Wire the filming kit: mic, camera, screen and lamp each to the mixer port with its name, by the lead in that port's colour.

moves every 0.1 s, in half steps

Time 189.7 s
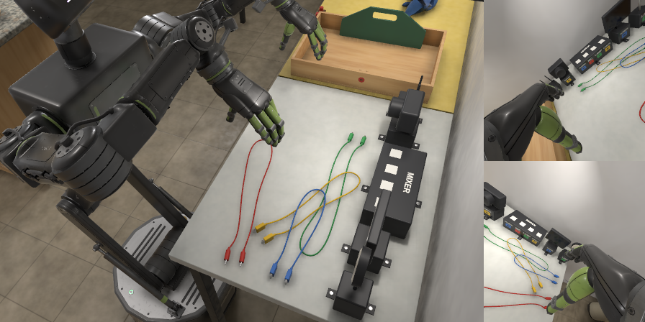C550 R495651401499600500588501453096t515488623i521606624m504606625r487607622l472604602e436610344 L529676499499600500412499548096t515512623i521394624m504394625r487393622l472396602e461672550

R496498498 L496498498
R496502498 L496502498
R496514498e501516503 L498514499e500516500
R496530498e501534503 L498528499e500534500
R496544500e503544503 L496542500e498546499
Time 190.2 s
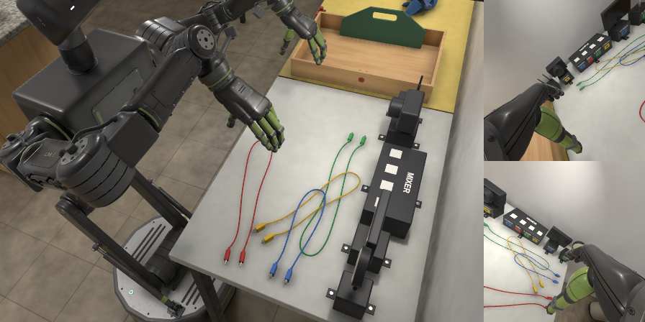C550 R495657401499600500588501453096t515488623i521606624m504606625r487607622l472604602e436614344 L529682499499600500412499548096t515512623i521394624m504394625r487393622l472396602e461676550

R497550501e504546502 L496548500e496550500
R498546499e504546502 L498546499e498546499
R498538499e501542503 L499538497e500542500
R496538498e501540503 L499538497e500542500
R496538498e501540503 L496538498e500542500
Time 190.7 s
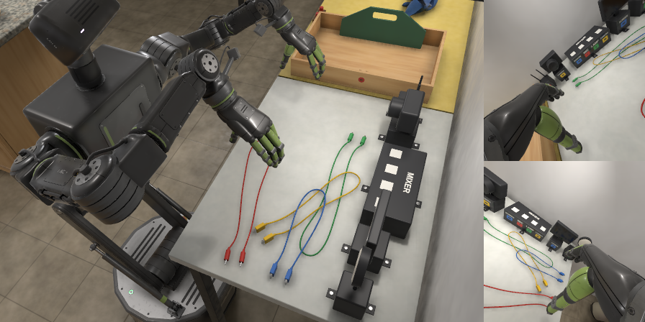C550 R495670401499600500588501453096t515488623i521606624m504606625r487607622l472604602e437626344 L529695499499600500412499548096t515512623i521394624m504394625r487393622l472396602e460688549

R498538499e501540503 L496536500e500542500
R498532499e501538503 L496532498e502538501
R496522498e498530504 L498520499e504528502
L498506499
hold
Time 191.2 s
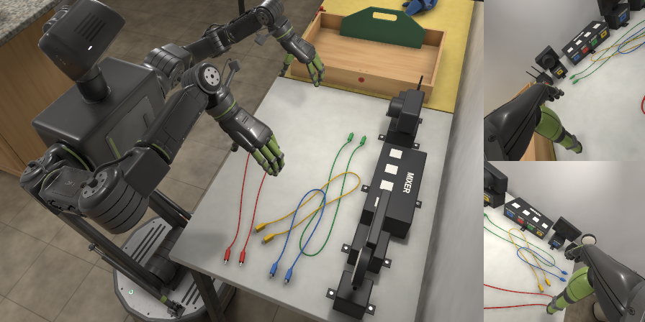C550 R495676401499600500588501453096t515488623i521606624m504606625r487607622l472604602e436635344 L529701499499600500412499548096t515512623i521394624m504394625r487393622l472396602e461696550

hold
hold
R498500499
hold
Li499500500m500510500r500504501
Li497500500m500534493r500524499l501512505
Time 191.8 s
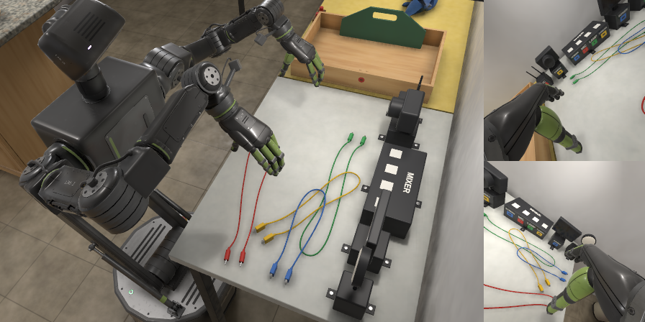C550 R495676401499600500588501453096t515488623i521606624m504606625r487607622l472604602e436634344 L529701499499600500412499548096t515512623i521394624m504400625r487396622l472396602e461696550

Li495500500m501555471r501558481l505543504
Li495500500m502550457r502560455l507563481
Lm502528461r502539451l505551456
Lm501508479r502512467l503523457
Lm501503492
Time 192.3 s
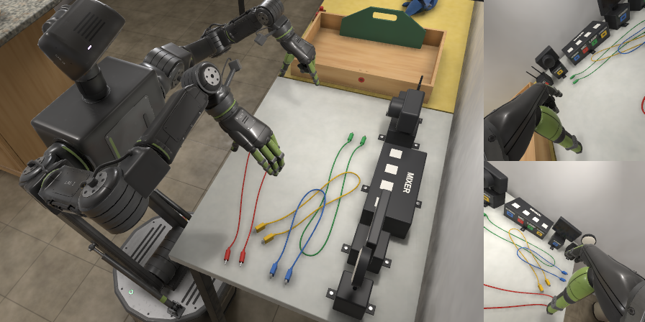C550 R495676401499600500588501453096t515488623i521606624m504606625r487607622l472604602e436634344 L529701499499600500412499548072t515512623i515395624m506456579r490460572l478462565e461696550

Lm500500495l500499491
Lm500500496r500499495l500499496
L499498497501500498500
L502498496503502497500
L504500495507506494500
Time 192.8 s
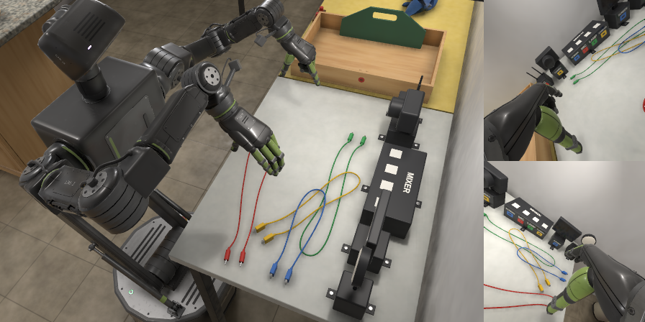C550 R495676401499600500588501453096t515488623i521606624m504606625r487607622l472604602e436634344 L529701499501600502413500549072t515512623i515395624m506456575r490460566l478461560e461696550

L509502493508508490500e504506495
L513502490510510487500e508510492
L515502489513512484500e507508494
L519502486516516483500e509504495
L522500483519518480500e512504492
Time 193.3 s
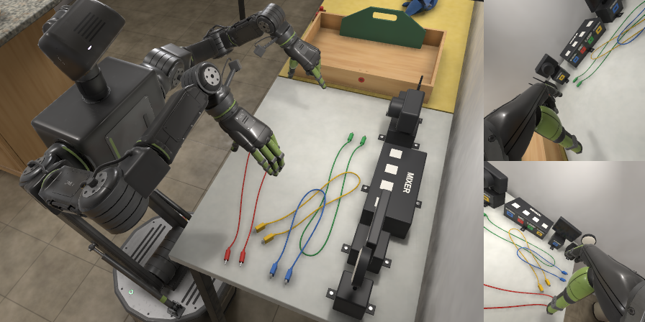C550 R495676401499600500588501453096t515488623i521606624m504606625r487607622l472604602e436634344 L535702497516598513420505559072t515512623i515395624m506456575r490460566l478461560e463697549

L526500480523520477500e512506492
L527498477526524474500e513506490
L528494475530526469500e513506490
L528492470532528466500e514506488
L528488464534530465500e515508489
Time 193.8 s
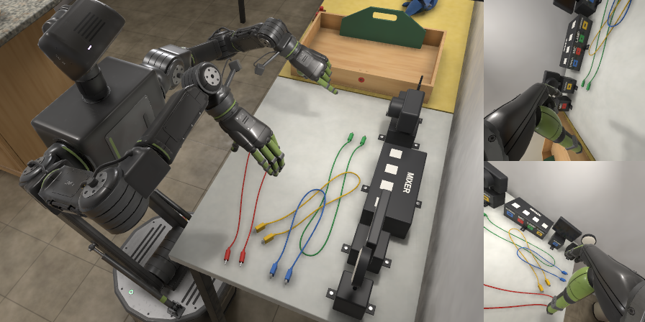C550 R495676401499600500588501453096t515488623i521606624m504606625r487607622l472604602e436634344 L544701490547583531438505579072t515512623i515395624m506456575r490460566l478461560e467697546

L528480460538532462500e519504486
L526474453541534459500e519506486
L524468447543536455500e516506487
L520460441547538450500e516504487
L518446436549538445500e518500488
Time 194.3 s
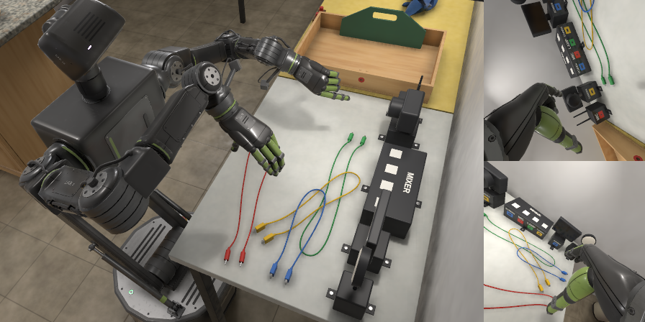C550 R495676401499600500588501453096t515488623i521606624m504606625r487607622l472604602e436634344 L553691476586538534468488594072t515512623i515395624m506456575r490460566l478461560e473697542

L512432429552536439500e522494490
L503422425553536431500e518486493
L492414421555536426500e517478496
L475414416559534423500e516476498
L456418410560534419500e516470498
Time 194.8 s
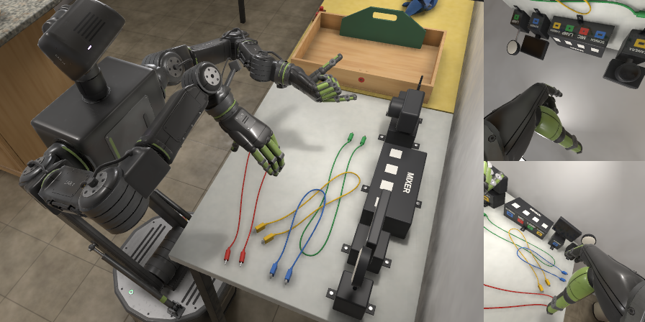C550 R495676401499600500588501453096t515488623i521606624m504606625r487607622l472604602e436634344 L551666453592462503479456587072t515512623i515395624m506456575r490460566l478461560e479693539

L437428406562534415500e513470501
L420444408562532413500e509474499
L404462408563532412500e507470503
L391482413564532410500e505468504
L382504420562530409500e503470508
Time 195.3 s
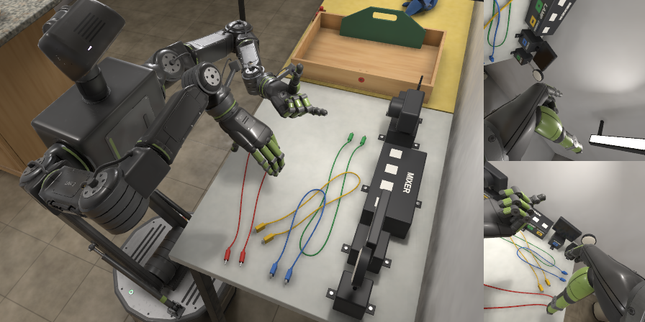C550 R495676401499600500588501453096t515488623i521606624m504606625r487607622l472604602e436634344 L524654426529423444454437563072t515512623i515395624m506456575r490460566l478461560e482686539

L377526431558530407500e501470507
L379548442558532407500e499472508
L382568457556532409500e497476507
L389578471552536413500e498478504
L407574483549536425500e501478503
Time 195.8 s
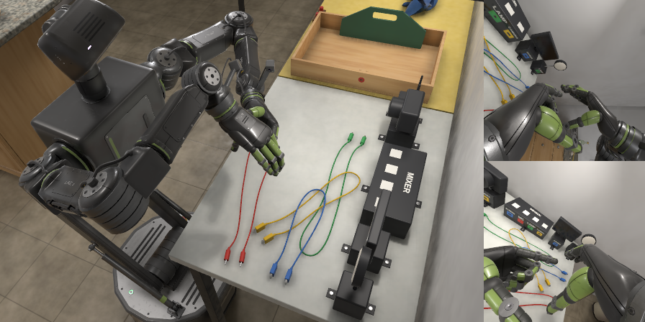C550 R495676401499600500588501453096t515488623i521606624m504606625r487607622l472604602e436634344 L489673413454469417427461555072t515512623i515395624m506456575r490460566l478461560e482679540

L434560492545532441500e504480500
L458546497542528452500e509480495
L480540502539522460500e510482491
L497540507539514464500e511476494
L509540515540506467500e507478494
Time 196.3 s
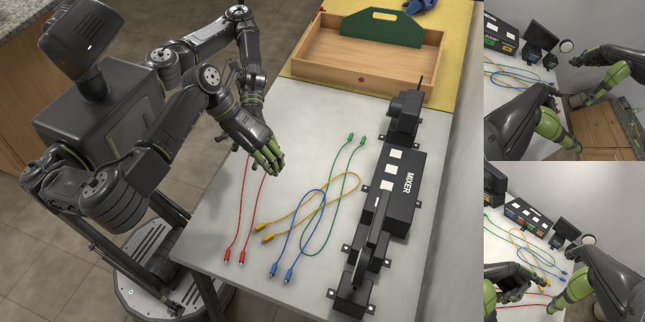C550 R495676401499600500588501453096t515488623i521606624m504606625r487607622l472604602e436634344 L482689415435524428424470558072t515512623i515395624m506456575r490460566l478461560e484673539

L522534520540502467500e505482498
Re500498500 L531530524538498466500e503478497
L541526526536494467500e503480499
L547520528534490471500e502480496
L548512531531486472500e501482498
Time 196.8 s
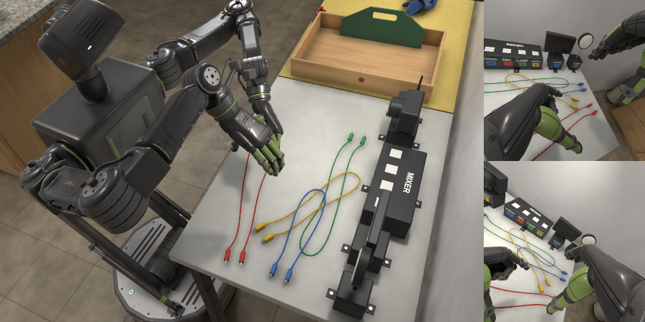C550 R495676401499600500588501453096t515488623i521606624m504606625r487607622l472604602e436634344 L494699423452564440413476544072t515512623i515395624m506456575r490460566l478461560e485667538

L550504532529484473500e499482502
L550498532525484476500e500484500
L548494531523484477500e500486500
L543490531520484478500e497484501
L538488529517484481500e497488501
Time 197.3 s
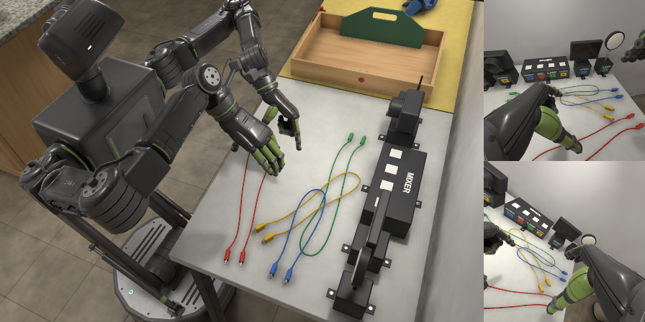C550 R495676401499600500588501453096t515488623i521606624m504606625r487607622l472604602e436634344 L509699432478584451404489526072t515512623i515395624m506456575r490460566l478461560e484663538

L535486526513486484500e497490501
L529486523511488485500e496486500
L522486520510488487500e498490499
L515488515508490490500
L511492509505494493500
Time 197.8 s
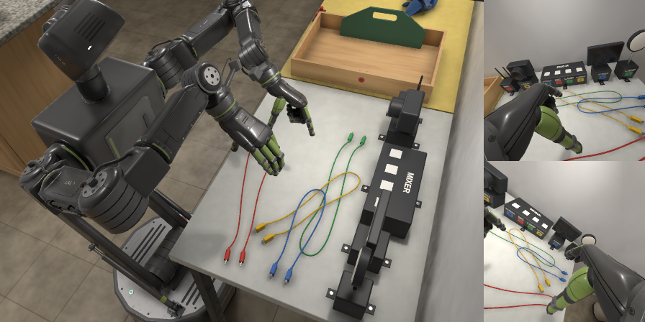C550 R495676401499600500588501453096t515488623i521606624m504606625r487607622l472604602e436634344 L517696438493590458401499515072t515512623i515395624m506456575r490460566l478461560e484660538

L507494505
L501496503501498498500
hold
hold
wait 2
L494496498
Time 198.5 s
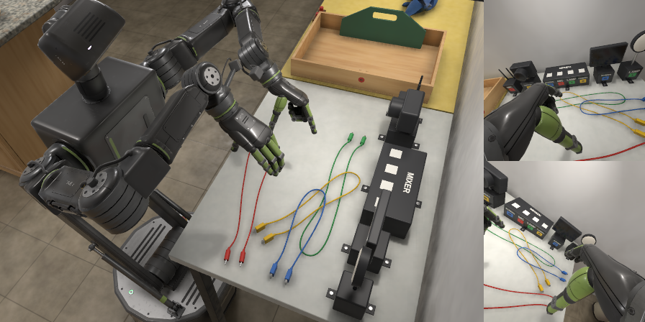C550 R495676401499600500588501453096t515488623i521606624m504606625r487607622l472604602e436634344 L518696439494591458401500513072t515512623i515395624m506456575r490460566l478461560e484660538

hold
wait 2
Rm500497500
Ri498500500m500480498r500487501l500497502
Ri496500500m501453483r500460494l502476507
Ri495500500m502444459r502439468l506444494
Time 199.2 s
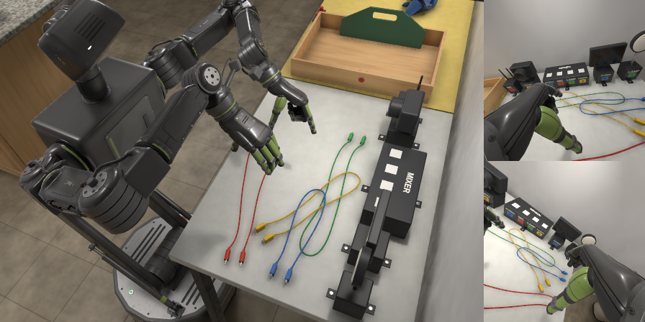C550 R495676401499600500588501453085t515488623i518605624m505571617r487579620l473590608e436634344 L518696439494591458401500513072t515512623i515395624m506456575r490460566l478461560e484660538

Rm502460454r503448451l507439465
Ri498500500m501484466r502475452l504461454
Rm501497486r501495473l502490464
Rl500500488
Rl501500498
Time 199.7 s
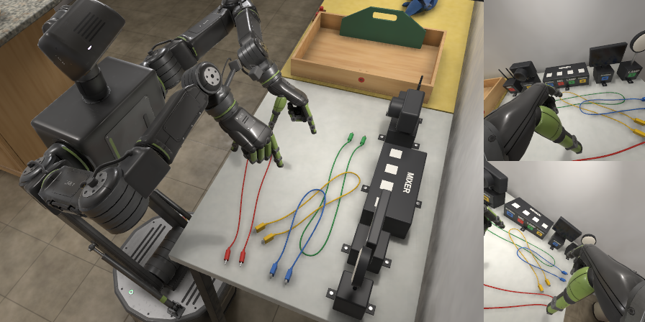C550 R495676401499600500588501453072t515488623i516605624m506544575r490540567l478538563e436634344 L518696439494591458401500513072t515512623i515395624m506456575r490460566l478461560e484660538

Rm500500499l501500498 B502504501
Rl500501497 B509514503
Rl500501497 B517527506
B523538509
B527545511
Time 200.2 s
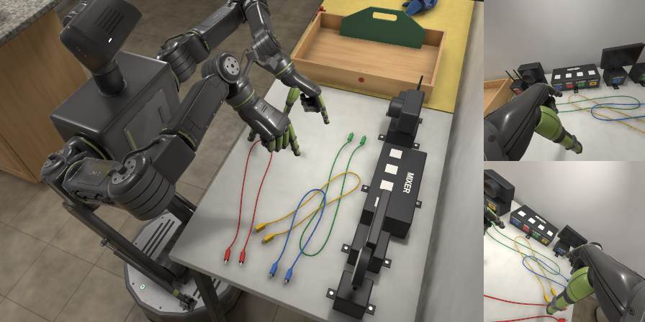C550 R508676411499600500589501455072t515488623i516605624m506544574r490540566l478539560e449634352 L530695449496591458401500511072t515512623i515395624m506456575r490460566l478461560e493660546

B529547511
B527544510
B523537509
B517528507
B509515503
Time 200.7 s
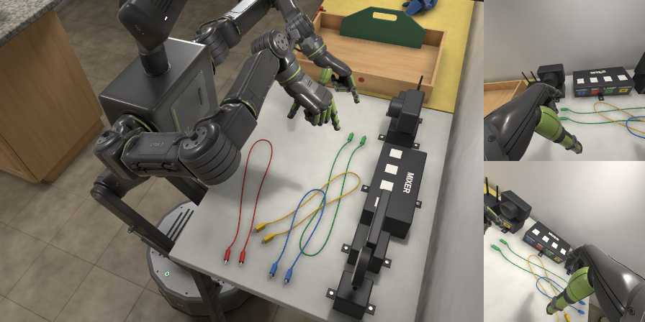C550 R531676427499600499591501458072t515488623i516605624m506544574r490540566l478539560e474634366 L551696467496590458400500508072t515512623i515395624m506456575r490460566l478461560e511660563

hold
hold
hold
hold
hold
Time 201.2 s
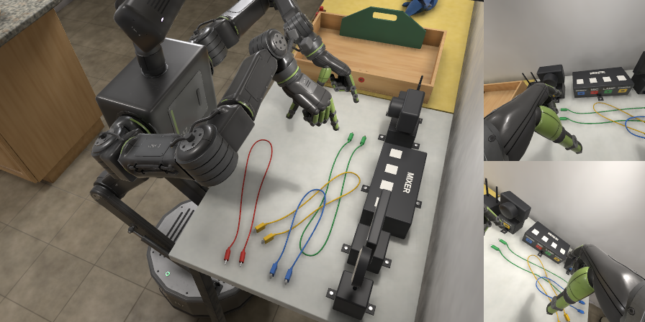C550 R530676427499600500591501458072t515488623i516605624m506544574r490540566l478539560e475634367 L550695466497591458400500508072t515512623i515395624m506456575r490460566l478461560e512660563

hold
hold
hold
hold
hold
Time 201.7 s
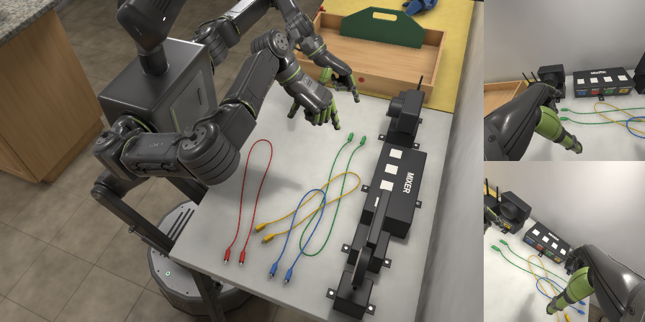C550 R530676427499600500591501458072t515488623i516605624m506544574r490540566l478539560e475634367 L551695466497591458400500508072t515512623i515395624m506456575r490460566l478461560e512660564

hold
hold
hold
R491500490501504498500 L493502486499500502500t500489501i500516500
R488504477503508499500 L488506471500502504500i500517498
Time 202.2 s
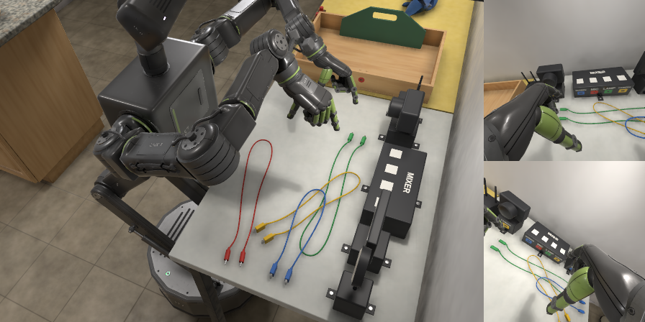C550 R530676426500600500590500456072t515488623i516605624m506544574r490540566l478539560e475634367 L550696464495590457400499508061t515507624i515404625m506456575r490460566l478461560e513660563

R480508459505514498500 L480512450501506507500t500487501i500515495
R473510445508522497500 L475518431501508509500t500490497i501514483
R467514430509528493500 L469524413502508512500t500489491i501512486
R460516420510530491500 L465528403503508512500t501487483i501510490e560470415
R457518417510532491500 L462528399503510514500t501491485i501509497e555474401
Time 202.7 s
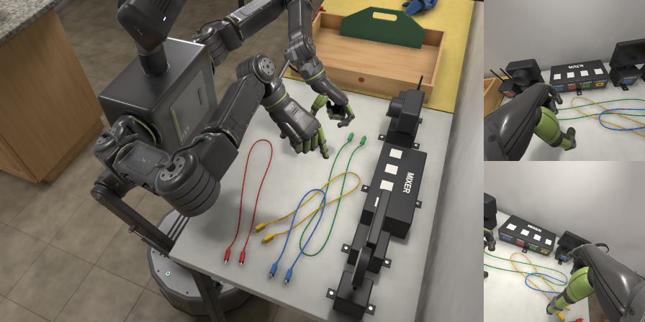C550 R522680408506599508577500437072t515488623i516605624m506544574r490540566l478539560e466637353 L542703443483590460402488516031t516487613i516425608m506456575r490460566l478461560e526653546

R459518418509534493500 L462528399501510513500t501489490i502512499e548486401
R459518418508534492500 L462530399501508513500t501489497i501505500e542492394
R458518419508532490500 L464530400503508514500t501488499i501505500
R458518419508532490500 L464530400503510514500t501491500i500503500
R459518418506534490500 L462528399503510512500t500498500i500501500
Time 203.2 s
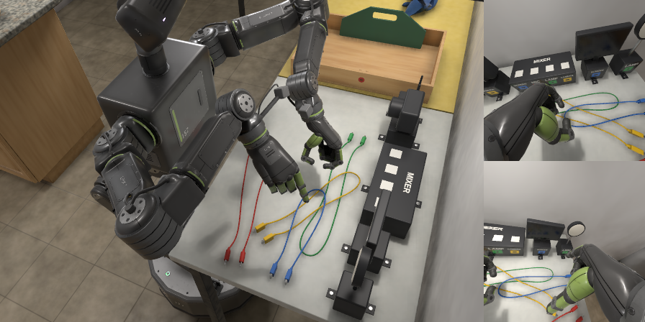C550 R511686386518597512553501415072t515488623i516605624m506544574r490540566l479539560e450644338 L532712415467588465406474524011t518472607i518435608m506456575r490460566l478461560e537652516

R458518419505534489500 L462528399503510512500t500499498i501508497m500500498r500500498l500500499
R457518421505532489500 L463530402503510514500t500501500i500501500m500500499r500500499l501500500
R459518422505532489500 L465530403503508514500t500498500i500501500e496520396
R459518422503534488500 L465530403503508512500t501491497i501506497m500500499r500500499l500500499
R459518422503534488500 L463530402503510512500t500498500i500499501m500500501r500500501l500501500
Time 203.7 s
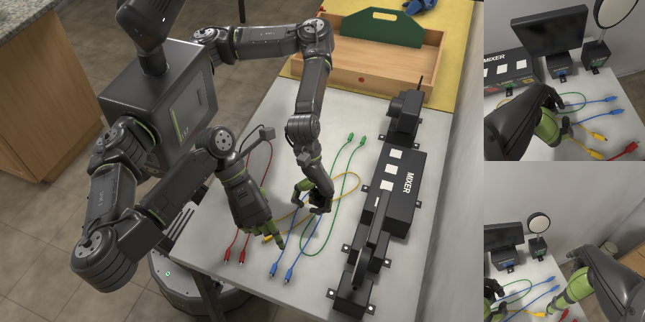C550 R501691363533594508524500403072t515488623i516605624m506544574r490540566l478539560e430653328 L521721387453584473413461531004t518468605i519441606m506457573r490460565l479461559e537657486

R460518425501532487500 L465530403503510512500l500500501
R466514436500528489500 L467528408503508512500i499495502l500500501
R472512447499524491500 L470528416502508510500
R481508464500518494500 L476528433501506507500e466554431
R487504479499510497500 L483526454501504507500e470558453
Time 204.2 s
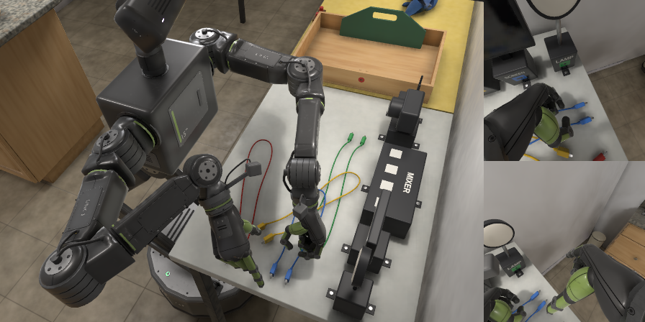C550 R493695347542591501502501400072t515488623i516605624m506544574r490540566l478539560e414660326 L512729364442579480420451536008t517470606i518436608m506457574r490460566l478461560e528669462

R494500493498504499500 L492522477e480544470
R497498501 L499518493e490526487
L499512502e497514497
Re496494500 L498506504e500508496
hold
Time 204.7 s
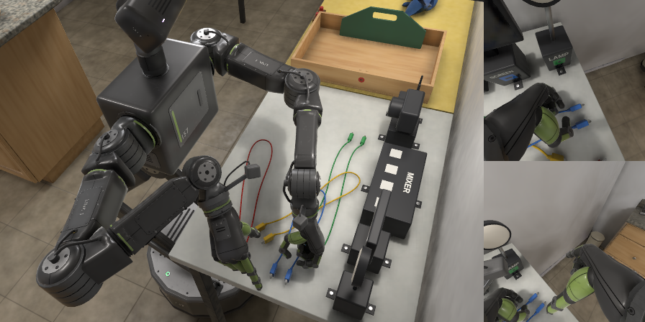C550 R493696346542591500501500400072t515488623i516605624m506544574r490540566l478539560e413660326 L512733362441579480421450536008t517470606i518436608m506457574r490460566l478461560e526676458

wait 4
L499498502
hold
R500494506
hold
hold
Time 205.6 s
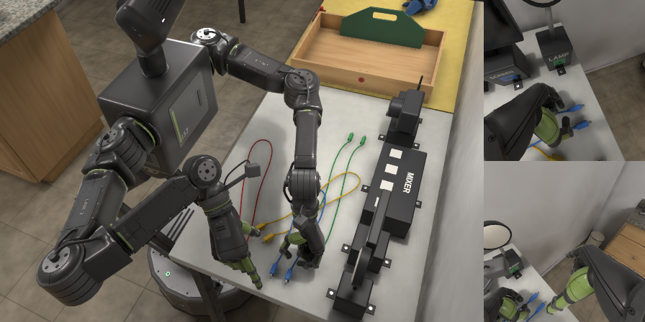C550 R493695347542591500501500400072t515488623i516605624m506544574r490540566l478539560e413660326 L512733362441579480421450536008t517470606i518436608m506457574r490460566l478461560e526676458

hold
L498506490
L496516479
L495524472500498500500
L496528472
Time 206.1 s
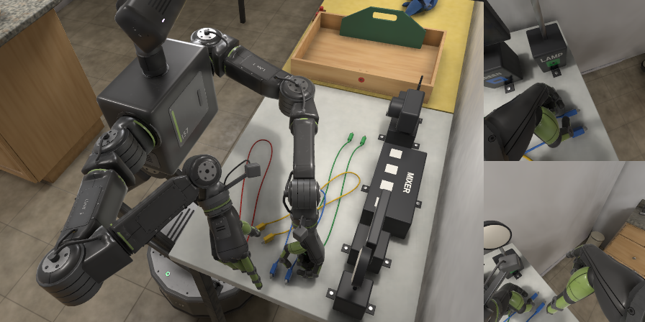C550 R493695347542591500501500400072t515488623i516605624m506544574r490540566l478539560e413660326 L511738357441578480421450535008t517470606i518436608m506457574r490460566l478461560e522679454

L496522483
L500514496
hold
hold
L498510504i499497502
Lt498500501
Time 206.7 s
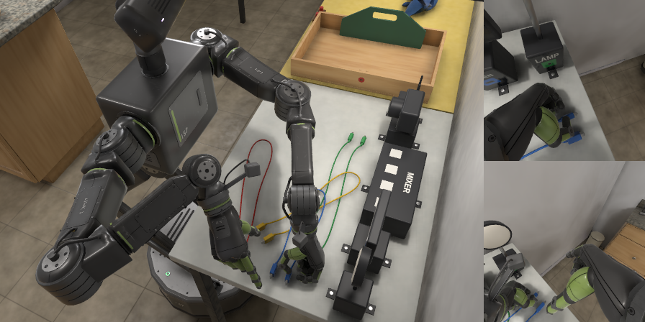C550 R493695347542591500501500400072t515488623i516605624m506544574r490540566l478539560e413660326 L511739355442579479421451536008t518470606i518438607m506457574r490460566l478461560e519680451

hold
Lt498500502i499496502
hold
L493508506501500498500
L488506508499500493500e505508509
L485508509495500487500t498501502e508518512
L485512511493500482500e508522512
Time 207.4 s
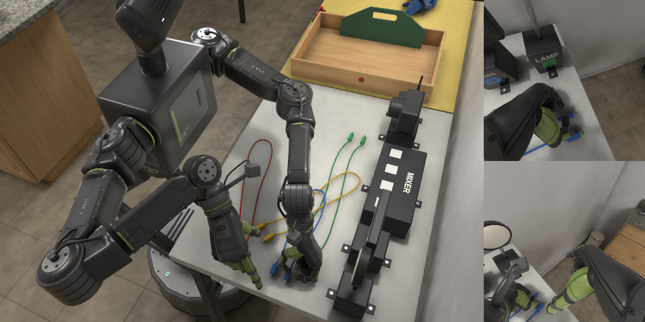C550 R493695347542591500501500400072t515488623i516605624m506544574r490540566l478539560e413659326 L510739355447581477418456537008t518469605i517434609m506457574r490460566l478461560e521681453

L485514511491500479500t497502503i500501499e507522514
L487516510490500476500e504526510
L492518508490500476500i501502499e502526510
L491508505490500478500t500499500i500501500e501518507
L498508506490500476500e498520504
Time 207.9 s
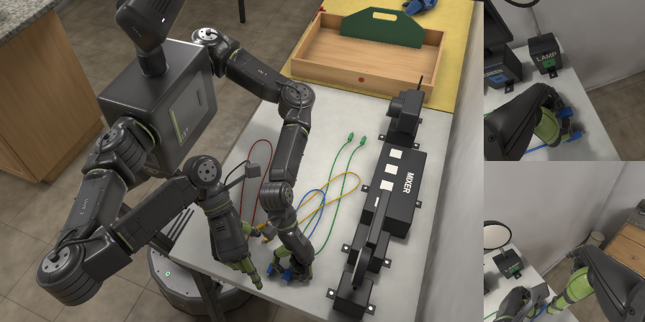C550 R493695347542591500501500400072t515488623i516605624m506544574r490540566l478539560e413660326 L508741356464588469411478540010t517471608i518436608m506457574r490460566l478461560e522686456

L501506503489500474500t500501499i500499500e496528505
L507500499489500476500
L511498500488500477500t501502499i500497500
L511494509494500484500
L509492521498498495500t501500500
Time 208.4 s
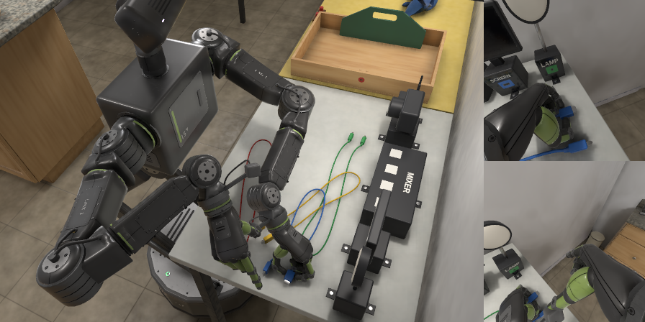C550 R493695347542591500501500400072t515488623i516605624m506544574r490540566l479539560e413660326 L511742356483591462409500541012t517472607i518434608m506457574r490460566l478461560e523689457

L509492525i499500500
L508492523i500501500
L505494515
hold
hold
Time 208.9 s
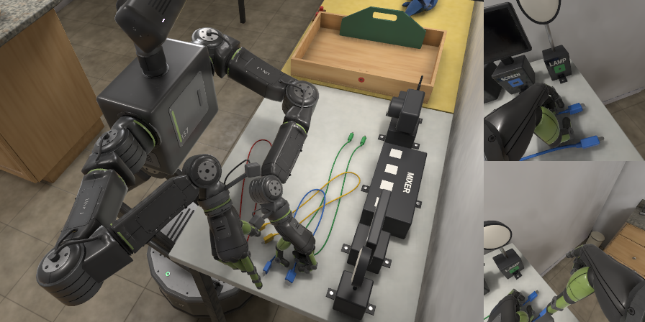C550 R493695347542591500501500400072t515488623i516605624m506544574r490540566l478539560e413660326 L513741360483591461408500540011t518472607i518434608m506457574r490460566l478461560e525689461

hold
hold
hold
hold
L501496503
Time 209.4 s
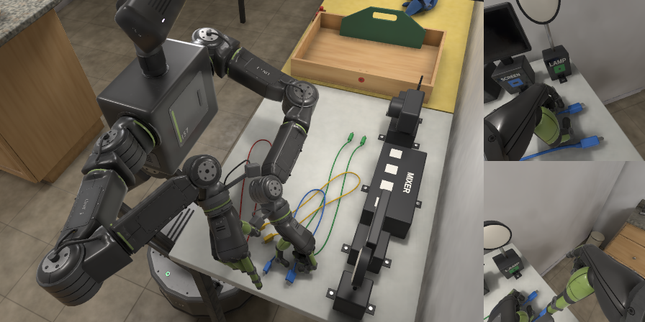C550 R493695347542591500501500400072t515488623i516605624m506544574r490540566l478539560e413660326 L513741360483591461408500540011t518472607i518435608m506457574r490460566l478461560e525689461

L502496505
hold
hold
hold
hold
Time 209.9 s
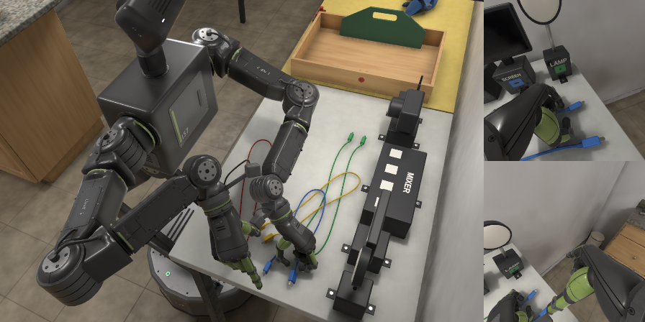C550 R493695347542591500501500400072t515488623i516605624m506544574r490540566l478539560e413660326 L513741360483591461408500540011t518472607i518435608m506457574r490460566l478461560e526689461

hold
L499498502
L499494502
L499484502
L499474502t500499499i500501500
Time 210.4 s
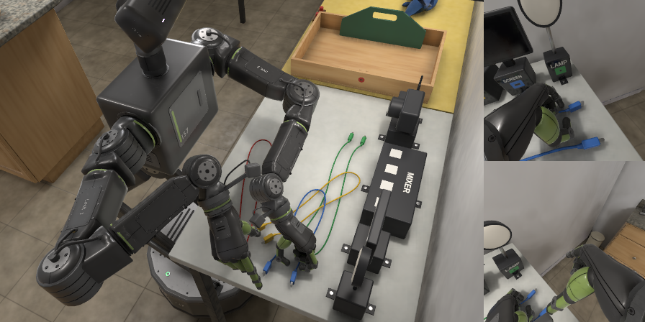C550 R493695347542591500501500400072t515488623i516605624m506544574r490540566l478539560e413660326 L513739360483591461408500540011t518472607i518435608m506457574r490460566l478461560e526688461

L500470500503502508500t500496498i500504499m500500499r500500499l501500499
L500474496506502516500t500499500i500501500m500499500
L505488489510502522500t500495498i501504498m500500498r500500498l500500498
L504500486513502527500t500501501i500499501m500500501r500500501l500500501
L504504484513502531500r500500501l500500501
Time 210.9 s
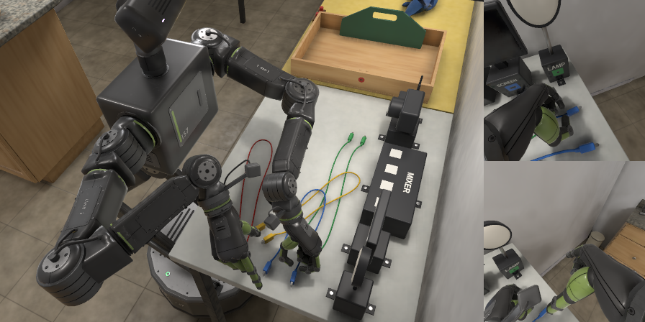C550 R493695347542591500501500400072t515488623i516605624m506544574r490540566l478539560e413660326 L513736358465589470411479541007t518468606i518437607m506457574r490460566l479461559e525685459

L504506484515502532500
L504508486515502532500
L503508488514502530500
L502510490510502522500e472496469
L502512494506502516500e479492478
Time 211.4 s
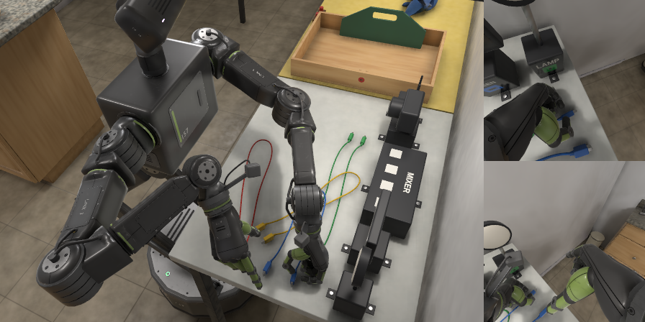C550 R493695347542591500501500400072t515488623i516605624m506544574r490540566l478539560e413659326 L514738354442579481421452538009t518470606i518436608m506456574r490460566l479461560e518685451

L502510501e489500489
L499506502
L498506504
hold
Lt499499500
Li499498501
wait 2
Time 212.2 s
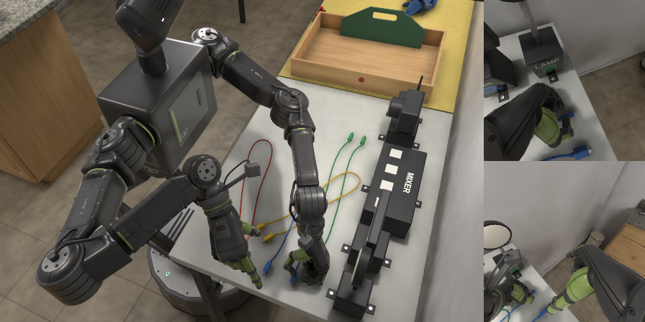C550 R493695347542591500501500400072t515488623i516605624m506544574r490540566l478539560e413660326 L514739353441579482422450538008t518470606i518437608m506456574r490460566l479461560e517685450

L493506506499500497500
L490506509497498492500
L487506510495498487500
L485508509493500482500t498500501
L487510510490500476500t498501502
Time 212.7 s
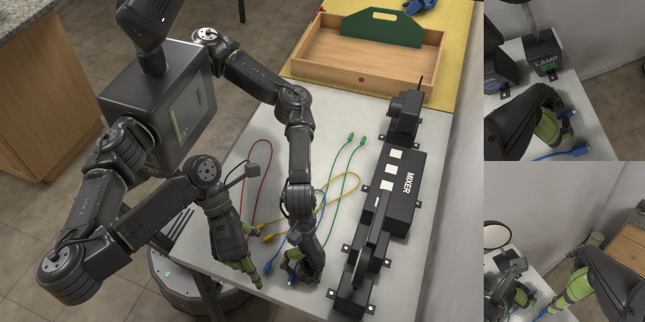C550 R493695347542591500501500400072t515488623i516605624m506544574r490540566l478539560e413660326 L512739354448583478418459540009t518469605i517435608m506456574r490460566l479461560e520685453

L490512509489500476500i500501500
L493510506488500477500
L491506505490500478500e503514508
L497504503490500478500t501499499i500500499e500522506
L504502502489500476500
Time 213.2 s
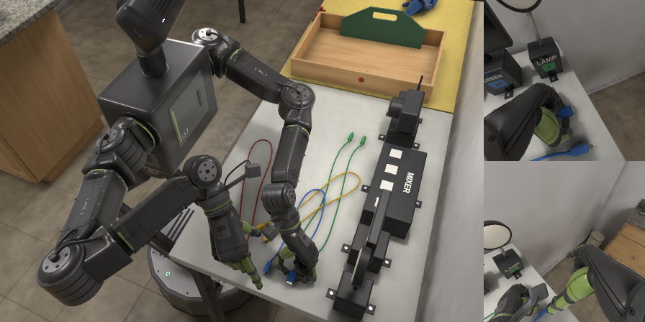C550 R493695347542591500501500400072t515488623i516605624m506544574r490540566l478539560e413660326 L511742355467589469411482543009t517470607i518436608m506456574r490460566l479461560e522687456

L507500499487500475500e499510502
L507496499488500477500e497516501
L504496500493500486500
hold
hold
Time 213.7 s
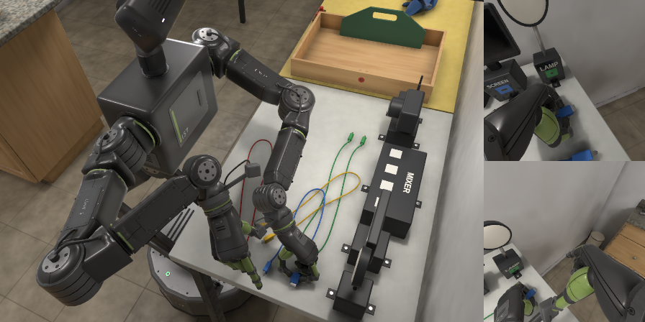C550 R493695347542591500501500400072t515488623i516605624m506544574r490540566l478539560e413660326 L513742354482591462410500544009t517470606i518436607m506456574r490460566l479461560e522689457

Lt500495500i500504500
hold
Lt500500499i500501500
Lt501497497i501504497m500500498r500500499l500500499
Lt501492495i502509495m500500497r500500497l500500497
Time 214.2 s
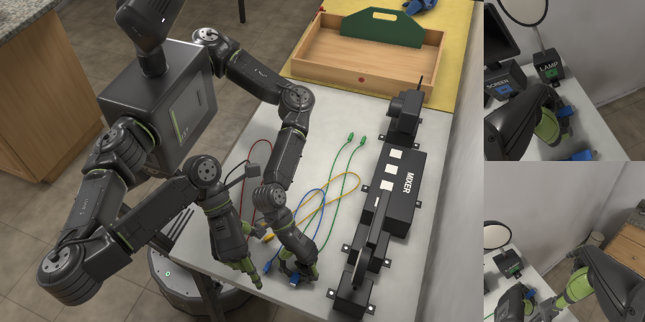C550 R493695347542591500501500400072t515488623i516605624m506544574r490540566l478539560e413660326 L513742354482591462410500544007t517469606i518437608m506456574r490460566l479461560e522689457

Lt501488495i502511494m500500497l501500497
Lm500500497r500500497
Lt501488495i502511495m500500497r500500497l501499497
Lm500500497
Lm500500497r500500497
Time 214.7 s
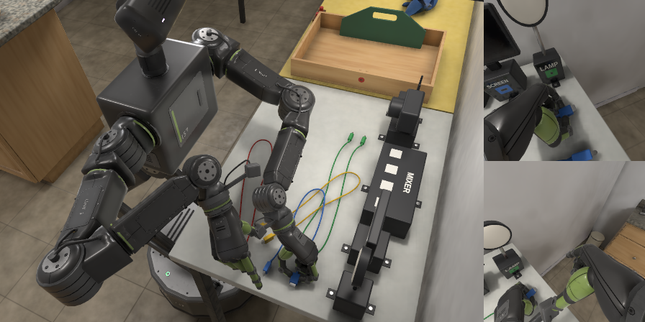C550 R493695347542591500501500400072t515488623i516605624m506544574r490540566l478539560e413660326 L513742354482591462410500544006t518468606i518437607m506456569r490460561l479460555e522689457

Lm500500497r500500497l500500498
hold
L498490504m500500497r500499497l500500498
L500482504
L502466510500496500500
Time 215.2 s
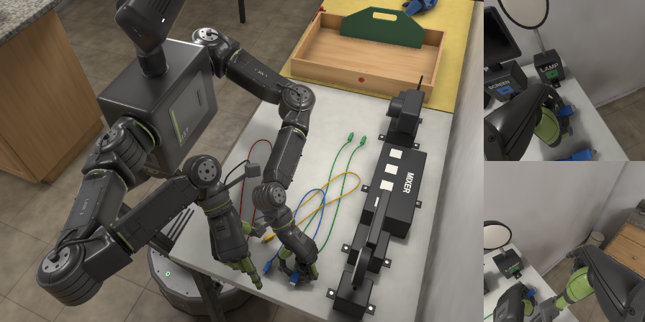C550 R493695347542591500501500400072t515488623i516605624m506544574r490540566l478539560e413660326 L513740354482591462410500544006t518468606i518437607m506456565r490459557l479460552e523688457

L507454520500492500500m500499498r499499499l500499499
L513452536500484500500
L520458552500476500500
L525472565500470500500r500498499l500499499e520498530
L529486575502466501500
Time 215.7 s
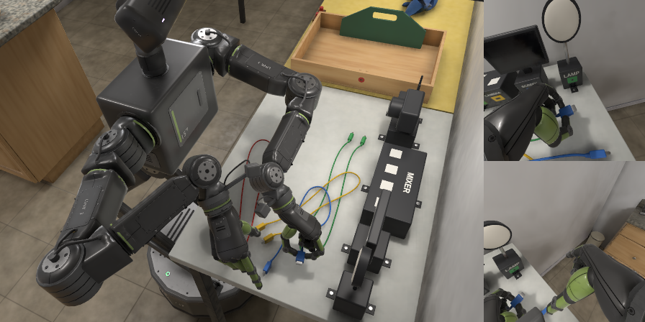C550 R493695347542591500501500400072t515488623i516605624m506544574r490540566l478539560e413659326 L518730365489591459404500527007t518468606i518437608m506455563r490458556l478459551e528684463

L533496581502464501500
L533496581500464500500
L533498581502462501500
L533500581502462501500
L532500583502462501500e516482533
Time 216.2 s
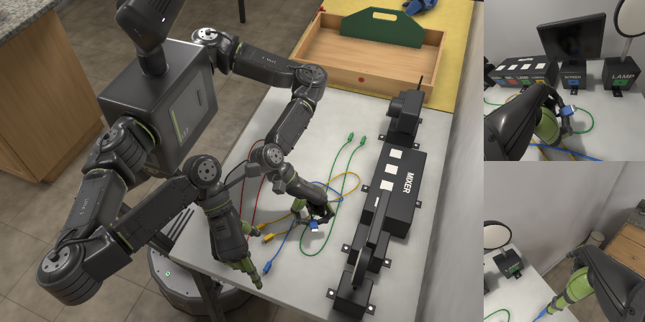C550 R493695347542591500501500400072t515488623i516605624m506544574r490540566l478539560e413660326 L528729387503591458400500492007t518468606i518437607m506455563r490457556l478458551e533684474

L531500580502462501500e517464531
L533498581502462501500e515462530
L533500581502462501500e514458530
L533500581502462501500e511446526
Re498498499 L534498579502462501500e508440527
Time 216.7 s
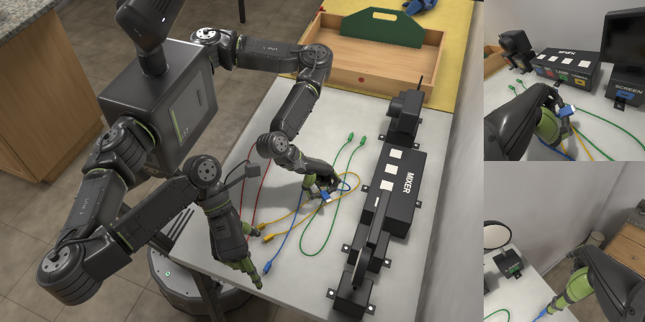C550 R493695347542591500501500400072t515488623i516605624m506544574r490540566l478539560e413659326 L538729409517591463410499457007t518468606i518437607m506455563r490457556l478458551e538673483

L534498579502462501500e507448529
L534498579501462503500e503448529
L534496579501462503500e502456531
L533498581502462501500e501466533
L534498579500462500500e501472533
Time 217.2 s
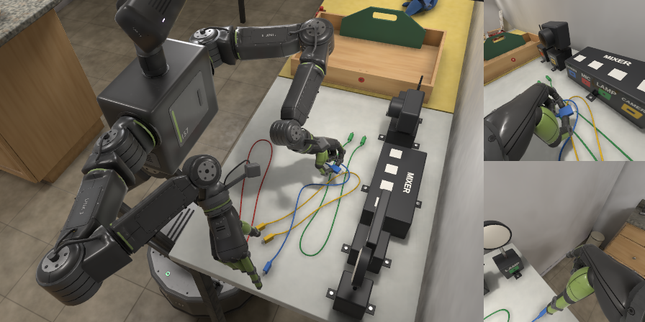C550 R493695347542591500501500400072t515488623i516605624m506544574r490540566l478539560e413660326 L548729431528592472431499427007t518468606i518437608m506455563r490457556l478458551e539660493

L533504577501462503500e503492538
L534506569501466503500e503504538
L532508559502472501500
L531508539500480500500
L529506519500488500500
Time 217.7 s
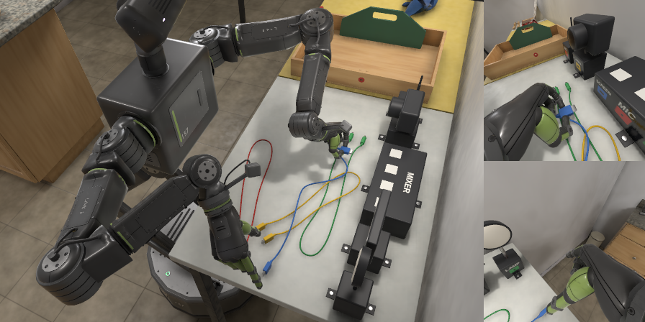C550 R493695347542591500501500400072t515488623i516605624m506544574r490540566l478539560e413660326 L558731448534592481455499411007t518468606i518437608m506455563r490457556l478458551e540660502

L526504505500494500500
L521500496
L513498495
L508498497
L503498499
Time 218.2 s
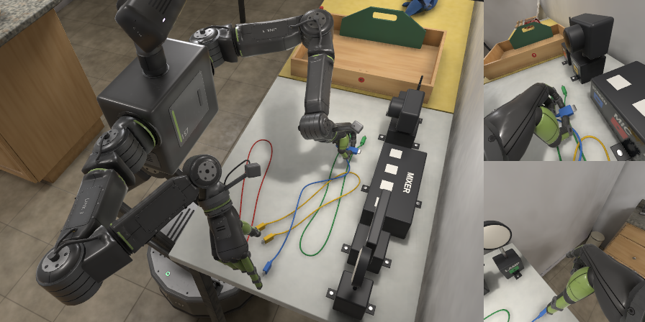C550 R493695347542591500501500400072t515488623i516605624m506544574r490540566l478539560e413660326 L563732447534592483457499410007t518468606i518437608m506455563r490457556l478458551e540661502

hold
hold
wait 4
L510500498
L520502493502500501500
L531504489503502503500
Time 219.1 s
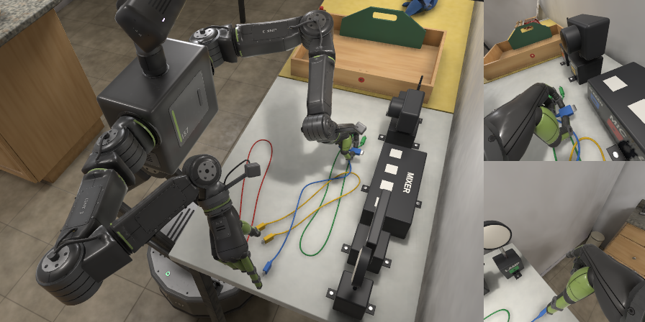C550 R493695347542591500501500400072t515488623i516605624m506544574r490540566l478539560e413660326 L565732446534592483457499410007t518468606i518437608m506455563r490457556l478458551e540661501

L537506485503502503500
L534504486
L526500489
L520496493500500500500
L515496495
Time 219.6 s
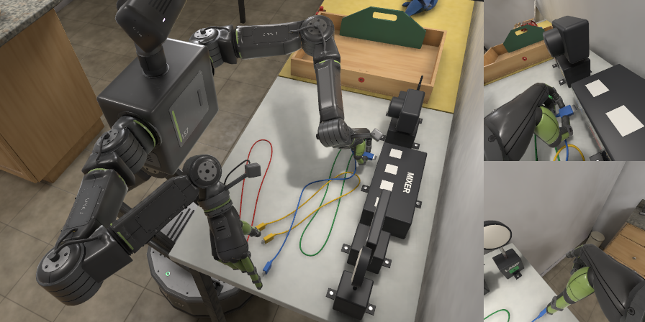C550 R493695347542591500501500400072t515488623i516605624m506544574r490540566l478539560e413660326 L574734442532593484457500410007t518468606i518437608m506455563r490457556l478458551e540662497

L510498498
L508498497
L507498499
L504498500
Lt503488495i502512494
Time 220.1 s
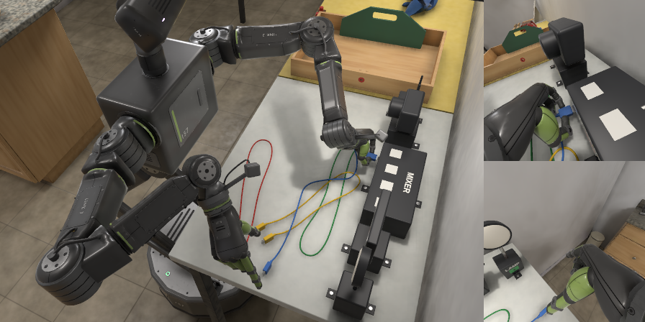C550 R493695347542591500501500400072t515488623i516605624m506544574r490540566l478539560e413660326 L576733441532593485457500410007t517468606i518437608m506455563r490457556l478458551e539662496

hold
hold
L504498500t503485493i502514492
L507498499498498499500t504477487i504521486l500500501
L508498497498496499500t504475485i505523485
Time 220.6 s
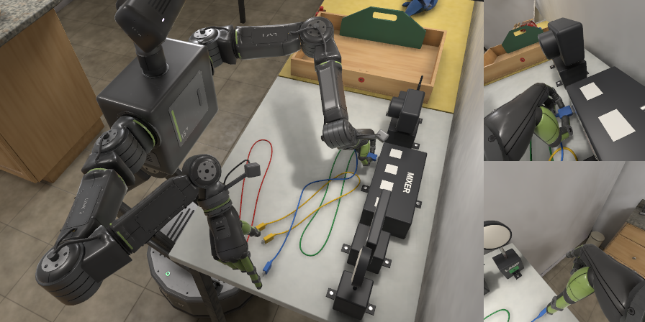C550 R493695347542591500501500400072t515488623i516605624m506544574r490540566l478539560e413660326 L576734441532593484457500410007t517468606i518437607m506455563r490457556l478458551e539663495

L509498495500496500500t504474484i505524484
L510496496500496500500l501500500
L510496496
L508498497498498499500i505524483
hold
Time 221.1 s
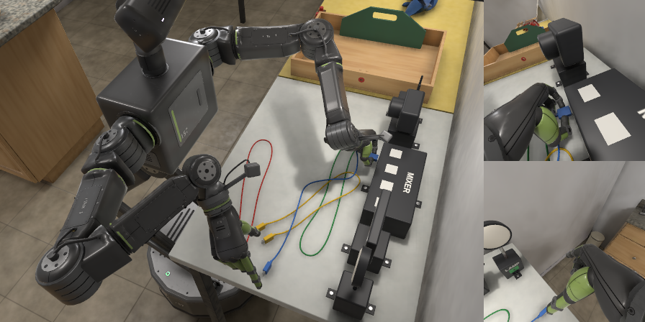C550 R493695347542591500501500400072t515488623i516605624m506544574r490540566l478539560e413660326 L577733440533593485460500408006t516467606i518437608m506455563r490457556l478458551e539663494

hold
hold
hold
L499498502t505477486i505522486
L498498504500500500500t502489495i502511495
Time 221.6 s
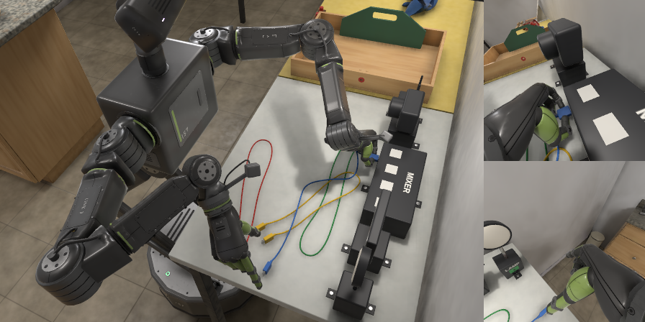C550 R493695347542591500501500400072t515488623i516605624m506544574r490540566l478539560e413660326 L578733440533593485460500408006t517467607i518437608m506455563r490457556l478458551e539663494

Lt500501500i500499500
Lt500503500i500497500
Lt499505501i499495500
hold
Lt500503500m500500502r500501501l500501501
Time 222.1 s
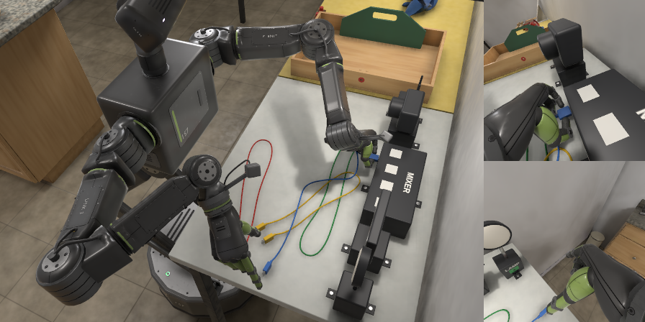C550 R493695347542591500501500400072t515488623i516605624m506544574r490540566l478539560e413660326 L578733440533593485460500408013t516472607i517433608m506455563r490457556l478458551e539663494

Lm500501506r500500503l500500503
Lt501501499r500501504l500502505
Lm500500506r500503505l500501503
Lm500500506r500502506l501502505
L494498504r500500504l501501503
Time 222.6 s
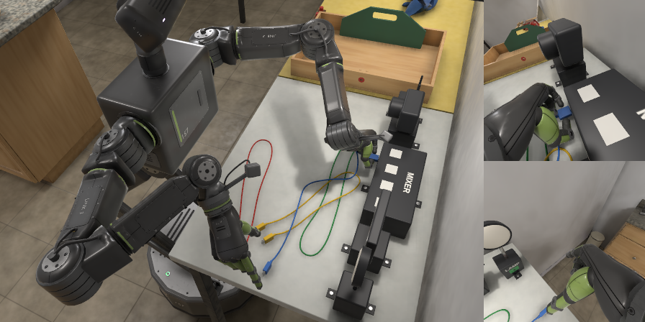C550 R493695347542591500501500400072t515488623i516605624m506544574r490540566l478539560e413660326 L578733440533593485460500408014t517473606i517432608m506456571r490460562l478460556e539663494

L488500508499502497500r500499503l501501503
L482500512497502492500m500500501r500500502
L477502512497502492500l500500501
L480502511499502493500
L485500509498502495500
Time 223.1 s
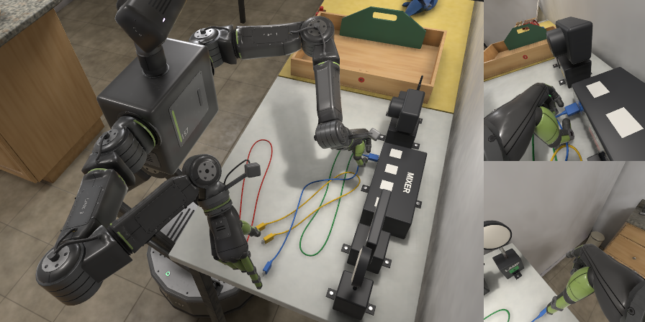C550 R493695347542591500501500400072t515488623i516605624m506544574r490540566l478539560e413660326 L573734442538591483459500409014t517474606i517432608m506456574r490459566l479461559e540663497

hold
hold
L499500502
Lt501495500i501505500
hold
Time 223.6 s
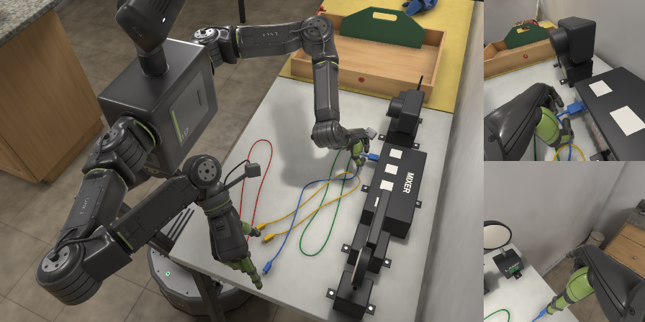C550 R493695347542591500501500400072t515488623i516605624m506544574r490540566l478539560e413660326 L573734443538591482458500409011t517471606i517434608m506456574r490459566l479461559e540663497

Li501505500
Lt500498500i501505500
Li500505500
Lt499499500i500505500
Lt500498500i500505500
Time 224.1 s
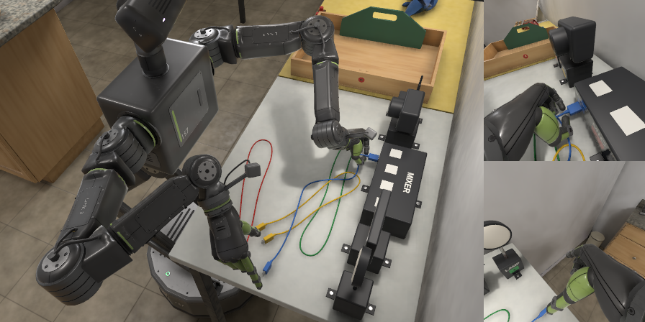C550 R493695347542591500501500400072t515488623i516605624m506544574r490540566l478539560e413660326 L573734443538591482458500409004t517468607i518442608m506456574r490459566l479461559e540663497

Lt500497500i501505500
Lt500496500i501505500
Lt500496500i501505500
Li500503500
Lt500496499i500500499
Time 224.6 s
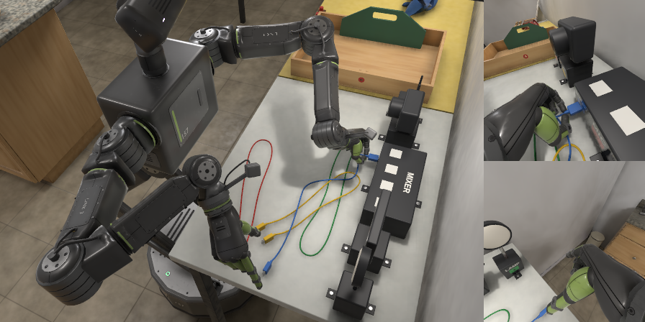C550 R493695347542591500501500400072t515488623i516605624m506544574r490540566l478539560e413660326 L572734443538591482458500409000t517464607i519446609m506456574r490459566l479461559e540663497

Lt500501499i500502498
Lt501495496i501508495m500500499r500500499l500500499
Lt502489493i503514492m500500497r500500497l501500497
Lt502484491i503516490m500500497
L499496502m500500497r500500497
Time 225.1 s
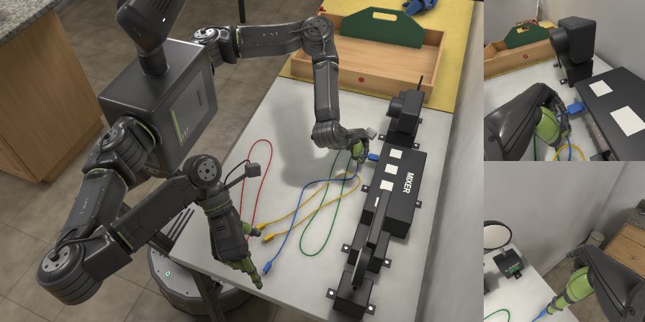C550 R493695347542591500501500400072t515488623i516605624m506544574r490540566l478539560e413660326 L573734443538591482458500409000t517463605i519449608m507456571r490459563l479461557e540663497

L503496499i503514490m500500497r500500497l501499498
L505494498t502487493i503513491m500500497l501499498
L510494496t502489495i502511493m500500497r500500497l500500498
L515496495t502488494i503513492m500500497l500500498
L516496494t502486492i503514490m500500497r500499497l500500498
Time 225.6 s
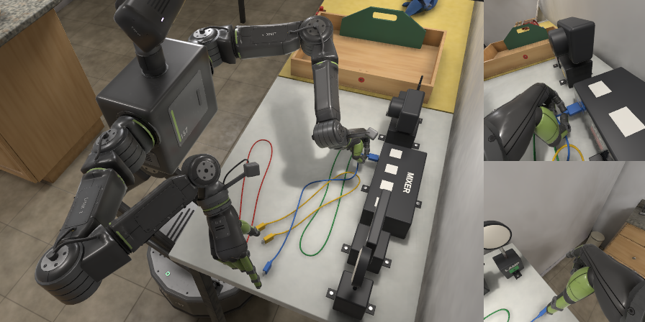C550 R493695347542591500501500400072t515488623i516605624m506544574r490540566l479539560e413660326 L573734443538591483458500409000t516463605i519448608m507456567r490460559l479460554e540663497

L516496494i503515490m500500497l500499498
Lm500500497r500499498l500499498
Lm500499498r499499498
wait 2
L504498500t504487493i503513491r500499500l500499500
L497498503t503494497i501504496m500501504r500501502l500500502
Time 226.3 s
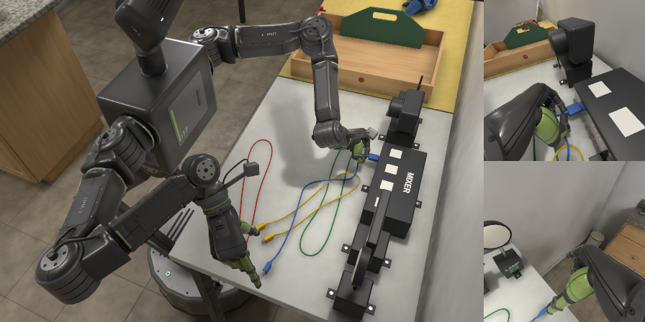C550 R493695347542591500501500400072t515488623i516605624m506544574r490540566l478539560e413660326 L573734443538591482458500409000t516462605i519448608m507455563r490458556l478459551e540663497

L497498503t501502500i499494499m500501506r500501505l501502506
L497496503t501505501i499491500m499501509r500502509l501502507
Lt501505501i499491500r500501507
Lt501504501i499494501m500500506l500500503
Lt500501500i499498500m500500502r500500502
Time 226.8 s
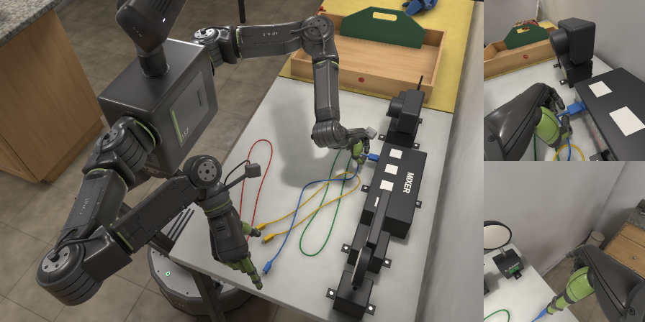C550 R493695347542591500501500400072t515488623i516605624m506544574r490540566l478539560e413660326 L573734443538591482458500409005t518467606i518438607m506457573r490460565l479461559e540663498

Lm500500501r500500501
Li500501500
hold
L499500502
hold
L502500501t500496500i500505500
hold
L499500502i501505500
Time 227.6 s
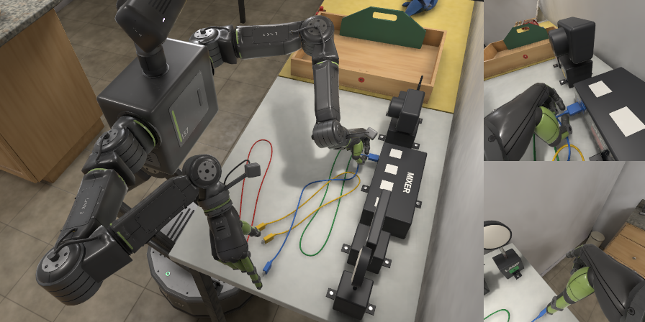C550 R493695347542591500501500400072t515488623i516605624m506544574r490540566l478539560e413660326 L573734443538591482458500409001t517465606i518442608m506457574r490460566l479461559e540663497

Lt500498500i500505500
Lt500498500i500505500
Lt500503500i500505499
Lt501499499i501504498
Lt501493496i502508495m500500497r500500497l500500498
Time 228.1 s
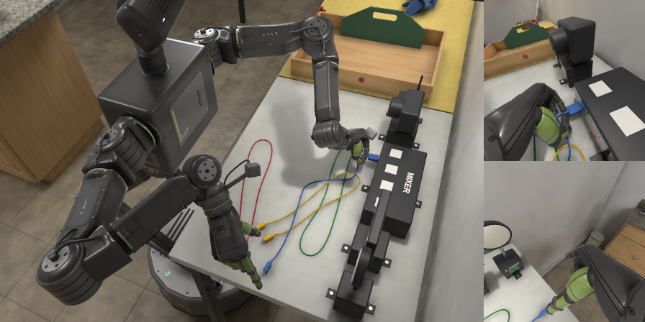C550 R493695347542591500501500400072t515488623i516605624m506544574r490540566l478539560e413660326 L573734443538591482458500409000t517465606i519446608m506457574r490460566l479461559e540663497

Ll501500497
Lm500500497r500500497
L501496503t501493497m500500497r500500497l501499497
L504496502i501507496m500500497r500500497
L506496500t501493497m500500497l500500498
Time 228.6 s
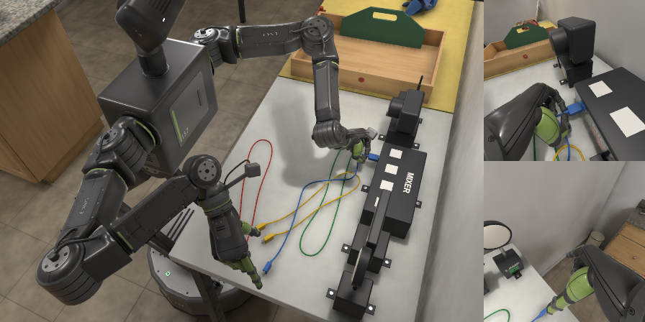C550 R493695347542591500501500400072t515488623i516605624m506544574r490540566l478539560e413660326 L573734443538591482458500409000t518463605i520447608m506457569r490460561l479460555e540663498

L512496498t501491496i500509495m500500497r500500497l500500498
L515496495t501490495i500510493m500500497l500500498
L517494490t501488494i499511492m500500497r500499497l500499498
Lt501487493i499512492m500500497l500499498
Lt503486493i502514491m500499498
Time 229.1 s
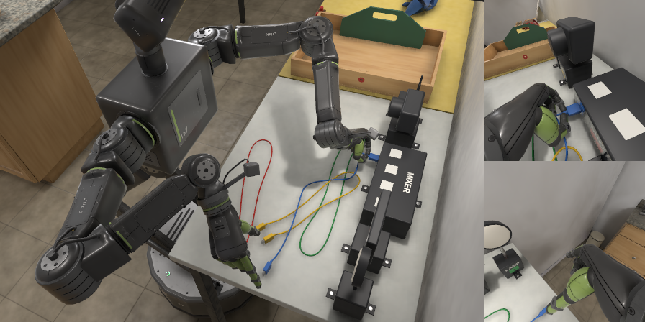C550 R493695347542591500501500400072t515488623i516605624m506544574r490540566l478539560e413660326 L574734443538591483458500409000t516462605i519447607m506457565r490459558l478459552e540663497

L513496495r500499499l500499499
Lm500499499
Lr500499499
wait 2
L504496500t503488494i502512492m500500501r499499500
L497496503t502494497i501504496m500502503r500501502l501501503
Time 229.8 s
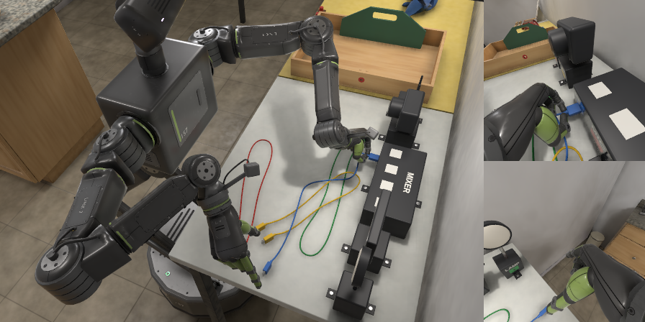C550 R493695347542591500501500400072t515488623i516605624m506544574r490540566l478539560e413660326 L574734443538591482458500409000t516462605i520447608m506455563r490458556l478458551e540663497

L495496502t502502500i499495499m500501509r500501505l501503505
L497496501t501505501i499492500m500499508r500501508l500502504
Lt501506502i498492501r500501507
Li499495501m500501503l500500502
Li499499500m500501503r500500502
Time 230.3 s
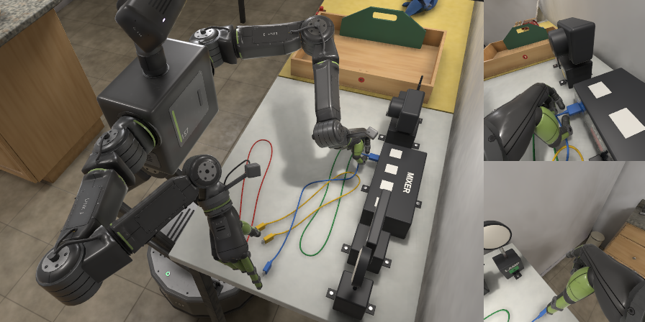C550 R493695347542591500501500400072t515488623i516605624m506544574r490540566l478539560e413660326 L573734443538591482458500409005t518468607i518438608m506457573r490460566l478461557e540663498

Lt500500499m500500502
Lt500499500i500501500m500500501l500500502
Lt500499500
hold
L499500502l501500501
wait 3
R500500504501504498500t500511501i500489501 L496494505
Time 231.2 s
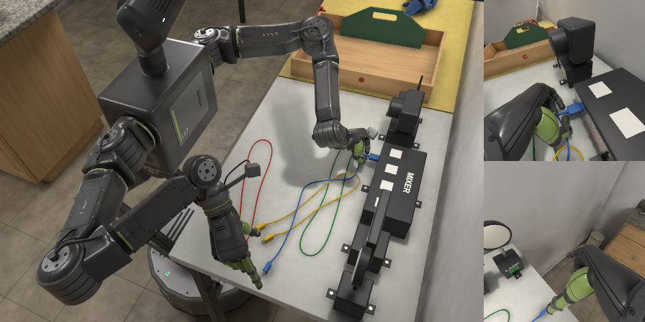C550 R493695347542591500501500400071t515488623i516605624m506544574r490540566l478539560e413660326 L573734443538591482458500409004t518467607i518439608m506457574r490460566l479461559e540663498

R500502506503510499500 L493486506m500499501
R501506509504518500500t500513501i500487500 L491472507
R502510512506524500500t500510497i499487489 L485460511500502500500
R503514514506530500500t500511491i500486484 L477444519500504500500
R505514515507534499500t501513483i501489484e549478508 L471432529500508500500
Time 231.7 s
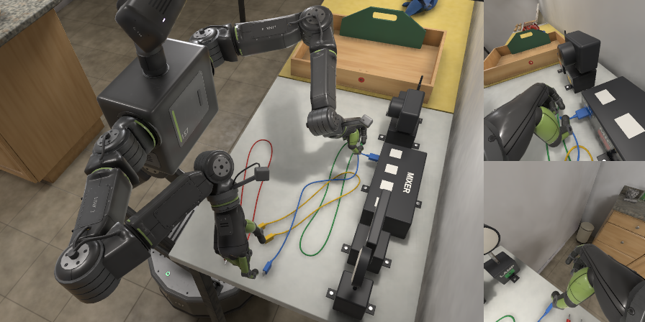C550 R494699349542591496479505402038t515509619i515580613m506544574r490540566l478539560e421659326 L569723446538591481456500410004t518467607i518439608m506456575r490460566l479461559e539658502

R504516517510536498500t501509485i502490491e545464512 L461424540500512500500
R502516516510536498500t501511490i502489497e542462513 L455420550500516500500e479434565
R502516516508536497500t500511497i501488500e541464515 L451418555500518500500e470426572
R503516514509536495500t501510499i500495500e538464518 L448422556500518500500e466444577
R503516514509536495500t501509499i500495500e537464520 L450432553502518501500e468464576
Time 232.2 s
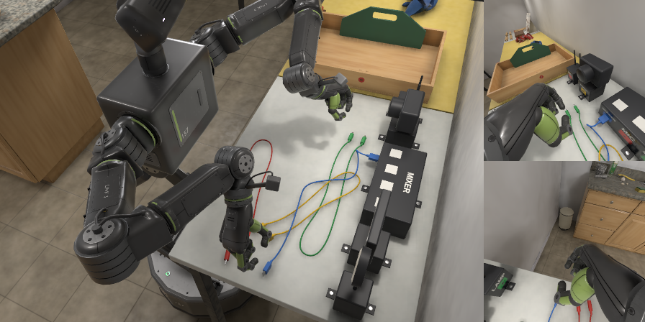C550 R495704352543590488447514416015t517525607i517567608m506544574r490540566l478539560e432649330 L556702460535590475442500418004t518467607i518439608m506456575r490460566l479461559e533642521

R505516515507536494500t501506500e536464522 L459440546502516501500e467466564
R505516515507536494500t499499499i501493498m500500499r500500499l500500499e536464524 L472456531500510500500e468466545
R503516514507536494500t500498500i500499500m500500501l501500500e531468524 L481474518499506502500e478478527
R503516512507536494500t500501500m500500501e531482519 L490486509
R503518512507536494500m500500501e527500509
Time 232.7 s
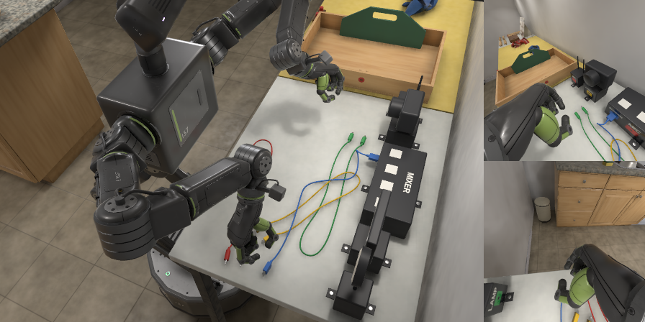C550 R496709355542588478423522441010t517528606i518564607m506544574r490540566l479539560e442640336 L550694466532591473436500423004t518467607i518439608m506456575r490460566l479461559e526635532

R503518514506536492500t500507497i501493497m500500499r500500499l500500499e527508507
R503516514506536492500t500501500i500500501m500500499r500500501l499500500e525508508
R503516514506534492500i500501501m499500500l500500501
R503518514503534493500m500500501r500500501l500500501
R503516514503536493500
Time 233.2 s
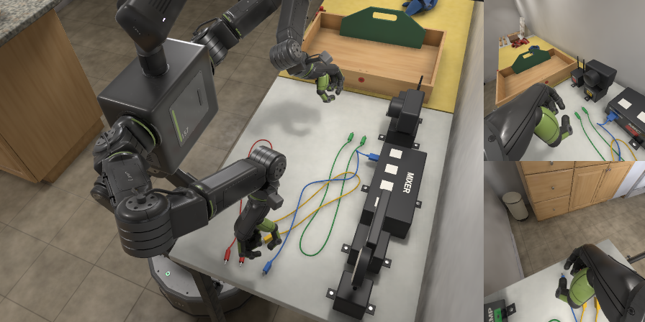C550 R497714359539586467409530471008t517530606i518563608m506544574r490540566l479539560e449643338 L550694466532591473436500423004t518467607i518439608m506456575r490460566l479461559e526635532

R503516514504536491500
R503518514502536490500
R503518514501536492500
R503516514501536492500
R503516514500534489500
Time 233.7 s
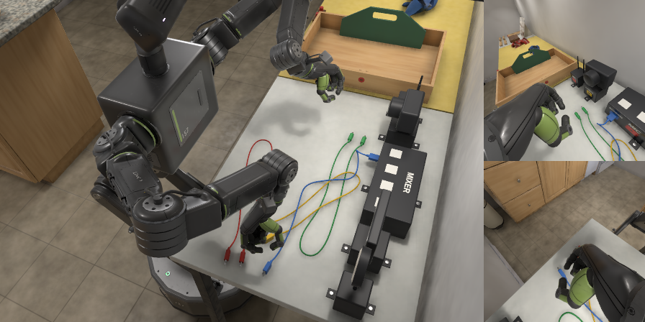C550 R499719362533584456408538504008t517530606i518564608m506544574r490540566l478539560e454646340 L551694466532591473436500423004t518467607i518439608m506456575r490460566l479461559e526635532

R503518514500534489500
R505518513499536491500
R505518513499536491500e518506510
R503516512497536492500e516506509
R503516512497534492500e514518504
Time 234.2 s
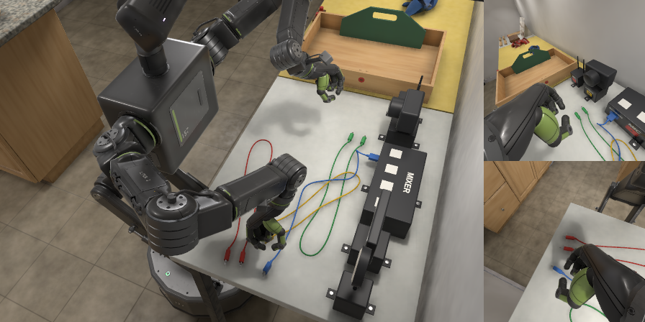C550 R500724365522580444418546534009t517530606i518564608m506544574r490540566l478539560e459649342 L551694466532591473436500423004t518467607i518439608m506456575r490460566l479461559e526635532

R503518512499530493500e513522501
R502520510499524493500
R501520507498518495500
R499518502
R499516502500502500500
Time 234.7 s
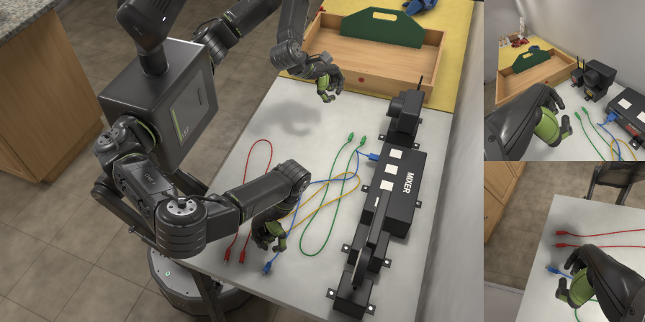C550 R500730367515578440427550546009t517530606i518564608m506544574r490540566l478539560e461653342 L551694466532591473436500423004t518467607i518439608m506456575r490460566l479461559e526635532

R497510501
R498506499
hold
hold
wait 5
R496498498 L498496499
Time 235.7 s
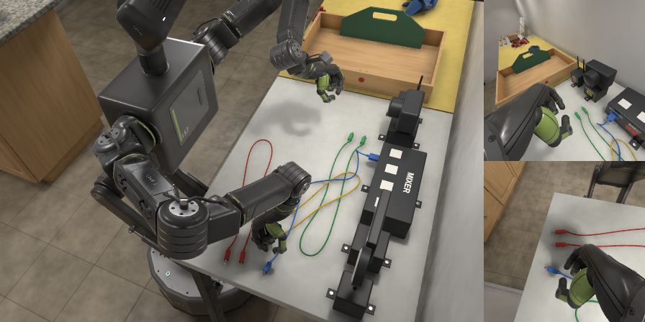C550 R500731367515579440426550546009t517530606i518564608m506544574r490540566l478539560e462654342 L551694466532591473436500423004t518467607i518439608m506456575r490460566l479461559e526635532

hold
L496498498
hold
hold
R490510492
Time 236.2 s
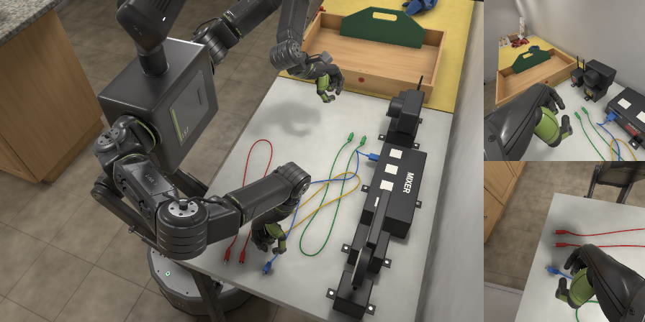C550 R500732367515579440427550546009t517530606i518564608m506544574r490540566l478539560e462654342 L550694466532591473436500423004t518467607i518439608m506456575r490460566l479461559e526635532

R483522484
R479532478501498498500
R479536478501496498500
R486528487
R494516498
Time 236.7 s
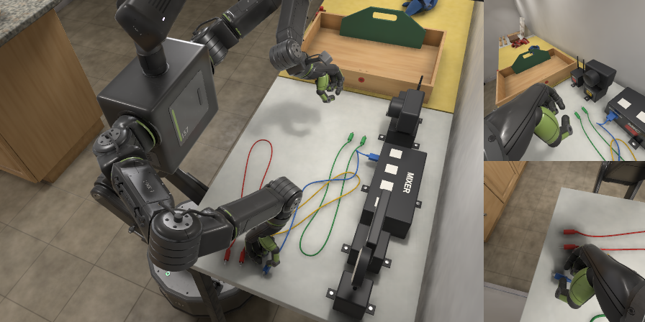C550 R496739362517579440426550545008t518530606i518562607m506544574r490540566l478539560e458658339 L550694466532591473436500423004t518467607i518439608m506456575r490460566l479461559e526635532

R498512499
Ri499502501
Rt499501500i499503501
hold
Ri498504501
Ri498504502
Rt498501500
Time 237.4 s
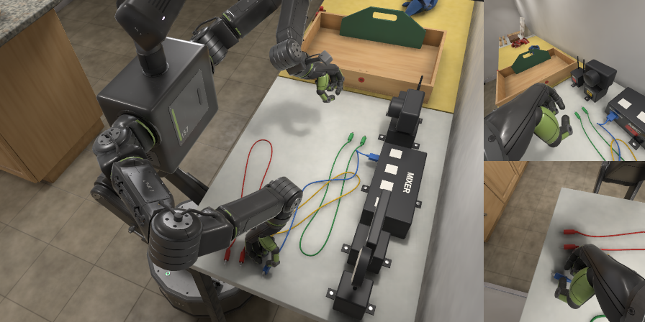C550 R496739362516579441426549545007t518530606i518562607m506544574r490540566l478539560e458658339 L550694466532591473436500423004t518467607i518439608m506456575r490460566l479461559e526635532

R502508496501500503500i498505502
R507506494504500506500
R510508491506500511500t498500501i498505502
R512510492510500517500t498500502
R510514491513500521500t497499503
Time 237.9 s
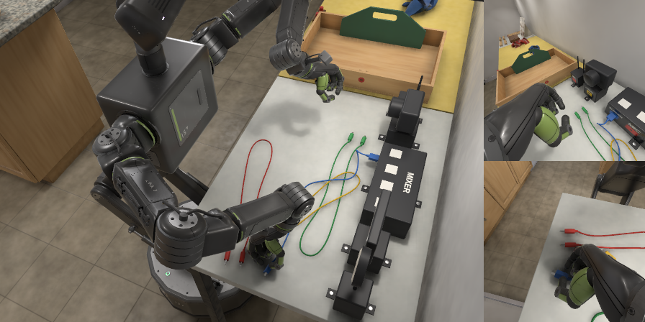C550 R498739361508584446421538548010t519530606i517567609m506544575r490540566l478539560e460660340 L550694466532591473436500423004t518467607i518439608m506456575r490460566l479461559e526635532

R507516494514500523500i500498500
R502512494514500528500i500497499
R505508493516500529500t501498499i500500499
R504506495518500529500i500500499
R504502500519500527500
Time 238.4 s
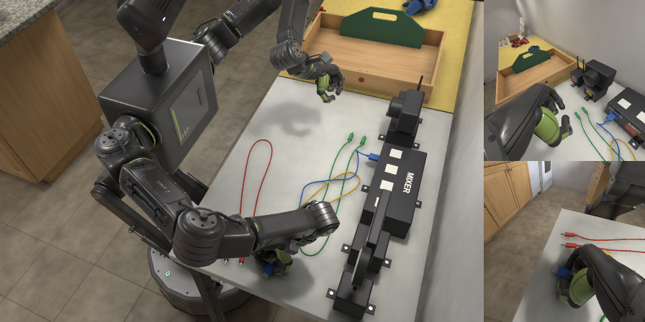C550 R499742360484590460415507552011t517528606i517565607m506544575r490540566l478539560e467666344 L550694465532591473436500423004t518467607i518439608m506456575r490460566l479461559e526635532

R505498509510500517500
R507494518
R510492522500500500500
R511492520
hold
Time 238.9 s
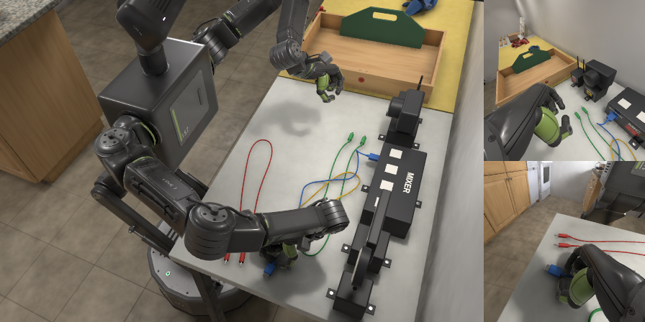C550 R501741365479591463415502552011t517528606i517565607m506544575r490540566l478539560e471669349 L550694466532591473436500423004t518467607i518439608m506456575r490460566l479461559e526635532

hold
R498498499 L498498499
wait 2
Rt500502500i500499500
R496500498501502503500t501506498i501495498m500500498r500500498l501500498
R496504498501504503500t500502499i500498499m500500499r500500499l500500499
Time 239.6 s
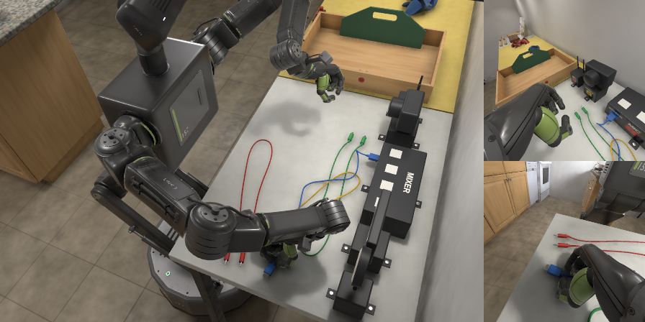C550 R501741365478591464415500553007t517531606i518563607m506544574r490540565l479539559e472669349 L550694466532591473436500423004t518467607i518439608m506456575r490460566l479461559e526635532

R496508500502504501500t501506498i501494498m500500498r500500498l500500498
R496508500t500499500i500499500m500500501r500500501l500500501
R498504499t501504499i501495499m500500498r500501498l501500499
Rt500497502i500503502m500500502r500500501l500500501
Ri499503502r500500501l500500501
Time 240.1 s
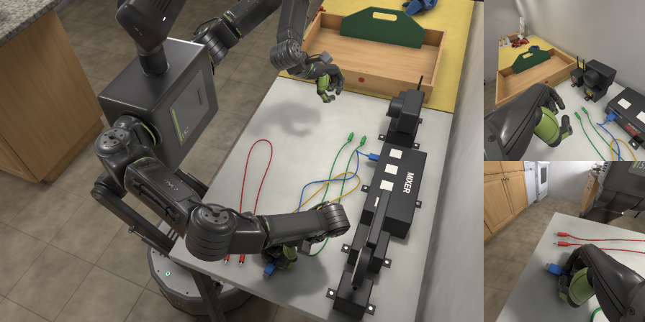C550 R501743365477591465416500554003t518533605i519560606m507543573r490540565l479539559e472670349 L550694466532591473436500423004t518467607i518439608m506456575r490460566l479461559e526635532

Rl500500501
hold
Rt499498501i499502501
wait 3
R498498499t499504501i500496501
Rt500504500
Rt500504500i501495500
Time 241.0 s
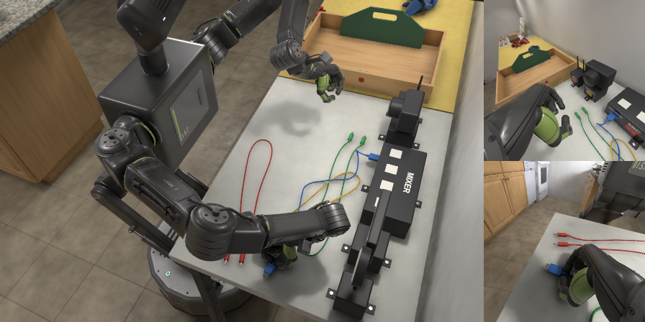C550 R501742365477591465416500554003t517534607i518560608m507543575r490540566l479539560e472670349 L550694466532591473436500423004t518467607i518439608m506456575r490460566l479461559e526635532

Rt500503499i501494499
Ri501494500
hold
Rt500497500
Rt500501499i500497498m500500499r500500499l500500499
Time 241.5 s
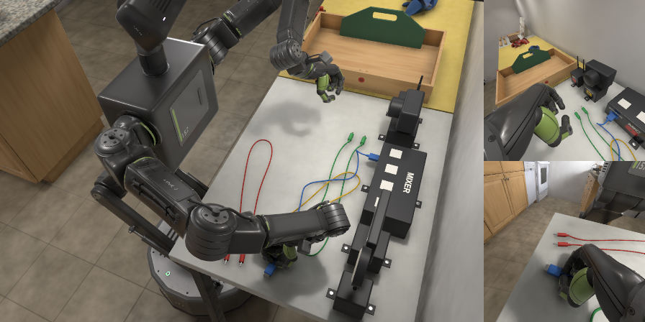C550 R501742365477591465416500554000t517535606i519554608m507543575r490540566l479539560e472670349 L550694466532591473436500423004t518467607i518439608m506456575r490460566l479461559e526635532

Rt501506496i501494495m500500497r500500497l501500497
Rt501508496i501493495
Rt501505498i501495498m500500497r500500497
R497498501m500500497r500500497l501500497
Rm500500497
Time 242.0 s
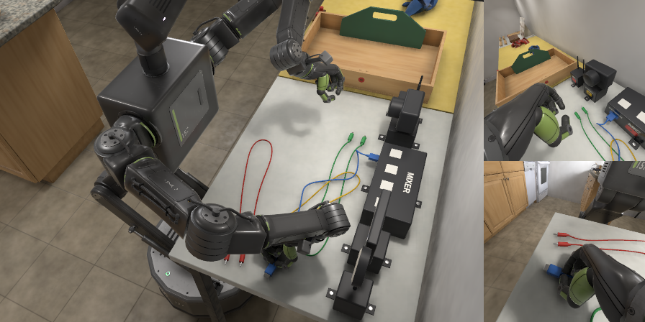C550 R501742365477591465416500554000t518536606i519552608m507544570r490540562l479539555e472670349 L550694466532591473436500423004t518467607i518439608m506456575r490460566l479461559e526635532

Rt500506498m500500497r500500497
Ri501495497m500500497r500500497l500500498
hold
R498492499i501494497m500500497r500501498l500501498
R497482501
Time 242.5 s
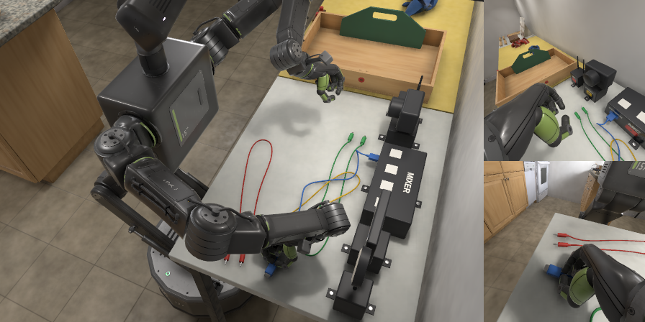C550 R501741365477591465416500554000t517536606i519552608m507544566r491540558l479540553e471670349 L550694466532591473436500423004t518467607i518439608m506456575r490460566l479461559e526635532

R498464504500496500500m500500497r499501498
R500450504500490500500e504464506
R505446509500482500500m500501498r499501499l500501499e509452515
R506448511500476500500e512456518
R509462515500470500500e513466521
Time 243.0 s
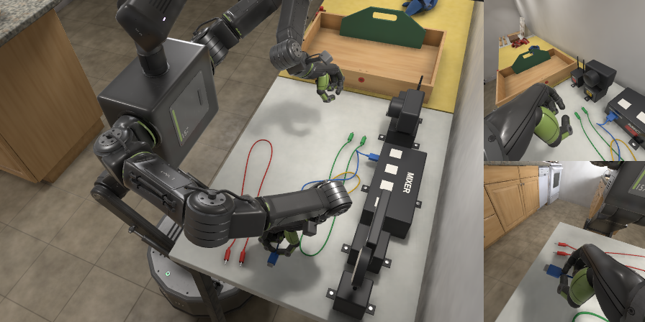C550 R503729367483591462408500540000t517536606i519552608m507545563r490541557l478541551e472660351 L550694466532591473436500423004t518467607i518439608m506456575r490460566l479461559e526635532

R509482515500466500500t501507497r500502499l500501499
R509492515500464500500
R511496515500464500500
R510498517500464500500e518478529
R510498517500462500500e515470530
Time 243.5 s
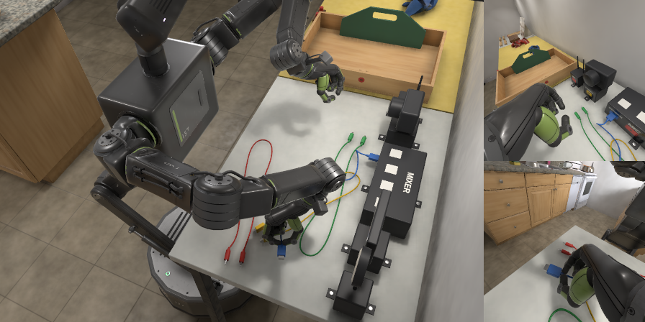C550 R507728371497591458400500507000t518537607i519552608m507545563r490543556l478542551e476655357 L550694466532591473436500423004t518467607i518439608m506456575r490460566l479461559e526635532

R511498515500462500500
R509498515501464498500
R509498515501464498500
R509498515500462500500
R511498515500462500500
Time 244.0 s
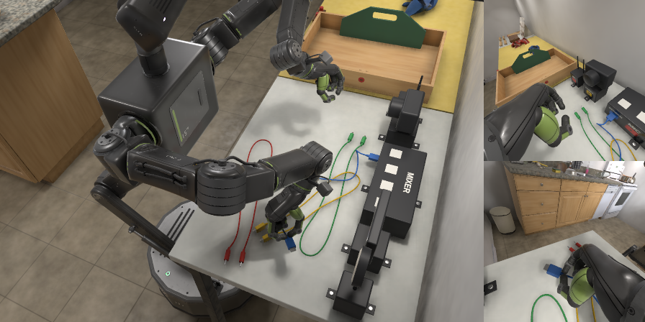C550 R511728375512591461404500470000t518537607i519552608m507545563r490543556l478542551e479651361 L550694466532591473436500423004t518467607i518439608m506456575r490460566l479461559e526635532

R512498514501464498500
R510498513500464500500
R509498515500464500500
R509498515500464500500
R510498513502462501500
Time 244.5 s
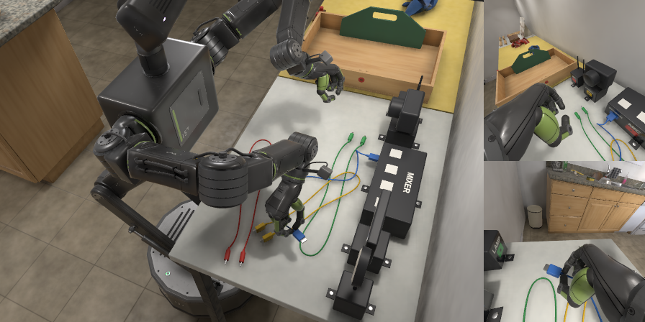C550 R515728380525591468421500439000t518537607i519552608m507545563r490543556l478542551e480649364 L550694466532591473436500423004t518467607i518439608m506456575r490460566l479461559e526635532

R510498513502462501500e497498497
R511498511501464498500
R511502511501464498500
R512506512500464500500
R513508510500468500500
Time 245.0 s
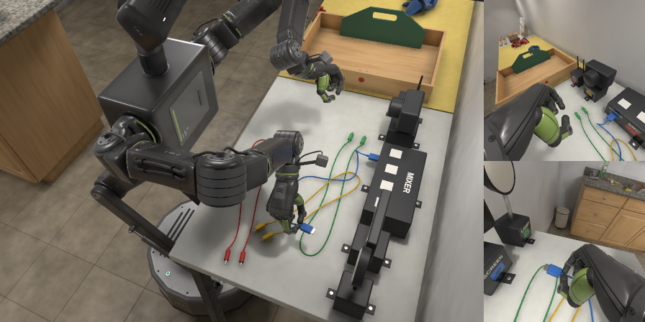C550 R519729383534592479446501416000t518537607i519552608m507545563r490543556l478542551e479648364 L550694466532591473436500423004t518467607i518439608m506456575r490460566l479461559e526635532

R515508506500474500500
R518506499500480500500
R519504495500488500500
R519500491
R517498490500498500500
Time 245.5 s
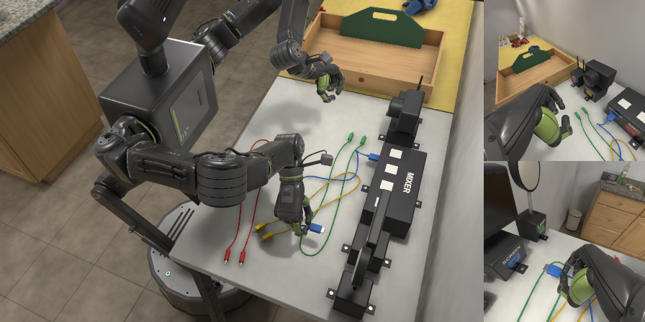C550 R525730383537592484458501409000t518537607i519552608m507545563r490543556l478542551e479648364 L551694466532591473436500423004t518467607i518439608m506456575r490460566l479461559e526635532

R512498492
R507498494
hold
hold
hold
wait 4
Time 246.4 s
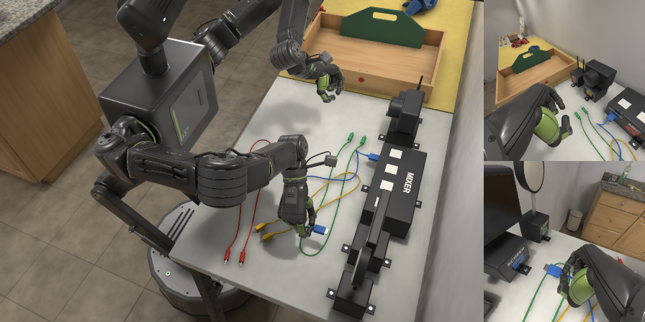C550 R526730382536592484458501409000t518537607i519552608m507545563r490543556l478542551e479649364 L550694466532591473436500423004t518467607i518439608m506456575r490460566l479461559e526635532

R509502495502500501500
R521506491503502503500
R537510485503502508500
R546512483505500509500
R542508483504500506500e509526504
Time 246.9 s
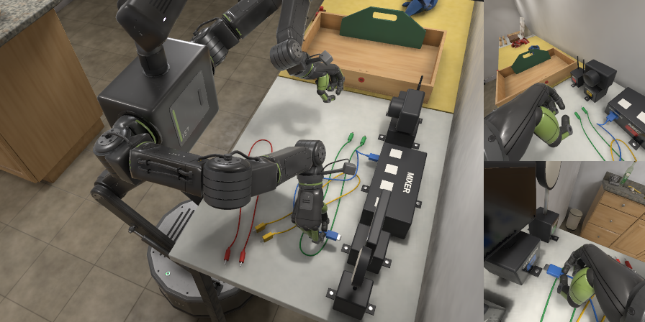C550 R535733379531594487457501410000t518537607i519552608m507545563r490543556l478542551e481652365 L551694466532591473436500423004t518467607i518439608m506456575r490460566l479461559e526635532

R532502485t501508496i502492495e507530499
R521498487t501506497i501494496e503520497
R515498489
R511498494
R509498495i500494497
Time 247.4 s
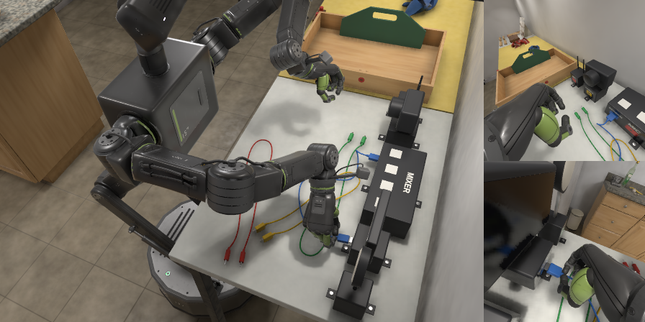C550 R541734377530594487457501410000t517537606i519552608m507545563r490543556l478542551e482656365 L550694466532591473436500423004t518467607i518439608m506456575r490460566l479461559e526635532

R506498496
R504496495t501507496
Rt502508496i502492495
Rt502510495i502491494
Rt502511494i502490493
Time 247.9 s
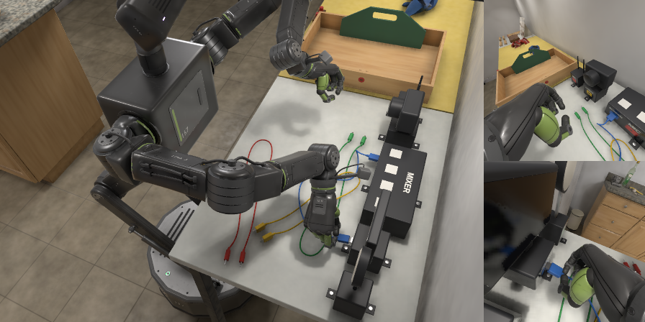C550 R541734376530594487457501410000t517537606i519552608m507545563r490543556l478542551e483657365 L550694466532591473436500423004t518467607i518439608m506456575r490460566l479461559e526635532

Rt502512494i502489493
Rt503513493i503488492
hold
hold
R499496497
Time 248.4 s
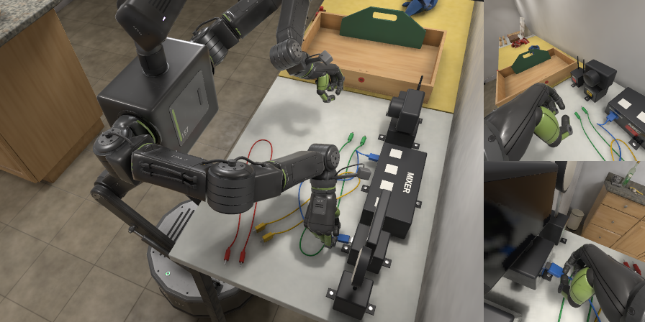C550 R541734377531594487457501410000t516537606i519552608m507545563r490543556l478542551e483657365 L550694466532591473436500423004t518467607i518439608m506456575r490460566l479461559e526635532

R494496500
R483496504
R474496511t502512494i502489493
R466494514500500504500t501508496i501493496
R461492516500500506500t501506497
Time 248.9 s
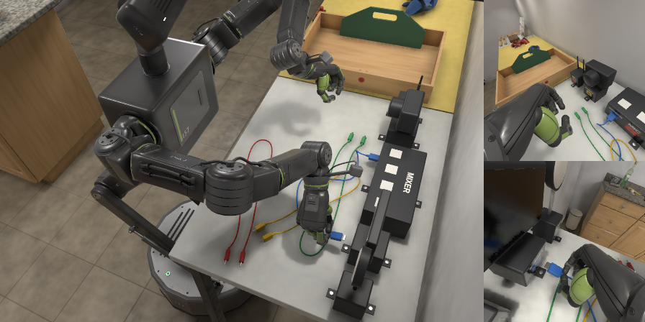C550 R536733379529595487457500410000t517537607i519552608m507545563r490543556l478542551e482655364 L551694466532591473436500423004t518467607i518439608m506456575r490460566l479461559e526635532

R459492515499500508500
R460494513499500508500
R470494509500500506500
R481494505500500504500
R488496502
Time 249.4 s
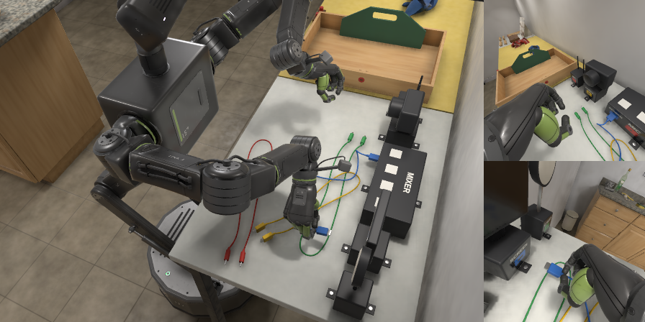C550 R528732382524596486458497409000t517537607i519552608m507545563r490543556l478542551e481654363 L551694466532591473436500423004t518467607i518439608m506456575r490460566l479461559e526635532

R496498500499500502500
hold
hold
hold
R506504496501500498500
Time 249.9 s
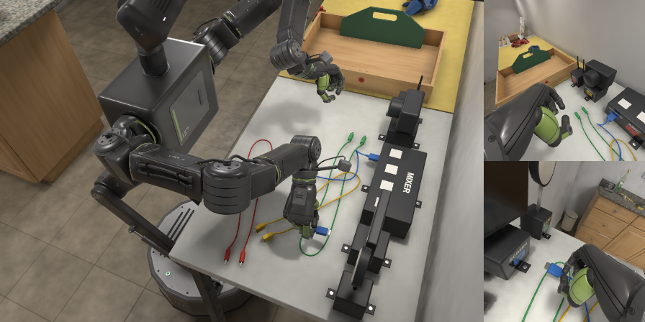C550 R528732382523596486458497409000t517537607i519552608m507545563r490543556l478542551e481654364 L550694466532591473436500423004t518467607i518439608m506456575r490460566l479461559e526635532

R517508490
R530514485502500496500
R538516481
R536512482
R528504486499498497500
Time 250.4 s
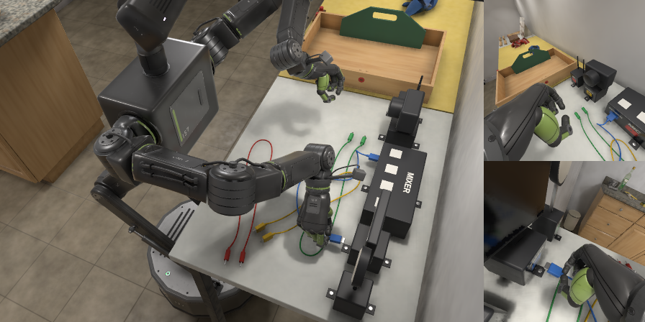C550 R537736378525596487458498409000t517537607i519552608m507545563r490543556l478542551e483658365 L551694466532591473436500423004t518467607i518439608m506456575r490460566l479461559e526635532

R520500489
R514498493
R511496494
R509498495
R506498496
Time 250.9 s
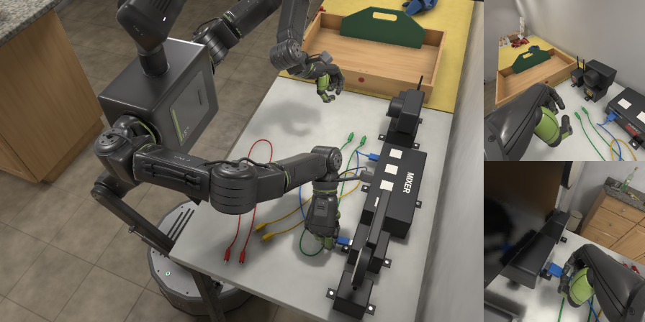C550 R541736376525596487458498409000t517537607i519552608m507545563r490543556l478542551e484659367 L550694466532591473436500423004t518467607i518439608m506456575r490460566l479461559e526635532

hold
R502496496t502508496i502492495
Rt502509495i502491494
Rt502511494i502490493
Rt502512494i502489493
Rt502513493i502488492
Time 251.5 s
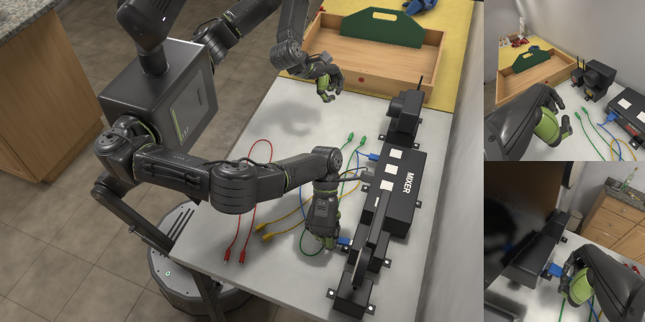C550 R541736376526596487458498409000t517537607i520552608m507545563r490543556l478542551e484659367 L550694466532591473436500423004t518467607i518439608m506456575r490460566l479461559e526635532

Rt502513492i502487491
Rt502514492
R503494497
R508492497
R511490494
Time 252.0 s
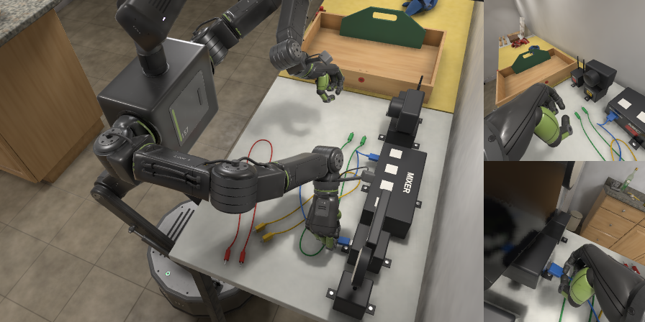C550 R542736376525596487458498409000t516538607i519552609m507545563r490543556l478542551e484659367 L550694466532591473436500423004t518467607i518439608m506456575r490460566l479461559e526635532

R515492491
R518492488
R521492487
R520492489
hold
hold
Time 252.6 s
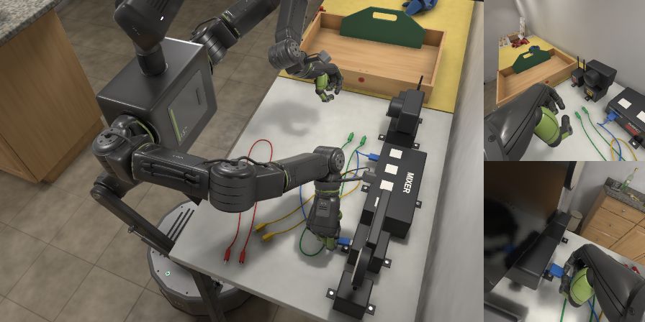C550 R542736376525596487458498409000t515538607i519553609m507545563r490543556l478542551e484660368 L550694466533591473436500423004t518467607i518439608m506456575r490460566l479461559e526635532

R516492492
R511492494
R503492497
R493492501
R482492507
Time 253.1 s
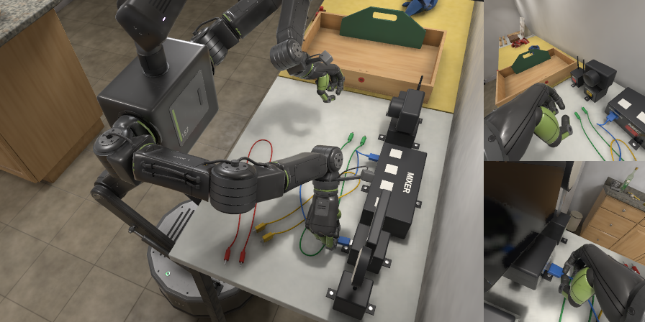C550 R541735376526596486458498409000t516538607i519552609m507545563r490543556l478542551e484658367 L551694466532591473436500423004t518467607i518439608m506456575r490460566l479461559e526635532

R468492515
R458488517501502503500t503512493i502488492
R456486516t503508496i502491495 L494496500501500498500
R461486516t502507496i501493495 L496496498
R464488513499500502500
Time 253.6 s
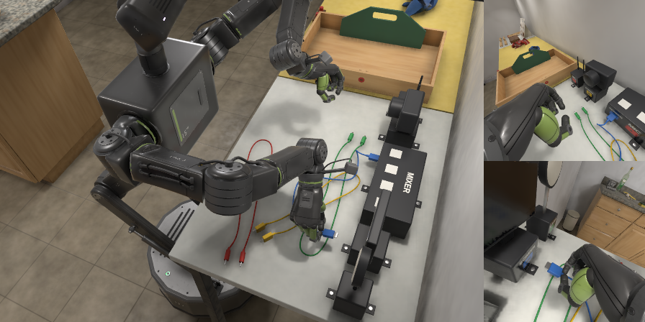C550 R531733381525596486458498409000t516537607i519552609m507545563r490543556l478542551e481655364 L550694466533591473436500423004t518467607i518439608m506456575r490460566l479461559e526635531

R472492510
R482494506
R490496502
hold
hold
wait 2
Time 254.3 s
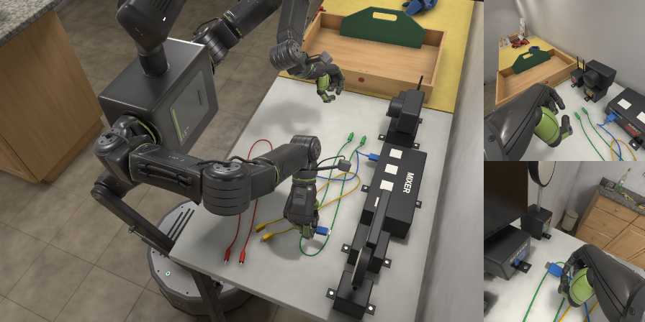C550 R528732382524596486458498410000t516537607i519552608m507545563r490543556l478542551e481654363 L551694466533591473436500423004t518467607i518439608m506456575r490460566l479461559e526635531

R509502495502500501500
R519506491
R531512487503498499500
R539512484
R536508482
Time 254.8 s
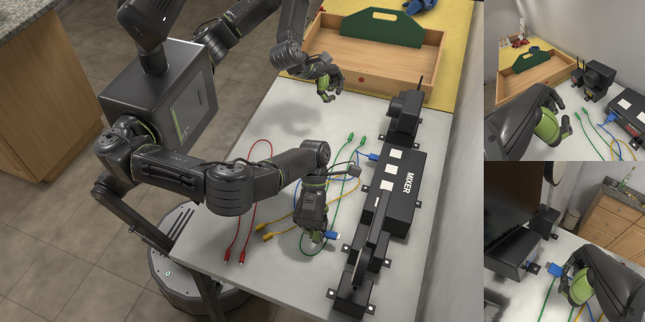C550 R535734379524596488458499409000t516537607i519552608m507545563r490543556l478542551e482657365 L551694466533591473436500423004t518467607i518439608m506456575r490460566l479461559e526635531

R528502486501500498500
R520500489
R514498493
R509498493
R509498495
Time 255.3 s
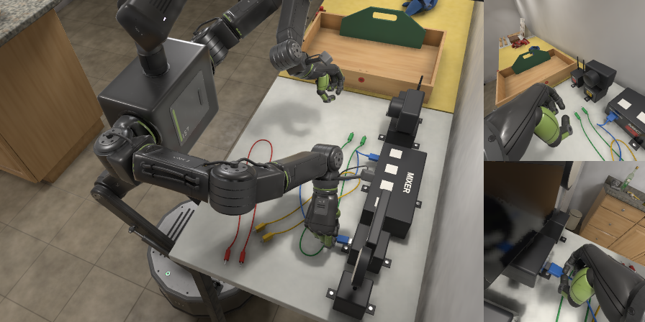C550 R541735377525596488458500409000t516537607i519552608m507545563r490543556l478542551e483658366 L551694466533591473436500423004t518467607i518439608m506456575r490460566l479461559e526635532

R506498496
R506496496t502508496i502491495
Rt503509495i502490494
Rt503511494i502489493
R504494495t503512493i503488492
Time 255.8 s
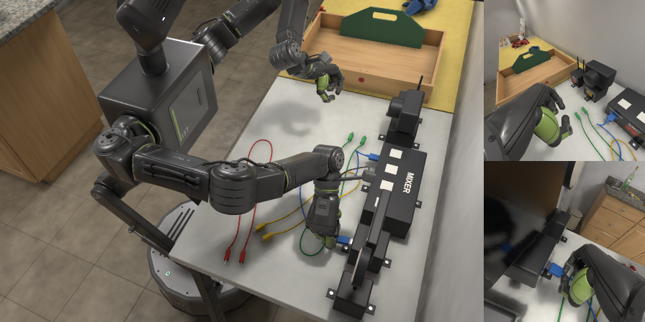C550 R541736377524596488458500409000t516538607i519552609m507545563r490543556l478542551e484659367 L550694466533591473436500423004t518467607i518439608m506456575r490460566l479461559e526635531

Rt503513492i502487491
Rt503514492i502486491
hold
hold
R501494498
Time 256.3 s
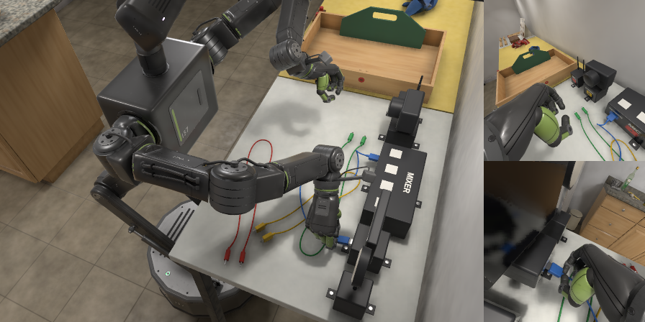C550 R541736377524596488458500409000t516538607i519552609m507545563r490543556l478542551e484659366 L550694466533591473436500423004t518467607i518439608m506456575r490460566l479461559e526635531

R496494500
R485494505
R474494511
R464492513t502510494i501490493
R460490513499500502500t502507496i501493495
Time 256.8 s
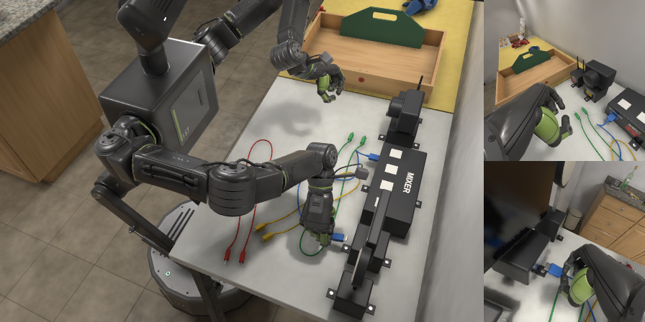C550 R537735379525596488458500409000t516537607i520552609m507545563r490543556l478542551e482657365 L551694466533591473436500423004t518467607i518439608m506456575r490460566l479461559e526635532

R457488514498500504500
R460488513500500504500
R469490511
R480492507499502502500
R490496504
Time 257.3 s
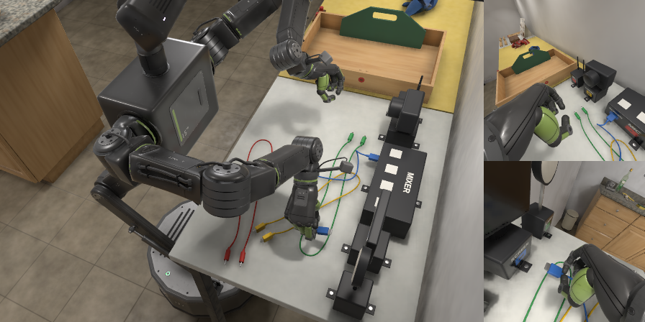C550 R528732382522597487458498409000t516537607i520552609m507545563r490543556l478542551e481655363 L551694466533591473436500423004t518467607i518439608m506456575r490460566l479461559e526635532

R495498502
hold
hold
hold
R495506502
R491516505503498499500
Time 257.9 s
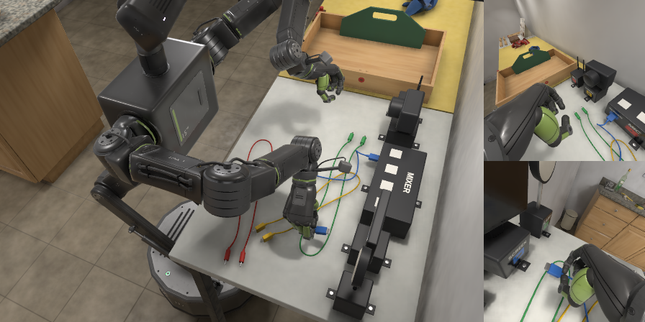C550 R527733382522597487458498409000t516537607i520552609m507545563r490543556l478542551e481655363 L551694466533591473436500423004t518467607i518439608m506456575r490460566l479461559e526635531

R488526508e504512502
R487532510503498499500e505512504
R491528507
R495522502
R497514501
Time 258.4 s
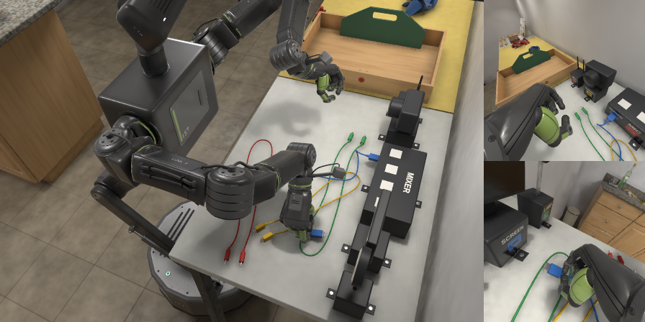C550 R525741384523597489459499409000t516537607i520552609m507545563r490543556l478542551e482658364 L551694466533591473436500423004t518467607i518439608m506456575r490460566l479461559e526635532

R498508499
Rt502504497i500497497m500500502r500499502l500499501
R498500499t501498499i499504499m500499507r500499504l501498505
Rt501494501i498510499m500499507r500497507l501498508
Rt501493502i498511500m499500506r500498508
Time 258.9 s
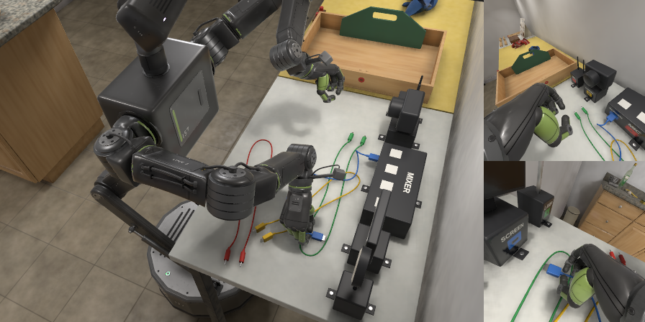C550 R525742384523597489459500409002t517534607i519558607m507544569r490541561l479540556e482659364 L551694466533591473436500423004t518467607i518439608m506456575r490460566l479461559e526635532

Rt500495500m499500506l500499504
Ri499503500r500500502l500500502
Rm500500502r500500501
R496498498501500498500m500500501
R496496500496500490500
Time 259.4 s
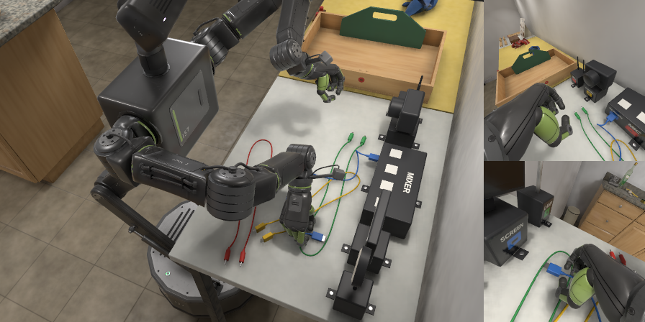C550 R525742384524596489459500409008t518531606i518564608m506543574r490540566l478540559e482659364 L551694466533591473436500423004t518467607i518439608m506456575r490460566l479461559e526635532

R496494500493500482500
R496494500491500479500
R496494500491500479500
R497496501495500487500
hold
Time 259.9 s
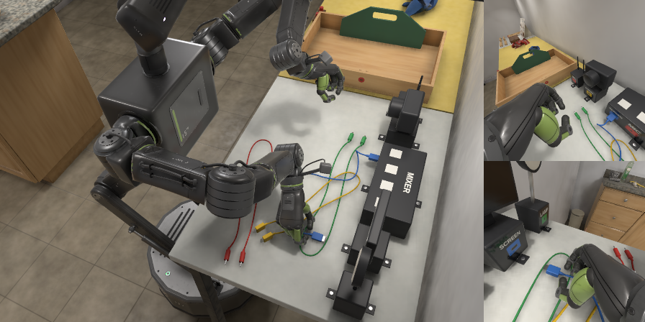C550 R525741384539591483459500409008t518531606i518564608m506543574r490540566l478540559e482658364 L551694466533591473436500423004t518467607i518439608m506456575r490460566l479461559e526635532

hold
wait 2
R499500497
R500502496498498499500
R502506496
R501508498500498500500
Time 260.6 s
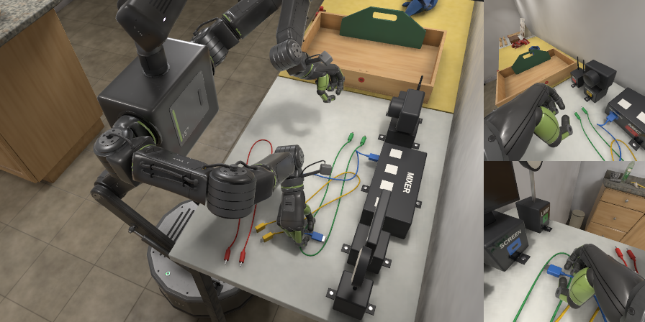C550 R526742384539591483460500408008t518531606i518564608m506543574r490540566l478540559e482659364 L551694466533591473436500423004t518467607i518439608m506456575r490460566l479461559e526635532

hold
R498502499
hold
Ri500499500
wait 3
Rt500505500i501495500
R498498499
hold
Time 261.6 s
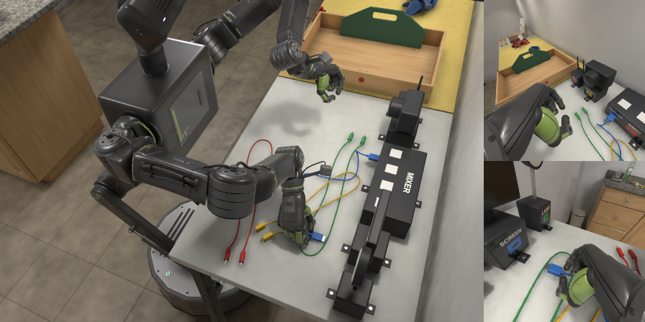C550 R526743384539591483460500408003t518534606i518560608m506543574r490540566l478540559e482660364 L551694466533591473436500423004t518467607i518439608m506456575r490460566l479461559e526635531

Ri500495500
Ri500495500
Rt500501500i500495500
Rt500502500i501495500
Rt500498500i500499500
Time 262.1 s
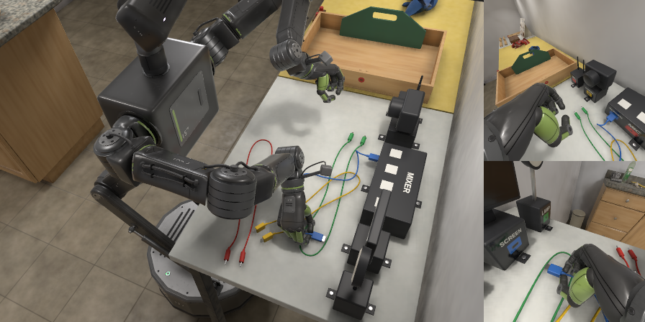C550 R526743384539591483460500408000t518536606i519555608m506543574r490540566l478540559e482660364 L551694466533591473436500423004t518467607i518439608m506456575r490460566l479461559e526635532

Rt500504498i501495497m500500499r500500499l501500499
Rt501509495i502491494m500500497r500500497l500500497
Rt501511494i502490494l501500497
Rt500506497i500494497m500500497r500500497
Rt500505498i498496498m500500497r500500497l501501498
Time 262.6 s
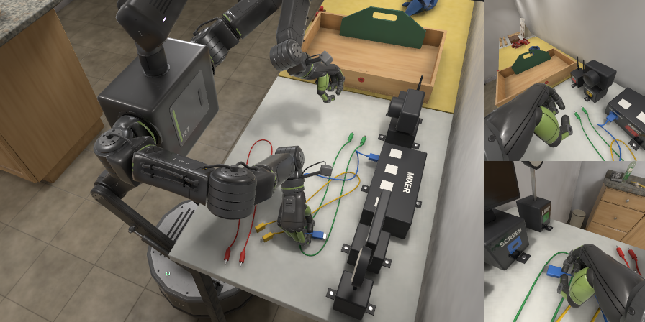C550 R526743384539591483460500408000t517537605i520553607m506543571r490540563l479540557e482660364 L551694466533591473436500423004t518467607i518439608m506456575r490460566l479461559e526635532

Rt501505498m500500497l501500498
Rm500500497r500500497l500500498
Ri501495497m500500497r500501497l500500498
R496492498
R496486498m500500497r500501498l500501498
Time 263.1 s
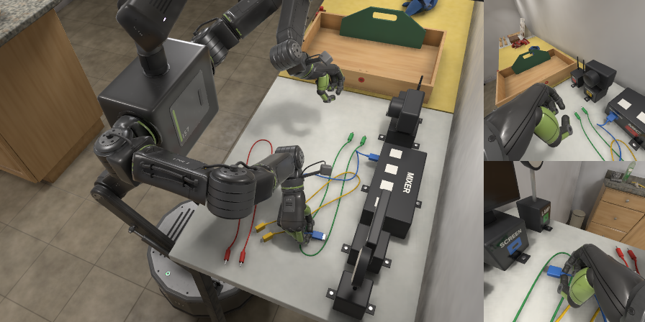C550 R526742384539591483460500408000t517537606i519553608m506544566r490541558l479540553e482659364 L551694466533591473436500423004t518467607i518439608m506456575r490460566l479461559e526635532

R491474501500504500500
R485462500499506502500
R483458499497508503500m500501498r500501499l500501498
R488460497497508503500
R498472495498506504500
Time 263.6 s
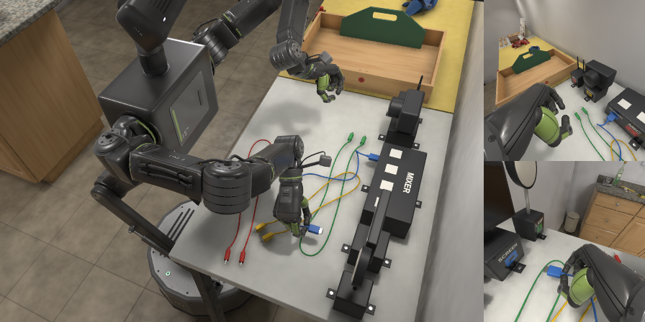C550 R523732383536591479455497411000t517537606i519553608m506544563r490542557l478542551e481654364 L551694466533591473436500423004t518467607i518439608m506456575r490460566l479461559e526635532

R506482492499504502500m500501499r499501499
R511490489
R513496490
R509498493
R506498496
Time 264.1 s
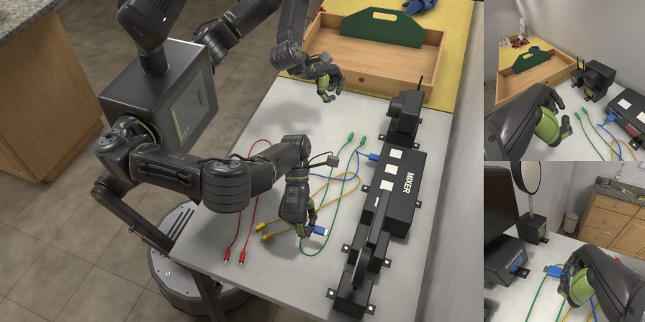C550 R527731381535591478454497411000t517537606i519553608m506545562r490542556l478542551e481653364 L551694466533591473436500423004t518467607i518439608m506456575r490460566l479461559e526635532

hold
hold
hold
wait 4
R508504497496502498500
R520508493494504498500
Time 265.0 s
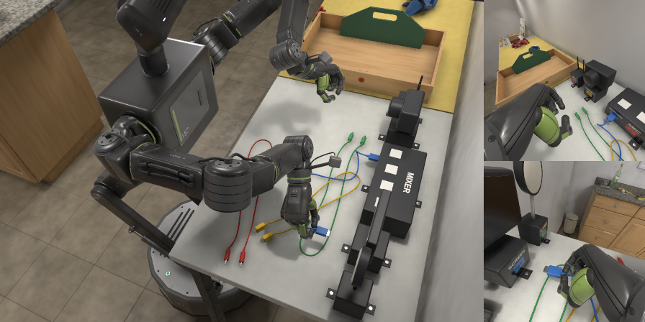C550 R528732381535591476453495412000t517537606i519553608m506545562r490542556l478542551e481654365 L550694466533591473436500423004t518467607i518439608m506456575r490460566l479461559e526635532

R532512490493506497500
R541514485491506496500
R539510486493504497500
R530504486
R518500488r500501500
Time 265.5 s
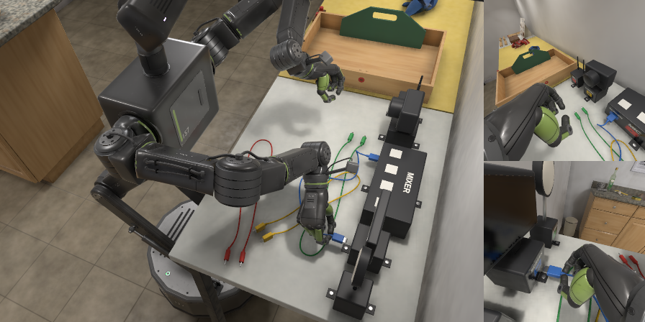C550 R538735377536589470449491414000t517537606i519553608m506545562r490542556l478542551e485658370 L551694466533591473436500423004t518467607i518439608m506456575r490460566l479461559e526635532

R509498493
R503498497
hold
hold
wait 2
R501496498
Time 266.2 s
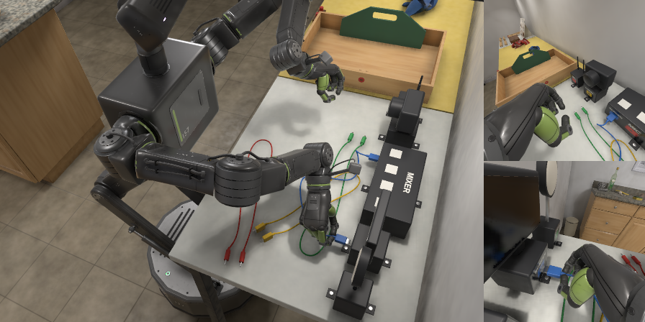C550 R540735377536588470450492414000t517537606i519553608m506545562r490543556l478542551e486659370 L551694466533591473436500423004t518467607i518439608m506456575r490460566l479461559e526635532

R503496497
R505498498
R506498496
R504498495
R504498495
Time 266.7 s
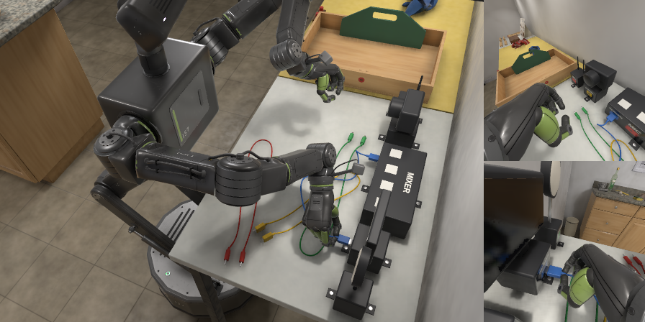C550 R541735376536589471450492414000t517537606i519553608m506545562r490543556l478542551e486659371 L550694466533591473436500423004t518467607i518439608m506456575r490460566l479461559e526635532

Rt501507497i501494497
Rt502508496i502492496
Rt502509496i502491495
Rt502510495i501490494
Rt502512494i500489493
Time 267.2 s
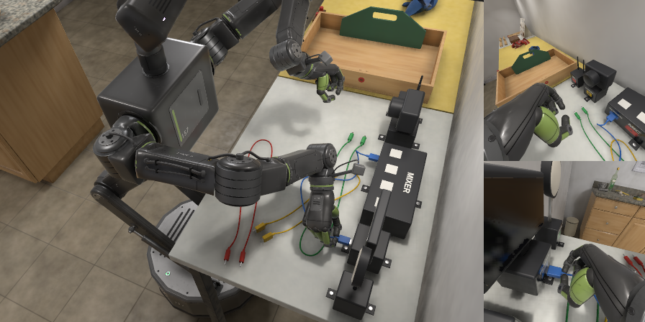C550 R541735376536589470450492414000t517537606i521553608m506545562r490543556l478542551e486659371 L550694466533591473436500423004t518467607i518439608m506456575r490460566l479461559e526635531

R501496498i501488493
hold
R503496497
R507496494
R511496494
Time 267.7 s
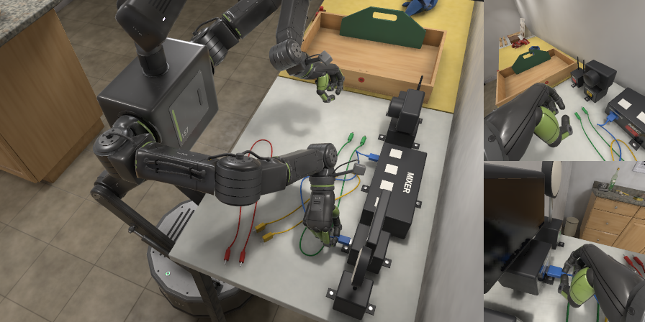C550 R542735376536589471450492414000t517538606i519553608m506545562r490543556l478542551e486659371 L550694466533591473436500423004t518467607i518439608m506456575r490460566l479461559e526635531

R515496491
R517496490
R517496490
hold
hold
hold
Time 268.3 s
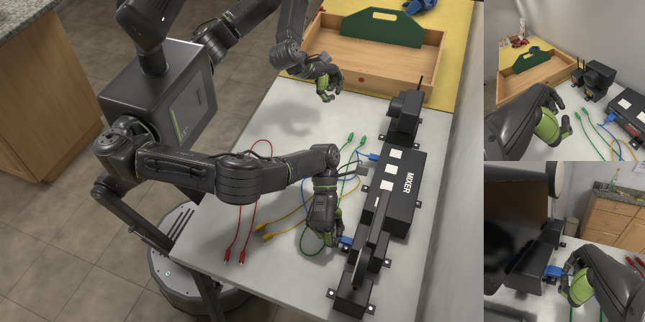C550 R543734375536589470450491414000t517538606i519553607m506545562r490543556l478542551e486660372 L550694466533591473436500423004t518467607i518439608m506456575r490460566l479461559e526635531

R502498496t502511494i502490494m500500501l500500501
R494498500t502504497i501498497m500499505r500498504l500500503
R493500501t501497501i499506500m500498508r500496506l500499505
Rt501494502i499509500m500499509r500498505l501498505
Rt500493502i498509501m500499507r500500503
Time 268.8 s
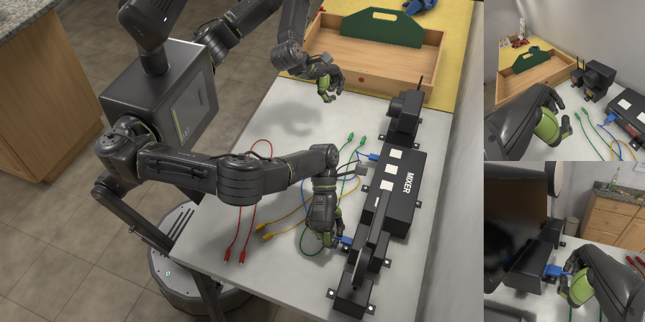C550 R543735376536588470450492414002t518534607i518559607m506543571r490540562l478540556e486660371 L551694466533591473436500423004t518467607i518439608m506456575r490460566l479461559e526635531

Rt500496500m500500502r500500502l500500503
Ri500502500m500500502r500500502l500500502
Rr500500502
Ri500499500r500500502
Rr500500502l500500501
R498496499
R496492500l501499501
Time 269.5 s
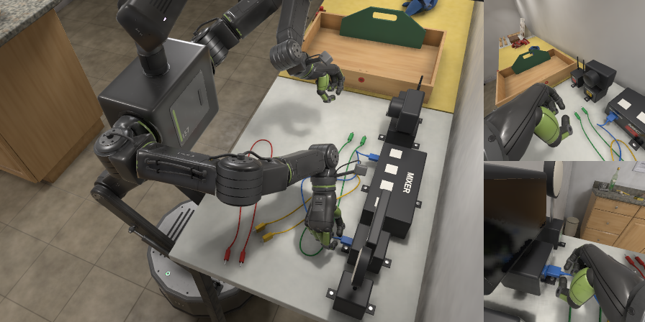C550 R543735375536588470450492414006t517531606i518562608m506543574r490540566l478540559e486660371 L551694466533591473436500423004t518467607i518439608m506456575r490460566l479461559e526635532

R490484502
R484474506
R476464510
R464460513
R455460518
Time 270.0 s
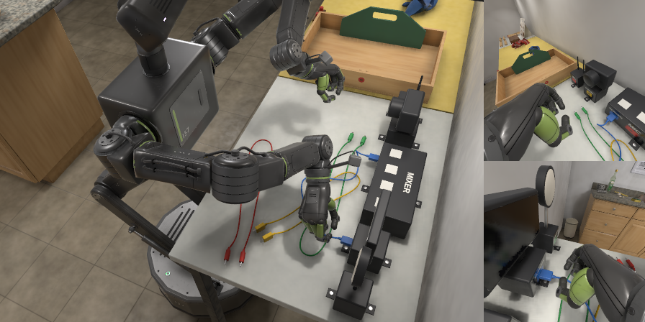C550 R538727378536588470450492414006t517531606i518562608m506543574r490540566l479539559e484654369 L551694466533591473436500423004t518467607i518439608m506456575r490460566l479461559e526635532

R460468518
R469478511
R482488506
hold
hold
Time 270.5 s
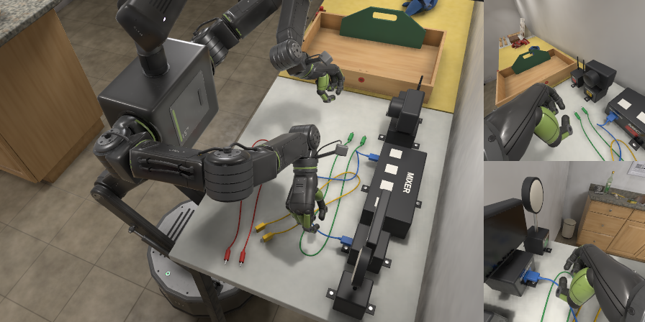C550 R531722381536588470450492414006t517531606i518562608m506543574r490540566l479539559e482650368 L551694466533591473436500423004t518467607i518439608m506456575r490460566l479461559e526635532

B500501500
B500509500
B499522501
B499535501
B499542501
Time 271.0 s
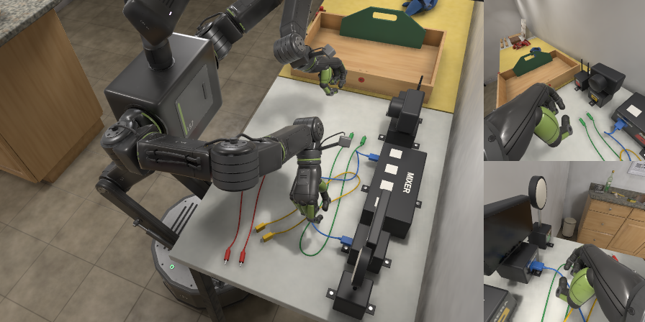C550 R535722390536589471450492414006t517531606i518562608m506543574r490540566l479539559e486650376 L554694475533591474437501423004t518467607i518439608m506456575r490460566l479461559e529635540

B499542501
B499534501
B499520500
hold
hold
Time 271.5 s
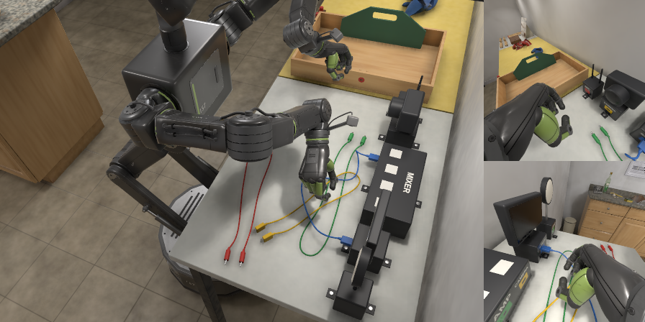C550 R541722403536588470450492414006t517531606i518562608m506543574r490540566l479539559e491650389 L560694488533591473436500423004t518467607i518439608m506456575r490460566l479461559e535635553

hold
hold
hold
hold
hold
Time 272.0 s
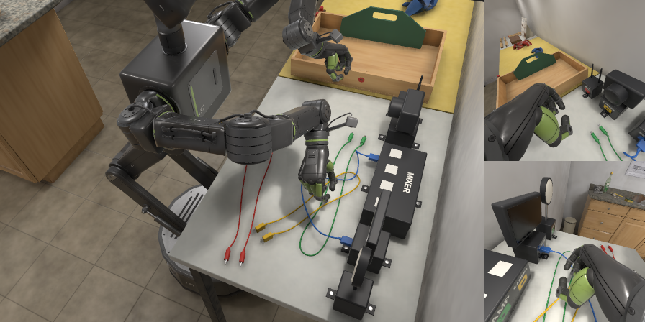C550 R541722403536588470450491414006t517531606i518562608m506543574r490540566l479539559e491650389 L560694488533591473437500423004t518467607i518439608m506456575r490460566l479461559e535635553

hold
hold
hold
R501498507500496500500t500497500i500503500 L500498511500502500500
R505498513500490500500 L504498521500506500500
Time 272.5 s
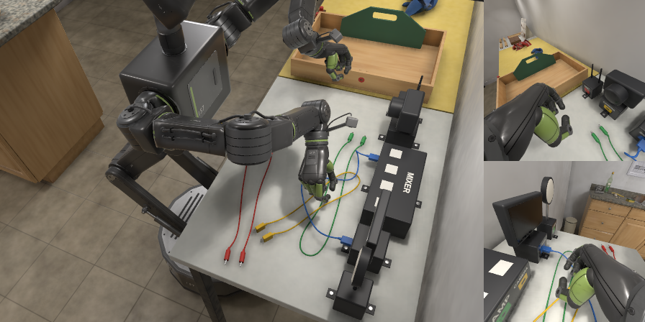C550 R541723403537589471452492413008t517530606i518564608m506543574r490540566l479539559e492650390 L560694489532591473436500424004t518467607i518439608m506456575r490460566l479461559e535635554

R509500521500482500500t500498500 L510498537500512500500
R513500527503476499500 L513498551500516500500
R518500536503468499500 L513498556500516500500
R522500542502464501500 L514498554501514498500
R523502542502462501500 L512498540501512498500
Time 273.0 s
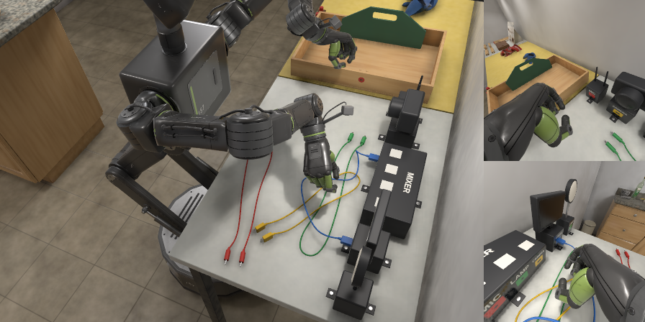C550 R547723413542589484478493403010t517529606i518565608m506543574r490540566l479539559e492649392 L564694502528591469426500433004t518467607i518439608m506456575r490460566l479461559e527645574

R524502541503462499500 L505498524500508500500
R522502540503462499500 L501496509500504500500
R522502540502464501500
R522502542502464501500
R523502542502462501500 L498498499
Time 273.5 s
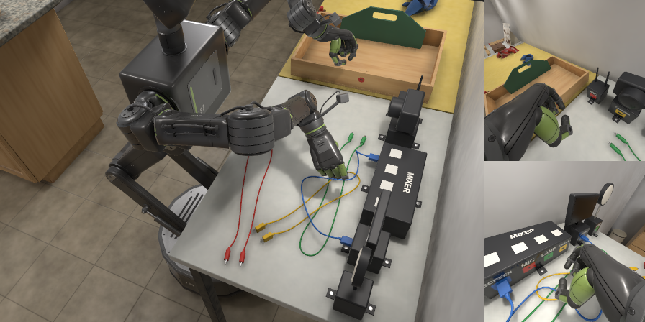C550 R554725426544590501513495401010t517529606i518565608m506543574r490540566l479539559e493648394 L565694504527591468424500435004t518467607i518439608m506456575r490460566l479461559e524649579

R523500542502462501500
R523500542502462501500
R523502542502462501500
R524502541502462501500
R524502541502462501500
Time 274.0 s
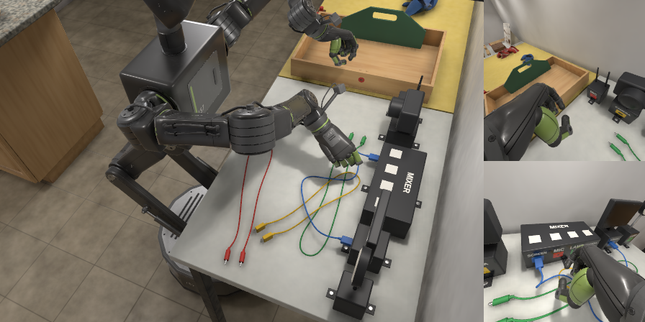C550 R561726438539590518548497412010t517529606i518565608m506543574r490540566l479539559e494649394 L565694504527591468424500435004t518467607i518439608m506456575r490460566l479461559e524649579

R526500541502464501500
R525500543502464501500
R525500543502462501500
R526502541502462501500
R524502541502464501500
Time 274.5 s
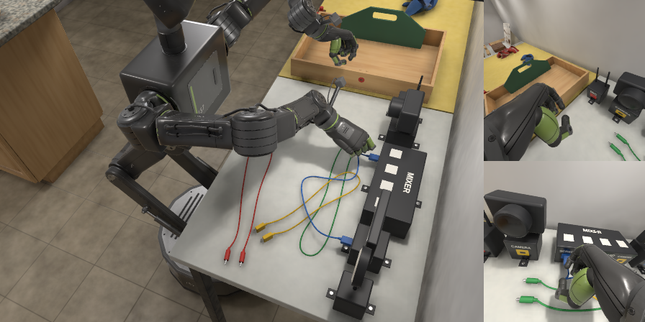C550 R568727451528590532576499435010t517529606i518565608m506543574r490540566l479539559e495651395 L565694504527591468424500435004t518467607i518439608m506456575r490460566l479461559e524649579

R522502540500464500500
R521502537500468500500
R518508529500474500500
R513512521500482500500
R504514510502490501500e506526500
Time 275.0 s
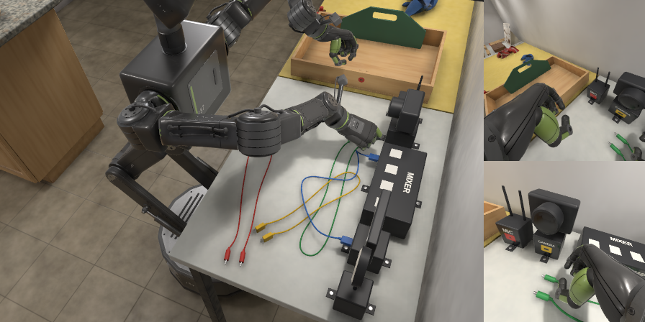C550 R573730460519591538590500456010t517529606i518565608m506543574r490540566l479539559e497655398 L565694504527591468424500435004t518467607i518439608m506456575r490460566l479461559e524649579

R498514504502496501500e503530493
R498510499e502520496
R498506499
hold
hold
hold
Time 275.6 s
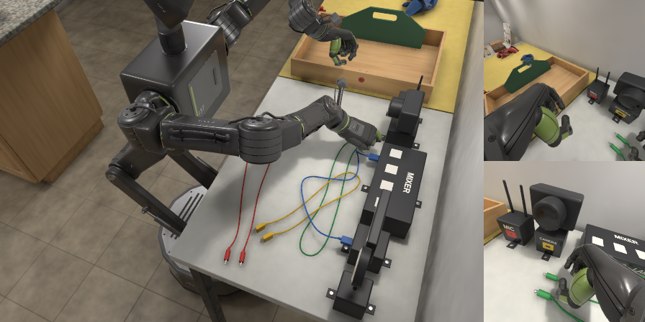C550 R573732460518591538590500456010t517529606i518565608m506543574r490540566l479539559e497659397 L565694504527591468424500435004t518467607i518439608m506456575r490460566l479461559e524649579

hold
hold
R500504504500498504500
R504510510503496508500
R509518519507496514500e509530515
R510524522508496516500e511548515
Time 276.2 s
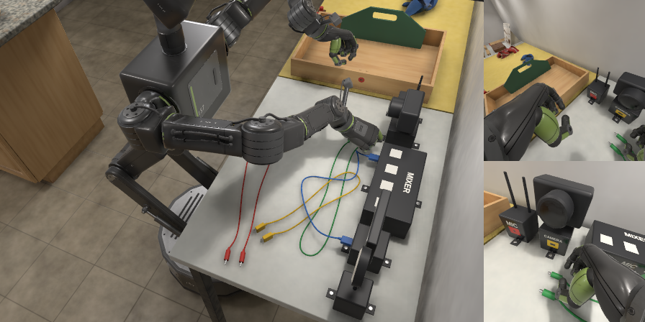C550 R575735464510590542591509459010t517529606i518565608m506543574r490540566l479539559e498662399 L565694504527591468424500435004t518467607i518439608m506456575r490460566l479461559e524649579

R506526516506496511500e508544512
R501520507502498505500e504536506
R500516500501498503500e503528503
R498516499e498522499
R496512498e500520500
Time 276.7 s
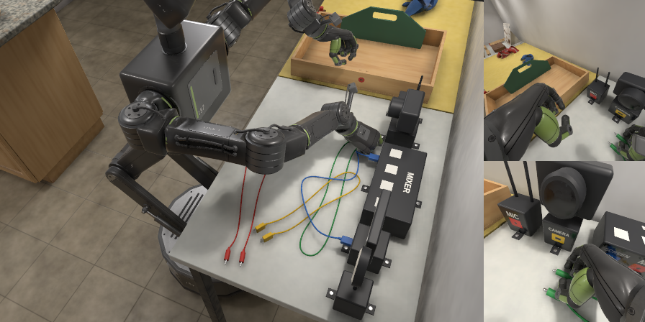C550 R576741465504590544591514461010t517529606i518565608m506543574r490540566l479539559e499671400 L565694504527591468424500435004t518467607i518439608m506456575r490460566l479461559e524649579

R496506498e499522497
R499502497
hold
hold
Rl500500501
hold
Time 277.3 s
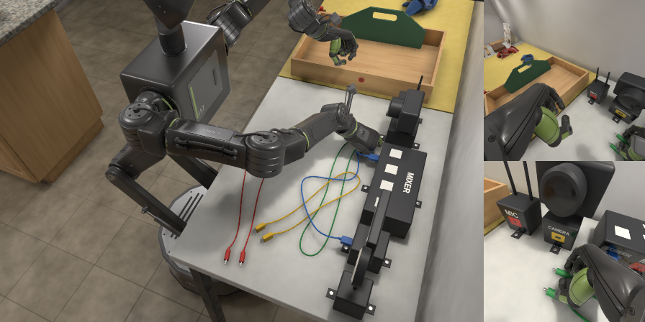C550 R576742465505590544591514461010t518529606i518565608m506543574r490540566l479539560e499674400 L565694504527591468424500435004t518467607i518439608m506456575r490460566l479461559e524649579

hold
R498498499
R498496499t500505500i500495500e497510497
hold
Ri500495500
Ri501495500
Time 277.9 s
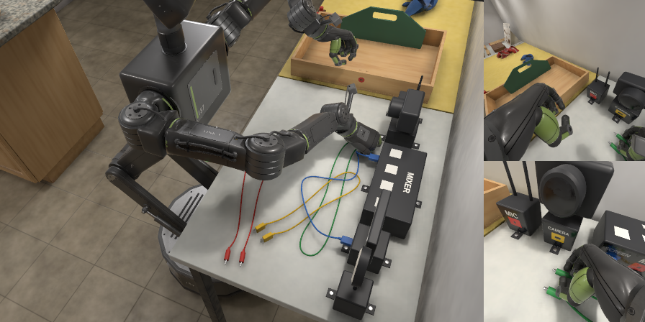C550 R576742465505590544591514461004t518533606i518560608m506543574r490540566l479539560e499675399 L565694504527591468424500435004t518467607i518439608m506456575r490460566l479461559e524649579

Ri501495500
Rt500502500i501495500
R498498499t500503500
Rt500501499i500497498l500500499
Rt500506496i501493495m500500497r500501498l500500497
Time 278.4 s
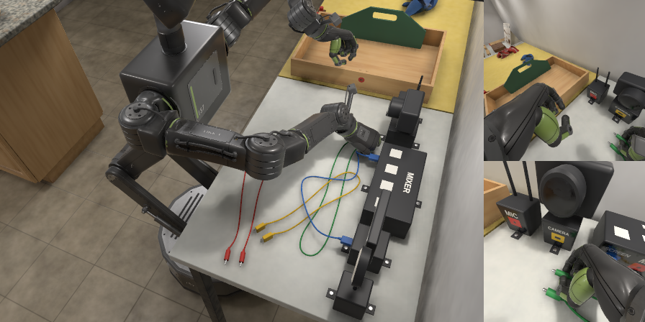C550 R576742465505590544591514461001t518534607i519557608m506543574r490540566l479539560e499675399 L565694504527591468424500435004t518467607i518439608m506456575r490460566l479461559e524649579

Rt501511493i502489492r500500497l501500497
Rt501512493m500500497r500500497
Rt501513493i502488493m500500497r500500497l501501497
Rt501511494i502489494m500500497r500500497
Rt501509495i500491495m500500497r500500497l500500498
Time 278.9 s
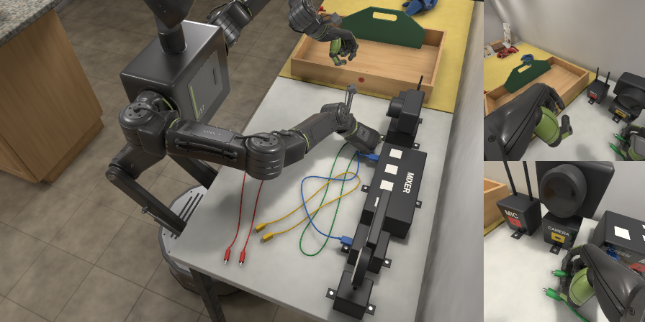C550 R576742465505590544591514461001t517534606i521556608m506544569r490540561l479540555e499675400 L565694504527591468424500435004t518467607i518439608m506456575r490460566l479461559e524649579

Rm500500497r500500497l500500498
Rm500500497l500500498
Rt501511494i502490494m500500497r500501497l500501498
Rt501509495i502491495m500500497l500501498
Rm500501498
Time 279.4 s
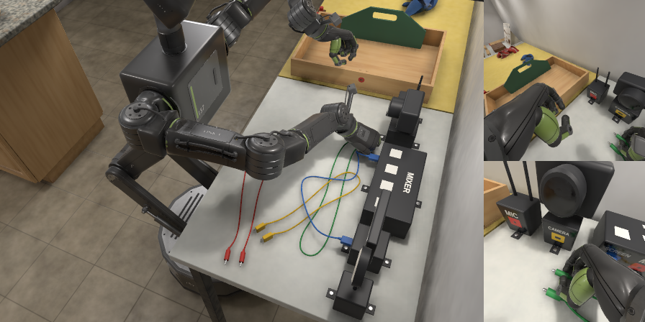C550 R576742465505590544591514461001t518534607i519556608m506544564r490541557l478541552e499675399 L565694504527591468424500435004t518467607i518439608m506456575r490460566l479461559e524649579

Rm500501498r500501499l500501499
R498492499
R496486498e499502497
R495472496500504500500t501507496i501493496r499501499e497508492
R492458492500506500500t501506497i501494497l500500499e498498490
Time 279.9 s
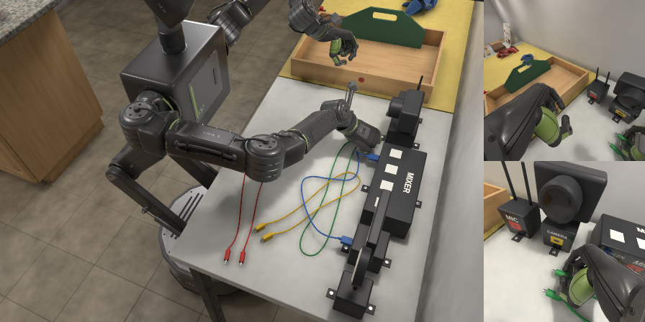C550 R575738465505590544590514459001t518534606i519556608m506545563r490542556l478542551e498676398 L565694504527591468424500435004t518467607i518439608m506456575r490460566l479461559e524649579

R488450488501512498500r500501499e495480485
R484448482499518497500
R477462477499524497500
R475474472499530497500
R471488471499534497500
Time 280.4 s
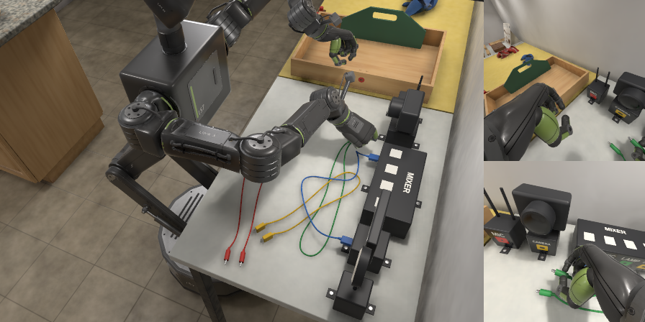C550 R571728459517590540579512440001t518534606i520556609m506545563r490543556l478542550e497669394 L565694504527591468424500435004t518467607i518439608m506456575r490460566l479461559e524649579

R470494468499536497500
R470498468498536499500t500507496i500493496
R469498470498536499500t501508496
R471500471496534498500t501506497
R472500469496534498500i501494497
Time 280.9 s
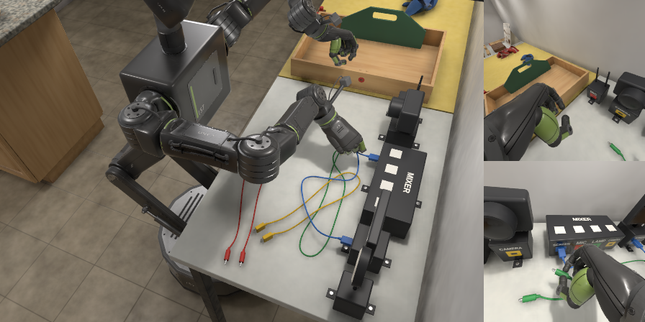C550 R564728450531590530555509417002t518534607i518556608m506545563r490543556l478542550e496668392 L565694504527591468424500435004t518467607i518439608m506456575r490460566l479461559e524649579

R472498469498536499500
R470498468498536499500
R471498471496536498500t500506497
R471498471496536500500e504492510
R471498471497534501500e504488510
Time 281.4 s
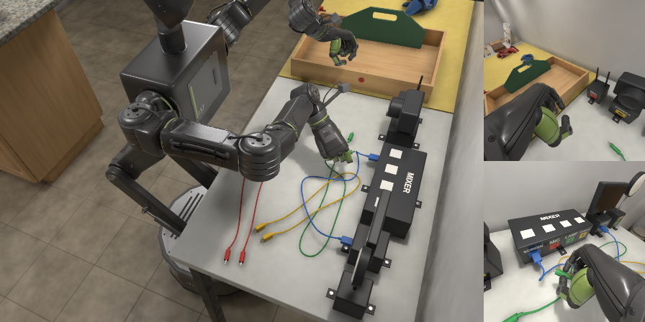C550 R557728441540591515523506403002t518534607i518557609m506545563r490543556l478542550e496667393 L565694504527591468424500435004t518467607i518439608m506456575r490460566l479461559e524649579

R471498471497534501500
R472500469497536501500
R474500469497536501500e503498508
R474498469496536500500e502482510
R474498469496536500500e503478512 Le497498501
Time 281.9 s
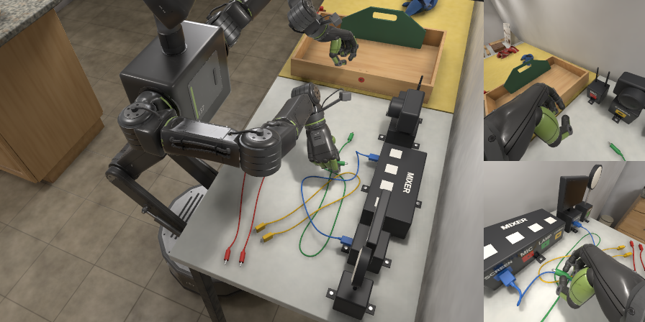C550 R550728432542591498489503401002t518534607i518557609m506545563r490543556l478542550e497665395 L565694504527591468424500435004t518467607i518439608m506456575r490460566l479461559e524649579

R473500471497536501500e503480512
R474502469497534501500e502482510
R480506470497530501500e501480509
R487506475497526501500e502482512
R498504480500520500500e502490510
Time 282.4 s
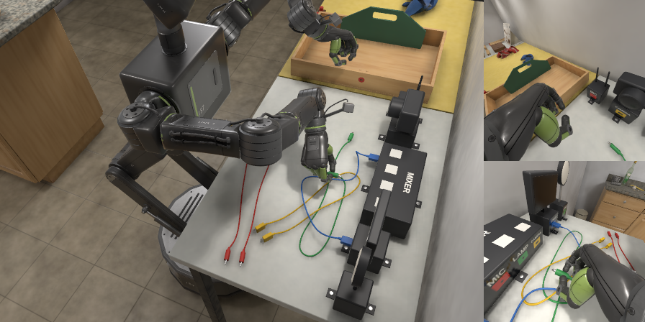C550 R545729424539591484461500408002t518534607i518557609m506545563r490543556l478542550e497660397 L565694504527591468424500435004t518467607i518439608m506456575r490460566l479461559e524648579

R508504482500512500500
R513502484500506500500
R516500487
R514498493
R509498495
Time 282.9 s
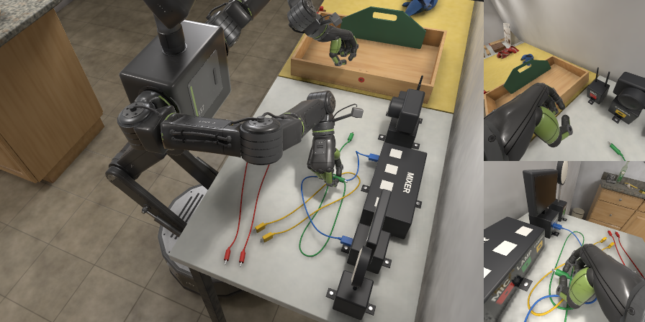C550 R549730420538591483458500409002t518534607i518557609m506545563r490543556l478542550e498660398 L565694504527591468424500435004t518467607i518439608m506456575r490460566l479461559e524648579

hold
hold
hold
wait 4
R509500495499498502500
R520504489501496503500
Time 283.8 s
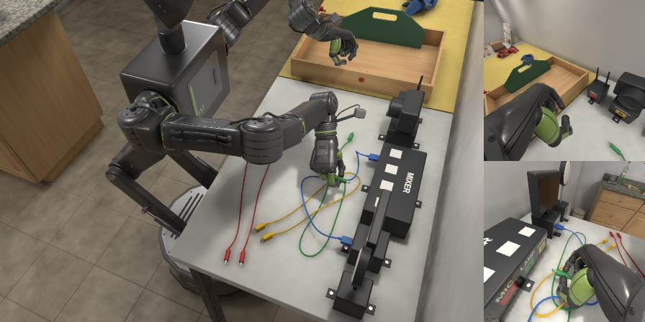C550 R551731420537591483459500409002t518534607i518557609m506545563r490543556l478542550e498661398 L565694504527591468424500435004t518467607i518439608m506456575r490460566l479461559e524648579

R532510485502494505500e503518503
R540510482502494505500e504534502
R536506482501494503500e504534502
R528502486i502493496e502532501
R520500489t500506497e503526503
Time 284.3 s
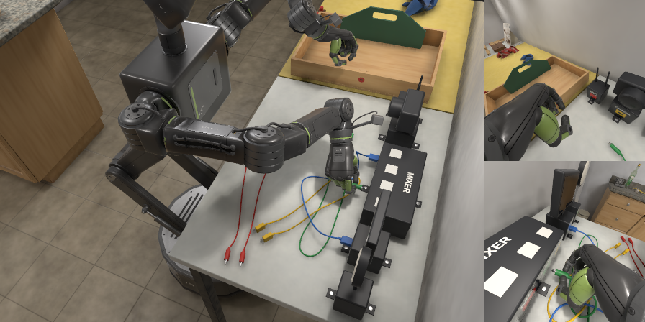C550 R561733416535593486462500407001t518534607i519556609m506545563r490543556l478542550e499668399 L565694504527591468424500435004t518467607i518439608m506456575r490460566l479461559e524648579

R515498491i501493496e501516503
R511498494e504512506
R507498494e501514507
R504498495e501512503
R502498494e503510503
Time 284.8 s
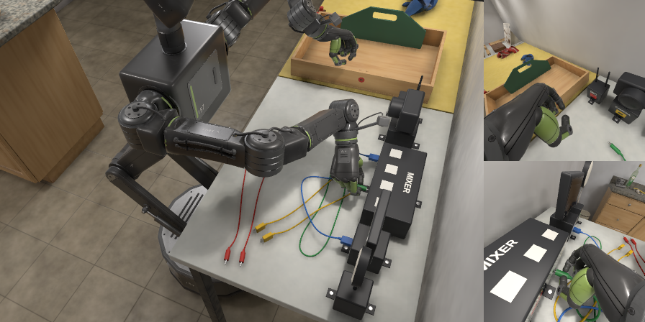C550 R563733414535592486463500407002t517534607i518557609m506545563r490543556l478542550e499672399 L565694504527591468424500435004t518467607i518439608m506456575r490460566l479461559e524648579

Re500508500
Rt501508496i502492495
Rt501509495i502490494
Rt501510495
Rt501512494i502488493
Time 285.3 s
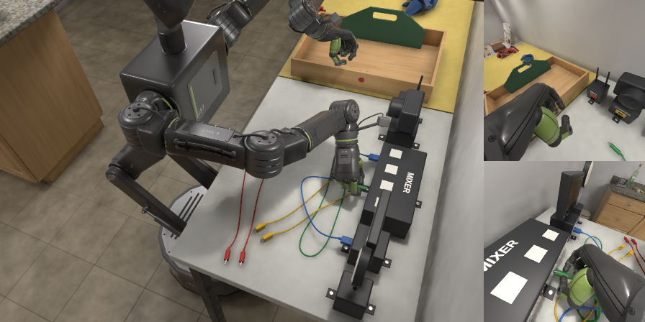C550 R564733414535592486463500407001t517534607i518556609m506545563r490543556l478542550e499673399 L565694504527591468424500435004t518467607i518439608m506456575r490460566l479461559e524648579

Rt501508496i502492495m500501500
R500498500t502511495i502489493l501500501
R502498501500500500500t503517490i502483488m500500501r500500501
R504498500500502500500t503520488i502481486e501510507
R509498499t504522486i502479483r499500500e502516510
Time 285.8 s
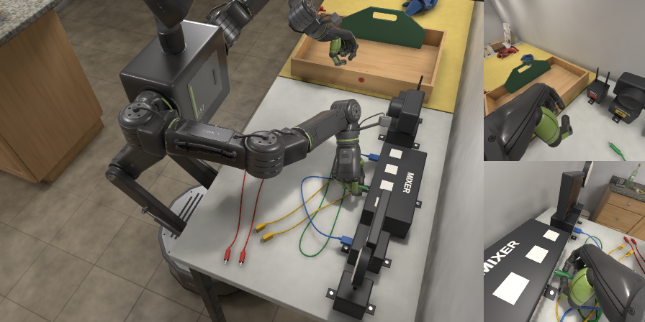C550 R564733414535593485462500408001t516534607i519557609m506545563r490543557l479542551e499674400 L565694504527591468424500435004t518467607i518439608m506456575r490460566l479461559e524648579

R509498495500504500500t505520488i504480486m500500499e502518510
R511498494t505522485i505478483e503508512
R514500493500504500500t506524483i506477481e503504514
R513498495t505525482i506476480
R510496496499502497500
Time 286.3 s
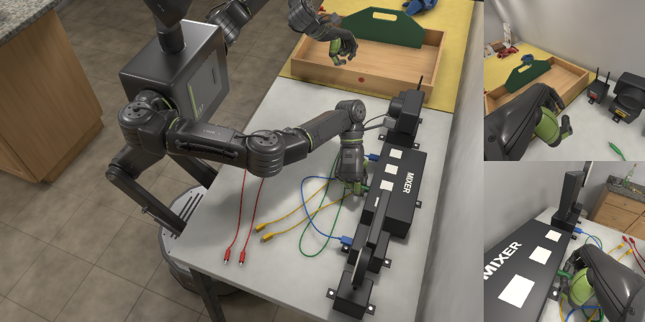C550 R566733414534593484459499409001t516535606i518557609m506545562r489543556l478542551e500676402 L565694504527591468424500435004t518467607i518439608m506456575r490460566l479461559e524648579

R511496494
hold
R509496495
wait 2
R503496497t503514492i503486491
R496496498t500499500i500499500
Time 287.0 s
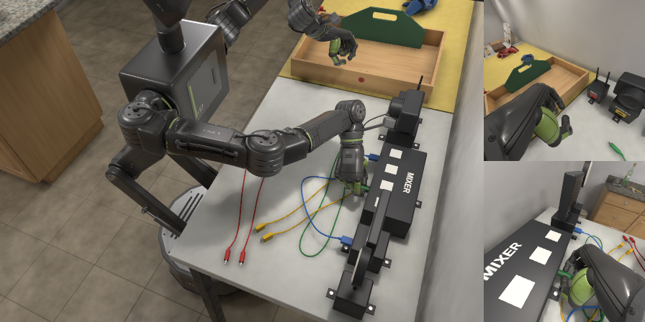C550 R566733414535592484459499409001t515535607i518557609m506545562r489543556l478542551e500676402 L565694504527591468424500435004t518467607i518439608m506456575r490460566l479461559e524648579

Rt500498500i500502500
R497498501t500496500i499505500
Rt500492501i499509499m500499503r500499502l500499501
R496498500t501495500i499507499m500499507r500499504l500499504
Rt502499500i500503499m500499509l500499503
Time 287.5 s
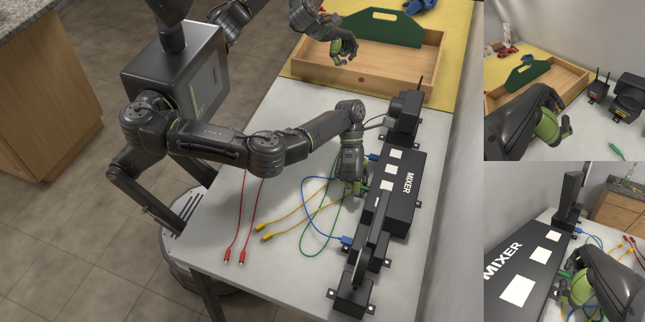C550 R566733414535592484459500409011t515528607i517565608m507544565r490542558l478541553e500676402 L565694504527591468424500435004t518467607i518439608m506456575r490460566l479461559e524648579

Rr501497504l501499505
Ri500499500m500500505r500499505l501499504
Rr500499505l501499504
Rl500500502
R496494500l500500501
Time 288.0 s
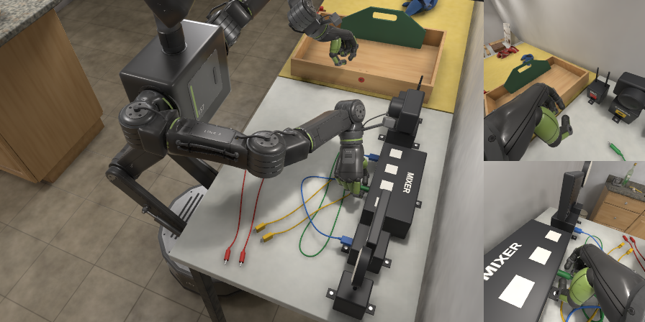C550 R566733414535592484459500409009t517530607i517565608m507543573r490540565l479539559e499676402 L565694504527591468424500435004t518467607i518439608m506456575r490460566l479461559e524648579

R493488501
R490478504500498500500m500500501
R488474508500496500500t500499500
R487474514500490500500
R489478521500482500500e498476490
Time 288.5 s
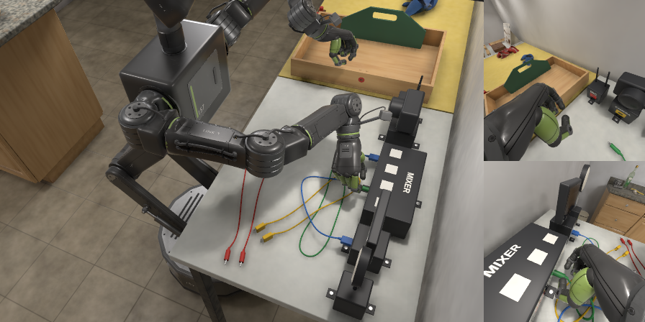C550 R564728416535592485463500407009t517529607i517565608m507543574r490540566l478539559e499673400 L565694504527591468424500435004t518467607i518439608m506456575r490460566l479461559e524648579

R492486529501474498500e497468492
R496492535501468498500
R497496538500464500500
R497500538500464500500
R498498536501464498500
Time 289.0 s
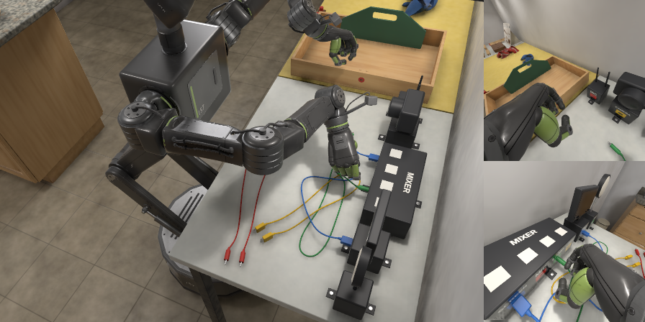C550 R563727426539592497492500400010t517529607i517565608m507543574r490540566l478539559e498667397 L565694504527591468424500435004t518467607i518439608m506456575r490460566l479461559e524648579

R498498536501464498500
R499498539501464498500
R499498539500462500500
R500498537501462498500e495506487
R498498536501464498500e495508487
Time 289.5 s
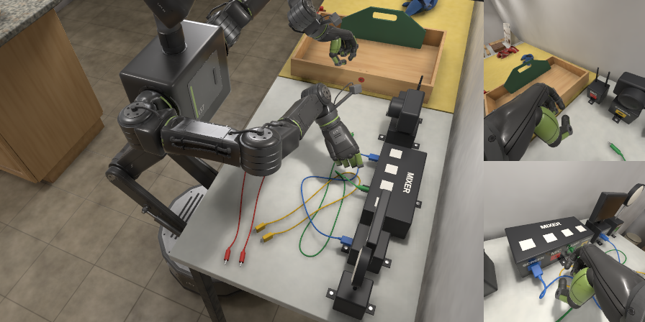C550 R564727437538592511527500404010t517529607i517565608m507543574r490540566l478539559e497666395 L565694504527591468424500435004t518467607i518439608m506456575r490460566l479461559e524648579

R497500538501464498500
R500498537501464498500
R500498537501464498500
R499498539501464498500
R499498539501462498500
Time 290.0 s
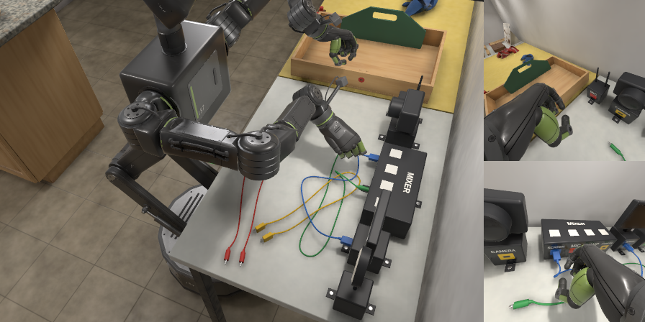C550 R564727449533591524559500419010t517529607i517565608m507543574r490540566l478539559e496666392 L565694504527591468424500435004t518467607i518439608m506456575r490460566l479461559e524648579

R500498537500462500500
R500498537500464500500
R502498538501464498500
R500500535503466499500
R499502532503470499500
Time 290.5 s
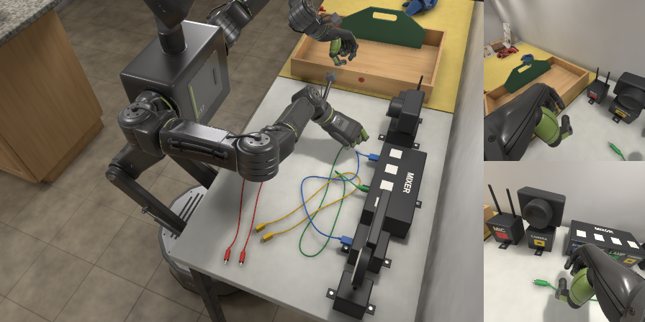C550 R564727460523591535583500444010t517529607i517565608m507543574r490540566l478539559e495666391 L565694504527591468424500435004t518467607i518439608m506456575r490460566l479461559e524648579

R498506525501476498500
R499510517500482500500
R499514508500490500500
R497514503
R497510501
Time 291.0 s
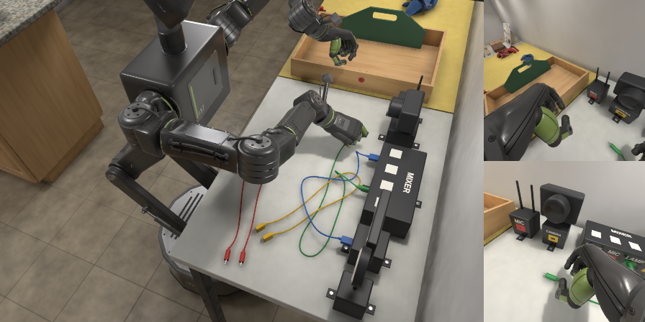C550 R564731464518591538590500457010t517529607i517565608m507543574r490540566l478539559e496668392 L565694504527591468424500435004t518467607i518439608m506456575r490460566l479461559e524648579

R498504499
hold
hold
R498498499
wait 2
R500504504
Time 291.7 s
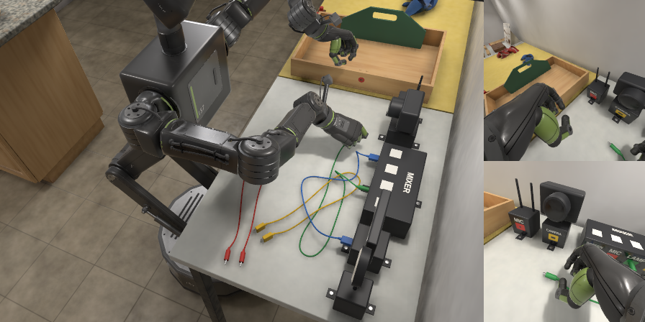C550 R564732465518591538590500456010t517529607i517565608m507543574r490540566l478539559e496669392 L565694504527591468424500435004t518467607i518439608m506456575r490460566l479461559e524648579

R503512512500498500500
R509522521500496500500
R510528522500496500500
R506526516
R503522508
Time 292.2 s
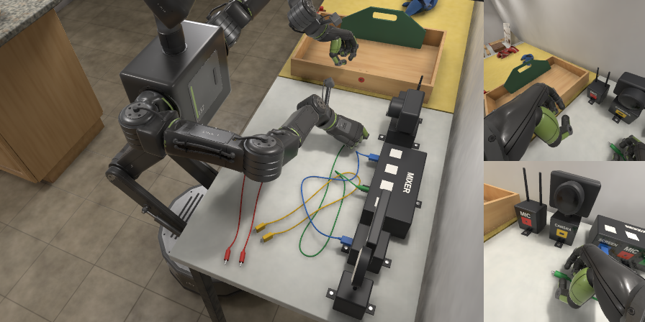C550 R567739469517591538591500459010t517529607i517565608m507543574r490540566l478539559e498673397 L565694504527591468424500435004t518467607i518439608m506456575r490460566l479461559e524648579

R501518503
R497516501
R498512499
R498506499
hold
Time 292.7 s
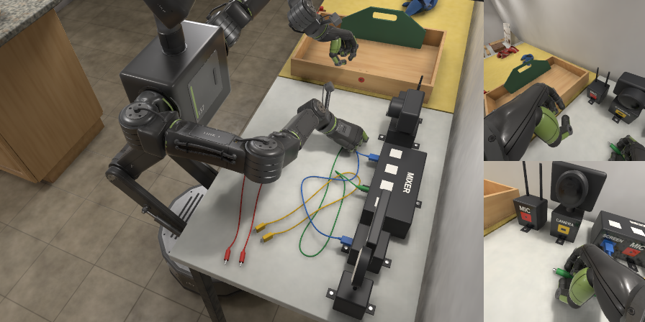C550 R567743470517591538591500459010t517529606i517565608m507543574r490540566l478539559e498676398 L565694504527591468424500435004t518467607i518439608m506456575r490460566l479461559e524648579

R496500498
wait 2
R498498499t500499500i500501500
R498496499t500505500i501495500
hold
Rt500504500i501495500
Rt500502500i500495500
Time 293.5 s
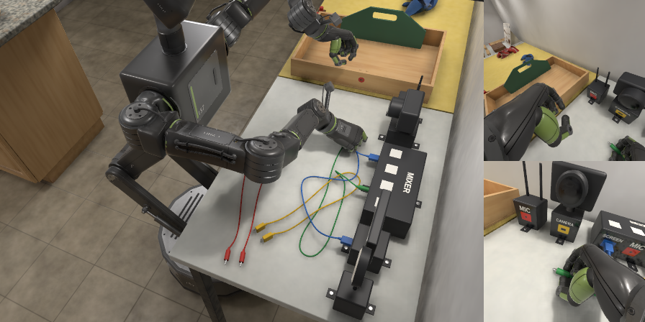C550 R567742470517591538591500459003t518534607i518560608m507543574r490540566l478539559e498676398 L565694504527591468424500435004t518467607i518439608m506456575r490460566l479461559e524648579

Ri500495500
Rt500497499i500499499
Rt500502498i501496497m500500498r500500499l501500499
Rt501508495i502492494m500500497r500500497l501500497
Rt501512494i502490494m500500497
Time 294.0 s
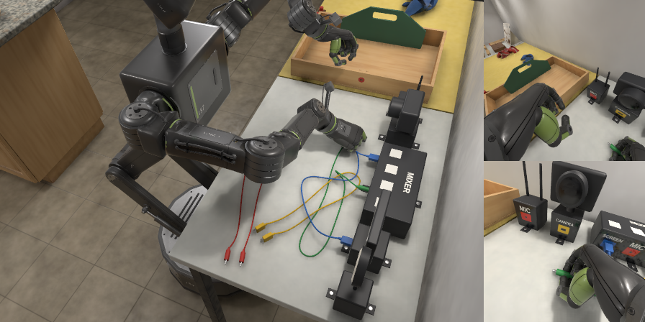C550 R567742470517591538591500459001t518534605i519557607m507543572r490540564l479539557e498676398 L565694504527591468424500435004t518467607i518439608m506456575r490460566l479461559e524648579

Rm500500497r500500497
Rt501511495i502489495m500500497r500500497l501500498
Rm500500497l501501498
Rt501511495m500500497r500500497l500501498
Rm500500497r500501497l500500498
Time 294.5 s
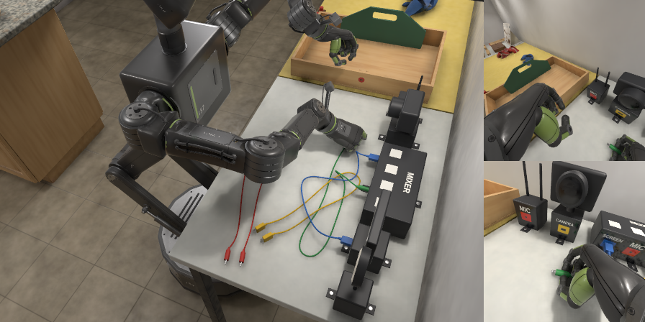C550 R567742470517591538591500459001t517534606i522557608m507544568r490540560l479540554e498676398 L565694504527591468424500435004t518467607i518439608m506456575r490460566l479461559e524648579

hold
R498492499t502512493i499489493m500500497r500501498l500501498
R496486498
R496470494
R494454489501502498500t502511494m500501498r500501499l500501499
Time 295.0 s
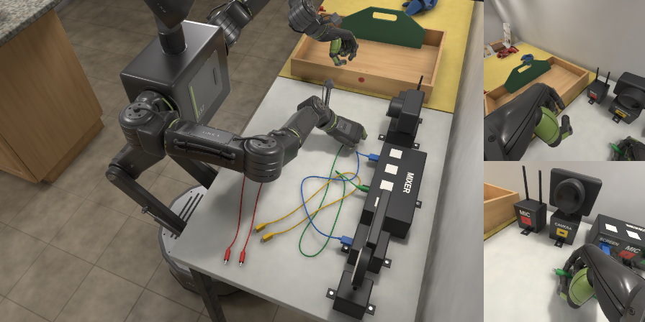C550 R567738469518591538591500458000t518535606i519556608m507544564r490541557l478541552e498674397 L565694504527591468424500435004t518467607i518439608m506456575r490460566l479461559e524648579

R486448477500508500500
R479448463500516500500
R469458444502522501500r499501499
R461474427502528501500
R458486415500534500500
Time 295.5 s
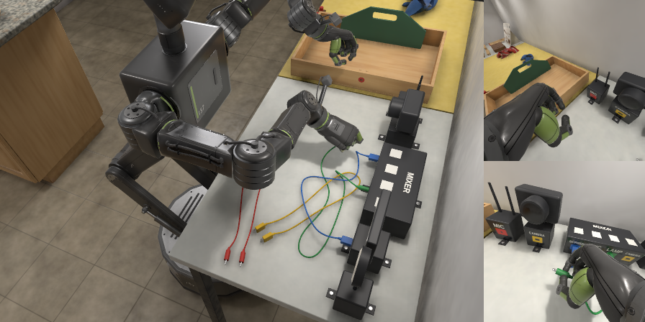C550 R560728454525590535581500441001t518535606i519556608m507545563r490542556l478542551e493667387 L565694504527591468424500435004t518467607i518439608m506456575r490460566l479461559e524648579

R455494412500536500500
R452500408500536500500
R452500408499536502500
R454500409499536502500
R454500409500536500500
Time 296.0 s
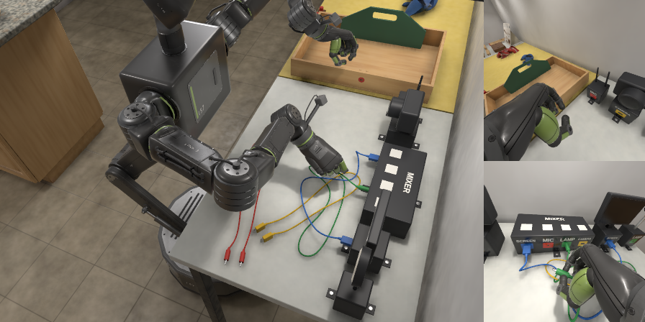C550 R548728429535591524556500417001t518535606i519556608m507545563r489542556l478542551e484666374 L565694504527591468424500435004t518467607i518439608m506456575r490460566l479461559e524648579

R454500409500536500500
R454498409499536502500e461494464
R454498409499536502500e457494462
R454498409500536500500e456498466
R454500409500536500500
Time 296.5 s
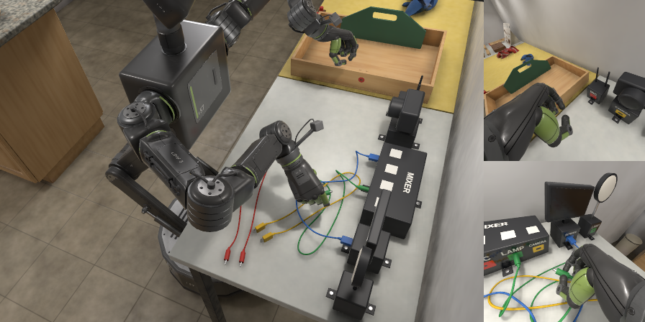C550 R536728403541591511524501403001t518535606i519556608m507545563r489542556l478542551e471665362 L565694504527591468424500435004t518467607i518439608m506456575r490460566l479461559e524648579

R456500410500536500500
R456498410499536502500
R455498412499536502500
R455498412498536499500
R456500410498536499500
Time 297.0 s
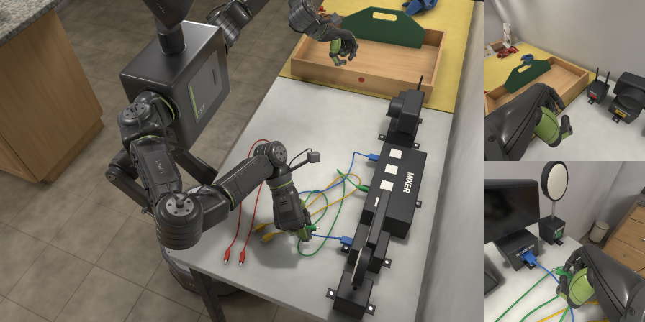C550 R524728378542591496490500401001t518535606i519556608m507545563r489542556l478542551e456666353 L565694504527591468424500435004t518467607i518439608m506456575r490460566l479461559e524648579

R456502410500536500500
R457504412500536500500
R464506420500532500500
R474510433500526500500e474502494
R489510450500518500500e488498497
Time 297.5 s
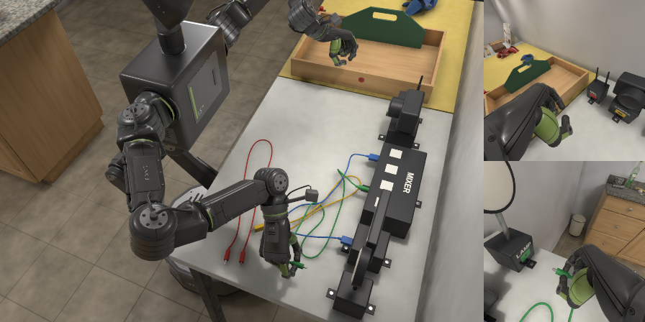C550 R515730355539591484461500408001t518535606i519556608m507545563r489542556l478542551e444668349 L565694504527591468424500435004t518467607i518439608m506456575r490460566l479461559e524648579

R502506464500512500500
R512504477
R516500487
R514498493
R510496498
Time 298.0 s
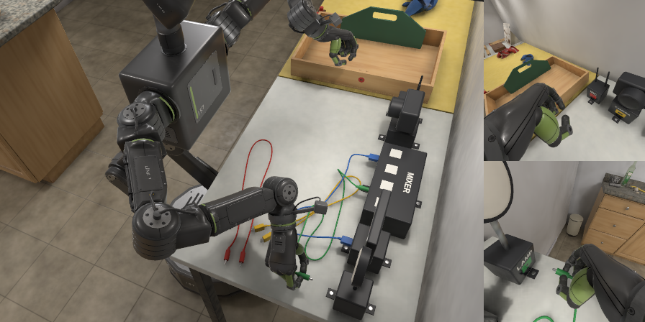C550 R518731350538591483458500409001t518535606i519556608m507545563r489542556l478542551e445668349 L565694504527591468424500435004t518467607i518439608m506456575r490460566l479461559e524648579

R504496500
hold
R498498499 L497498501
hold
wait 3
R508502497499498502500
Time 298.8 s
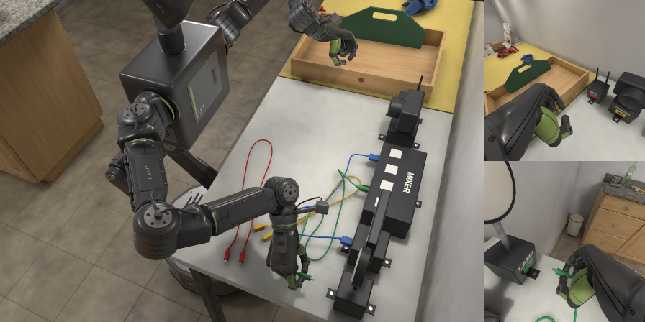C550 R519731350538591483458500409001t518535606i519556608m507545563r489542556l478542551e446668349 L565694504527591468424500435004t518467607i518439608m506456575r490460566l479461559e524648579

R520508493500496504500
R532512490502496505500
R540512487503494503500
R536508487501496503500
R527504487499498502500
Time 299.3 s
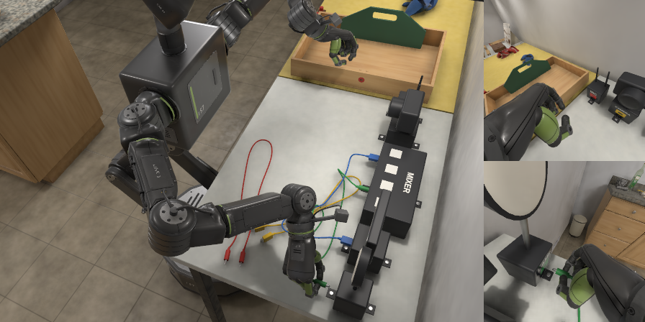C550 R528734347535592485462500408001t518535606i519556608m507545563r489542556l478542551e452669351 L565694504527591468424500435004t518467607i518439608m506456575r490460566l479461559e524648579

R519500491t500511495r500501500
R514496493
R511496494
R509498495
R505498498
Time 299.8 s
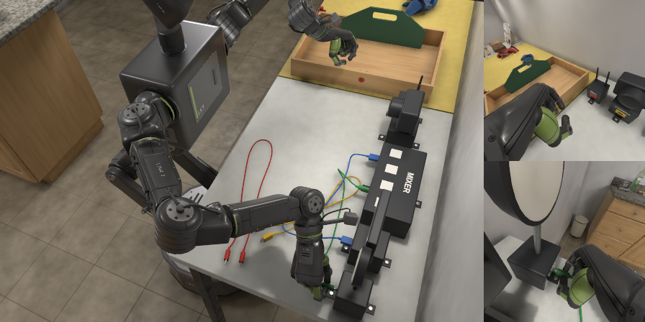C550 R532735345535593485462499408001t517535606i519556608m507545563r490543556l478542551e455669353 L565694504527591468424500435004t518467607i518439608m506456575r490460566l479461559e524648579

R505498498
hold
hold
hold
R504498500t502513493i503486491
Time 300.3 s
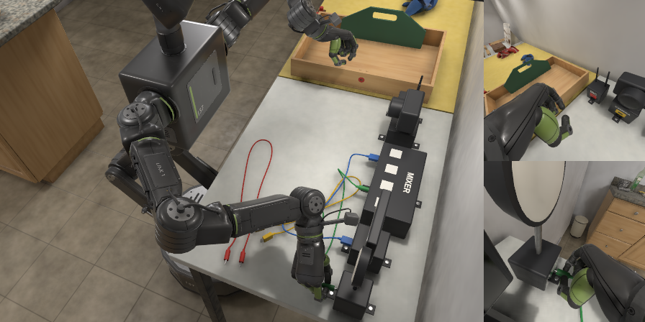C550 R532735345535592485462499408001t517535606i519557608m507545563r490543556l478542551e456669353 L565694504527591468424500435004t518467607i518439608m506456575r490460566l479461559e524648579

R507498499t504521487i505480485m500500501
R510498498500502500500t504523485i505478483
R512498497500504500500t504525484i506476482m500501500
R514496497501504498500
R517496496
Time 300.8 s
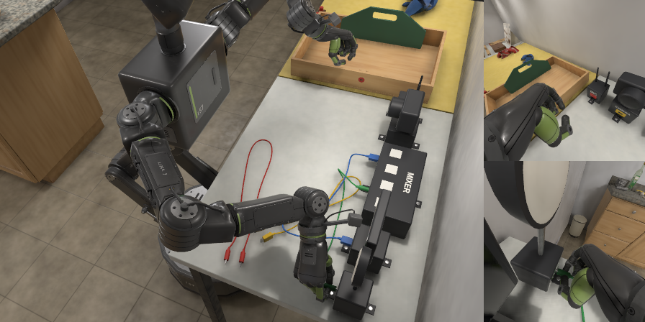C550 R534735345535592484459500409000t516536606i518557608m507545563r490543556l478542551e458670354 L564694504527591468424500435004t518467607i518439608m506456575r490460566l479461559e524648579

R518496494500502500500i506476481
R515498495500502500500
hold
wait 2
R505498498t503513493i503486492
R497498501t500499500i500499500
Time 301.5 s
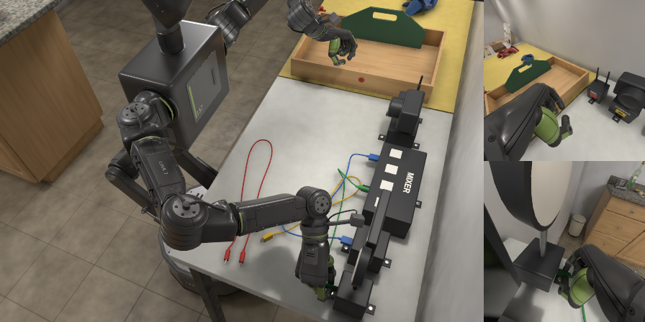C550 R534734344534592484458500409000t516536606i518557608m507546563r490543556l478542551e459670354 L564694504528591468424500435004t518467607i518439608m506456575r490460566l479461559e524648579

R497498501t500498500i500502500
Rt499496501i499504500
R499500502t500493501i499507499m500499503r500499502l500499501
Rt501493501i499507499m500499506r500498504l501498505
Rt502498500i500504500r500499503l500499503
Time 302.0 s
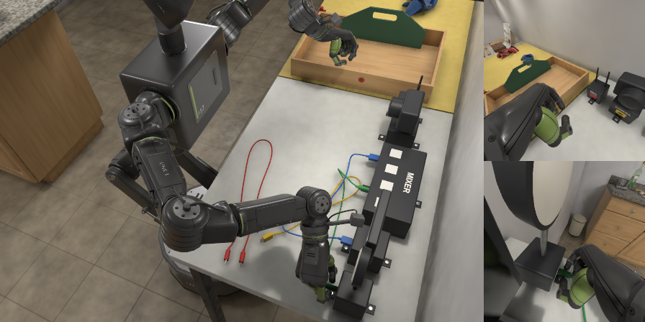C550 R535735345535592484459500409010t516529607i518564608m507545566r490542558l478541553e458670354 L565694504527591468424500435004t518467607i518439608m506456575r490460566l479461559e524648579

Ri500501500m500500506r500499506l501498504
Ri500499500m500499505l501498503
Rm500499505r500499505
Rr500500502l500500502
R496492500r500500502l500500501
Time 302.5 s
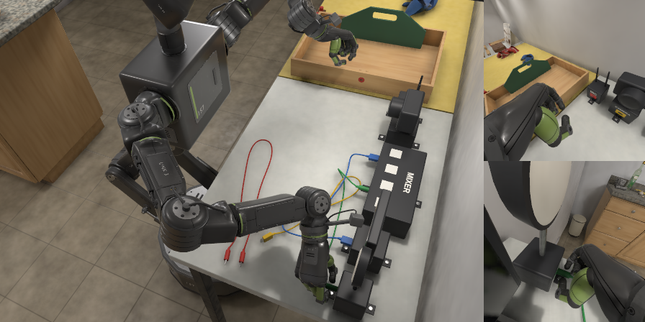C550 R534734345534593484459500409009t517529607i518565608m507543574r490540565l479538558e458670354 L565694504527591468424500435004t518467607i518439608m506456575r490460566l479461559e524648579

R493486501l500500501
R489478506500502500500l501501501
R485474509501506498500i500499500
R484474513503512497500t500501500
R482478516503518497500
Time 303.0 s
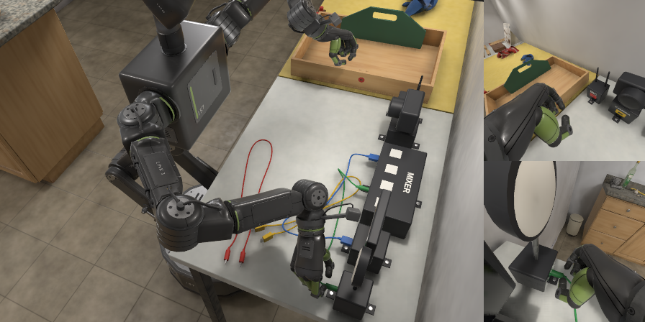C550 R531729346535592483454501411009t517530607i518564608m507543574r490541566l479539559e456667353 L565694504527591468424500435004t518467607i518439608m506456575r490460566l479461559e524648579

R481486520503528497500
R484494523506534496500
R483498525507536494500
R483500525507536494500e521494511
R481498525507536494500e522474514
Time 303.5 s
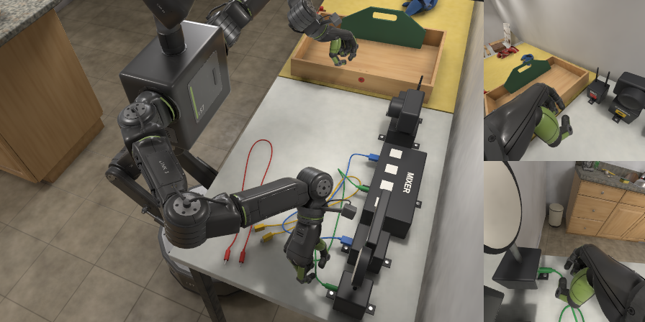C550 R527728352533592477430508429008t517530607i518564608m507543574r490541566l479539559e460667355 L565694504527591468424500435004t518467607i518439608m506456575r490460566l479461559e524648579

R481496525505536493500e519472512
R483498525505536493500e520470515
R483498525505536493500e520468515
R481498525503538493500e518476514
R484498523503538493500e511488509
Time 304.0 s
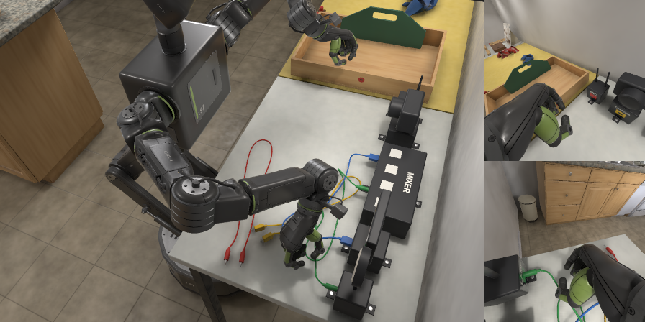C550 R522727359530591470410515459008t517530607i518564608m507543574r490541566l479539559e465659359 L565694504527591468424500435004t518467607i518439608m506456575r490460566l479461559e524648579

R481500525503536493500e510488508
R483496525503536493500e508486508
R483498525501536492500
R484500523501538492500
R483500525501538492500
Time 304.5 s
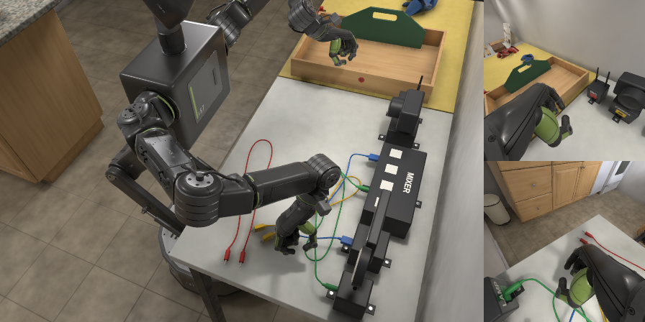C550 R517727366524589461403523493008t517530607i518564608m507543574r490541566l479539559e467658360 L565694504527591468424500435004t518467607i518439608m506456575r490460566l479461559e524648579

R481498525501536492500
R482498523499536491500
R484498523499536493500
R483498525499536493500
R483498525497538492500
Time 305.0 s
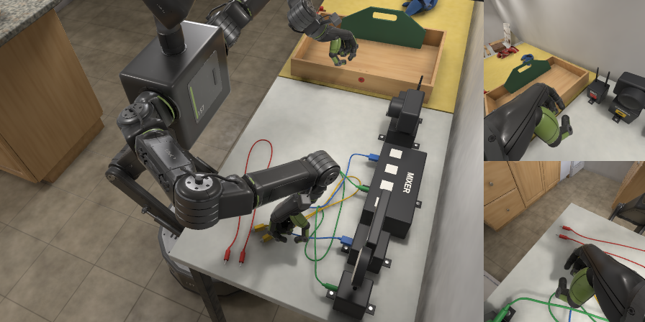C550 R513727372515587453408530526008t517530607i518564608m507543574r490541566l479539559e467659360 L565694504527591468424500435004t518467607i518439608m506456575r490460566l479461559e524648579

R484500523497538492500
R484500523497536492500
R484498523497536492500
R484498523496538494500e496494498
R484498523496538494500
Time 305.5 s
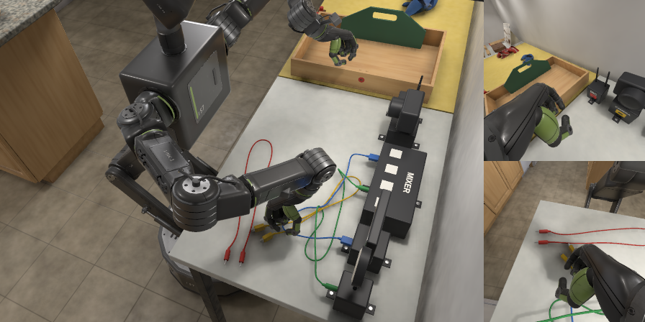C550 R508727379503584446426537555008t517530607i518564608m507543574r490541566l479539559e466659359 L565694504527591468424500435004t518467607i518439608m506456575r490460566l479461559e524648579

R483498525494536493500
R484498523493536495500
R484498523495538496500
R484500523495538496500
R484500522493536495500
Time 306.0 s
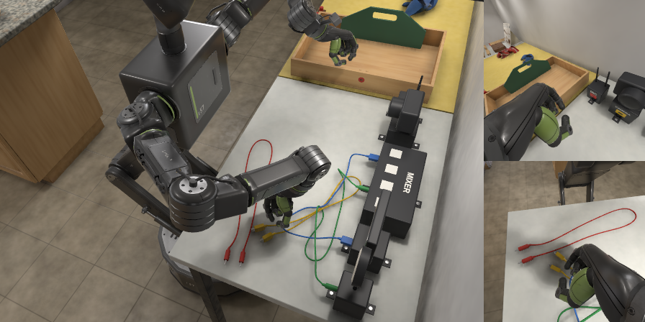C550 R504727385487581443451544575008t517530607i518564608m507543574r490541566l479539559e464659358 L565694504527591468424500435004t518467607i518439608m506456575r490460566l479461559e524648579

R486500522493534497500
R487500521494532498500
R489506517496526498500
R491512511496520498500
R493514506
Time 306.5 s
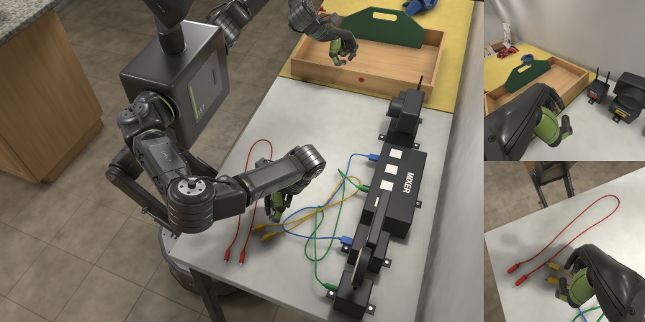C550 R500729391473578444474550583008t517530607i518564608m507543574r490541566l479539559e464659358 L565694504527591468424500435004t518467607i518439608m506456575r490460566l479461559e524648579

R496514500501504498500
R498512499
R498506499500500500500
R498502499
hold
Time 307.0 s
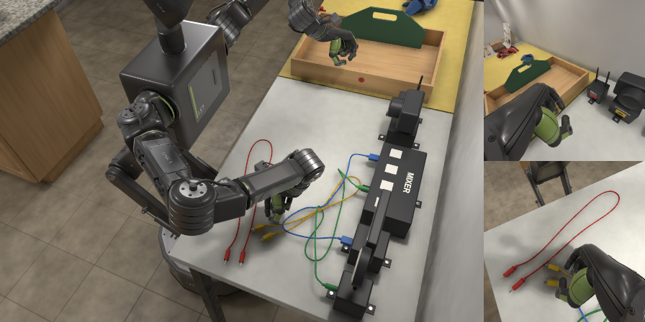C550 R500731391472579445475550583008t517530607i518564608m507543574r490540566l479539559e464660358 L565694504527591468424500435004t518467607i518439608m506456575r490460566l479461559e524648579

hold
hold
hold
R491504501
R481510503
R472518505500498500500
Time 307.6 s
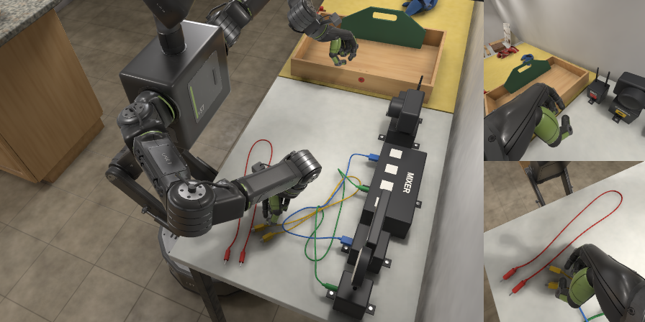C550 R497733391472579445475550583008t517530607i518564608m507543574r490540566l479539559e463661357 L565694504527591468424500435004t518467607i518439608m506456575r490460566l479461559e524648579

R467524506
R472526504
R483522504
R491516501
R497508501
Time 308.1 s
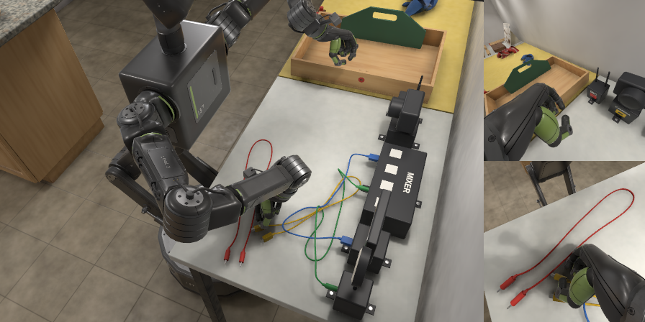C550 R493739392473579445475550583008t518530607i518563607m507543574r490540566l479539559e461664356 L565694504527591468424500435004t518467607i518439608m506456575r490460566l479461559e524648579

R498506499
Ri500502501
hold
Ri499503501
hold
R496506498i499503501
R497506497t499501500
R499506493502500501500i499504502
R500504489507500503500
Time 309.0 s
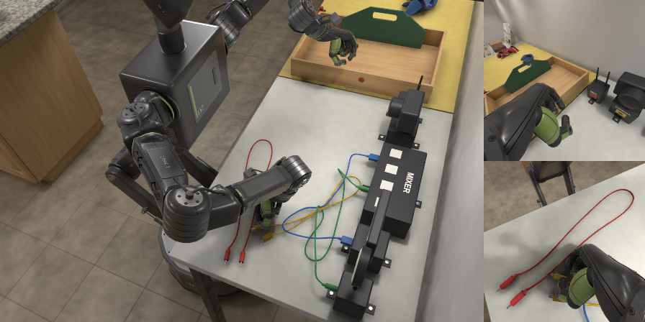C550 R493739392473579445474549583008t518530606i518563607m507543574r490540566l479539559e461664355 L565694504527591468424500435004t518467607i518439608m506456575r490460566l479461559e524648579

R502506486514500504500t498500500
R501508483519500506500
R501510483523500507500
R502514486525500508500t497499503i500498499
R500516489525500508500
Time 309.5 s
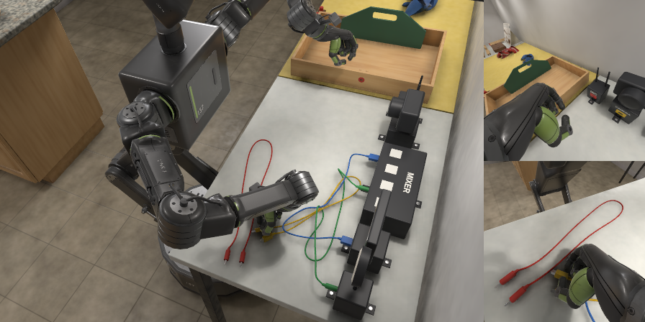C550 R494739389468586460472532591010t519530605i517566609m507543574r490540566l479539559e457667354 L565694504527591468424500435004t518467607i518439608m506456575r490460566l479461559e524648579

R498516495525500508500
R497508497523500507500
R495512502527500509500t497497501i500501499
R494512504528500510500t496498501
R494512504527500509500t495498502i500501500
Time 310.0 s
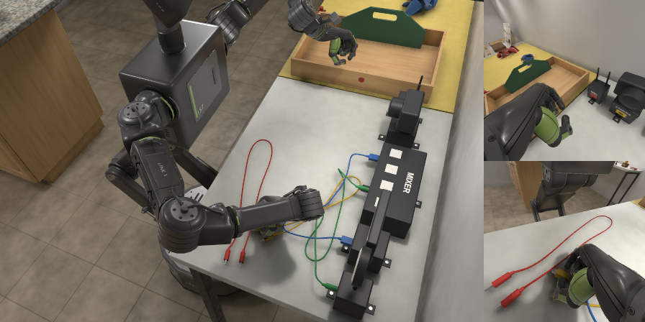C550 R494739391462590480471509595010t520529606i517565607m507543574r490540566l479539559e457672353 L565694505527591468424500435004t518467607i518439608m506456575r490460566l479461559e524648579

R503512503519500506500
R513514505t494499501
R519512506t492499501
R522510505t490499501
R514510502t490498501
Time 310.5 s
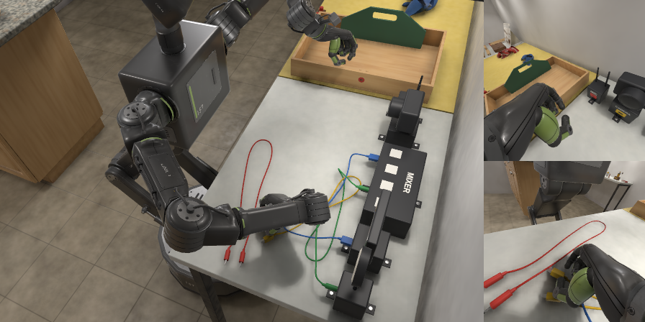C550 R497739393460591486471502596011t521529607i517566608m507543574r490540566l479539559e460673355 L564694505527591468424500435004t518467607i518439608m506456575r490460566l479461559e524648579

R507510499t489498501
Rt490498500
hold
hold
Rt504500500
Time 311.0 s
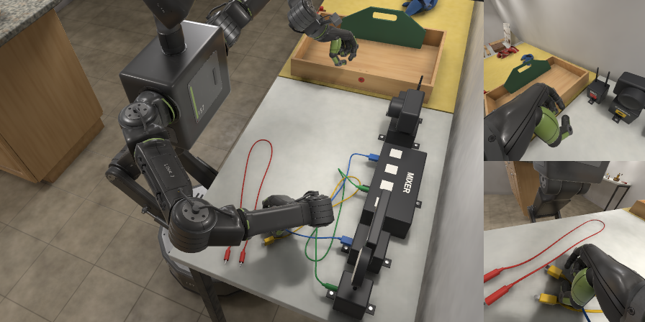C550 R498741393460591487471501596012t510527607i517566608m507543574r490540566l479539559e461674356 L565694504527591468424500435004t518467607i518439608m506456575r490460566l479461559e524648579

Rt506501500
Rt507501500
Rt504503500i500497500
R499498497498504499500t502503499i500497499
R499498497494510498500i500498500
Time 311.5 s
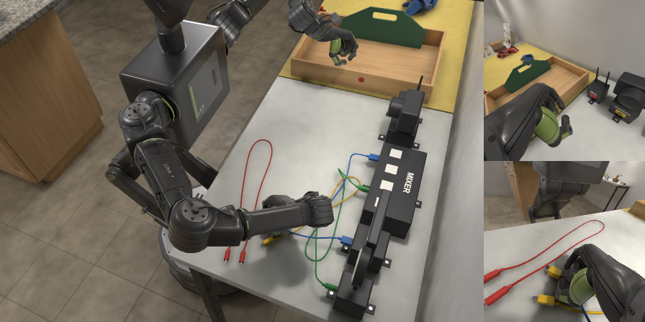C550 R498740393459591487472501596009t517530607i518564608m507543574r490540566l479539559e461674355 L565694504527591468424500435004t518467607i518439608m506456575r490460566l479461559e524648579

R499502497490514498500t501503498i501496498m500500499r500500499
R499504497488516497500t500501500i500499500m499500500r500499500
R499506497493512497500t500501500i500497499r500500499
R498506499496506498500t500499501i500502501m500500501r500500501
hold
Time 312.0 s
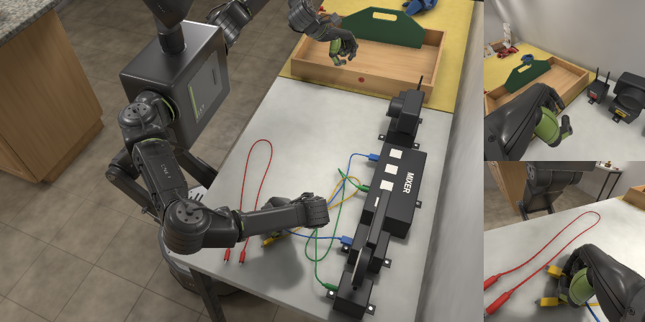C550 R498742392460590485483509598005t517532606i518561607m506543574r490540565l479539559e459673354 L565694504527591468424500435004t518467607i518439608m506456575r490460566l479461559e524648579

hold
Ri499501501
Ri499501501
hold
hold
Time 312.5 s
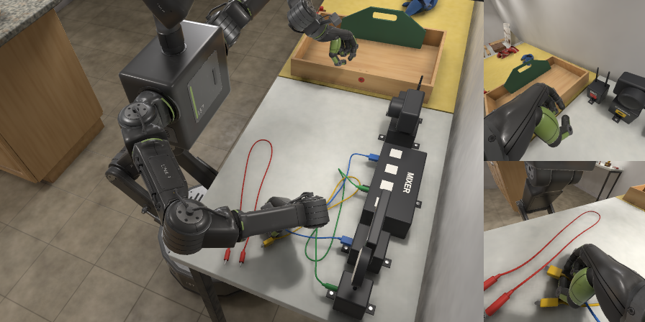C550 R498742393460590485483509598006t518531606i518562608m507543574r490540566l479539559e459673354 L565694504527591468424500435004t518467607i518439608m506456575r490460566l479461559e524648579

hold
Rt500505500i500496500
hold
Ri501495500
Ri501495500
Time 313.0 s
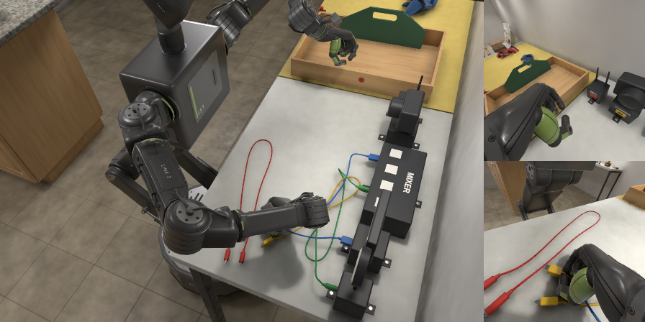C550 R498742393460590485483509598000t518536606i518558608m507543574r490540566l479539559e459673354 L565694504527591468424500435004t518467607i518439608m506456575r490460566l479461559e524648579

Rt500501500i501495500
Rt500501500i500495500
Rt500497500i500495500
Rt500503498i500496498m500500499r500500499
Rt501509495i502492495m500500497r500500497l500500497
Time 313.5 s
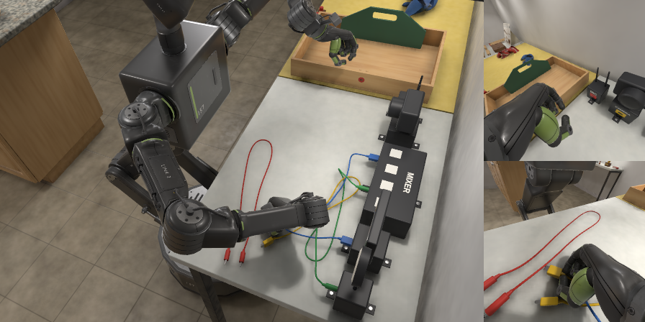C550 R498742393460590485483509598000t518535606i519553608m507543574r490540566l479539559e459673354 L565694504527591468424500435004t518467607i518439608m506456575r490460566l479461559e524648579

Rt501514493i502489493
Rt501509496i501493496m500500497r500500497
Rt501505498i500496498m500500497r500500497l501501498
Ri500495498m500500497l501501498
Rt501506497m500500497r500500497l501501498
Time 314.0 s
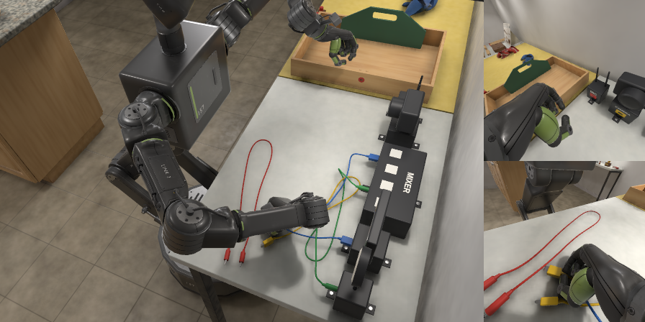C550 R498742393460590485483509598000t517536606i519553608m507543569r490540561l479540555e459673354 L565694504527591468424500435004t518467607i518439608m506456575r490460566l479461559e524648579

Rm500500497r500500497l500500498
hold
R500492500m500500497r500501497l500500498
R500482500
R499466502500496500500
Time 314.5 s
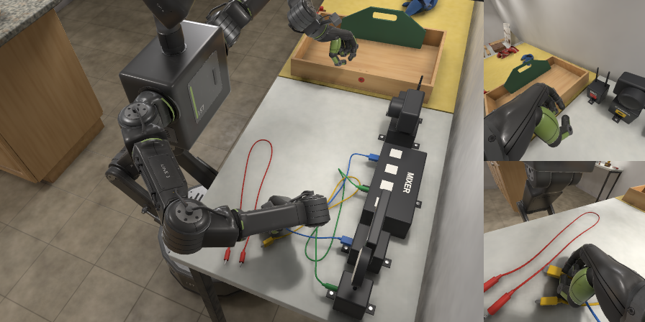C550 R498740392460590485482509598000t517536606i519552608m507543565r490541557l479541552e459673354 L565694504527591468424500435004t518467607i518439608m506456575r490460566l479461559e524648579

R503452503500490500500m500501498r500501499l500501499
R506448507502482501500
R510452508502476501500
R511464509502470501500m500501499r499501499
R513478510502466501500
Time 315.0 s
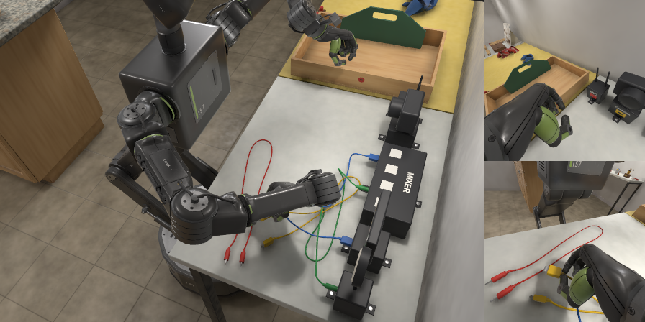C550 R501728394464590478461507592000t517536606i519552608m507545563r490542556l478542552e463668357 L565694504527591468424500435004t518467607i518439608m506456575r490460566l479461559e524648579

R515492511502464501500
R515498511502464501500
R512498512502464501500
R513498510502464501500
R515498511500464500500e540478534
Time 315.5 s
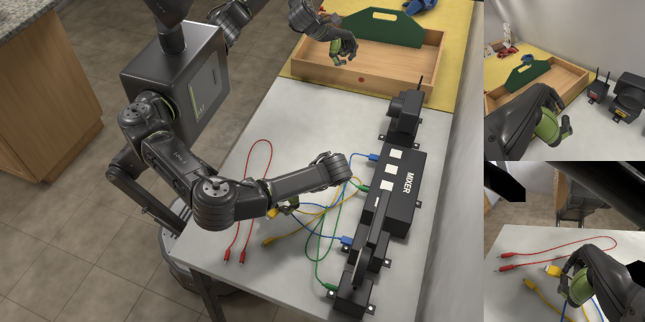C550 R506728397472591468432505573000t517536606i519552608m507545563r490542556l478542551e473668364 L565694504527591468424500435004t518467607i518439608m506456575r490460566l479461559e524648579

R514498513500464500500e540462539
R513498510502464501500e536468537
R513498510502464501500e532482533
R514498508502464501500e529480534
R514498508501464503500e526480535
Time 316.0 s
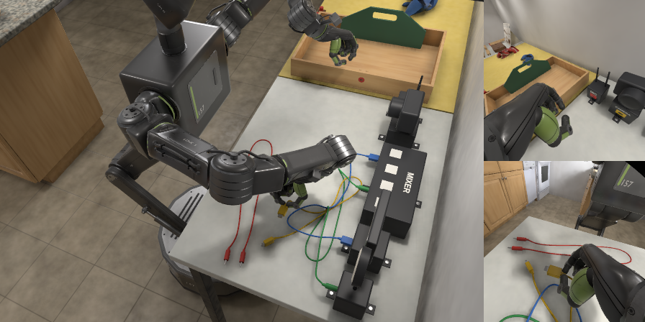C550 R511728399484591462411503546000t517536606i519552608m507545563r490542556l478542551e483660373 L565694504527591468424500435004t518467607i518439608m506456575r490460566l479461559e524648579

R513498510499464502500e524488532
R513498510500464500500e522484531
R513498510502464501500e519478532
R511498509501464503500e519484532
R512498507499464502500
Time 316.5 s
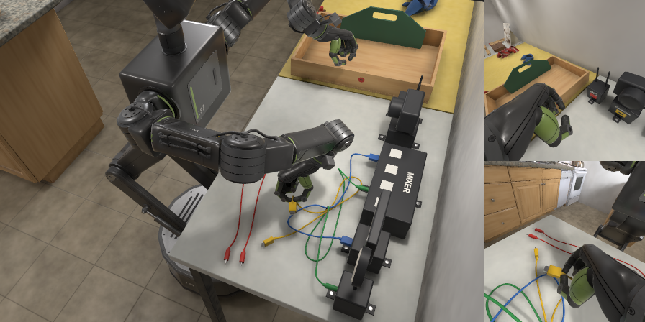C550 R516728402496591459401501513000t517536606i519552608m507545563r490542556l478542551e488655382 L565694504527591468424500435004t518467607i518439608m506456575r490460566l479461559e524648579

R514498508499464502500
R514498508499464502500
R513498510502464501500
R514498508502464501500
R512498507499464502500
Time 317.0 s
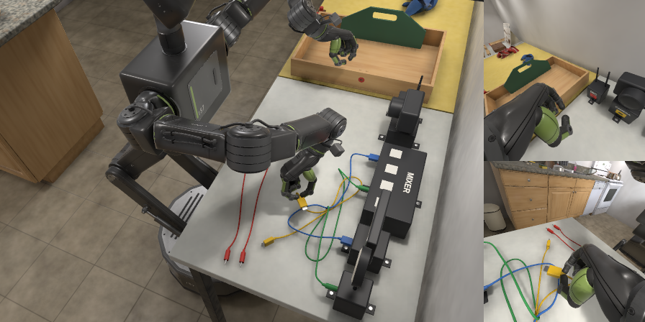C550 R521728405509591460402500478000t517536606i519552608m507545563r490542556l478542551e491654387 L565694504527591468424500435004t518467607i518439608m506456575r490460566l479461559e524648579

R512498507499464502500
R514498508499464502500
R514498508499464502500
R512498507499464502500
R512498507498464499500
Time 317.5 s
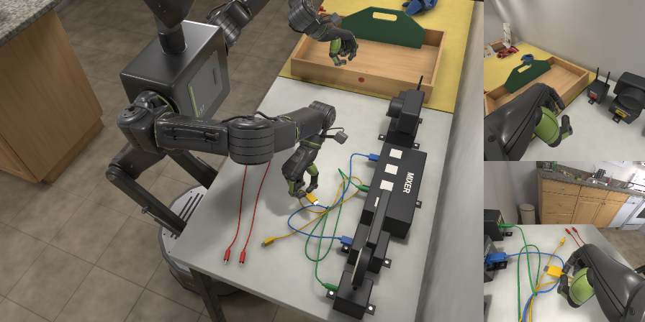C550 R525728407520591464416497446000t517536606i519552608m507545563r490542556l478542551e493652391 L565694504527591468424500435004t518467607i518439608m506456575r490460566l479461559e524648579

R514498508498462499500
R514498508499464502500
R513500505499464502500
R513504505497464501500
R515506506497466501500
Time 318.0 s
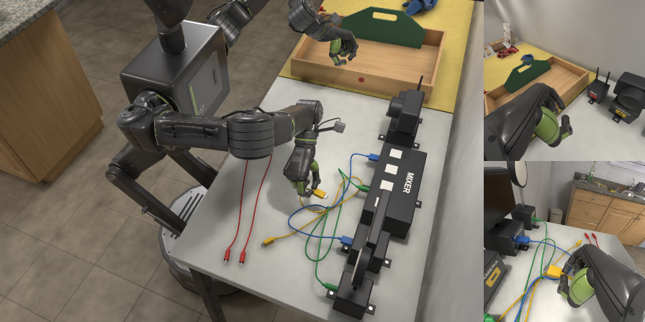C550 R530729409530591472440495420000t517537606i519553608m507545563r490542556l478542551e493650392 L565694504527591468424500435004t518467607i518439608m506456575r490460566l479461559e524648579

R516508504499470502500
R517508501500474500500e500508496
R519508497500482500500
R521504491500490500500
R522500490
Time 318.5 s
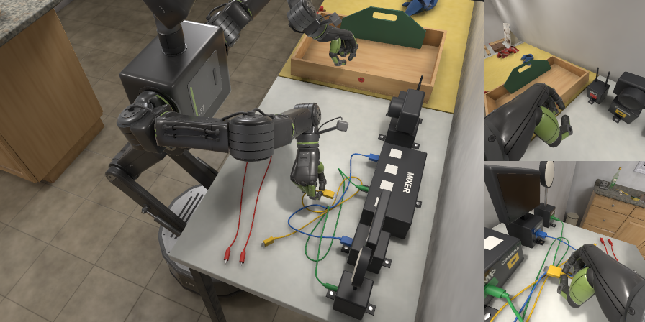C550 R537731409534591477455495411000t517537606i519553608m507545563r490542556l478542551e493651392 L565694504527591468424500435004t518467607i518439608m506456575r490460566l479461559e524648579

R517500490500498500500
R511498494
R506498496
hold
hold
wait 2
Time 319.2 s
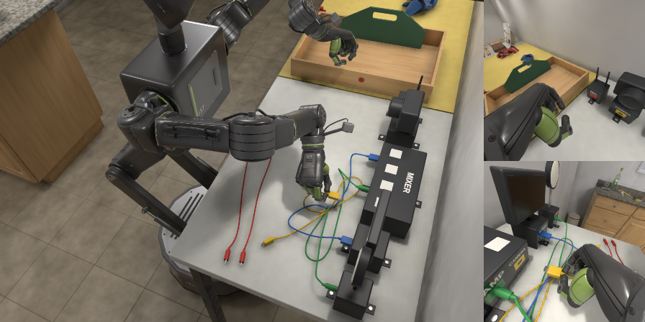C550 R539731408534591478456494410000t517536606i519553608m507545563r490542556l478542551e493652392 L565694504527591468424500435004t518467607i518439608m506456575r490460566l479461559e524648579

hold
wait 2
R509500495499502497500
R519504491500502496500
R532510485502504494500
R540512482502504494500
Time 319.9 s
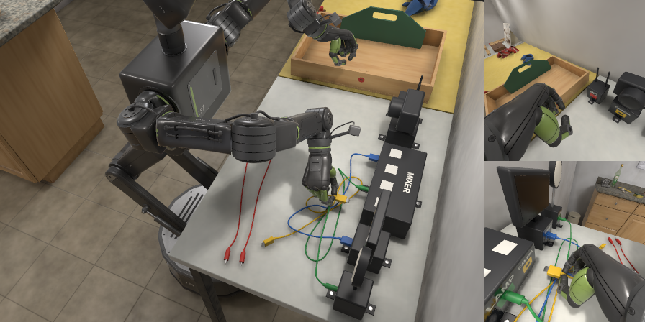C550 R545733406536590477454496412000t517537606i519553608m507545563r490542556l478542551e494653393 L565694504527591468424500435004t518467607i518439608m506456575r490460566l479461559e524648579

R536508482500504496500
R528502486
R519500491
R509498495
R502498496
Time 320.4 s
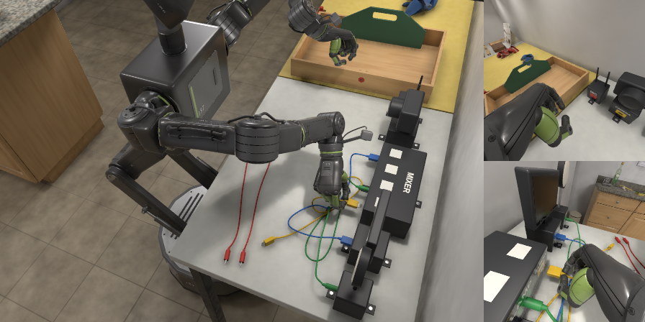C550 R551734403537590476452496412000t517537606i519553608m507545563r490542556l478542551e496656395 L565694504527591468424500435004t518467607i518439608m506456575r490460566l479461559e524648579

hold
R498498499
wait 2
R500498500
R503498499
R506498496
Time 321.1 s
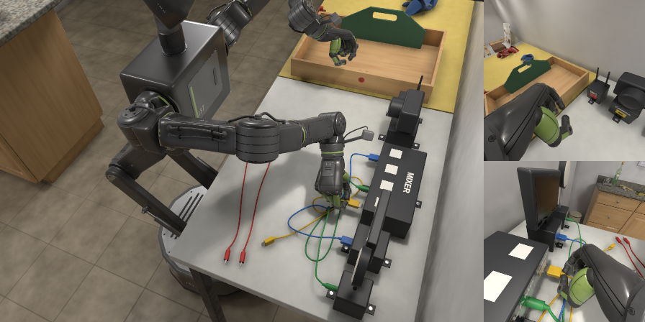C550 R552734403537590476452497412000t517537606i519553608m507545563r490542556l478542551e496656395 L565694504527591468424500435004t518467607i518439608m506456575r490460566l479461559e524648579

R507498494
R504498495
R503498497
Rt501508497i501493496r500501499l500500499
Rt501509496i502492495
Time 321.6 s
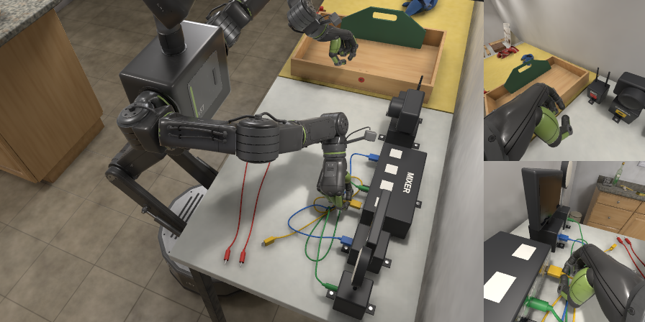C550 R554734402537590476452497412000t517537606i519553608m507545563r490543556l478542551e496657395 L565694504527591468424500435004t518467607i518439608m506456575r490460566l479461559e524648579

Rt501510495i502491494
Rt502511494i502489493
Rt501512493
R501496498t502513493i502488492
hold
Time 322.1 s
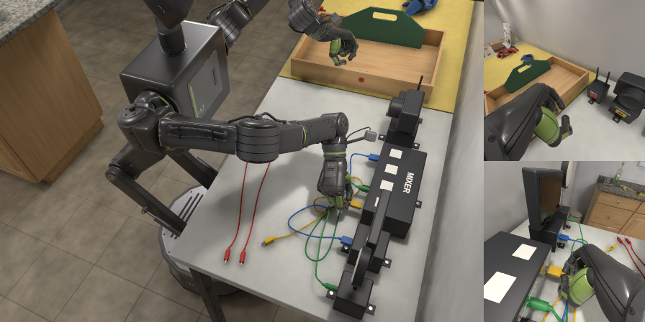C550 R554734402537590477452497412000t517537606i519553608m507545563r490543555l478542551e496657395 L565694504527591468424500435004t518467607i518439608m506456575r490460566l479461559e524648579

R502496496
R504496495
R509498493
R513498490
R515498489
R516496487
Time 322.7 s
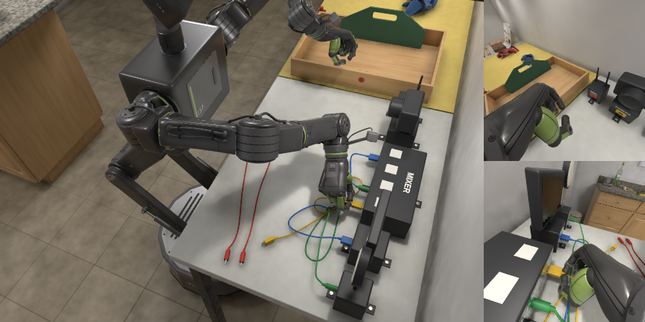C550 R555734402537590477452496412000t517538606i519553608m507545563r490543555l478542551e496658396 L564694505527591468424500435004t518467607i518439608m506456575r490460566l479461559e524648579

R513498490
hold
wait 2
R502496496t502512493
R496498500t502507496i501495496m500500502r500498502l501499503
R494498500t501499500i500504499m500500505r500498507
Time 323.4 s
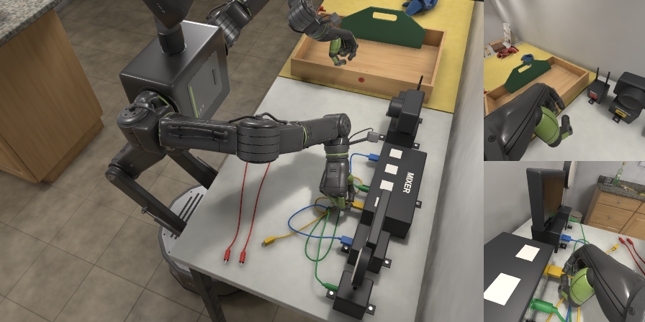C550 R555734402537590476452497412000t517538606i519553608m507545563r490543556l478541551e496658396 L565694504527591468424500435004t518467607i518439608m506456575r490460566l479461559e524648579

Rt501494501i499509500m499499510r500497508l500499506
R496496500t501493502i499509501r500499508l500499504
Rt500494501i499507501
Rt500498499i500502500m500499503l500500502
Rt500500499m500500501
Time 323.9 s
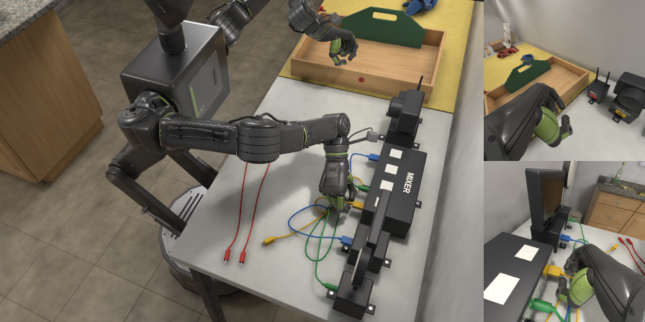C550 R555734402537590476452497412007t518531607i518563608m506544574r490540566l478540557e496657396 L565694504527591468424500435004t518467607i518439608m506456575r490460566l479461559e524648579

Rm500500501
Rl501500501
hold
R494492500
R491486501l500499501
R485474505
R476464510
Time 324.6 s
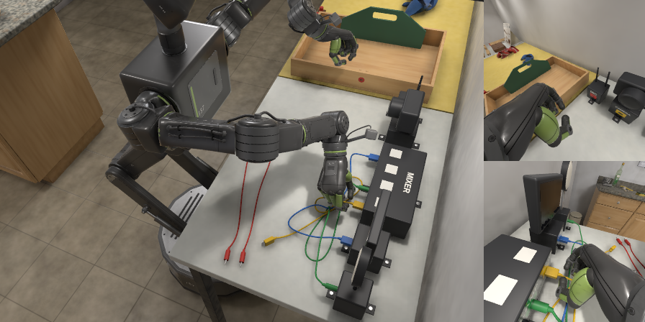C550 R553731402537590476452497412007t518531606i518563608m506544574r490540566l478539559e495655395 L565694504527591468424500435004t518467607i518439608m506456575r490460566l479461559e524648579

R465460516
R455462518
R459470515
R469478511
R482490506
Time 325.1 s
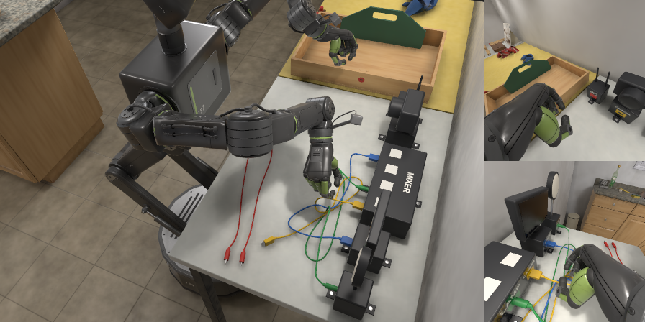C550 R544723407537590476453497412007t518531606i518563608m506544574r490540566l478539559e492648392 L565694504527591468424500435004t518467607i518439608m506456575r490460566l479461559e524648579

R493496501
R498498499
hold
B499500499
B495500492
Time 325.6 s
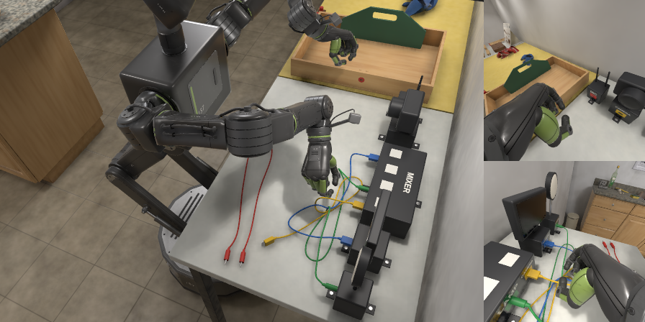C550 R543722407537590476452497412007t518531606i518563608m506544574r490540566l478539559e492648392 L565694504527591468424500435004t518467607i518439608m506456575r490460566l479461559e524648579

B487501478
B479502462
B471502448
B465502439
B462503433
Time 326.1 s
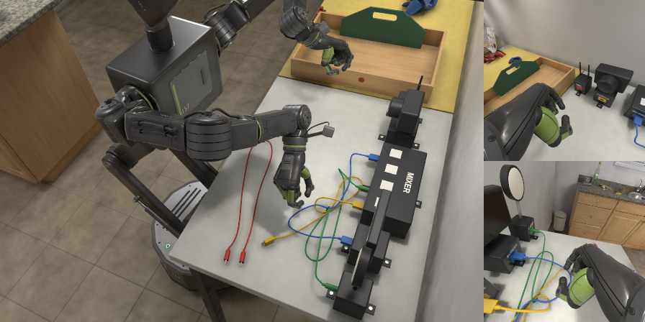C550 R520722398533590471439496421007t518531606i518563608m506544574r490540566l478539559e467647391 L556694491522591464415500448004t518467607i518439608m506456575r490460566l479461559e527648571

B462504432
B463504435
B467503442
B473502452
B481501465
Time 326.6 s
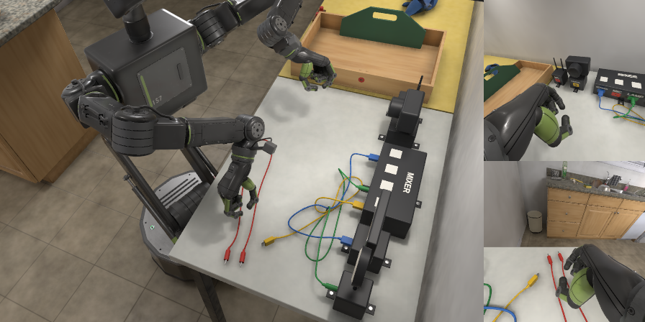C550 R482722392525590464422497437007t518531606i518563608m506544574r490540566l478539559e430648397 L539694474513591460405500469004t518467607i518439608m506456575r490460566l479461559e530648558

B489500480
hold
hold
hold
hold
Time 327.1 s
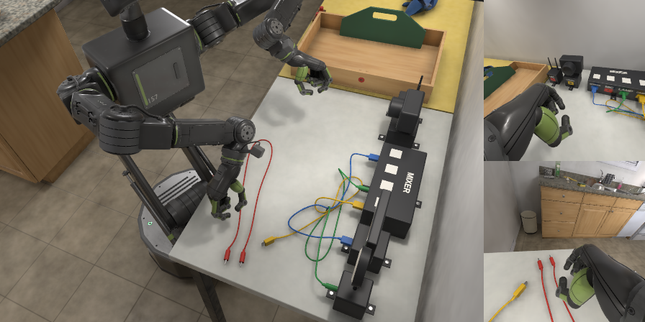C550 R477723391524590463420497440007t518531606i518563608m506544574r490540566l478539559e424648399 L537694471511591460404500473004t518467607i518439608m506456575r490460566l479461559e530648556

hold
hold
hold
hold
R488490497500498500500 L495502491499504502500t500503500i500497500
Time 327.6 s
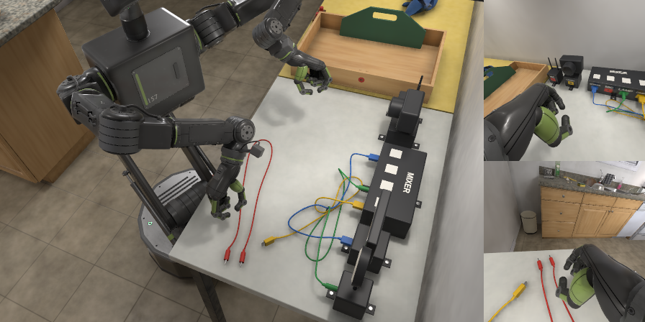C550 R477722391524590463420497440007t518531606i518563608m506544574r490540566l478539559e424648399 L537694471512591459404500473004t518467607i518439608m506456575r490460566l479461559e530648556

R474480495500494500500 L491504481499510502500
R456466492501490498500 L484510465498516504500
R438456487503486499500 L480516450499522508500
R423444481503482499500 L477520436500528511500
R413438479503480499500 L476524429499534513500
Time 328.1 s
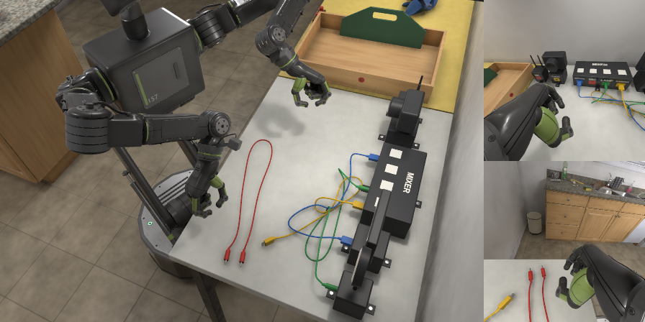C550 R464712388529590467428498431007t518531606i518563608m506544574r490540566l478539559e408638392 L533698460498591458401493490009t517470607i518436608m506456575r490460566l479461559e532648549

R411436480503480499500 L475526426499536513500
R410436482502480501500 L473526426499536513500e509496454
R420442484502482501500 L474524424499534513500e506494448
R433452485502484501500 L475526425501534513500
R451466488500488500500 L476528423503536512500
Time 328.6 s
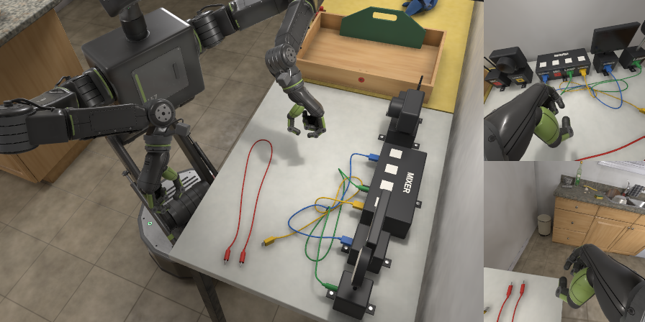C550 R442697383535591475442500419007t518531606i518563608m506544574r490540566l478539559e374631389 L525706439473589463405480523009t517470607i518436608m506456575r490460566l479461559e534647536

R471478492500494500500 L474526422503536512500
R486488496 L474526422503534512500
L475526425503534512500
L475526425504534510500
L474526424507534509500
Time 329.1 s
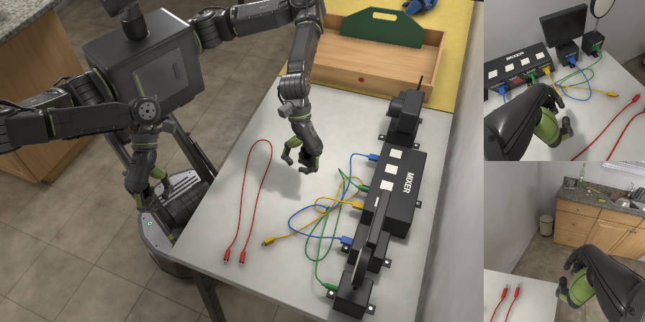C550 R438694382535591476444500417007t518531606i518563608m506544574r490540566l478539559e367632389 L517714418453586480420468551009t517470607i518436608m506456575r490460566l479461559e534651515

L472526423507534509500
L472528421507534509500
L474528422510534508500
L474528424510534508500
L475526426508532508500
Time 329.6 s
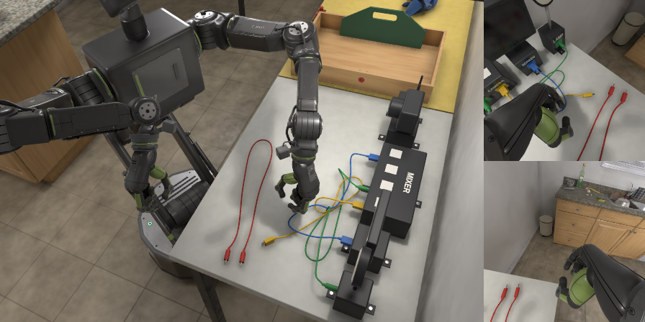C550 R438694382535591476444500417007t518531606i518563608m506544574r490540566l478539559e367632389 L509722396442582505444456570009t517470607i518436608m506456575r490460566l479461559e526663488

L476526433507530505500
L482526449506524502500
R498498504 L489524465504516502500
L494520482502508501500
L499516497
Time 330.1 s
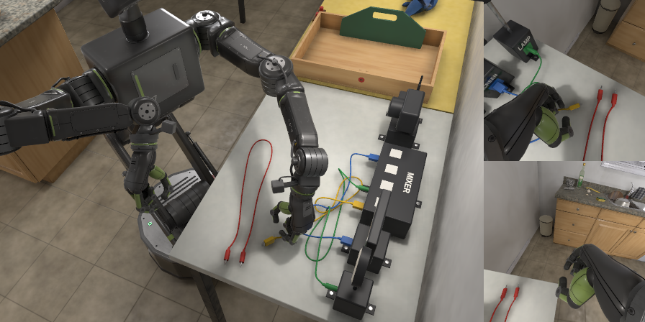C550 R438694382535591476444500417007t518531606i518563608m506544574r490540566l478539559e367632389 L504730384442578522461450577009t517470607i518436608m506456575r490460566l479461559e509673468

L503510503500500500500
L503506503
L499502502
hold
hold
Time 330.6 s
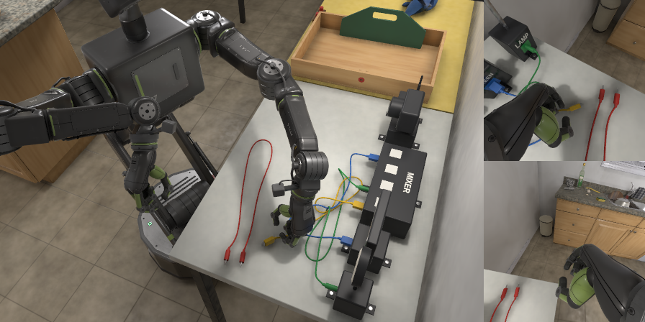C550 R438694382535591476444500417007t518531606i518563608m506544574r490540566l478539559e367632389 L504732384442578522461450577009t517470607i518436608m506456575r490460566l479461559e509674467

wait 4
R503498503 L502498505
hold
hold
R500496504
L498496504
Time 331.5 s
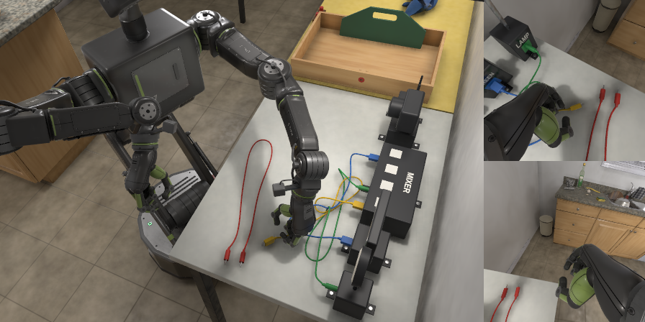C550 R438694382535591476444500417007t518531606i518563608m506544574r490540566l478539559e368632389 L505732384442578522461450577009t517470607i518436608m506456575r490460566l479461559e509674468

L498498504
L494502498
L489510491
L482518481500502500500
R499498502 L479524478
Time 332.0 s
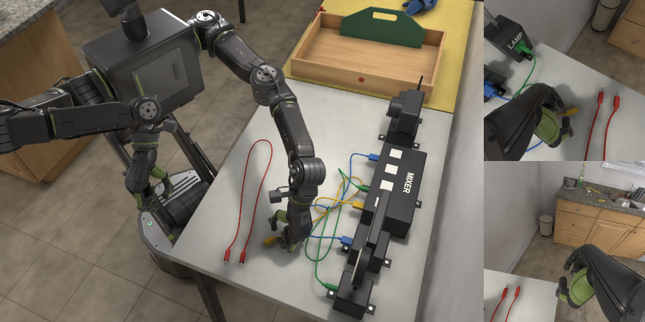C550 R438694382535591476444500417007t518531606i518563608m506544574r490540566l478539559e368632389 L502735380442578522462450578009t517470607i518436608m506456575r490460566l479461559e504676464

L481524483
L490520494e437518469
L495514502e472512488
L498508506e506504507
Le512500507
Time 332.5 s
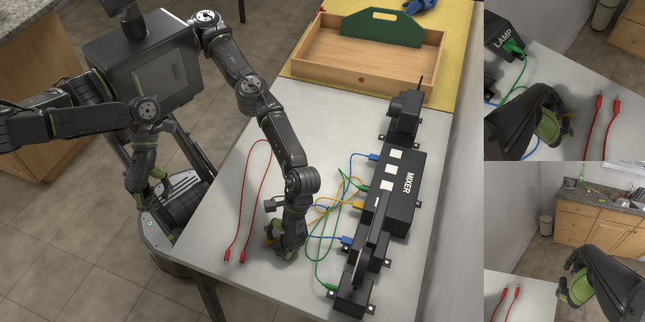C550 R438694382535591476444500417007t518531606i518563608m506544574r490540566l478539559e368631389 L500739378442579522462450578009t518470606i518436608m506456575r490460566l479461559e493680458

L500504506500502500500
L500504506i499500500
hold
Lt499500500
Lt499500500
Li499499501
L501504509499498497500
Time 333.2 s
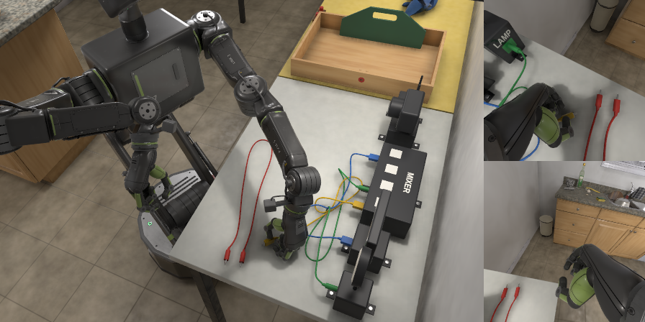C550 R438694382535591476444500417007t518531606i518563608m506544574r490540566l478539559e368632389 L500739378442579522463451579009t518470606i518437607m506456575r490460566l479461559e493680458

L497504512493498495500e582496548
L497504518487500495500t498500500
L496506516482500492500t498501501
L496508516479500489500i500500499
L496510516475500487500t497501502
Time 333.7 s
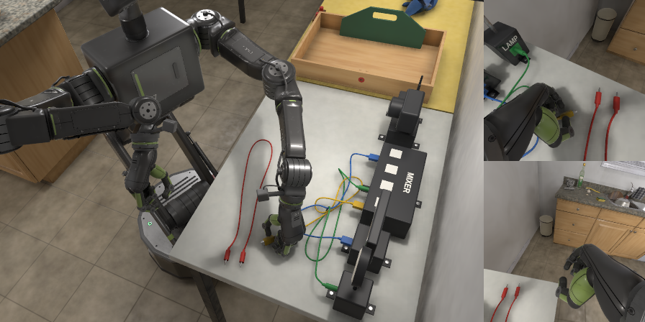C550 R438694382535591476444500417007t518531606i518563608m506544574r490540566l478539559e368631389 L499739380448585511459464584009t518470605i518436608m506456575r490460566l479461559e513677472

L496512514471500486500
L498514510469500485500t497502502i500498500m500501500
L497504507467500486500t500501500
L496496509469500487500
L503492512480502491500t502500499
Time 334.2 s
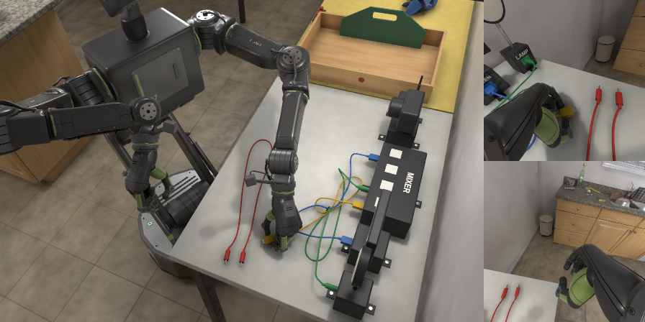C550 R438694382535591476444500417007t518531606i518563608m506544574r490540566l478539559e368631389 L499742381461591486456495590011t516472607i518434608m506457575r490460566l479461559e523674482

L513492514
L521494513
L520494510
L512494507
L504496506
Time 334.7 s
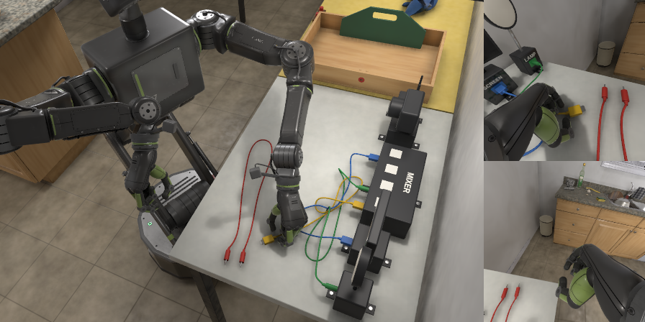C550 R438694382535591476444500417007t518531606i518563608m506544574r490540566l478539559e368631389 L503740384462591483457498590011t518472606i518434608m506457575r490460566l479461559e525674486

hold
L499498502
hold
hold
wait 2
L499498502500504500500t500498500i500501500
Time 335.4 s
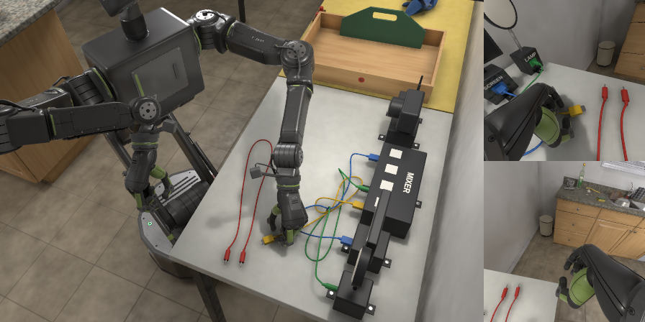C550 R438694382535591476444500417007t518531606i518563608m506544574r490540566l478539559e368631389 L503740384461591483457498590011t518472606i518434608m506457575r490460566l479461559e525674486

L497498501498510499500t500496499i500503499m500500499
L497500501498516499500t500498500i500503500
L500502500498518499500t500496499i500504499m500500499r500500499l500500499
L500504500497514501500t500501500i500500501r499500500l500500501
L497508501497508501500t500497499i501504499m500500499r500500499l500500499
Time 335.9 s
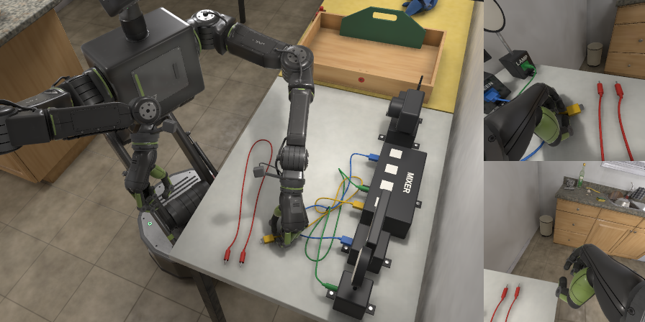C550 R438694382535591476444500417007t518531606i518563608m506544574r490540566l478539559e368631389 L503742383459590487469500595006t518468606i518437608m506457574r490460566l479461559e525678486

L499508502498504499500t500501501i500499501m500500501r500500501l500500501
L499504502
L499502502
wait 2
L499500502t500502501
L499498502t499496501i500505500
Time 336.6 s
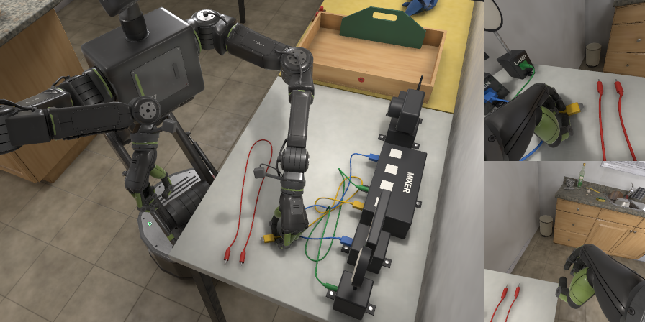C550 R438694382535591476444500417007t518531606i518563608m506544574r490540566l478539559e368631389 L503743383460591487471501596006t518468606i518437608m506457575r490460566l479461560e525679486

hold
Lt500496500i501505500
Lt500498500i501506500
Lt500501499i500503499
Lt500495497i501507496m500500498r500500497l500500498
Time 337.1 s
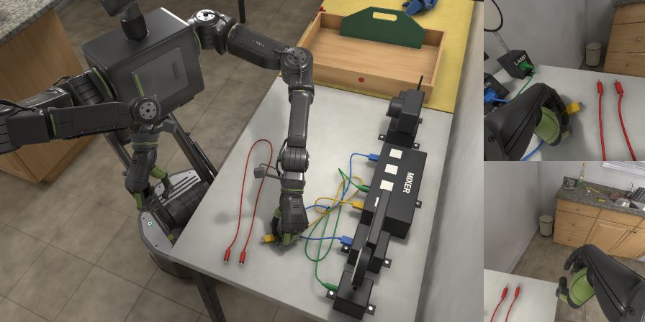C550 R438694382535591476444500417007t518531606i518563608m506544574r490540566l478539559e368631389 L503742383460591487471501596001t518466607i518443609m506457575r490460566l479461560e525679486

Lt501489494i502511493m500500497l501500497
Lt501491495i502509495m500500497r500500497
L498498504500500500500t501496499i501503499m500500497r500500497l501499497
Lm500500497r500500497
L499498502t500496498i500504498m500500497r500500497l500500498
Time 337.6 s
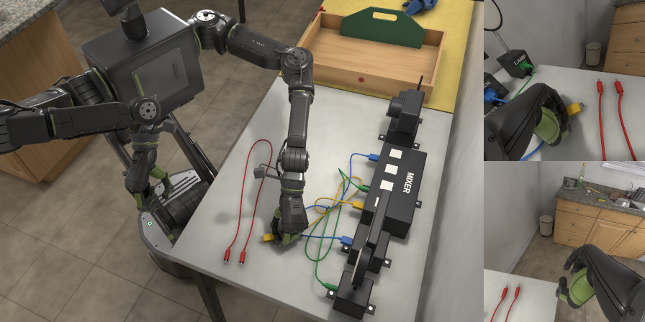C550 R438694382535591476444500417007t518531606i518563608m506544574r490540566l478539559e368631389 L503743383460591487471500596000t518463606i520446607m507457570r490460562l479460556e525679486

Lt500496498i500505498m500500497r500500497l500500498
hold
Lt500495498m500500497r500499497l500499498
hold
L499494502i501505498m500500497r500499498l500499498
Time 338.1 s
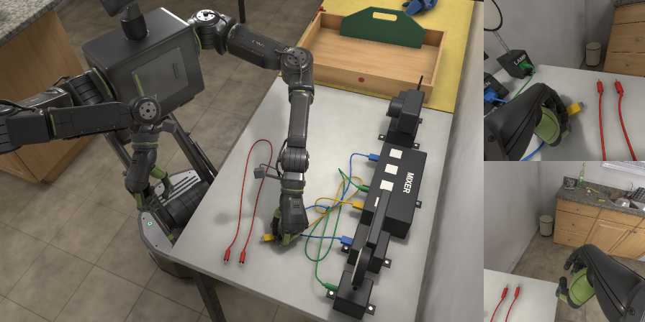C550 R438694382535591476444500417007t518531606i518563608m506544574r490540566l478539559e368631389 L503743383460591487471500596000t518463606i519446607m507457566r490459558l478459553e525679486

L499488502
L500472504500498500500m500499498r500499499l500499498
L502454510500496500500
L507444518500490500500
L514444528500482500500t501494498i501506497m500499499r499499499e516444529
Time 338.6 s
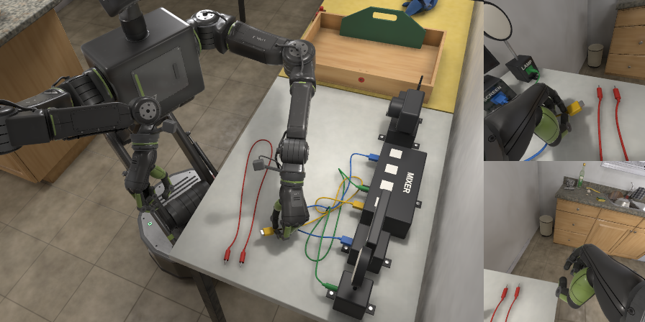C550 R438694382535591476444500417007t518531606i518563608m506544574r490540566l478539559e368631389 L504734385460591486467500594000t517463606i519447608m507456563r490458557l478458551e527673489

L521454537500476500500
L526470548500470500500
L530486554500466500500
L531496556502464501500
L531498556502462501500t501494497
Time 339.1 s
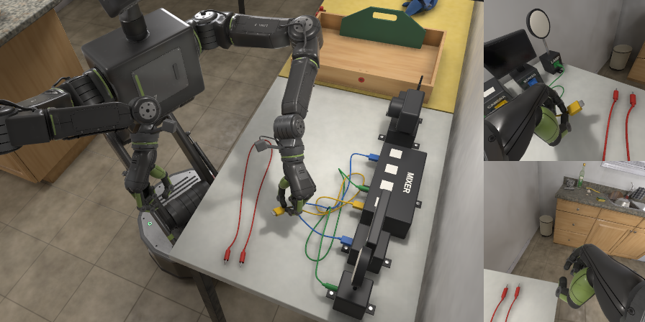C550 R438694382535591476444500417007t518531606i518563608m506544574r490540566l478539559e367632389 L511728397466591476441500581000t517462607i519447608m507455562r490457556l478458551e532663501

L531496556500462500500
L531496556500462500500
L531498556500462500500
L530500554502462501500t501493496i501507496
L530500554502464501500t501494497i501506497
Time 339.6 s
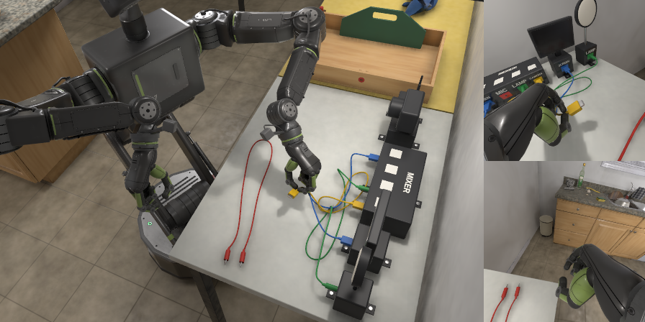C550 R438694382535591476444500417007t518531606i518563608m506544574r490540566l478539559e367632389 L521727412478591465416500554000t517462607i519447608m507455562r490457556l478458551e536664512

L529500555503464499500t501493496i502507496
L531498556503462499500t501494497i501506496
L531498554500462500500t501492496i501508495
L530498554500462500500t501491495i501509494
L529500555502462501500t501492496i501507496e501494518
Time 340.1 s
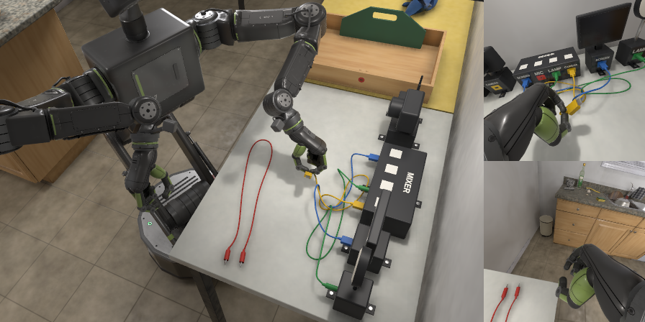C550 R438694382535591476444500417007t518531606i518563608m506544574r490540566l478539559e367632389 L530727427492591460402500521000t517462606i519447608m507455562r490457556l478458551e537665520

Re501494503 L529500555502464501500t501493496
L530498554503464499500t501494497i501506496
L530498552503462499500
L530500554502462501500
L530498554500464500500
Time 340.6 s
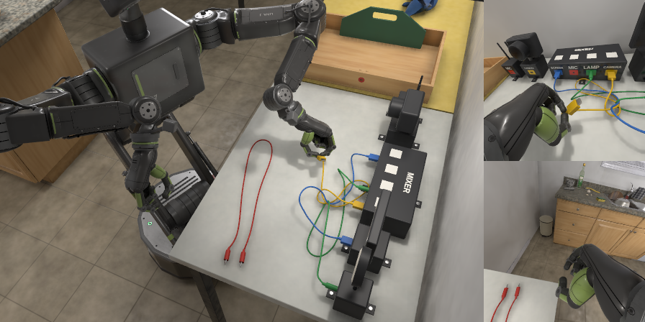C550 R438694382535591476444500417007t518531606i518563608m506544574r490540566l478539559e368631390 L539728441506592461401500485000t517462606i519447608m507455562r490457556l478458551e538664525

L530498554500462500500
L530498554502462501500
L530498552502462501500
L530498552502462501500
L530498552502464501500
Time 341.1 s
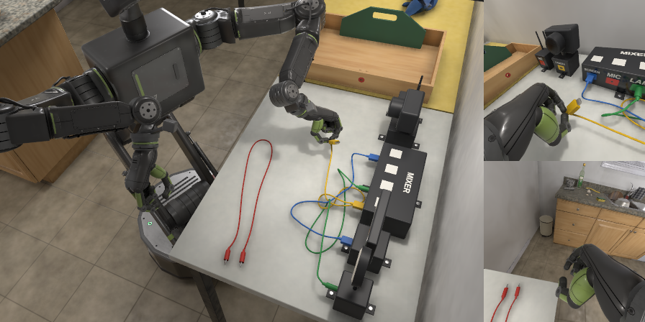C550 R438694382535591476444500417007t518531606i518563608m506544574r490540566l478539559e368631390 L548728456519592466413500451000t517462606i519447608m507455562r490457556l478458551e538665530

L530498554500464500500
L530498554500462500500
L530498552502462501500
L530500552502462501500
L530502552502462501500
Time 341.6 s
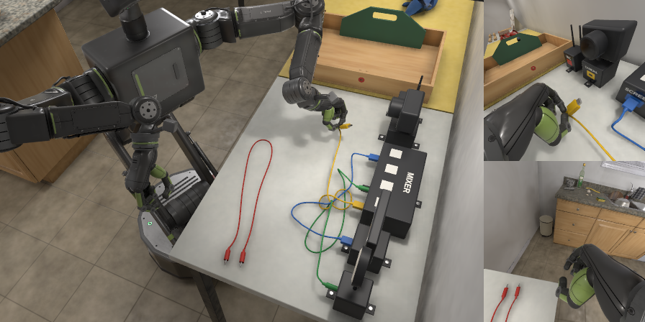C550 R438694382535591476444500417007t518531606i518563608m506544574r490540566l478539559e368631390 L558728471529593475436500423000t517462606i519447608m507455562r490457556l478458551e538667535

L530506547500464500500
L529508540500470500500
L529510529500476500500
L528510516500484500500e500500494
L526506505500492500500e501498487
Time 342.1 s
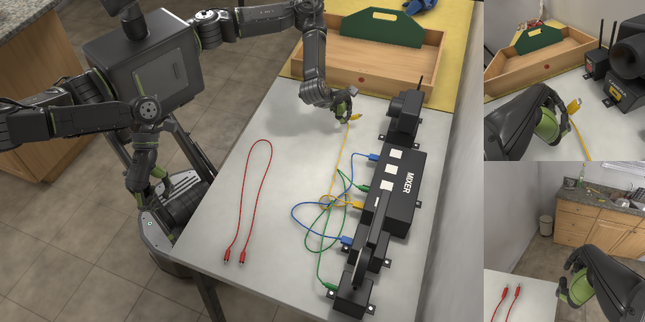C550 R438694382535591476444500417007t518531606i518563608m506544574r490540566l478539559e368631390 L566731480534593484458500409000t517462606i519447608m507455562r490457556l478458551e538668537

L524500495501496498500
L516498494
L509496495
L505496498
hold
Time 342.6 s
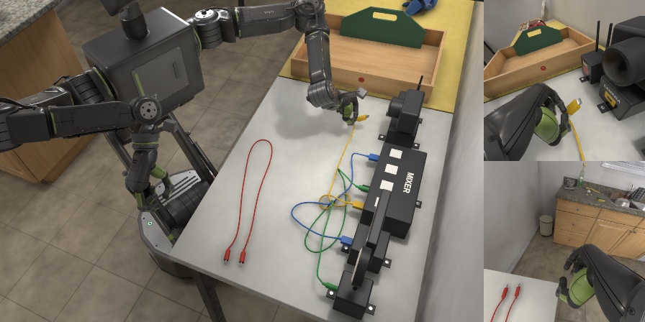C550 R438694382535591476444500417007t518531606i518563608m506544574r490540566l478539559e368630389 L571731479534593485459500409000t517462606i519447608m507455562r490457556l478458551e538668535

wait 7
L498496499
L496496498
hold
hold
hold
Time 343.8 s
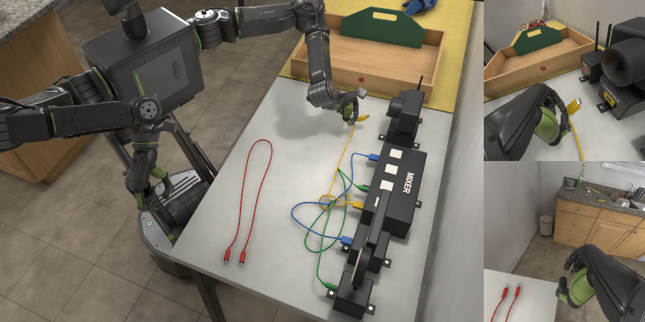C550 R438694382535591476444500417007t518531606i518563608m506544574r490540566l478539559e368630389 L571731479535593485459500409000t517462606i519447608m507455562r490457556l478458551e538668535

L500504506501496503500
L501510513502490505500
L503516523501482507500
L505522530502476510500
L506526533502476510500
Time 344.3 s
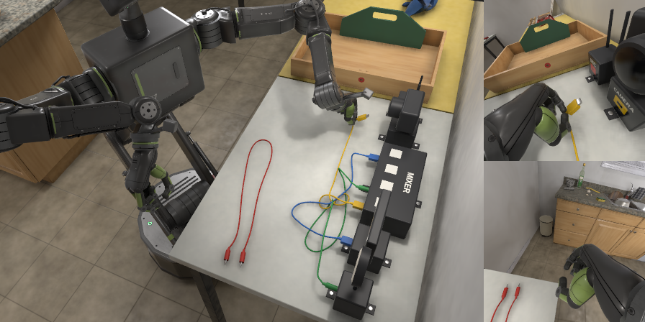C550 R438694382535591476444500417007t518531606i518563608m506544574r490540566l478539559e368631389 L572735484531595490471500404000t517462606i519447608m507455562r490457556l478458551e538670535

L505524528503478508500
L504522521502484505500
L502518512501492503500
L498514506
L497510501i501506497
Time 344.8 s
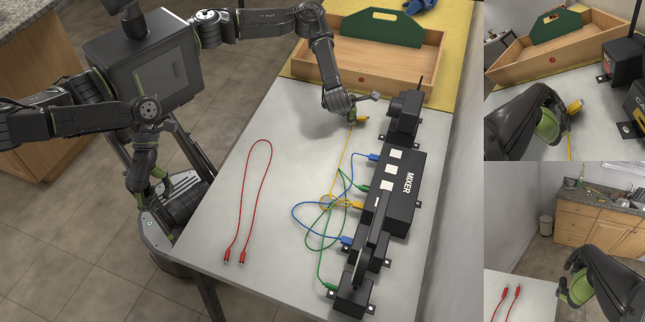C550 R438694382535591476444500417007t518531606i518563608m506544574r490540566l478539559e368630389 L573741489528596496483500401000t517462606i519447608m507455562r490457556l478458551e538672534

Lt501497498i501502498m500500502r500501502l500501501
Lt500503500i499495499m500501507r500501504l501502505
Lt500507500i499490500m500500507r500502508l500501506
Lt500508501i499490501m499501509r500501507l501502507
Lt500507501i499493501
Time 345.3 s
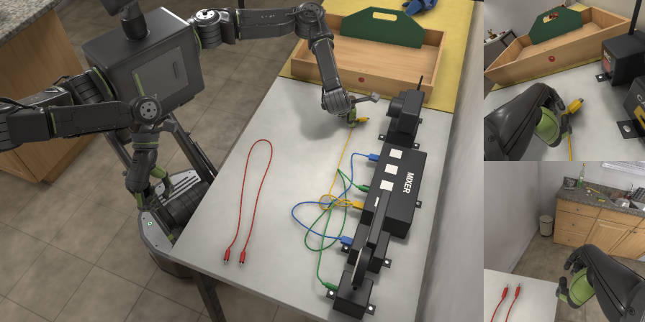C550 R438694382535591476444500417007t518531606i518563608m506544574r490540566l478539559e368631389 L573742489527596496483500401005t518467606i518439608m507456570r490459563l478460557e538672534

Lm500501504r500500502
Lt500503501r500500502l500500501
Li500501500
L497496501499500493500i500501500
L496496500496500483500
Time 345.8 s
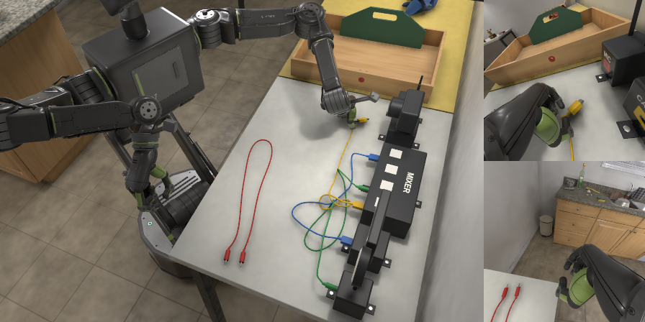C550 R438694382535591476444500417007t518531606i518563608m506544574r490540566l478539559e368631389 L573742488529595495483500401009t518471607i518437608m507457574r490460566l478461559e538672534

L496494500496500479500t499500500
L497494503497500481500t500498500
L497494503498500488500
L497496501
hold
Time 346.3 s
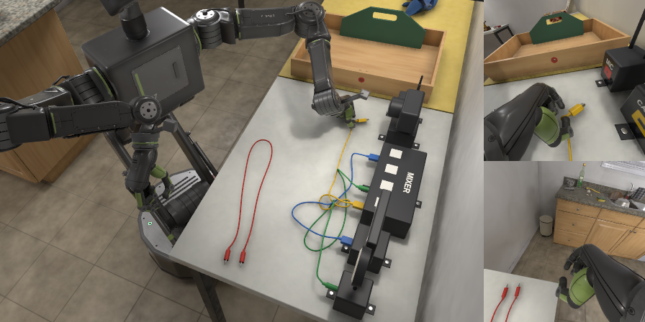C550 R438694382535591476444500417007t518531606i518563608m506544574r490540566l478539559e368630389 L573741489542591493483500401008t517470607i518437608m507457574r490459566l478461559e538673536

L498498499
hold
hold
hold
L497492501
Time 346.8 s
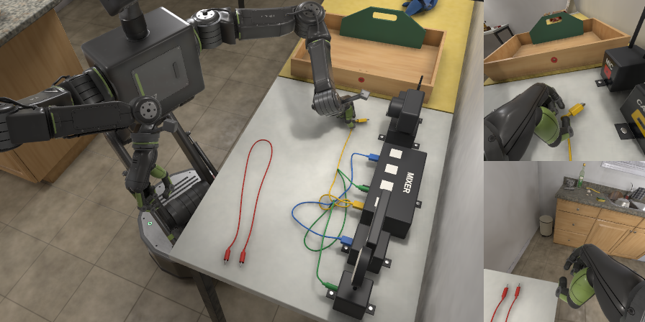C550 R438694382535591476444500417007t518531606i518563608m506544574r490540566l478539559e368630389 L573741488541591493483500401008t517470607i518437608m507457574r490460566l478461559e538673536

L497486501t500500499i500499500
L497480501496498500500
L496476498489494500500
L496478498482490501500
L494482498477488503500
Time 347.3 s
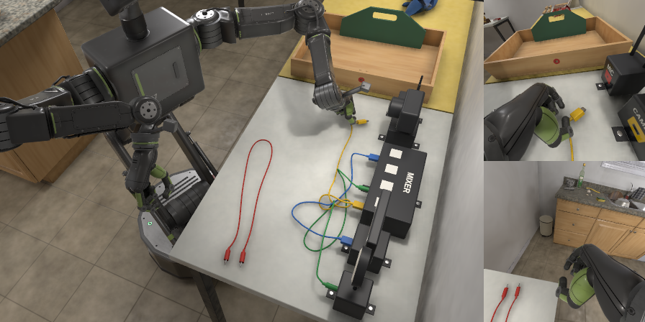C550 R438694382535591476444500417007t518531606i518563608m506544574r490540566l478539559e368630389 L573736488541590488487492401008t517470606i518436608m507457574r490460566l478461559e538671539

L493486497472488504500
L493486495469486502500
L493486497469486502500
L491488496470486500500
L493488497470486498500
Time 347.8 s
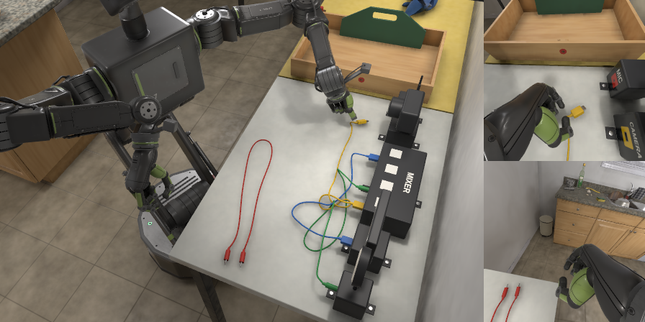C550 R438694382535591476444500417007t518531606i518563608m506544574r490540566l478539559e368631389 L571733486542585468500465406008t517470606i518436608m507457574r490460566l478461559e536671548

L493490497474488500500
L493492497480492500500
L496494498487494499500
hold
hold
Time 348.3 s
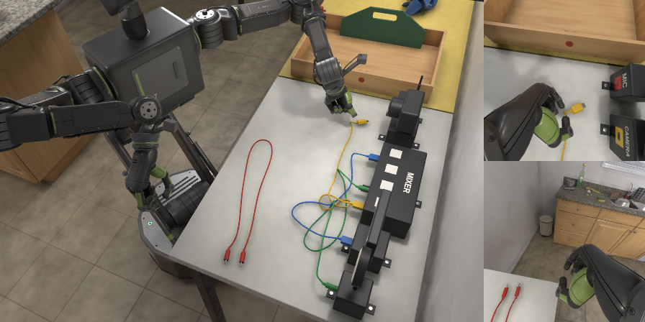C550 R438694382535591476444500417007t518531606i518563608m506544574r490540566l478539559e368631389 L570732485546579459507450414008t517470606i518436608m507457574r490459566l478461559e534671553

hold
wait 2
L500500500506500500500t499506501i499495500
L503502499513498501500
L510506498523498501500t500505500
L514508497532498502500
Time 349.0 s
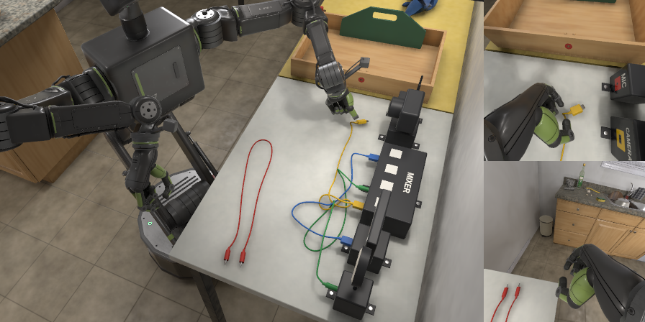C550 R438694383535591476444500417007t518531606i518563608m506544574r490540566l478539559e368631389 L572733485545583467508459409016t517475607i517431608m507457574r490459566l478461559e536671548

L514510497535496504500e515496428
L514510497538496503500
L514510497536498502500
L514512497533498503500
L510514498525498502500
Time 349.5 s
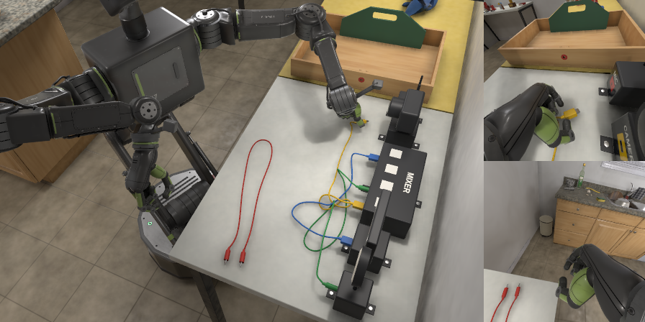C550 R438694382535591476444500417007t518531606i518563608m506544574r490540566l478539559e368631389 L576737485543590498511492401016t517475606i517431608m507457574r490459566l478461559e538672529

Re499500502 L505516498516498503500e498502458
L502518501508498501500e499500471
L499516502e500502485
L497512501e500500496
L499508502
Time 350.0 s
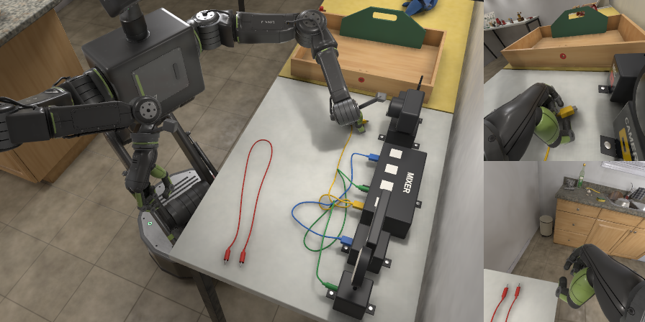C550 R438694382535591476444500417007t518531606i518563608m506544574r490540566l478539559e367631390 L577742485542591506513500401016t517475606i517431608m507457574r490459566l478461559e538672523

hold
hold
hold
L498494499m499499501
L498490499t500495500i500505500
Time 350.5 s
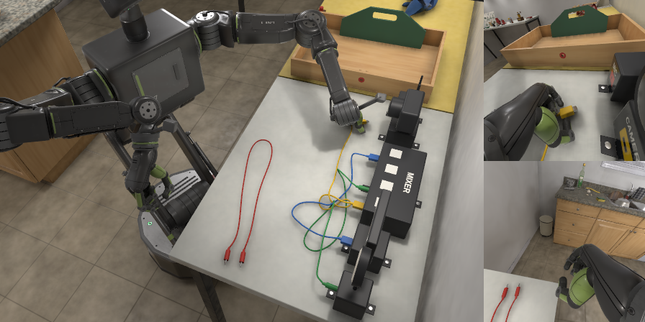C550 R438694382535591476444500417007t518531606i518563608m506544574r490540566l478539559e367631390 L577742485542591506513500401016t517475606i517431608m506457574r490459566l478461559e538672522

hold
L499494502i501505500
Li501505500
Li501506500
Lt500503500i500501499
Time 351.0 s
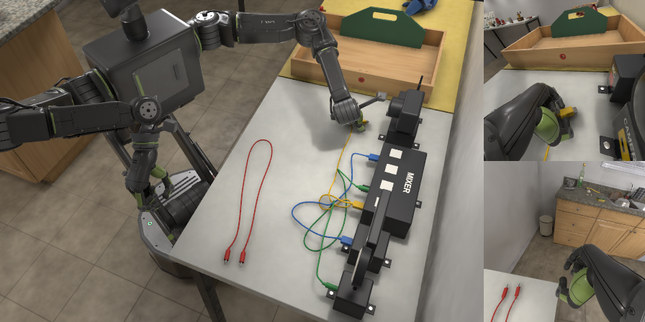C550 R438694382535591476444500417007t518531606i518563608m506544574r490540566l478539559e367631390 L578741485542591505512500401009t517471607i518437609m506456575r490459566l478461559e538672523

Lt500497498i500504497m501500498r500500499l501500499
Lt501491496i501507495m501500497r500500497l501500497
Lt501488495i502511494
Lm500500497r500500497
Lt501488495i502513495m500500497r500500497l501499497
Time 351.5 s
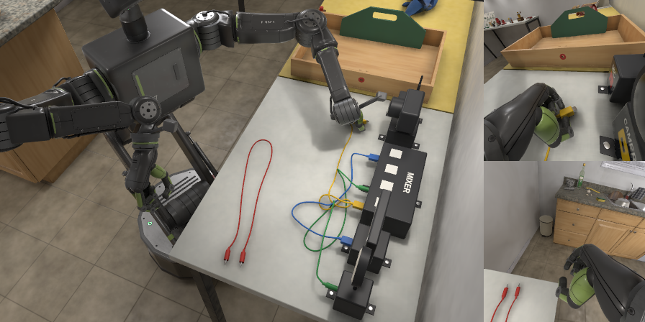C550 R438694382535591476444500417007t518531606i518563608m506544574r490540566l478539559e367631390 L577741485542591505513500401008t518470606i518438607m507456571r490460563l479461557e538672523

Lt501492497i502509497m500500497
Lt500496498i501506498m500500497r500500497
Li501505498l500500499
Lt500499499i500502499m500500501r500500501l500500501
Lt500501500i500499500
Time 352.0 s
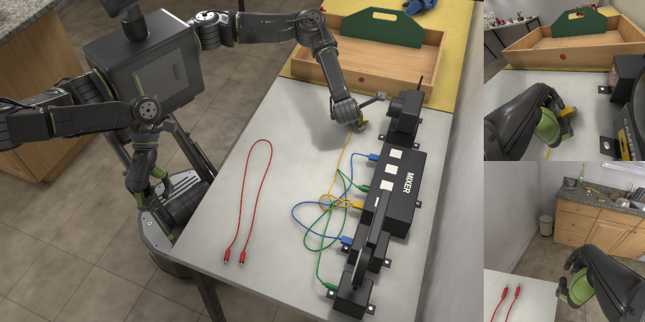C550 R438694382535591476444500417007t518531606i518563608m506544574r490540566l478539559e367631390 L577741485542591505513500401008t518470607i518438608m507456568r490460560l479460554e538672523

Lt500504501i500497500
Lt499505502i499496500
Lt499504501
Lt500500499i500497500m500500502r500500501l500500501
Lm500500503r500500502l500500502
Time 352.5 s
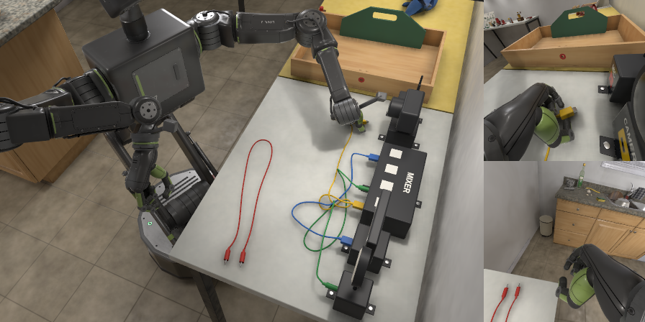C550 R438694382535591476444500417007t518531606i518563608m506544574r490540566l478539559e367631390 L578741485542591505512500401014t517474607i517433608m507456570r490460562l479460556e538672523

Li500499500m500500504
Lr500500502l500500502
Lr500500502l500500502
Lr500500502
hold
Lm500500501
L497492501l501501501
L496486500t500502500i500498500
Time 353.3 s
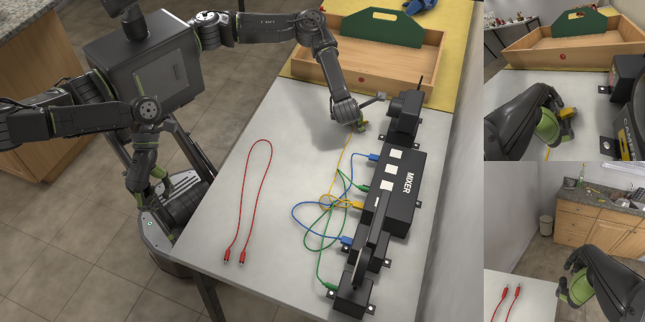C550 R438694382535591476444500417007t518531606i518563608m506544574r490540566l478539559e367631390 L577741485542591505512500401014t517473607i517433608m507456574r490460566l478460559e538672523

L492476499
L487468499e500478500
L479466498e499470502
L471470497e499478502
L473478497e499486502
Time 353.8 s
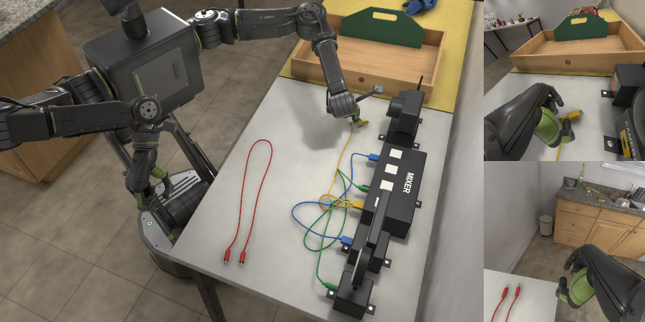C550 R438694382535591476444500417007t518531606i518563608m506544574r490540566l478539559e368631390 L573734485542591505512500401017t517475607i517431608m507456574r490460566l479461560e538666524

L481484499e499486497
hold
hold
hold
L497498501
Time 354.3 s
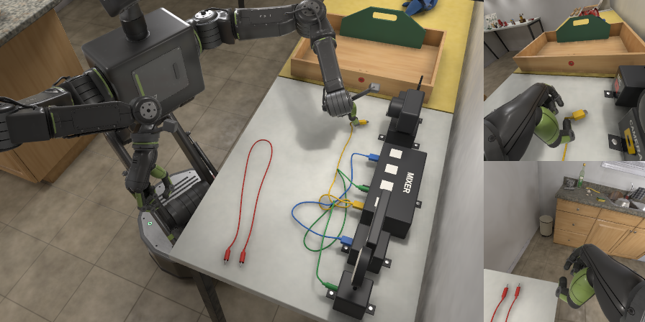C550 R438694382535591476444500417007t518531606i518563608m506544574r490540566l478539559e368631390 L571732484542591505512500401017t517475607i517431608m507456574r490460566l479461560e538665524

hold
L497496501
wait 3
L506504502
L514512504
L523522503500502500500
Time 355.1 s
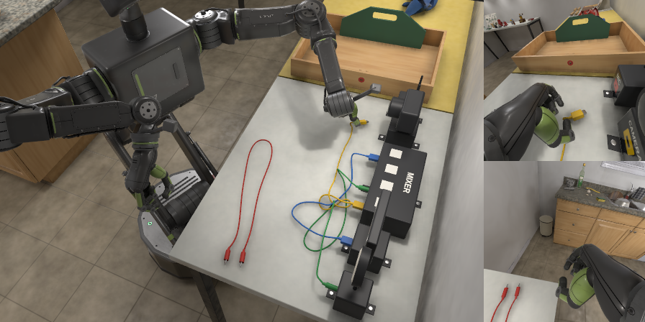C550 R438694382535591476444500417007t518531606i518563608m506544574r490540566l478539559e368631390 L573733485542591505512500401017t517475607i517431608m507456574r490460566l479461560e538665524

L528526505
L522526505
L512522503
L504518502
L499516502
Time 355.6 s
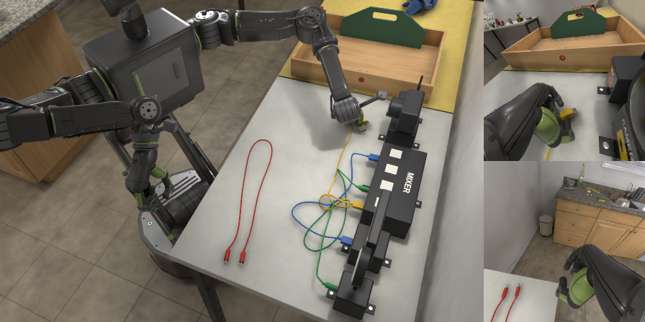C550 R438694382535591476444500417007t518531606i518563608m506544574r490540566l478539559e368631390 L578741485541591505512500401017t517475607i517431608m507456574r490460566l479461560e538669522

L497512501
L498506499
hold
L497500501t499500500
Lm499500500
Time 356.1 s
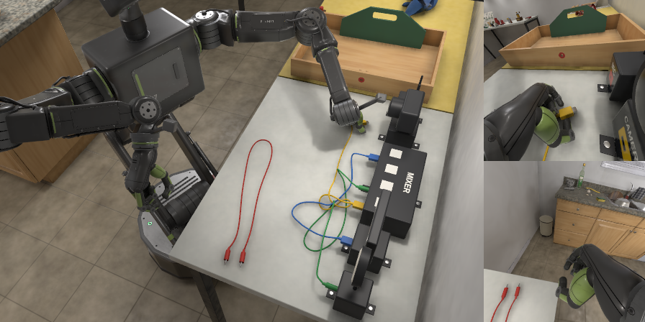C550 R438694382535591476444500417007t518531606i518563608m506544574r490540566l478539559e368631390 L578742485542591505512500401016t518475606i517431608m507456574r490460566l479461560e538670521

Li499500500
Lt499501500
Lm500501500
hold
L497494501
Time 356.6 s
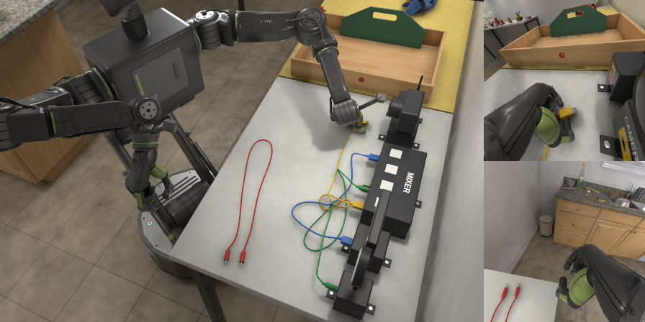C550 R438694382535591476444500417007t518531606i518563608m506544574r490540566l478539559e368631390 L578742485542591505512500401016t517475606i517431607m506457574r490460566l479461560e538670521

L497490501t500496500i500505500
Lm500499500
Lt501496500i501505500
Lt500497500i500505500
Lt500498500i500505500
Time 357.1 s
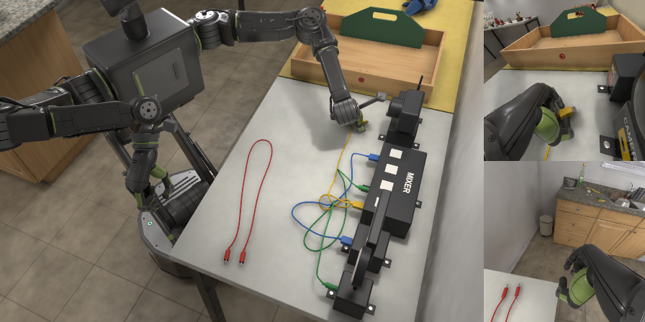C550 R438694382535591476444500417007t518531606i518563608m506544574r490540566l478539559e368631390 L578742485542591505512500401010t517471607i518437608m506456574r490460566l479461560e538669522

Lt500502500i500501500
Lt500498498i501504498m500500499r500500499l500500499
Lt501492496i502508495m500500497r500500497l500500497
Lt501488495i502511494l501500497
Lm500500497r500500497
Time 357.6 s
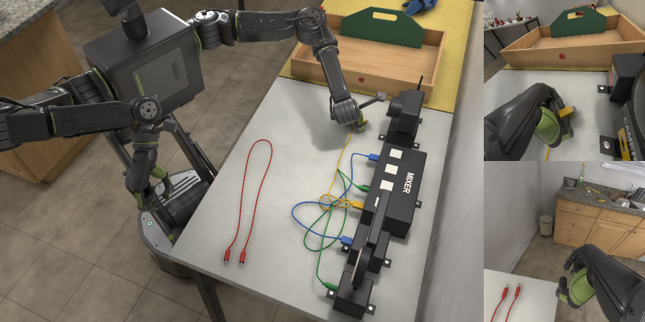C550 R438694382535591476444500417007t518531606i518563608m506544574r490540566l478539559e368631390 L578742485542591505512500401008t518471606i518439606m506456571r490460563l479461557e538669522

Lt501488495i502511496m500500497r500500497l501499497
Lt501487494m500500497
Lm500500497r500500497
L498496499m500500497r500500497l500500498
L498490499
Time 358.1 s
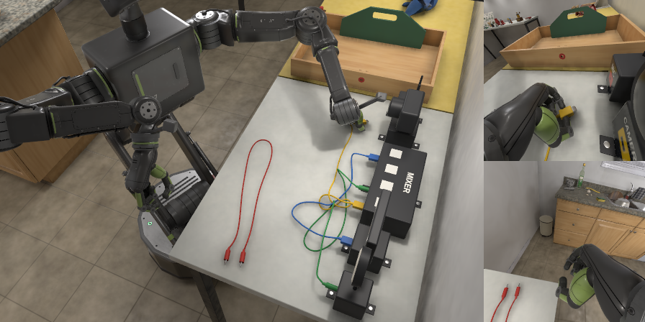C550 R438694382535591476444500417007t518531606i518563608m506544574r490540566l478539559e368631390 L578741485542591505512500401007t518470607i519439607m506456566r490460559l479460553e538669522

L497482501501502498500i501511495m500500497r500499497l500500498
L496468500503504499500
L494456498504508500500
L491450496508514501500m500499498r499499499l500499499
L487452495513520501500
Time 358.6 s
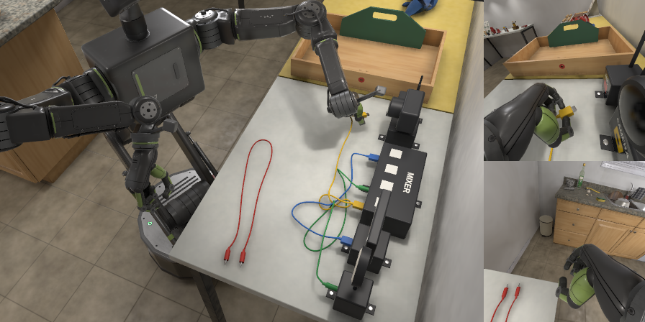C550 R438694382535591476444500417007t518531606i518563608m506544574r490540566l478539559e368631390 L576731484542591506503505400007t518470607i519439607m506456563r490459557l479460552e538665523

L484464491515524500500
L481480488517528501500r500498499l500499499
L481492488518530499500
L480498490517530496500
L480504490517530496500
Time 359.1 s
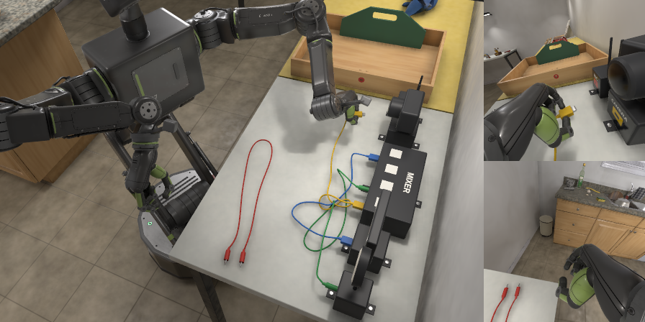C550 R438694382535591476444500417007t518531606i518563608m506544574r490540566l478539559e368631390 L572728481545589508476521405008t518470607i519439607m506455563r490457556l478458551e537662522

L483506489517528496500
L489508489515524495500
L496508490510520496500
L505506489508514497500e497496481
L511502489505508498500
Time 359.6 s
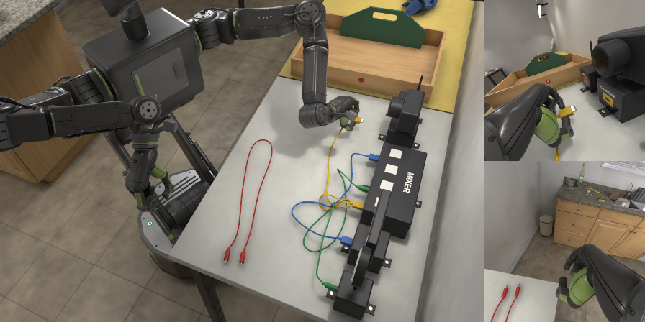C550 R438694382535591476444500417007t518531606i518563608m506544574r490540566l478539559e368631390 L571731478550586509460533415008t518470607i519439607m506455563r490457556l478458551e537662518

L516498492t501487492i501510496
L516498492
L511498494
L507498499
L502498501t501489493i502509497
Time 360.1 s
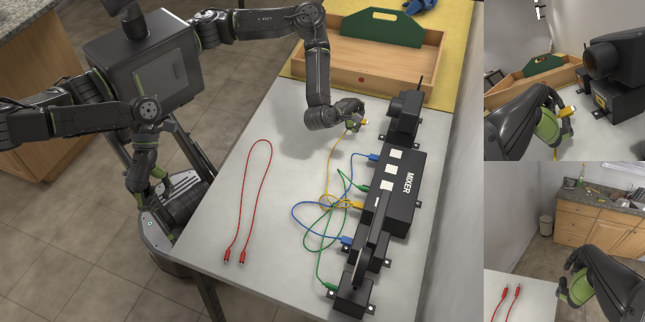C550 R438694382535591476444500417007t518531606i518563608m506544574r490540566l478539559e368631390 L575731476550586509459533415007t518469607i518439607m506455563r490457556l478458551e537662516

Lt501493495i501505499
Lt500495495i500504499
Lt499495496i500505498
Li501507497
Lt499497500i502509495
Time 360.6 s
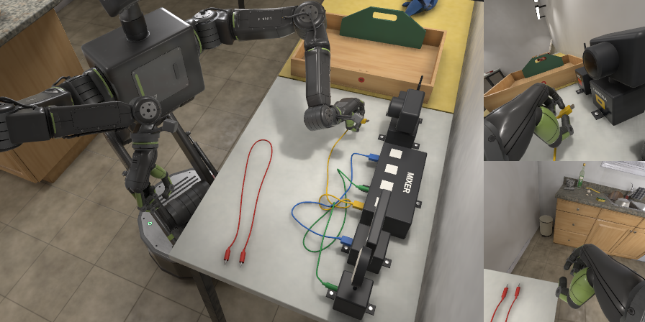C550 R438694382535591476444500417007t518531606i518563608m506544574r490540566l478539559e368631390 L575731476550586509459533415006t519467604i518437609m506455563r490457556l478458551e537662516

hold
hold
hold
L501504503496498505500
L504514506491492511500
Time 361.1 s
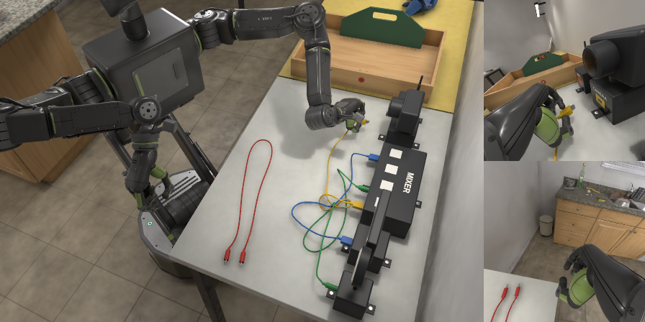C550 R438694382535591476444500417007t518531606i518563608m506544574r490540566l478539559e368631390 L575732477547588508460530414007t519468606i518438609m506455563r490457556l478458551e537662516

L505524509487488516500
L507532509483488519500
L505530509487490514500
L502524505492494508500
L499516502
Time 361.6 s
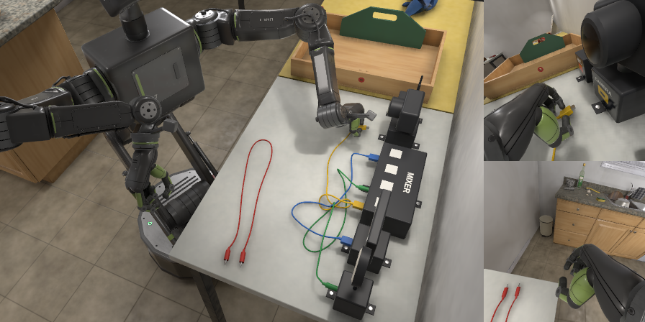C550 R438694382535591476444500417007t518531606i518563608m506544574r490540566l478539559e368631390 L576740478536593502465516408007t518468606i518438609m506455563r490457556l478458551e537666519

L499508502i501506497
Lt500499499i500502499
Lt500501500i500499500
Lt500504501i500497500
L497500501t500506501i500495500
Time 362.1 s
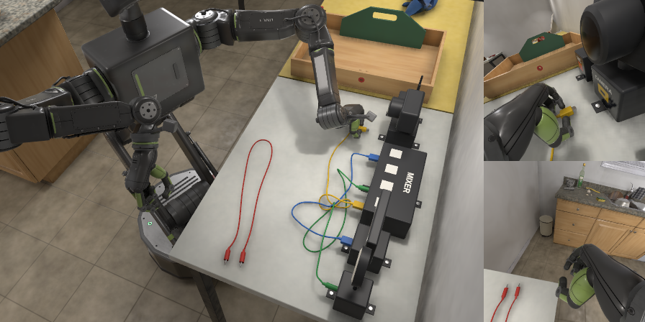C550 R438694382535591476444500417007t518531606i518563608m506544574r490540566l478539559e368631390 L576741478536593502465516408010t518471606i518436609m506455563r490457556l478458551e537666519

Lt499506501i499494499m500501505r500502504l500501503
Lt499503500i499496499m500501506
Lm500500506r500502507l501502506
L497496501498500499500t499499499i500500499m500500506r500500504l500501503
L490494504490500498500m500500506r500500502
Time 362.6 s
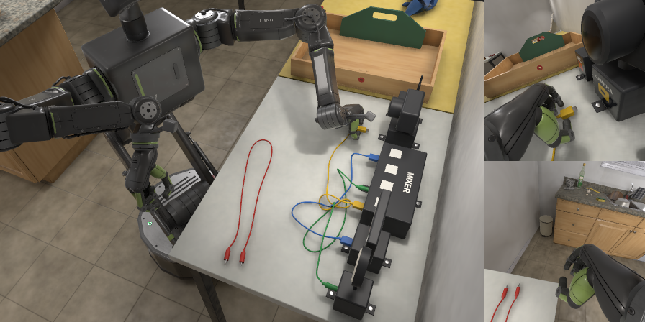C550 R438694382535591476444500417007t518531606i518563608m506544574r490540566l478539559e368631390 L576741478536593501465515408016t517475606i517431608m506456571r490459562l478460556e537666520

L482490507480500496500r500500502l500500502
L481490509476502494500
L482490507476502494500r500500502
L487494505486500496500r500500502l501500502
L495496502
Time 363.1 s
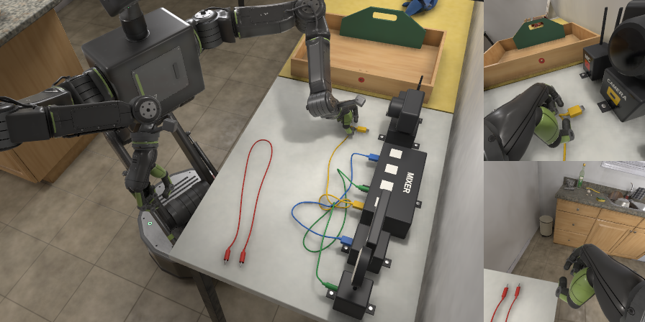C550 R438694383535591476444500417007t518531606i518563608m506544574r490540566l478539559e368631390 L572739479540591485464500407015t517474606i517431607m506456574r490459565l479461558e538665530

hold
Lr500501501
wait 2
L499500502t501496500i501505500
L501504503
L502510501
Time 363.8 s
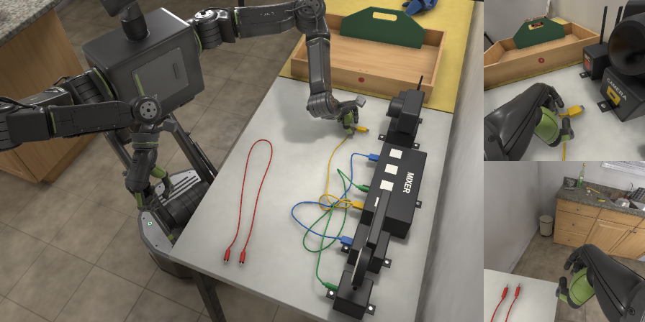C550 R438694382535591476444500417007t518531606i518563608m506544574r490540566l478539559e368631390 L572740479540591485464500407011t517471606i518435607m506456574r490460566l479461559e538665530

L500514500i500501499r500500499
L497510501t500499500i500501500r500499500
L497506501t500499499i500504499m500500499r500500499
Lt500499500i500501501m500500501r500500501
Lt500497499i500504499m500500499r500500499
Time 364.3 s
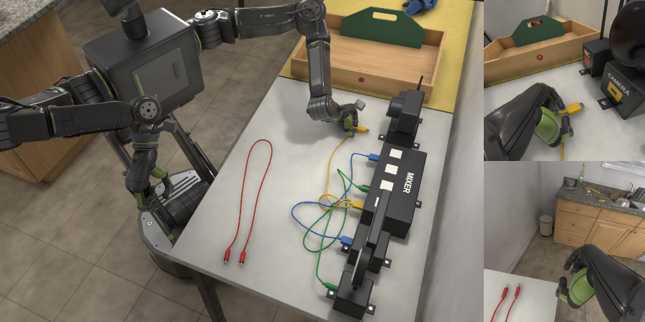C550 R438694382535591476444500417007t518531606i518563608m506544574r490540566l478539559e368631390 L572743479540591485464500407006t518469606i518438607m506457574r490460566l479461559e538667529

Lt500500501i500499501m500500501r500500501
hold
Li500498501
Lt499502501i499498501
Lr500500499
Li499498501
L499500502t499496501i500504501
Lt500496500i501505500
L499500502t500496500
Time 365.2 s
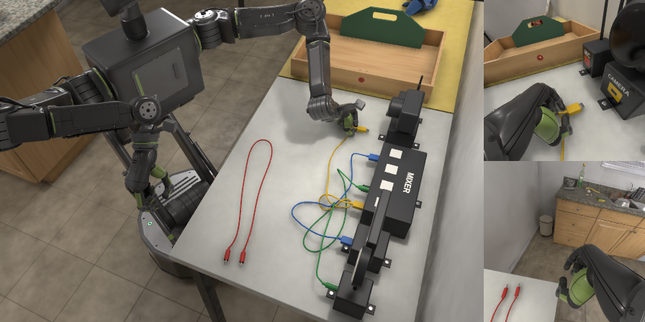C550 R438694382535591476444500417007t518531606i518563608m506544574r490540566l478539559e368631390 L573742479540591485464500407002t518466606i518441608m506456574r490460566l479461559e538667529

Lt500497500i501506500
Li500505500
Li500505500
Lt500503500i500501500
Lt500497497i501505497m500500499r500500499l500500499
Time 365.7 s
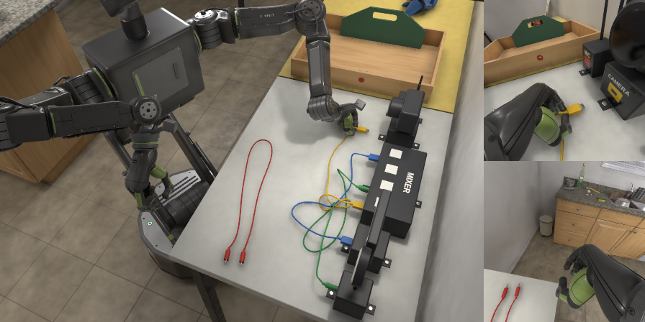C550 R438694382535591476444500417007t518531606i518563608m506544574r490540566l478539559e368631390 L573743479540591485464501407000t518465606i519446608m506457574r490460566l479461559e538667529

Lt501492495i502509494m500500497r500500497l500500497
Lt501488494i502512493
Lt500493497i501507496m500500497r500500497
Lt500496499i500504498m500500497r500500497l501499498
Li500505498m500500497l501499498
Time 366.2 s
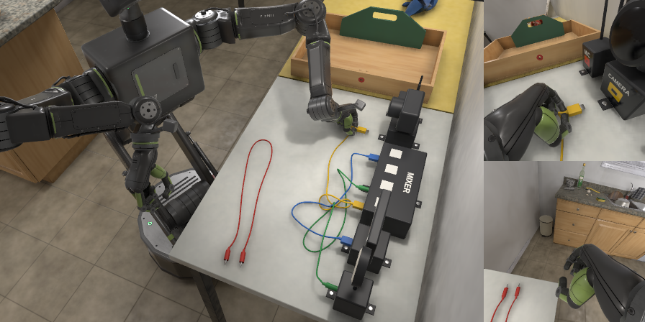C550 R438694382535591476444500417007t518531606i518563608m506544574r490540566l478539559e368631390 L573743479540591485464501407000t518463605i519447607m506456570r490460561l479460555e538667529

Li501505498m500500497r500500497l501499498
Lm500500497r500500497l500500498
hold
L499492502t500495498m500500497r500499497l500500498
L497486501
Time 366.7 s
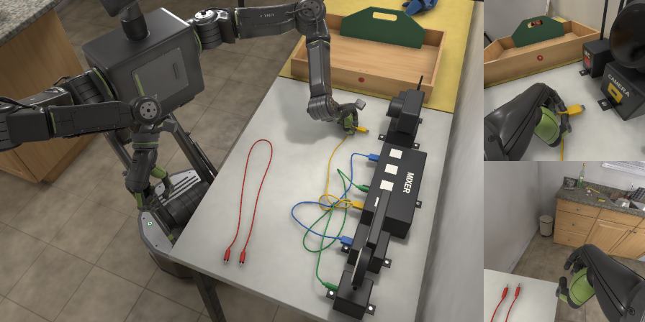C550 R438694382535591476444500417007t518531606i518563608m506544574r490540566l478539559e368631390 L573742480540591485464501407000t518464606i519447608m506456565r491460558l479460552e538666529

L493478501503500497500
L488470503506502496500i501506497m500499498r499499499l500499499
L479464504511504494500
L475462507516504492500
L479466504517504490500r500498499
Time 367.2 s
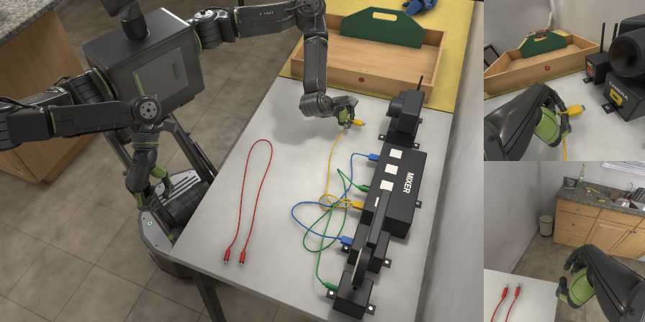C550 R438694382535591476444500417007t518531606i518563608m506544574r490540566l478539559e368631390 L569734481544589493462512408000t517464606i519447608m506455563r490458556l478458551e538663529

L486474503516502492500
L498482499511502494500
L509490495506502496500
L514496493
L514498493
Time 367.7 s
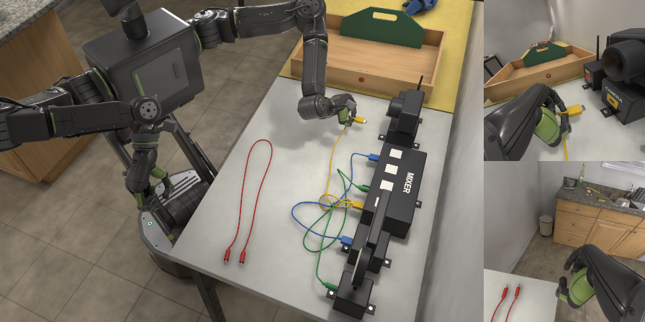C550 R438694382535591476444500417007t518531606i518563608m506544574r490540566l478539559e368631390 L570731480548588499461520410000t517464606i519447608m506455563r490457556l478458551e538662525

L510498496
L505498498
hold
hold
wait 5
L508502497501498498500
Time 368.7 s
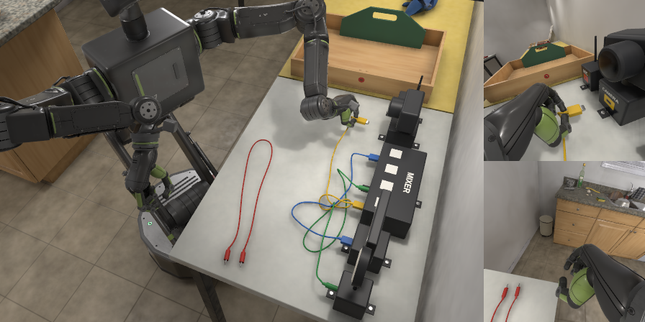C550 R438694382535591476444500417007t518531606i518563608m506544574r490540566l478539559e368631390 L571731479548588499461520410000t517464606i519447608m506455563r490457556l478458551e538662524

L519506491499496497500
L530512485500494496500
L539514480500492496500
L538508481500494496500
L530502486t501493497
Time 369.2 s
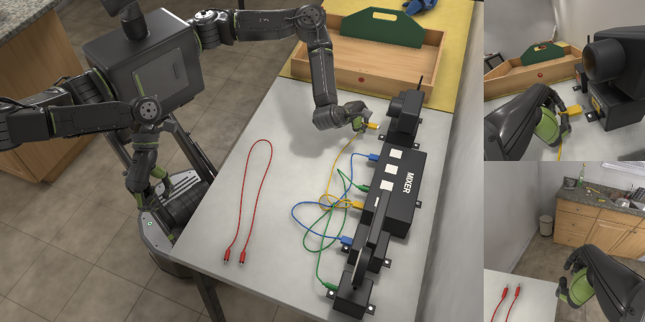C550 R438694382535591476444500417007t518531606i518563608m506544574r490540566l478539559e368631390 L580734475550586502467521408000t517464606i519447608m506455563r490457556l478458551e537665517

L518498493t501494498
L510498496498500499500
hold
hold
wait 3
L500496500
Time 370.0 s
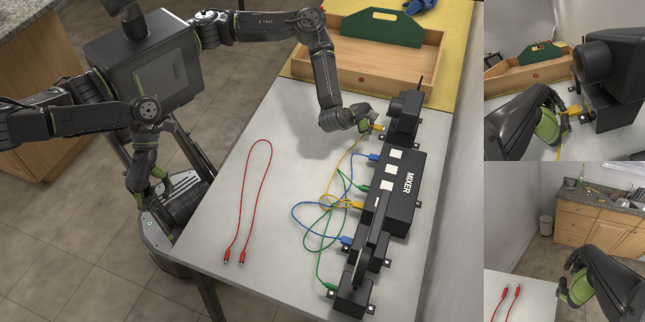C550 R438694382535591476444500417007t518531606i518563608m506544574r490540566l478539559e368631390 L584734474551586501467521408000t518464606i519447608m506455563r490457556l478458551e537666515

L503496499
L506498496
L508498497
L505498498
L503496497
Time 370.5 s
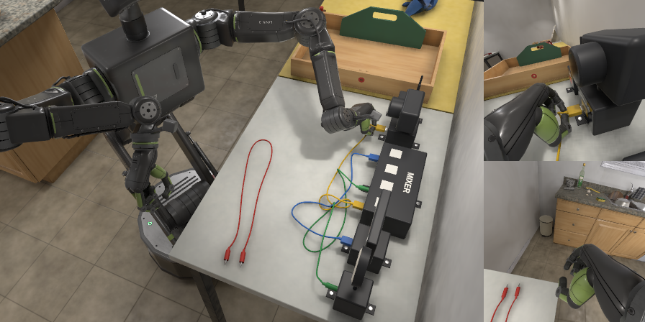C550 R438694382535591476444500417007t518531606i518563608m506544574r490540566l478539559e368631390 L585735473551586502467521408000t517464606i519447608m506455563r490457556l478458551e537666514

Lt501493497i502507496
L503498499t501492496i502509495
Lt501490495i501510494
Lt502489494i501511493
Lt501488494i501512493
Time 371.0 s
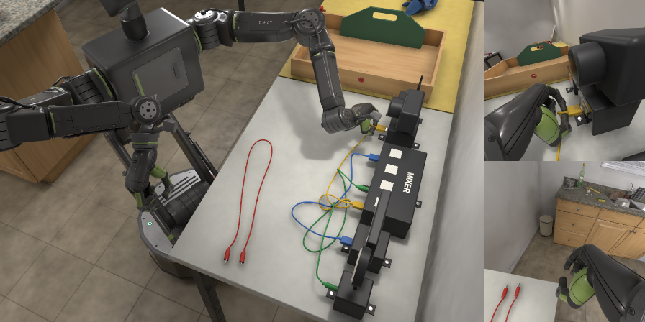C550 R438694382535591476444500417007t518531606i518563608m506544574r490540566l478539559e368631390 L585735473551586502467521408000t518463606i521448608m506455563r490457556l478458551e537666514

Lt502488493i501512492
hold
L503496497
L508496497
L511496494
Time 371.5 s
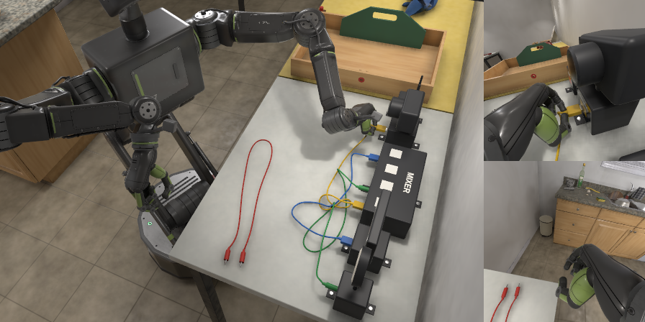C550 R438694382535591476444500417007t518531606i518563608m506544574r490540566l478539559e368631390 L586734473551586502467521408000t517463605i519448607m506455563r490457556l478458551e537666514

L516498494
L516498492
L519496491
hold
hold
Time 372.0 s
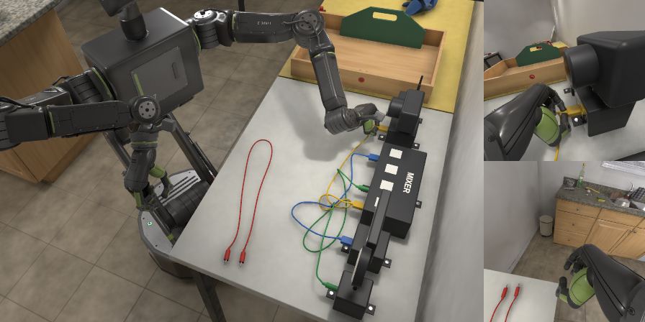C550 R438694383535591476444500417007t518531606i518563608m506544574r490540566l478539559e368631390 L587734472551586502467521408000t517462605i519447607m506455563r490457556l478458551e536667513

hold
hold
L503496499t502489495i502511494r500500501
L497496503t501495498i501504497m500501504r500502503l501501502
L495498502t500503501i499494500m500501505r500501505l501502505
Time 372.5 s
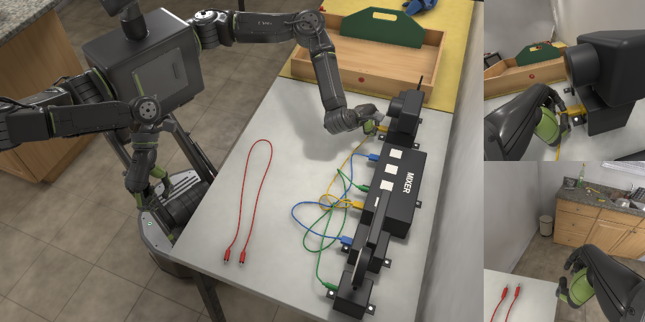C550 R438694382535591476444500417007t518531606i518563608m506544574r490540566l478539559e368631390 L587735472551586501467521408000t517463606i519447608m506456564r490458557l479459552e537667513

Lt500506501i498491500m500501509r500502505l501503506
Li499491500m500500508r500501504l500501506
Lr500500502
Li500498500r500500502l500500502
Lr500500502l500500501
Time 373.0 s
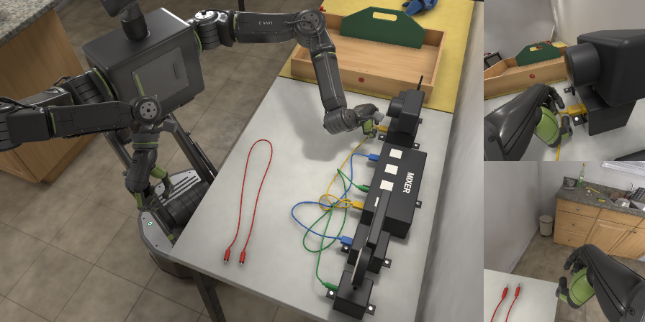C550 R438694382535591476444500417007t518531606i518563608m506544574r490540566l478539559e368631390 L587735472551586501467521408007t517468607i518437607m506456574r490459563l479461559e537666513

Li500501500
Lr500500502
L497496501
R489498495500496500500 L497492503
R479498489500494500500 L494486504e500490500
R465498479500490500500 L487478501e499484502
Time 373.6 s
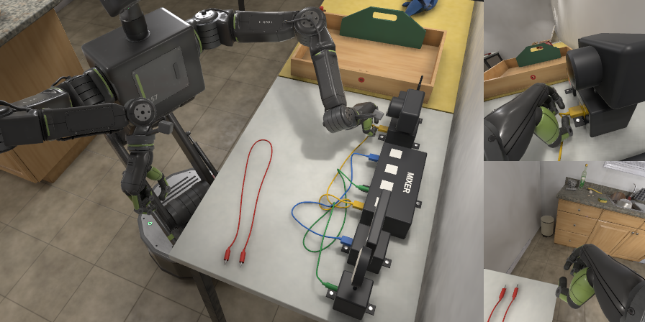C550 R435694381536591478447500415007t518531606i518563608m506544574r490540566l478539559e364632390 L586733472551586501467521408007t517469607i518438607m506456574r490459565l479461560e537665514

R453500472500486500500 L478474495500504500500t500503500i499497500e499482502
R449500468500484500500 L464474483500510500500
R450500468498484499500 L449476468497516501500
R462500477498488499500 L437484449497522503500
R476498485500492500500 L428494439497526503500
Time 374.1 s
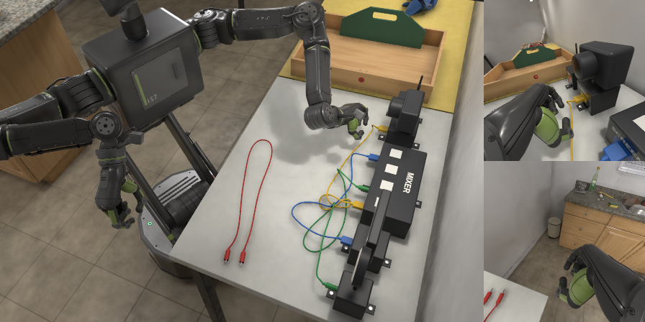C550 R424694373539591483458500409007t518531606i518563608m506544574r490540566l478539559e342643391 L573728463549587493454519413011t517471607i517435608m506456574r490459565l479461560e536661514

R490498494 L425498431497528503500
L424498429498530504500
R499498502 L423498431498532504500
L421498430496532505500
L421498430496530505500
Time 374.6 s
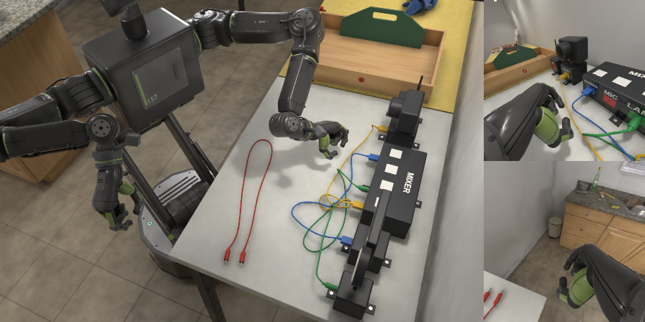C550 R423694372539591483459501409007t518531606i518563608m506544574r490540566l478539559e340645392 L551728443542588477430515430011t517472607i517435608m506456574r490459565l479461560e533659503

L423498431498530506500
L424498429498530506500
L424498429498530504500
L423498431498532504500
L425498431498532506500
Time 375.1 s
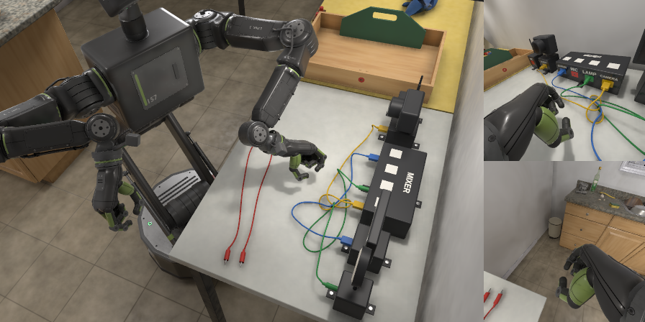C550 R423694372539591483459501409007t518531606i518563608m506544574r490540566l478539559e340645392 L529728422529589465412511453011t517472607i517435608m506456574r490459565l479461560e526659489

L425496430498530506500
L424496429498530506500
L424498429500532504500
L425498430500532504500
L425498430498530506500
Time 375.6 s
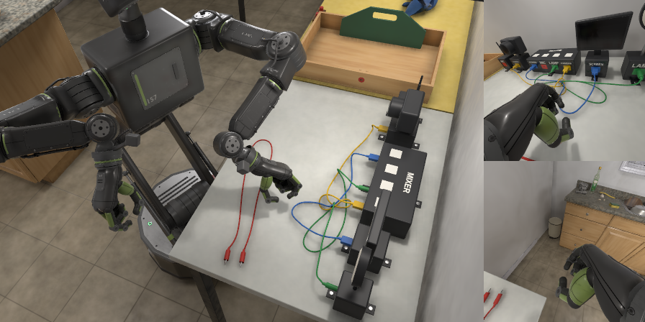C550 R423694372539591483459501409007t518531606i518563608m506544574r490540566l478539559e340645392 L508728401514590459402506481011t517472607i517435608m506456574r490459565l479461560e517660476

L424496429498530506500
L424496429500532504500
L427498430500530504500
L428498433500528504500
L434500440500528504500e467542471
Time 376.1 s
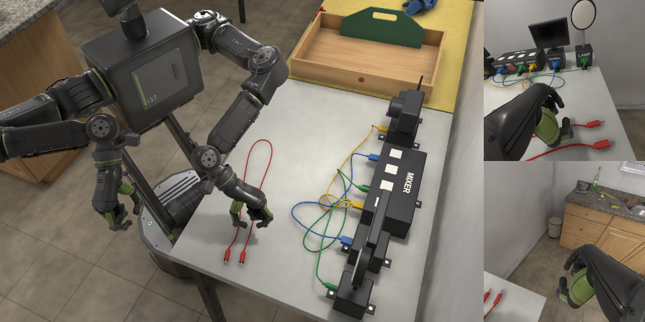C550 R423694372539591483459501409007t518531606i518563608m506544574r490540566l478539559e340645392 L486728381498591458400502509011t517472607i517435608m506456574r490459565l479461560e505662465

L450506455501522503500e476554479
L469512470499514502500e482546486
L483512484497508501500e488536493
L493512495e496530498
L497510501e496522498
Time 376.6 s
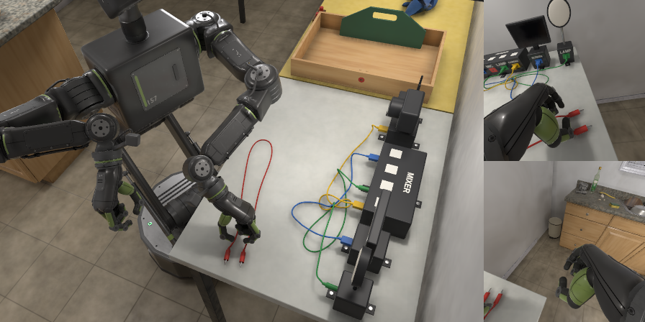C550 R423694372539591483459501409007t518531606i518563608m506544574r490540566l478539559e340645392 L479731375492591458402500519011t517472607i517435608m506456574r490459565l479461560e501674462

L499506502500500500500e496518498
L501502503
hold
hold
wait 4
L503498503
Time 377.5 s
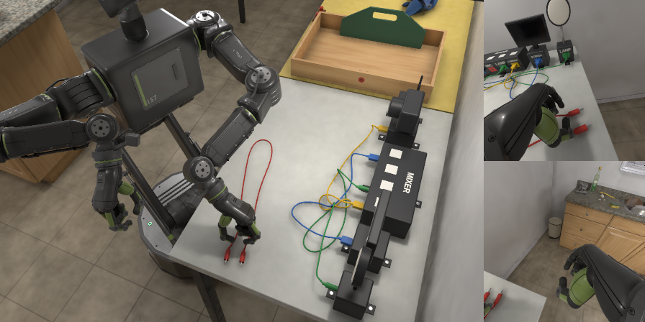C550 R423694372539591483459501409007t518531606i518563608m506544574r490540566l478539559e340645392 L479732375492591459402500519011t517472607i517435608m506456574r490459565l479461560e501676462

hold
hold
hold
L503504497500500504500
L506510492502500512500e499524502
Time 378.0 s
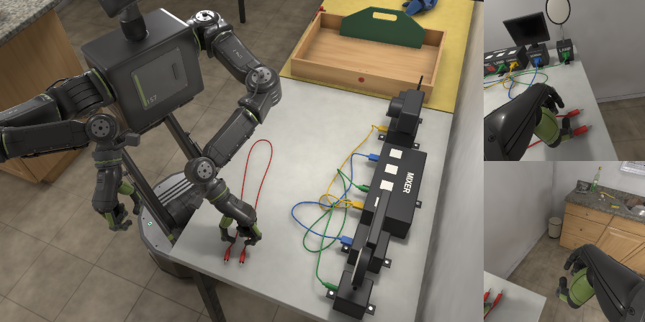C550 R423694372539591483459501409007t518531606i518563608m506544574r490540566l478539559e340645392 L480733374490591459402498518011t517472607i517435608m506456574r490459565l479461560e501676462

L509520484502502516500e498540504
L512526481502502516500
L510526487502500512500
L502520494501500507500
L500518500
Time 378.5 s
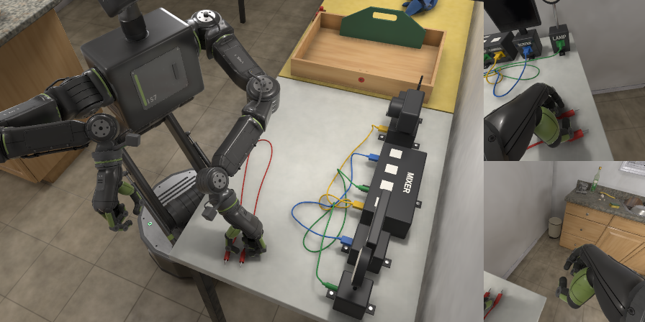C550 R423694372539591483459501409007t518531606i518563608m506544574r490540566l478539559e340645392 L481740370480590461403486519011t517472607i517435608m506456574r490459565l479461560e500683463

L499514502
L499510502
L501506503
hold
Lt500499500
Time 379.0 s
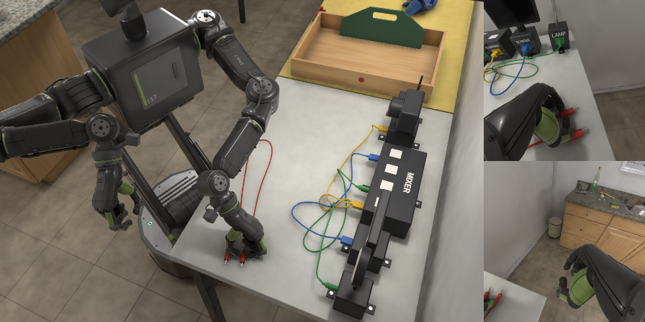C550 R423694372539591483459501409007t518531606i518563608m506544574r490540566l478539559e340645392 L481742370480590461403486519011t518472607i517435608m506456574r490459565l479461560e500685463

hold
hold
L499498502
L499496502t500495499i501505500
Lt500495500
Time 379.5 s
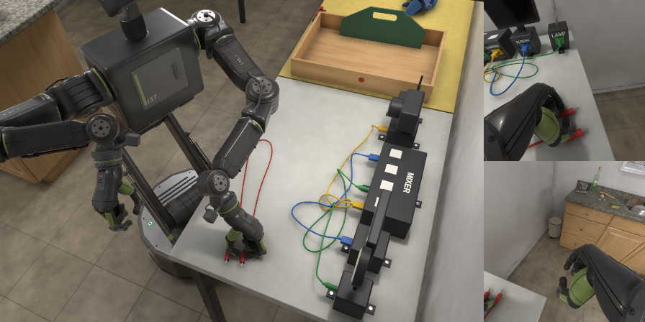C550 R423694372539591483459501409007t518531606i518563608m506544574r490540566l478539559e340645392 L481742370480590461403486519008t518469606i518437608m506456574r490459565l479461560e500685463

L498496504
Li500505500
Lt500499500i500505500
Lt500498500i500505500
Lt500499500i501505500
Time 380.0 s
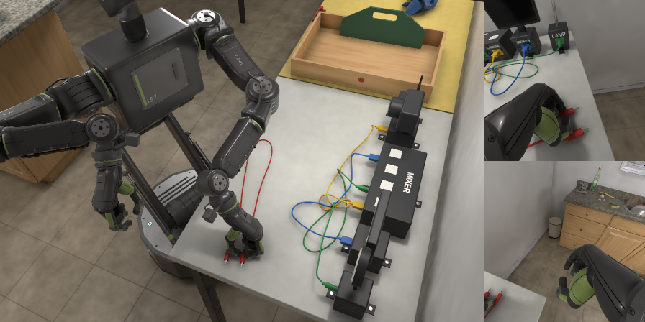C550 R423694372539591483459501409007t518531606i518563608m506544574r490540566l478539559e340645392 L481741370480590461403487519002t518466607i518443608m506456574r490459565l479461560e500684463

Lt500497498i501504498m500500499
Lt501492495i502508495m500500497r500500497l501500497
Lt501487492i502511492
Lt501486492i502513492m500500497
Lt501486493m500500497r500500497l501500497
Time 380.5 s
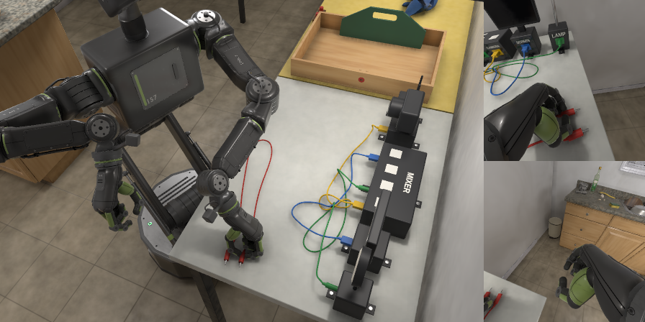C550 R423694372539591483459501409007t518531606i518563608m506544574r490540566l478539559e340645392 L481742370480590461403487519001t518466607i520444608m507456571r490459563l479461557e500684463

Lt501488494i500511493m500500497
Lt501492496i500508496m500500497r500500497
Lt500493497i500506497m500500497r499500497l500500498
Lm500500497l500500498
L501492503m500500497r500499497
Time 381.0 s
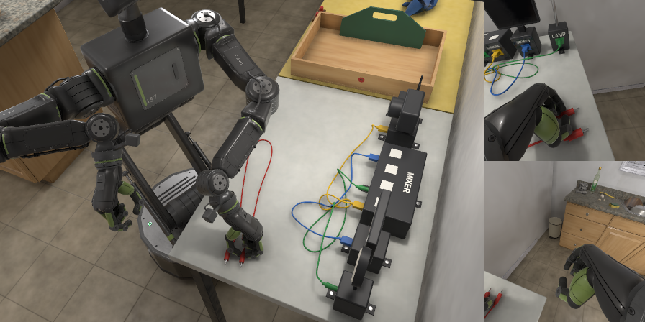C550 R423694372539591483459501409007t518531606i518563608m506544574r490540566l478539559e340645392 L481741370480590461403487519002t517466607i518444609m507456566r490460558l479461553e500684463

L501484503i501507496m500500497r500499498l500499498
L505468509499498502500
L508452516500496500500
L521448533498492499500m500499499r500499499l500499499
L534452549498486499500
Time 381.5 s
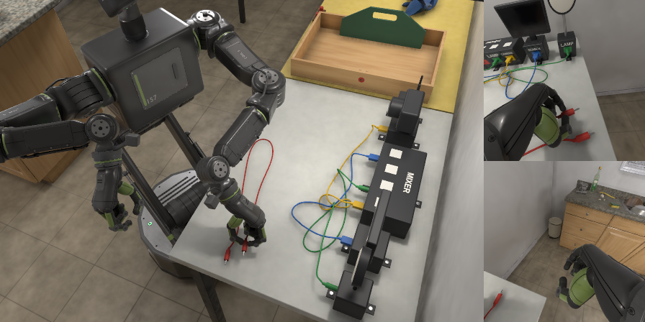C550 R423694372539591483459501409007t518531606i518563608m506544574r490540566l478539559e340645392 L485731375482590460402487514002t517466607i518444609m507456563r490458556l478459551e504680465

L546466567501482498500t501492496i502508496r500498499l500499500
L554480579501478498500t501490495i502509495l500499500
L559492588501476498500t501489494i502510494
L562496591501474498500t501488493i502511493
L563498594501474498500t501487492i502512492e549510560
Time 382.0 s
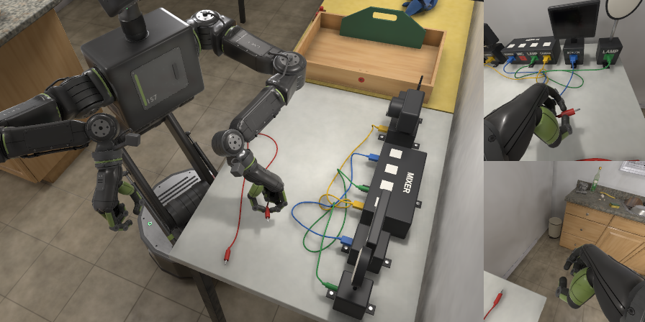C550 R423694372539591483459501409007t518531606i518563608m506544574r490540566l478539559e340645392 L501727397493590457401489493001t517466607i522444609m507455563r490457556l478458551e519677478

L563500594502474496500t501486492i501513492e544508560
L563502592502474496500
L563500592501474498500
L563498592503474499500e535494567
L562500591503474499500e531476565
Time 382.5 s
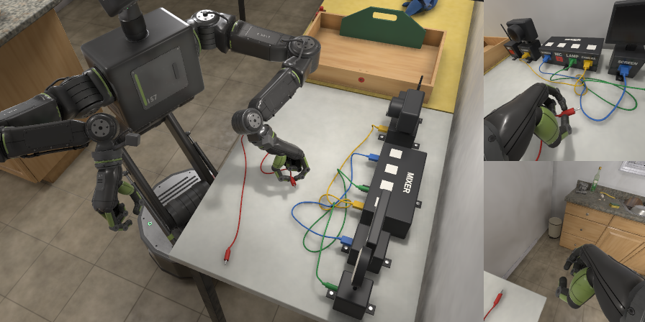C550 R423694372539591483459501409007t518531606i518563608m506544574r490540566l478539559e340645392 L519728422506590458406491468001t517466606i521444609m507455563r490457556l478458551e531677497

L562500591502476496500
L562498591502476496500
L563498592503474499500
L563498592503474499500
L562498591503474497500
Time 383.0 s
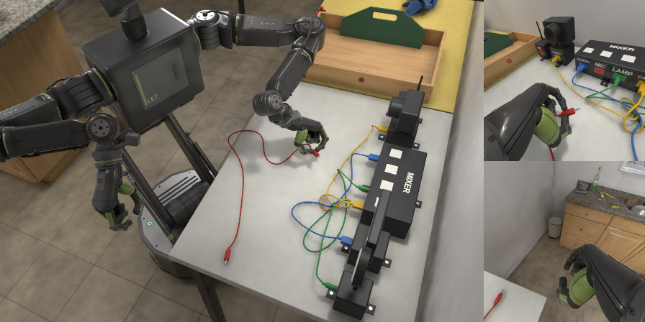C550 R423694372539591483459501409007t518531606i518563608m506544574r490540566l478539559e340645392 L536728447518591462416494447001t517466606i521444609m507455563r490457556l478458551e537674518

L562498589502474496500
L560498588501474498500
L562498591503474499500t503487493i500513490
L562498591503474499500
L562500589503474497500
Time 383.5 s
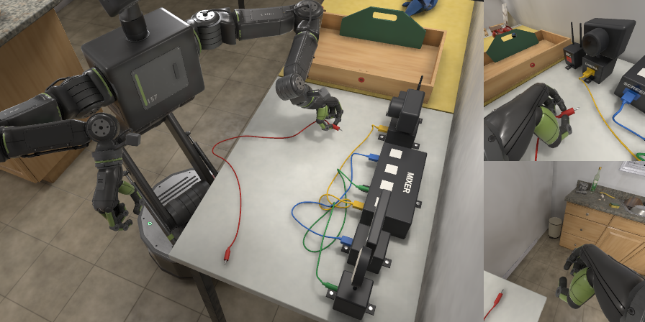C550 R423694372539591483459501409007t518531606i518563608m506544574r490540566l478539559e340645392 L554728472528591469431496427002t518466607i519444609m507455563r490457556l478458551e537674540

L562498589503474497500
L560498588503474499500t501489494i502510494
L560500588503474499500t501493496i501507496
L560500588503476499500i501506496
L558502579503478499500
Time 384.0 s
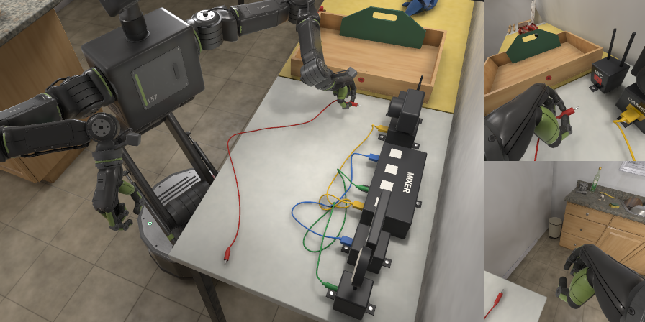C550 R423694372539591483459501409007t518531606i518563608m506544574r490540566l478539559e340645392 L572728497535591479451499413002t518466607i518444608m507455563r490457556l478458551e533673557

L555506566501480498500t501493497
L546506545501484498500i502507496e496492514
L539504525503490499500e501492498
L531500504t501492496i502508496
L522500494
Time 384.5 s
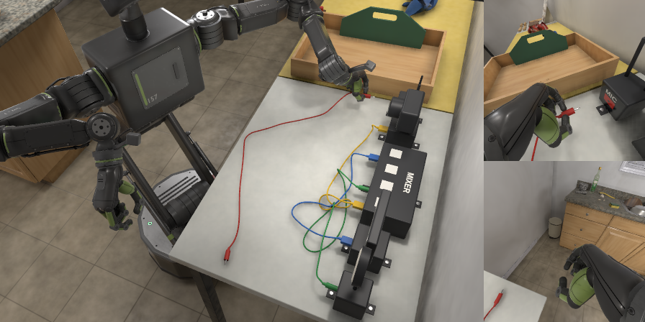C550 R423694372539591483459500409007t518531606i518563608m506544574r490540566l478539559e340645392 L584730505537591484460500409002t518466607i520444608m507455563r490457556l478458551e532672560

L514498493
L509496495
L503496497
hold
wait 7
L498498499
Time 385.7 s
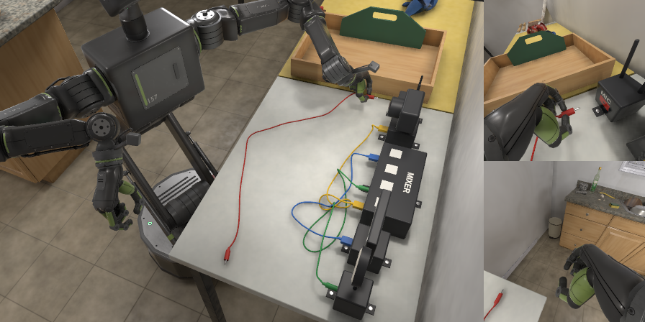C550 R423694372539591483459500409007t518531606i518563608m506544574r490540566l478539559e340645392 L586730504537591484460500409002t518466607i520444609m507455563r490457556l478458551e533672559

L496498498
hold
hold
hold
L508502497
L521506491501500503500
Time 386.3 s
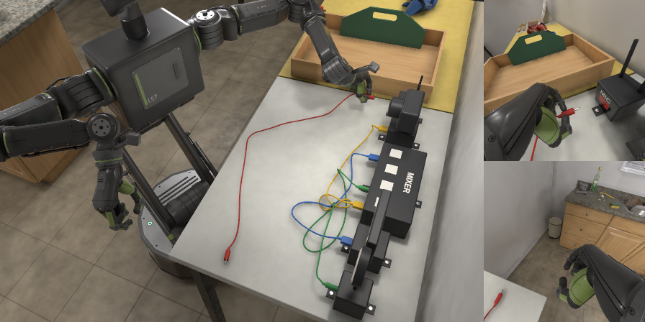C550 R423694373539591483459500409007t518531606i518563608m506544574r490540566l478539559e340645392 L586730503537591484460500409002t518466607i520444609m507455563r490457556l478458551e533673558

L532512485501502503500
L538514481501502503500
L536508482501502503500
L530502486t501491496i500508495
L521500491
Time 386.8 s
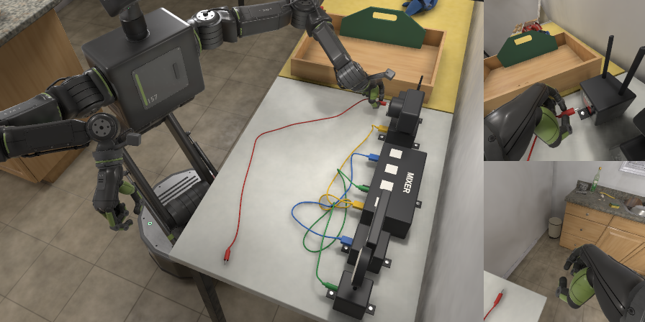C550 R423694372539591483459500409007t518531606i518563608m506544574r490540566l478539559e340645392 L596734499535593484458500409002t518466607i520444609m507455563r490457556l478458551e535674550

L514498493500500500500
L511496494
L509496495
L505496498
L504496500
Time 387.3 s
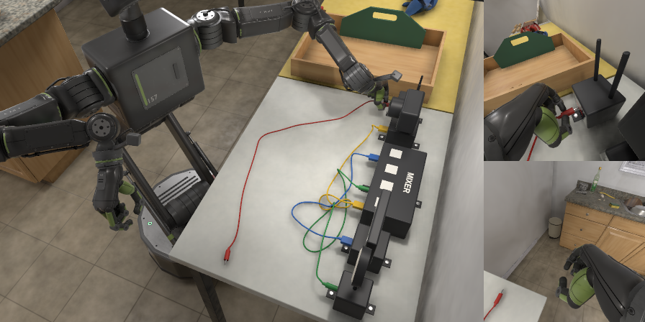C550 R423694372539591483459500409007t518531606i518563608m506544574r490540566l478539559e340645392 L599734497534593484458500409002t517466607i518444608m507455563r490457556l478458551e536674547

hold
hold
hold
L502498501t502487493i503512493m500500501r499500501
L505498498t502483490i503515490
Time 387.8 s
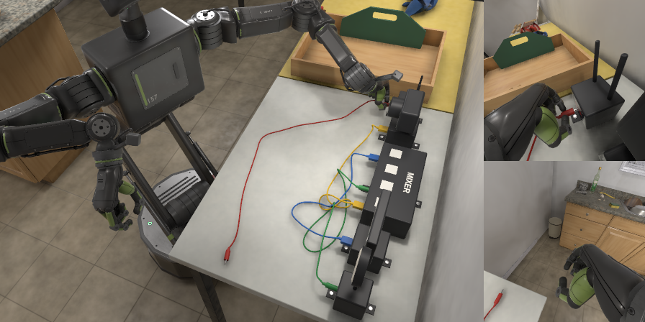C550 R423694372539591483459500409007t518531606i518563608m506544574r490540566l478539559e340645392 L600734497534593484458500409002t517466607i518444609m507455563r490457556l478458551e536674547

L509498495t503480487i504518487
L513498495t504477485i505520485
L514498493500498500500t504475483i505522483m500500499r500500499
L515496491t505473481i506524480
L514496493t505474482
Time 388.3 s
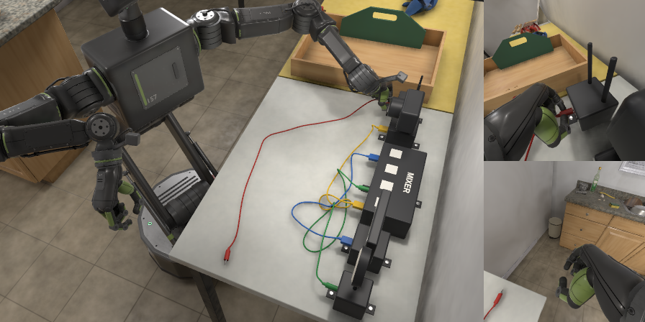C550 R423694372539591483459500409007t518531606i518563608m506544574r490540566l478539559e340645392 L602734496534593485459500409000t516465606i518444609m507455563r490457556l478458551e537674544

L513496495
hold
hold
hold
L504496500t504481488i504520486
L499496502t501493497i501508496
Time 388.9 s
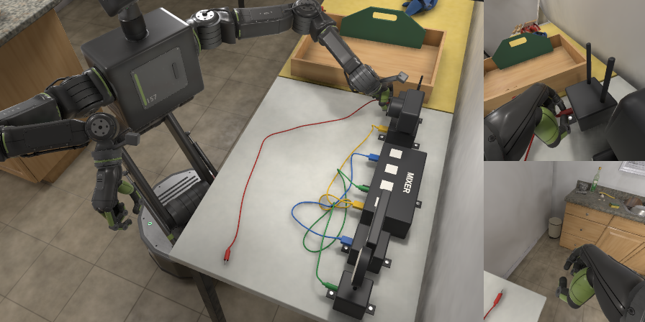C550 R423694373539591483459500409007t518531606i518563608m506544574r490540566l478539559e340645392 L602734496534593485459500409000t515465606i518444609m507455563r490457556l478458551e537674543

L497498503t500501500i500499500
L497498501t500503501i500497500
Lt500505501i499494500
Lt501508500i499491499m500501505r500502504l501502504
Lt501506500i499494499m500501506r500501503l500501503
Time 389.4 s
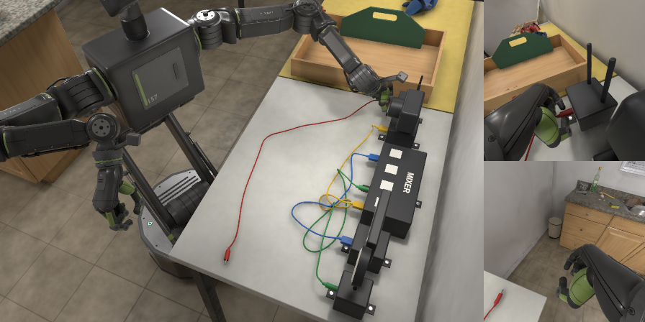C550 R423694372539591483459500409007t518531606i518563608m506544574r490540566l478539559e340645392 L602734496535593485459500409008t515470607i518438609m507456563r490458557l478459552e537674544

Lt502501499m500499507r500502507l501502506
Lt501498500i500501500m500500506l500501503
Lm500500505r500500504l500500503
L497496501m500501504r500500502l500500502
L497492503r500500502
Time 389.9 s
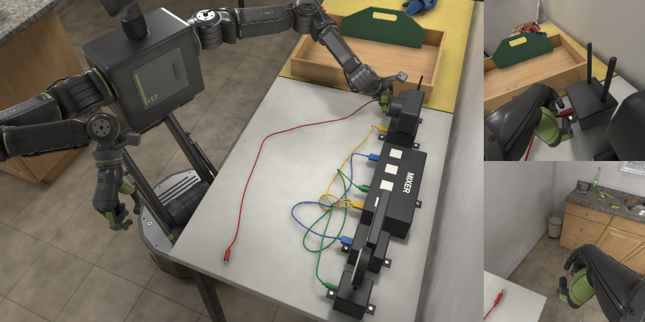C550 R423694372539591483459500409007t518531606i518563608m506544574r490540566l478539559e340645392 L602734496534593485459500409010t517471607i518436608m507456573r490459564l478460557e537674544

L493486501l501501502
L487478501r500500502l501500501
L479474498500502500500i500499500l501500501
L466474483500508500500
L452476469500512500500
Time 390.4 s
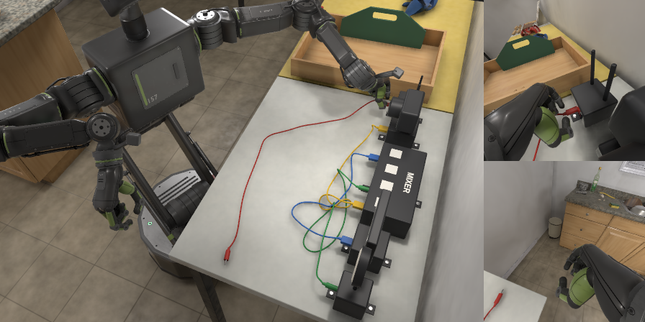C550 R423694373539591483459500409007t518531606i518563608m506544574r490540566l478539559e340645392 L597729494534593484457500410010t517471607i518435608m507457574r490459566l479461559e536673546

L438484452500516500500
L428492439498520499500
L423498431498522499500
L421500430500524500500
L419498429500524500500e507494464
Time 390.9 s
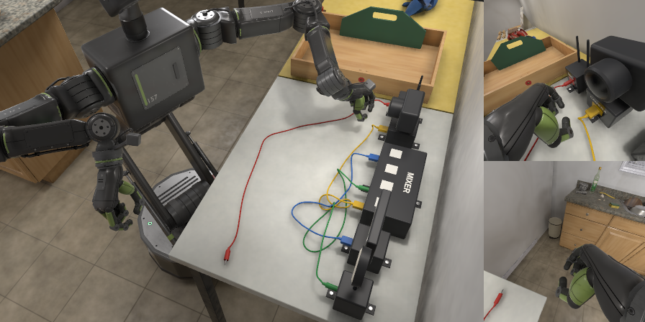C550 R423694372539591483459500409007t518531606i518563608m506544574r490540566l478539559e340645392 L578727478531592477440500420010t517471607i518435608m507457574r490459566l479461559e537673542

L420498427500524500500
L422498428500522500500
L421500430498522499500
L421498430498524499500
L421498430500524500500
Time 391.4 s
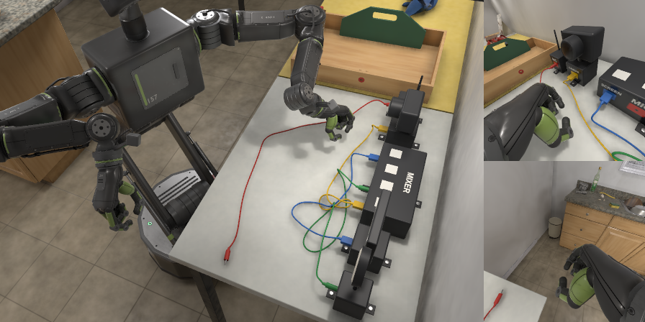C550 R423694372539591483459500409007t518531606i518563608m506544574r490540566l478539559e340645392 L556727457526592470424500435010t517471607i518435608m507457574r490459566l479461559e538673528

L421498430500524500500
L421500430498524499500
L421500430497524501500e489486428
L423498431499522502500e486478425
L423496431500522500500e480488424
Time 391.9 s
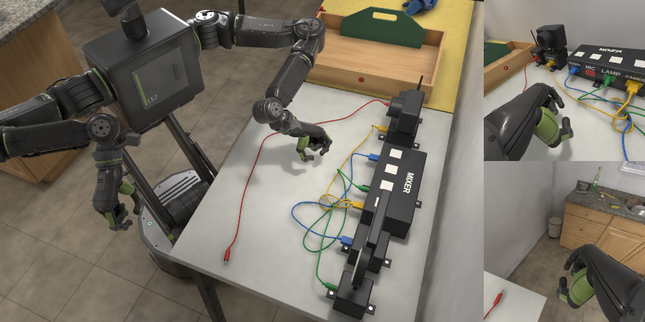C550 R423694372539591483459500409007t518531606i518563608m506544574r490540566l478539559e340645392 L534727437519592465411500453010t517471607i518435608m507457574r490459566l479461559e536671509

L423498431498524499500e476498427
L423500431498524499500
L423498431498524499500
L423498431497524501500
L423498431499524502500
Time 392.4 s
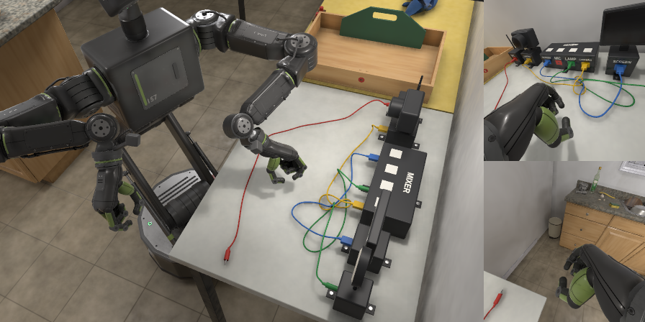C550 R423694372539591483459501409007t518531606i518563608m506544574r490540566l478539559e340645392 L512727417511591461403500475010t517471607i518435608m507457574r490459566l479461559e527671489

L423498431500524500500
L423498431498524499500
L423498431498522499500
L425498431497522501500
L425498431497524501500
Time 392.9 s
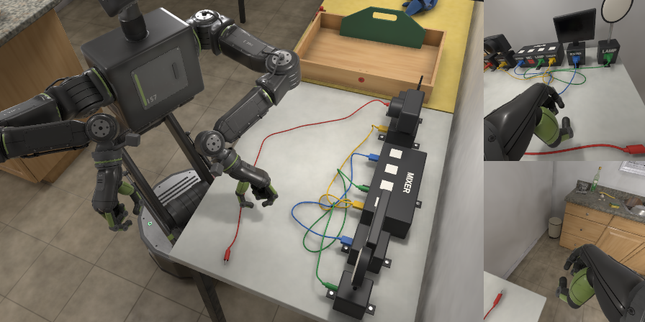C550 R423694372539591483459501409007t518531606i518563608m506544574r490540566l478539559e340645392 L490727397502591459400500496010t517471607i518435608m507457574r490459566l479461559e514671472

L425498431497524501500
L429498437498522499500e447526460
L435500442498520499500e448534465
L450506455498516499500e458530476
L465510470497512501500e467530482
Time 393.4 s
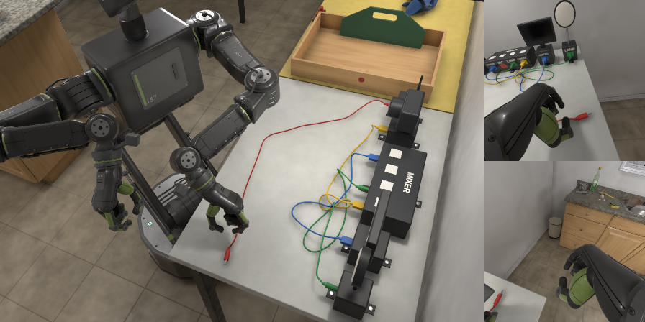C550 R423694372539591483459501409007t518531606i518563608m506544574r490540566l478539559e340645392 L471728379494591459401501516010t517471607i518435608m507457574r490459566l479461559e499677461

L482516486e482528492
L493512495e489516495
L499508502
L500506504
hold
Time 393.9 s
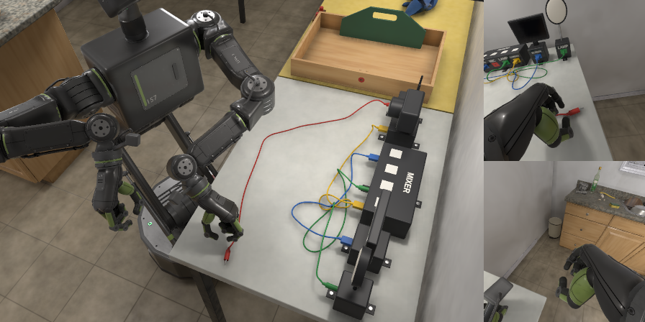C550 R423694372539591483459501409007t518531606i518563608m506544574r490540566l478539559e340645392 L469732377492591458402500518010t517471607i518435608m507457574r490459566l479461559e497681460

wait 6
L503498503
hold
hold
hold
L503504497500502500500
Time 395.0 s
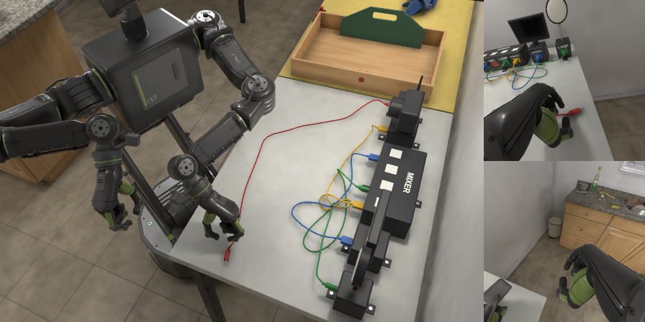C550 R423694372539591483459501409007t518531606i518563608m506544574r490540566l478539559e340645392 L469732377492591458402500518010t517471607i518435608m507457574r490459566l479461559e497681460

L506510490
L510520482500502500500
L511526479
L507526483500502500500
L503522493
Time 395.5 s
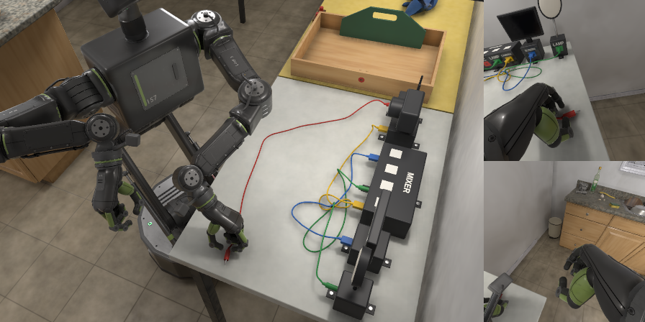C550 R423694372539591483459501409007t518531606i518563608m506544574r490540566l478539559e340645392 L471738372491591459402500520010t517471607i518435608m507457574r490459566l479461559e495684460

L503518499
L502516501
L501510503
L498506504
hold
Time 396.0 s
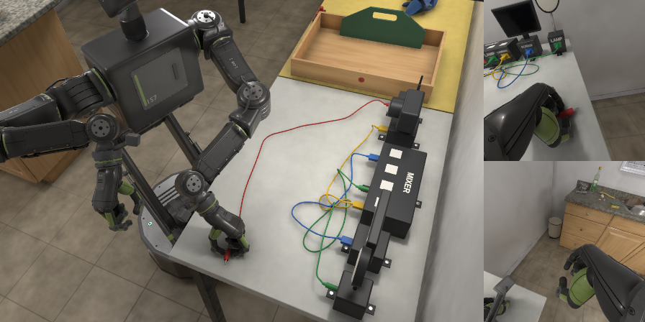C550 R423694372539591483459501409007t518531606i518563608m506544574r490540566l478539559e340645392 L471742372491591459402500520010t517470607i518435608m507457574r490459566l479461559e494686460

hold
Lt500501500
Li500500499
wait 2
Lt500502500
L501496503t500496501i500504501
hold
Li500505500
Li501505500
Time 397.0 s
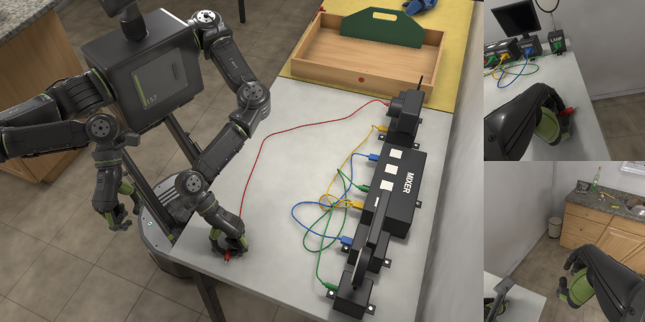C550 R423694372539591483459501409007t518531606i518563608m506544574r490540566l478539559e340645392 L471742372491591459402500521005t518467607i518439608m507457574r490459566l479461559e494686460

Lt500498500i501505500
Li501505500
Lt500500498i500502498r500500499
L499498502t501495496i501506496m500500497r500500497l500500498
Lt501489493i502509493
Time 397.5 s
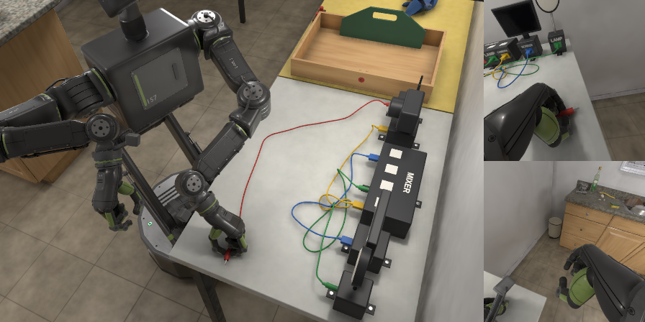C550 R423694372539591483459501409007t518531606i518563608m506544574r490540566l478539559e340645392 L471742372491591459402500520002t518467606i519443607m507457573r490459565l479461559e494686460

Lm500500497r500500497l501500497
Lt501488495i502511495m500500497r500500497
Lt501493497i501508497m500500497l501499497
Lt500496499i499505499m500500497r500500497
Lt501495498m500500497l500500498
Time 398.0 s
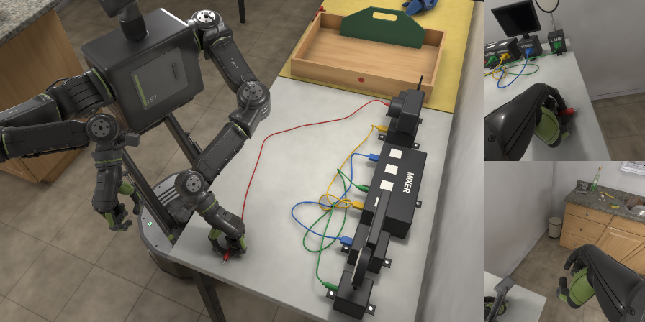C550 R423694372539591483459501409007t518531606i518563608m506544574r490540566l478539559e340645392 L471742372491591459402500520001t517466606i520444608m507456568r490459561l479460555e494686460

Lm500500497r500499497l500500498
L501496503i501505497m500500497l500500498
L501490503
L501480503m500499498r500499498l500499498
L504464506500498500500
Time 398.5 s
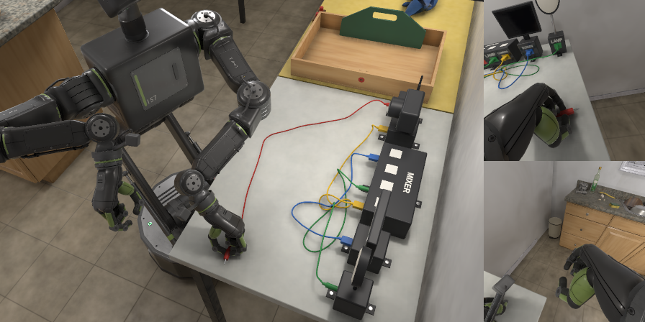C550 R423694372539591483459501409007t518531606i518563608m506544574r490540566l478539559e340645392 L471741372491591459402500520001t517466606i518443608m507456564r490458558l479460552e494685459

L512452514500494500500
L525446523498488499500m500499499r499499499l500499499
L535450534500480500500
L550464547500472500500
L558482557500468500500t501494497i501506496e536502524
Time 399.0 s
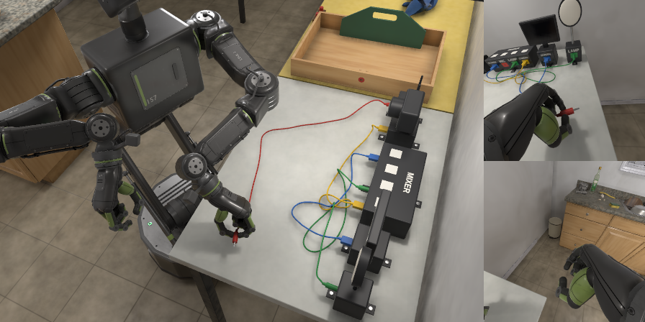C550 R423694372539591483459501409007t518531606i518563608m506544574r490540566l478539559e340645392 L480729379498591458400500505002t517466606i518443608m507455563r489457556l478458551e501679462

L565492562500466500500t502493497i502507496e537492524
L569498564500464500500t502491496i502508495e536482524
L569496564500462500500t502490495i502509495e535478526
L567498563500462500500t501489494i501510494e531478524
L567498563500462500500i501511493e530476526
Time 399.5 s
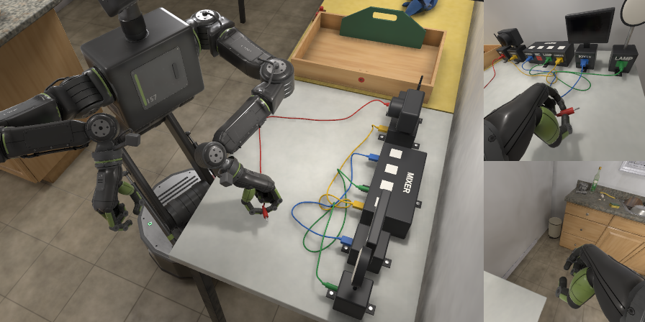C550 R423694372539591483459501409007t518531606i518563608m506544574r490540566l478539559e340645392 L499728396512590459404500471001t518465606i519444608m507455563r489457556l478458551e511675470

L569498564502462501500t501491496i501509495e531474528
Re499502502 L569498562502464501500t502490495i502510494e530472528
L569500564500464500500t502491496i502509495e528472531
L569496564500462500500t501489495i502510494e521460526
L568498561500462500500t501491496i502509495e516452524
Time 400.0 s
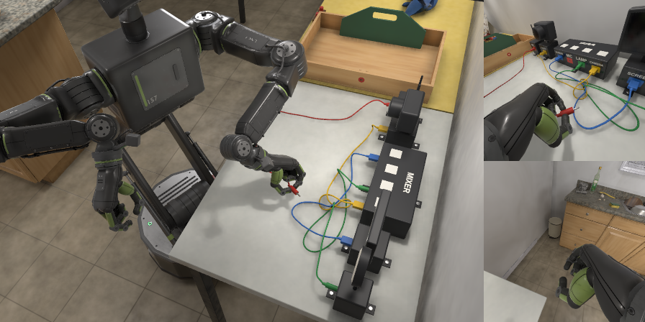C550 R423694372539591483459501409007t518531606i518563608m506544574r490540566l478539559e340645392 L519728413526591466420500439001t518465606i519444607m507455563r489457556l478458551e520666478

L568496561500462500500t501490495i502510494e515454526
L569498564502464501500i502509495e518472529
L569500562502464501500t501492496i501508495e516476529
L569504562500464500500t501496498i501505497m500500499r500499499e518488529
L564506553500466500500t501495498
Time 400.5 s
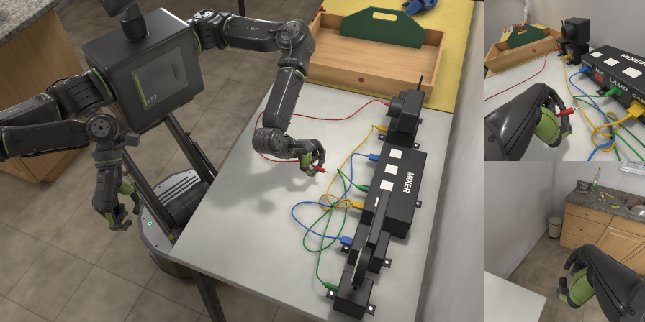C550 R423694372539591483459501409007t518531606i518563608m506544574r490540566l478539559e340645392 L538728430536590477446500416002t518466606i519444607m507455563r489457556l478458551e525658487

L558510544500472500500t501496498
L549510527500480500500
L542508513500488500500
L530502500
L522498494
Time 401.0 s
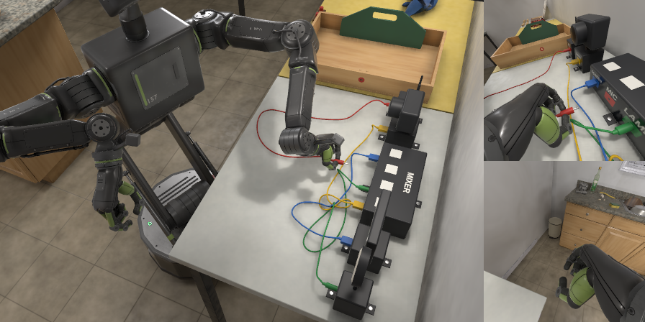C550 R423694372539591483459501409007t518531606i518563608m506544574r490540566l478539559e340645392 L551731436539591484461500408002t518466606i519443607m507455562r490456556l478458550e527661490

L515498495
L509498499
L504498500
hold
hold
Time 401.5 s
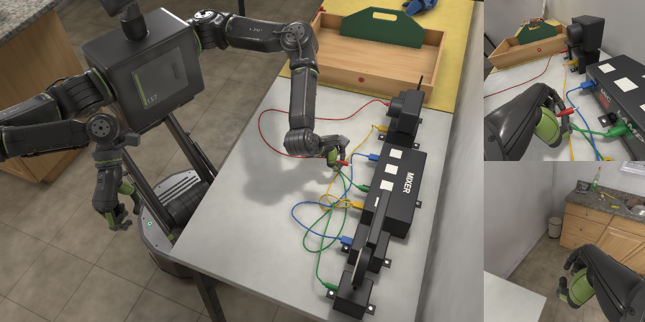C550 R423694372539591483459501409007t518531606i518563608m506544574r490540566l478539559e340645392 L554731435539591483461500408002t518466606i519443607m507455562r490456556l478458550e527661489

hold
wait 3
L509502499
L522506494500502500500
L537512490502504501500
L547514487501504503500t500494498i501506498m500500501
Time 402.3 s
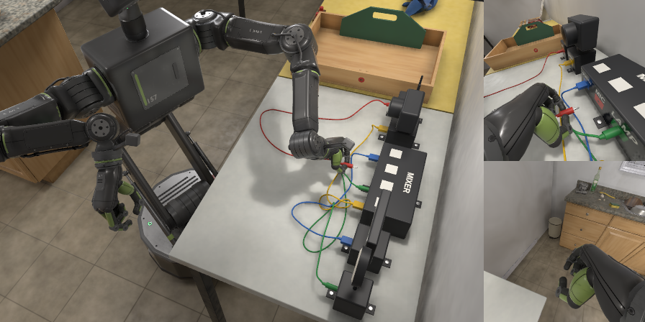C550 R423694372539591483459501409007t518531606i518563608m506544574r490540566l478539559e340645392 L558733433538591484460501409002t518466606i519443607m507455562r490456556l478458550e526663488

L543510486
L533504488500502500500
L524500490
L518498494
L512498497t500493497i501507496
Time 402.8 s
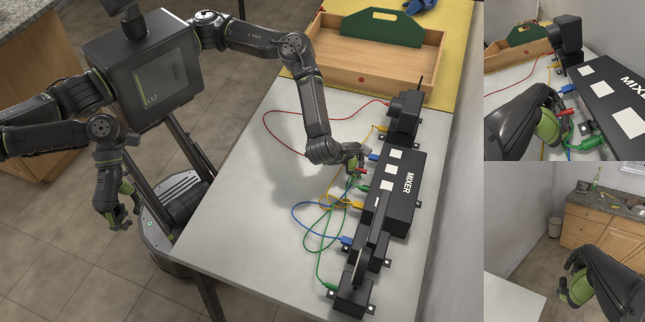C550 R423694372539591483459501409007t518531606i518563608m506544574r490540566l478539559e340645392 L567734430537591483458501409002t518466606i519443608m507455563r490456556l478458550e524666485

L510498498
L507498499
L504498500i501508496
L504498500t502492496i502509495
Lt502490495i502510494
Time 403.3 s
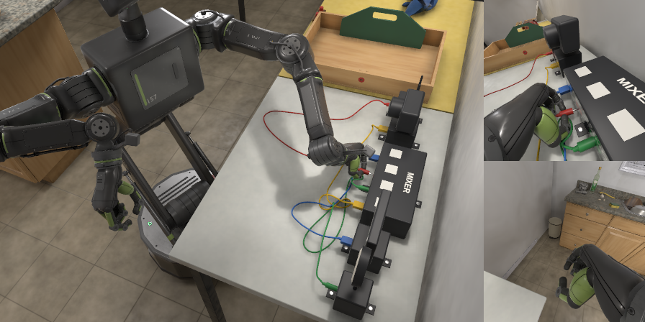C550 R423694372539591483459501409007t518531606i518563608m506544574r490540566l478539559e340645392 L568734429537591483458501409001t516465606i518443608m507455563r490456556l478458550e524667484

Lt502489495i502511494
Lt503488494i503512493
Lt503487493i503513492
hold
hold
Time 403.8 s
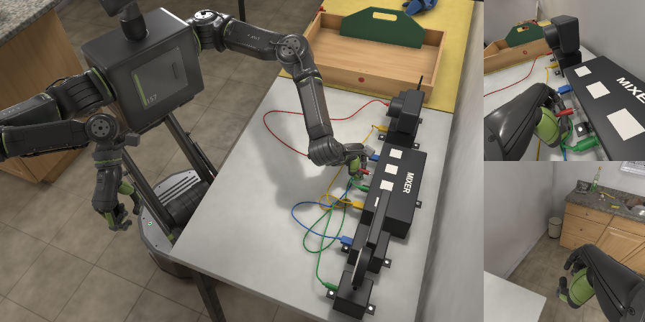C550 R423694372539591483459501409007t518531606i518563608m506544574r490540566l478539559e340645392 L568735429537591483458501409001t516465606i518443608m507455563r490456556l478458550e524667484

L500498504
L495498507
L485496511
L475494513t501491496i502510495
L467492516t500494498i501507497m500500499
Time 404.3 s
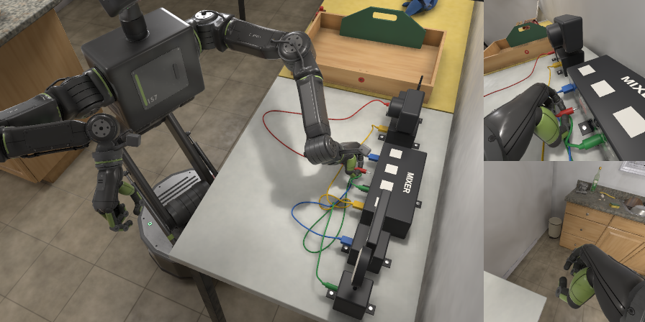C550 R423694372539591483459501409007t518531606i518563608m506544574r490540566l478539559e340645392 L565734430538591483458500409001t517465606i518444608m507455563r490456556l478458550e525665486

L464488519498498499500
L464484519t501494497
L464484518499498497500
L472488514
L483490510m500500501
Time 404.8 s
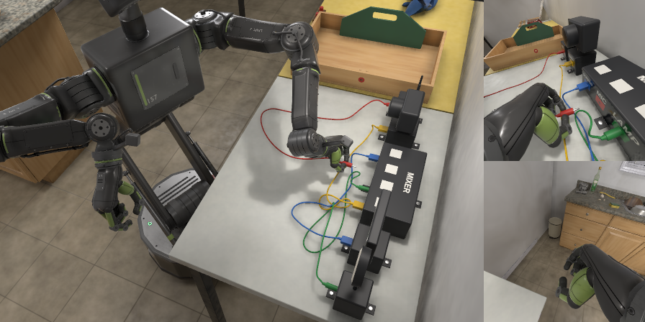C550 R423694372539591483459501409007t518531606i518563608m506544574r490540566l478539559e340645392 L556731435539590483459500409002t517466607i518444608m507455562r490456556l478458550e527661490

L491494507t501493497
Li502507496
Lt501492496
Li502508495
hold
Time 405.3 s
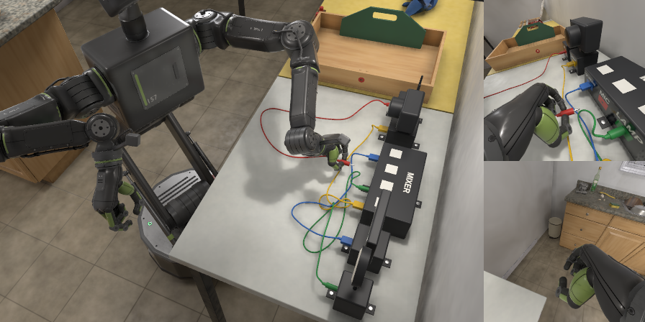C550 R423694372539591483459501409007t518531606i518563608m506544574r490540566l478539559e340645392 L555730435539590483459500409002t517466607i520444608m507455563r490456556l478458550e527661490

hold
hold
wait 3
L510504498500496500500
L520510493500494500500
L533516488499492502500
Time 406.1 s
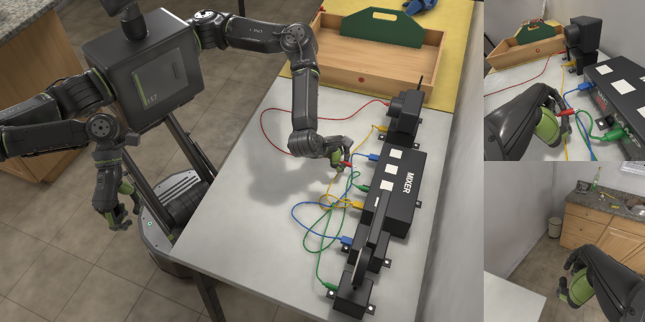C550 R423694372539591483459501409007t518531606i518563608m506544574r490540566l478539559e340645392 L557732434540590484462500408002t517466607i520444608m507455563r490456556l478458550e526663488

L542516483499490502500
L539512486t501491495i500509495
L531504489500498500500t502490495i501510494
L523500492t502489495
L517498496i502511494
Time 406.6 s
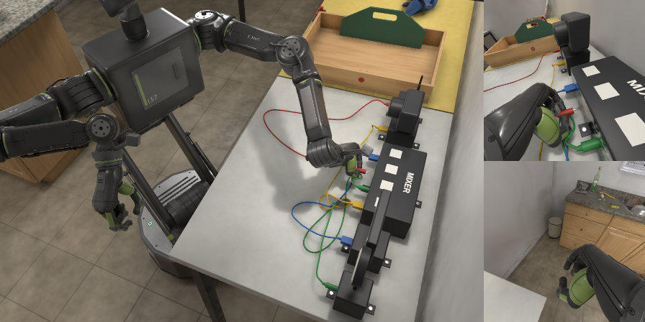C550 R423694372539591483459501409007t518531606i518563608m506544574r490540566l478539559e340645392 L566735430539591486466500406001t518466606i519444608m507455563r490456556l478458550e523668483

L512498497
L510498496t501491496i502509495
L509498499i502509495
L506496500t501490495i502510494
L507496499t502489494i501511493
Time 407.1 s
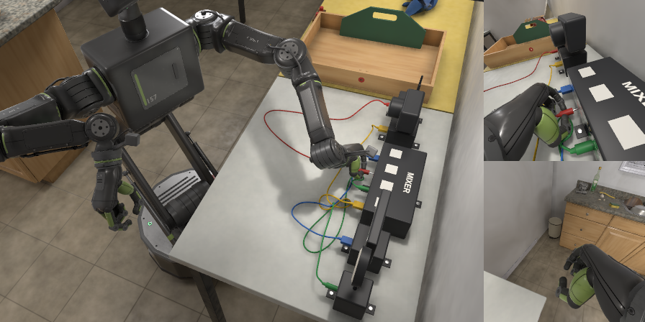C550 R423694372539591483459501409007t518531606i518563608m506544574r490540566l478539559e340645392 L568735430539591486466500406001t517465606i519444609m507455563r490456556l478458550e522669481

Lt502488494i501512493
Lt502487493i501514491
Lt502489494i498512493
L500496500498500499500t503488494i496512492
Lt504489495
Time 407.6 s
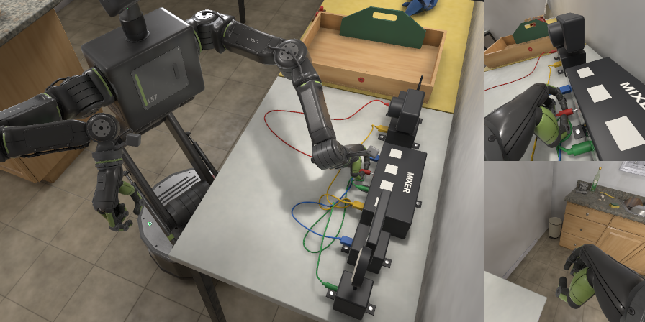C550 R423694372539591483459501409007t518531606i518563608m506544574r490540566l478539559e340645392 L569735429540591486467500406001t515465606i523444609m507455563r490456556l478458550e522669481

Lt503488494i498513492
Lt503486492i497514491
L501496498500504500500t505479487i500520485r500501501l500500501
L501496498500508500500t505478486i502521484
L505496498500508500500t505482490i503518488m500500499r500500499l501500500
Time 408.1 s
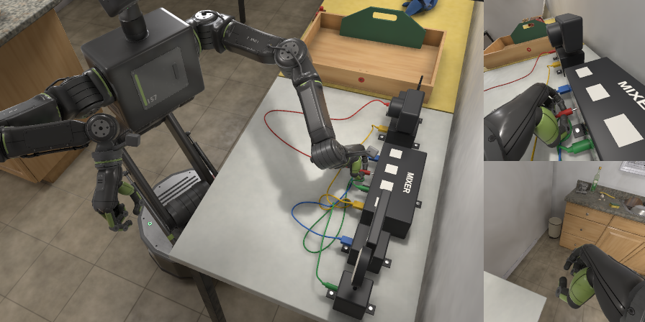C550 R423694372539591483459501409007t518531606i518563608m506544574r490540566l478539559e340645392 L569735428539591485464500407000t515465606i519444609m507455563r490457556l478458551e522668482

L510496498t504487493i503514491l500500499
L512496497500502500500t504485492i503515490r500499499
L513498495t505482490i504518488
L516498494t505480488i505520486l501500501
L516498494t506478486i505522483
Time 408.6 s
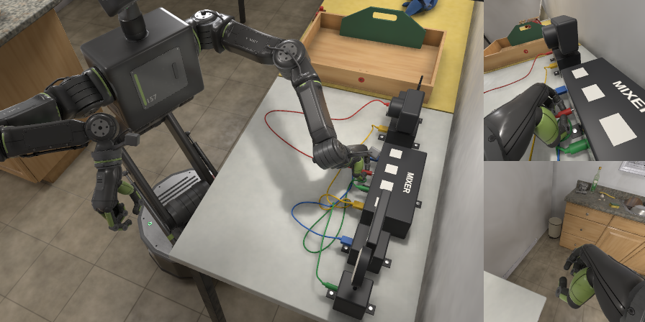C550 R423694372539591483459501409007t518531606i518563608m506544574r490540566l478539559e340645392 L571734428538591484462500408000t514464606i518444609m507455562r490457555l477458550e521669480

L518498493t507476484i506524481m500500501
L518498493t507474482i506525479
hold
hold
Lt508475483
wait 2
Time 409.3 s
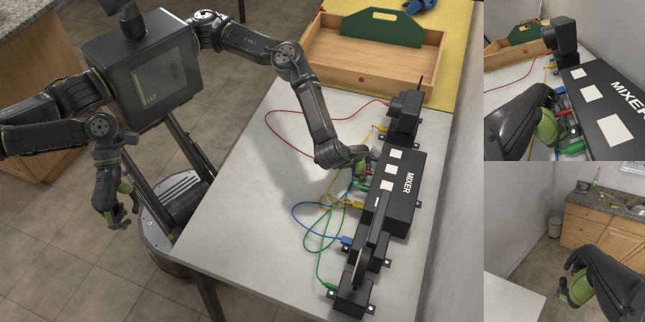C550 R422694373539590483459501409007t518531606i518563608m506544574r490540566l478539559e340644392 L571734427539591484462500407000t513463605i518443609m507455563r490456556l478458551e520670479

L518498494
hold
hold
L513500495
L513500495
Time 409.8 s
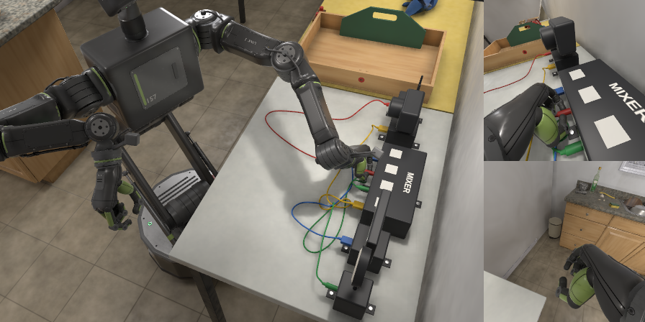C550 R423694373539590483459500409007t518531606i518563608m506544574r490540566l478539559e340644392 L572734427539591484462500408000t513463606i518443609m507455563r490456556l478458551e520670479

hold
hold
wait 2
L505500498t508478485i506524482r500501501
L499500502t506488494i503513491m500501505r500502503l500501501
L499498502t504501499i500498497m499500507r500501505l500501505
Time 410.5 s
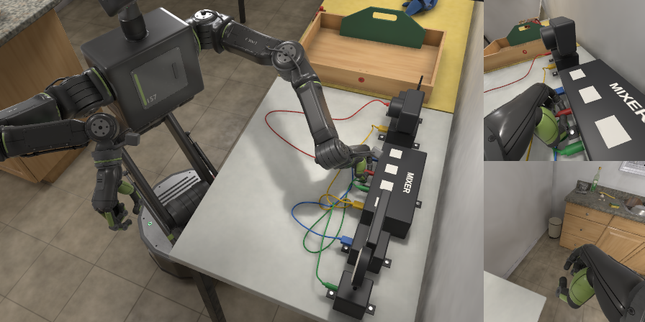C550 R423694372539591483459501409007t518531606i518563608m506544574r490540566l478539559e340645392 L572734427539591484462500408000t514464606i518443609m507455564r490457557l478458551e521669480

Lt503507502i499493499m499501509r500502506l501502505
Lt503508502i499492499r500501504l501501504
L498500504t502508501i499493500m500501504
Lt501502500i500498500r500500502l500500502
Li500501500m500500502r500500502
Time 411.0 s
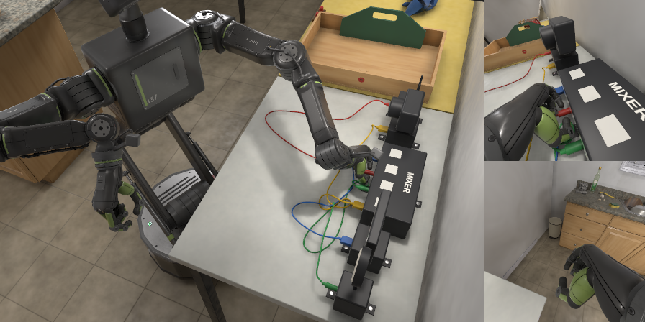C550 R423694372539591483459501409007t518531606i518563608m506544574r490540566l478539559e340645392 L572734427539591484462500408012t518472607i517434607m506456573r490459563l478460557e521669480

Lm500500501r500500502l500500502
Lr500500502
L499496502
L497492503r500501501l501500501
L494486504
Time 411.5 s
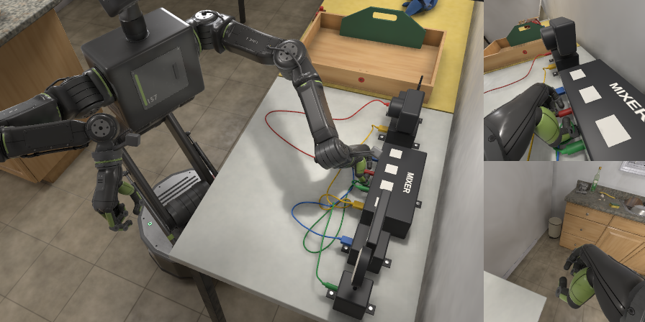C550 R423694372539591483459501409007t518531606i518563608m506544574r490540566l478539559e340645392 L572733427539591484462500408010t518470607i518435608m506457574r490460566l479460559e521669480

L488474508
L477464512l500501501
L463458521
L447454528
L431452534
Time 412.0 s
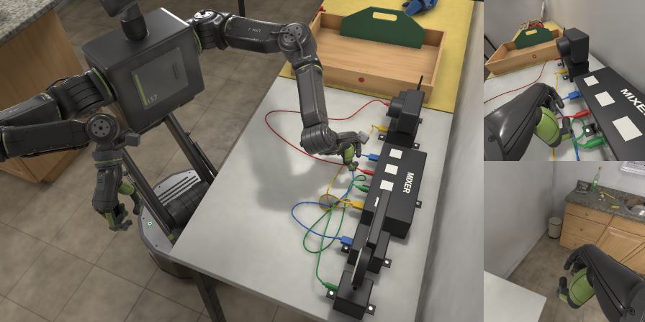C550 R423694372539591483459501409007t518531606i518563608m506544574r490540566l478539559e340645392 L561723432539591484462500408010t518471607i518435608m506457574r490460566l479461560e525660487

L424452537
L424454537e502446527
L429458535e492440518
L447468528
L467480516e493474506
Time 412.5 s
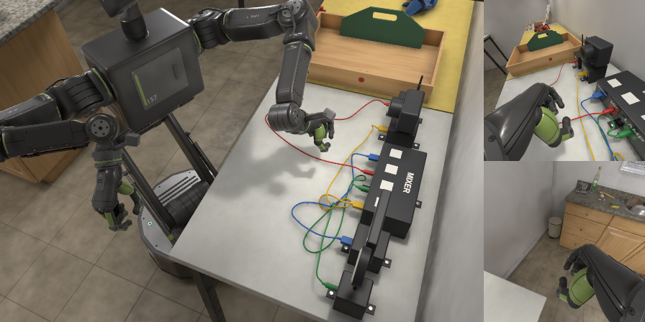C550 R423694372539591483459501409007t518531606i518563608m506544574r490540566l478539559e340645392 L544712440539591484462500408010t518471607i518435608m506457574r490460566l479461560e526647494

L484490508
hold
hold
hold
hold
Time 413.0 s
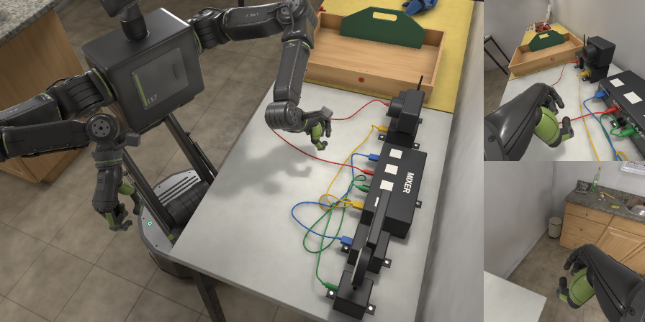C550 R423694372539591483459501409007t518531606i518563608m506544574r490540566l478539559e340645392 L543712441539591484462500408010t518471607i518435608m506457574r490460566l479461560e525645494

hold
hold
hold
hold
hold
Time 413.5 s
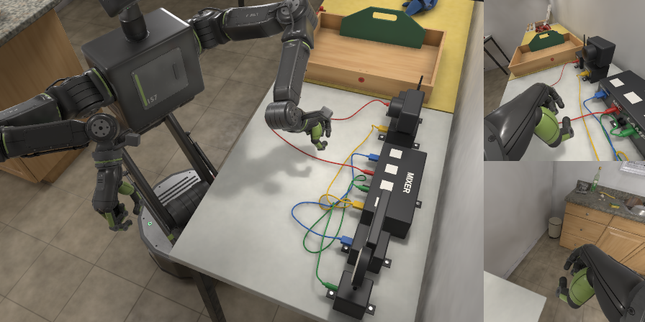C550 R423694372539591483459501409007t518531606i518563608m506544574r490540566l478539559e340645392 L543712441539591484462500408010t518471607i518435608m506457574r490460566l479461560e525645494

done
